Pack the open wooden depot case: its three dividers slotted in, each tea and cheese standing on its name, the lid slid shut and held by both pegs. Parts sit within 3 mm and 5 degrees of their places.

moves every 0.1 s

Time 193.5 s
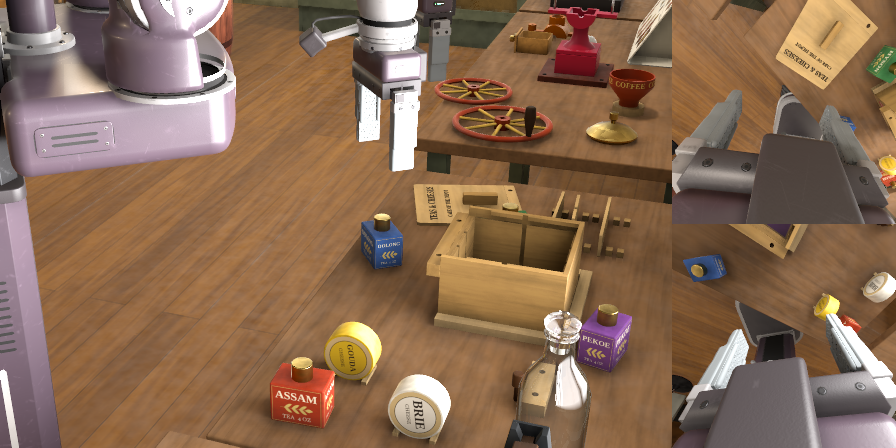C525 R514605533499600499534500406094e494482520 L536610637500600500534500406094e489506616

R499499499 L499499499
B501502497
B503506490
B505512480
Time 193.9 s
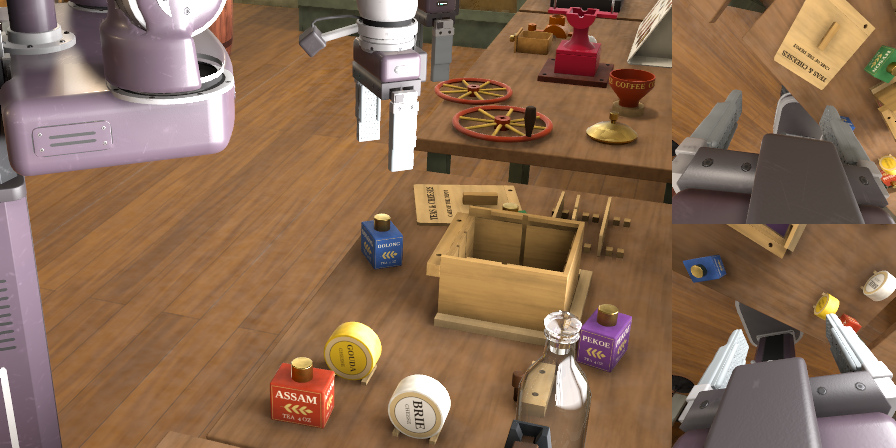C525 R514605532499600500532500405094e493482520 L538610636500600500532500405094e490506616

B508518469
B512524459
B515530450
B517534442
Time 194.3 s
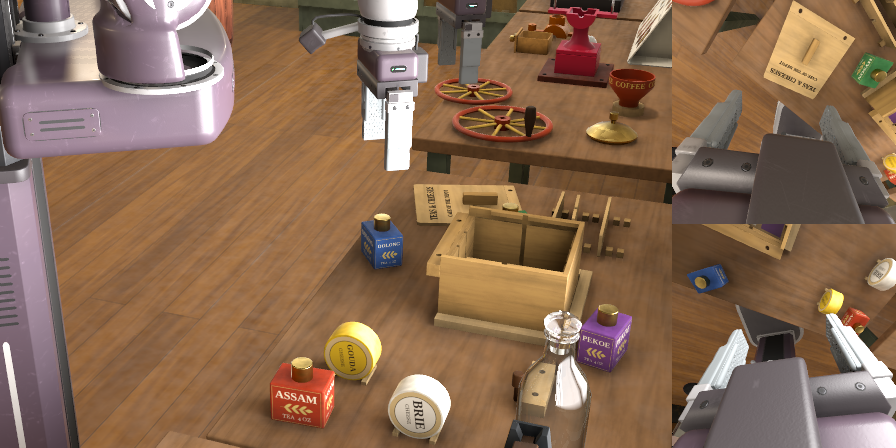C525 R515605533499600500520500402094e492482523 L552610634500600500520500402094e500507619

B519538435
L499499500 B522542429
B523545424
R500500501 B524546420
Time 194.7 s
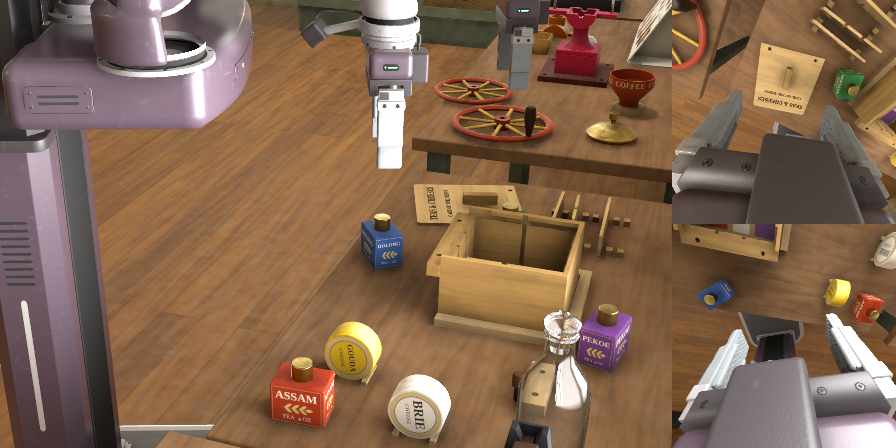C525 R515605535499600500499500400094e491482529 L573610625500600500499500400094e518507622

B525547418
B525547419
B525547420
B524546421
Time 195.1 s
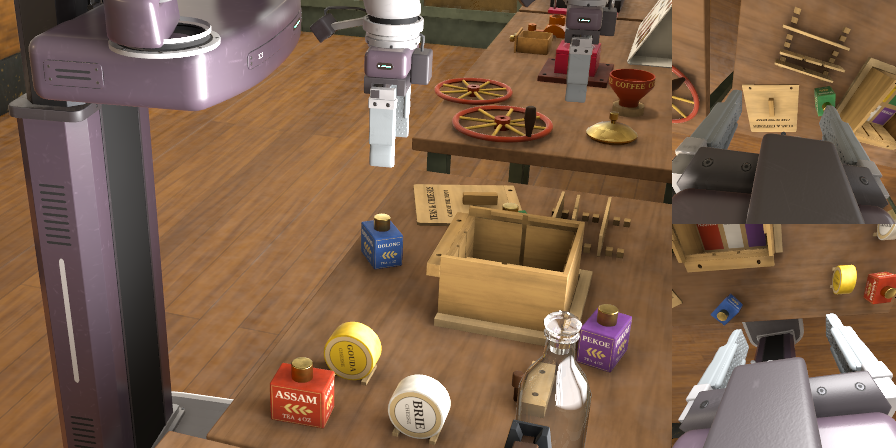C525 R517605537499600500475500403094e492482537 L594610610500600500475500403094e540507620

B523543426
B521541430
B519538435
B517533442
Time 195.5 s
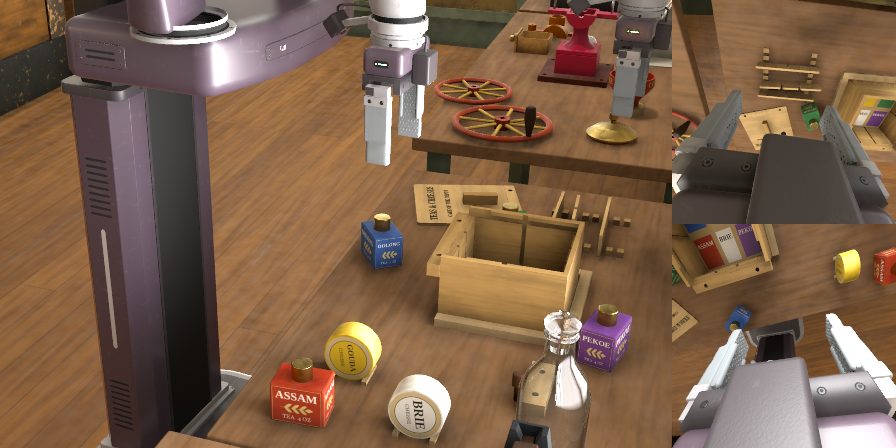C525 R518605537499600500456500410094e494482543 L609610594500600500456500410094e558507614

B515529450
B511523461
B508518470
B505512480
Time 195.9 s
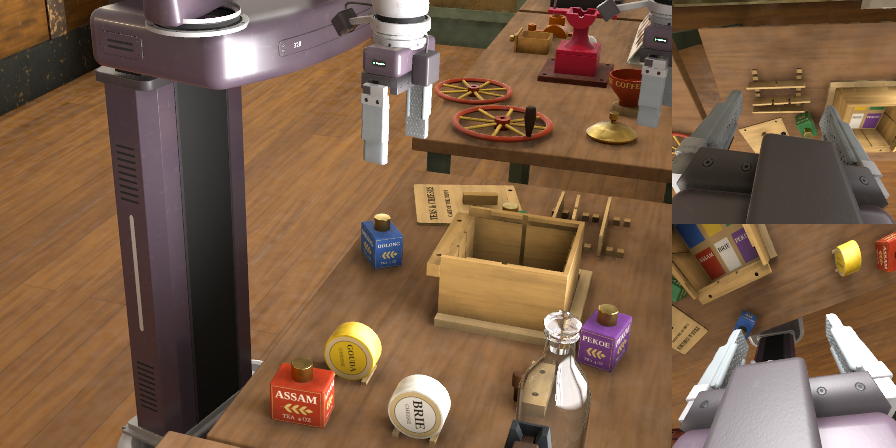C525 R519605538499600500446500416094e495482546 L615610584500600500446500416094e568506609

B502505491
hold
hold
R499501500 L499500500
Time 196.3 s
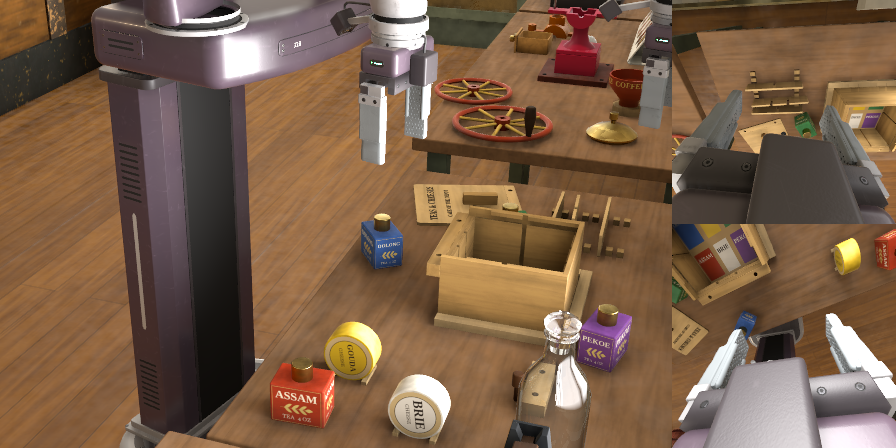C525 R518605537499600501446500416094e495482546 L615610583500600500445500416094e569506608

R500506501e501507500 L500506501e501508500
R500514501e500515500 L500515501e500516500
R499522500e501522499 L499522500e501523499
R499525500e504525498 L499525500e502525499
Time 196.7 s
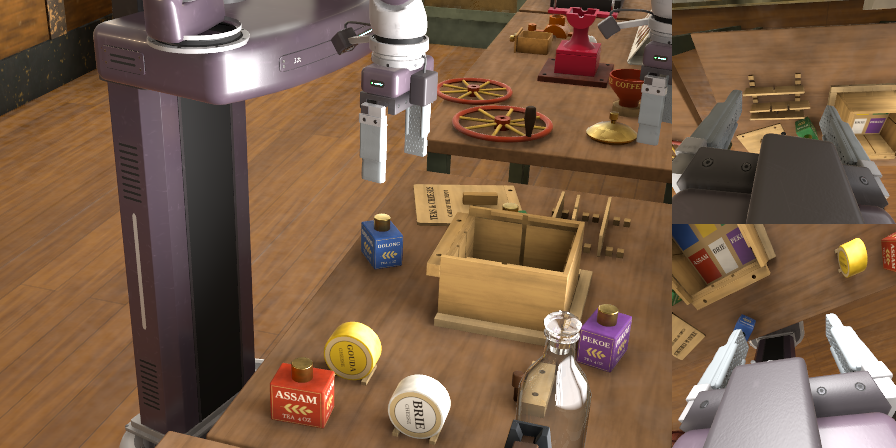C525 R518613538499600500446500416094e496488546 L615617583500600500446500416094e570512608

R499524500e503524499 L499523500e501524499
R499522500e501522500 L499521500e500523500
R499521500e500522500 L499520500e500522500
R499518500e498520501 L499518500e500520500
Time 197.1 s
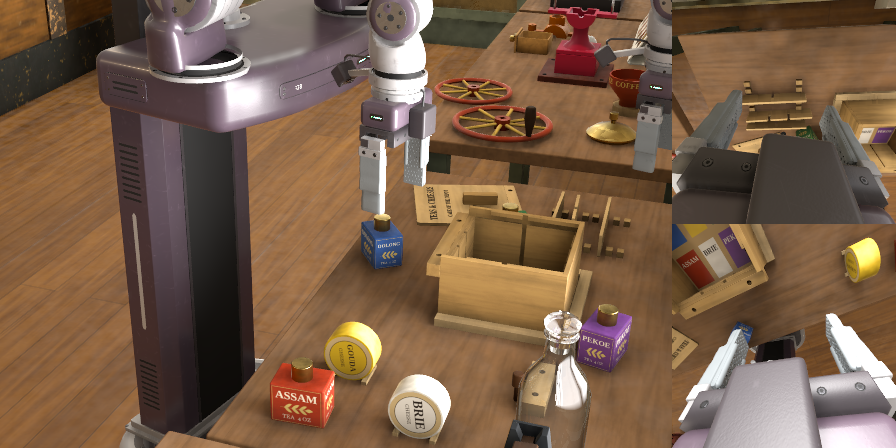C525 R518623537499600500446500416094e497498546 L615627583500600500446500416094e570522608

R499511500e495514502 L499511500e499516501
L499503500
hold
L499499501
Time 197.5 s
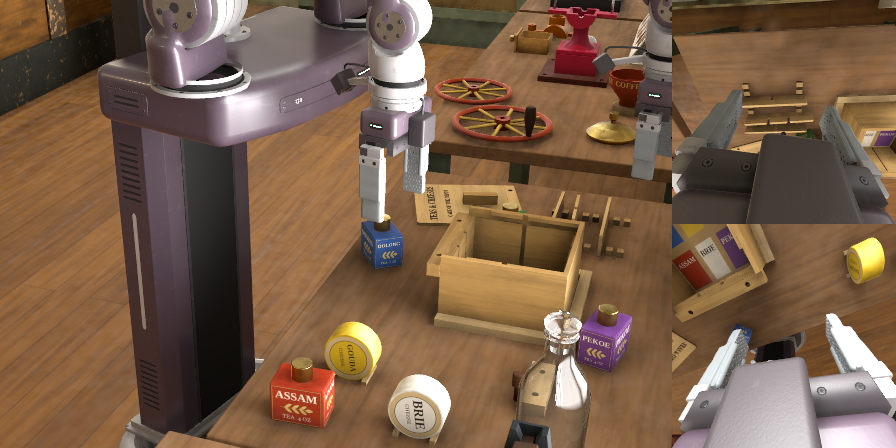C525 R518624537499600500446500416094e495501546 L615629583500600500446500416094e569526608

hold
hold
L496500500500495500460
L493500501500490500460
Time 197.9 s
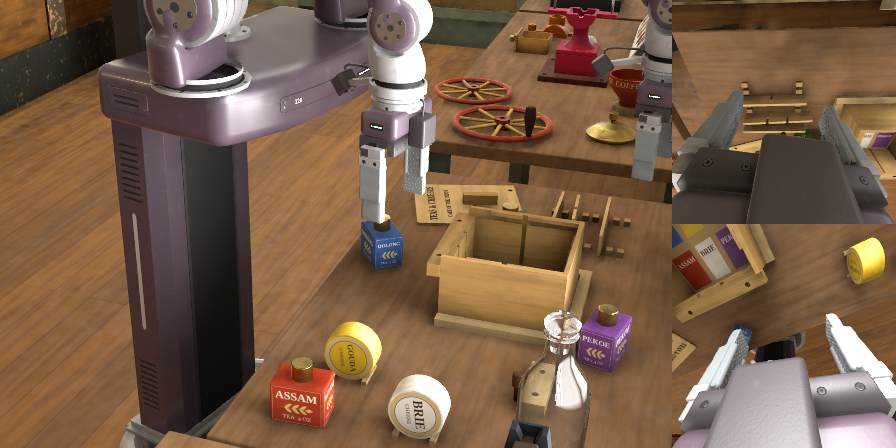C525 R518624537499600500446500416094e496501546 L615629583500600500448500415092e569526608

L490501501500486500460
L489502501500483500460
L488503501500482500466
L488504500500482500500
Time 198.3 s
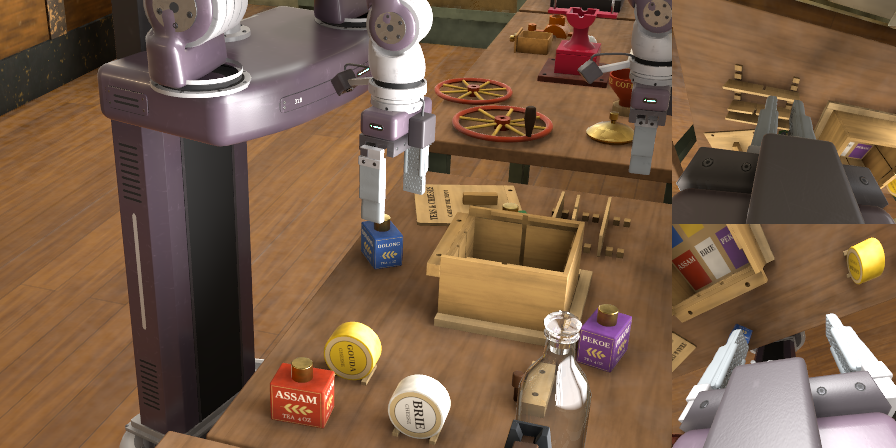C525 R518624537499600500446500416094e496501546 L610631583500600500472500404018e568524608

L488505500500482500500
L489505501500481500500
L490505501500481500500
L490506501500482500500
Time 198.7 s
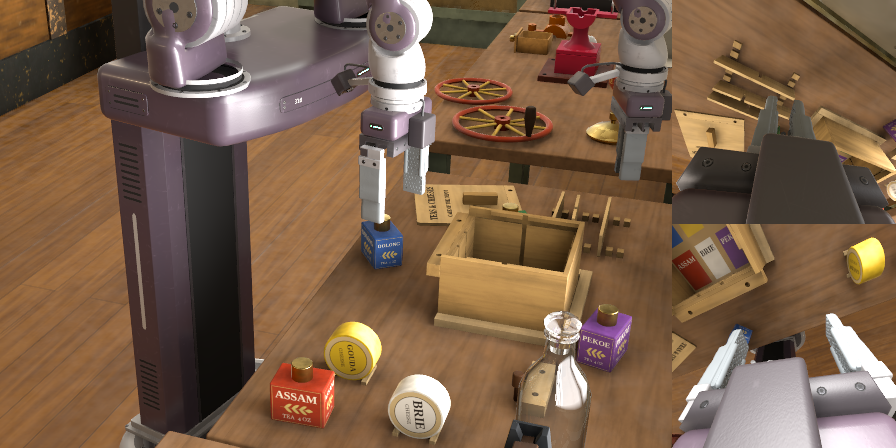C525 R518624537499600500446500416094e496501546 L606633583500600500500500400018e567523607

L489507501500482500500
L490506501500482500500
L490506501500482500500
L490507501500481500500
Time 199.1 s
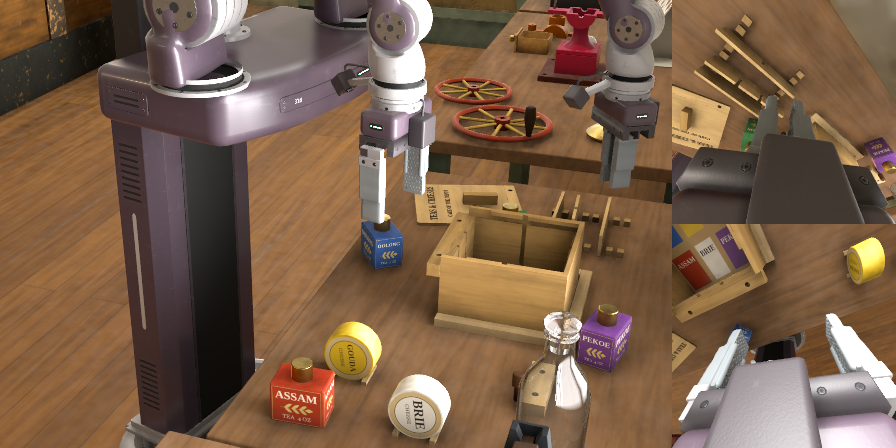C525 R518624537499600500446500416094e496501546 L602636584500600500523500403018e566524606

L490507501500481500500
L490507501500482500500
L490507501500482500500
L491508500500482499500
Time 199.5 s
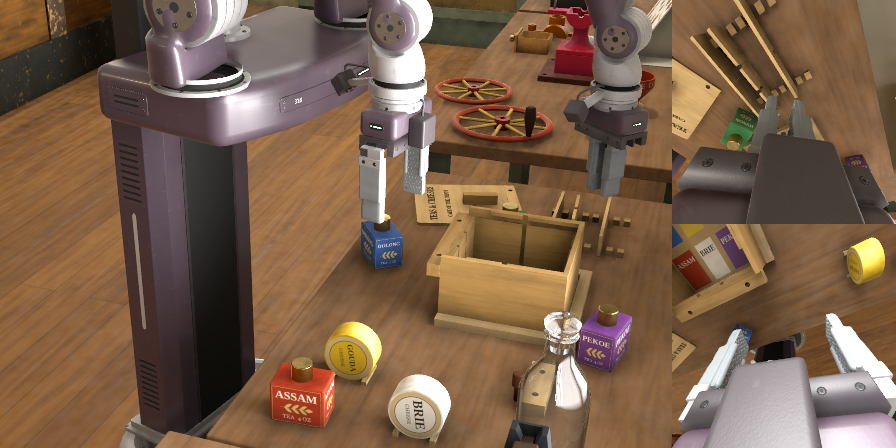C525 R518624537499600500446500416094e496501546 L598640584500600500552500415018e566525605

L491507501500481500500
L490507501500481500500
L490507501500482500500
L491507500500482500500
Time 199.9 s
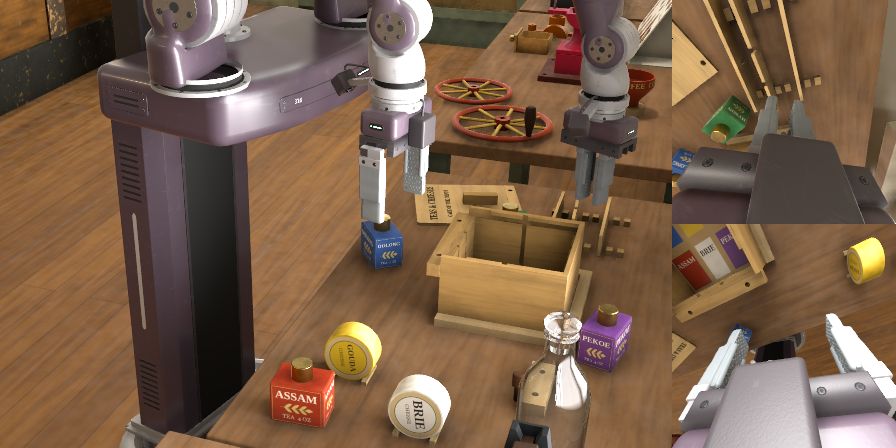C525 R518624537499600500446500416094e496501546 L594644584500600500573500432018e565526604

L490507501500482500500
L490507501500482500500
L490507501500481500500
L491507501500482499500
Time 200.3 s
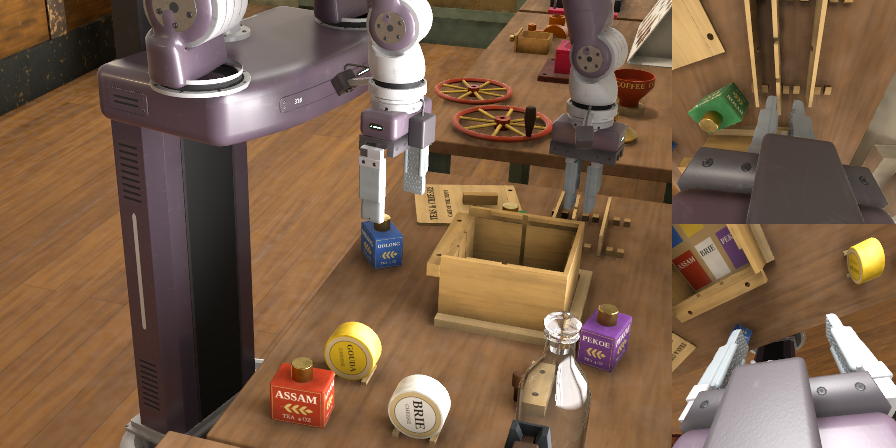C525 R518624537499600500446500416094e496501546 L590647585500600500589500455018e565527602

L492506501500485499500
L493504500499489500500
L495501500499493500500
hold
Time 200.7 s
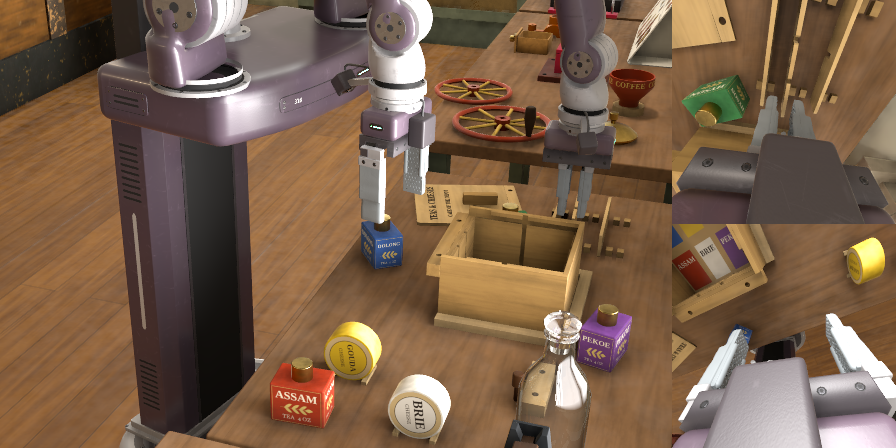C525 R518624537499600500446500416094e496501546 L588649585500600499595500468018e564528602

L500499500500500500500
hold
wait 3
L499499501
L499498501
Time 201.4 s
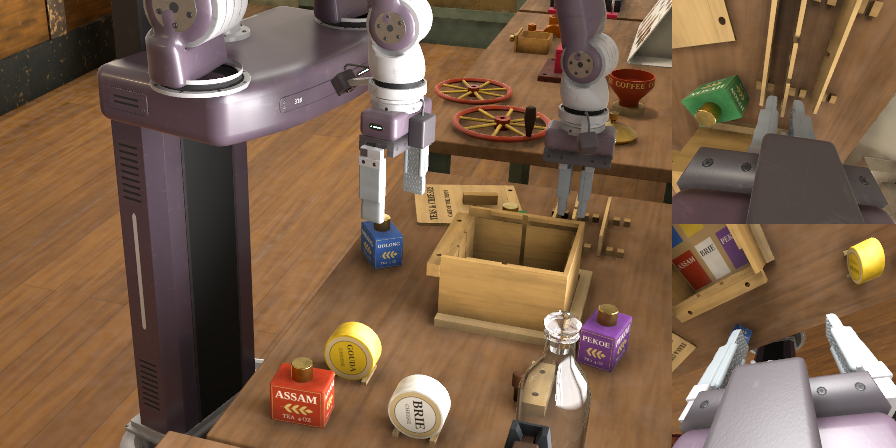C525 R518624537499600500446500416094e496501546 L588649585500600500595500468018e565528602

hold
hold
hold
L502503506
L504507512
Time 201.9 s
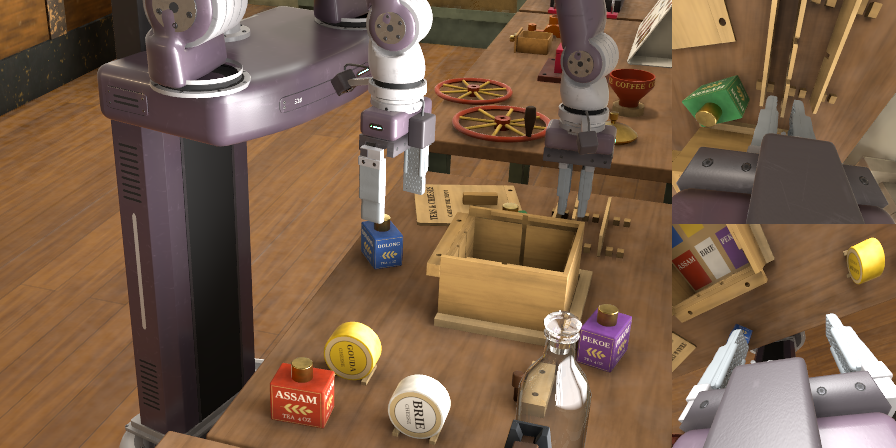C525 R518624537499600501446500416094e496501546 L589649586500600500595500468018e565528602

L503512510
L500515504
L499517501
L499516500
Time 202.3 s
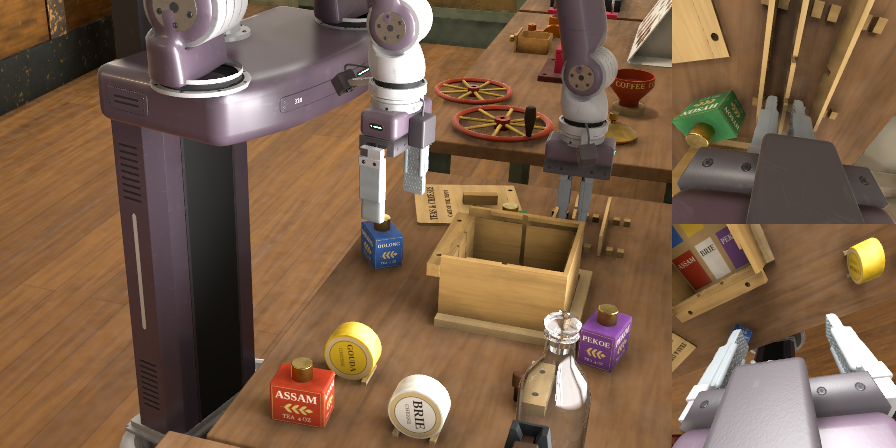C525 R518624537499600500446500416094e496501546 L589655588500600500595500468018e568533603

L499510500
hold
hold
hold
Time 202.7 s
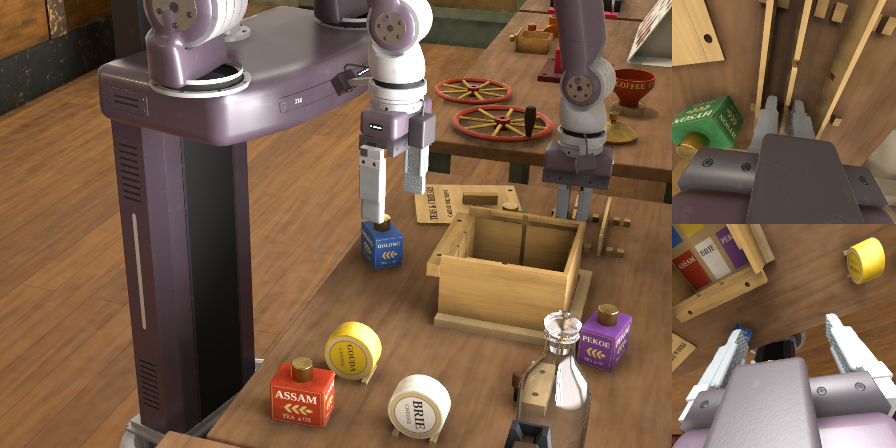C525 R518624537499600500446500416094e496501546 L589658588500600500595500468018e569536602

L500499500500500500482
hold
hold
L499499501
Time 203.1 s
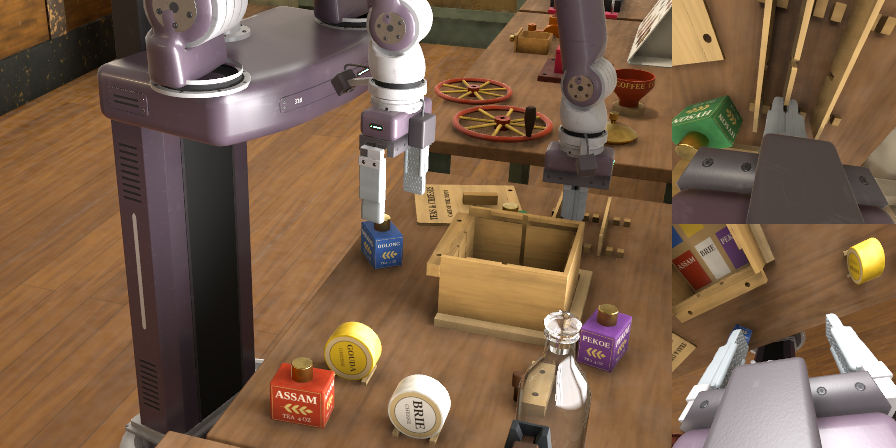C525 R518624537499600500446500416094e496501546 L590658588500600500595500468004e569536602

L499496501
L499489500
L499478500
L498465499
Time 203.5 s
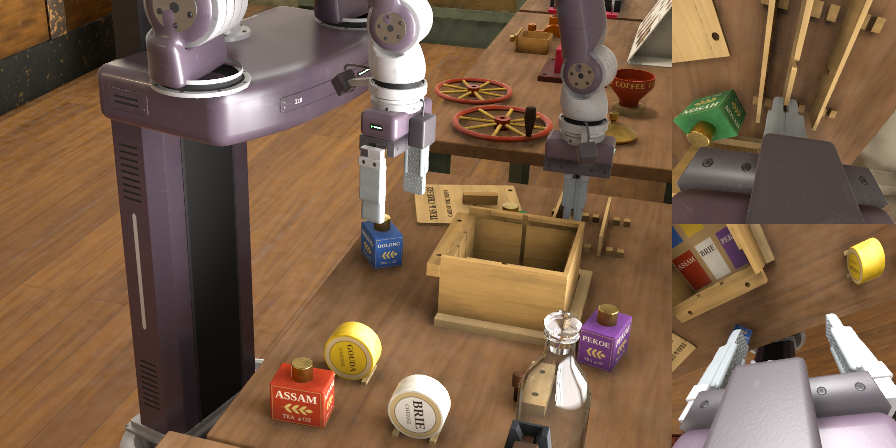C525 R518625537499600501446500416094e496501546 L589654588500600500595500468004e567532603

L496456495
L491453488
L485457479501501500500
L480464470
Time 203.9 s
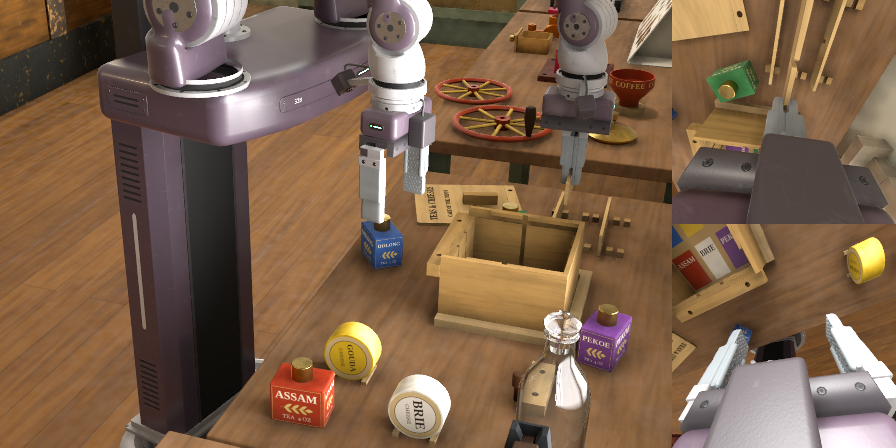C525 R518624537499600500446500416094e496501546 L585634582501600500594499467004e558517604

L476472464500501501500
L473480460500501501500
L472488458
L471494456499501500500
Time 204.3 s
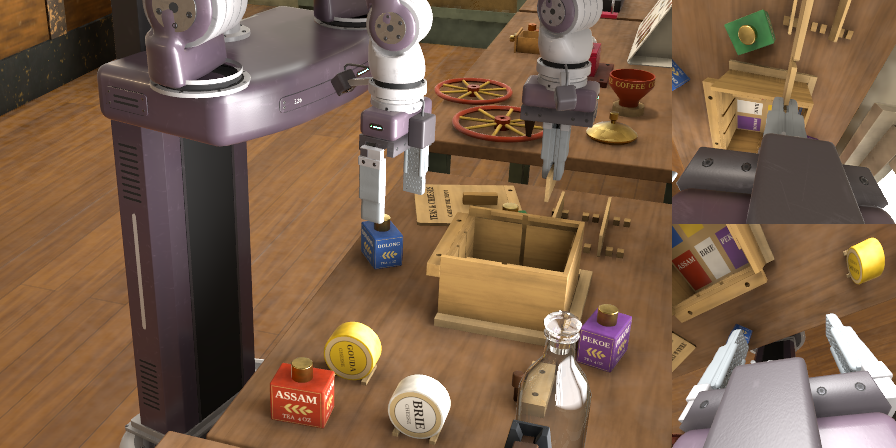C525 R518624537499600500446500416094e496501546 L574626565501600501594500466004e548513597

L470500456
L470505456499501501500
L471509458500501501500
L474512461
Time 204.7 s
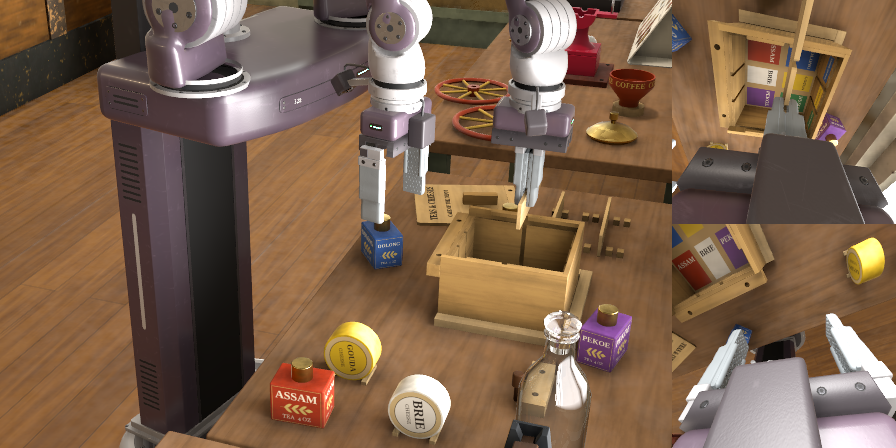C525 R518624537499600500446500416094e496501546 L561629547500600501593500464004e540517587

L479513469499501500500
L485511480
L491507489
hold
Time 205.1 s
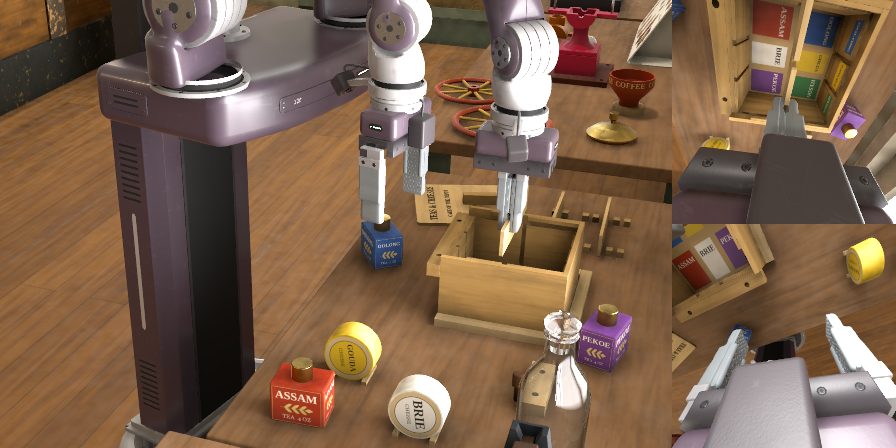C525 R518625537499600501446500416094e496501546 L556633539500600500593500464004e537523580

hold
hold
hold
L500500500
L501501500500499500500
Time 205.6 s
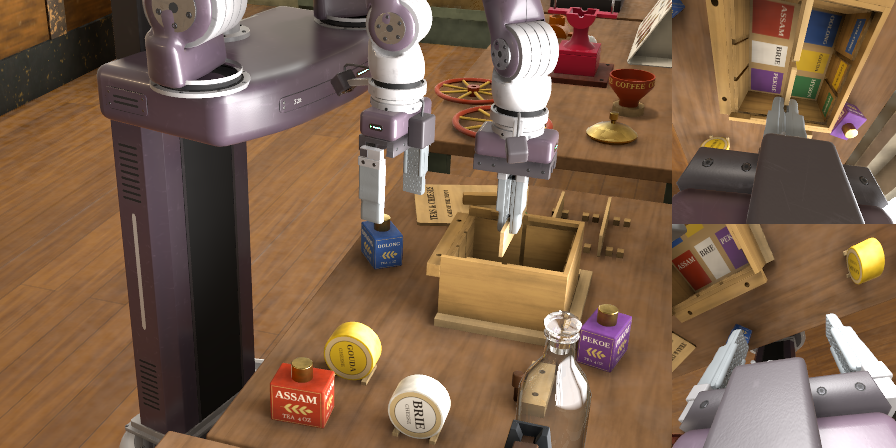C525 R518625537499600501446500416094e496501546 L556633539500600500593500464004e537523580

L501502500500498500500
L502502499500498500500
L502502499
L501503500
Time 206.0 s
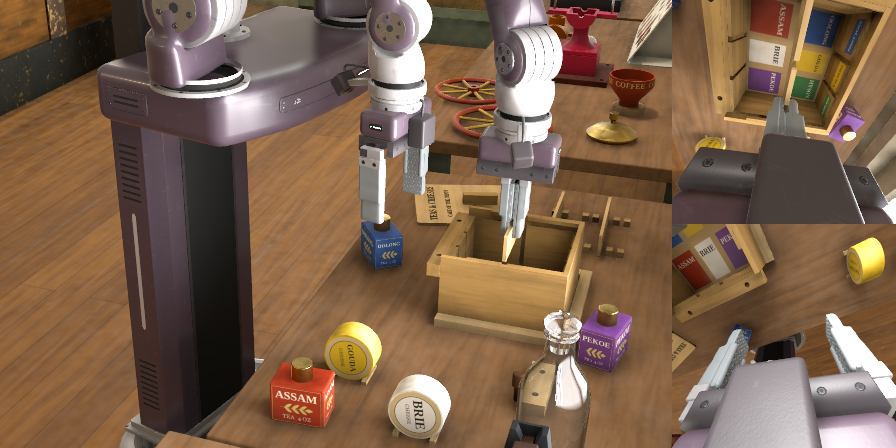C525 R518625537499600501446500416094e496501546 L557634538500600500594500466004e537525579

L500504501499500500500
L500504501
L499504501
L499504501
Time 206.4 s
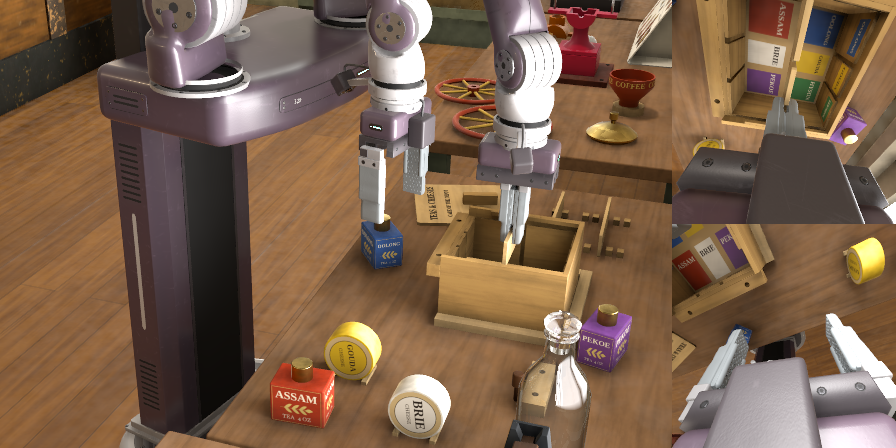C525 R518625537499600501446500416094e496501546 L557637538500600500594500466004e538526579

L500504501
L500504501
L500504501
L499504501
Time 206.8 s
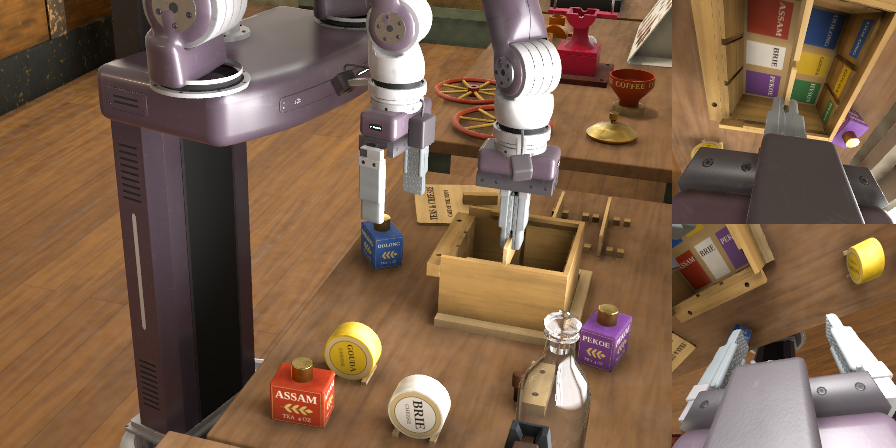C525 R518625537499600501446500416094e496501546 L557639538500600500594500466004e538527578

L499504501
hold
L500500500
hold
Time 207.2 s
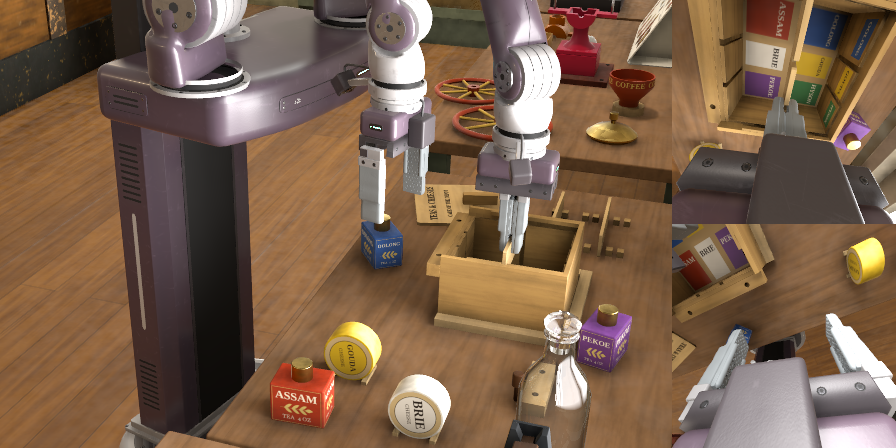C525 R518625537499600501446500416094e496501546 L557640538500600500594500466004e538528578

hold
L499505501
L499513501
L500522501
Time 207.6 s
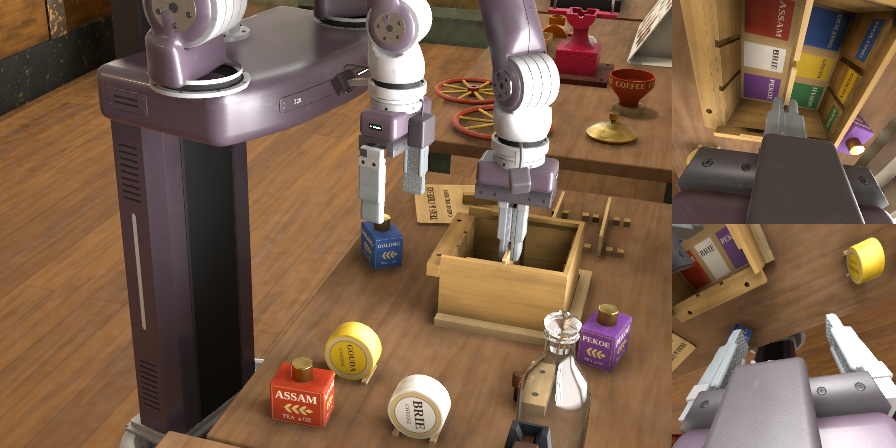C525 R518624537499600501446500416094e496501546 L557644538500600500594500466004e539530577

L500527501
L500527501
L499523501
L499516501
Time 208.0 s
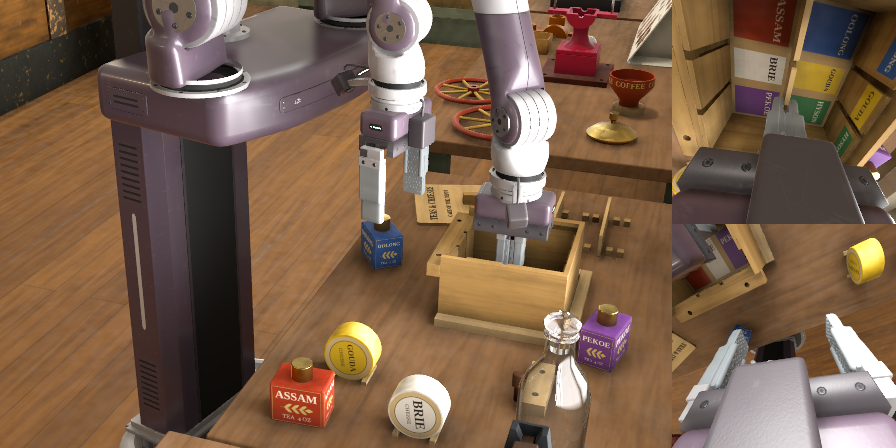C525 R518625537499600501446500416094e496501546 L557655538500600500594500466004e540539574

L500510501
L500504501
hold
L499502501
hold
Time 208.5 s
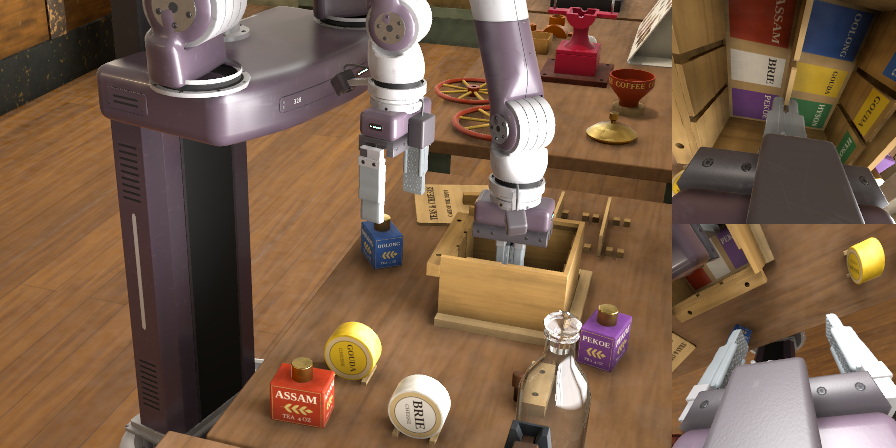C525 R518625537499600501446500416094e496501546 L557656538500600500594500466004e540541573

L499501501500500500521
hold
L499500501
hold
L499498501
L500492501
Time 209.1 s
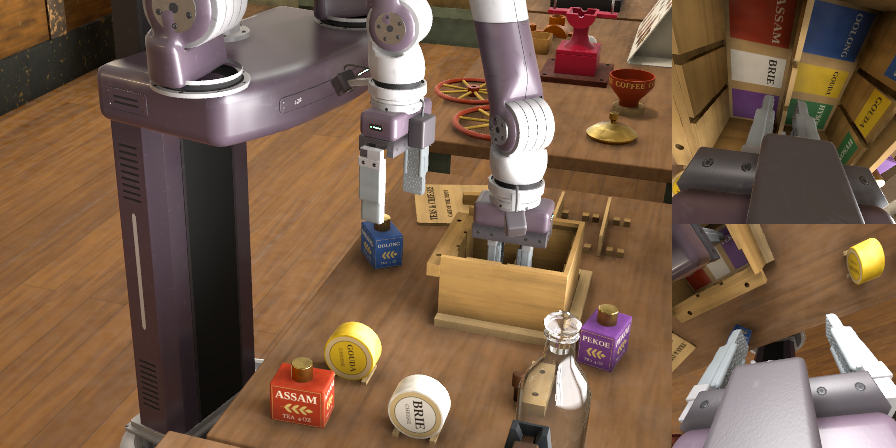C525 R518625537499600501446500416094e496501546 L557656538500600500594500466025e540541573

L500483501
L500470501
L500459502
L504455509
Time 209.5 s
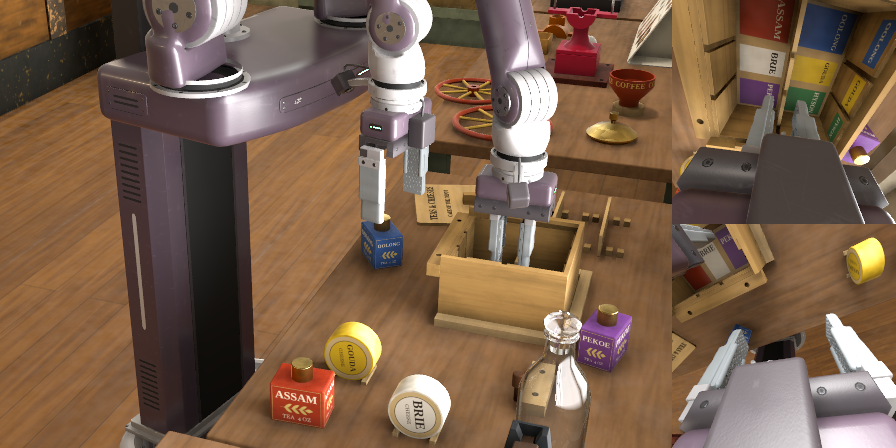C525 R518625537499600501446500416094e496501546 L557645538500600499594500466025e539532577

L508457519
L514470533
L520485543
L522497548
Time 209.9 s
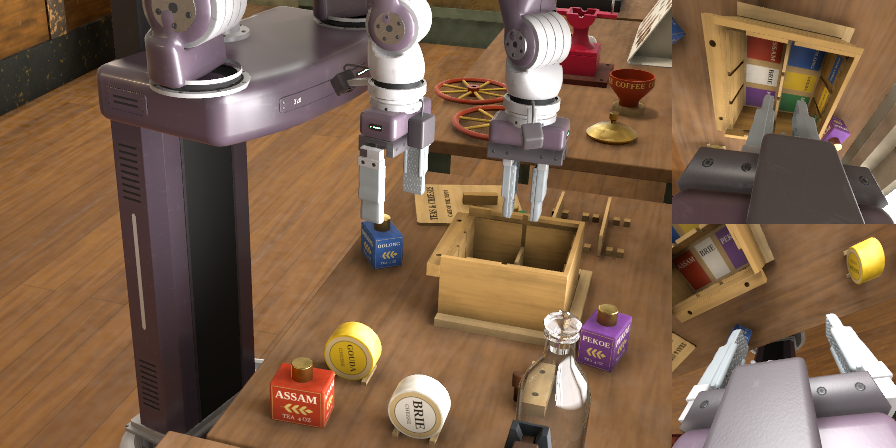C525 R518625537499600501446500416094e496501546 L561633548500600499594500466025e541519586

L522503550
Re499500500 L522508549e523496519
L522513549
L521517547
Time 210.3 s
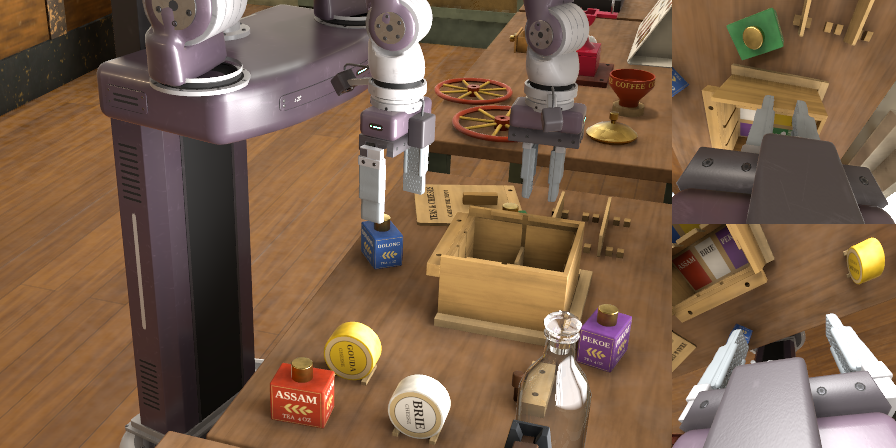C525 R518624537499600501446500416094e495502546 L573635570500600499594500466025e551517595

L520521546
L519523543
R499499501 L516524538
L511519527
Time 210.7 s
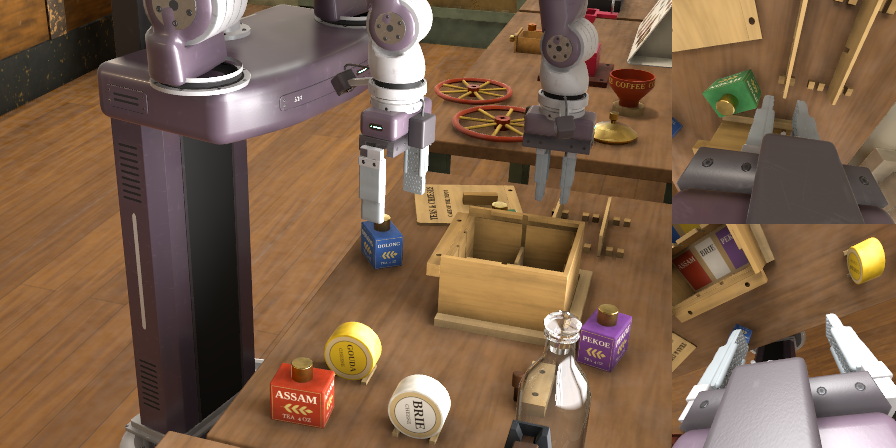C525 R518624537499600501446500416094e495502546 L581645588500600499594500466025e561523603

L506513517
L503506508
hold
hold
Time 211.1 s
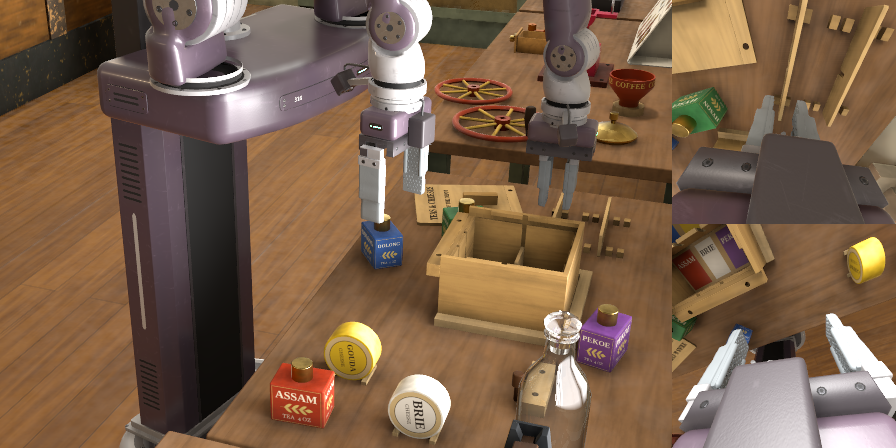C525 R518624538499600500446500416094e495501546 L583649592500600500594500466025e564525605

hold
L500504503
L501509505
L501515507
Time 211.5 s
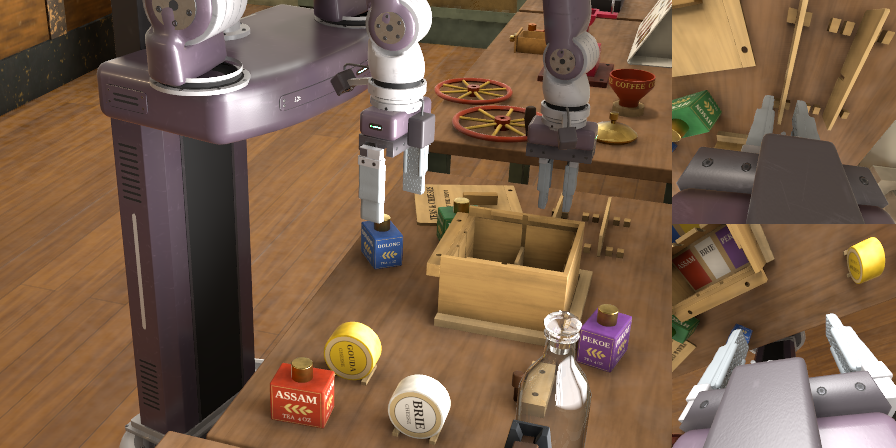C525 R518624538499600500446500416094e495501546 L584651593500600500594500466025e565527605

L501519507
L501517505
L500512503
L500506502
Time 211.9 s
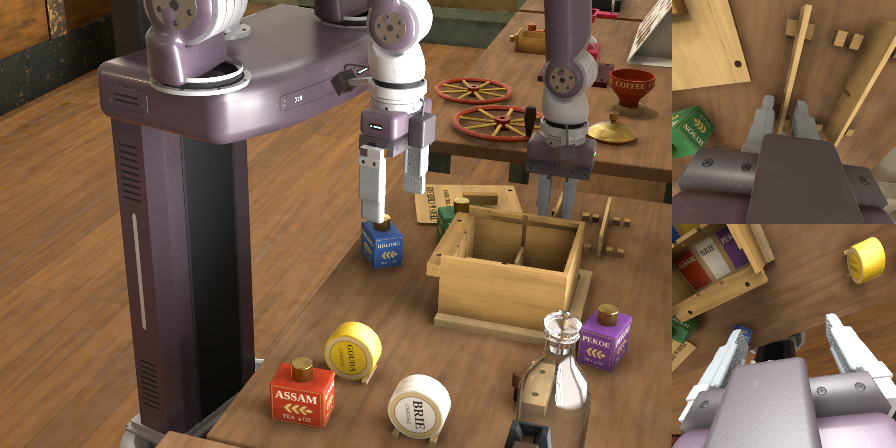C525 R518624538499600500446500416094e495501546 L584658595500600500594500466025e569533605

L500501500
L499499500
hold
R499500499 L499499500500500500475
R499499493500499500500
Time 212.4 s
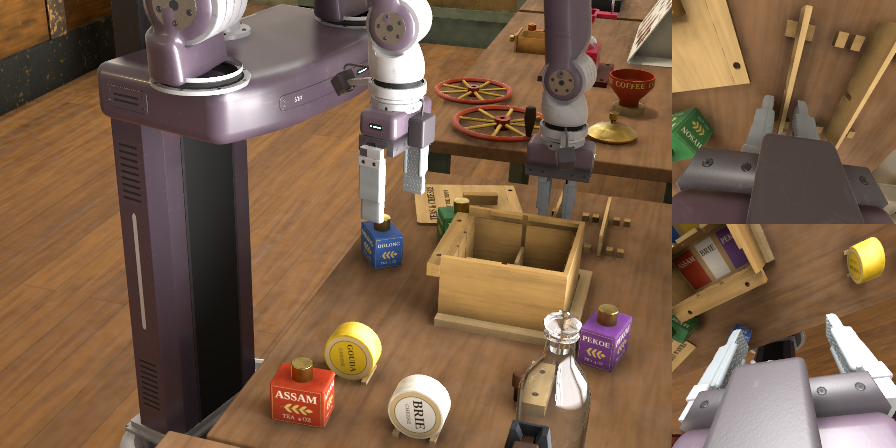C525 R518625537499600500446500416094e495502546 L584658595500600500594500466023e569534605

R500499484500498500500 L500498500
R500499469500496500500 L500493500
R500499457500495500500 L499484500
R499499448499494500500 L498471499
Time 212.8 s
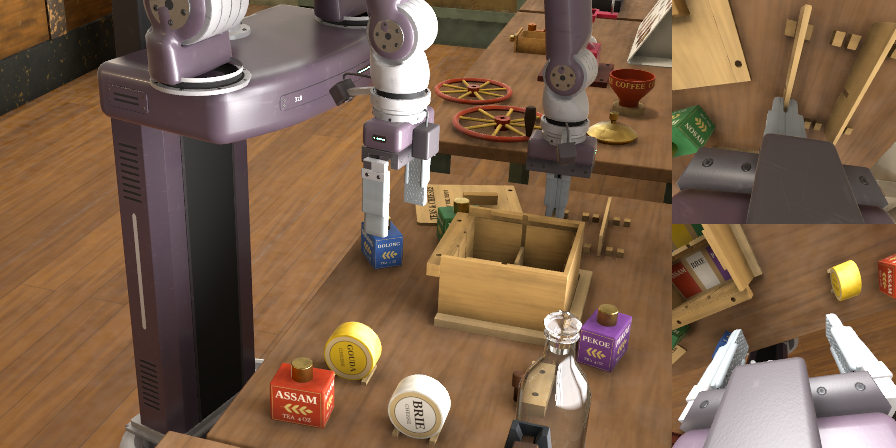C525 R519624528499600501449500414094e494503539 L585657595500600500594500466004e568531605

R499499445499493500500 L497461497500503500500
R499499444499493500500 L495461492500509500500
R500499444499493500500 L492467488501514500500
R500501446498493500500 L490474485501517501500
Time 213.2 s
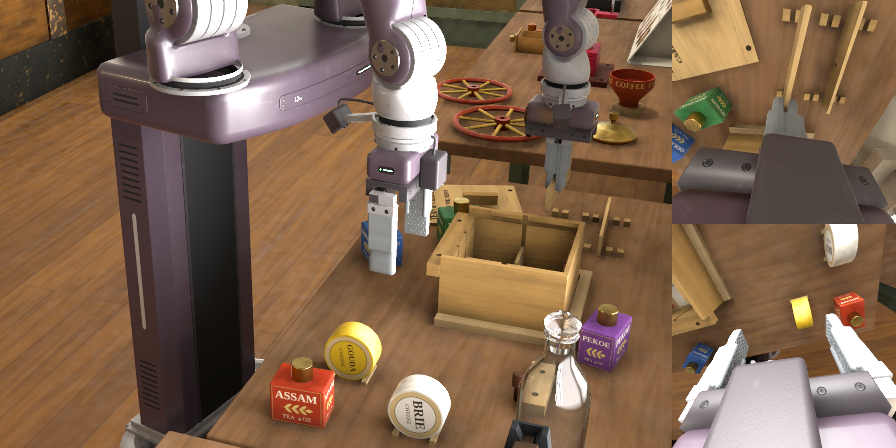C525 R519624502499600502459501409094e493507526 L583640592501600500590499455004e560518607

R500502451498494500500 L489479484500519501500
R500502463499496500500 L489482482500519501500
R500501476499497500500 L488483481500518500500
R499501489 L488485480499518500500
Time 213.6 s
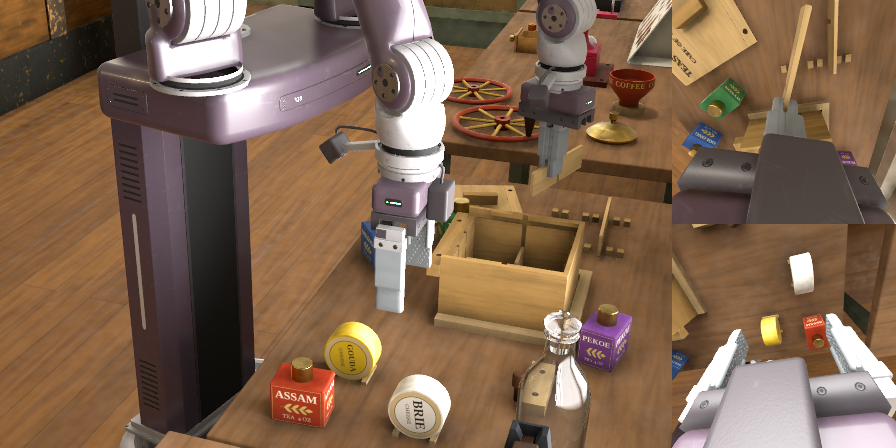C525 R519626486499600502465501406094e492512517 L578632584501600500574500433004e553513604

L487488480499518501500
R500499501 L487489479500518501500
L487490479500517500500
L486491477499518500500
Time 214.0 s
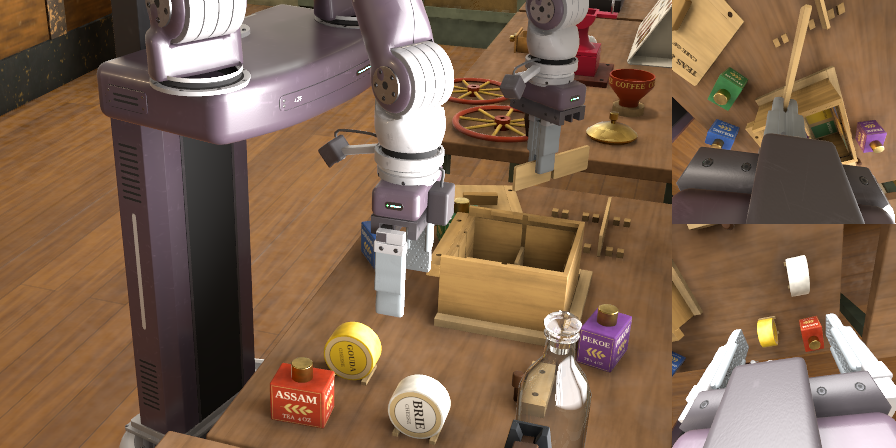C525 R519626485499600501466500406094e492512517 L572627575500600500554500416004e547510600

L486493477499518500500
L486495477500518500500
L486497477500518501500
L486498477499518501500
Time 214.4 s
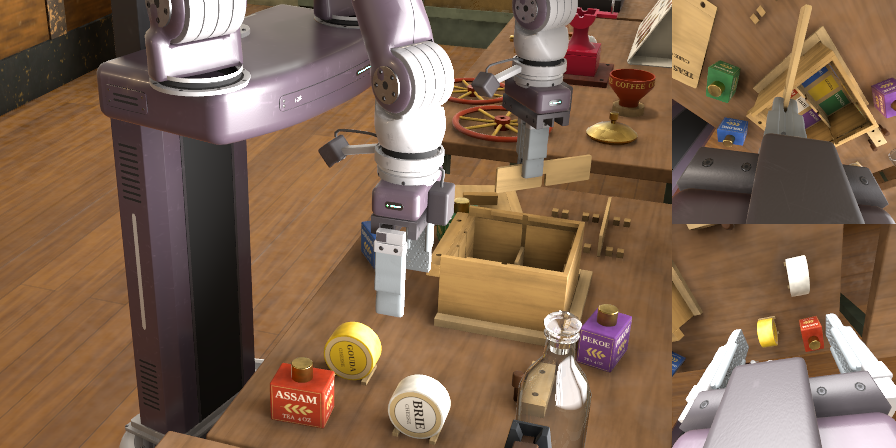C525 R519626485499600501466500406094e492512517 L566625565500600500529500404004e543510596

L486499478499518500500
L485501477499518500500
L485503477500518500500
L486505477500518500500
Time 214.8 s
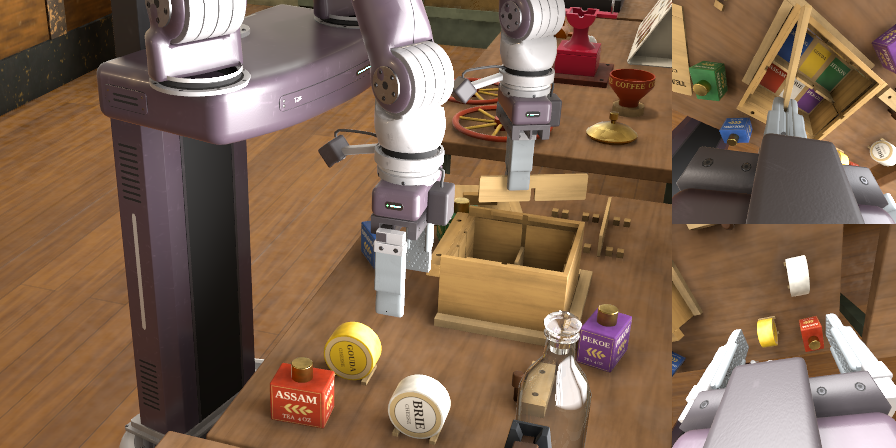C525 R519626485499600501466500406094e492512517 L560626555500600500503500400004e539513590

L487507479499518500500
L487510480499518501500
L488511481499517501500
L491511484499515500500
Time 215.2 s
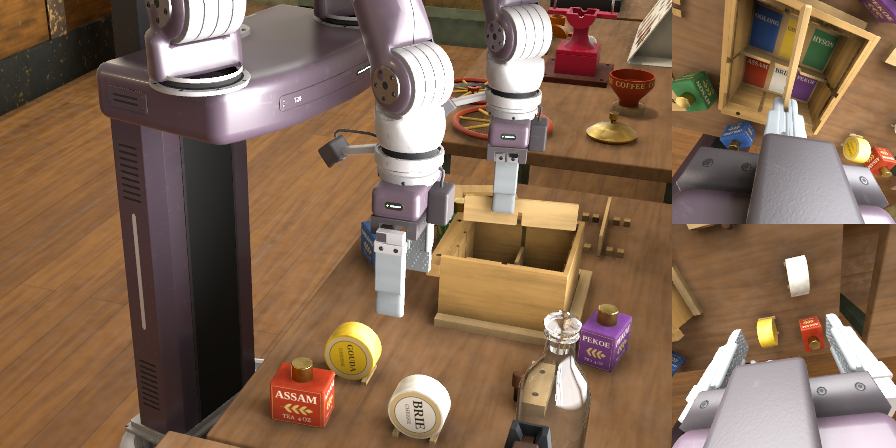C525 R519626485499600501466500406094e492512517 L554630545499600500476500403004e536518584

L493509489499511500500
L496505495499506500500
hold
hold
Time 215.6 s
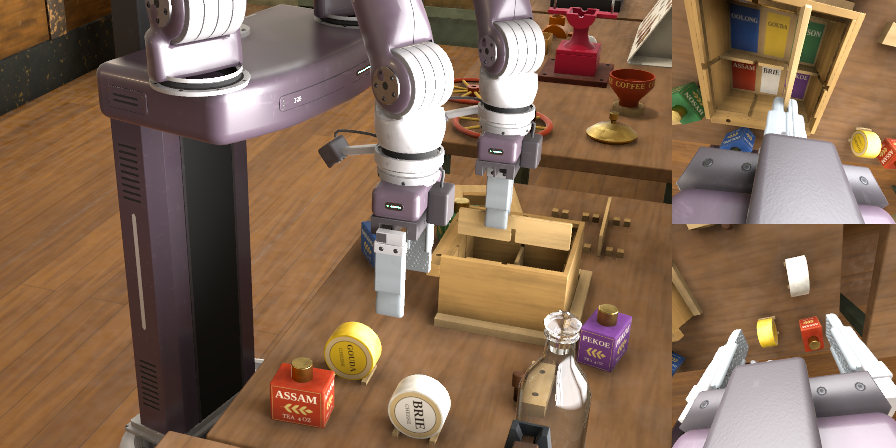C525 R519626485499600501466500406094e492512517 L552633542500600499466499406004e535521581

hold
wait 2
R500498502
L500499502
hold
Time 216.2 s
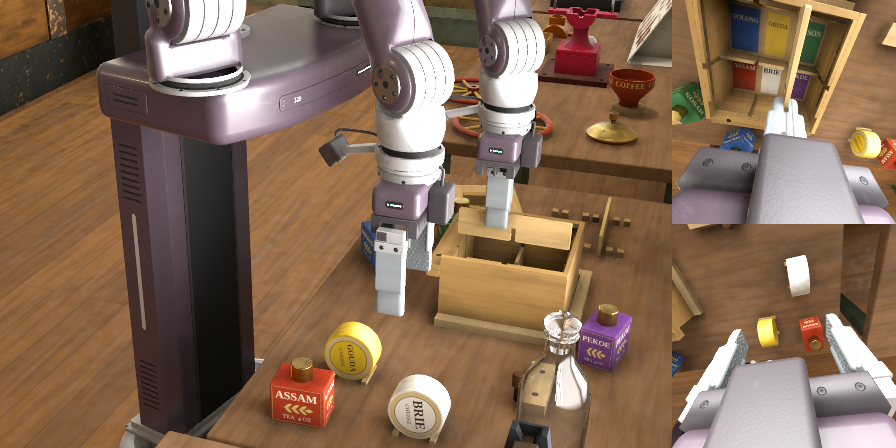C525 R519626485499600501466500406094e492512517 L552633542500600499466499406004e535520581

hold
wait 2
L500501501
L500502501
L500502501
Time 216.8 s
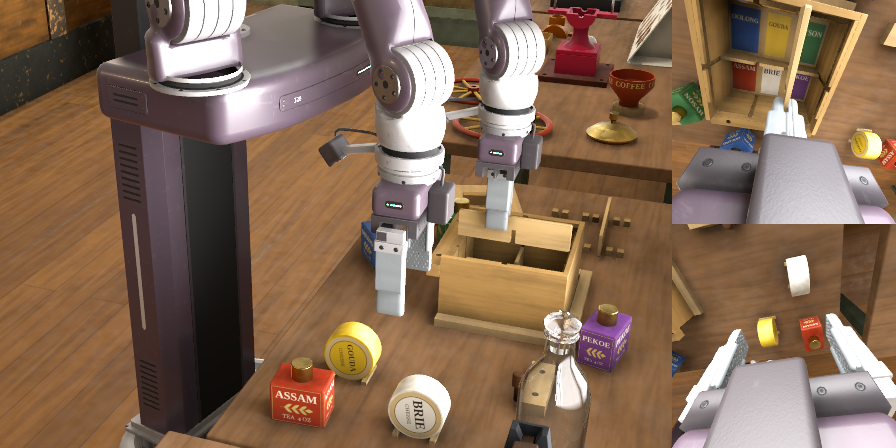C525 R519626485499600501466500406094e492512517 L552634542500600499466499406004e535521581

L500502501
L500503501
L500504501
L500504501
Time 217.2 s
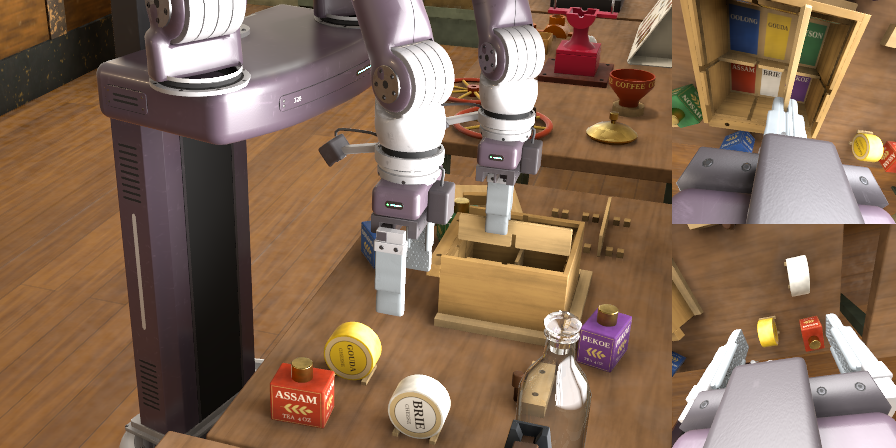C525 R519626485499600501466500406094e492512517 L553635542500600499466499406004e536522581

L500499501
hold
hold
hold
hold
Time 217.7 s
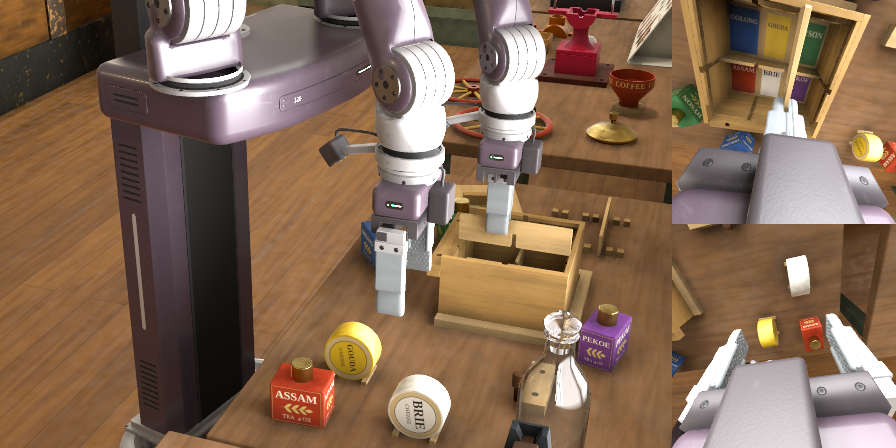C525 R519626485499600501466500406094e492512517 L553635542500600499466499406004e536522581

hold
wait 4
L500497501
L500497501501500499500
L500500501
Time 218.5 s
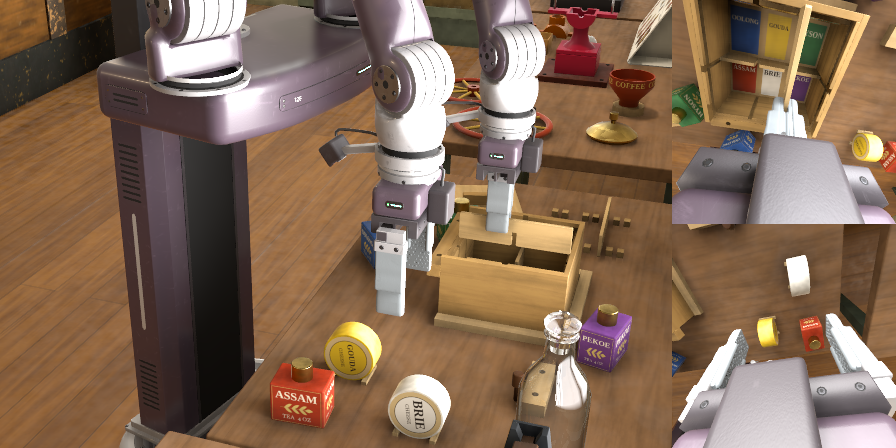C525 R519626485499600501466500406094e492512517 L553635542500600500466500406004e536522581

L499503501500500500500
L499504501
L500504501
L500504501
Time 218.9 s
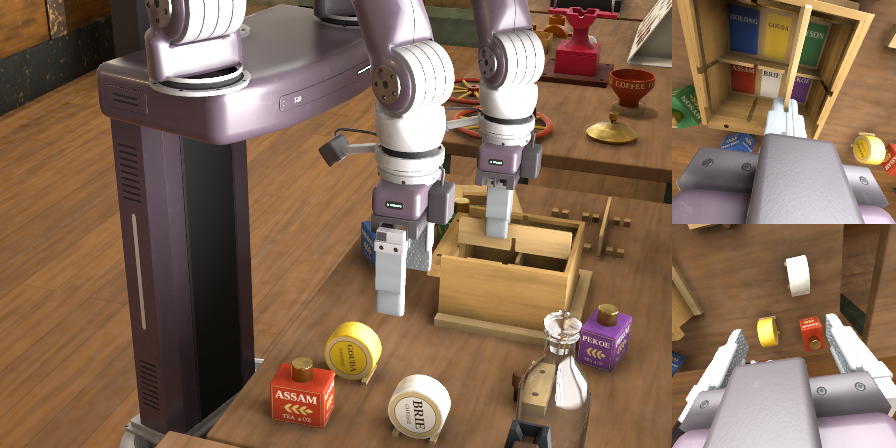C525 R519626485499600501466500406094e492512517 L553637542500600500466500406004e536523580

L500504501
L500504502
L500504502
L499504502
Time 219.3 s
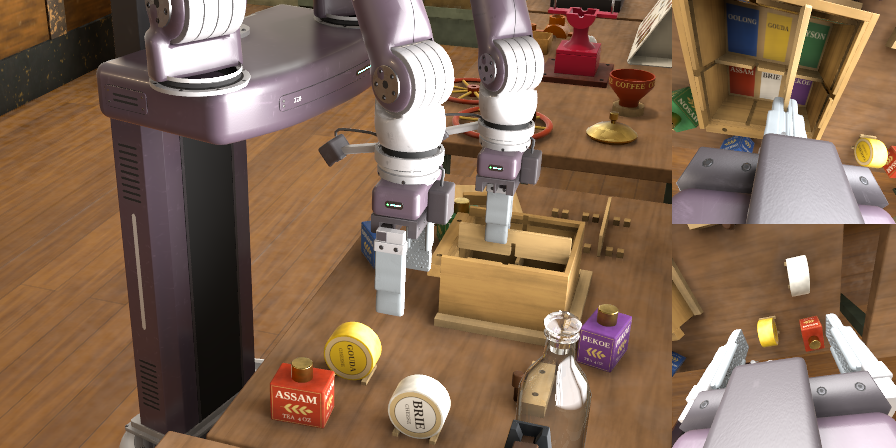C525 R519626485499600501466500406094e492512517 L553639542500600500466500406004e536524579

L499504501
hold
hold
hold
L500504501
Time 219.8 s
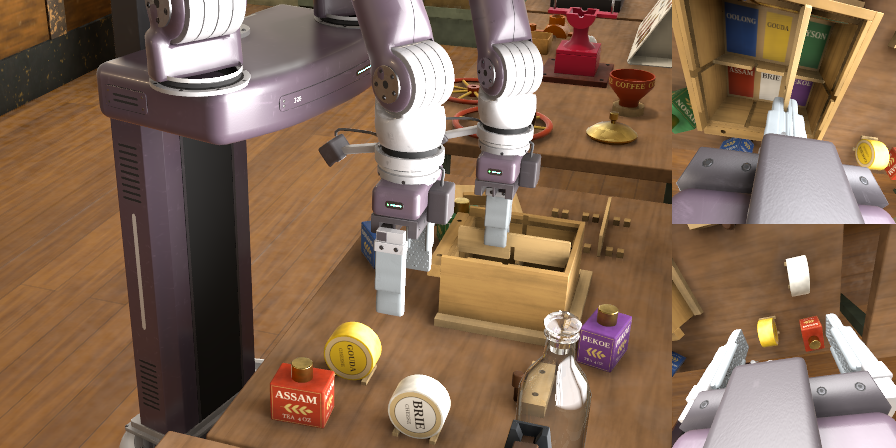C525 R519626485499600501466500406094e492512517 L553640542500600500466500406004e536525579

L500511501
L500519501
L500524501
L500522501
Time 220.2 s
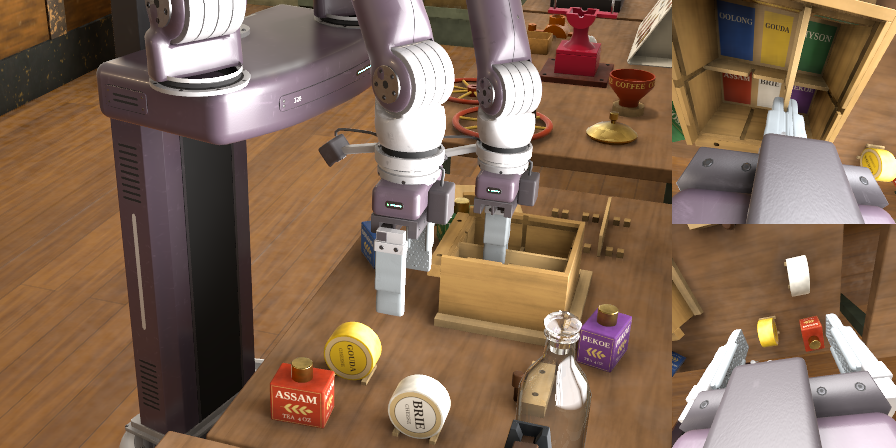C525 R519626485499600501466500406094e492512517 L553647542500600500466500406004e538531576

L500517501
L500515502
L500516502
L500515502
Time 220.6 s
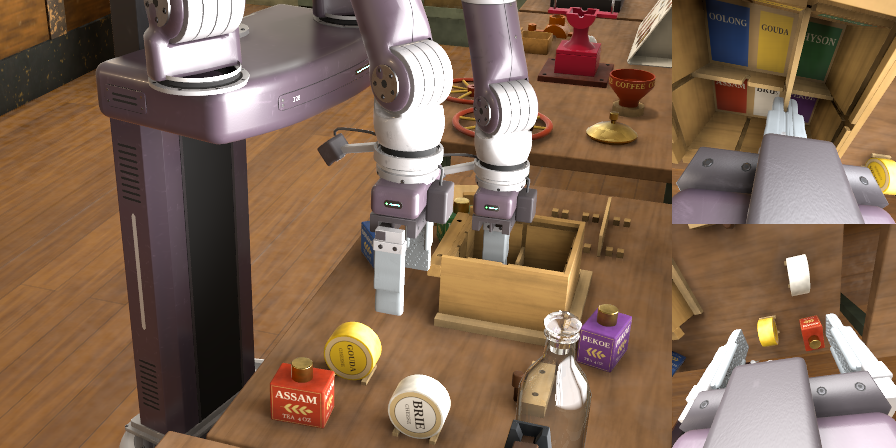C525 R518626485499600501466500406094e492512517 L553652542501600499466500406004e538535575

L500516502
L500519502
L500522502
L500523502
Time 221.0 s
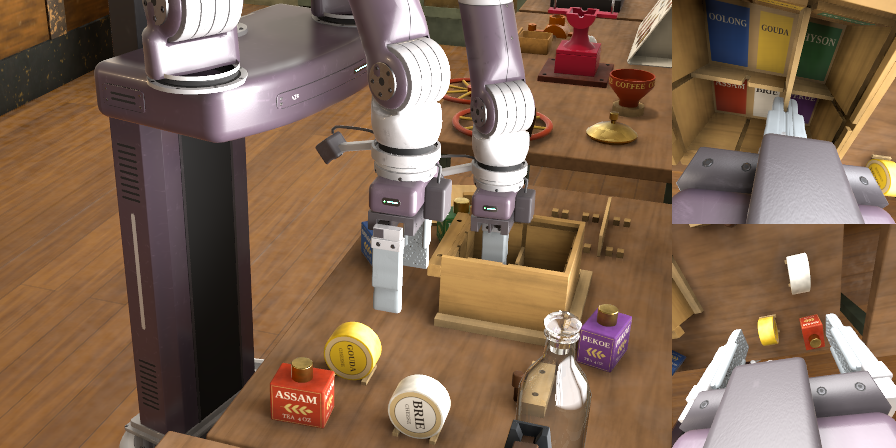C525 R518625486500600500466500406094e492512517 L553652542502600498466499406004e538536575

hold
R503502498 L502502498500500500500
hold
hold
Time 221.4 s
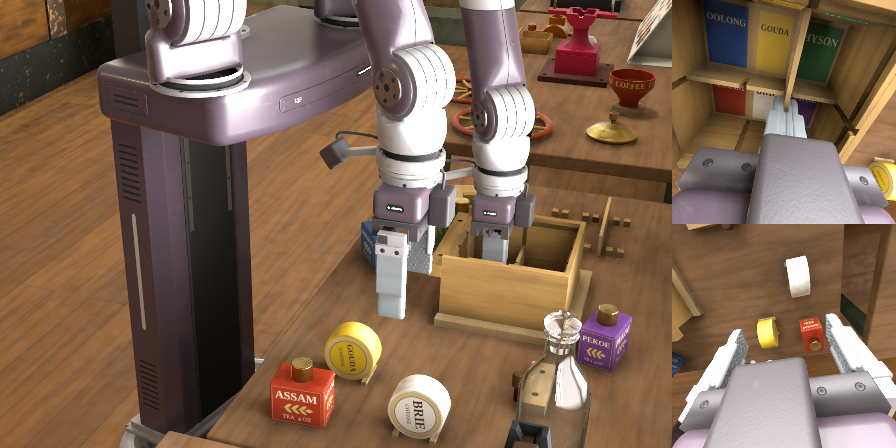C525 R519626485499600501466501406094e492512517 L553654542502600499466500406004e538536575

hold
hold
hold
L502497499
L502498499
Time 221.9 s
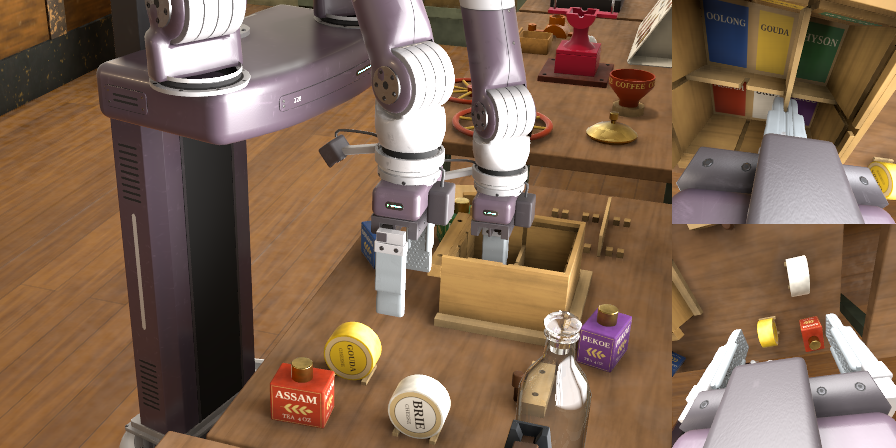C525 R519626485499600501466500406094e492512517 L553654542502600499466500406004e538536575

L502500499
L502502499
L502503499
L502503499
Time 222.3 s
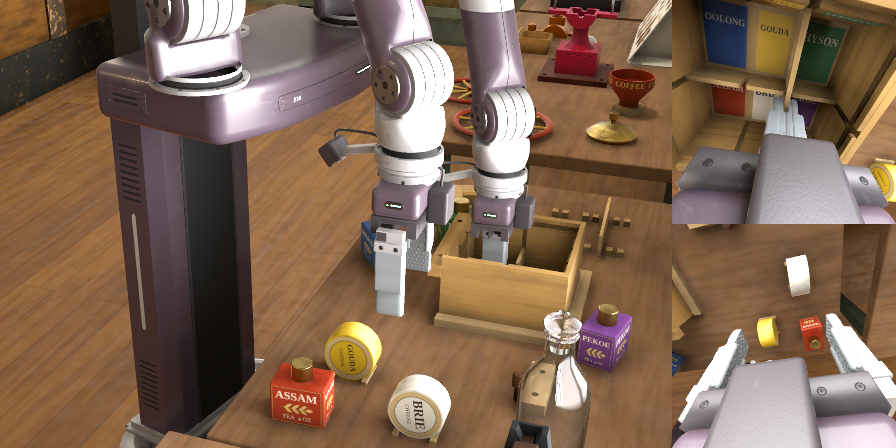C525 R519626485499600501466500406094e492512517 L553654542502600499466500406004e538537574

L502504499
L502506499
L502507499
L502508498
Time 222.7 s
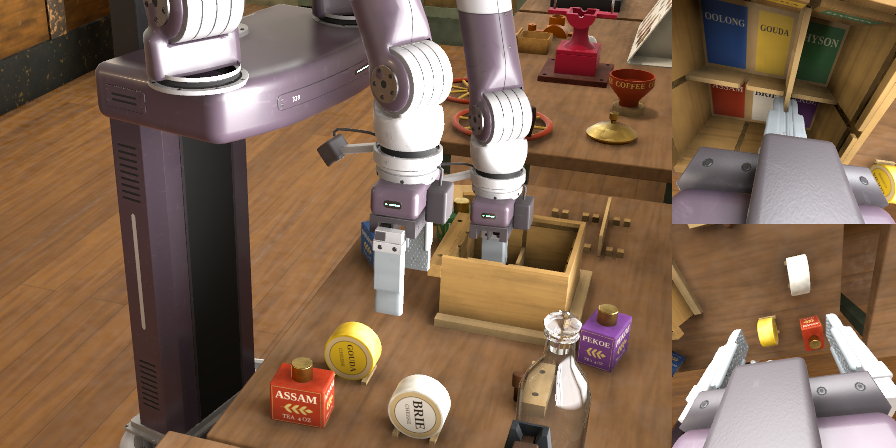C525 R518626485500600501466500406094e492512517 L553655542503600498466500406004e538537574

L502509498
hold
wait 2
L502506499
L502507499
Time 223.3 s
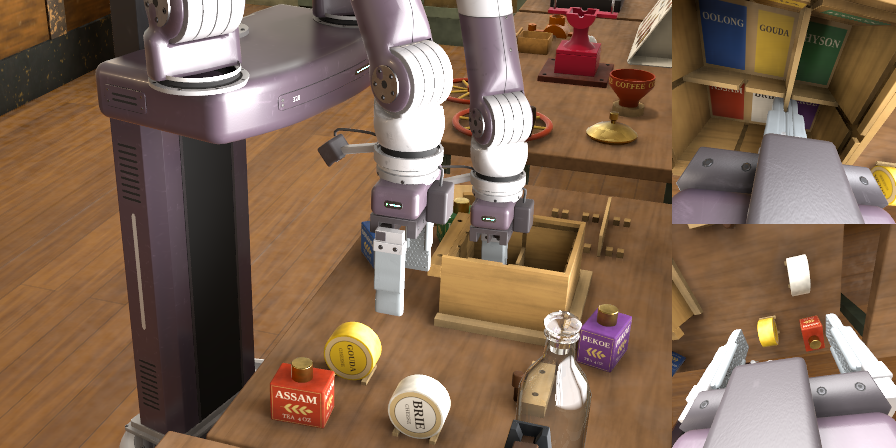C525 R518626485500600501466500406094e492512517 L553656542503600499466500406004e538538574

L501509500
L501510500
hold
L501510501
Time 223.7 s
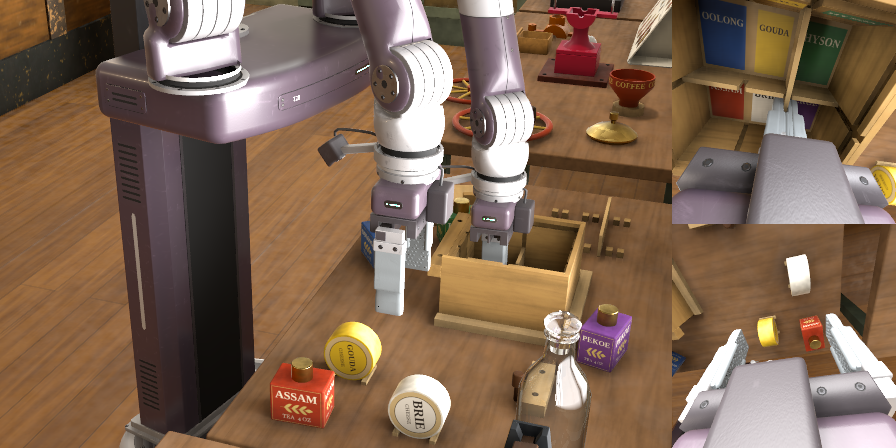C525 R518626485500600501466500406094e492512517 L553656542502600499466500406004e538538574

hold
hold
L500511501500500501500
L500512501501500502500
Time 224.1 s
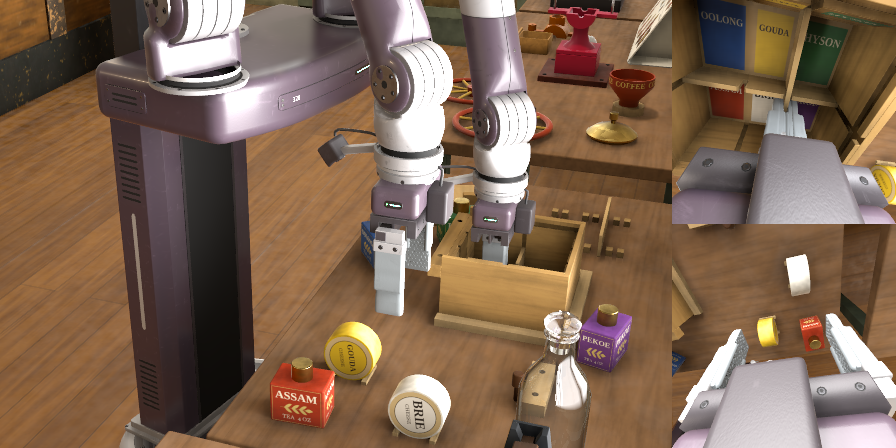C525 R519626485499600501466500406094e492512517 L553656542500600499466499406004e538538574

L500513501501500503500
L500514501
hold
hold
L500514502
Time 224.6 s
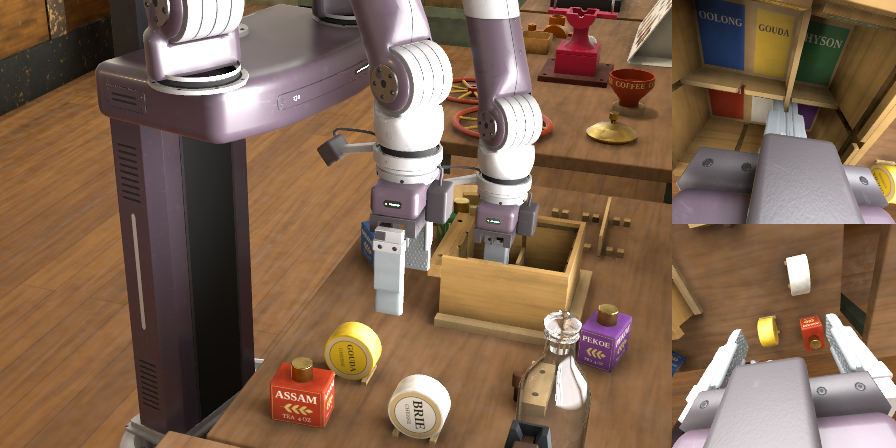C525 R518626485500600501466500406094e492512517 L553656542499600500466499406004e539539574

hold
hold
L500509502
L500505502
hold
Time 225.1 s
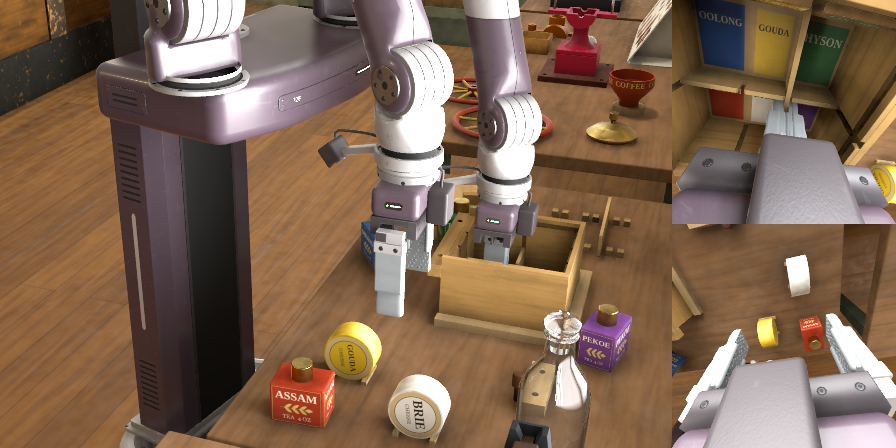C525 R519626485499600501466500406094e492512517 L553656542499600500466499406004e539539574

L500504502
hold
hold
L500503502500500500522
L499501502
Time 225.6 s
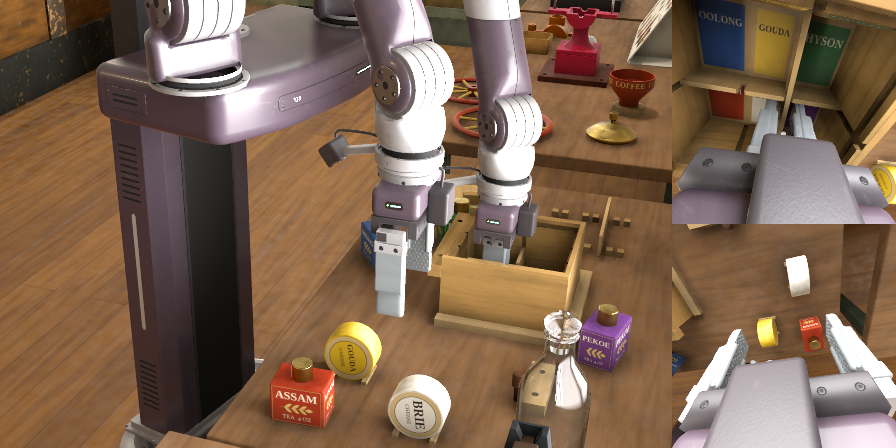C525 R519626485499600501466500406094e492512517 L553657542498600500466499406026e539539574

hold
L499497501
L499492502
L500484501
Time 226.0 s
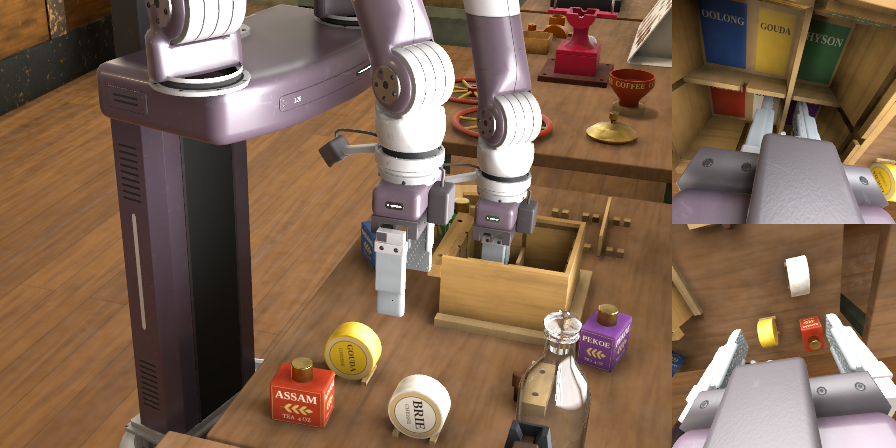C525 R519626485499600501466500406094e492512517 L553655542498600500466499406026e539538574

L500470501
L501459502
L504454505500499500500
L509459509500497500500
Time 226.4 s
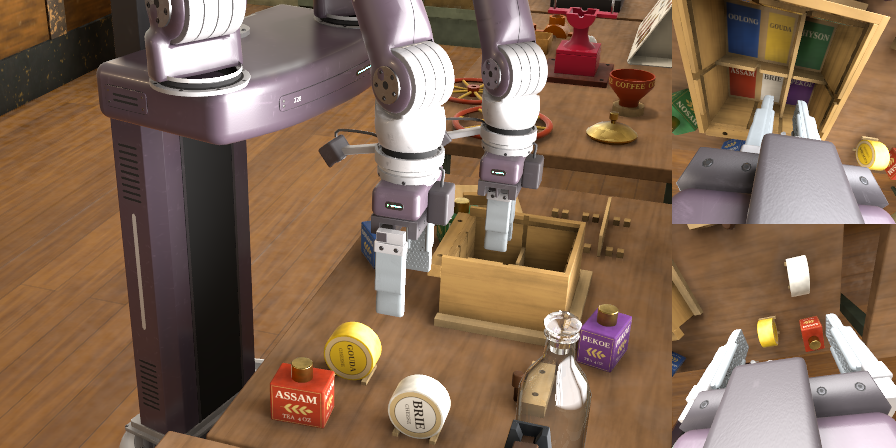C525 R519626485499600501466501406094e492512517 L554638543499600499467499406026e537526579

L516472516500492500500
L521487521501486500500
L522497521501483500500
L520499519500482500500
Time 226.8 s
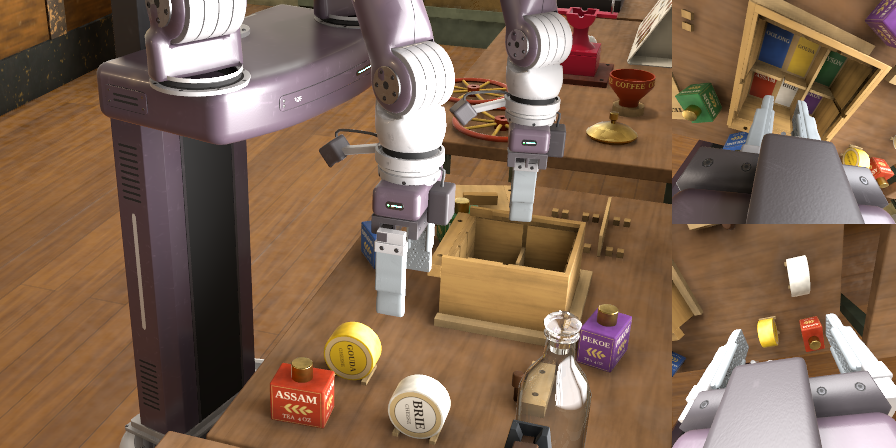C525 R519626485499600501466500406094e492512517 L563633551499600499487499401026e541520586

L519500518500481500500
L518501519500482500500
L518502519501482500500
L518502518501482499500
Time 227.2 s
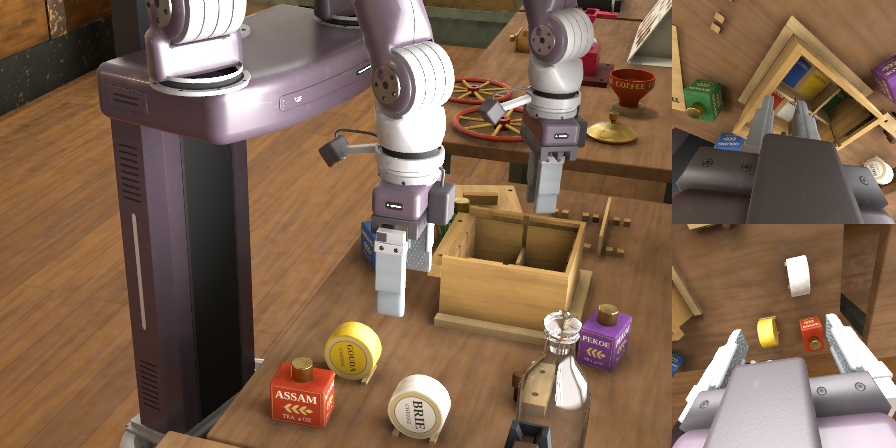C525 R519626485499600501466500406094e492512517 L571634558498600499514500401026e547519590

L518503518500482499500
L518504519500481500500
L518504518500482500500
L518504518500482499500
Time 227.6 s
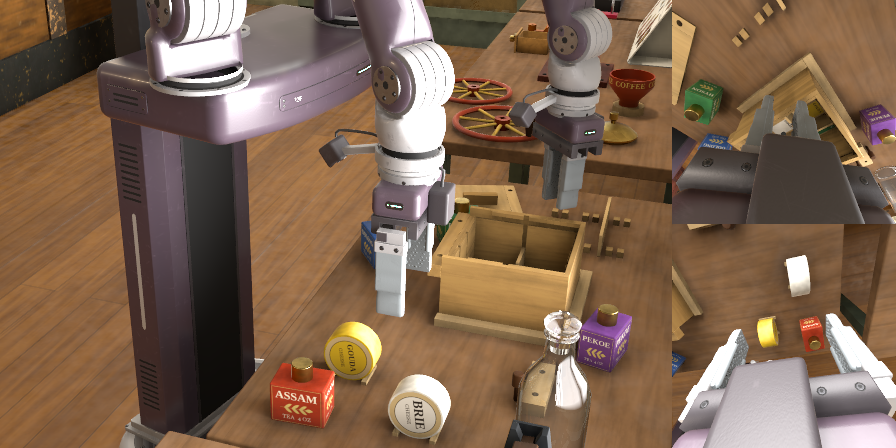C525 R519626485499600501466500406094e492512517 L579636566499600499540500408026e552520594

L518505518500482499500
L517506518501482500500
L517507517501482500500
L518507517500482499500
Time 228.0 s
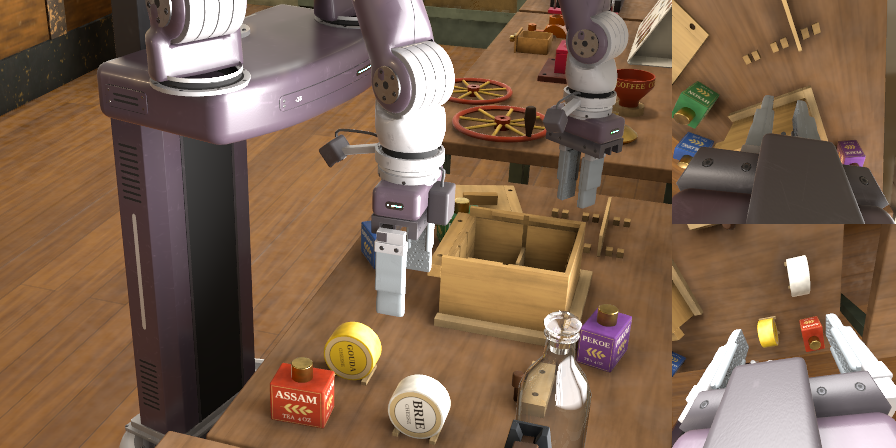C525 R519626485499600501466500406094e492512517 L585638572499600499561500421026e558523598

L518508517500482499500
L517508517500482499500
L516510517500482499500
L516511516500482499500
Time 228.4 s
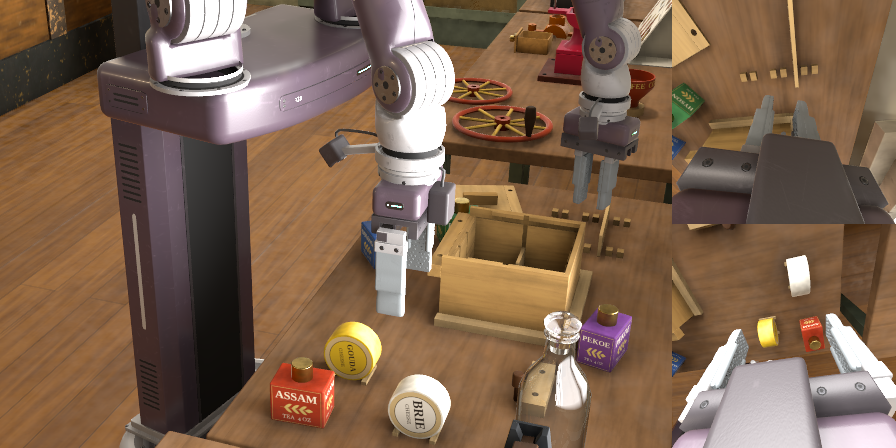C525 R519626485499600501466500406094e492512517 L594643579500600499582500442026e563526601

L516512516500481500500
L515513515500482500500
L512511513501485499500
L509509510501489499500
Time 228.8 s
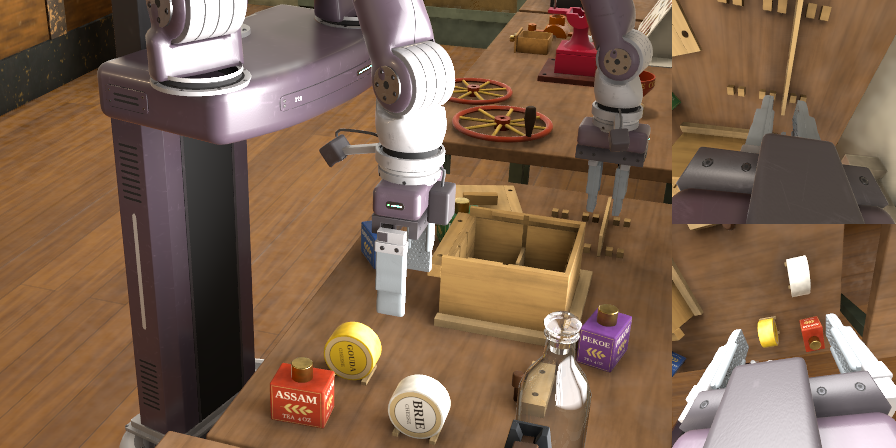C525 R519626485499600501466500406094e492512517 L600648585500600500593500464026e568531605

L504505505500494500500
L501501502
hold
L499499501500500499500
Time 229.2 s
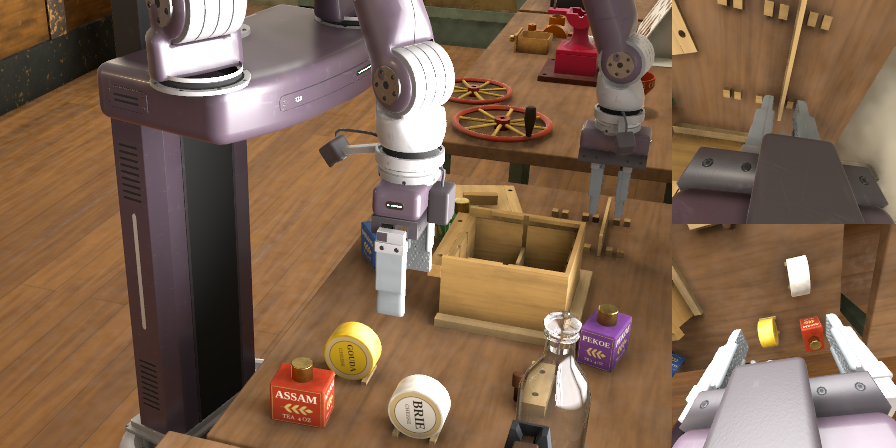C525 R519626485499600501466500406094e492512517 L601649586500600499594500467026e570533605

hold
hold
L501503503
L502507506
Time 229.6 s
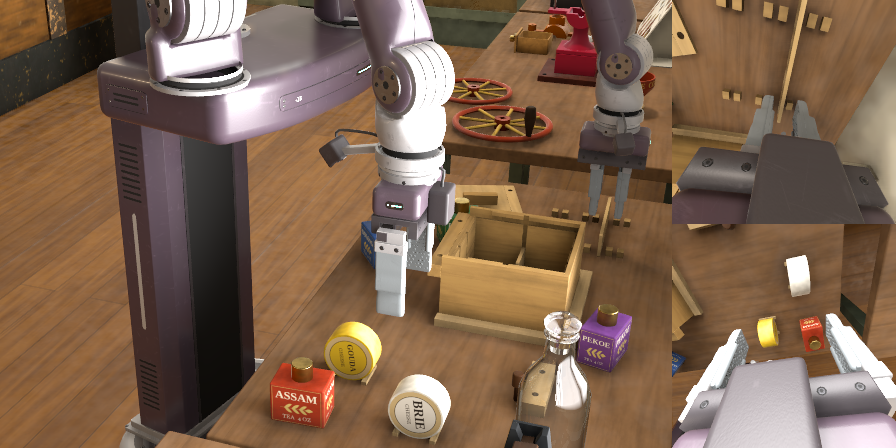C525 R519626485499600501466500406094e492512517 L601650587500600499594499467026e570533605

L502514508
L501518507
L500516505
L500512503
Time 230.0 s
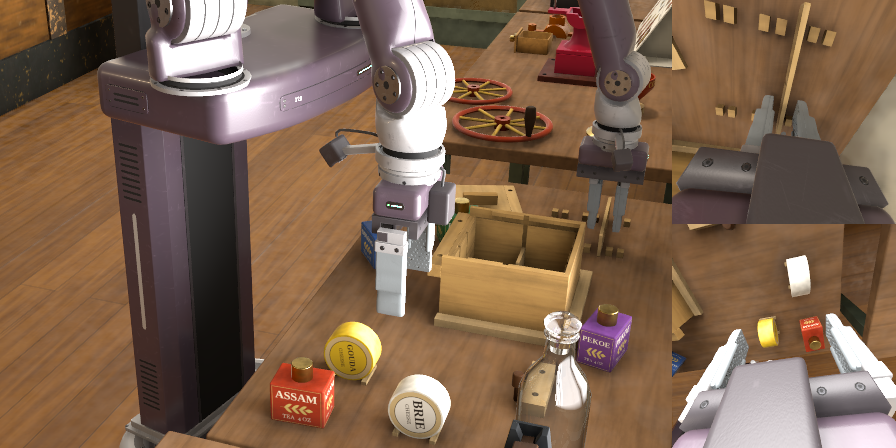C525 R519626485499600501466500406094e492512517 L602657589500600499594500467026e572538606

L500506502
hold
hold
hold
R499499501500500500460 L499499501500500500475
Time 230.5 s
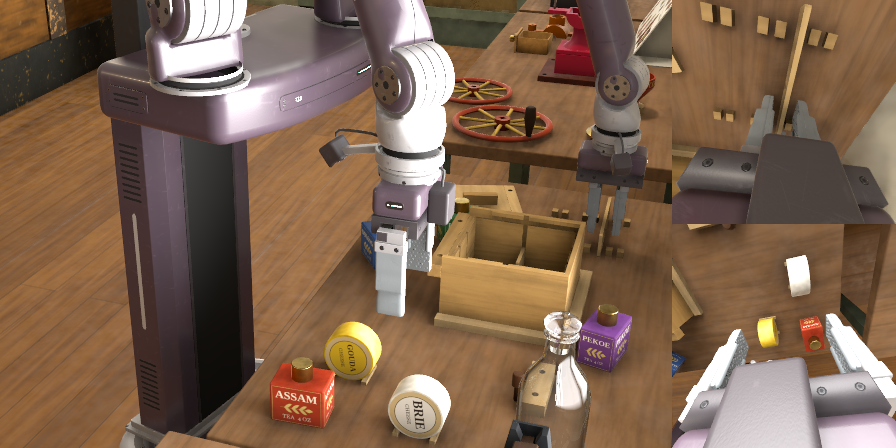C525 R519626485499600501466500406094e492512517 L602658589500600499594500467026e573540606

R499499501500500500460
R499499501500500500464
hold
R500500498 L500495500
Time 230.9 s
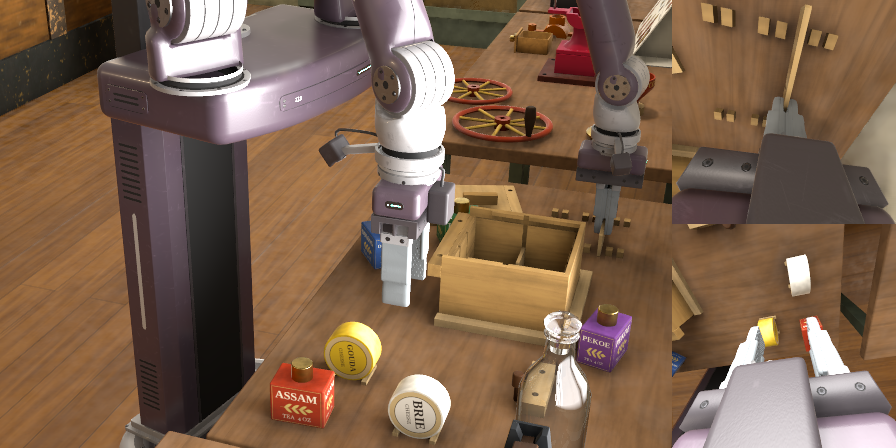C525 R519626485499600501466500406052e492512517 L602658589500600500594500467004e573540606

R502503495 L500489500
R503511490 L499477500
R505521486 L498463500
R505528485 L494459496500503500500
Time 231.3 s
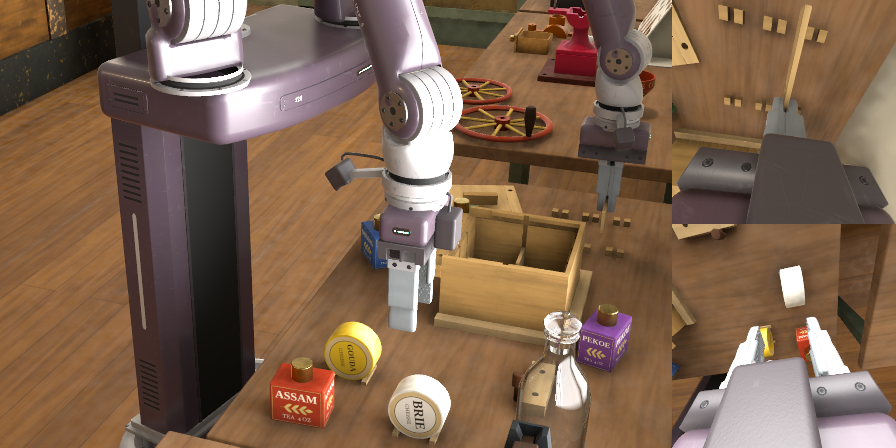C525 R521632480499600501466501406052e494517513 L602646589501600499594499467004e570532607

R505531485 L486466489500509501500
R504527487 L481475485500514501500
R502519492 L481481485500517501500
R501510496 L482485486500519500500
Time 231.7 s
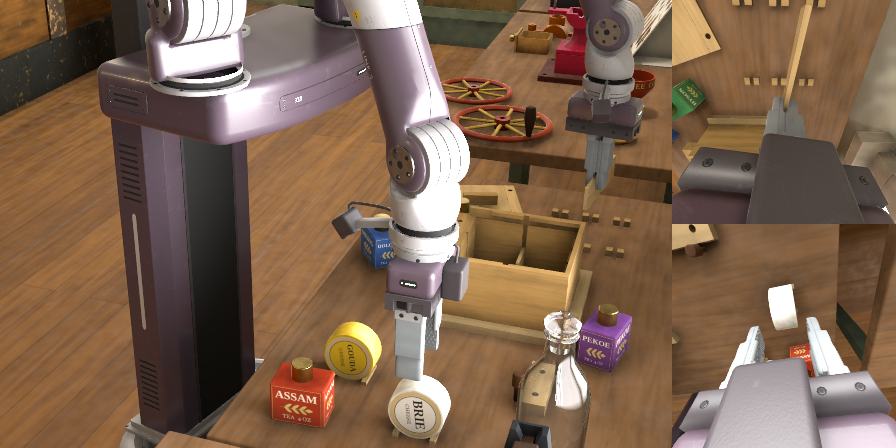C525 R522643476499600501466501406052e497527507 L595637583500600499585499448004e563522606

L483488487500519500500
L483489487500518500500
L483489486500519501500
L482489486500519501500
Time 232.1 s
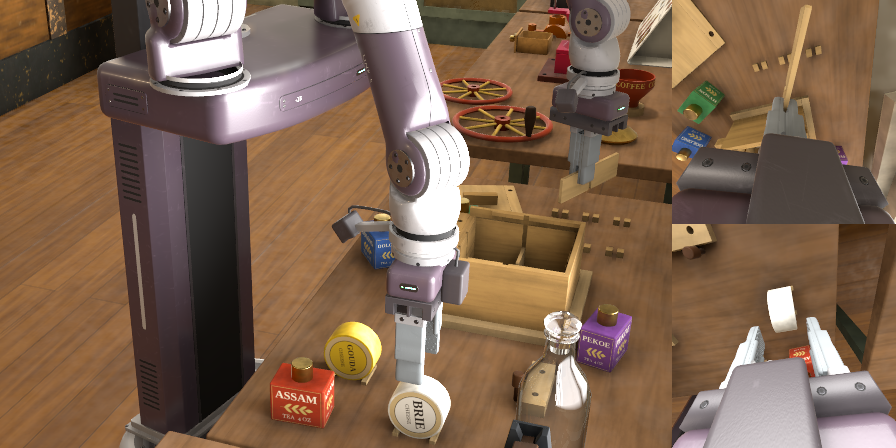C525 R522643475499600501466500406052e497528507 L587632577500600500567500426004e557518603

L482490486500518500500
L482491487500518500500
L482492486500519501500
L481493486499519501500
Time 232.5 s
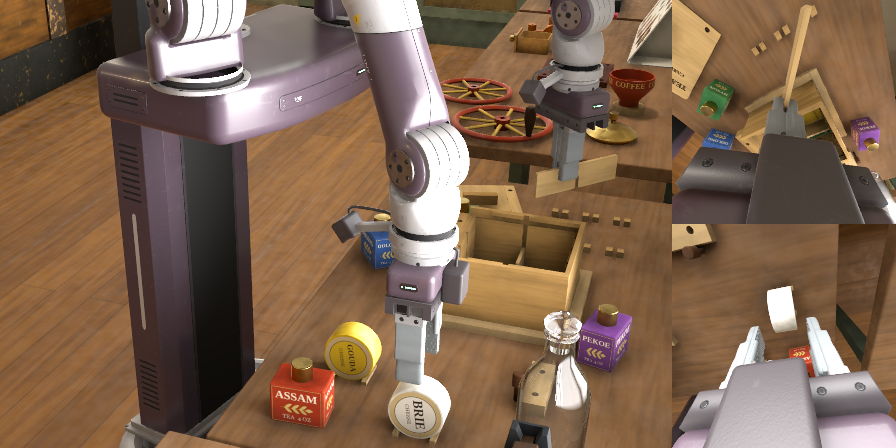C525 R522643475499600501466500406052e497528507 L579629571500600500545500410004e551515600

L481494485499518500500
L482495485500518500500
L481496485500519500500
L481498485500519500500
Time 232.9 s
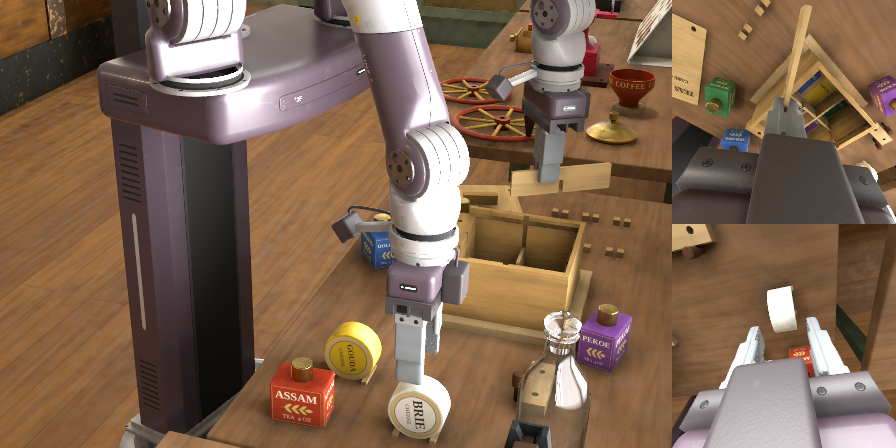C525 R522643475499600501466500406052e497528507 L571627564500600500518500402004e546513596

L481500486500518501500
L481501486499518501500
L481503486499519500500
L482506486500519500500
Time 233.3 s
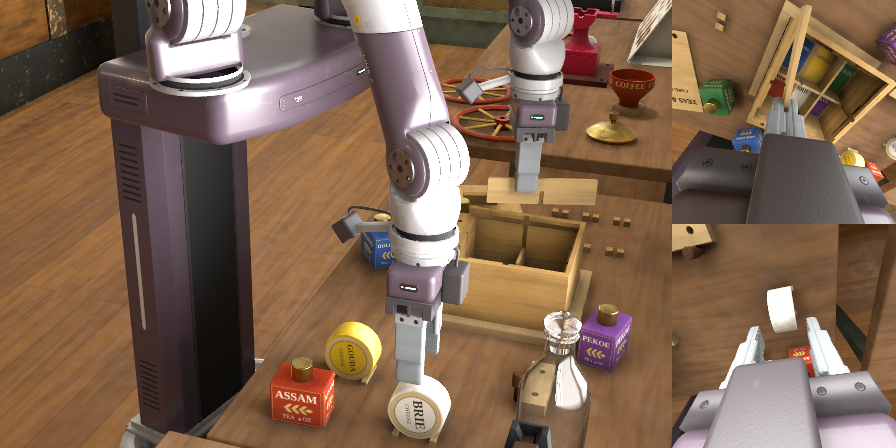C525 R522643475499600501466500406052e498528507 L563628558500600500491500400004e541514592

L483509486500518500500
L485510488499517500500
L488510491499514500500
L492507495500510501500
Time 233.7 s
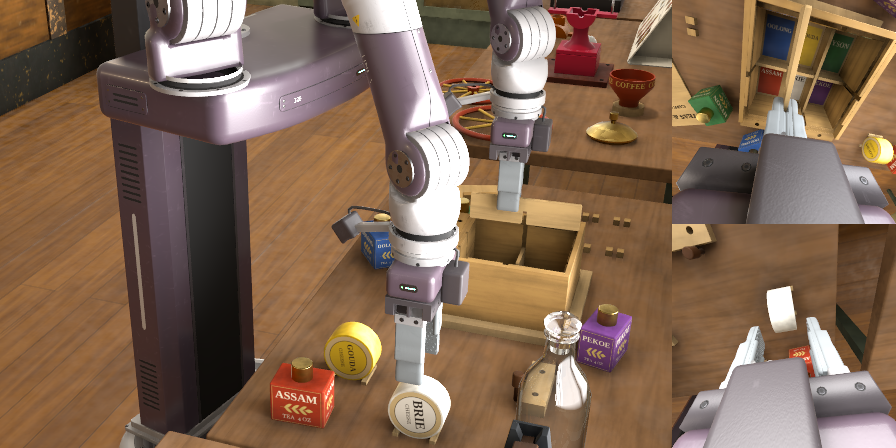C525 R522643475499600501466501406052e498528507 L557633553500600500468500405004e539517587

hold
hold
hold
hold
L499499501
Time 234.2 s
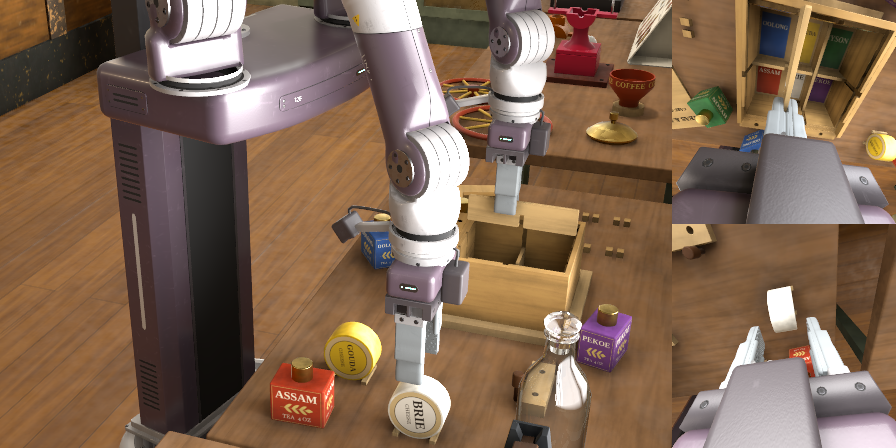C525 R522643475499600501466501406052e498528507 L557633552499600500466500406004e538518587

hold
L499499502
hold
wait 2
L500500501
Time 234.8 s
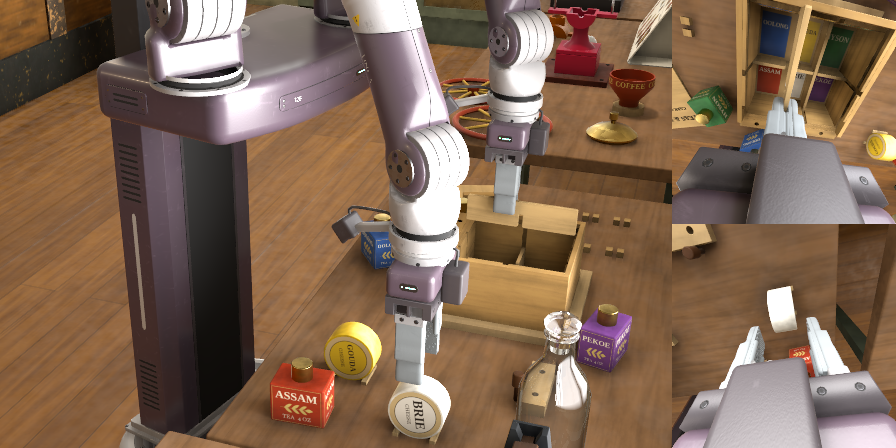C525 R522643475499600501466501406052e498528507 L557633553499600500466500406004e538518587

L500501501
L500502501499500499500
L500503501
L500503502
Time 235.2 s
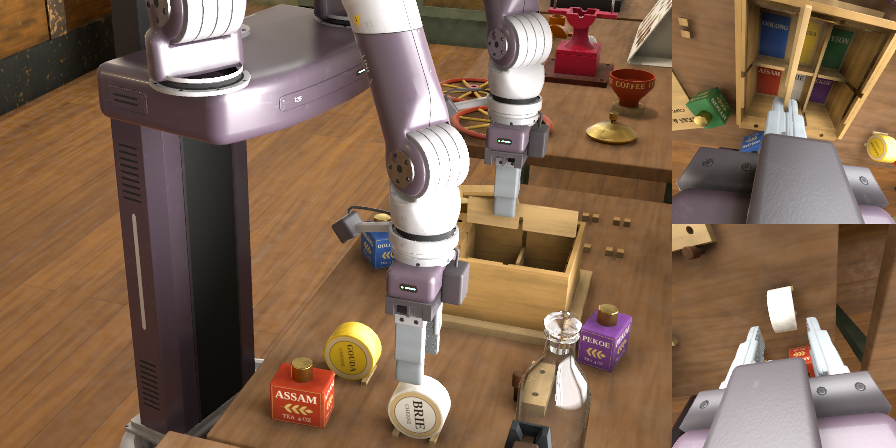C525 R522643475499600501466501406052e498528507 L557634553500600499466499406004e538518586

L500504502
L500504501
L500504500
L499504501500500500500
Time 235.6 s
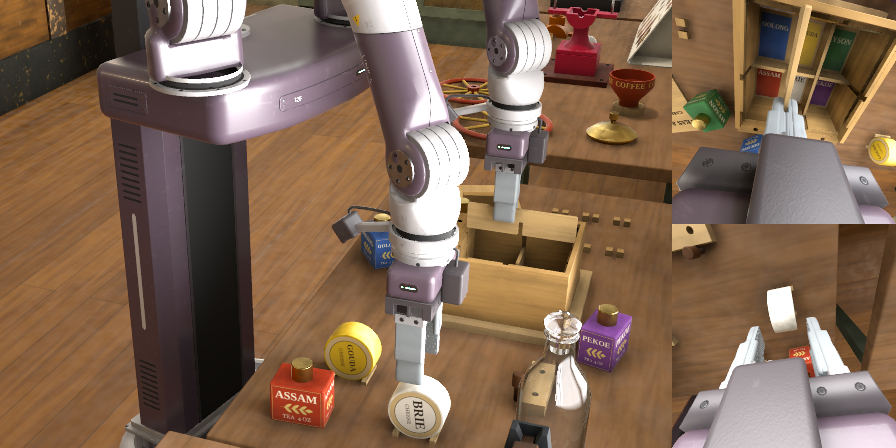C525 R522643475499600501466501406052e498528507 L557636553500600499466499406004e539520586

L499504501
L500504501
L500504501
L500504501
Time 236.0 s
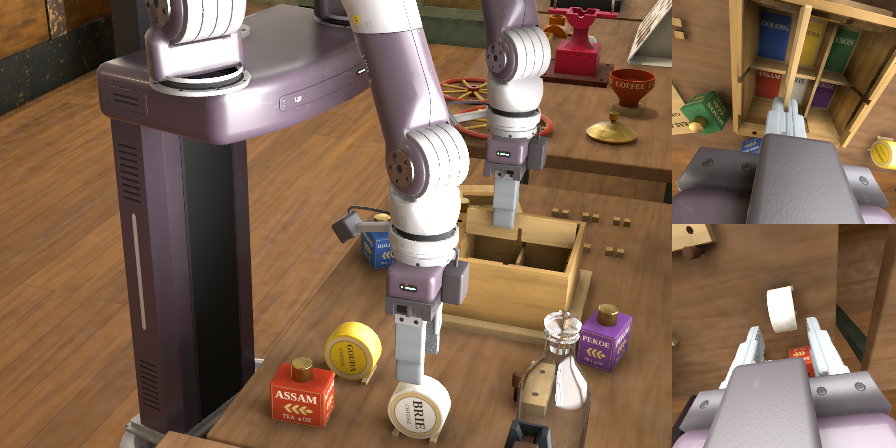C525 R522643475499600501466501406052e497528507 L557638553500600500466500406004e539521585

L500504501
hold
hold
hold
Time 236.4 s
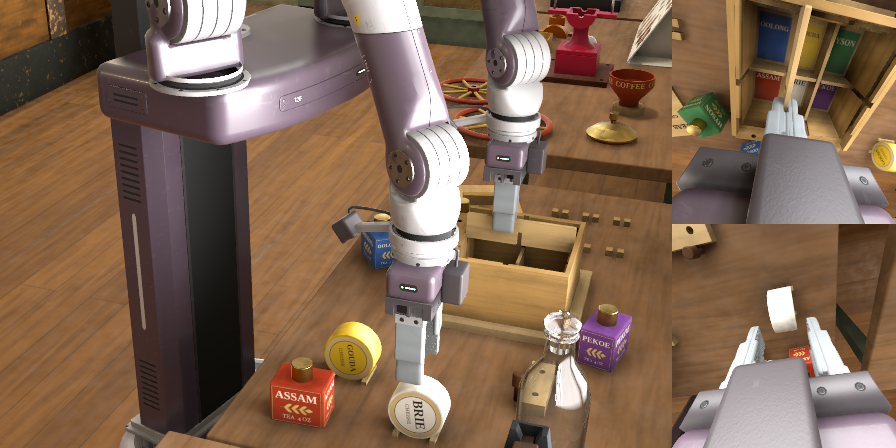C525 R522643475499600501466501406052e497528507 L557640553500600499466499406004e540522584

R501504501 L499505501
R502509501 L499511501
R502516500 L500518501
R502520500500499500500 L500521501
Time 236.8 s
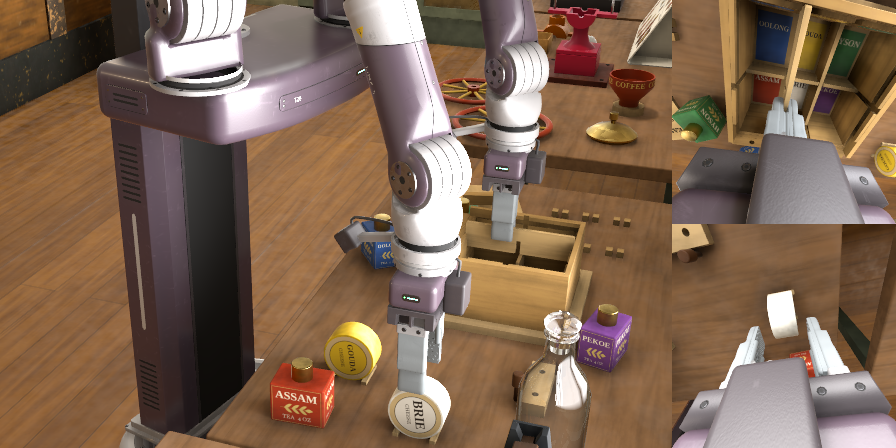C525 R523647475499600501466501406052e499532506 L557644553500600500466500406004e541526582

R501518500 L500519501
R500512501 L500514501
R500505501 L499507501
R500501501
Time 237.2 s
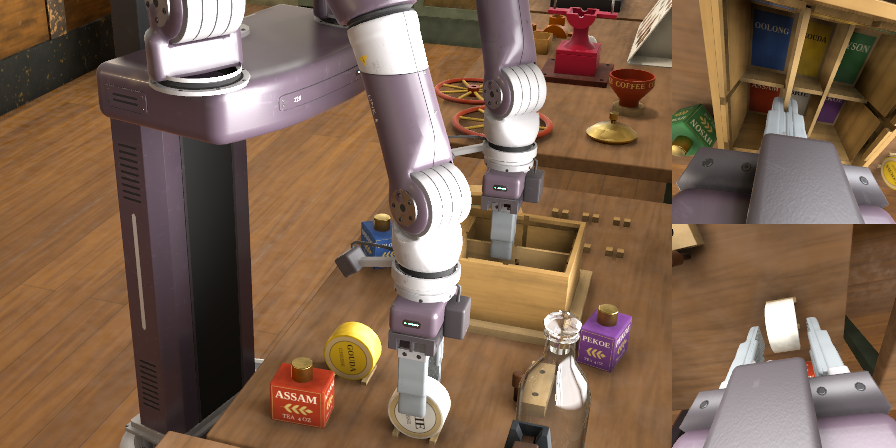C525 R523653475499600501466501406052e500537505 L557650553501600499466500406004e542530581

L500503501
hold
R500499501
L499503501500500501500
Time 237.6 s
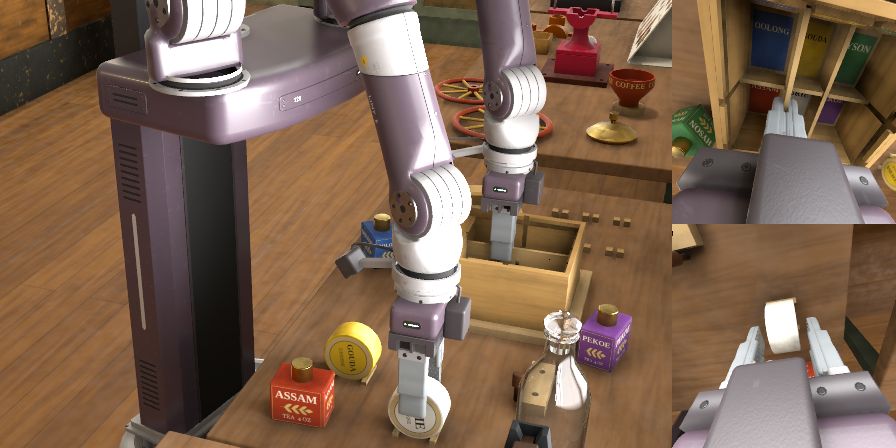C525 R523654475499600501466501406052e500537504 L557650553500600500466500406004e542531580

L499505501500500502500
L499507501
L500507501
L500508502
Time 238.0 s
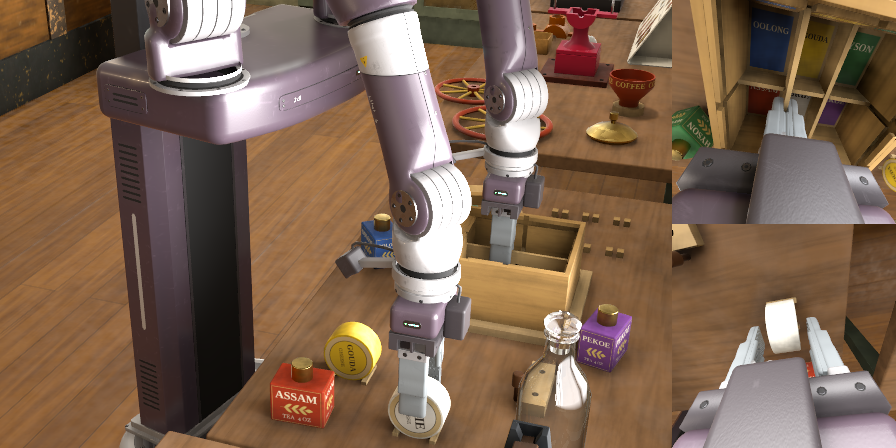C525 R523654475499600501466501406052e500537504 L557651553499600500466499406004e542532580

L500507501
L500507502
L500508502
L499508502
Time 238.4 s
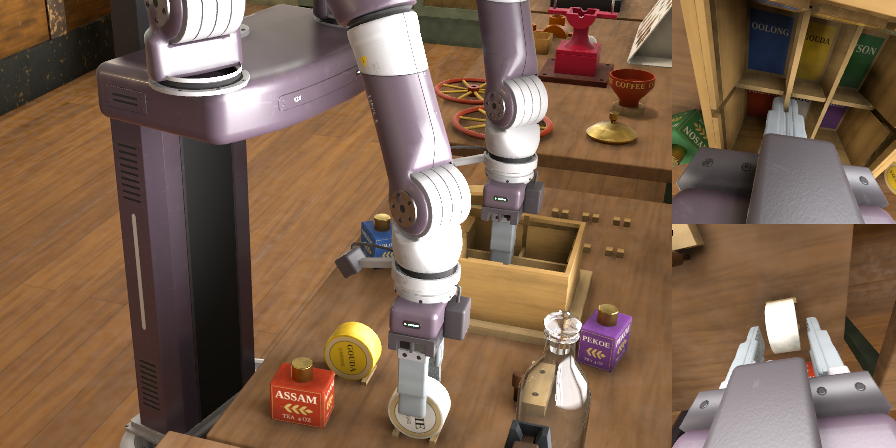C525 R523654475499600501466501406052e500537504 L557654552499600499466499406004e543534580

L499508502
L500509502
L500509502
L500508502
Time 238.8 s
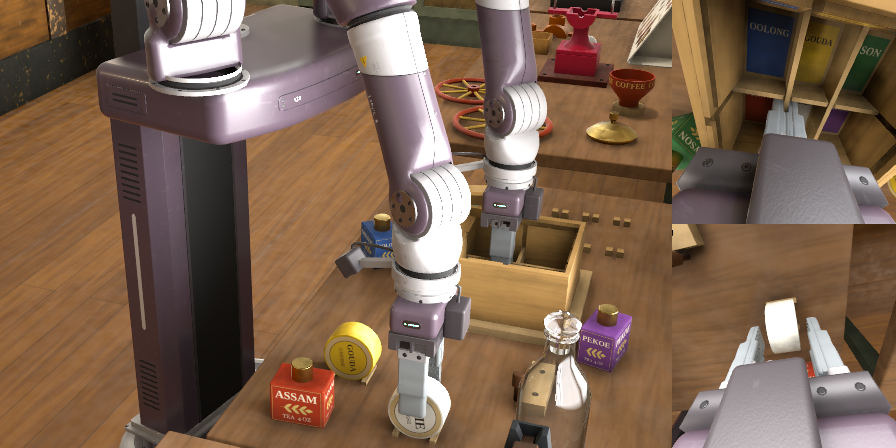C525 R523654475499600501466501406052e500537504 L557656552499600499466499406004e543536579

L500508502
hold
hold
R501500500500500500477 L499505502501500501540
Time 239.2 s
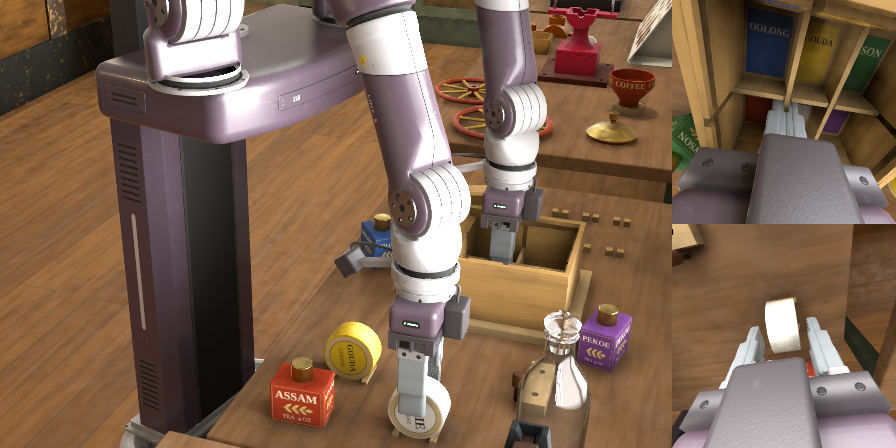C525 R523654475499600501466501406052e500537504 L557656552499600499466499406004e543536579

L499503502
R500499501 L500501501
L500496501
L499491501
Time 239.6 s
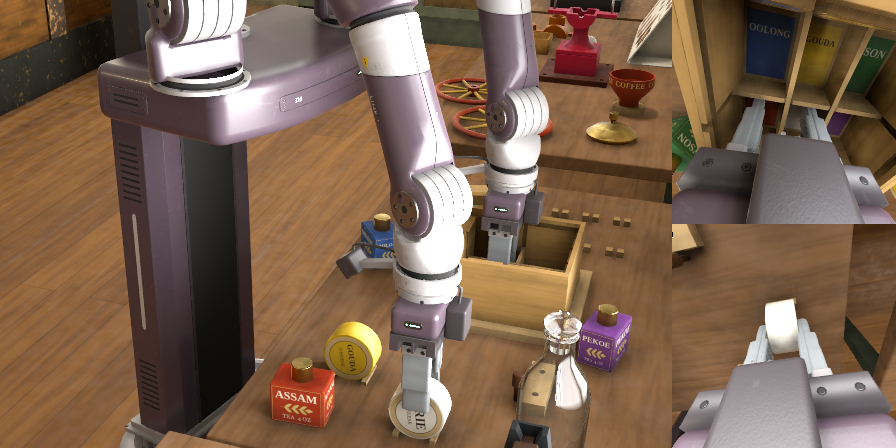C525 R523654475499600501466501406032e500537505 L557657553499600500466500406044e543537579

R499497502 L499483501
R499492501 L500469501
R500483501 L500458502
R501469503 L500451505
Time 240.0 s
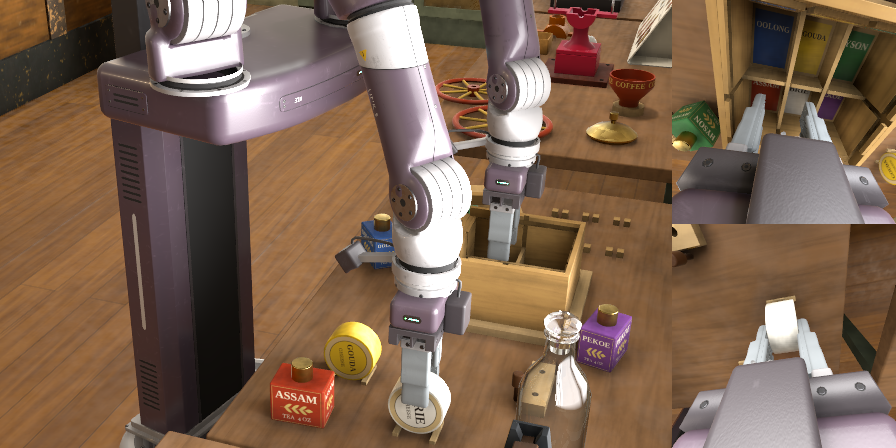C525 R523651475499600501466501406032e499534505 L557645553499600500466499406044e541527582

R502458509 L501451511500502500500
R507456520 L504462526500507500500
R512460532e500482514 L507474541500513500500e503471526
R516467542 L508483549500516500500
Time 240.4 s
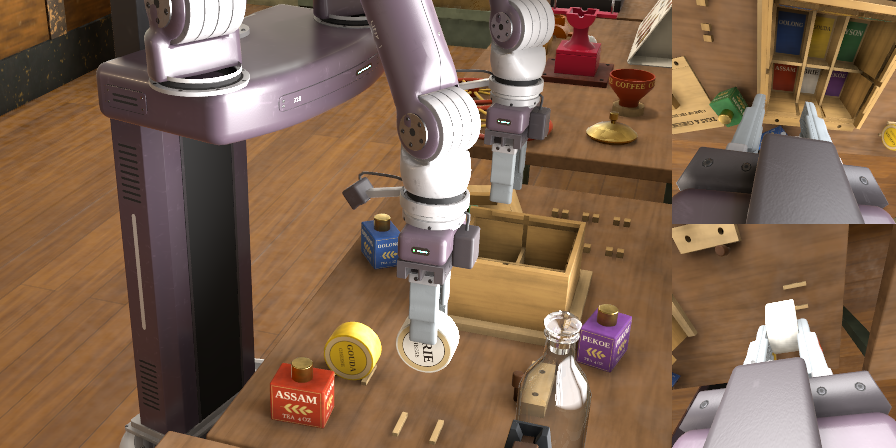C525 R526634482499600501466501406032e498521514 L559629562499600499457499410044e540512593

R517474547 L508488550501518500500
R517481551 L507491551501519500500
R518485551 L507493551500519500500
R519489551 L507495551500518500500
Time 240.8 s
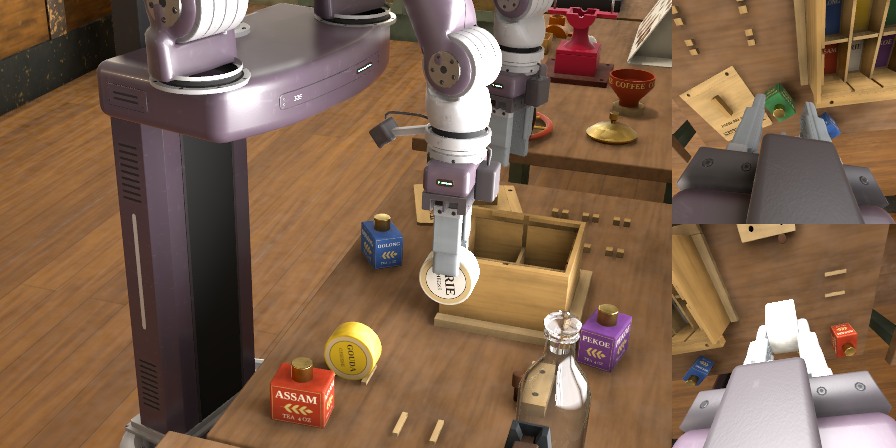C525 R533625502499600500466500406032e500512528 L562625583499600499435498424044e543505605

R519492552 L507496551501518499500
R519495553 L507497551501519499500
R519497553 L507498551501519499500
R519501552 L507499549501518499500
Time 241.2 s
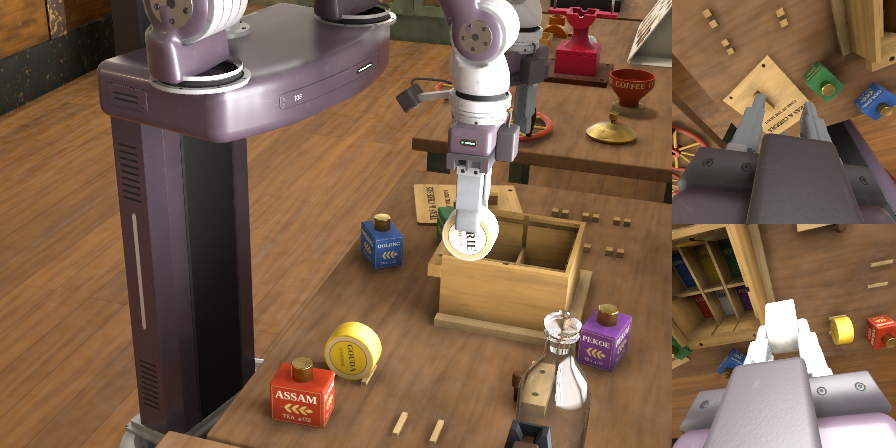C525 R542623524499600500466499406032e504509540 L566624604500600499417499444044e546501618

R518504552 L507500545501517499500
R518507549 L505501535501513500500
R516509544 L503501523501508500500
R512509533 L500501511501504500500
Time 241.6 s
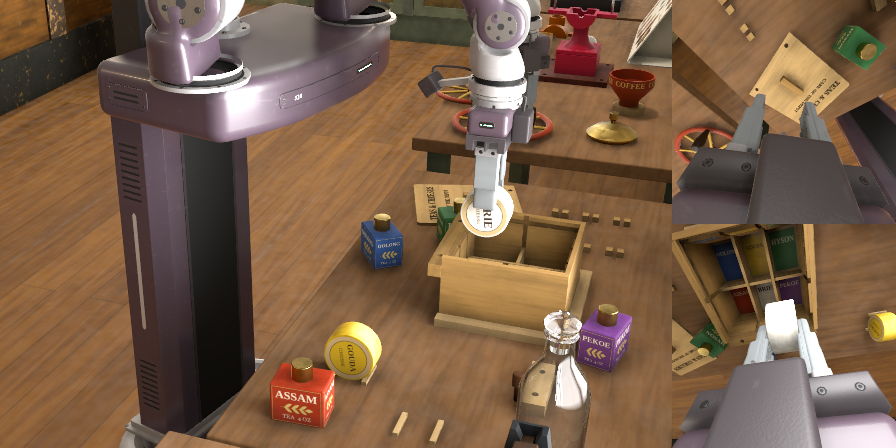C525 R549625542498600500466499406032e510511551 L569625618500600499408499460044e548501627

R507507521 L499500504
R503503510
hold
hold
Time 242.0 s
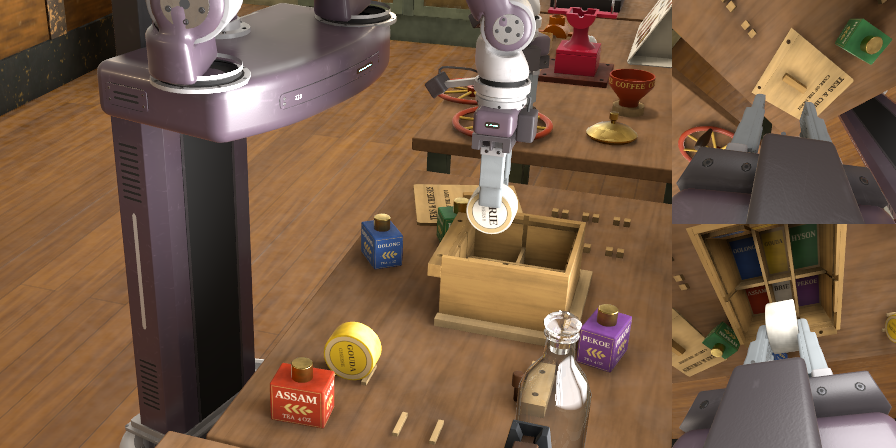C525 R552628550499600500466500406032e512513554 L569625620500600499407500462044e549501627

hold
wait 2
R498499499 L498499499
hold
L499499499
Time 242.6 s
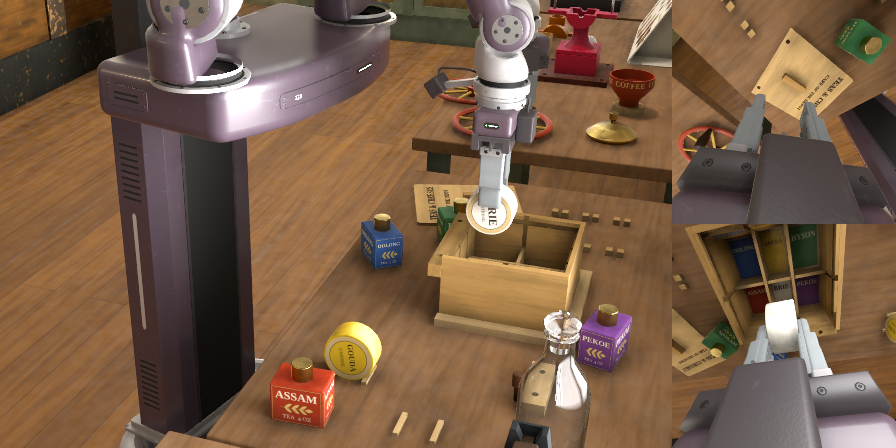C525 R551628550499600500466500406032e512513554 L569625620500600500408500462044e549501627

hold
hold
R499501501500501500500e505499500 Le499500500
R499504501
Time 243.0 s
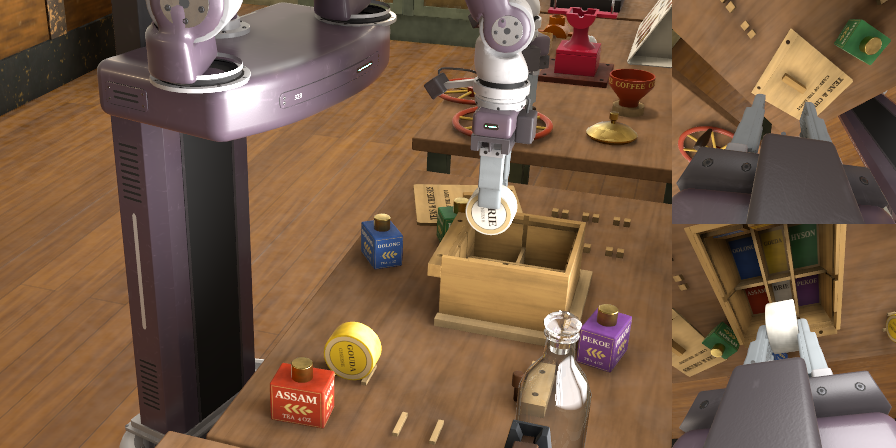C525 R551629550499600500466500406032e513513554 L569625620500600500408500462044e548501627

R499508501
R499512500
R499519500500499499500
R499527500
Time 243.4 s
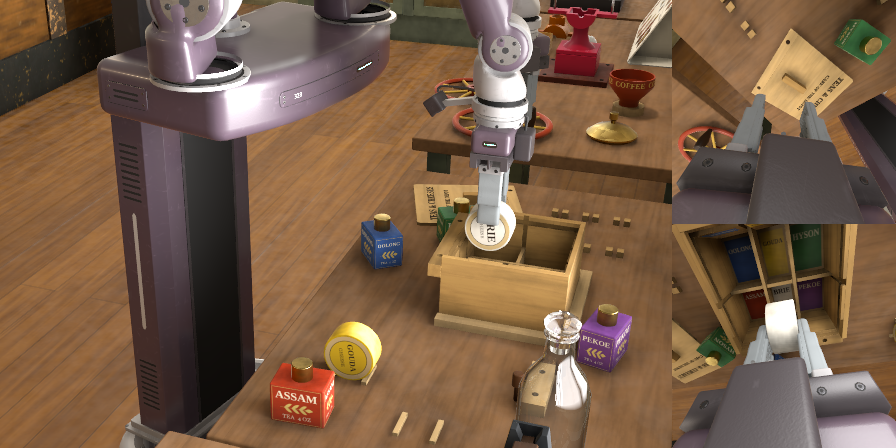C525 R551636550499600500466500406032e516517554 L569625620500600500408500462044e548501627

R499531500
R499531500
R499526500
R499520500
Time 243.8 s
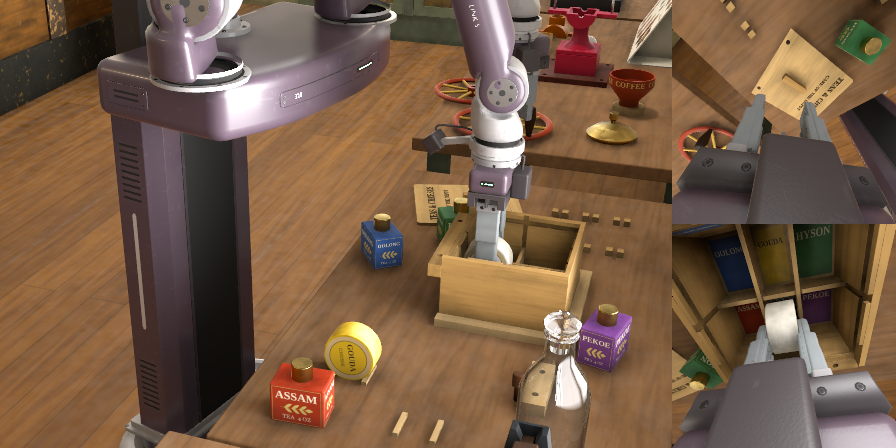C525 R551649550499600500466500406032e522527553 L569625620500600500408500462044e548501627

R499513500
R499508500
R499503500
hold
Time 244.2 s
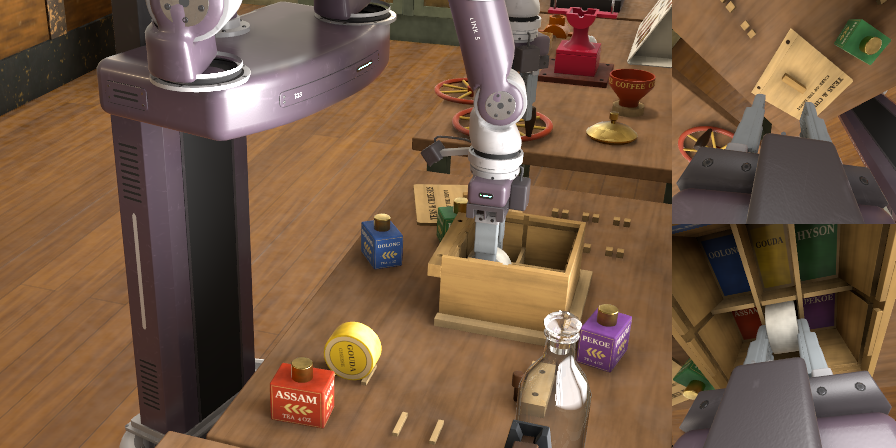C525 R551652550499600500466500406032e523530553 L569625620500600500408500462044e548501627

hold
R499500499500500500521
R499499499
hold
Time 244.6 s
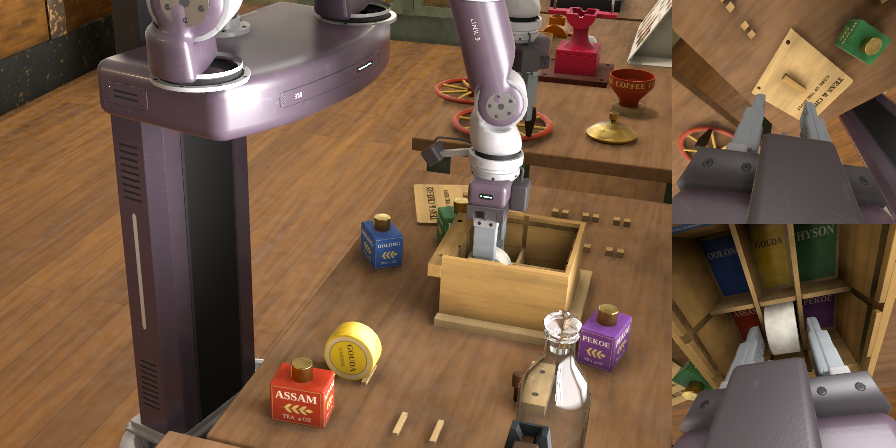C525 R551652550499600500466500406053e523530553 L569625620500600500408500462044e548501627

R499497500
R499493500
R498485500
R497473499
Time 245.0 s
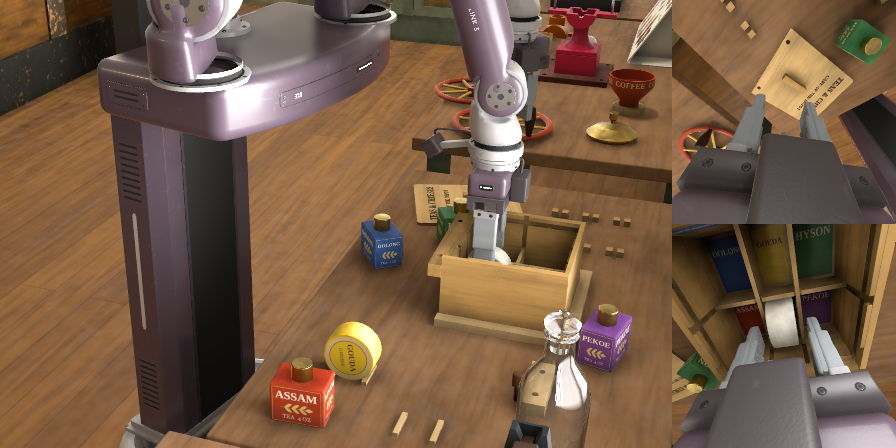C525 R551647550499600500466500406053e522527553 L569625620500600500408500462044e548501627

R495464496
R484468485
R471478473
R464488465
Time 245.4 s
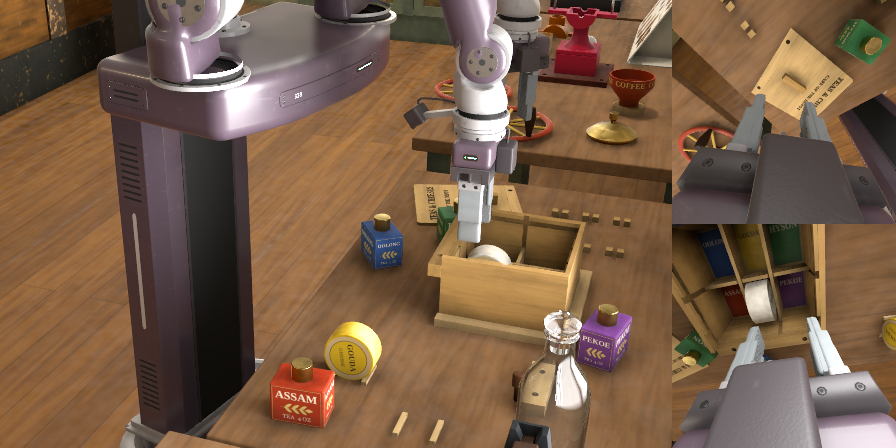C525 R543636542500600501466500406053e514516549 L569625620500600500407499462044e548501627

R462494463
R463497463499501500500
R462500463
R462503463
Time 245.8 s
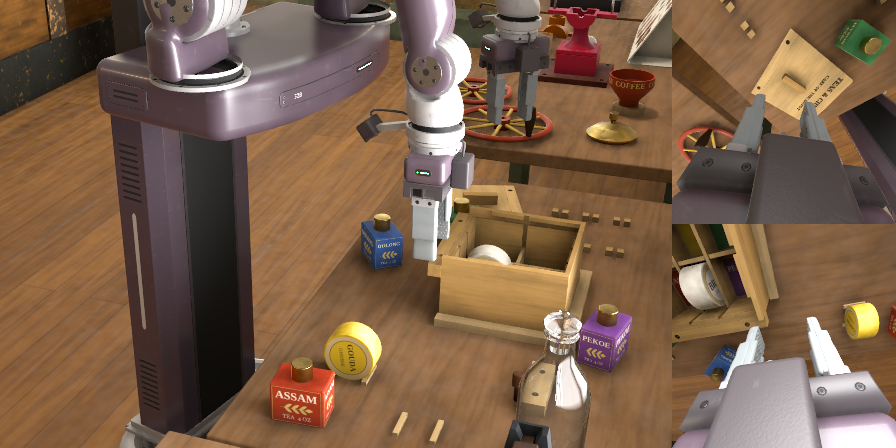C525 R528635527500600501466501406053e506512539 L569625620500600500408500462044e548501627

R461505463
R462508464
R463510465
R465512467
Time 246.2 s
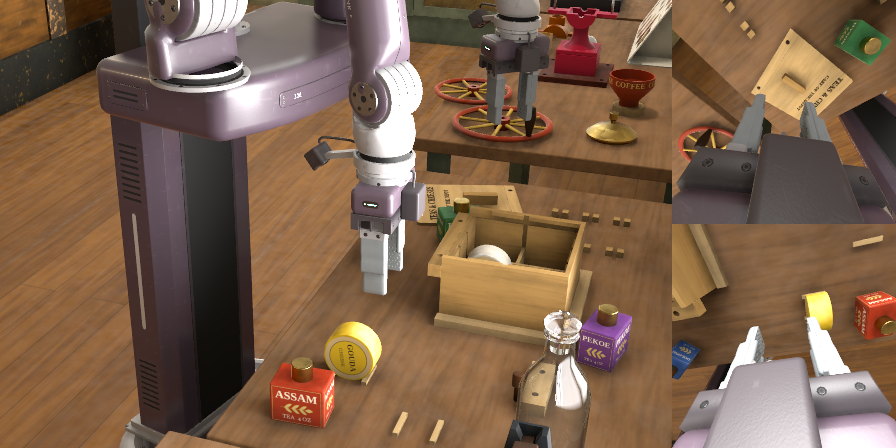C525 R512639512501600501465501406053e498513526 L569625620500600500408500462044e548501627

R469513470
R477511478499500500500
R485508486
R492504494
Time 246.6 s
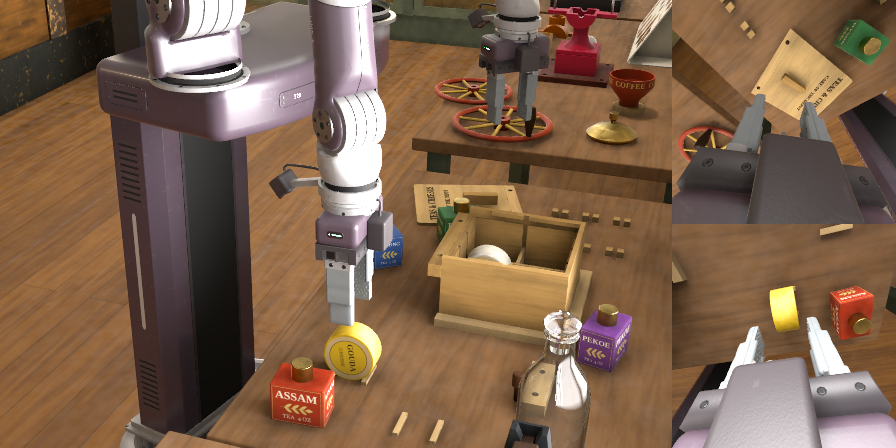C525 R504643504501600501465501406053e492517517 L569625620500600500408500462044e548501627

hold
hold
hold
hold
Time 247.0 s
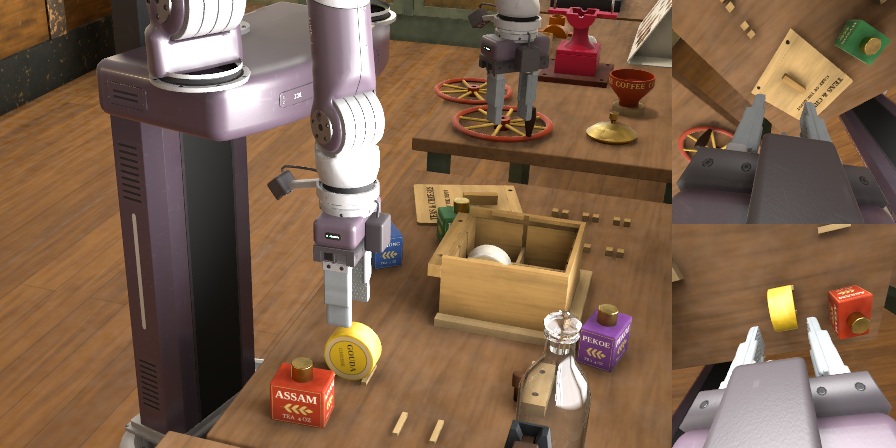C525 R504643503501600500465500406053e492518517 L569625620500600500408500462044e548501627

R501505499 Le494502502
R502510499
R502516499
R502520499
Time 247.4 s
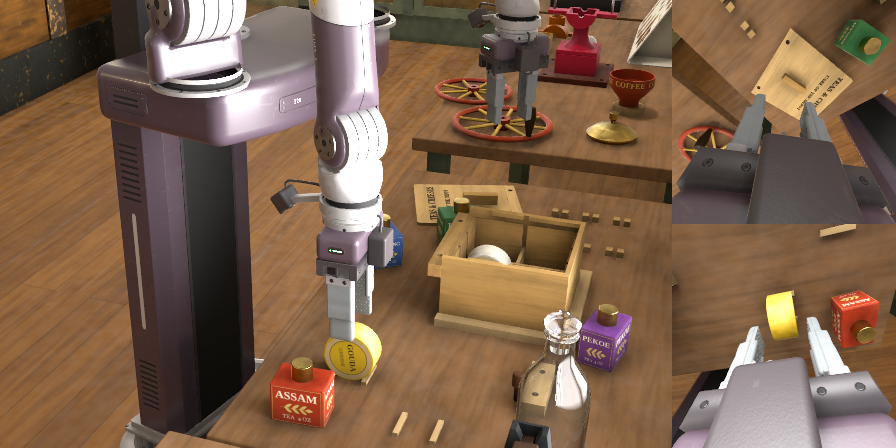C525 R505649503501600500465500406053e493522516 L569625620500600500408500462044e547502628

R502519500
R501513500
R500506500
hold
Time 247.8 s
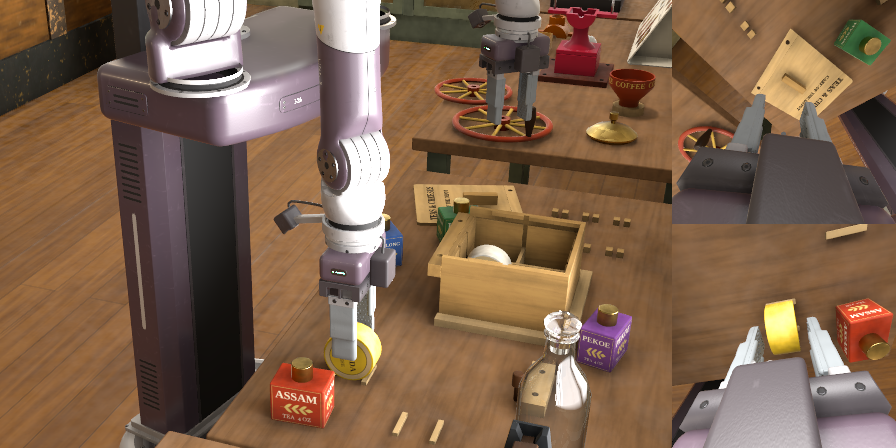C525 R505654503500600500466500406053e496527513 L569625620500600500408500462044e547502628

R499499501
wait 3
R499500500500500500477
hold
hold
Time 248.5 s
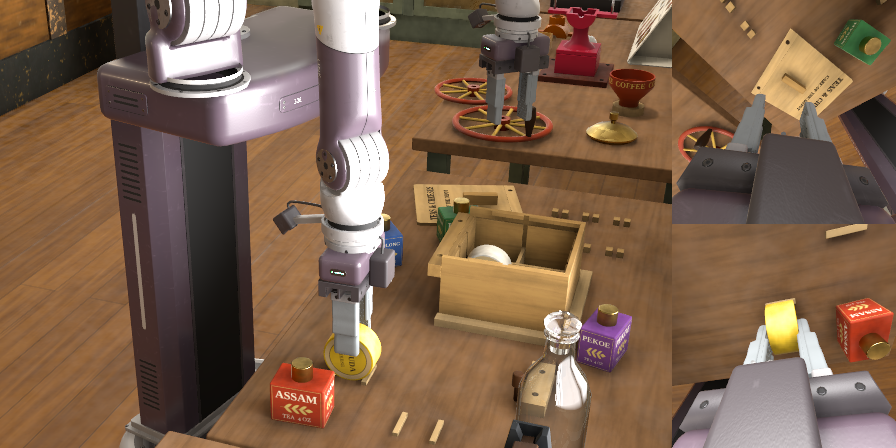C525 R505654503501600500465500406032e496528513 L569625620500600500408500462044e547502628

R500499501
R500495501 L497500498
R500489501500500500497 L493501492
R500478501 L486504484
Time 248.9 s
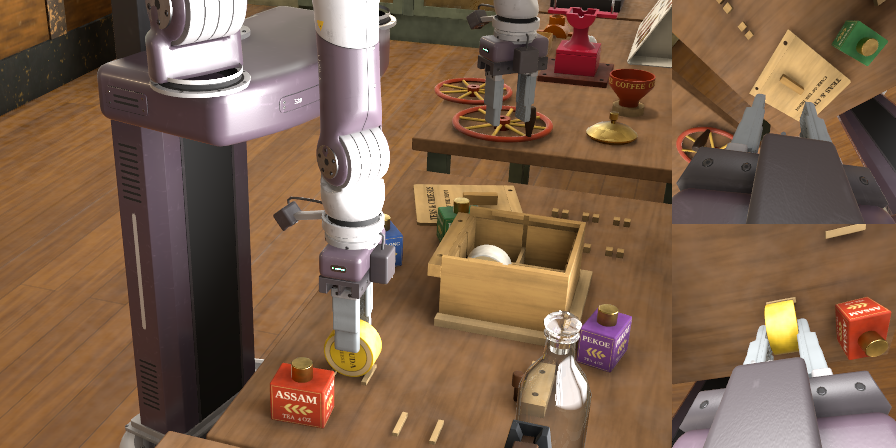C525 R505652503500600500465500406032e495526514 L568625618500600500408500462044e546502626

R502465501 L479509474
R508458507 L474515467
R519458514 L471521463
R529464520 L471524463
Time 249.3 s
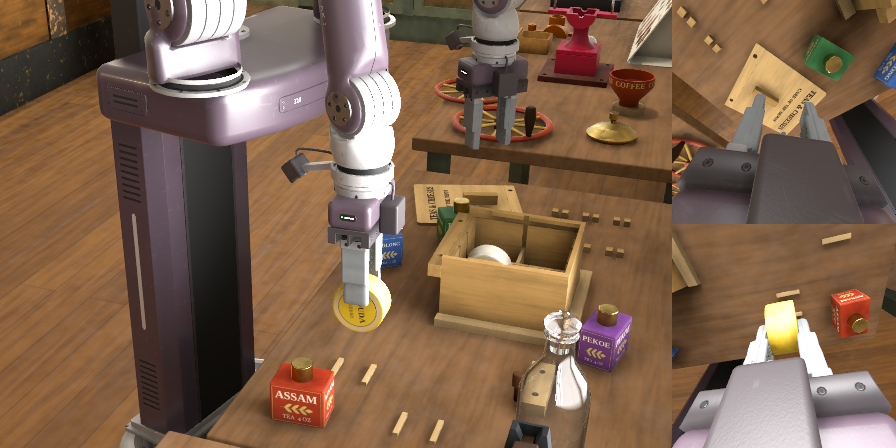C525 R509636505500600500465500406032e492513523 L557632605500600500408500462044e545506614

R536472524e505489516 L474524466e488523467
R540477527e513489526 L478520472
R542482530 L485513480
R543486530 L492506489
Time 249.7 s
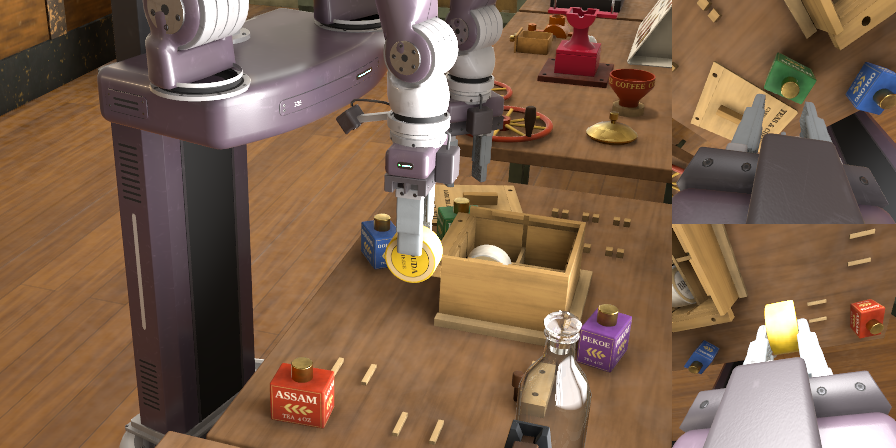C525 R526626516500600499465499406032e497507535 L548641593500600500408500462044e541514601

R544490530 L497501495
R545493530
R544496530
R545499530 L500499500
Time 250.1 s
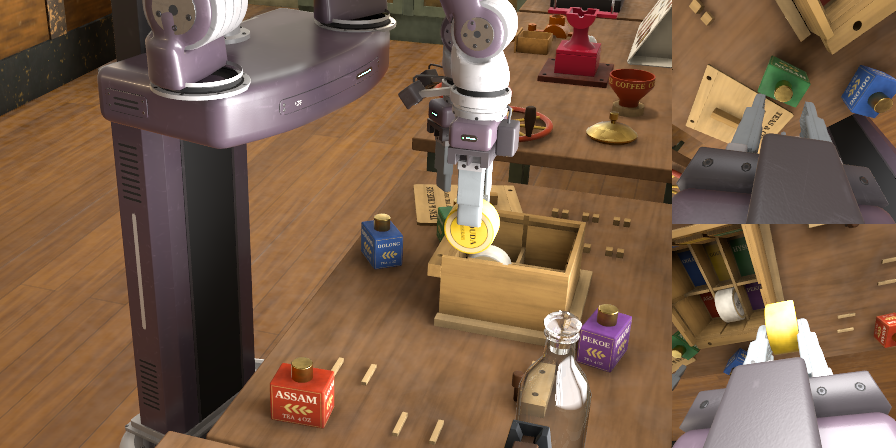C525 R542624526499600499465499406032e506509543 L547641592500600500408500462044e540515601

R544502530
R543506529
R540509527
R533509522
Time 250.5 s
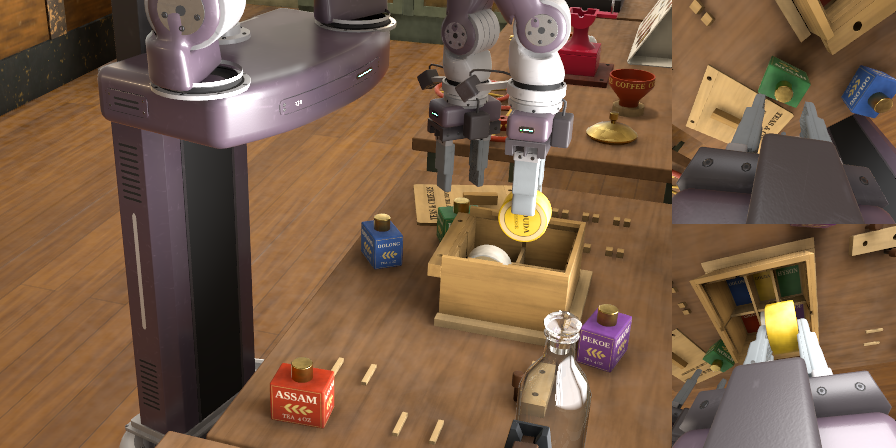C525 R562626539499600499465499406032e516517549 L547641592500600499408499462044e540515601

R521507515
R512504509
R504502504
hold
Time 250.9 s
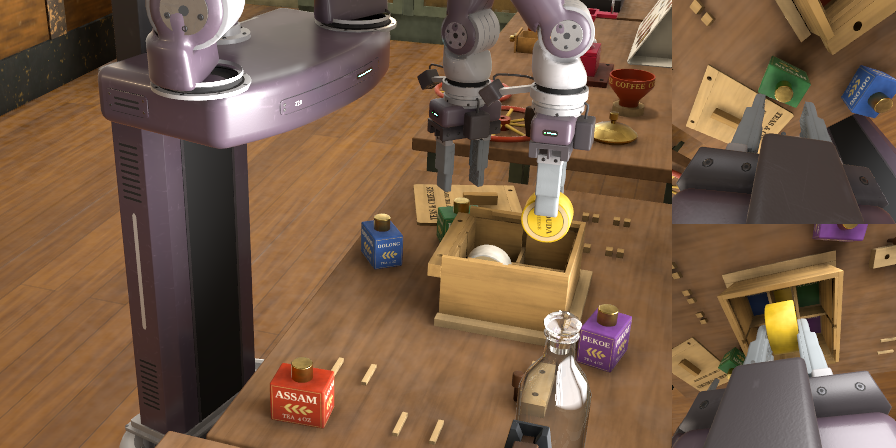C525 R569629544500600500466500406032e520521551 L547641592500600499407499462044e540515601

R499499500
hold
R500500500500499500500 L500502500
R499501500 L500506499
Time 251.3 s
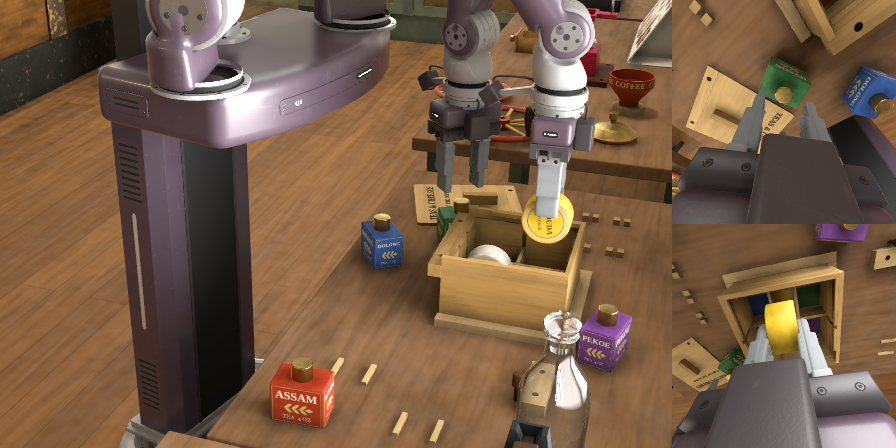C525 R569629544500600500466500406032e520521551 L547642592500600500408499462044e540515601

R499504500 L500511498
R499509501 L501516497
R499516501 L501517497
R499524500 L500514498
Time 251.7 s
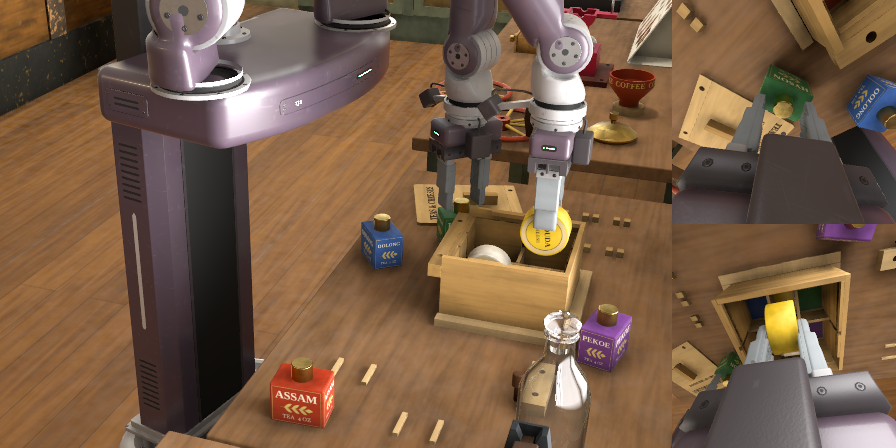C525 R569635544500600500466500406032e522524551 L548649591499600500408499462044e541522599

R499529500 L500508499
R499532500 L500503500
R499529500
R499523500
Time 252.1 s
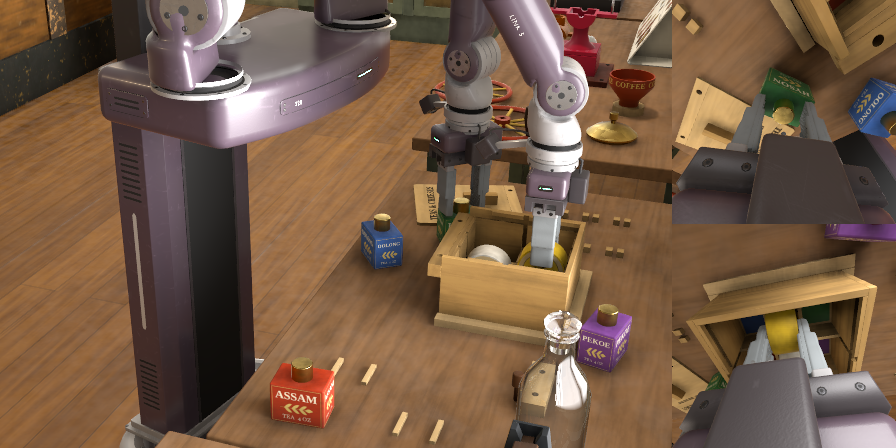C525 R569648544500600500466500406032e526534550 L548650591500600499408499462044e541524599

R499516501
R499511501
R499505500
R499502500
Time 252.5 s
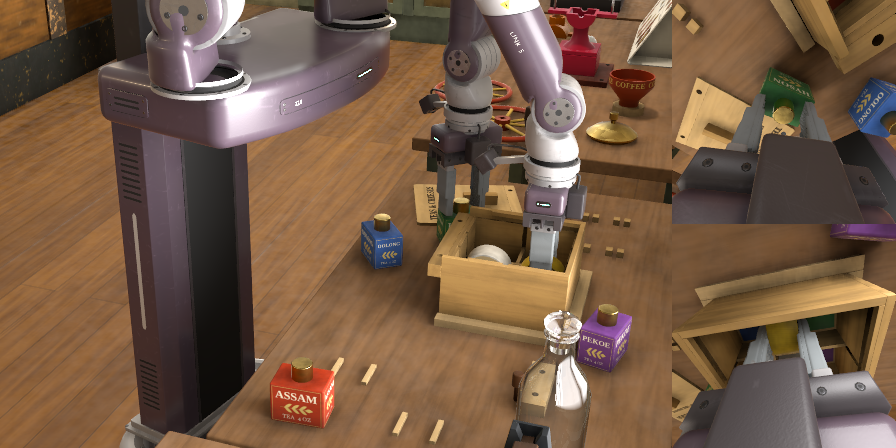C525 R569652544500600500466500406032e528538550 L548650591500600499408499462044e541524600

hold
hold
R499500500500500500512 L499499500500500500475
R499499500
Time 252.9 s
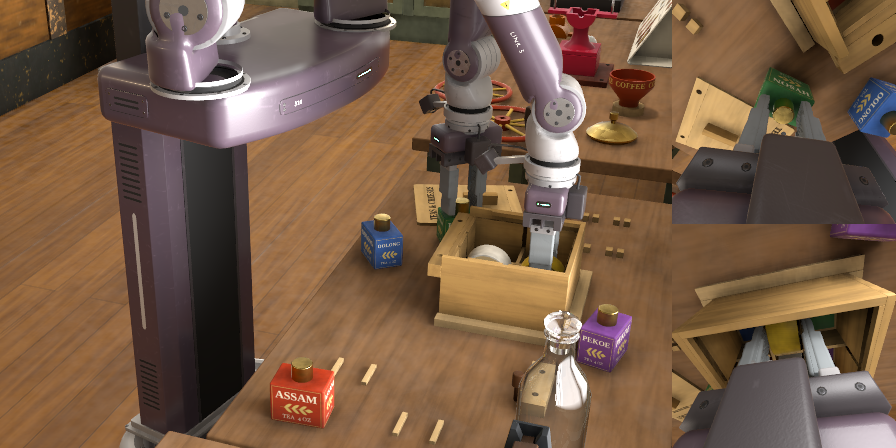C525 R569652544500600499466499406041e528538550 L548650591500600499408499462035e541524600

hold
R499497500
R499492500
R499485500 L499498500500500500495
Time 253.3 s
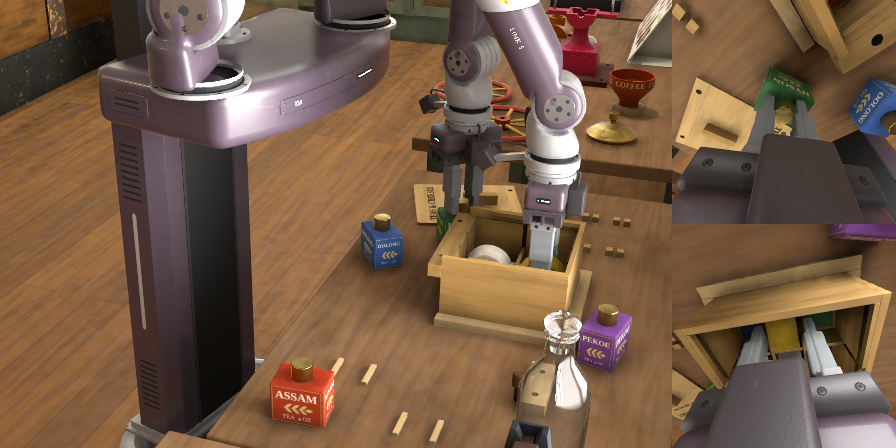C525 R568650544500600500466500406044e527537550 L548650591499600499408499462023e541524600

R498472499 L499492500
R496462496 L500484500
R486463485e491483499 L500470500e498472503
R476469473 L500457498500501500500
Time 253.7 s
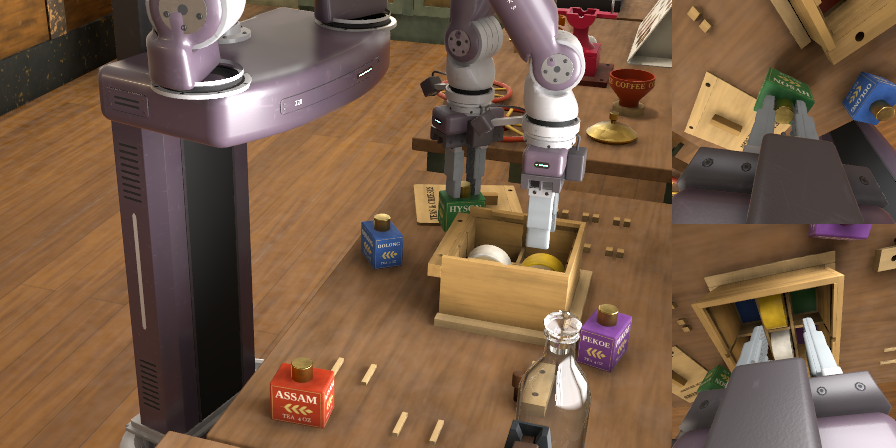C525 R565636539500600499466499406044e522527549 L548641591499600499407499462023e540517601

R470476465 L501451491500505500500
R468481463 L503452483500508500500
R467485462500499501500 L508458472500509500500
R467487461e482483477 L511468461500510500500e493491504
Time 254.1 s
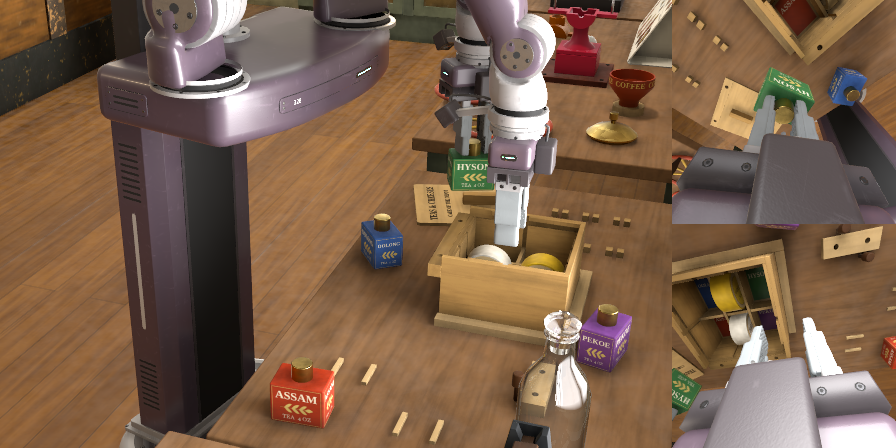C525 R552628524501600500467500405044e512517541 L550622582499600499404499473023e533503607

R466489460 L514479452500511500500
R466490460 L514490449500511500500
R466492460500499501500 L515499448499510500500
R465494460 L515504448499510500500
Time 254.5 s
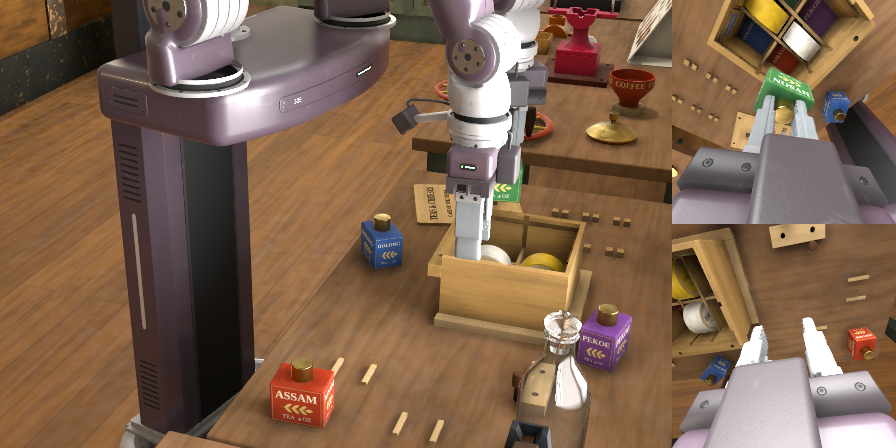C525 R538625507501600501468501405044e503512531 L556619560499600500401499488023e533507600

R465496460 L515508448499510500500
R466498460 L514510449499510500500
R468500462499499501500 L513510451498510499500
R471502466 L513509456498509499500
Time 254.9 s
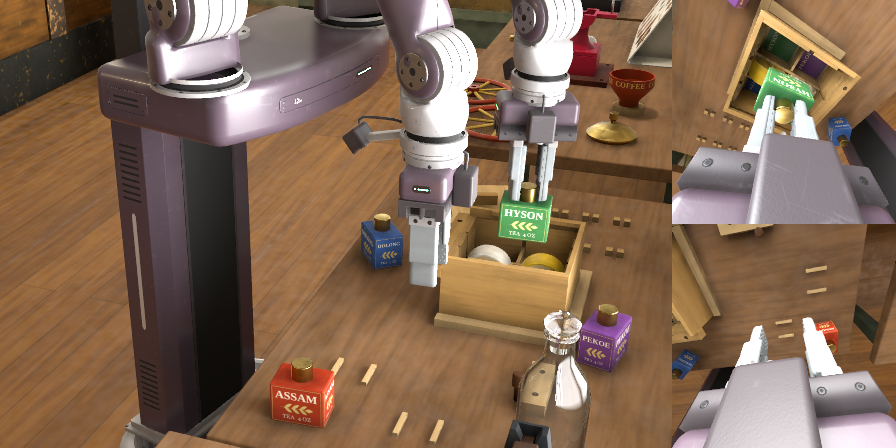C525 R524624490500600501469501405044e495511522 L562623538499600500400499503023e537519586

R478503475 L510507467499507500500
R486503485 L506504480499504500500
R493501494 L503502491
hold
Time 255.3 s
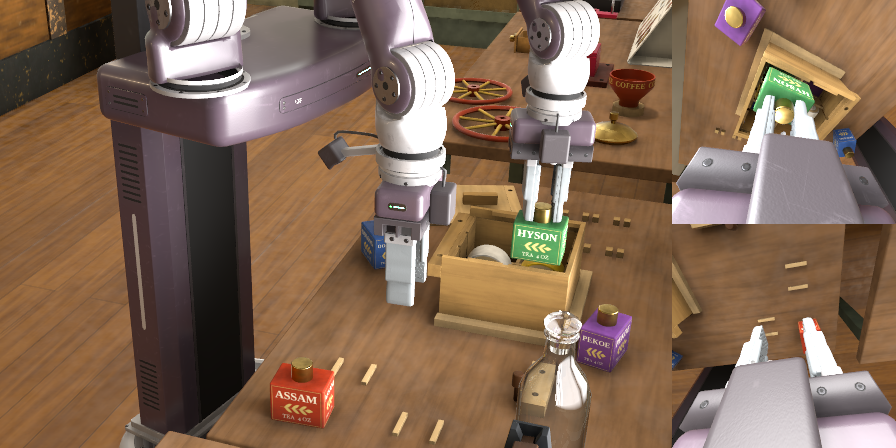C525 R519626485500600501469501405044e492513518 L564625530498600500400499508023e539527581

hold
hold
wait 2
L500498502
R501499502 L501498502
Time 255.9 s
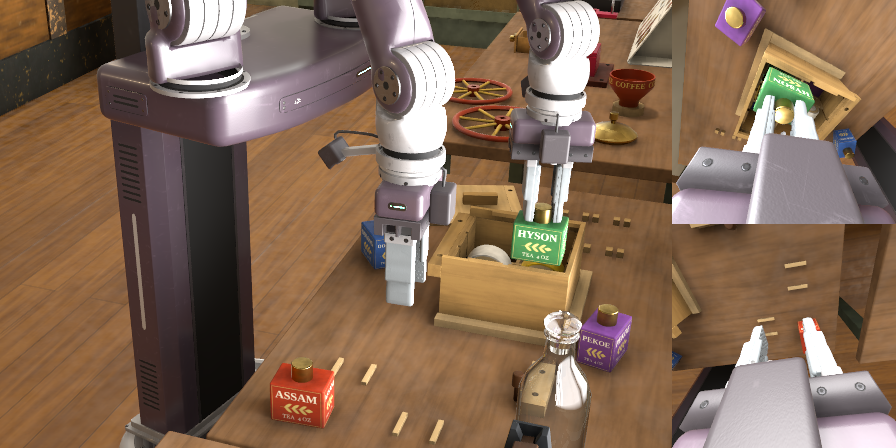C525 R519626485500600501469500405044e492513518 L564625530499600500400499508023e539527581

hold
L500499502
hold
hold
L500500501500500499500
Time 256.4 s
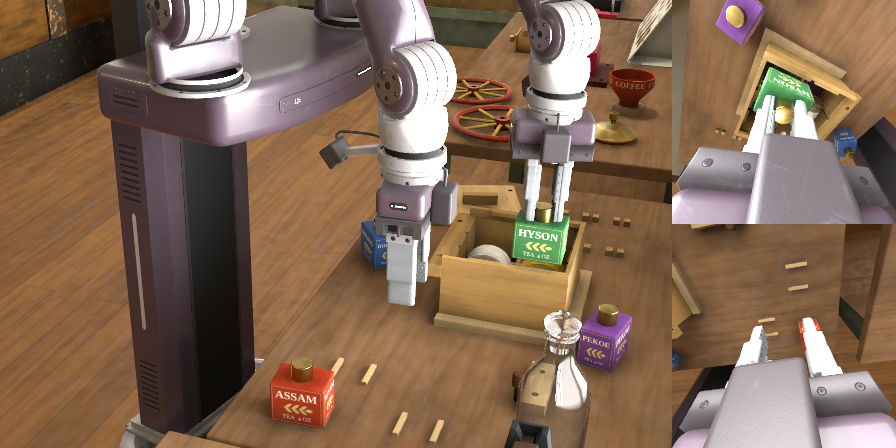C525 R519626485500600501469500405044e492513518 L564625531499600500400499508023e539526581

L500502500
L499507501500499499500
L499511501
L499520501
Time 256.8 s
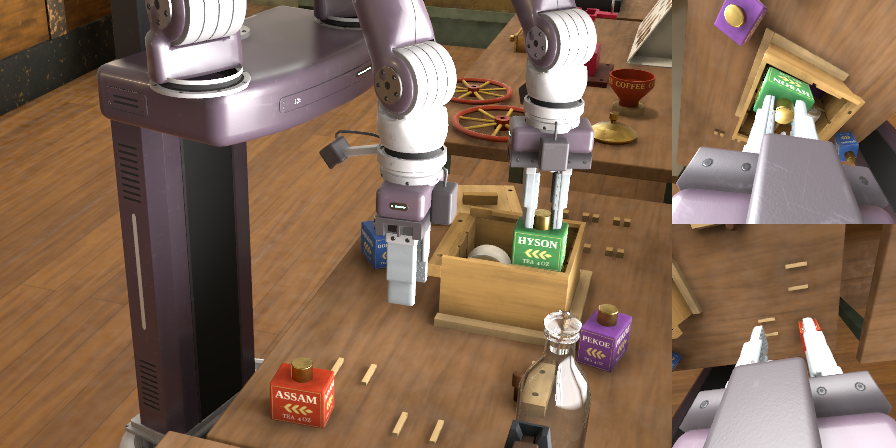C525 R519626485500600501469500405044e492513518 L564628531500600500400500507023e539528580

L500527501
L500531501
L500531501
L499527501
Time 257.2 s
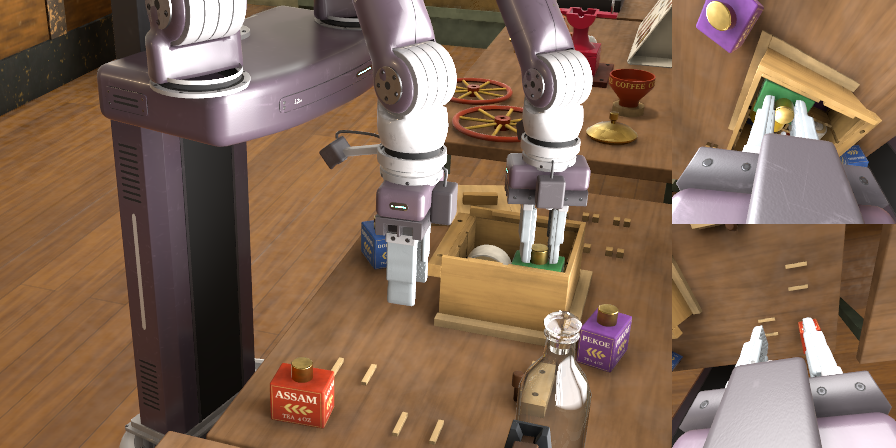C525 R520626485500600501469500405044e492513518 L564641530500600500400500507023e541537577

L499520502
L500513501
L500508501
L500503501
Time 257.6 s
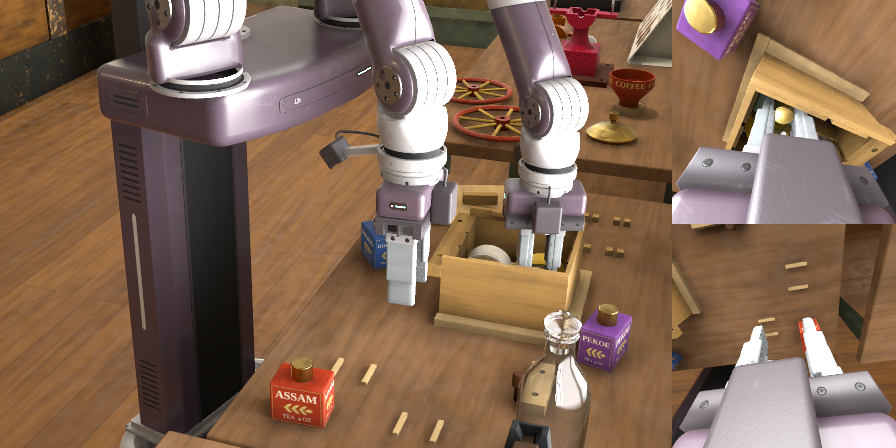C525 R519626485500600501469500405044e492513518 L564648530500600500400500507023e542542575

hold
hold
L499500502500500500511
hold
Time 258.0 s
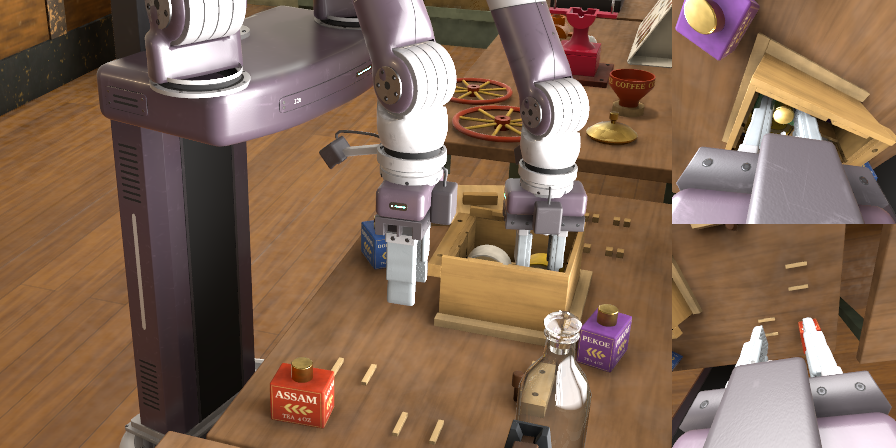C525 R519626485500600501469500405044e492513518 L564648531499600500400499507034e542542575

hold
R501498502 L500497501
R505499504 L500492501
R513499507 L500484501
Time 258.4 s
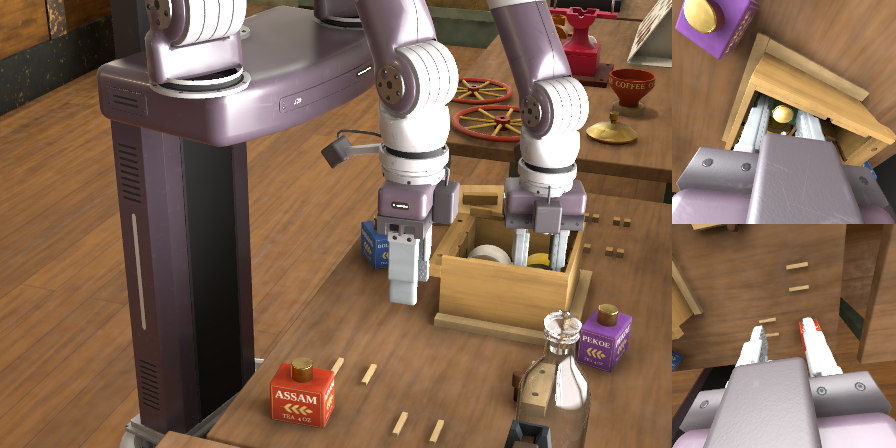C525 R520626485500600501469500405044e492513518 L564647531500600500400500507034e542541576

R525500512 L500471503500501500500
R536501518 L500461508
R542503521 L501461522500505500500
R546505523 L501466536500509500500
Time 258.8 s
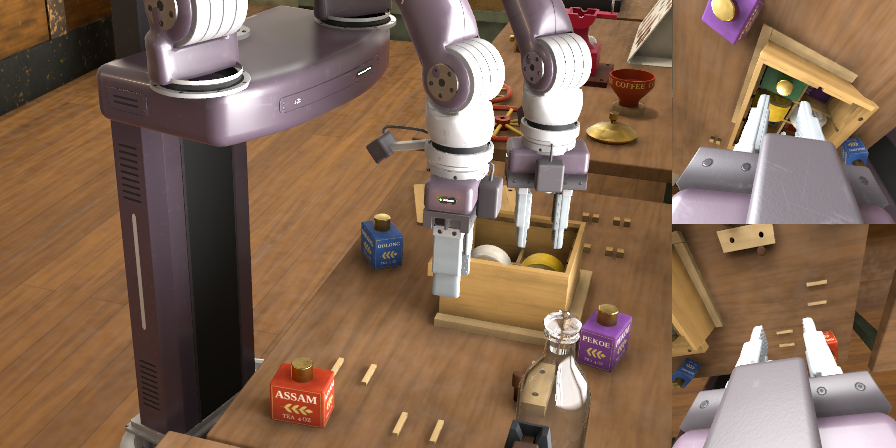C525 R534627491499600500469500405044e500516522 L564633534500600499401500510034e540529581

R547507523 L501474545501512500500
R547508523 L501482550501514500500
R547510522 L501488553501515500500
R547512522 L501491554501514500500
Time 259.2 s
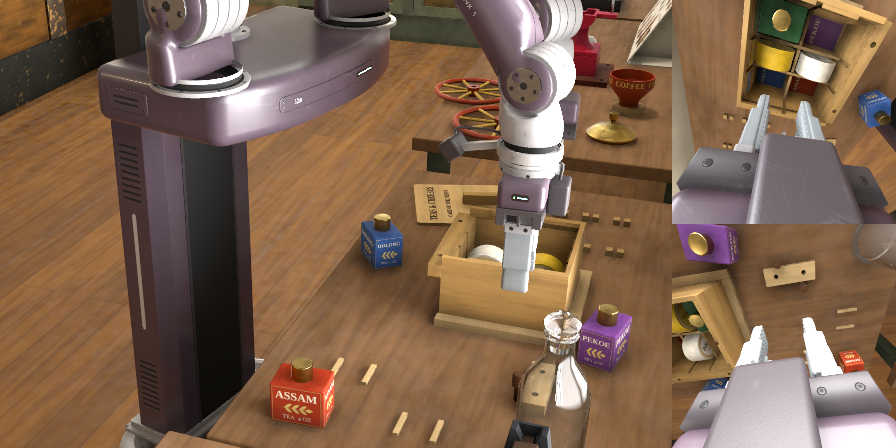C525 R554631500499600500469500405044e512524526 L565625554501600499404501529034e540515593

R546514522 L501493554501514501500
R544516521 L501495554501515501500
R542518520 L501497554501515500500
R537517518 L501498553501514500500
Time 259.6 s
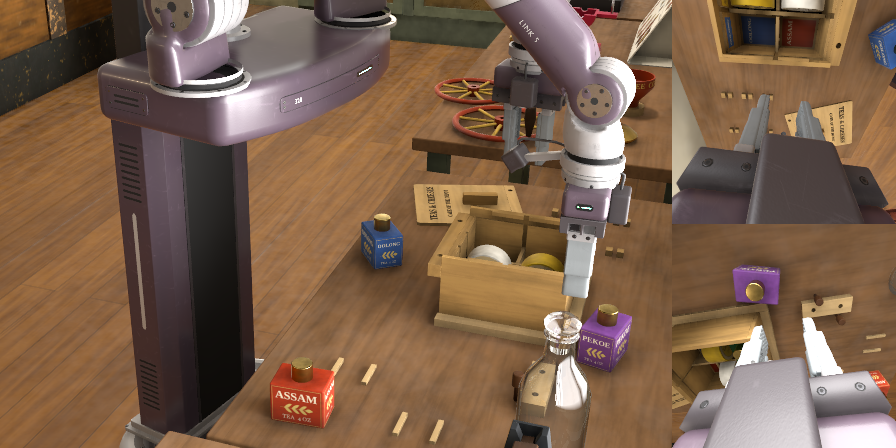C525 R573638509498600500469500405044e523537531 L567623576500600499413501548034e540508606

R528513513 L500499555501514500500
R517508508 L500500555501515500500
R508504504 L500501553501515500500
R502501501 L500502554501515500500
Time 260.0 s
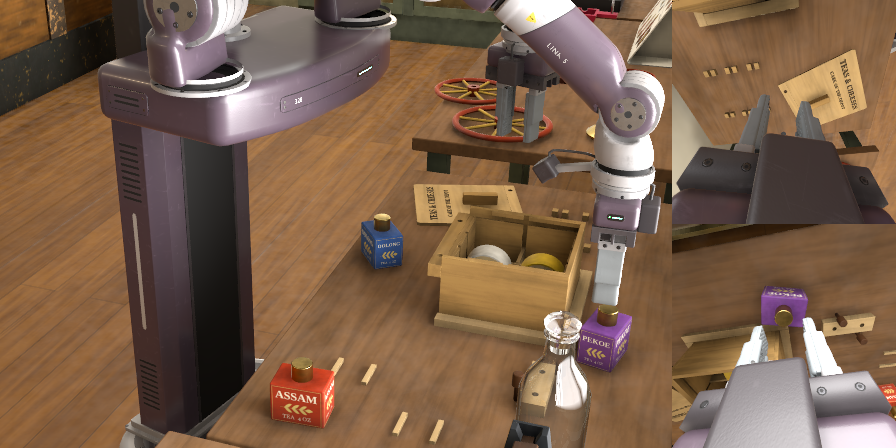C525 R581642513499600500469500405044e528546534 L568623599500600499425501566034e542504618

L501502550501514500500
L501503546501512499500
L500502534501509499500
L499501522501506500500
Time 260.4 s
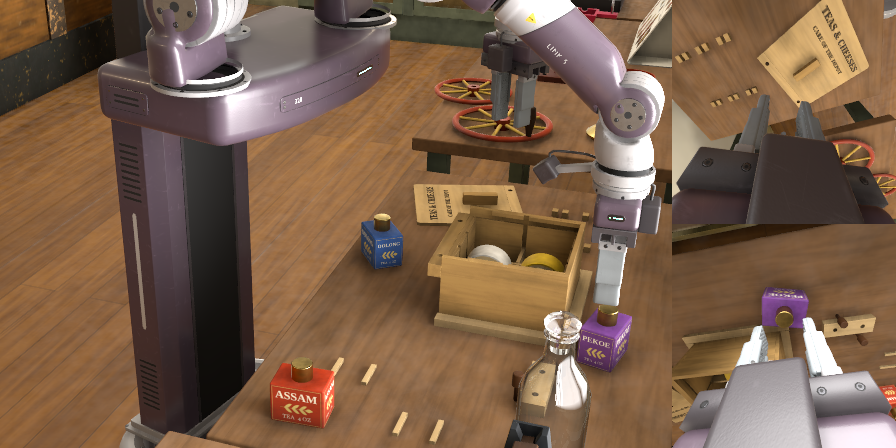C525 R581642513499600500469500405044e528546533 L569624617500600499437501578034e543503628

L499500511
hold
hold
L499500500
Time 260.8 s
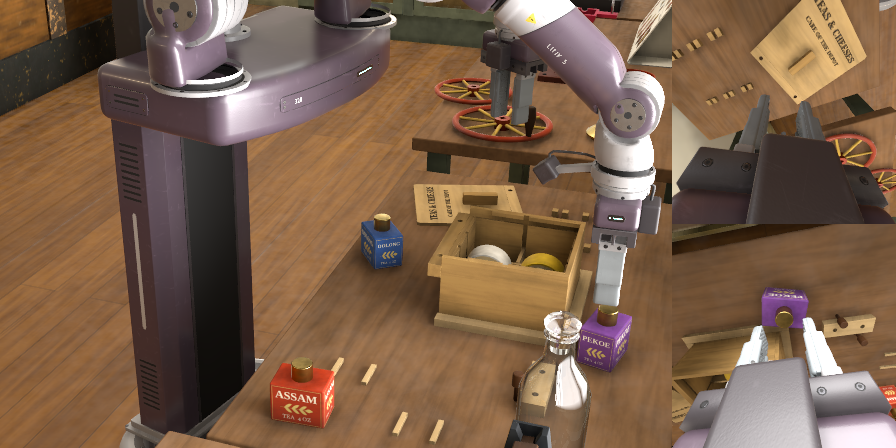C525 R581642513499600500469500405044e527546533 L569625620500600499439501579034e544503629

hold
hold
hold
R498499499 L499499499
hold
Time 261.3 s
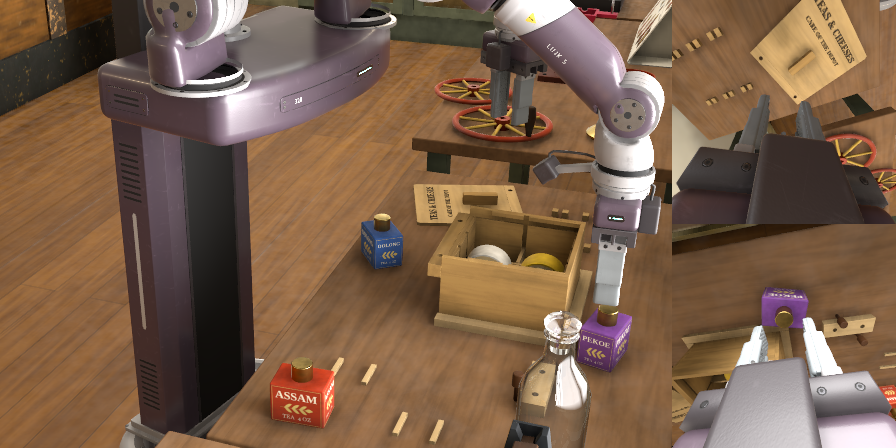C525 R581642513499600500469500405044e527546533 L569625620500600499439500579034e544503629

hold
hold
R501503500
R502508500
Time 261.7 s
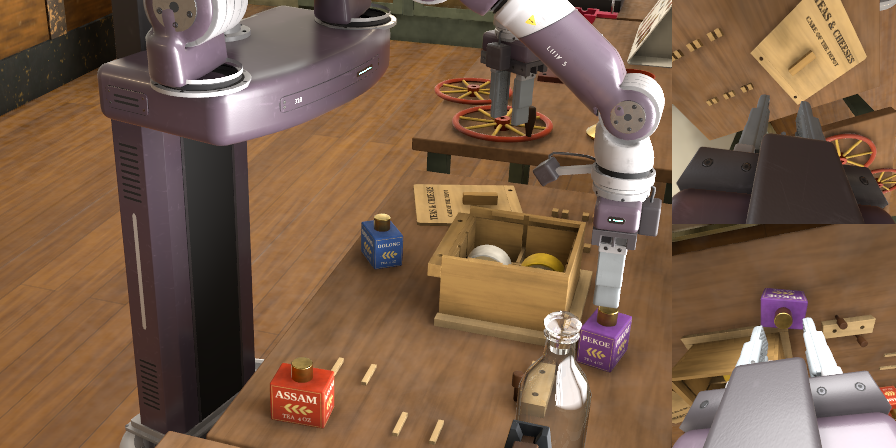C525 R582643513499600500469500405044e528546533 L569625620500600499439500579034e544503629

R502515499
R502518499
R501516500
R500511500500500500500
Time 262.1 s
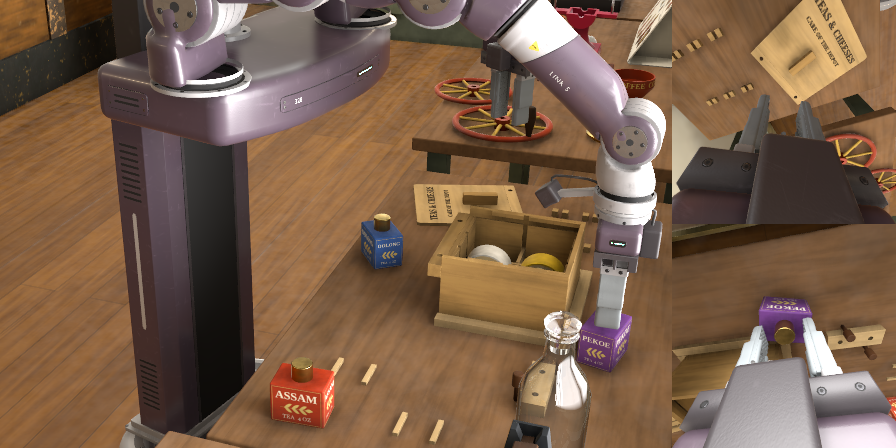C525 R583650512499600500469500405044e529553533 L569625620500600499439500579034e544503629

hold
R499501500
hold
hold
R499499500500500500475
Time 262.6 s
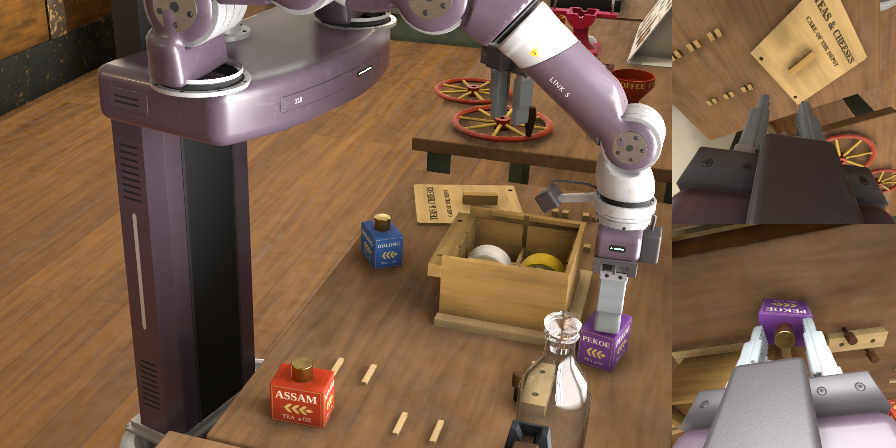C525 R583651512499600500469500405044e529555533 L569625620500600499439500579034e544503629

hold
hold
hold
R499498500
R499491500500500500495
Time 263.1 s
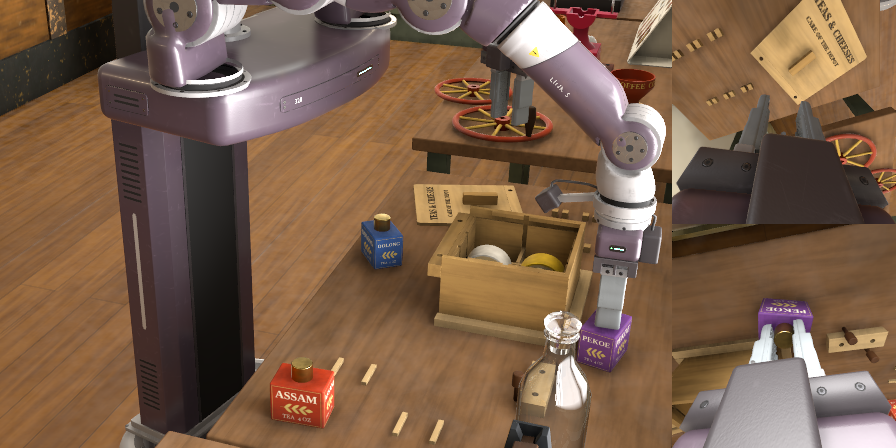C525 R583651512499600500469500405023e529555533 L569625620500600499439500579034e544503629

R499482500
R499467500
R498455501500501500500
R497454502500507500500
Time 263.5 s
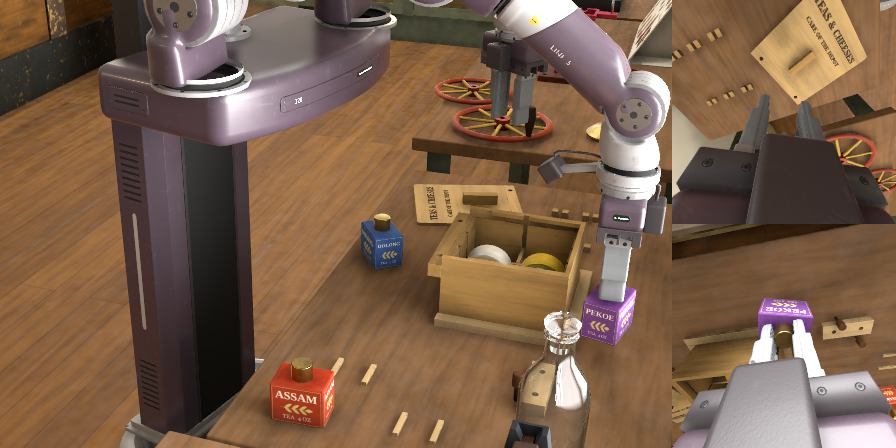C525 R583639512499600500469500405023e527545533 L569625620500600500439500579034e544503629

R494460504500513500500
R491468506501517500500
R489473507501518500500
R486478509500519501500
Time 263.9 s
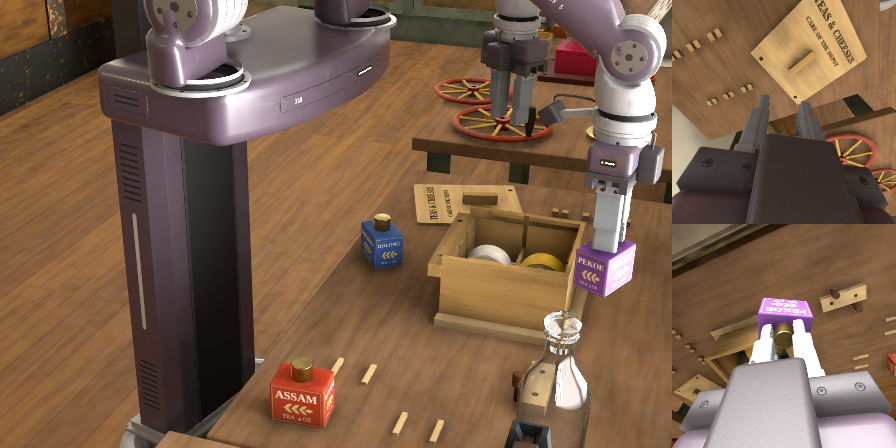C525 R580626514500600501451500413023e523532535 L569625620500600500439500579034e544503629

R484480511500519501500
R481484514500519500500
R480487515500519500500
R479491515500519500500
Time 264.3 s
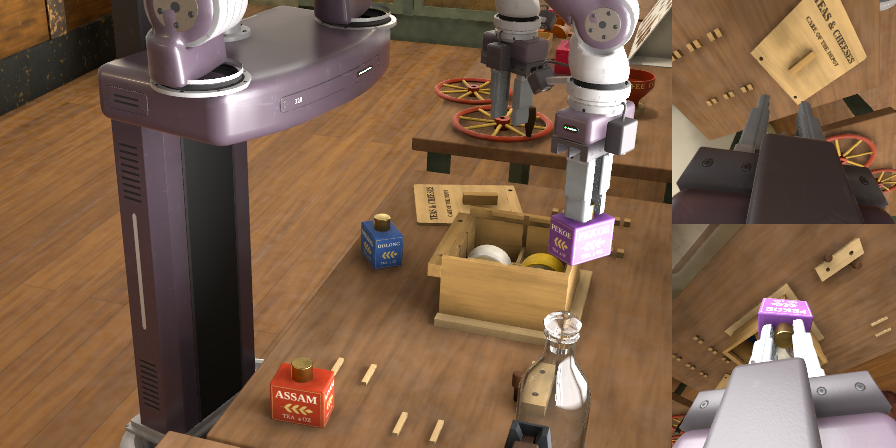C525 R572619520499600500426500432023e518522539 L569625620500600500439500579034e544503629

R478494515501519500500
R477498516501519501500
R477499516500519501500
R478502516500519500500
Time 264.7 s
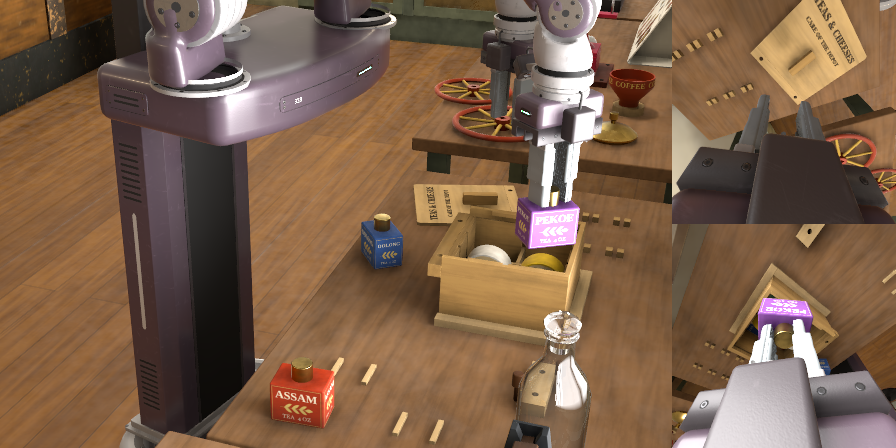C525 R563618526499600500410499456023e513515543 L569625620500600500439500579034e544503629

R478504516500519500500
R478506515500519500500
R479508515500519500500
R480510514500519500500
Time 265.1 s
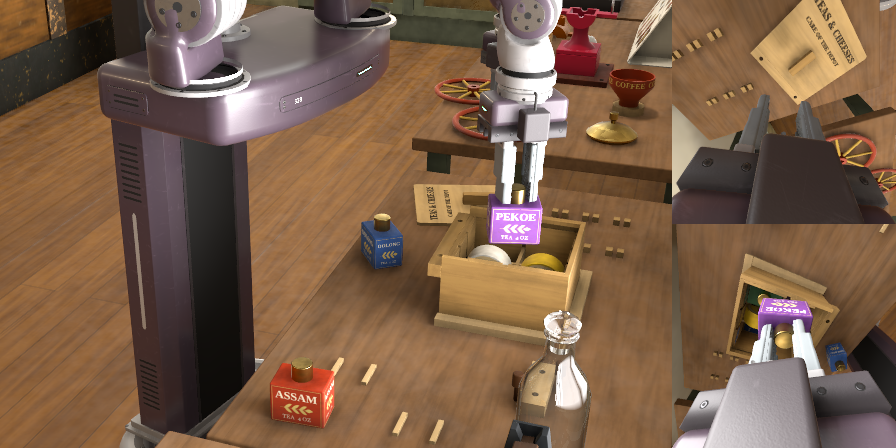C525 R554621533499600500401499483023e509511546 L569625620500600500439500579034e544503629

R481510513500518500500
R483510512501516500500
R487508509500512500500
R492505505500507501500
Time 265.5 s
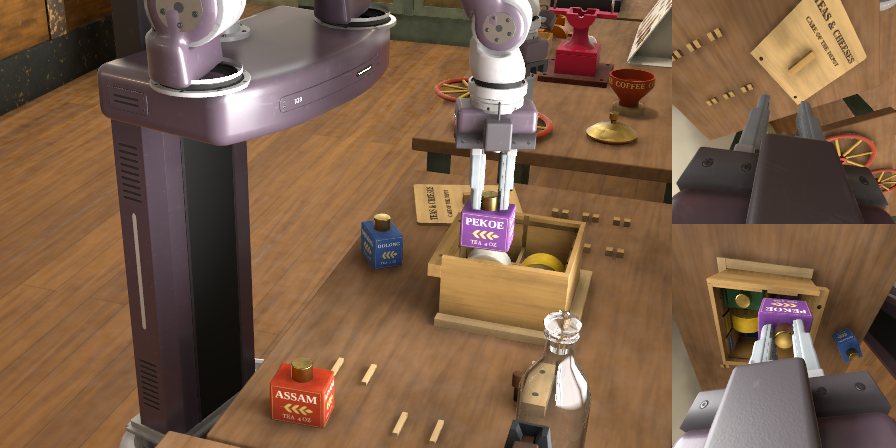C525 R548625538499600500400499506023e508511548 L569625620500600500439500579034e544503629

hold
hold
hold
R499501499500499499500
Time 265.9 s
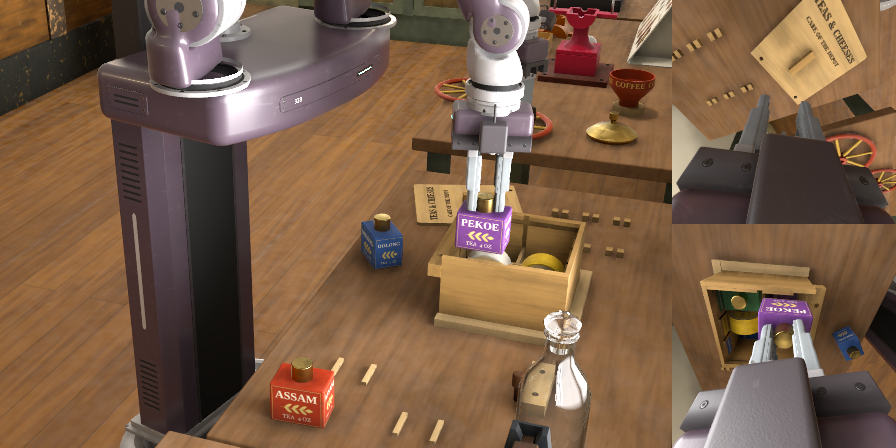C525 R547626538498600500400498508023e508511548 L569625620500600499439500579034e544503629

R498504499
R498508499500499500500
R499512500
R499519500
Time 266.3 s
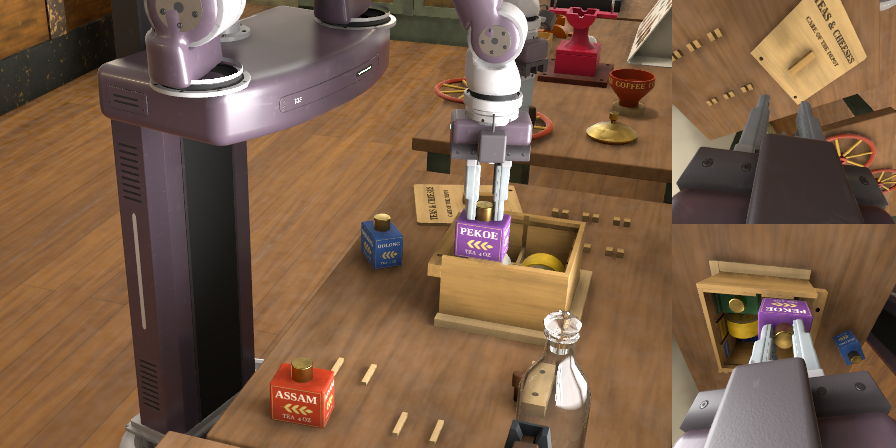C525 R547629538499600500400499507023e510513547 L569625620500600499439500579034e544503629

R499527500
R499531500
R499531500
R499526500
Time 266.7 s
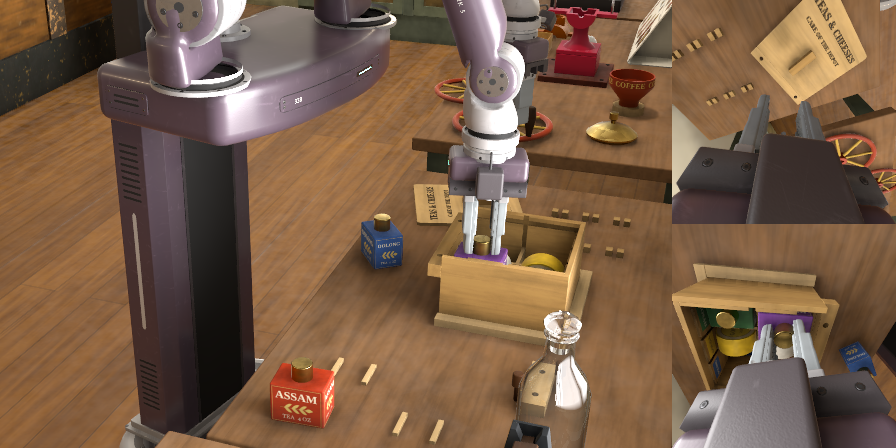C525 R547642538498600500400498507023e516522546 L569625620500600499439500579034e544503629

R499521500
R499514500
R499508500
R499503500
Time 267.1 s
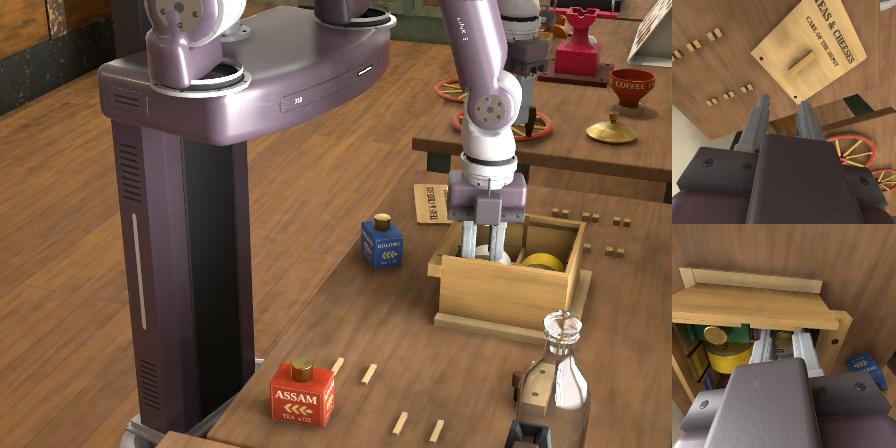C525 R547649538499600500400499507023e519528545 L569625620500600499439500579034e544503629

hold
hold
R499500500500500500511 L499499500500500500510
L498499500
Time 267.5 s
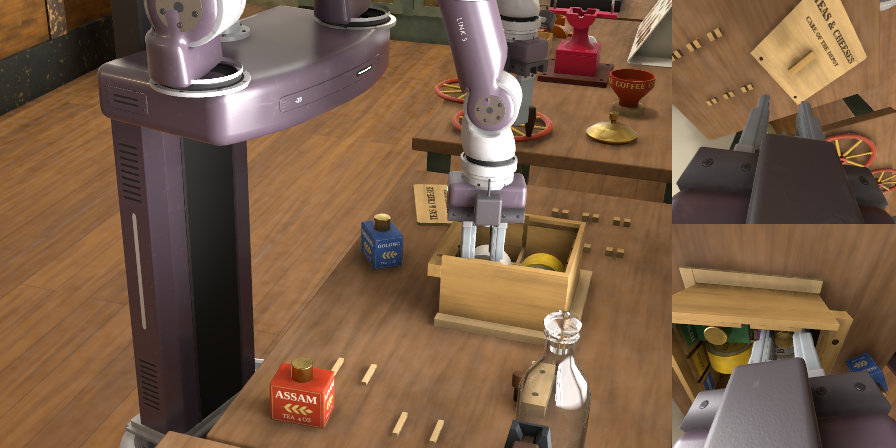C525 R547649538499600500400499507034e519528545 L569625620500600499439500579040e544503629

R499499500 L494499496500501500500
R499497500 L489500491500502500500
R499492500 L480501483500504500500
R499485500 L471503475500506500500
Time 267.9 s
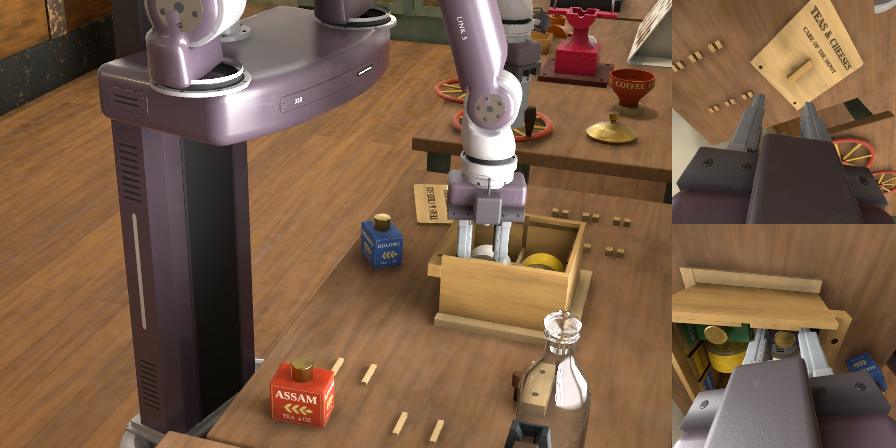C525 R547648538499600500400499507034e519527545 L564625616500600500442500581044e542503626

R499472500 L465506470500507500500
R496463497 L462508468499507500500
R484466486500501500500 L461510467499508500500
R472477474500502500500 L461511467499508500500
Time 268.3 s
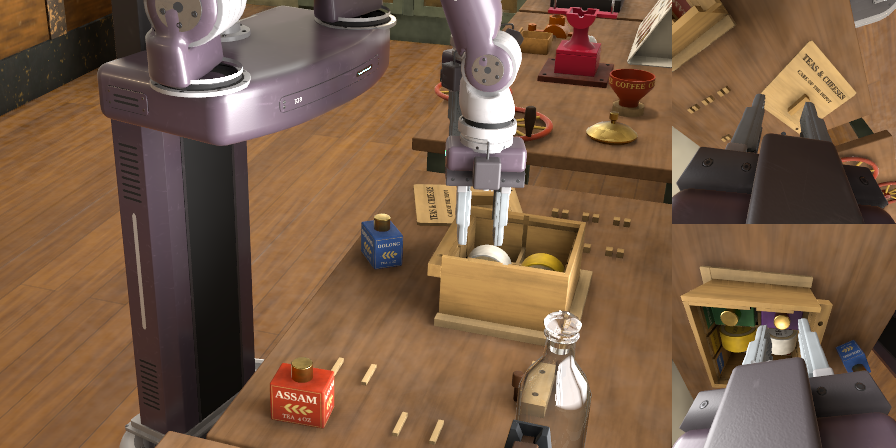C525 R544635535499600500400499508034e512517545 L549629603500600500451500587044e536504615

R466489466500503500500 L461513467500508500500
R463498464500504501500 L462514467500507500500
R461503463500505501500 L462514467499507501500
R461506464500505500500 L462515468499508501500
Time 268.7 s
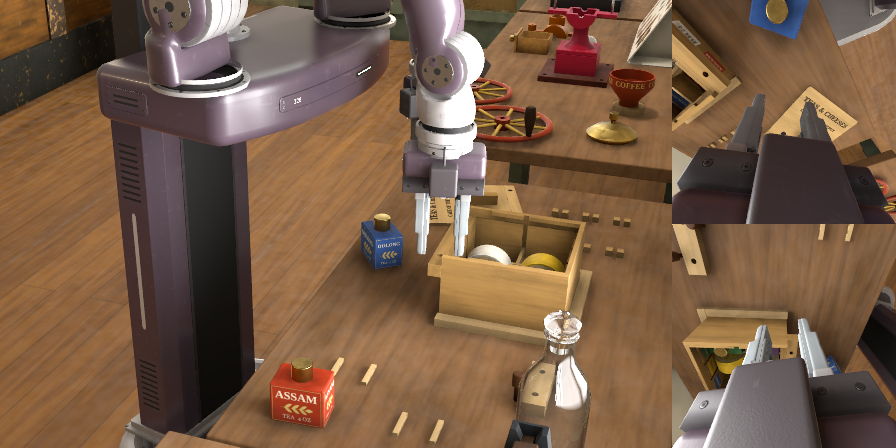C525 R532633523499600501401499512034e503513535 L535634591501600501459500591044e527509602

R461507464499504500500 L464515470499508501500
R462508464499504501500 L469512472499506500500
R462508464499505501500 L476509479499504500500
R462509464499505501500 L485505487499503500500
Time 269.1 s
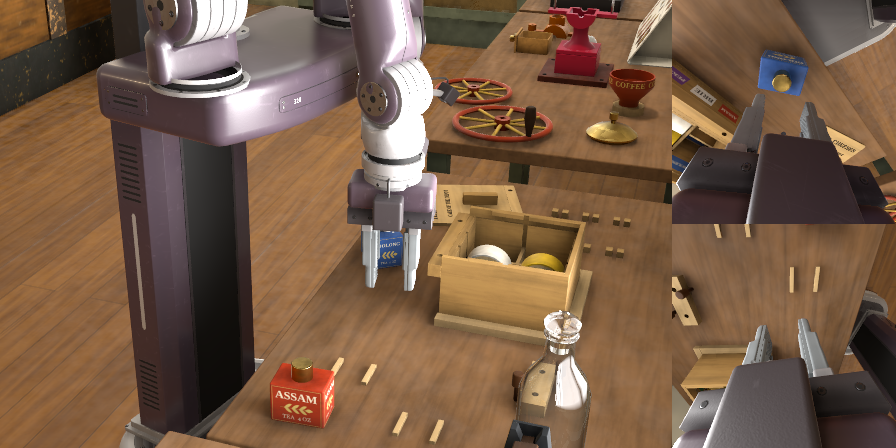C525 R516636507500600501402500518034e495514524 L521640579500600500468500595044e518515591

R462509464499504501500 L493502494
R462509464499504501500 L497500499
R464508466499504501500
R468506470499504500500
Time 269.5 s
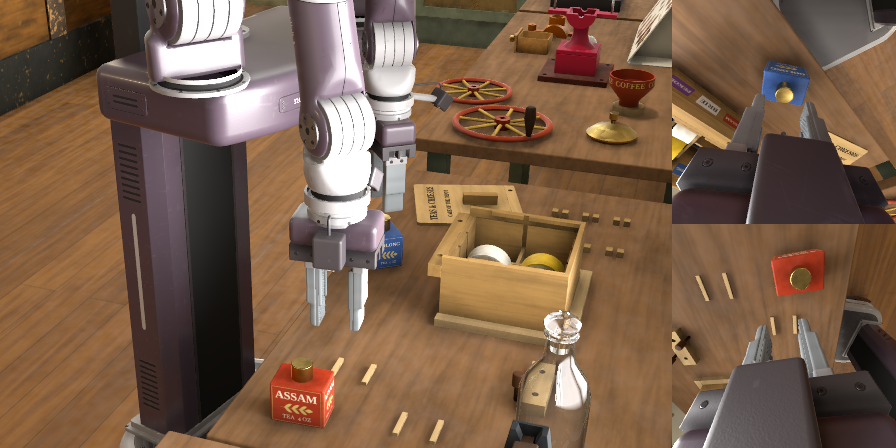C525 R499641491500600501403500525034e485518512 L518641577500600500470500595044e516515591

R475504478499503500500
R484502486
R492500494499501501500
hold
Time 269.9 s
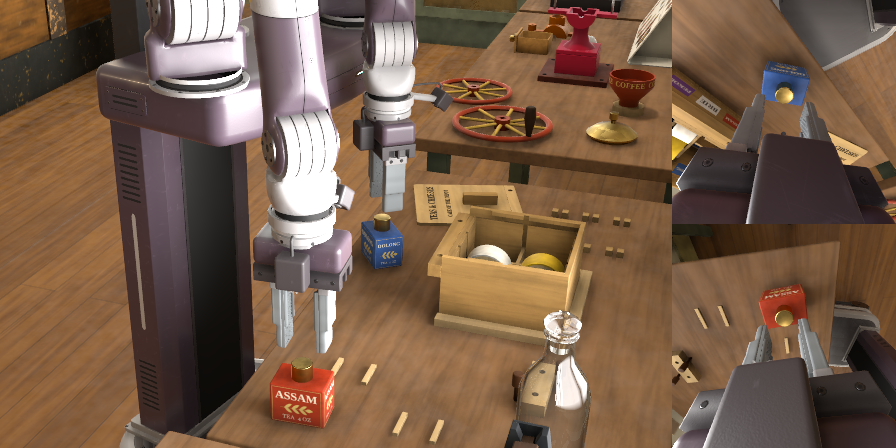C525 R492642484500600501404500528034e480520508 L518641577500600500470500595044e516515591

hold
hold
hold
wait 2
L501499501
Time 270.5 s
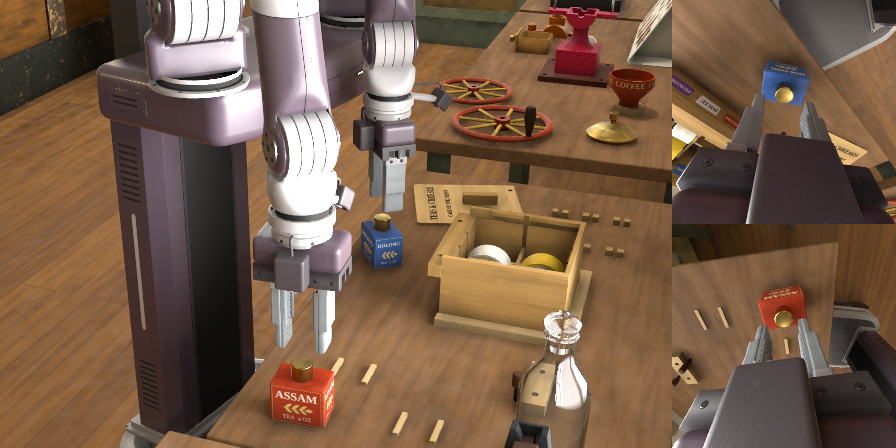C525 R492642484500600500404500528034e480520508 L518641577500600500470500595044e516515591

R500499501
hold
hold
R500499501 L498504501
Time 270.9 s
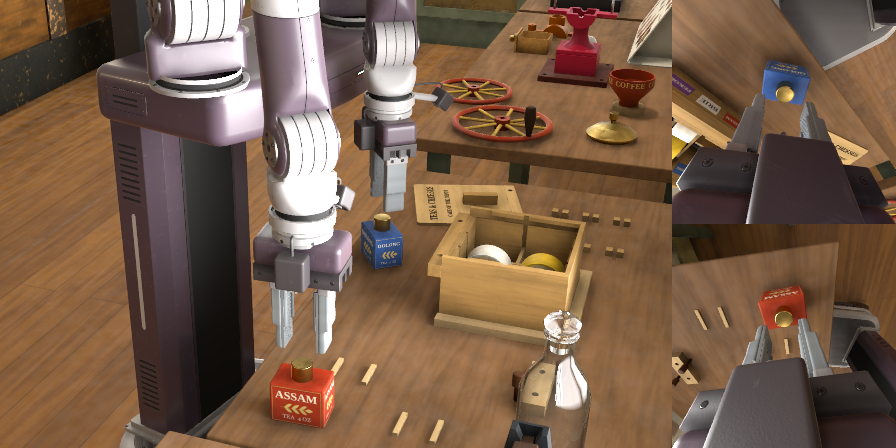C525 R492642484500600500404500528034e480520508 L519641577500600500470500595044e516515591

L497509501
L497515500
Re500500499 L497518499e499518495
Re500500498 L498516500e498516498
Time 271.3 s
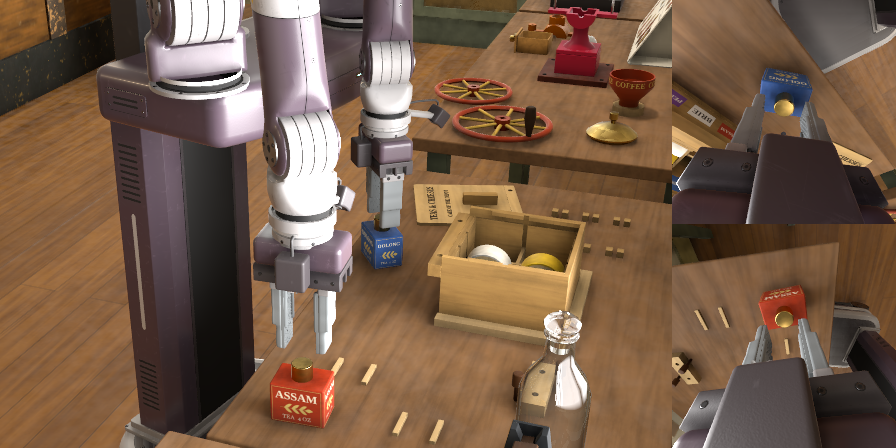C525 R492642484500600500404500528034e480520508 L517648576500600500470500595044e516521588

L498511501500500500500
L499505501
hold
hold
hold
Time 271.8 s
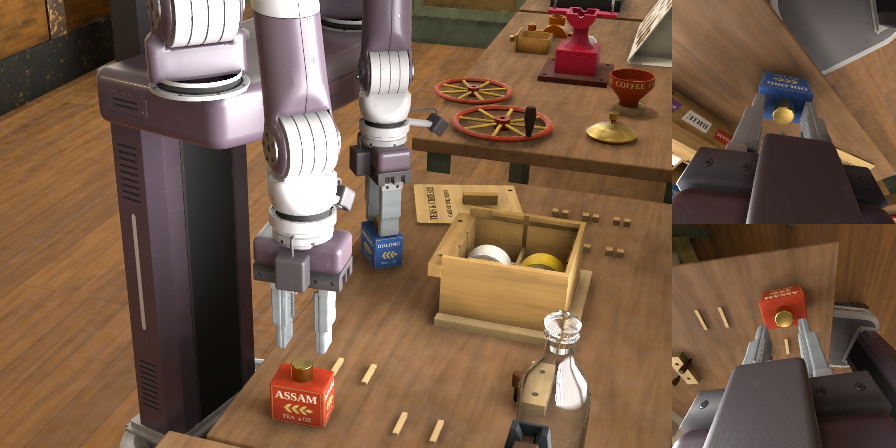C525 R492642484500600500404500528034e481520508 L517650576500600500470500595044e516524587

L500499501500500500475
hold
hold
hold
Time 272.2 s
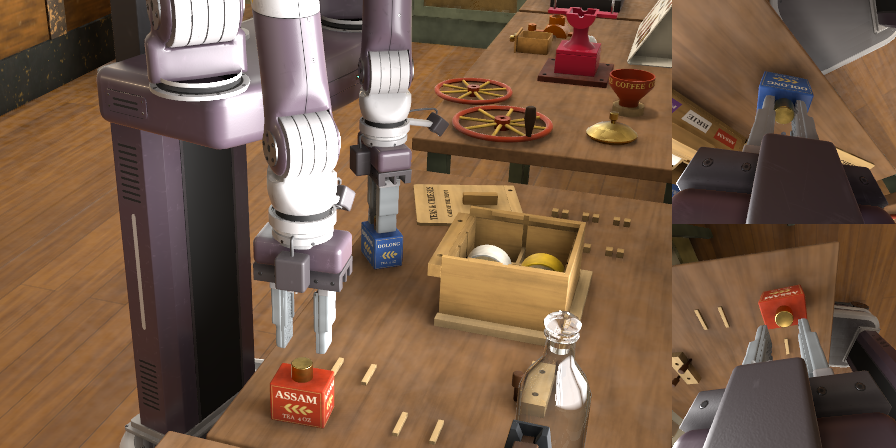C525 R492642484500600500404500528034e481520508 L517650576500600500470500595023e516524587

L500496501
L500490501500500500495
L500478501
L500465501
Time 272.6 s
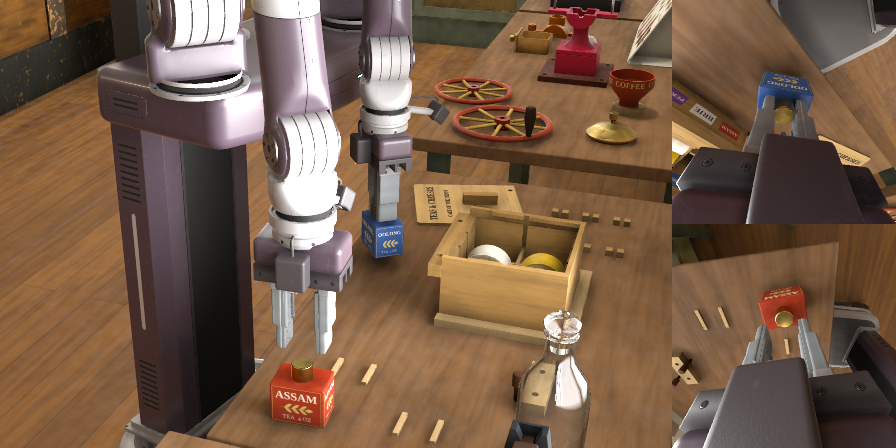C525 R492642484500600500404499528034e481520508 L517644576500600500470500595023e515520589

L505458499500498500500
L514458495500493500500
L524464491500488500500
L531472489500485500500
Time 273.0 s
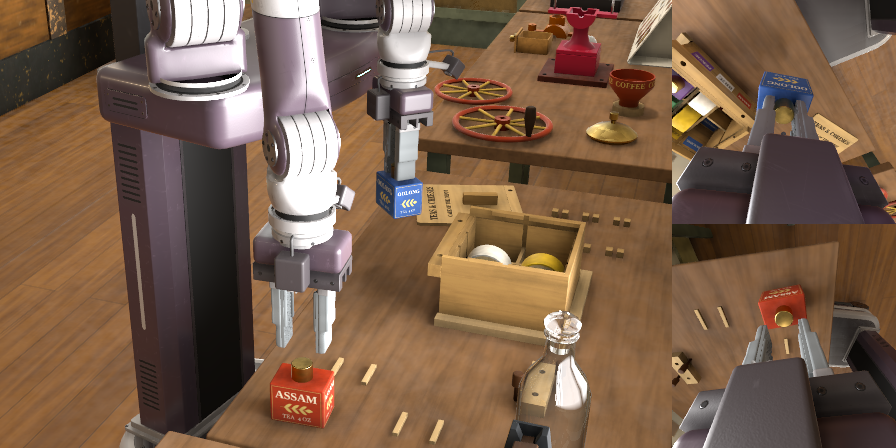C525 R492642484500600500404500528034e481520508 L522629574500600499461500592023e517507600

L535480488500483500500
L537485487500482499500
L539488487500482499500
L539490486500482499500
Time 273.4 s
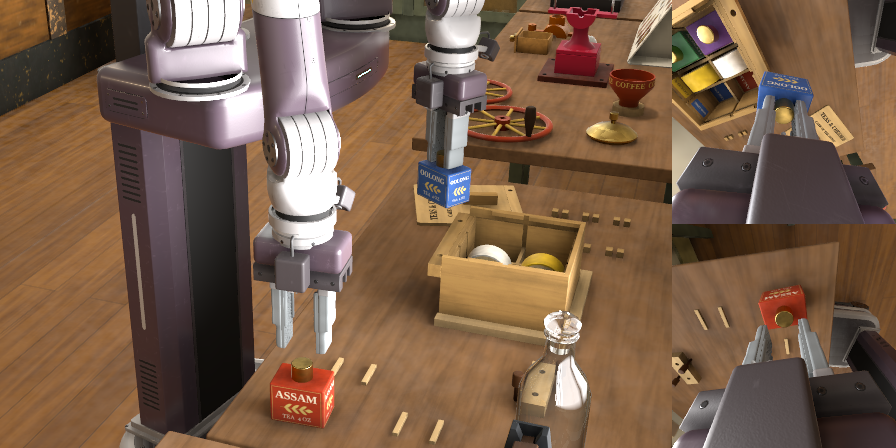C525 R492642484500600500404500528034e481520508 L540621567499600499437500578023e524505602

L540493486500482499500
L540496486500482499500
L540498486500482499500
L540501485500481499500
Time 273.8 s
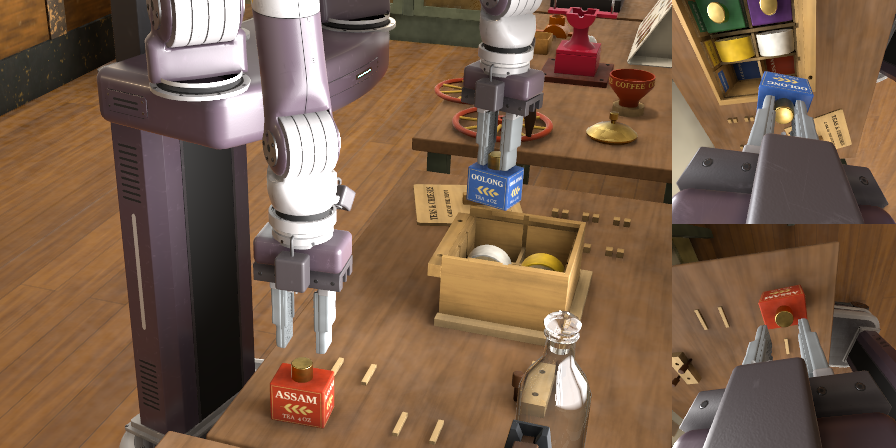C525 R492642484500600500404500528034e480519508 L556620561500600500419499558023e533509599

L539505486499482499500
L538508486499483499500
L532509489499485500500
L522509493500489500500
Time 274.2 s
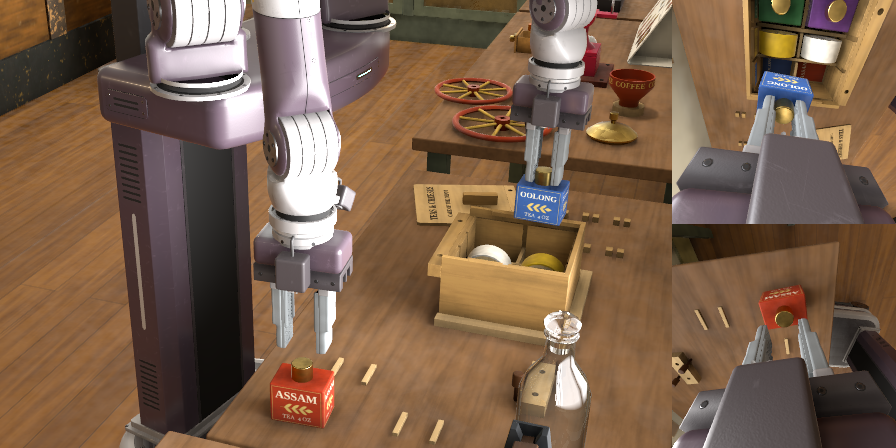C525 R492642484500600500404500528034e480519508 L570624555499600500408499538023e542516595

L513506496500493499500
hold
hold
hold
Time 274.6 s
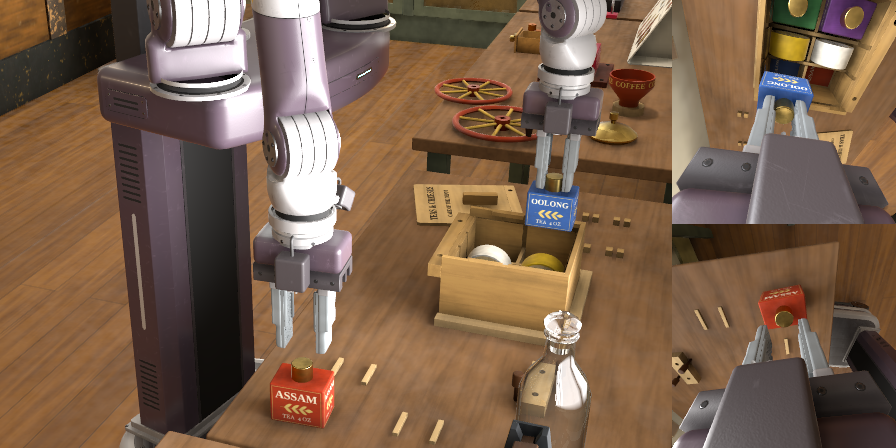C525 R492642484500600500404500528034e480519508 L573625554500600500406500534023e544518594

R499503500 L500501500
R499508499 L501503500500499500500
R499514498 L500507500
R499518498 L500511501
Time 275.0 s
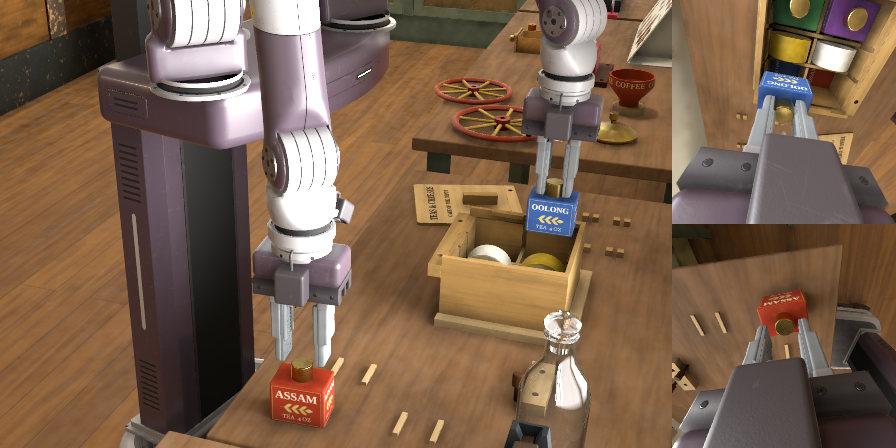C525 R491647483500600501404499528034e481523506 L573627554500600500406500533023e544519593

R499515499 L500520501
R499510500 L500527501
R499505501 L499532502
L500531501
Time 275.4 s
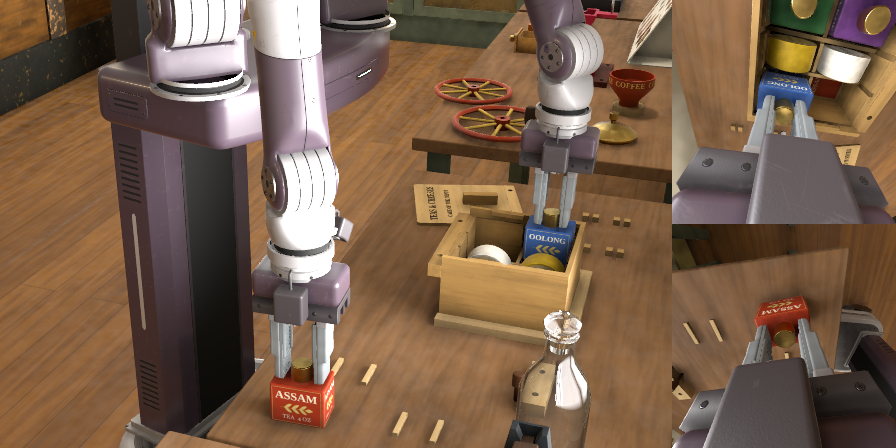C525 R491651482500600501404499528034e482527503 L573640554500600500406500533023e547527589

L500527501
L500520501
L499513502
L499508501
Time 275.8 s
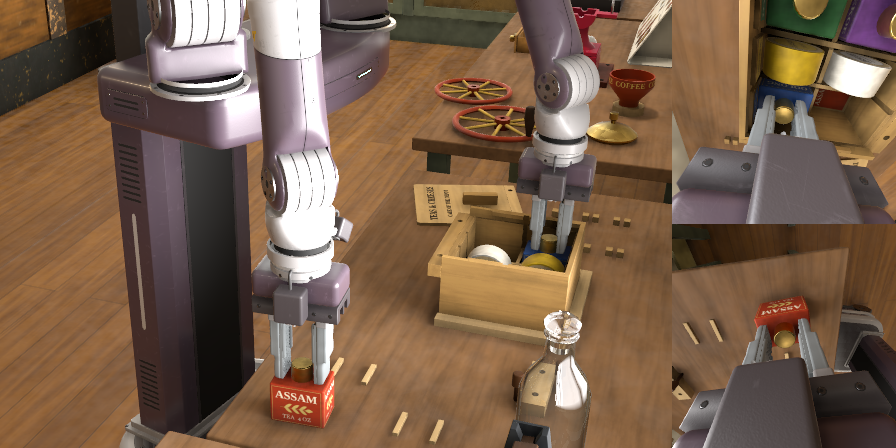C525 R491651482500600500404500528034e482527503 L573647554500600500406500533023e549534587

hold
hold
hold
R500499501500500500485 L500501502499500500511
L500500502
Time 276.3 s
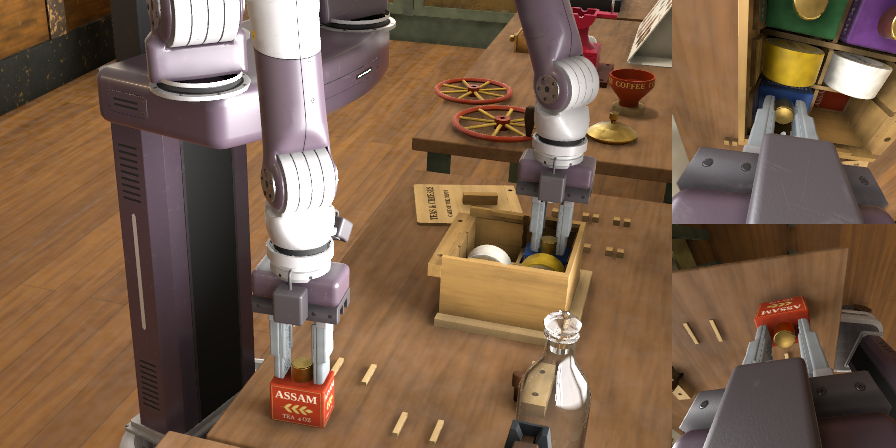C525 R491651483500600500404500528028e482527503 L573648554500600500406500534029e549534587

hold
L500497501
L499491501
R500498501500500500495 L499483501
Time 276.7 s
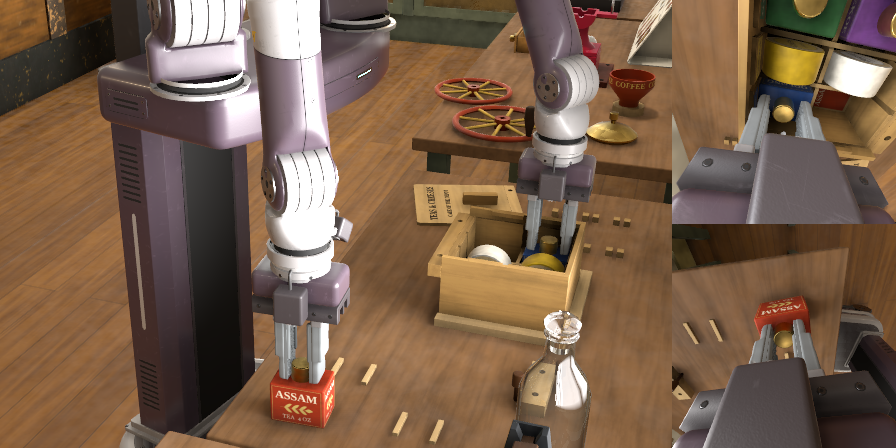C525 R491651483500600500404499528023e482527503 L573647554500600499406500533034e549533587

R500492501 L499471502
R500483501 L499463507501501500500
R501470504 L496472522500506500500
R505459508 L492488536500511500500
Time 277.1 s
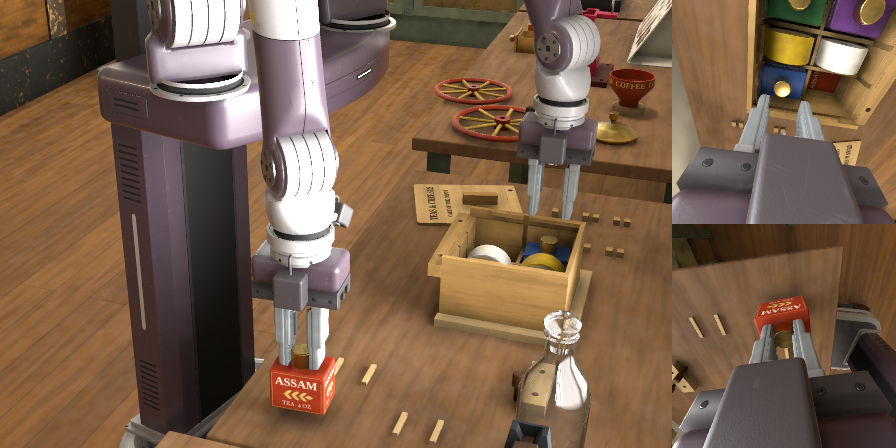C525 R491645483500600500404500528023e481522506 L572635558500600499407501537034e546523592

R513458518 L491499541500515500500
R522464528 L492503537501517500500
R528471534500501500500 L492504535501518500500
R530477538 L492505534500519501500
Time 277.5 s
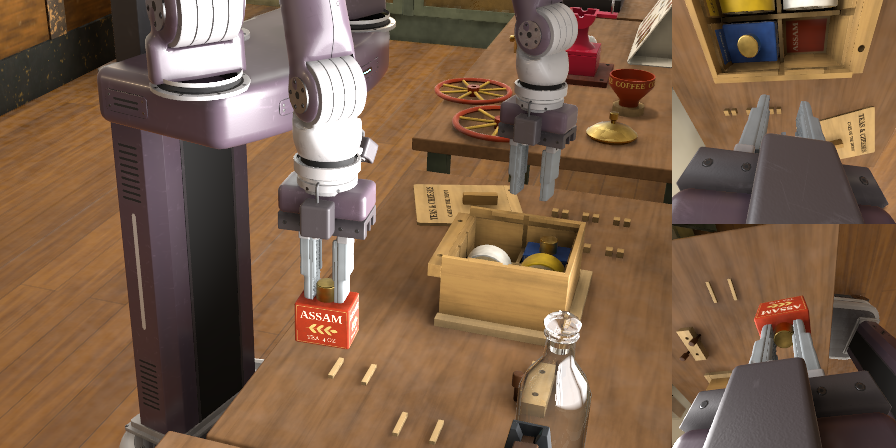C525 R499629493499600500404499529023e483509519 L569636573501600500418501558034e546518600

R532482541501501499500e507490517 L492506535500519501500e501498517
R533485543e517488526 L492506534500518500500
R534488543500501500500e517492527 L492506533500518500500
R534490543e516494528 L492507533500519500500
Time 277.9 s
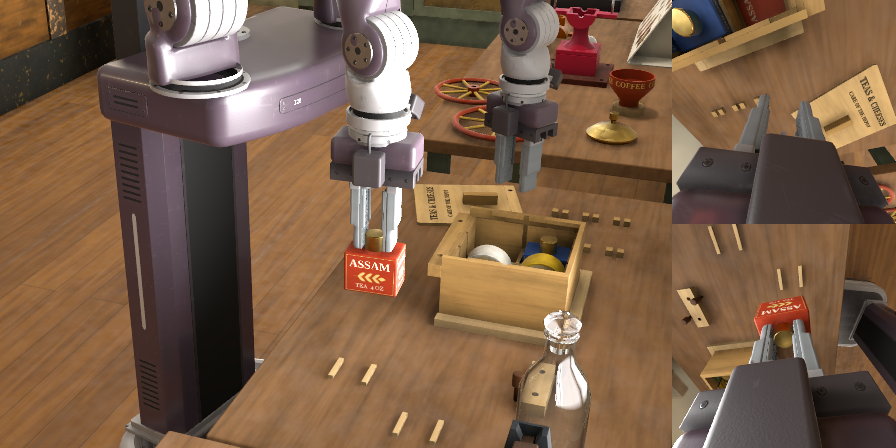C525 R512623507499600500405499530023e490503532 L566638586500600499435501576034e547517606

R534493543501501499500e515497527 L492508534501519500500
R534494543e515499525 L492508533501518499500
R534496544501501499500e517501525 L492508533500518500500
R534497543e518503524 L492509533500518500500
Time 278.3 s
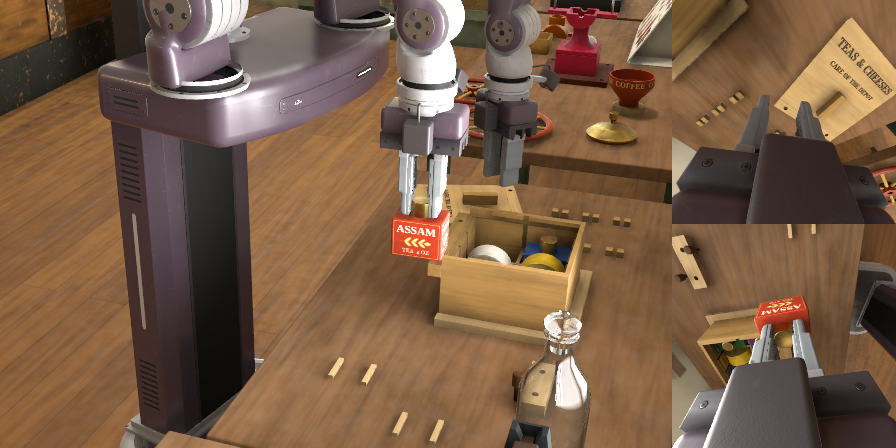C525 R528621527499600499405499531023e496503543 L563642602500600499461500592034e549518612

R534499544501501500500e519505523 L492510533500519500500
R534501544 L492510532500519500500
R534503544501501499500 L492511532500519500500
R534505543501501499500 L493512530500518500500
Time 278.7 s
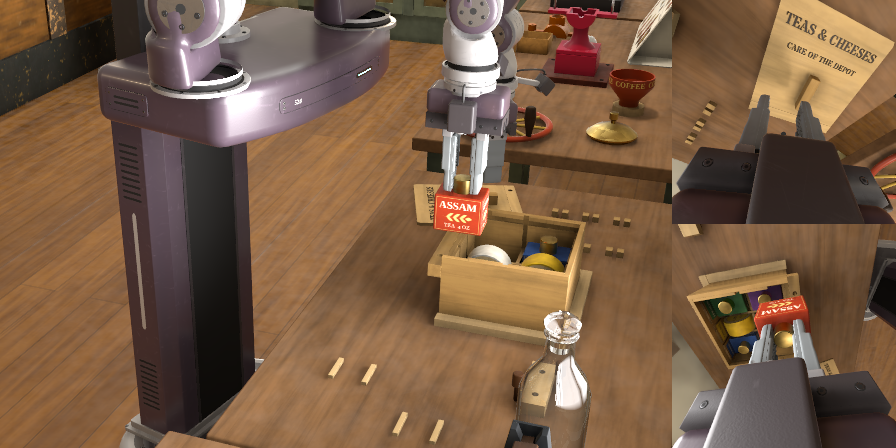C525 R542621545498600499405499532023e505506552 L560647616500600500487500599034e553521620

R532507540501501499500 L494510524500515500500
R528508536 L496507516500510500500
R520507527 L497503508500505500500
R513505517 Le475504510
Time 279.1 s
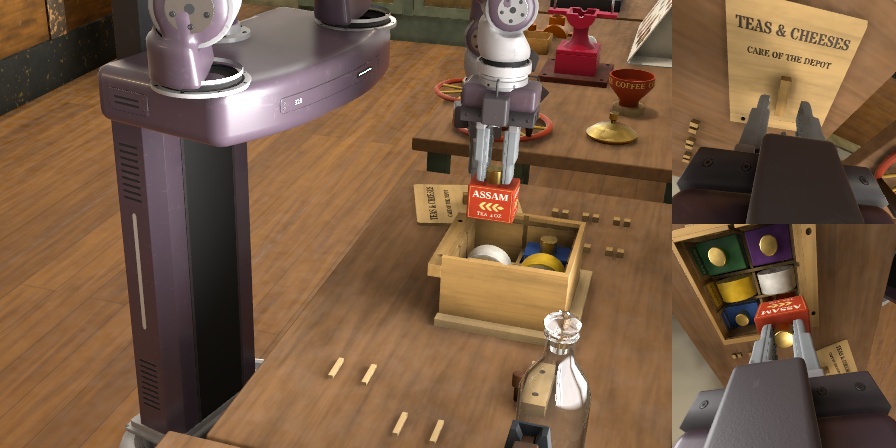C525 R554625560498600499406499533023e512512560 L559651624499600499503501600034e555524625

R507503508500501499500 Le474503508
Le474503507
R499499500500500500500 Le474503507
Le475503507
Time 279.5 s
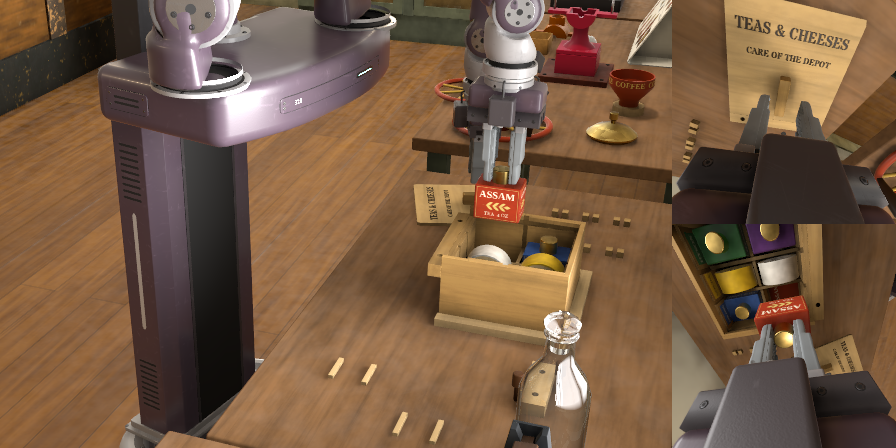C525 R556626562499600499406499534023e513513562 L559651624499600500503500600034e554524625

Le475503507
Le475503508
Le475503508
R498499499 Le475503507
L498499499
Le475502507
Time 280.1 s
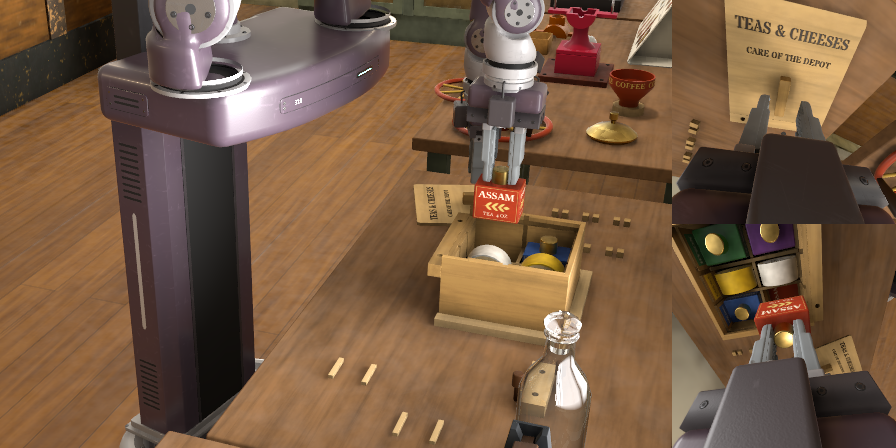C525 R556626561499600500406499534023e513513561 L559651623499600500503500600034e554524625

Le475503507
Le476503508
Le476503508
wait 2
R498501500 L498504500
R498503500500501500500 L497510500
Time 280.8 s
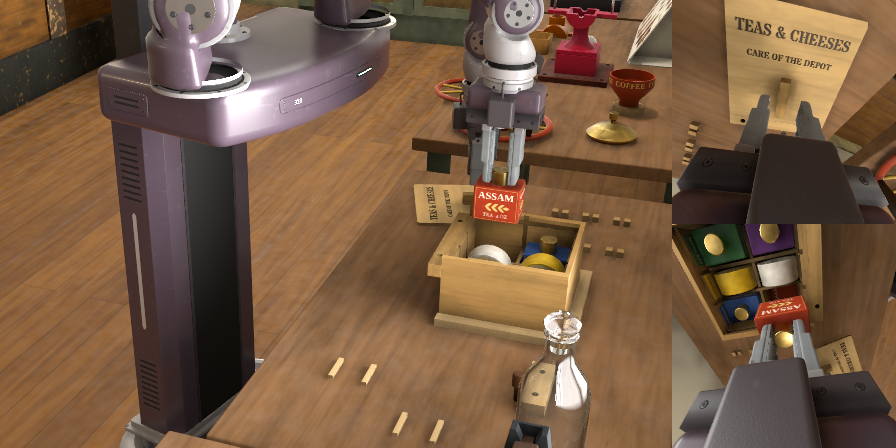C525 R556626561499600500406499534023e513513561 L559652623499600500503500600034e555525625

R498507500 L497517499e511517494
R499511500 L497520499500500499500e515521492
R499520500e504506500 L497518500e510519495
R499527500 L497513500
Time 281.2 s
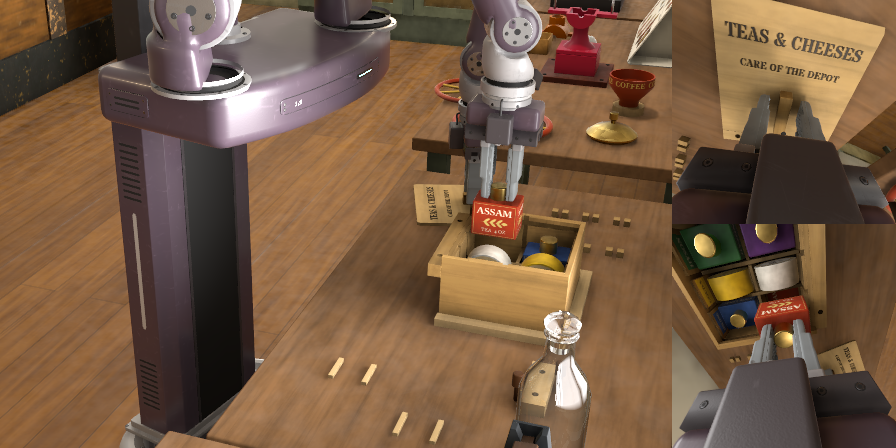C525 R555634561499600500406499535023e516517561 L558660623500600500503500600034e559533623

R499531500 L498506500
R499531500 L499502500
R499526500
R499520500
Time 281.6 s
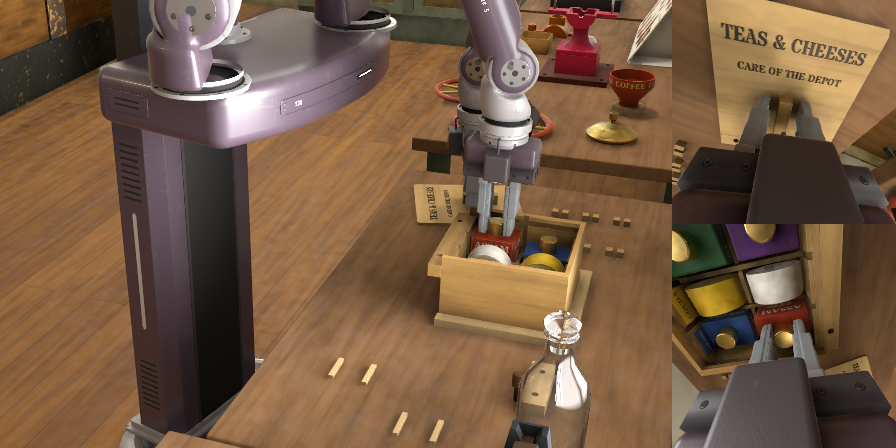C525 R555646561498600499406499535023e522526561 L557662623500600500503500600034e560535623

R499513500
R498509500
hold
hold
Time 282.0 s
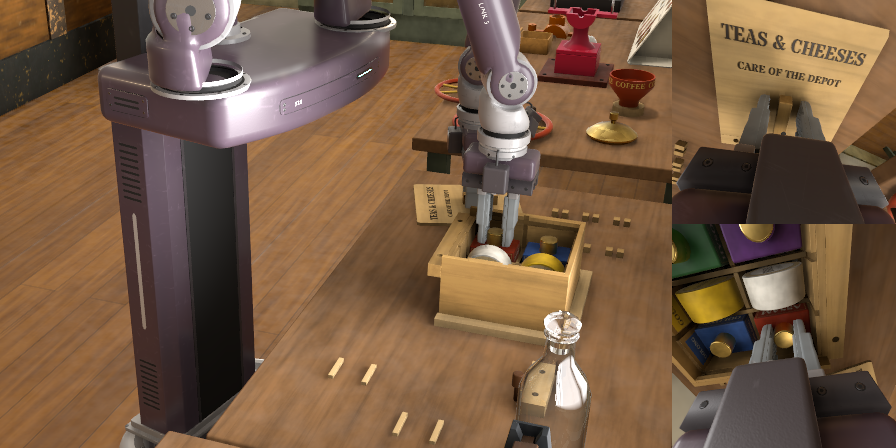C525 R555649562499600499406499535023e524529561 L557662623500600500503500600034e560535623

R499501499501500500510
R499501499501500500508
hold
hold
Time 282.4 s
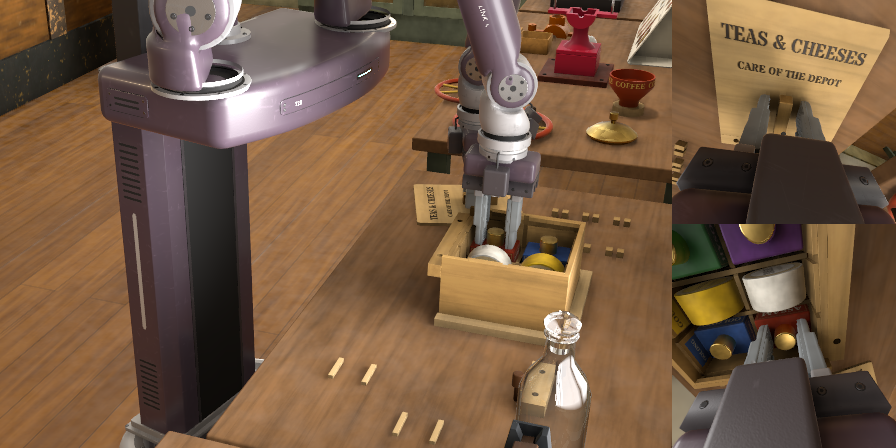C525 R555650561498600500406498535031e524530561 L557662623500600500503500600034e560535623

R498498501
R498492500
R499483500
R499469498
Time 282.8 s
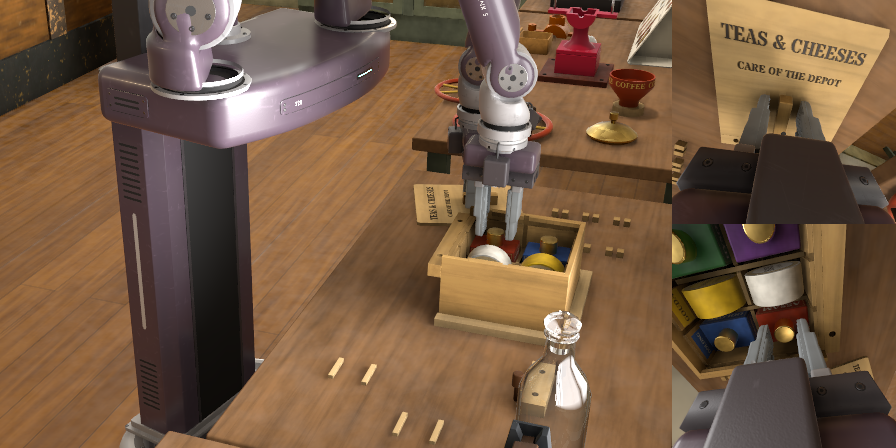C525 R555645561499600500406499535031e522527561 L557662623500600500503500600034e560535623

R496460494
R488465478500497500500
R481475461500495500500
R477485452500492500500
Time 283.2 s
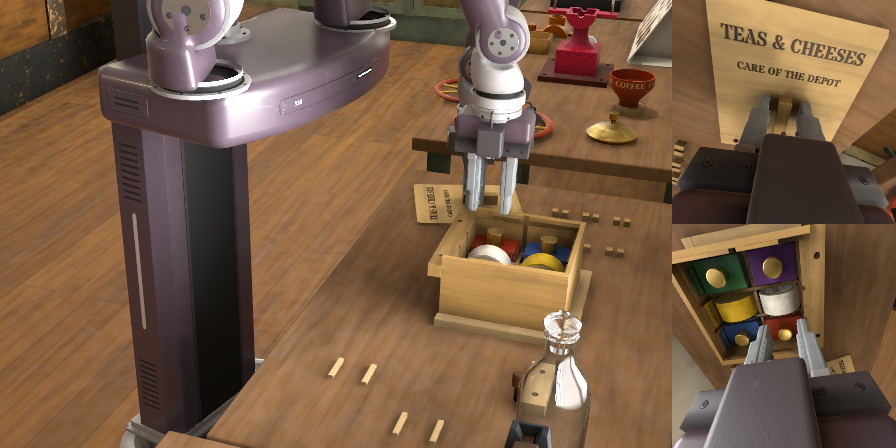C525 R551633553499600501405499531031e514516556 L557662623500600500503500600034e560535623

R476489450499490500500
R475490449499489501500
R475491449499490501500
R475493448499490500500
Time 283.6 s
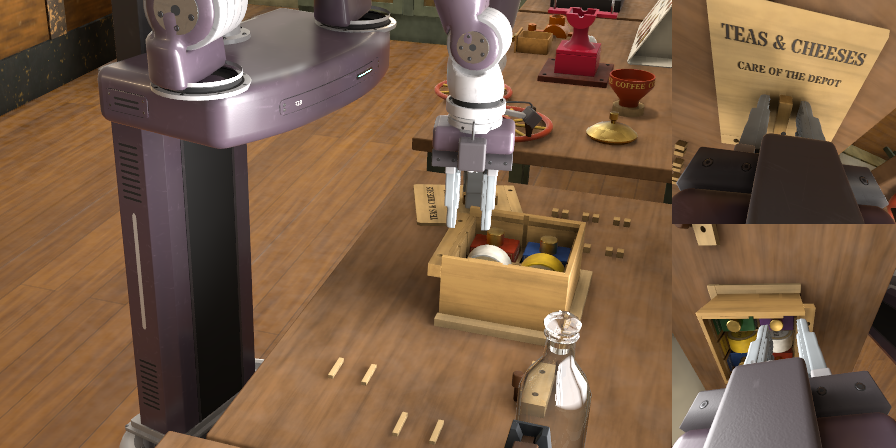C525 R540628529500600501401500515031e507511543 L557662623500600500503500600034e560535623

R475494449499489500500
R475495449499489501500
R475495449499489501500
R475496448499489501500
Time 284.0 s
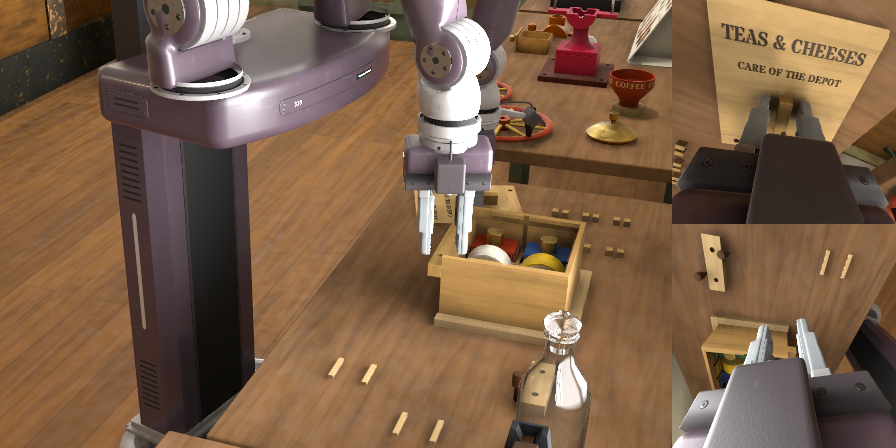C525 R530626508500600501400500499031e500510531 L557662623500600500503500600034e560535623

R475497449499490500500
R476498451499490500500
R478499455499491501500
R483501466500493501500
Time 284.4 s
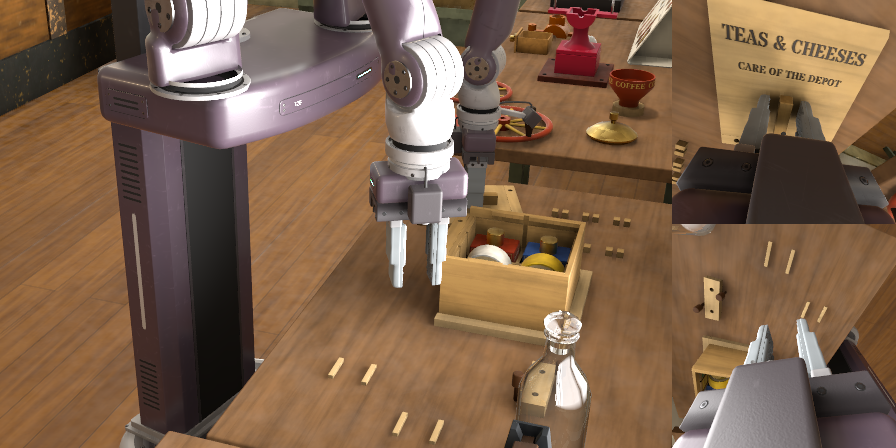C525 R521626488500600502401500486031e493512520 L557662623500600500503500600034e560535623

R489501478499495501500
R494500489499497500500
hold
hold
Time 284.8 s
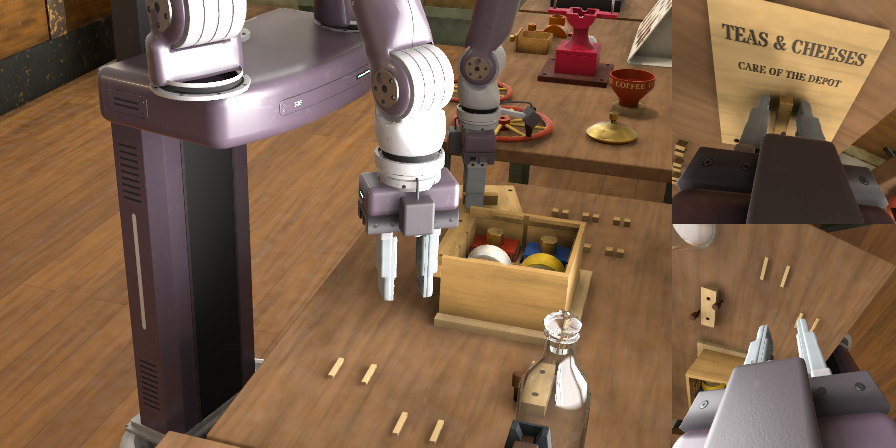C525 R519626484500600501402500482031e492513517 L557662623500600500503500600034e560535623

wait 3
R500499501
hold
R500499501
hold
hold
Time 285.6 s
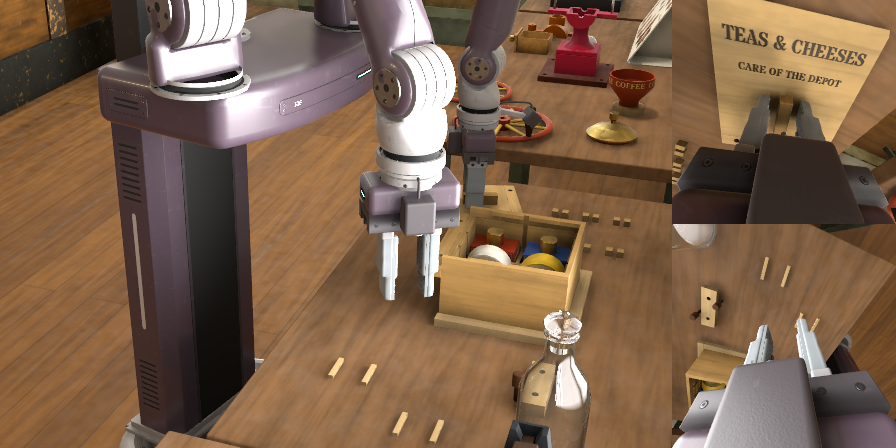C525 R519626485500600501402500482031e492513517 L557662623500600500503500600034e560535623

L500499500500500500474
hold
hold
hold
L499495501
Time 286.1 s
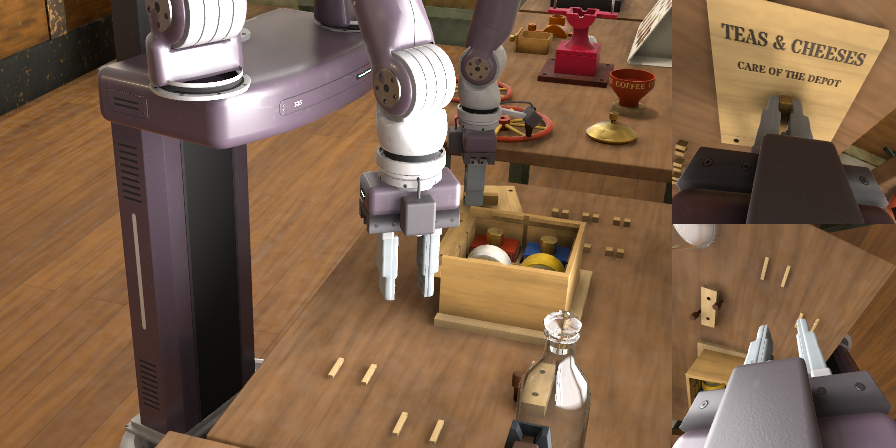C525 R519626485500600501402500482031e492513517 L557662623500600500503500600014e560535622

L499488501
L501476499
Re499500500 L503461497500498500500e486463502
Re500502500 L503455494500494500500e486457500
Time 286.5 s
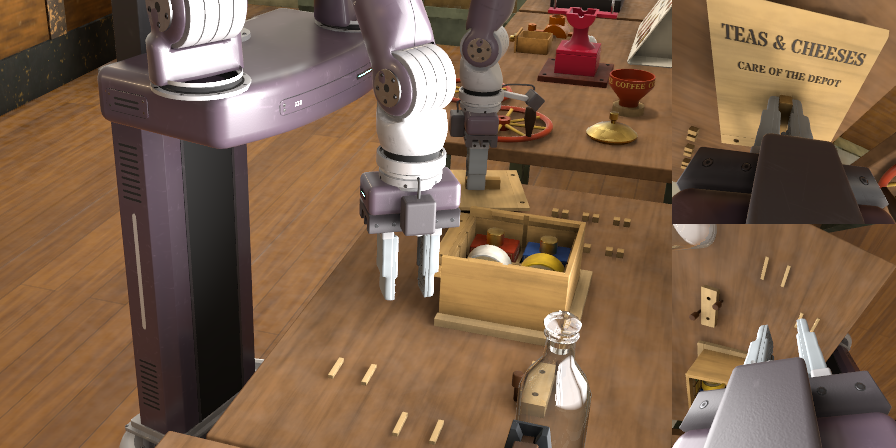C525 R519626485500600501402500482031e492513517 L558652622500600500502500600014e556525624

L503458492500487501500
L502465490500482501500
L501470489500481500500
L499475489500481500500e479481500
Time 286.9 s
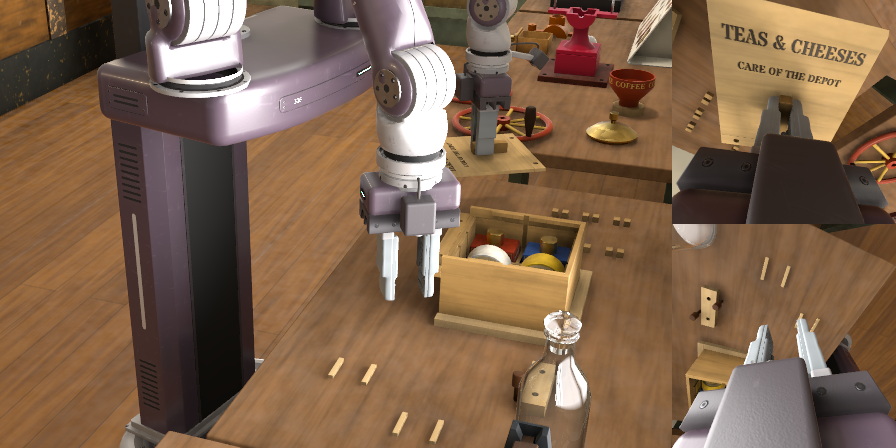C525 R519626485500600501402500482031e492514517 L559636618500600500480500598014e548510623

L498476488500481501500e477483501
L497478487500481501500
L496478486500481500500
L495479485500480500500
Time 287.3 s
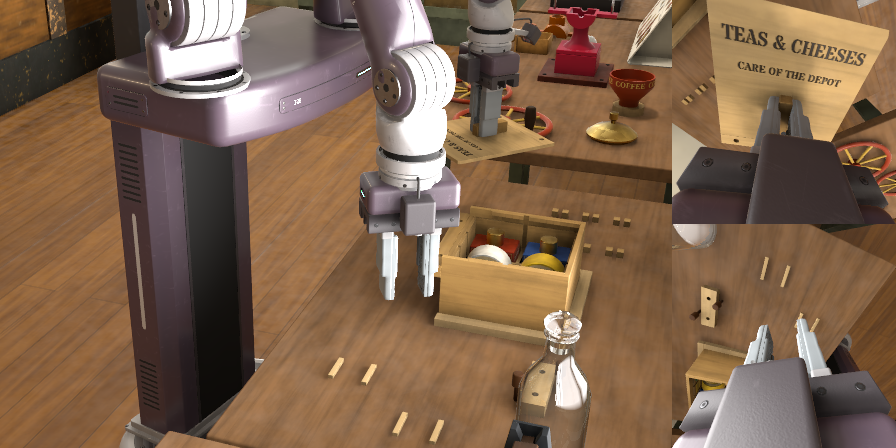C525 R519626485500600501402500482031e492514518 L558627612500600500453500588014e539503623

L495480484500481500500
L494481483500481501500
L492482482500481501500
L491484481500481500500
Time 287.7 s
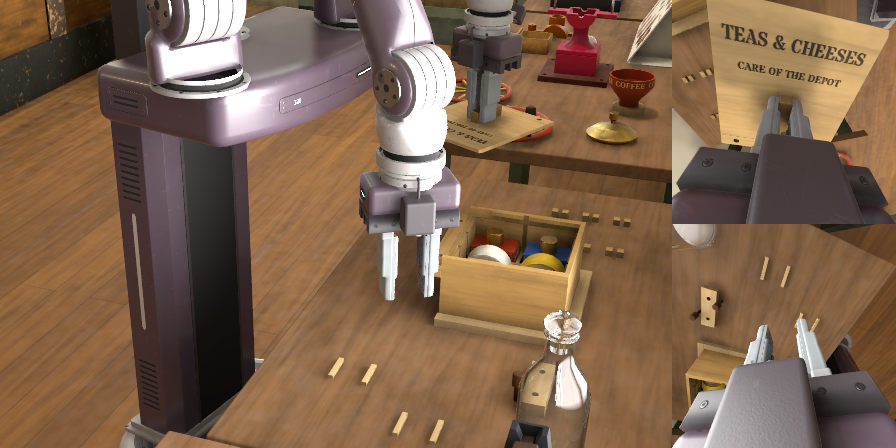C525 R519626485500600501402500482031e492514518 L555619605500600501430499571014e531498623

L490485481500481500500
L490486480499480501500
L489487479499480501500
L489489479499481500500
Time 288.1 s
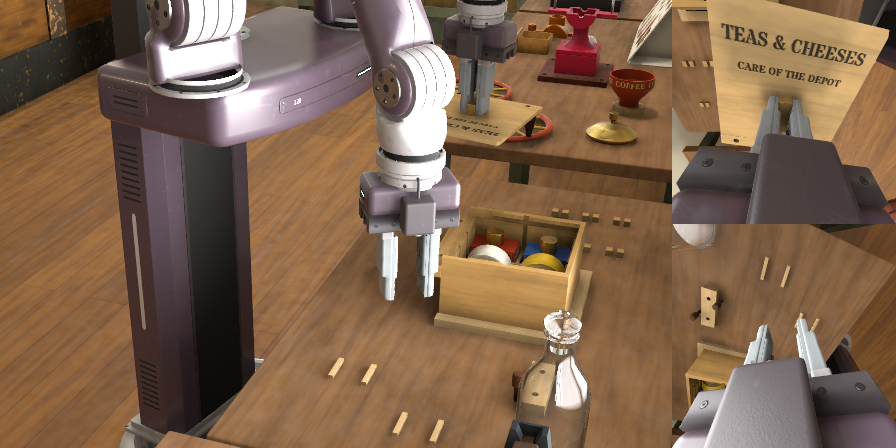C525 R519626485500600501402500482031e492514518 L551613597499600500412499548014e526496622

L488491479500481500500
L487492478500481500500
L487493478499481500500
L486495478499481501500
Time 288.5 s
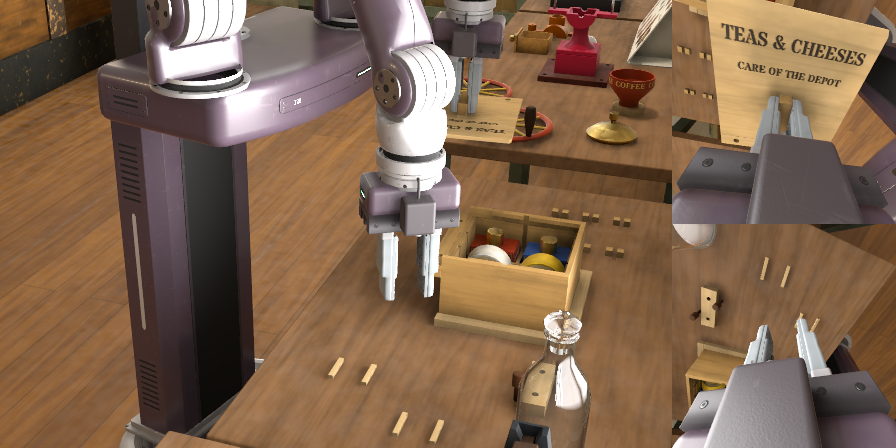C525 R519626484500600501402500482031e492514518 L545610587500600501402500522014e523495620

L485497479499481501500
L485499479500481500500
L485500479500481500500
L484502479500481501500
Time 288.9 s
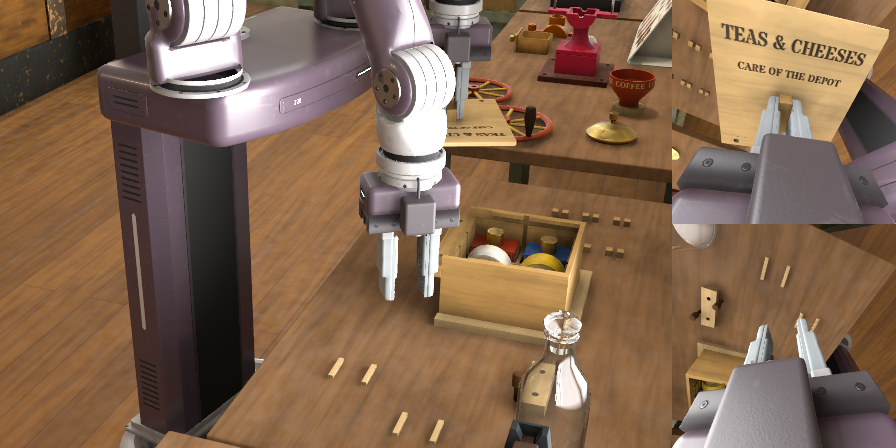C525 R519626484500600501402500482031e492514518 L539609578500600501400500493014e521496615

L484505480499481501500
L484507481499481500500
L484509482499481500500
L484511482499481500500
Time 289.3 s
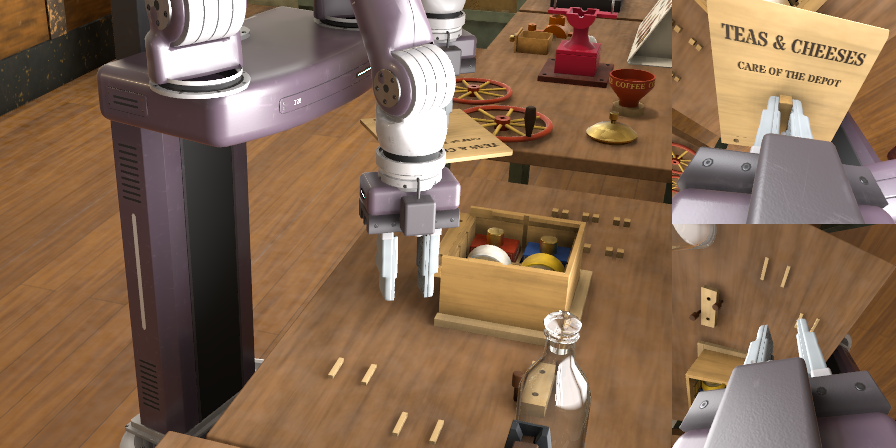C525 R519626484500600501402500482031e492514518 L532612570499600501406500466014e519498609

L484513484500481501500
L484515486500481501500
L485517488499481500500
L486519491499480500500
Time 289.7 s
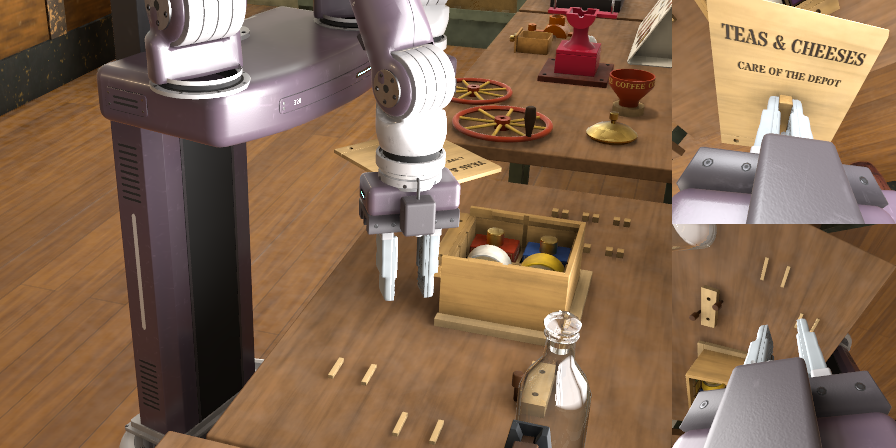C525 R519626484500600501402500482031e492514518 L526618564499600501419500441014e517503601

L487521493500480500500
L488522494500481500500
L489523496499482500500
L490523498499481501500
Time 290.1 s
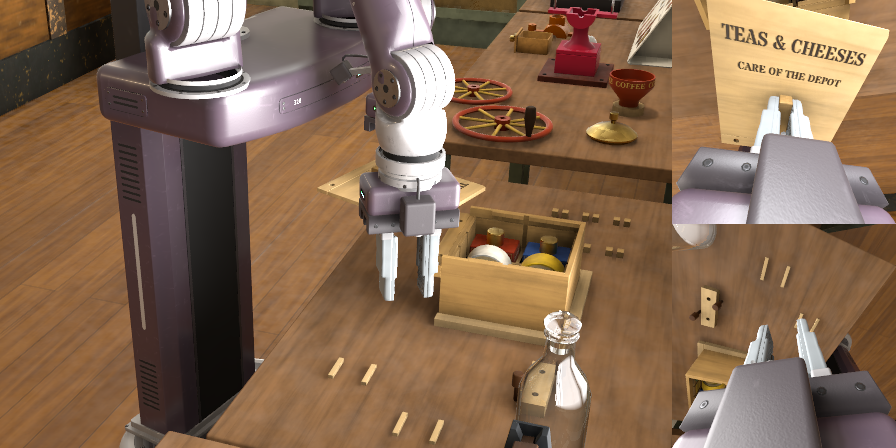C525 R519626484500600501402500482031e492514518 L520628561499600501440500420014e516509593

L492523500500481501500
L493522502500483500500
L494518503499486500500
L496512503500490500500
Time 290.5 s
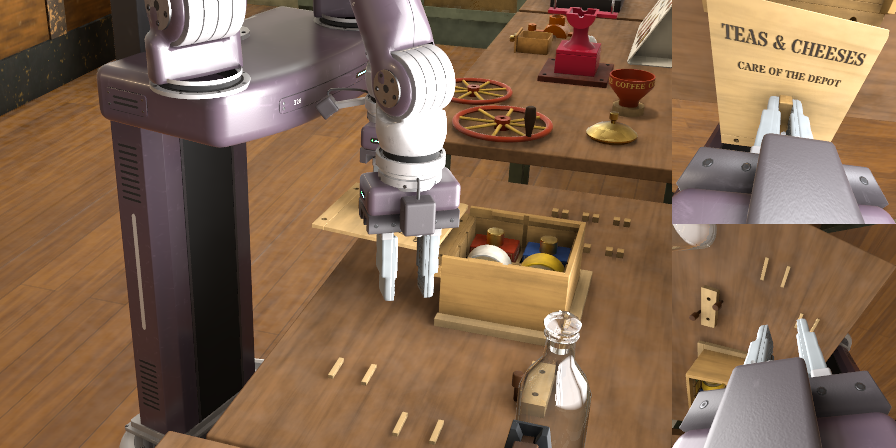C525 R519626484500600501402500482031e492514518 L518637561498600501460500409014e515516587

L499505502500495500500
L500500501
hold
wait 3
L500499502
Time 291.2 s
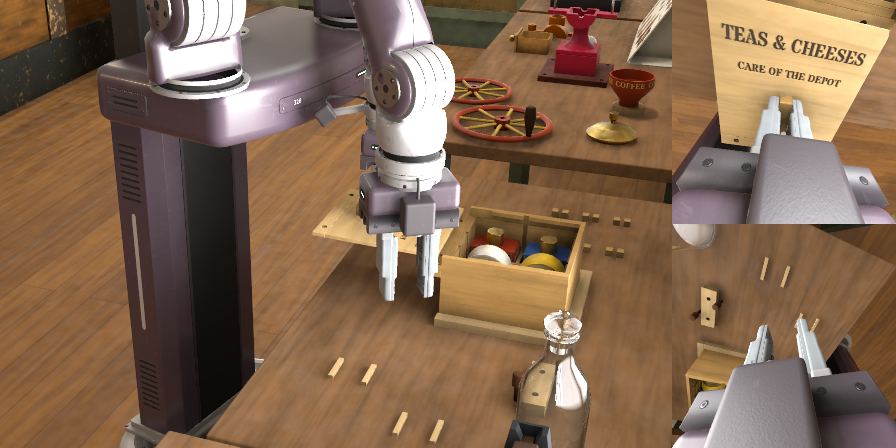C525 R519626484500600501402500482031e492514518 L517639561498600500466500406014e515517586

hold
hold
hold
L505501500
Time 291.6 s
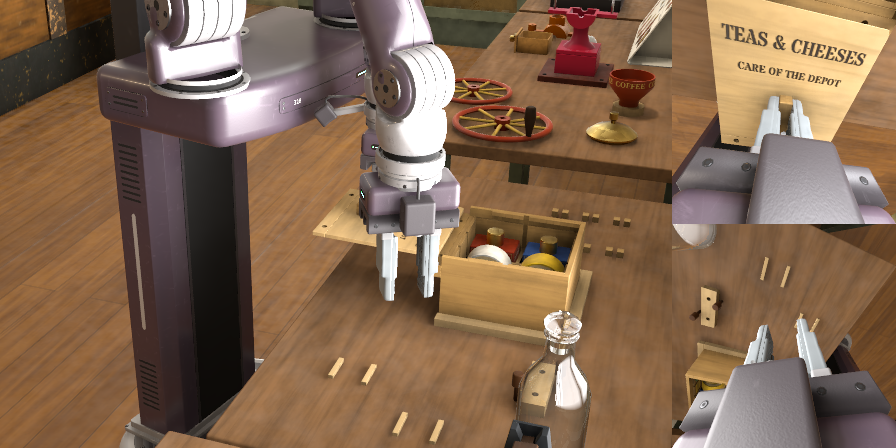C525 R519626484500600501402500482031e492514518 L517639561498600500466500406014e515517587

L510503498
L512504496
L513503495499500499500
L513501496
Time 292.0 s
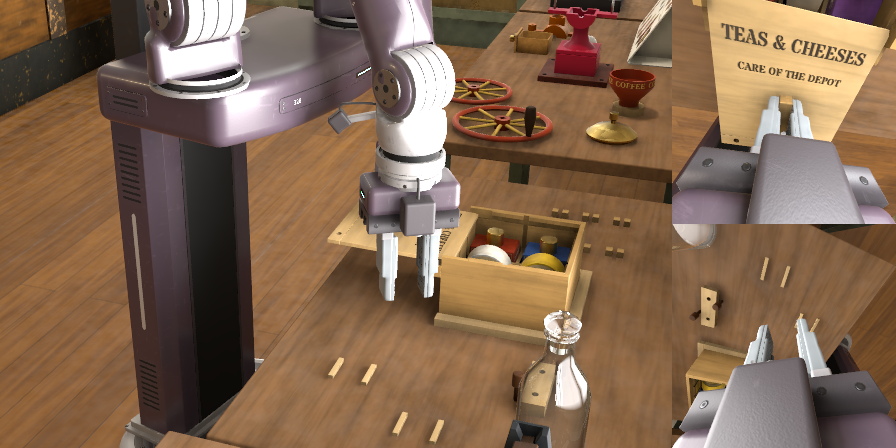C525 R519626484500600501402500482031e492514518 L522641559499600500466500406014e518519585

L512500497
L511500498
L509500498
L506500499
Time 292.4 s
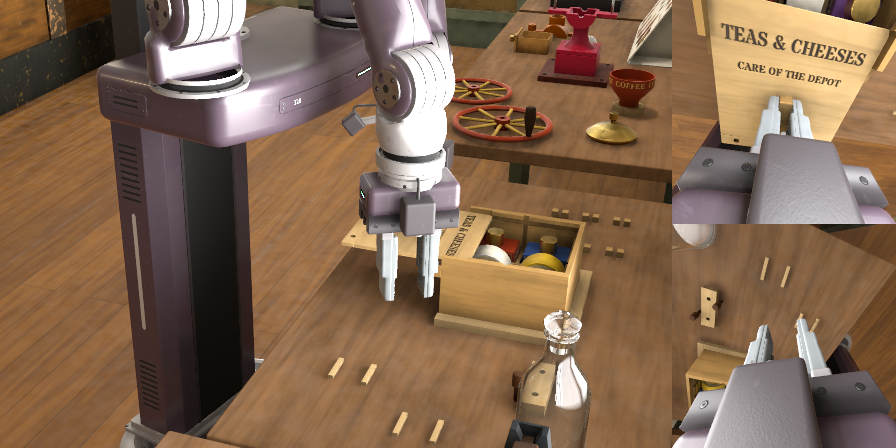C525 R519626484500600501402500482031e492514518 L527641558499600500466500406014e521520585

L505500499
hold
hold
hold
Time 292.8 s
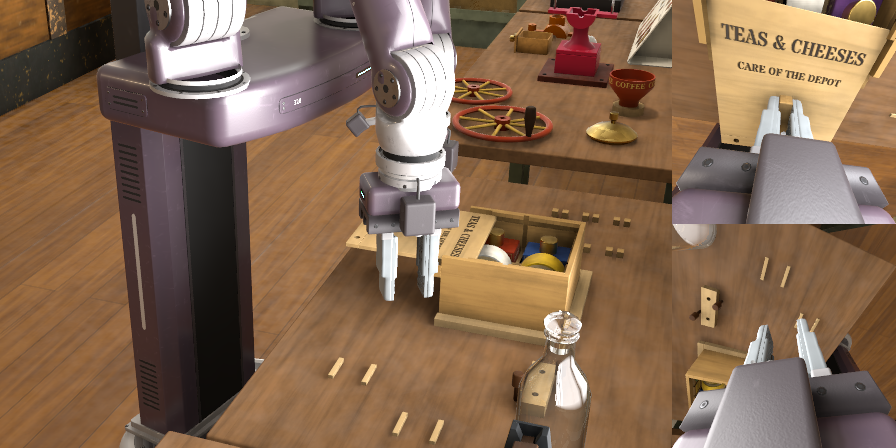C525 R519626484500600501402500482031e492514518 L528641557499600500466499406014e522520585

L506499499
L514499496500500500500
L524500492
L529500490500500499500
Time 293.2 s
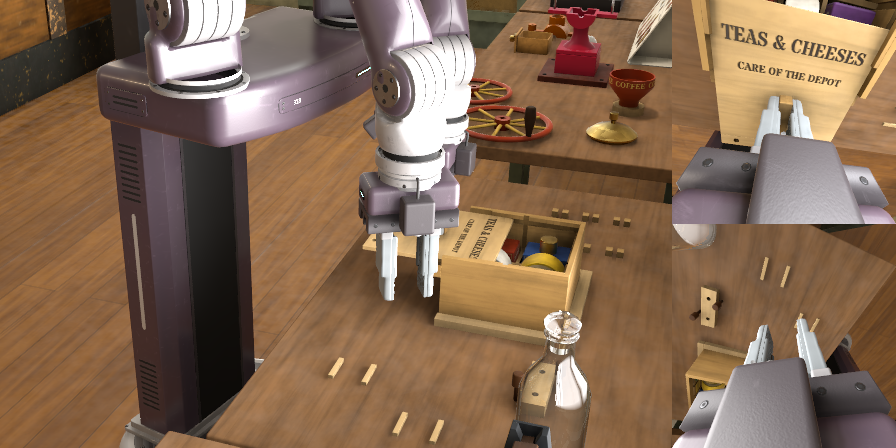C525 R519626484500600501402500482031e492514518 L536641554499600500466500406014e526521584

L532500490
L532499490
L532499490
L530499491
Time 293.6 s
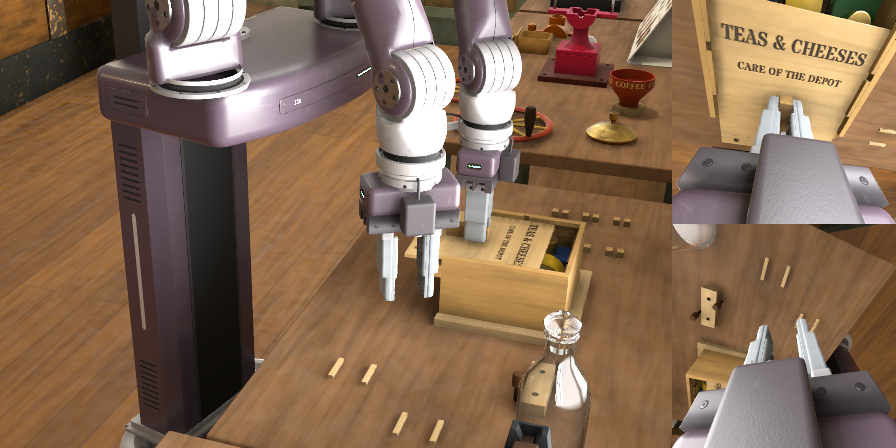C525 R519626484500600501402500482031e492514518 L549641550499600500466500406014e533525584

L522499494
L514499496
L509499497
L507499498
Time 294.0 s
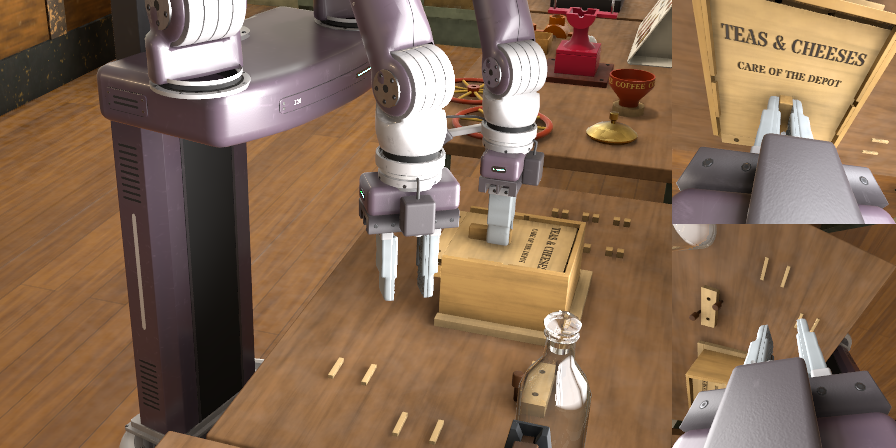C525 R519626484500600501402500482031e492514518 L555641548499600500466500406014e537527583

hold
hold
R500499501500500500497 L500500501499500499512
R501499502 L499500501
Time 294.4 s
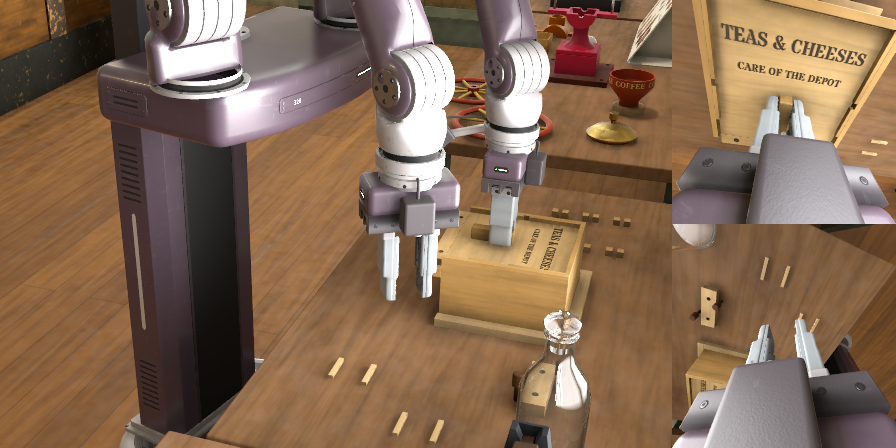C525 R519626484500600501402500482028e492514518 L555641547500600500466500406026e538527583

R507501503
R515503504 L499498501
R527512505 L500493501
R537522507 L500486503
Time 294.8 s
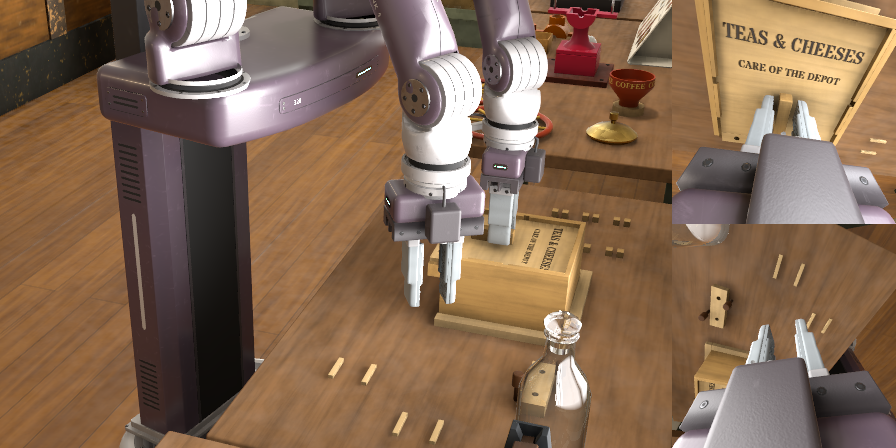C525 R528630486499600502402500482028e496517517 L555639547500600499466500406026e537526584

R542530508 L502477512
R542534509 L504472524
R540535509 L506474537
R537532508 L507480547
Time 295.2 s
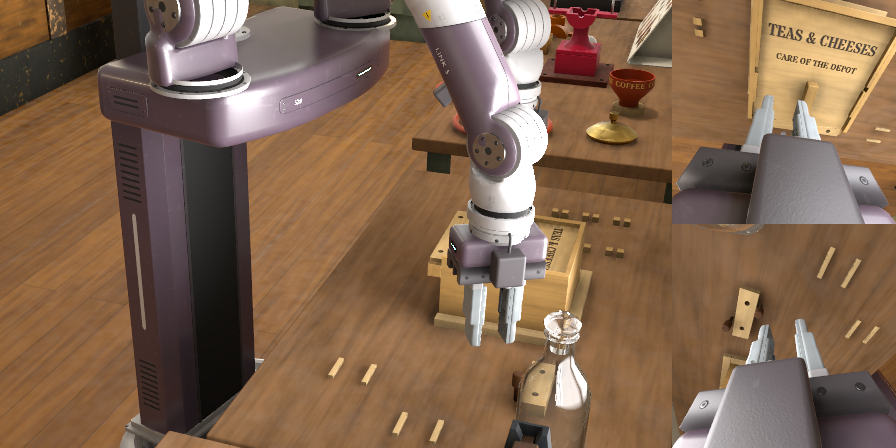C525 R545645489499600502402499482028e509532517 L557629558500600499466499406026e537516592

R528523506 L508485551501499500500
R519514504 L508488553
R510505502 L507491553
L507494553501499501500
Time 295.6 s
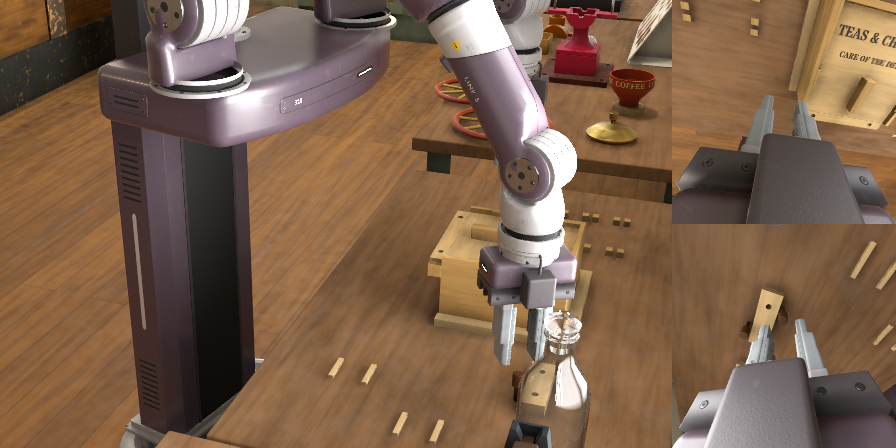C525 R552650490499600501402499482028e515540517 L561625580500600499467499406026e538508605

L508496553
L508497553
L508498553
L508499553501499500500
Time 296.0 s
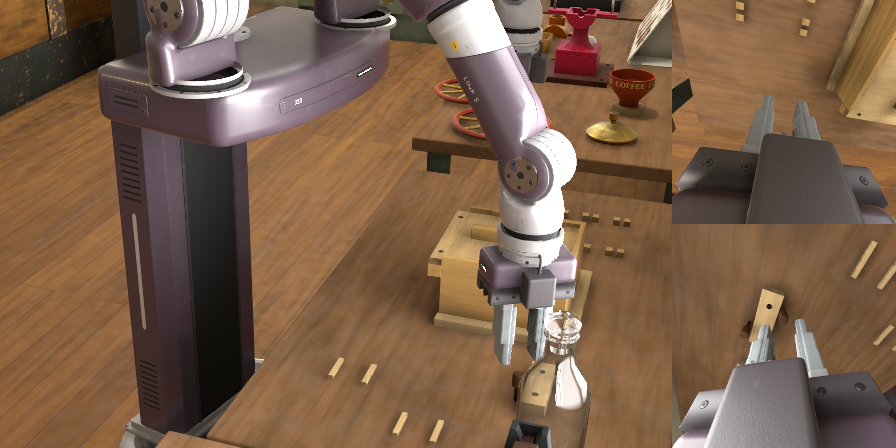C525 R552650490500600501402500482028e515540517 L566624602500600499468499405026e541504618

L508501551
L507502545
L504502533
L502501522
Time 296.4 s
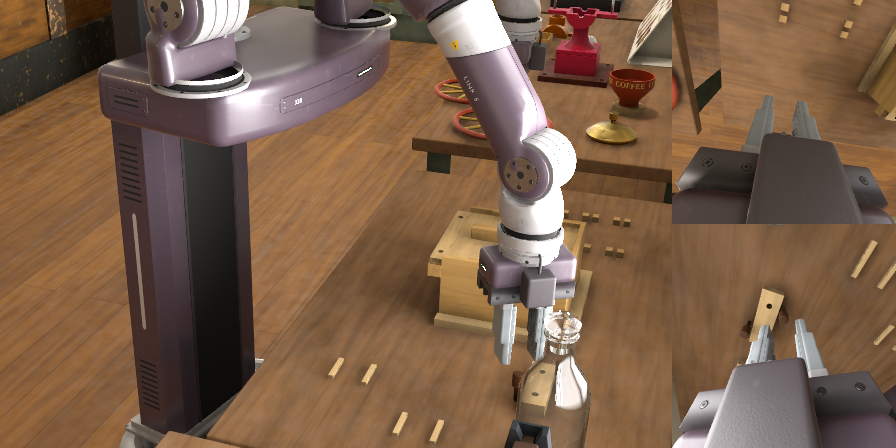C525 R552650490500600501402500482028e514540517 L569625618500600499468499405026e543503628

L501500511
L500500504
hold
hold
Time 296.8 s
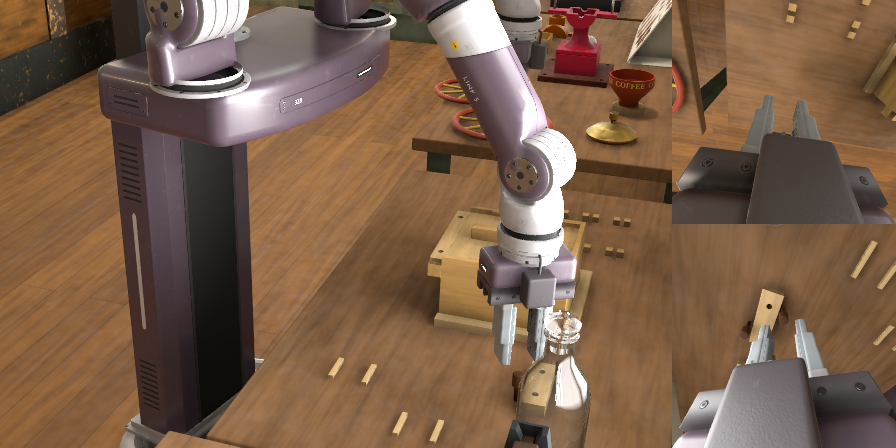C525 R552650490500600501402500482028e514540517 L569625620500600500468500405026e544503629

hold
hold
hold
L499499500
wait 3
R500506498
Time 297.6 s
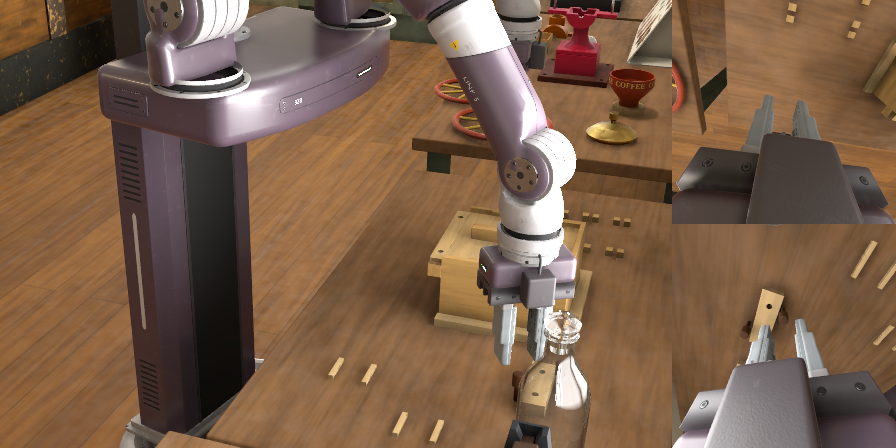C525 R552650490500600501402500482028e514540517 L569625620500600500468500405026e544503629

R500514497
R500517497
R499516498
R499510499499500500500
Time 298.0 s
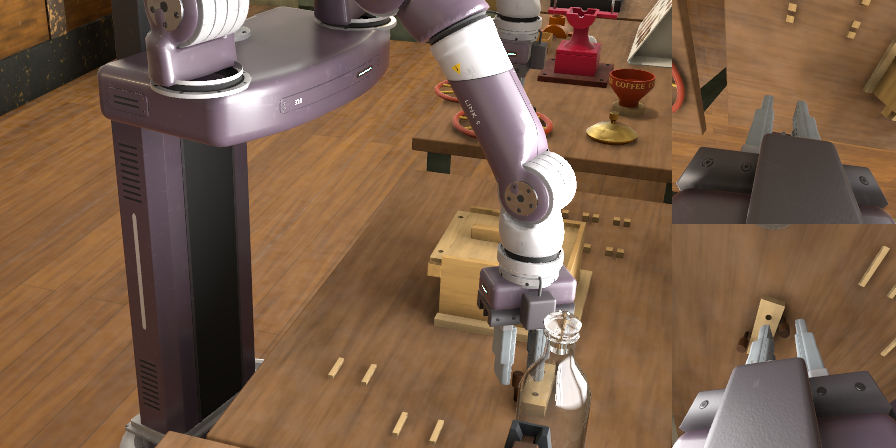C525 R552657489499600501402500482028e516546516 L569625620500600500468500405026e544503629

hold
hold
hold
R500499500500500500479
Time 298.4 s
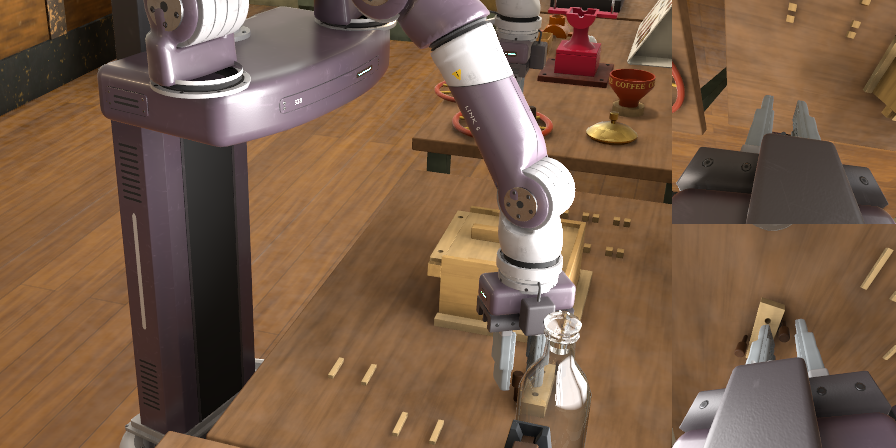C525 R552658489499600501402499482028e516547516 L569625620500600500468500405026e544503629

hold
hold
R499499501
R499495501
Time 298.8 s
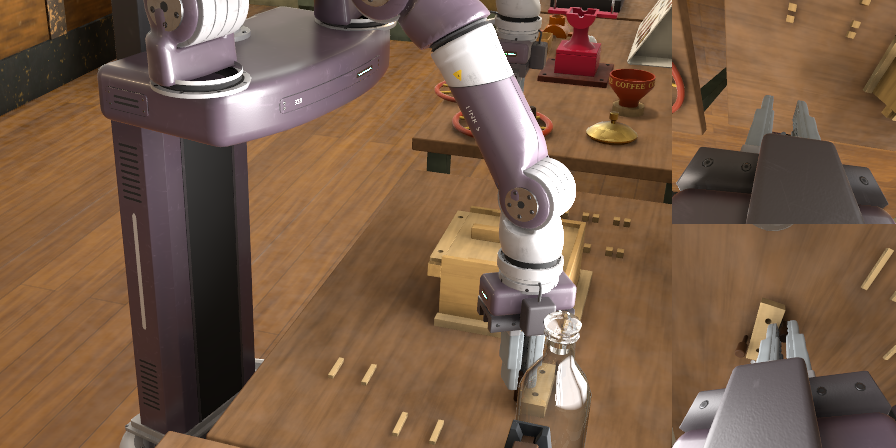C525 R552658489499600501402499482011e516547516 L569625620500600500468500405026e544503629

R499489501
R499477501500500500492
R499464501
R498460511500498500500
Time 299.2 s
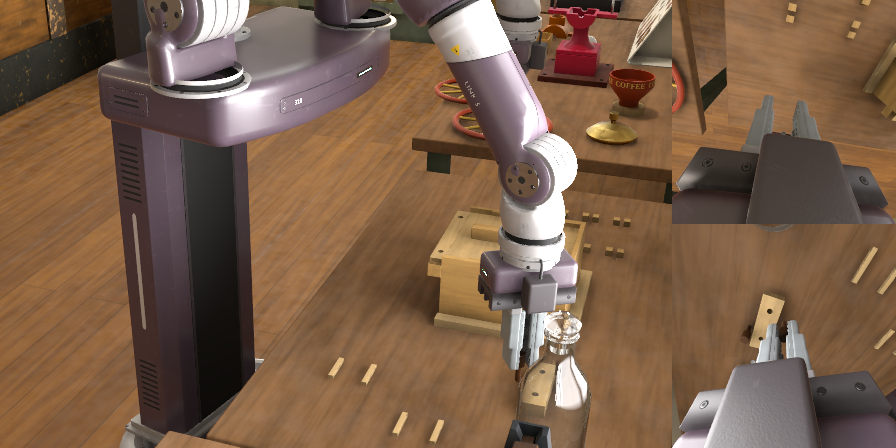C525 R552651489499600500402500482011e514540517 L569625620500600500468500405026e544503629

R496465529501494500500
R495472542501490501500
R494477546501486501500e499469526 Le499500500
R494481547501482501500e499483514 Le503499499
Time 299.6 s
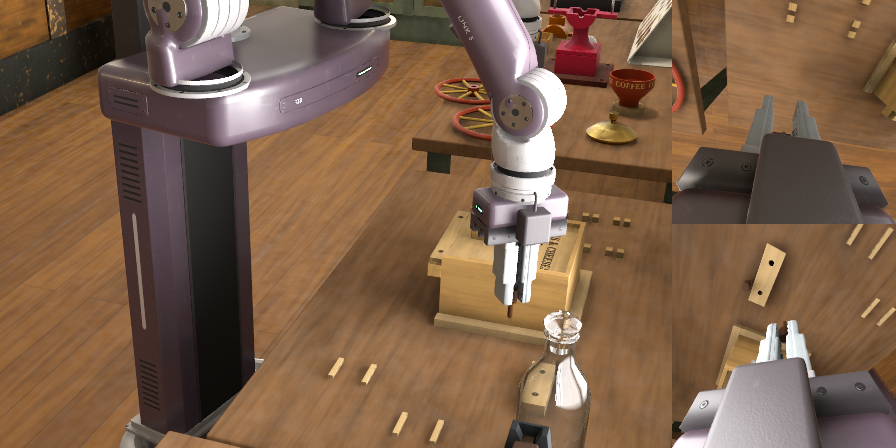C525 R550637504499600500405499469011e512525527 L569625620500600500468500405026e544503629

R494483548501481500500
R494484549500481500500
R493485549500482500500
R493486549501482501500
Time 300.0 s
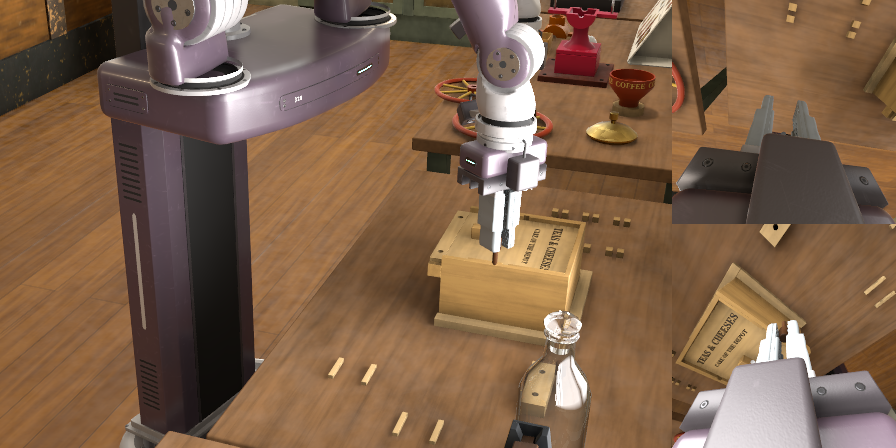C525 R548630524499600500417499445011e510516539 L569625620500600500468500405026e545503628

R494488549501481501500
R494490549501481500500
R494492550501481500500
R493496550501482500500
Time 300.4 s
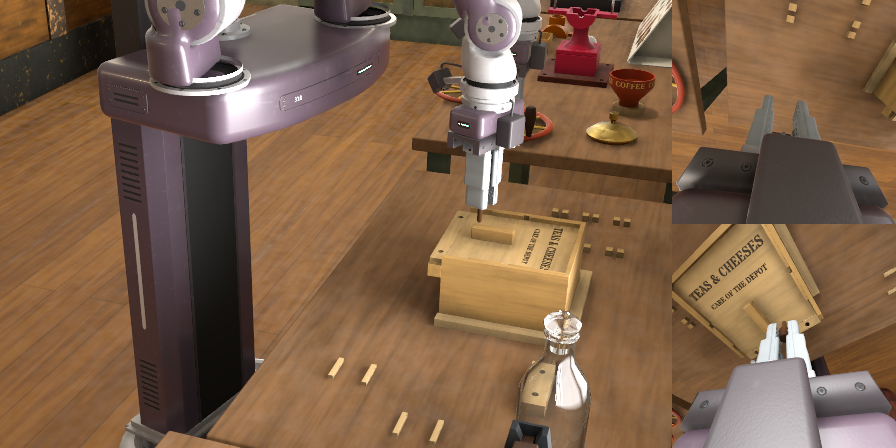C525 R546626544499600500434499425011e508510552 L569625620500600500468500405026e545503628

R493500550501482500500
R494507546501482500500
R495517541501482500500
R496522530501485500500
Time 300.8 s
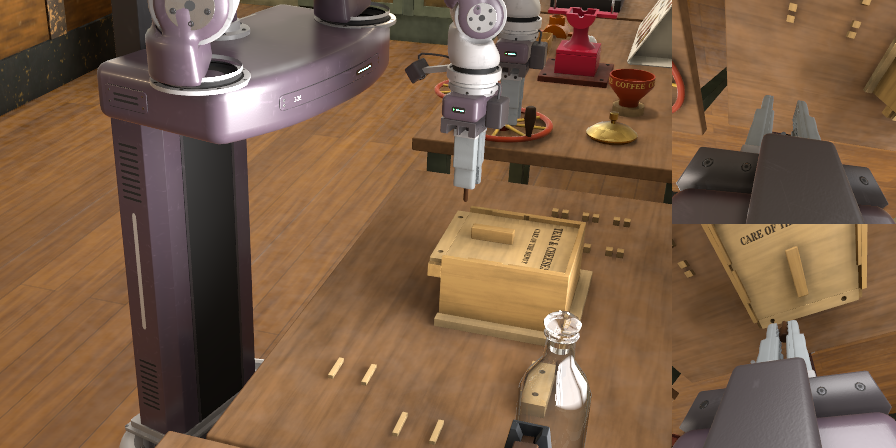C525 R544629563499600499456499410011e509511563 L569625620500600500468500405026e545503628

R498520516501489500500
R499513506501493500500
R499505501
hold
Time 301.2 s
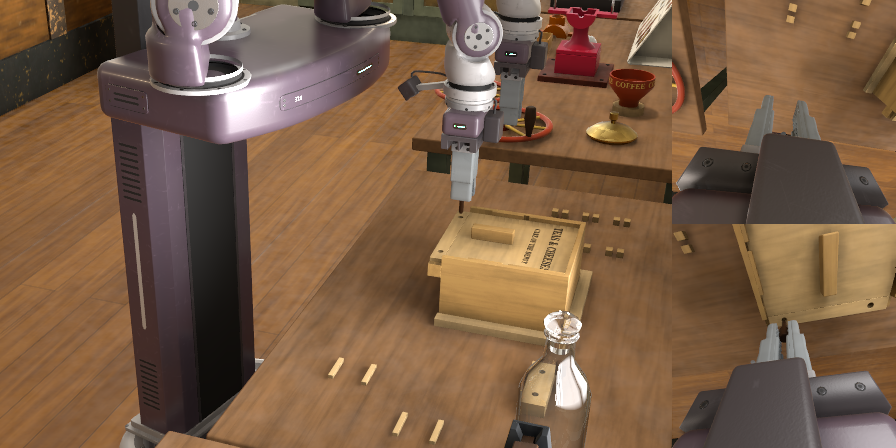C525 R544635568499600500466500406011e512515565 L569625620500600500468500405026e545503628

hold
hold
R499500500
hold
R499501500500501500500
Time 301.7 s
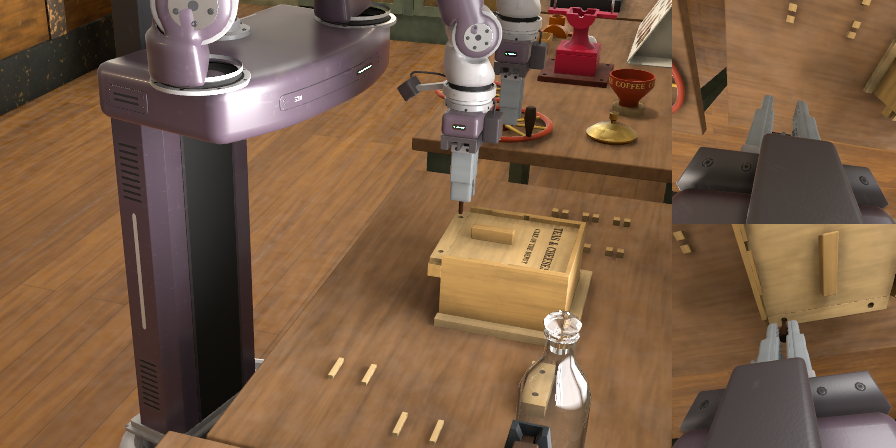C525 R544635568499600500466500406011e512515565 L569625620500600500468500405026e545503628

R499502500
R499503500
R499504500
R499504500
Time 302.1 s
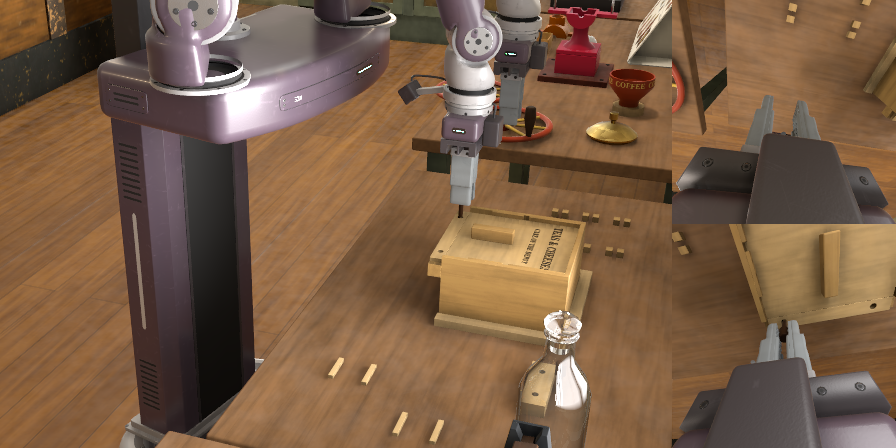C525 R544637568498600500465500406011e513516565 L569625620500600500468500405026e545503628

R499504500
R499505500
R499507500
R499507500500499500500
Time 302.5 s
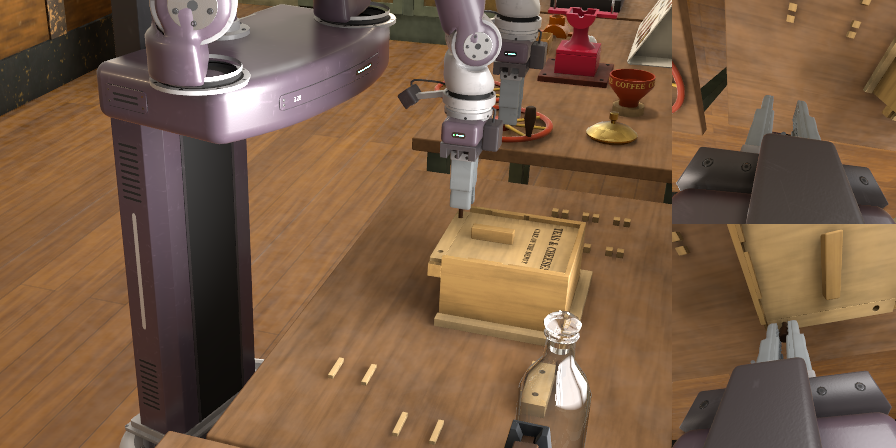C525 R544638568499600500465500406011e514518565 L569625620500600500468500405026e545503628

R499507500
R499507500
R499507500
R499508500
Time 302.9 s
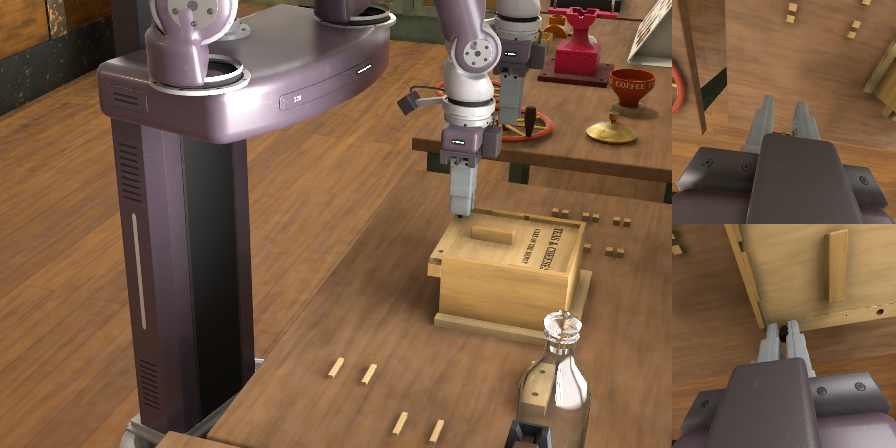C525 R544640568498600500466500406011e515519565 L569625620500600500468500405026e545503628

R499507500
R499505500
hold
hold
R499501500500500499513
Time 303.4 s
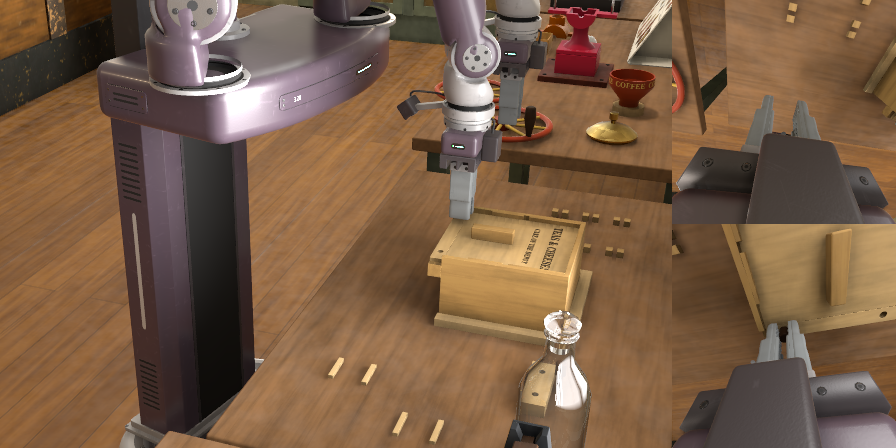C525 R544642568498600500466500406011e516520565 L569625620500600500468500405026e545503628

hold
R499500500
R499498501
R499493501
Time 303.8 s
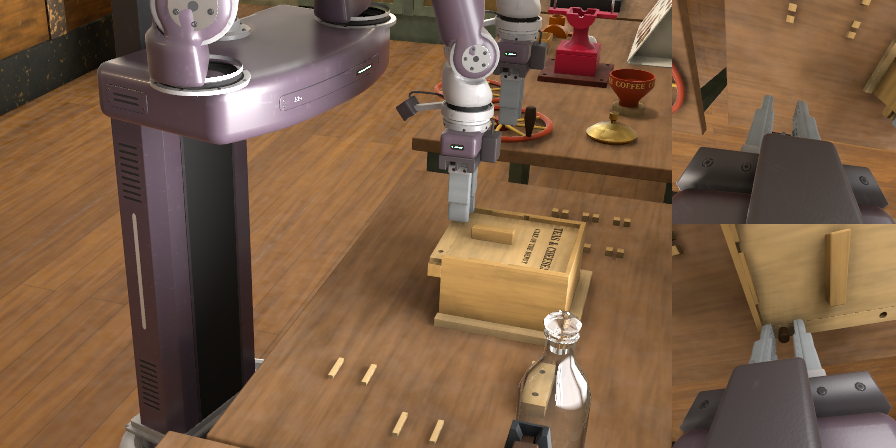C525 R544642567499600500466500406024e516520565 L569625620500600500468500405026e545503628

R500485498500500500500
R504480485500501500500
R508479470500502500500
R511485457500503500500
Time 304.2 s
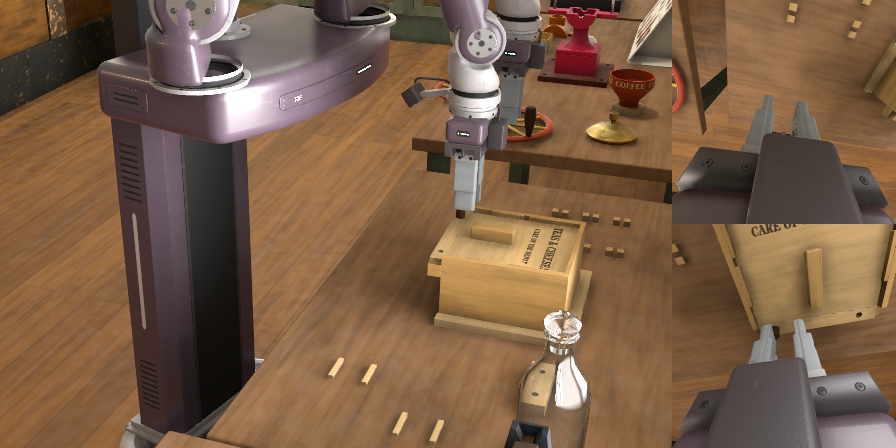C525 R546635561499600500465500406024e513516561 L569625620500600500468500405026e545503628

R513491451500505500500
R514495448500505500500
R514498447499505500500
R515502447499506500500
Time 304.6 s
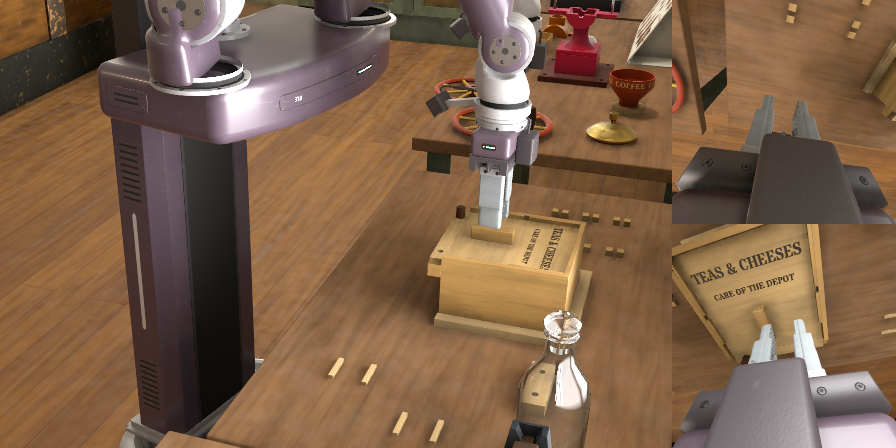C525 R552632540499600501458501409024e514517548 L569625620500600500468500405026e545503628

R514505447499506500500
R514509448499505500500
R514512448499505500500
R514516449499506499500
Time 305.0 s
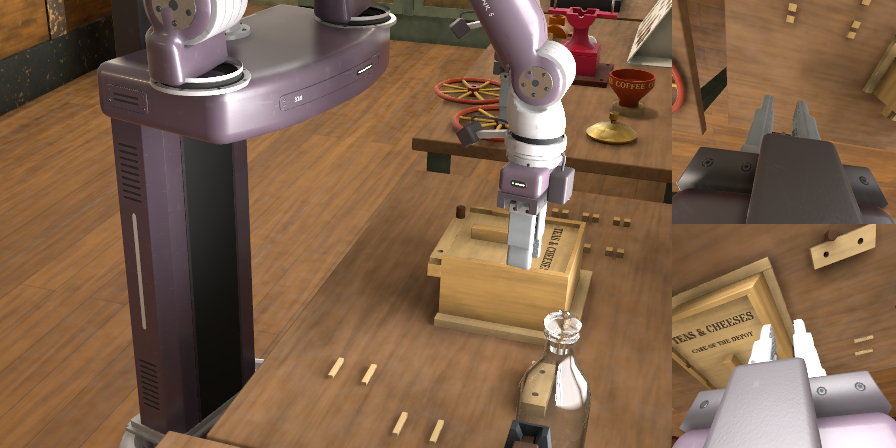C525 R558636518498600502451500413024e517525535 L569625620500600500468500405026e545503629

R513520452499506499500
R512524456499505500500
R510526462499504500500
R507521473499504499500
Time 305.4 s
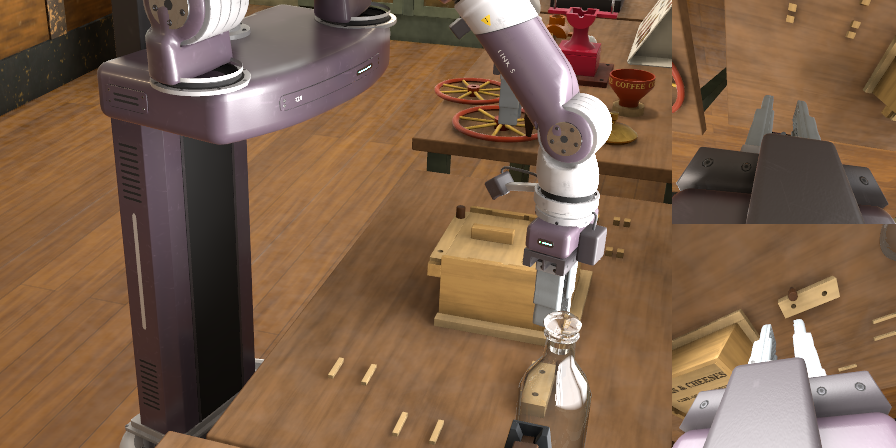C525 R563644501498600502445500416024e520540524 L569625620500600500468500405026e544503629

R504514484
R502507493
hold
hold
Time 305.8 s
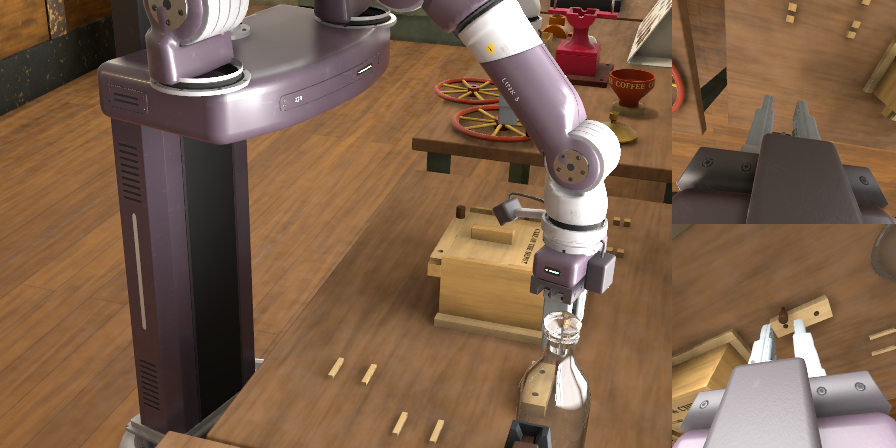C525 R564650495499600501443500418024e520546522 L569625620500600500468500405026e544503629

hold
R500503500
R501507499
R502513499
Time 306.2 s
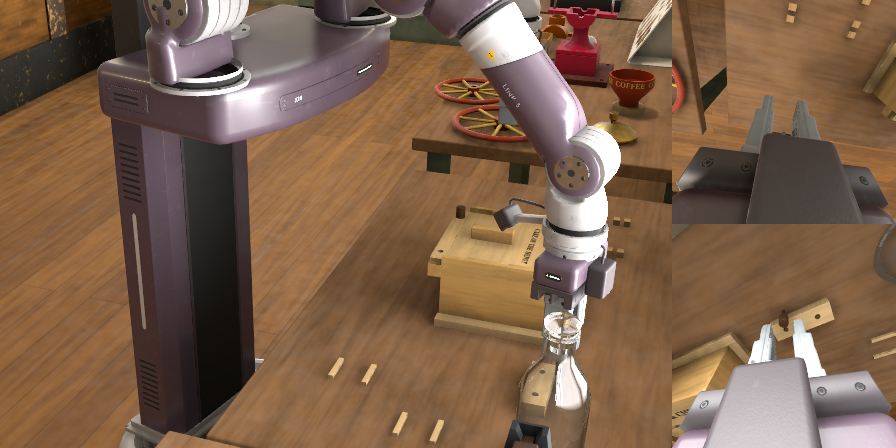C525 R565652495499600501443500418024e521547521 L569625620500600500468500405026e544503628

R502516499
R501514499
R500509499
R500504500
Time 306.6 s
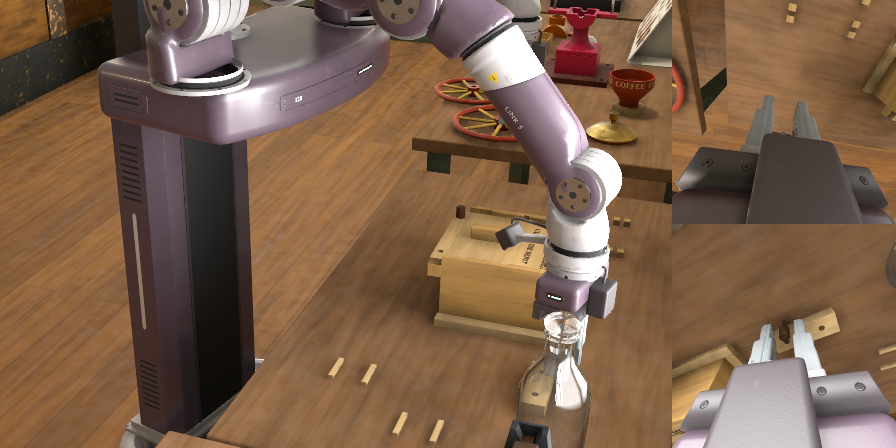C525 R565658494499600501443500418024e522553521 L569625620500600500468500405026e544503628

hold
hold
hold
R499499500499500500483
hold
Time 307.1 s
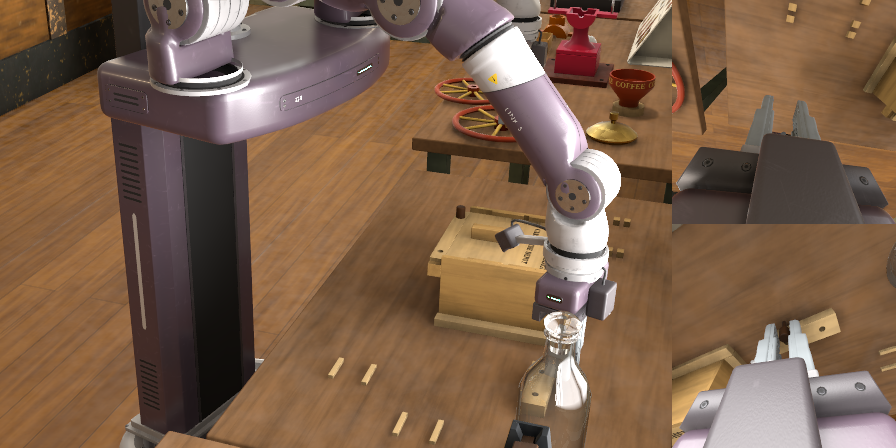C525 R565658494499600500443500418011e522553521 L569625620500600500468500405026e544503628

hold
hold
R499495500
R499488500
R498475502
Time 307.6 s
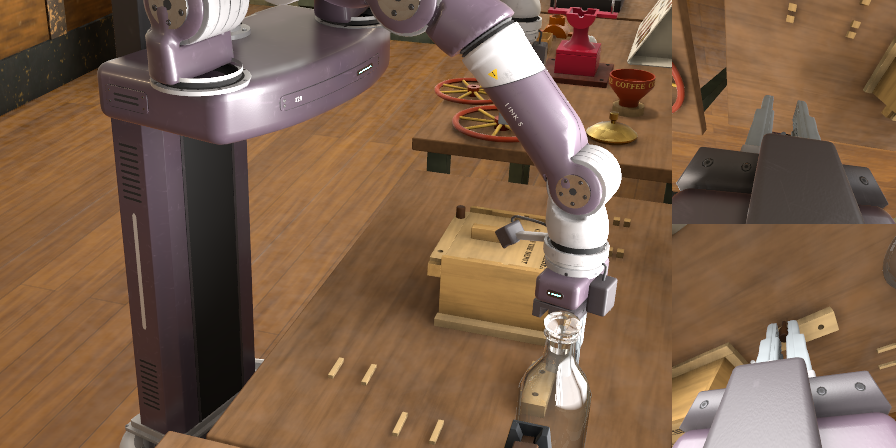C525 R565656494499600500443500418011e521551521 L569625620500600500468500405026e544503628

R497460504
R492453511501498500500
R485453521501496500500
R478459531500494501500
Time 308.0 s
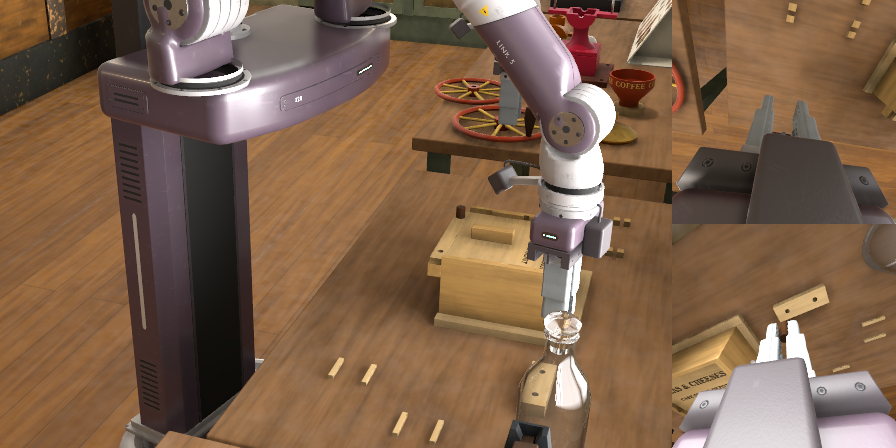C525 R563641497500600500444500417011e517534525 L569625620500600500468500405026e545503628

R473467538500493501500
R470476543501493501500
R468483546501493501500
R468491547501493501500
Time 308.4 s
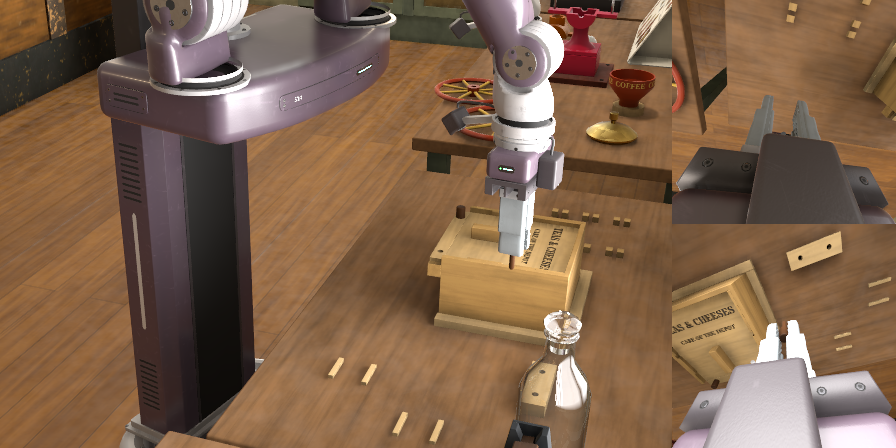C525 R553628514500600500453500412011e510517536 L569625620500600500468500405026e545503628

R468499548501494501500
R469508546501494501500
R471516543501493501500
R476518534501494500500
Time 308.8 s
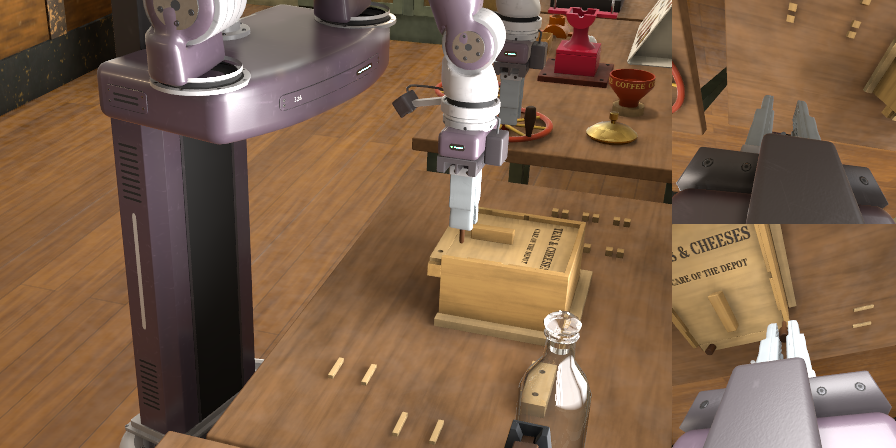C525 R539630535499600500462499407011e506512545 L569625620500600500468500405026e545503628

R483515522501496500500
R491510511
R496505505
hold
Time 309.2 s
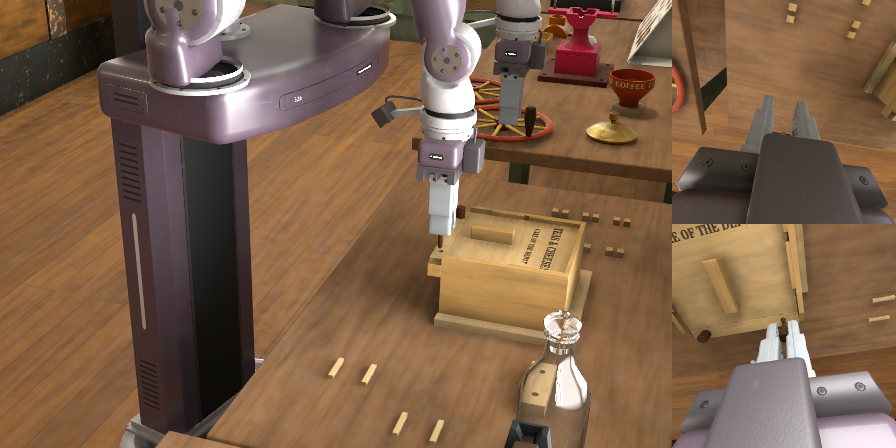C525 R534635541499600500466500406011e507513548 L569625620500600500468500405026e545503628

hold
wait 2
R500500500500499500500
R500502500
R499504500500500500500
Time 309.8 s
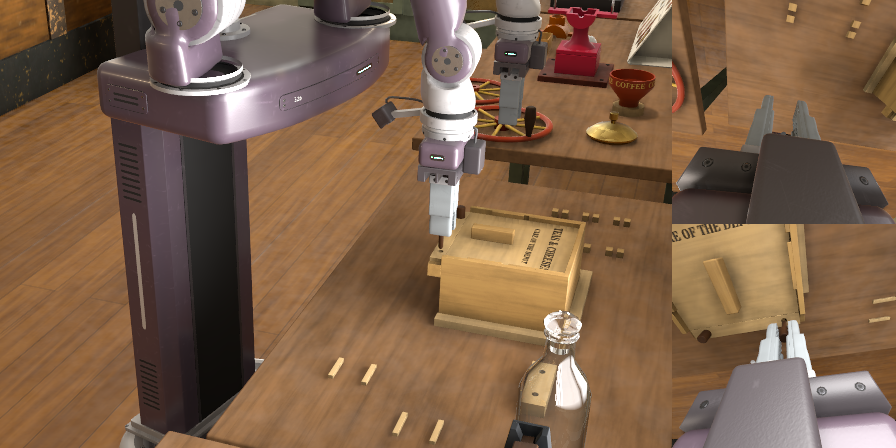C525 R534635541499600500466500406011e508514548 L569625620500600500468500405026e545503628

R499505500
R499505500
R499505500
R499505500
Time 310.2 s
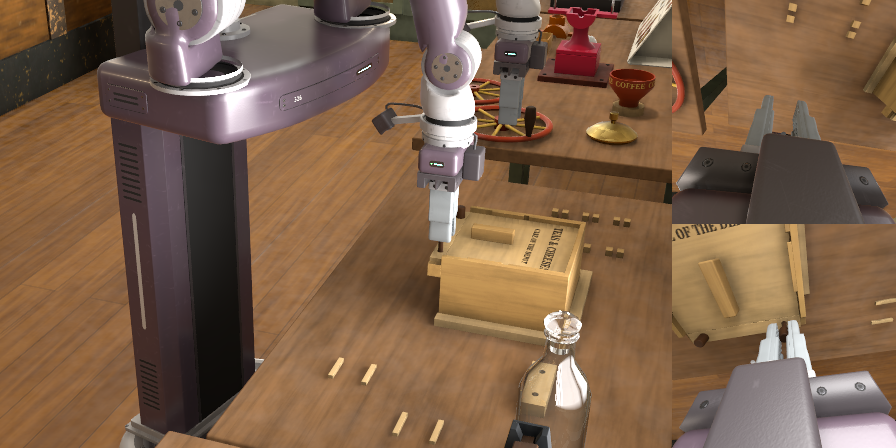C525 R534638541499600500466500406011e509515548 L569625620500600500468500405026e545503628

R499506500
R499506500
R500506500
R500506500
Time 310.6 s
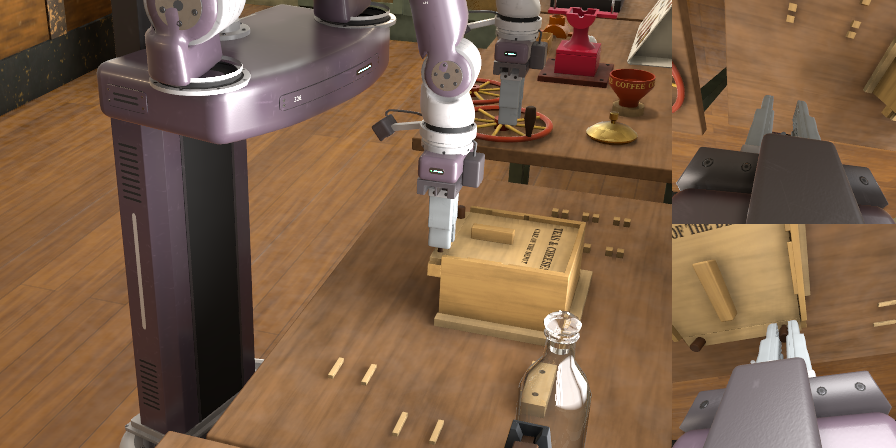C525 R534640541499600500466500406011e510517547 L569625620500600500468500405026e545503628

R499506500
R499506500
hold
R500502500
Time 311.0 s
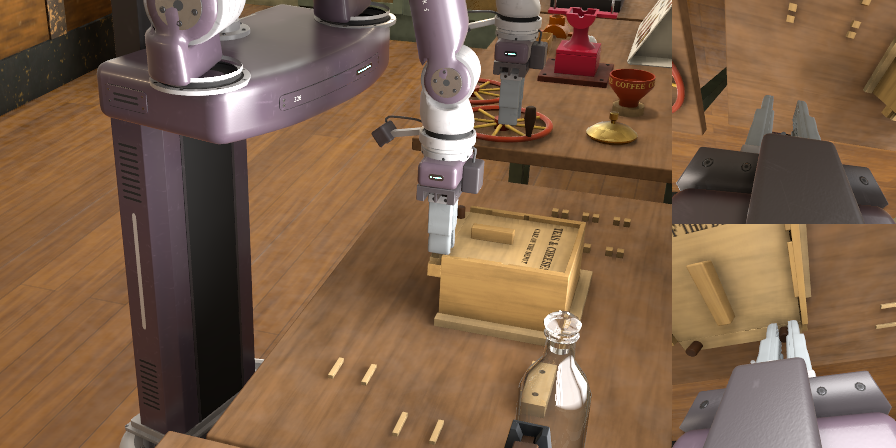C525 R534642541499600500466500406011e511519547 L569625620500600500468500405026e545503628

hold
hold
R499501500500500499513
R499500500
hold
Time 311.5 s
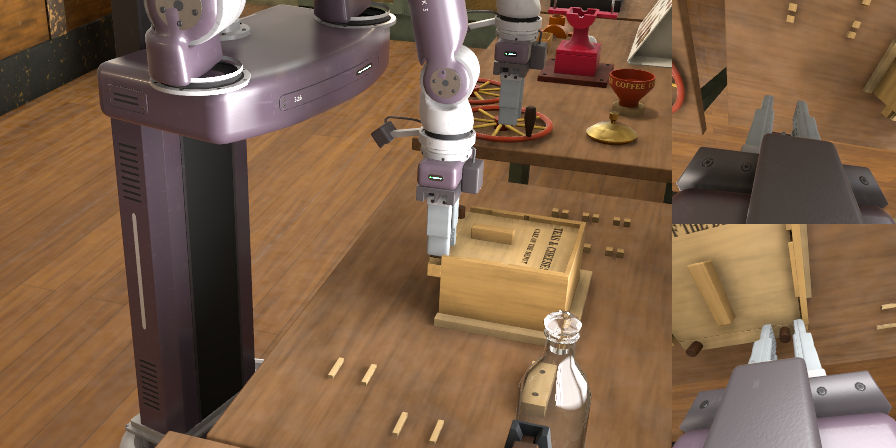C525 R534642541499600500466500406024e511519547 L569625620500600500468500405026e545503628

R499498500
R499493499
R498486497
R494475491
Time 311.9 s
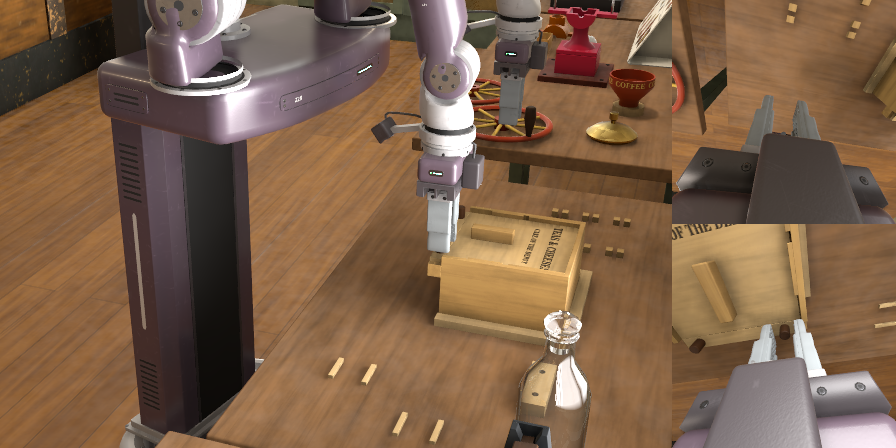C525 R534639541500600500466500406024e509516547 L569625620500600500468500405026e545503628

R489467484500499501500
R487466477
R486470474500498500500
R487482478
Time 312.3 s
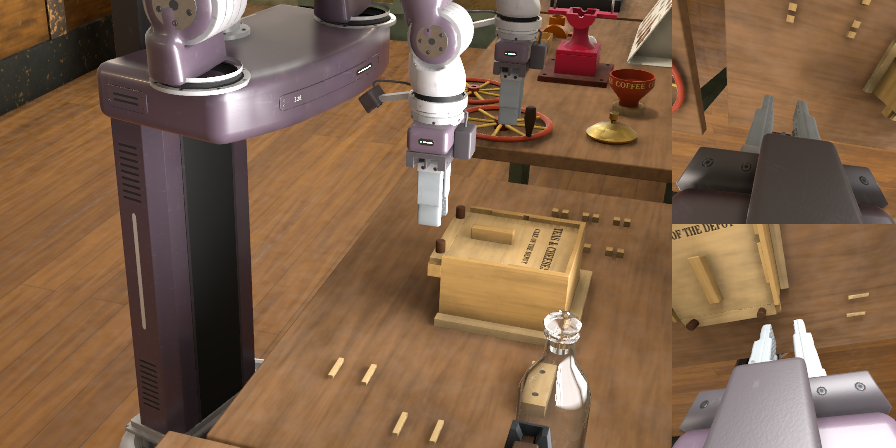C525 R530626532500600501468501405024e499507544 L569625620500600500468500405026e545503628

R491493484
R495498492499500501500
hold
R499499500
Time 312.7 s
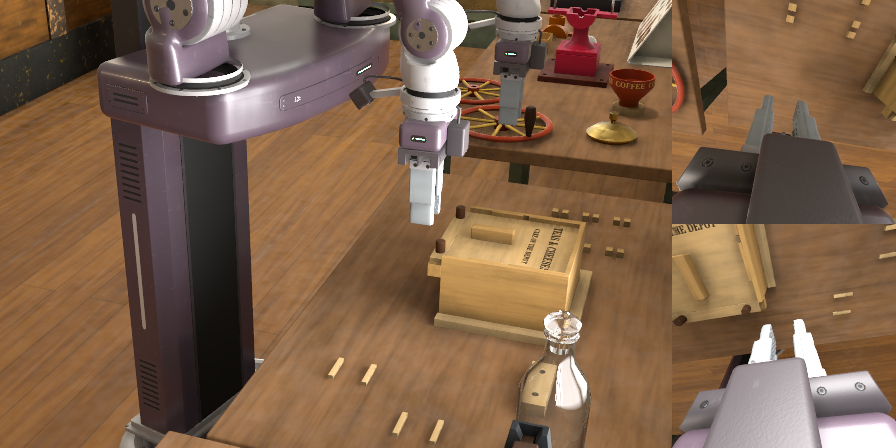C525 R527624528499600500468500405024e497505542 L569625620500600500468500405026e545503628

hold
hold
hold
hold
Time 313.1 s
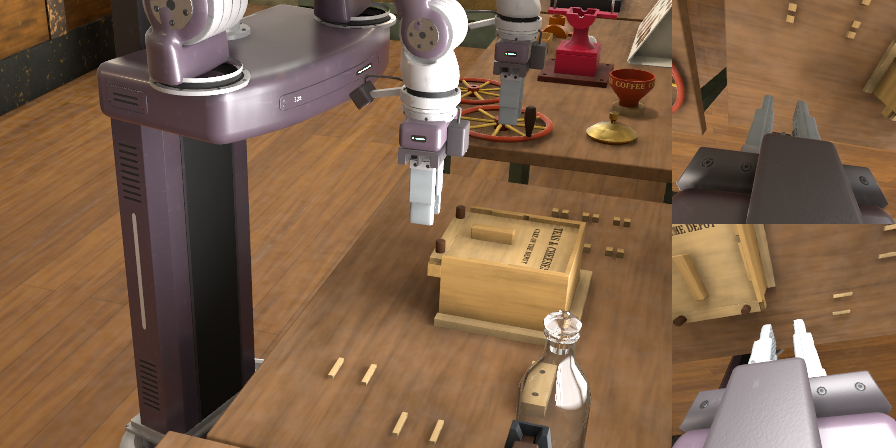C525 R527624528499600500468500405024e497505542 L569625620500600500468500405026e545503628

hold
hold
hold
hold
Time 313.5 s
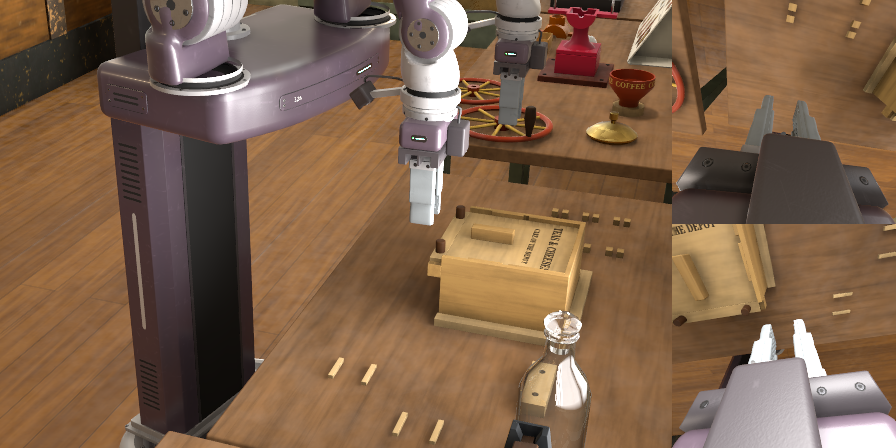C525 R527624528499600500468500405024e497505542 L569625620500600500468500405026e545503628

done
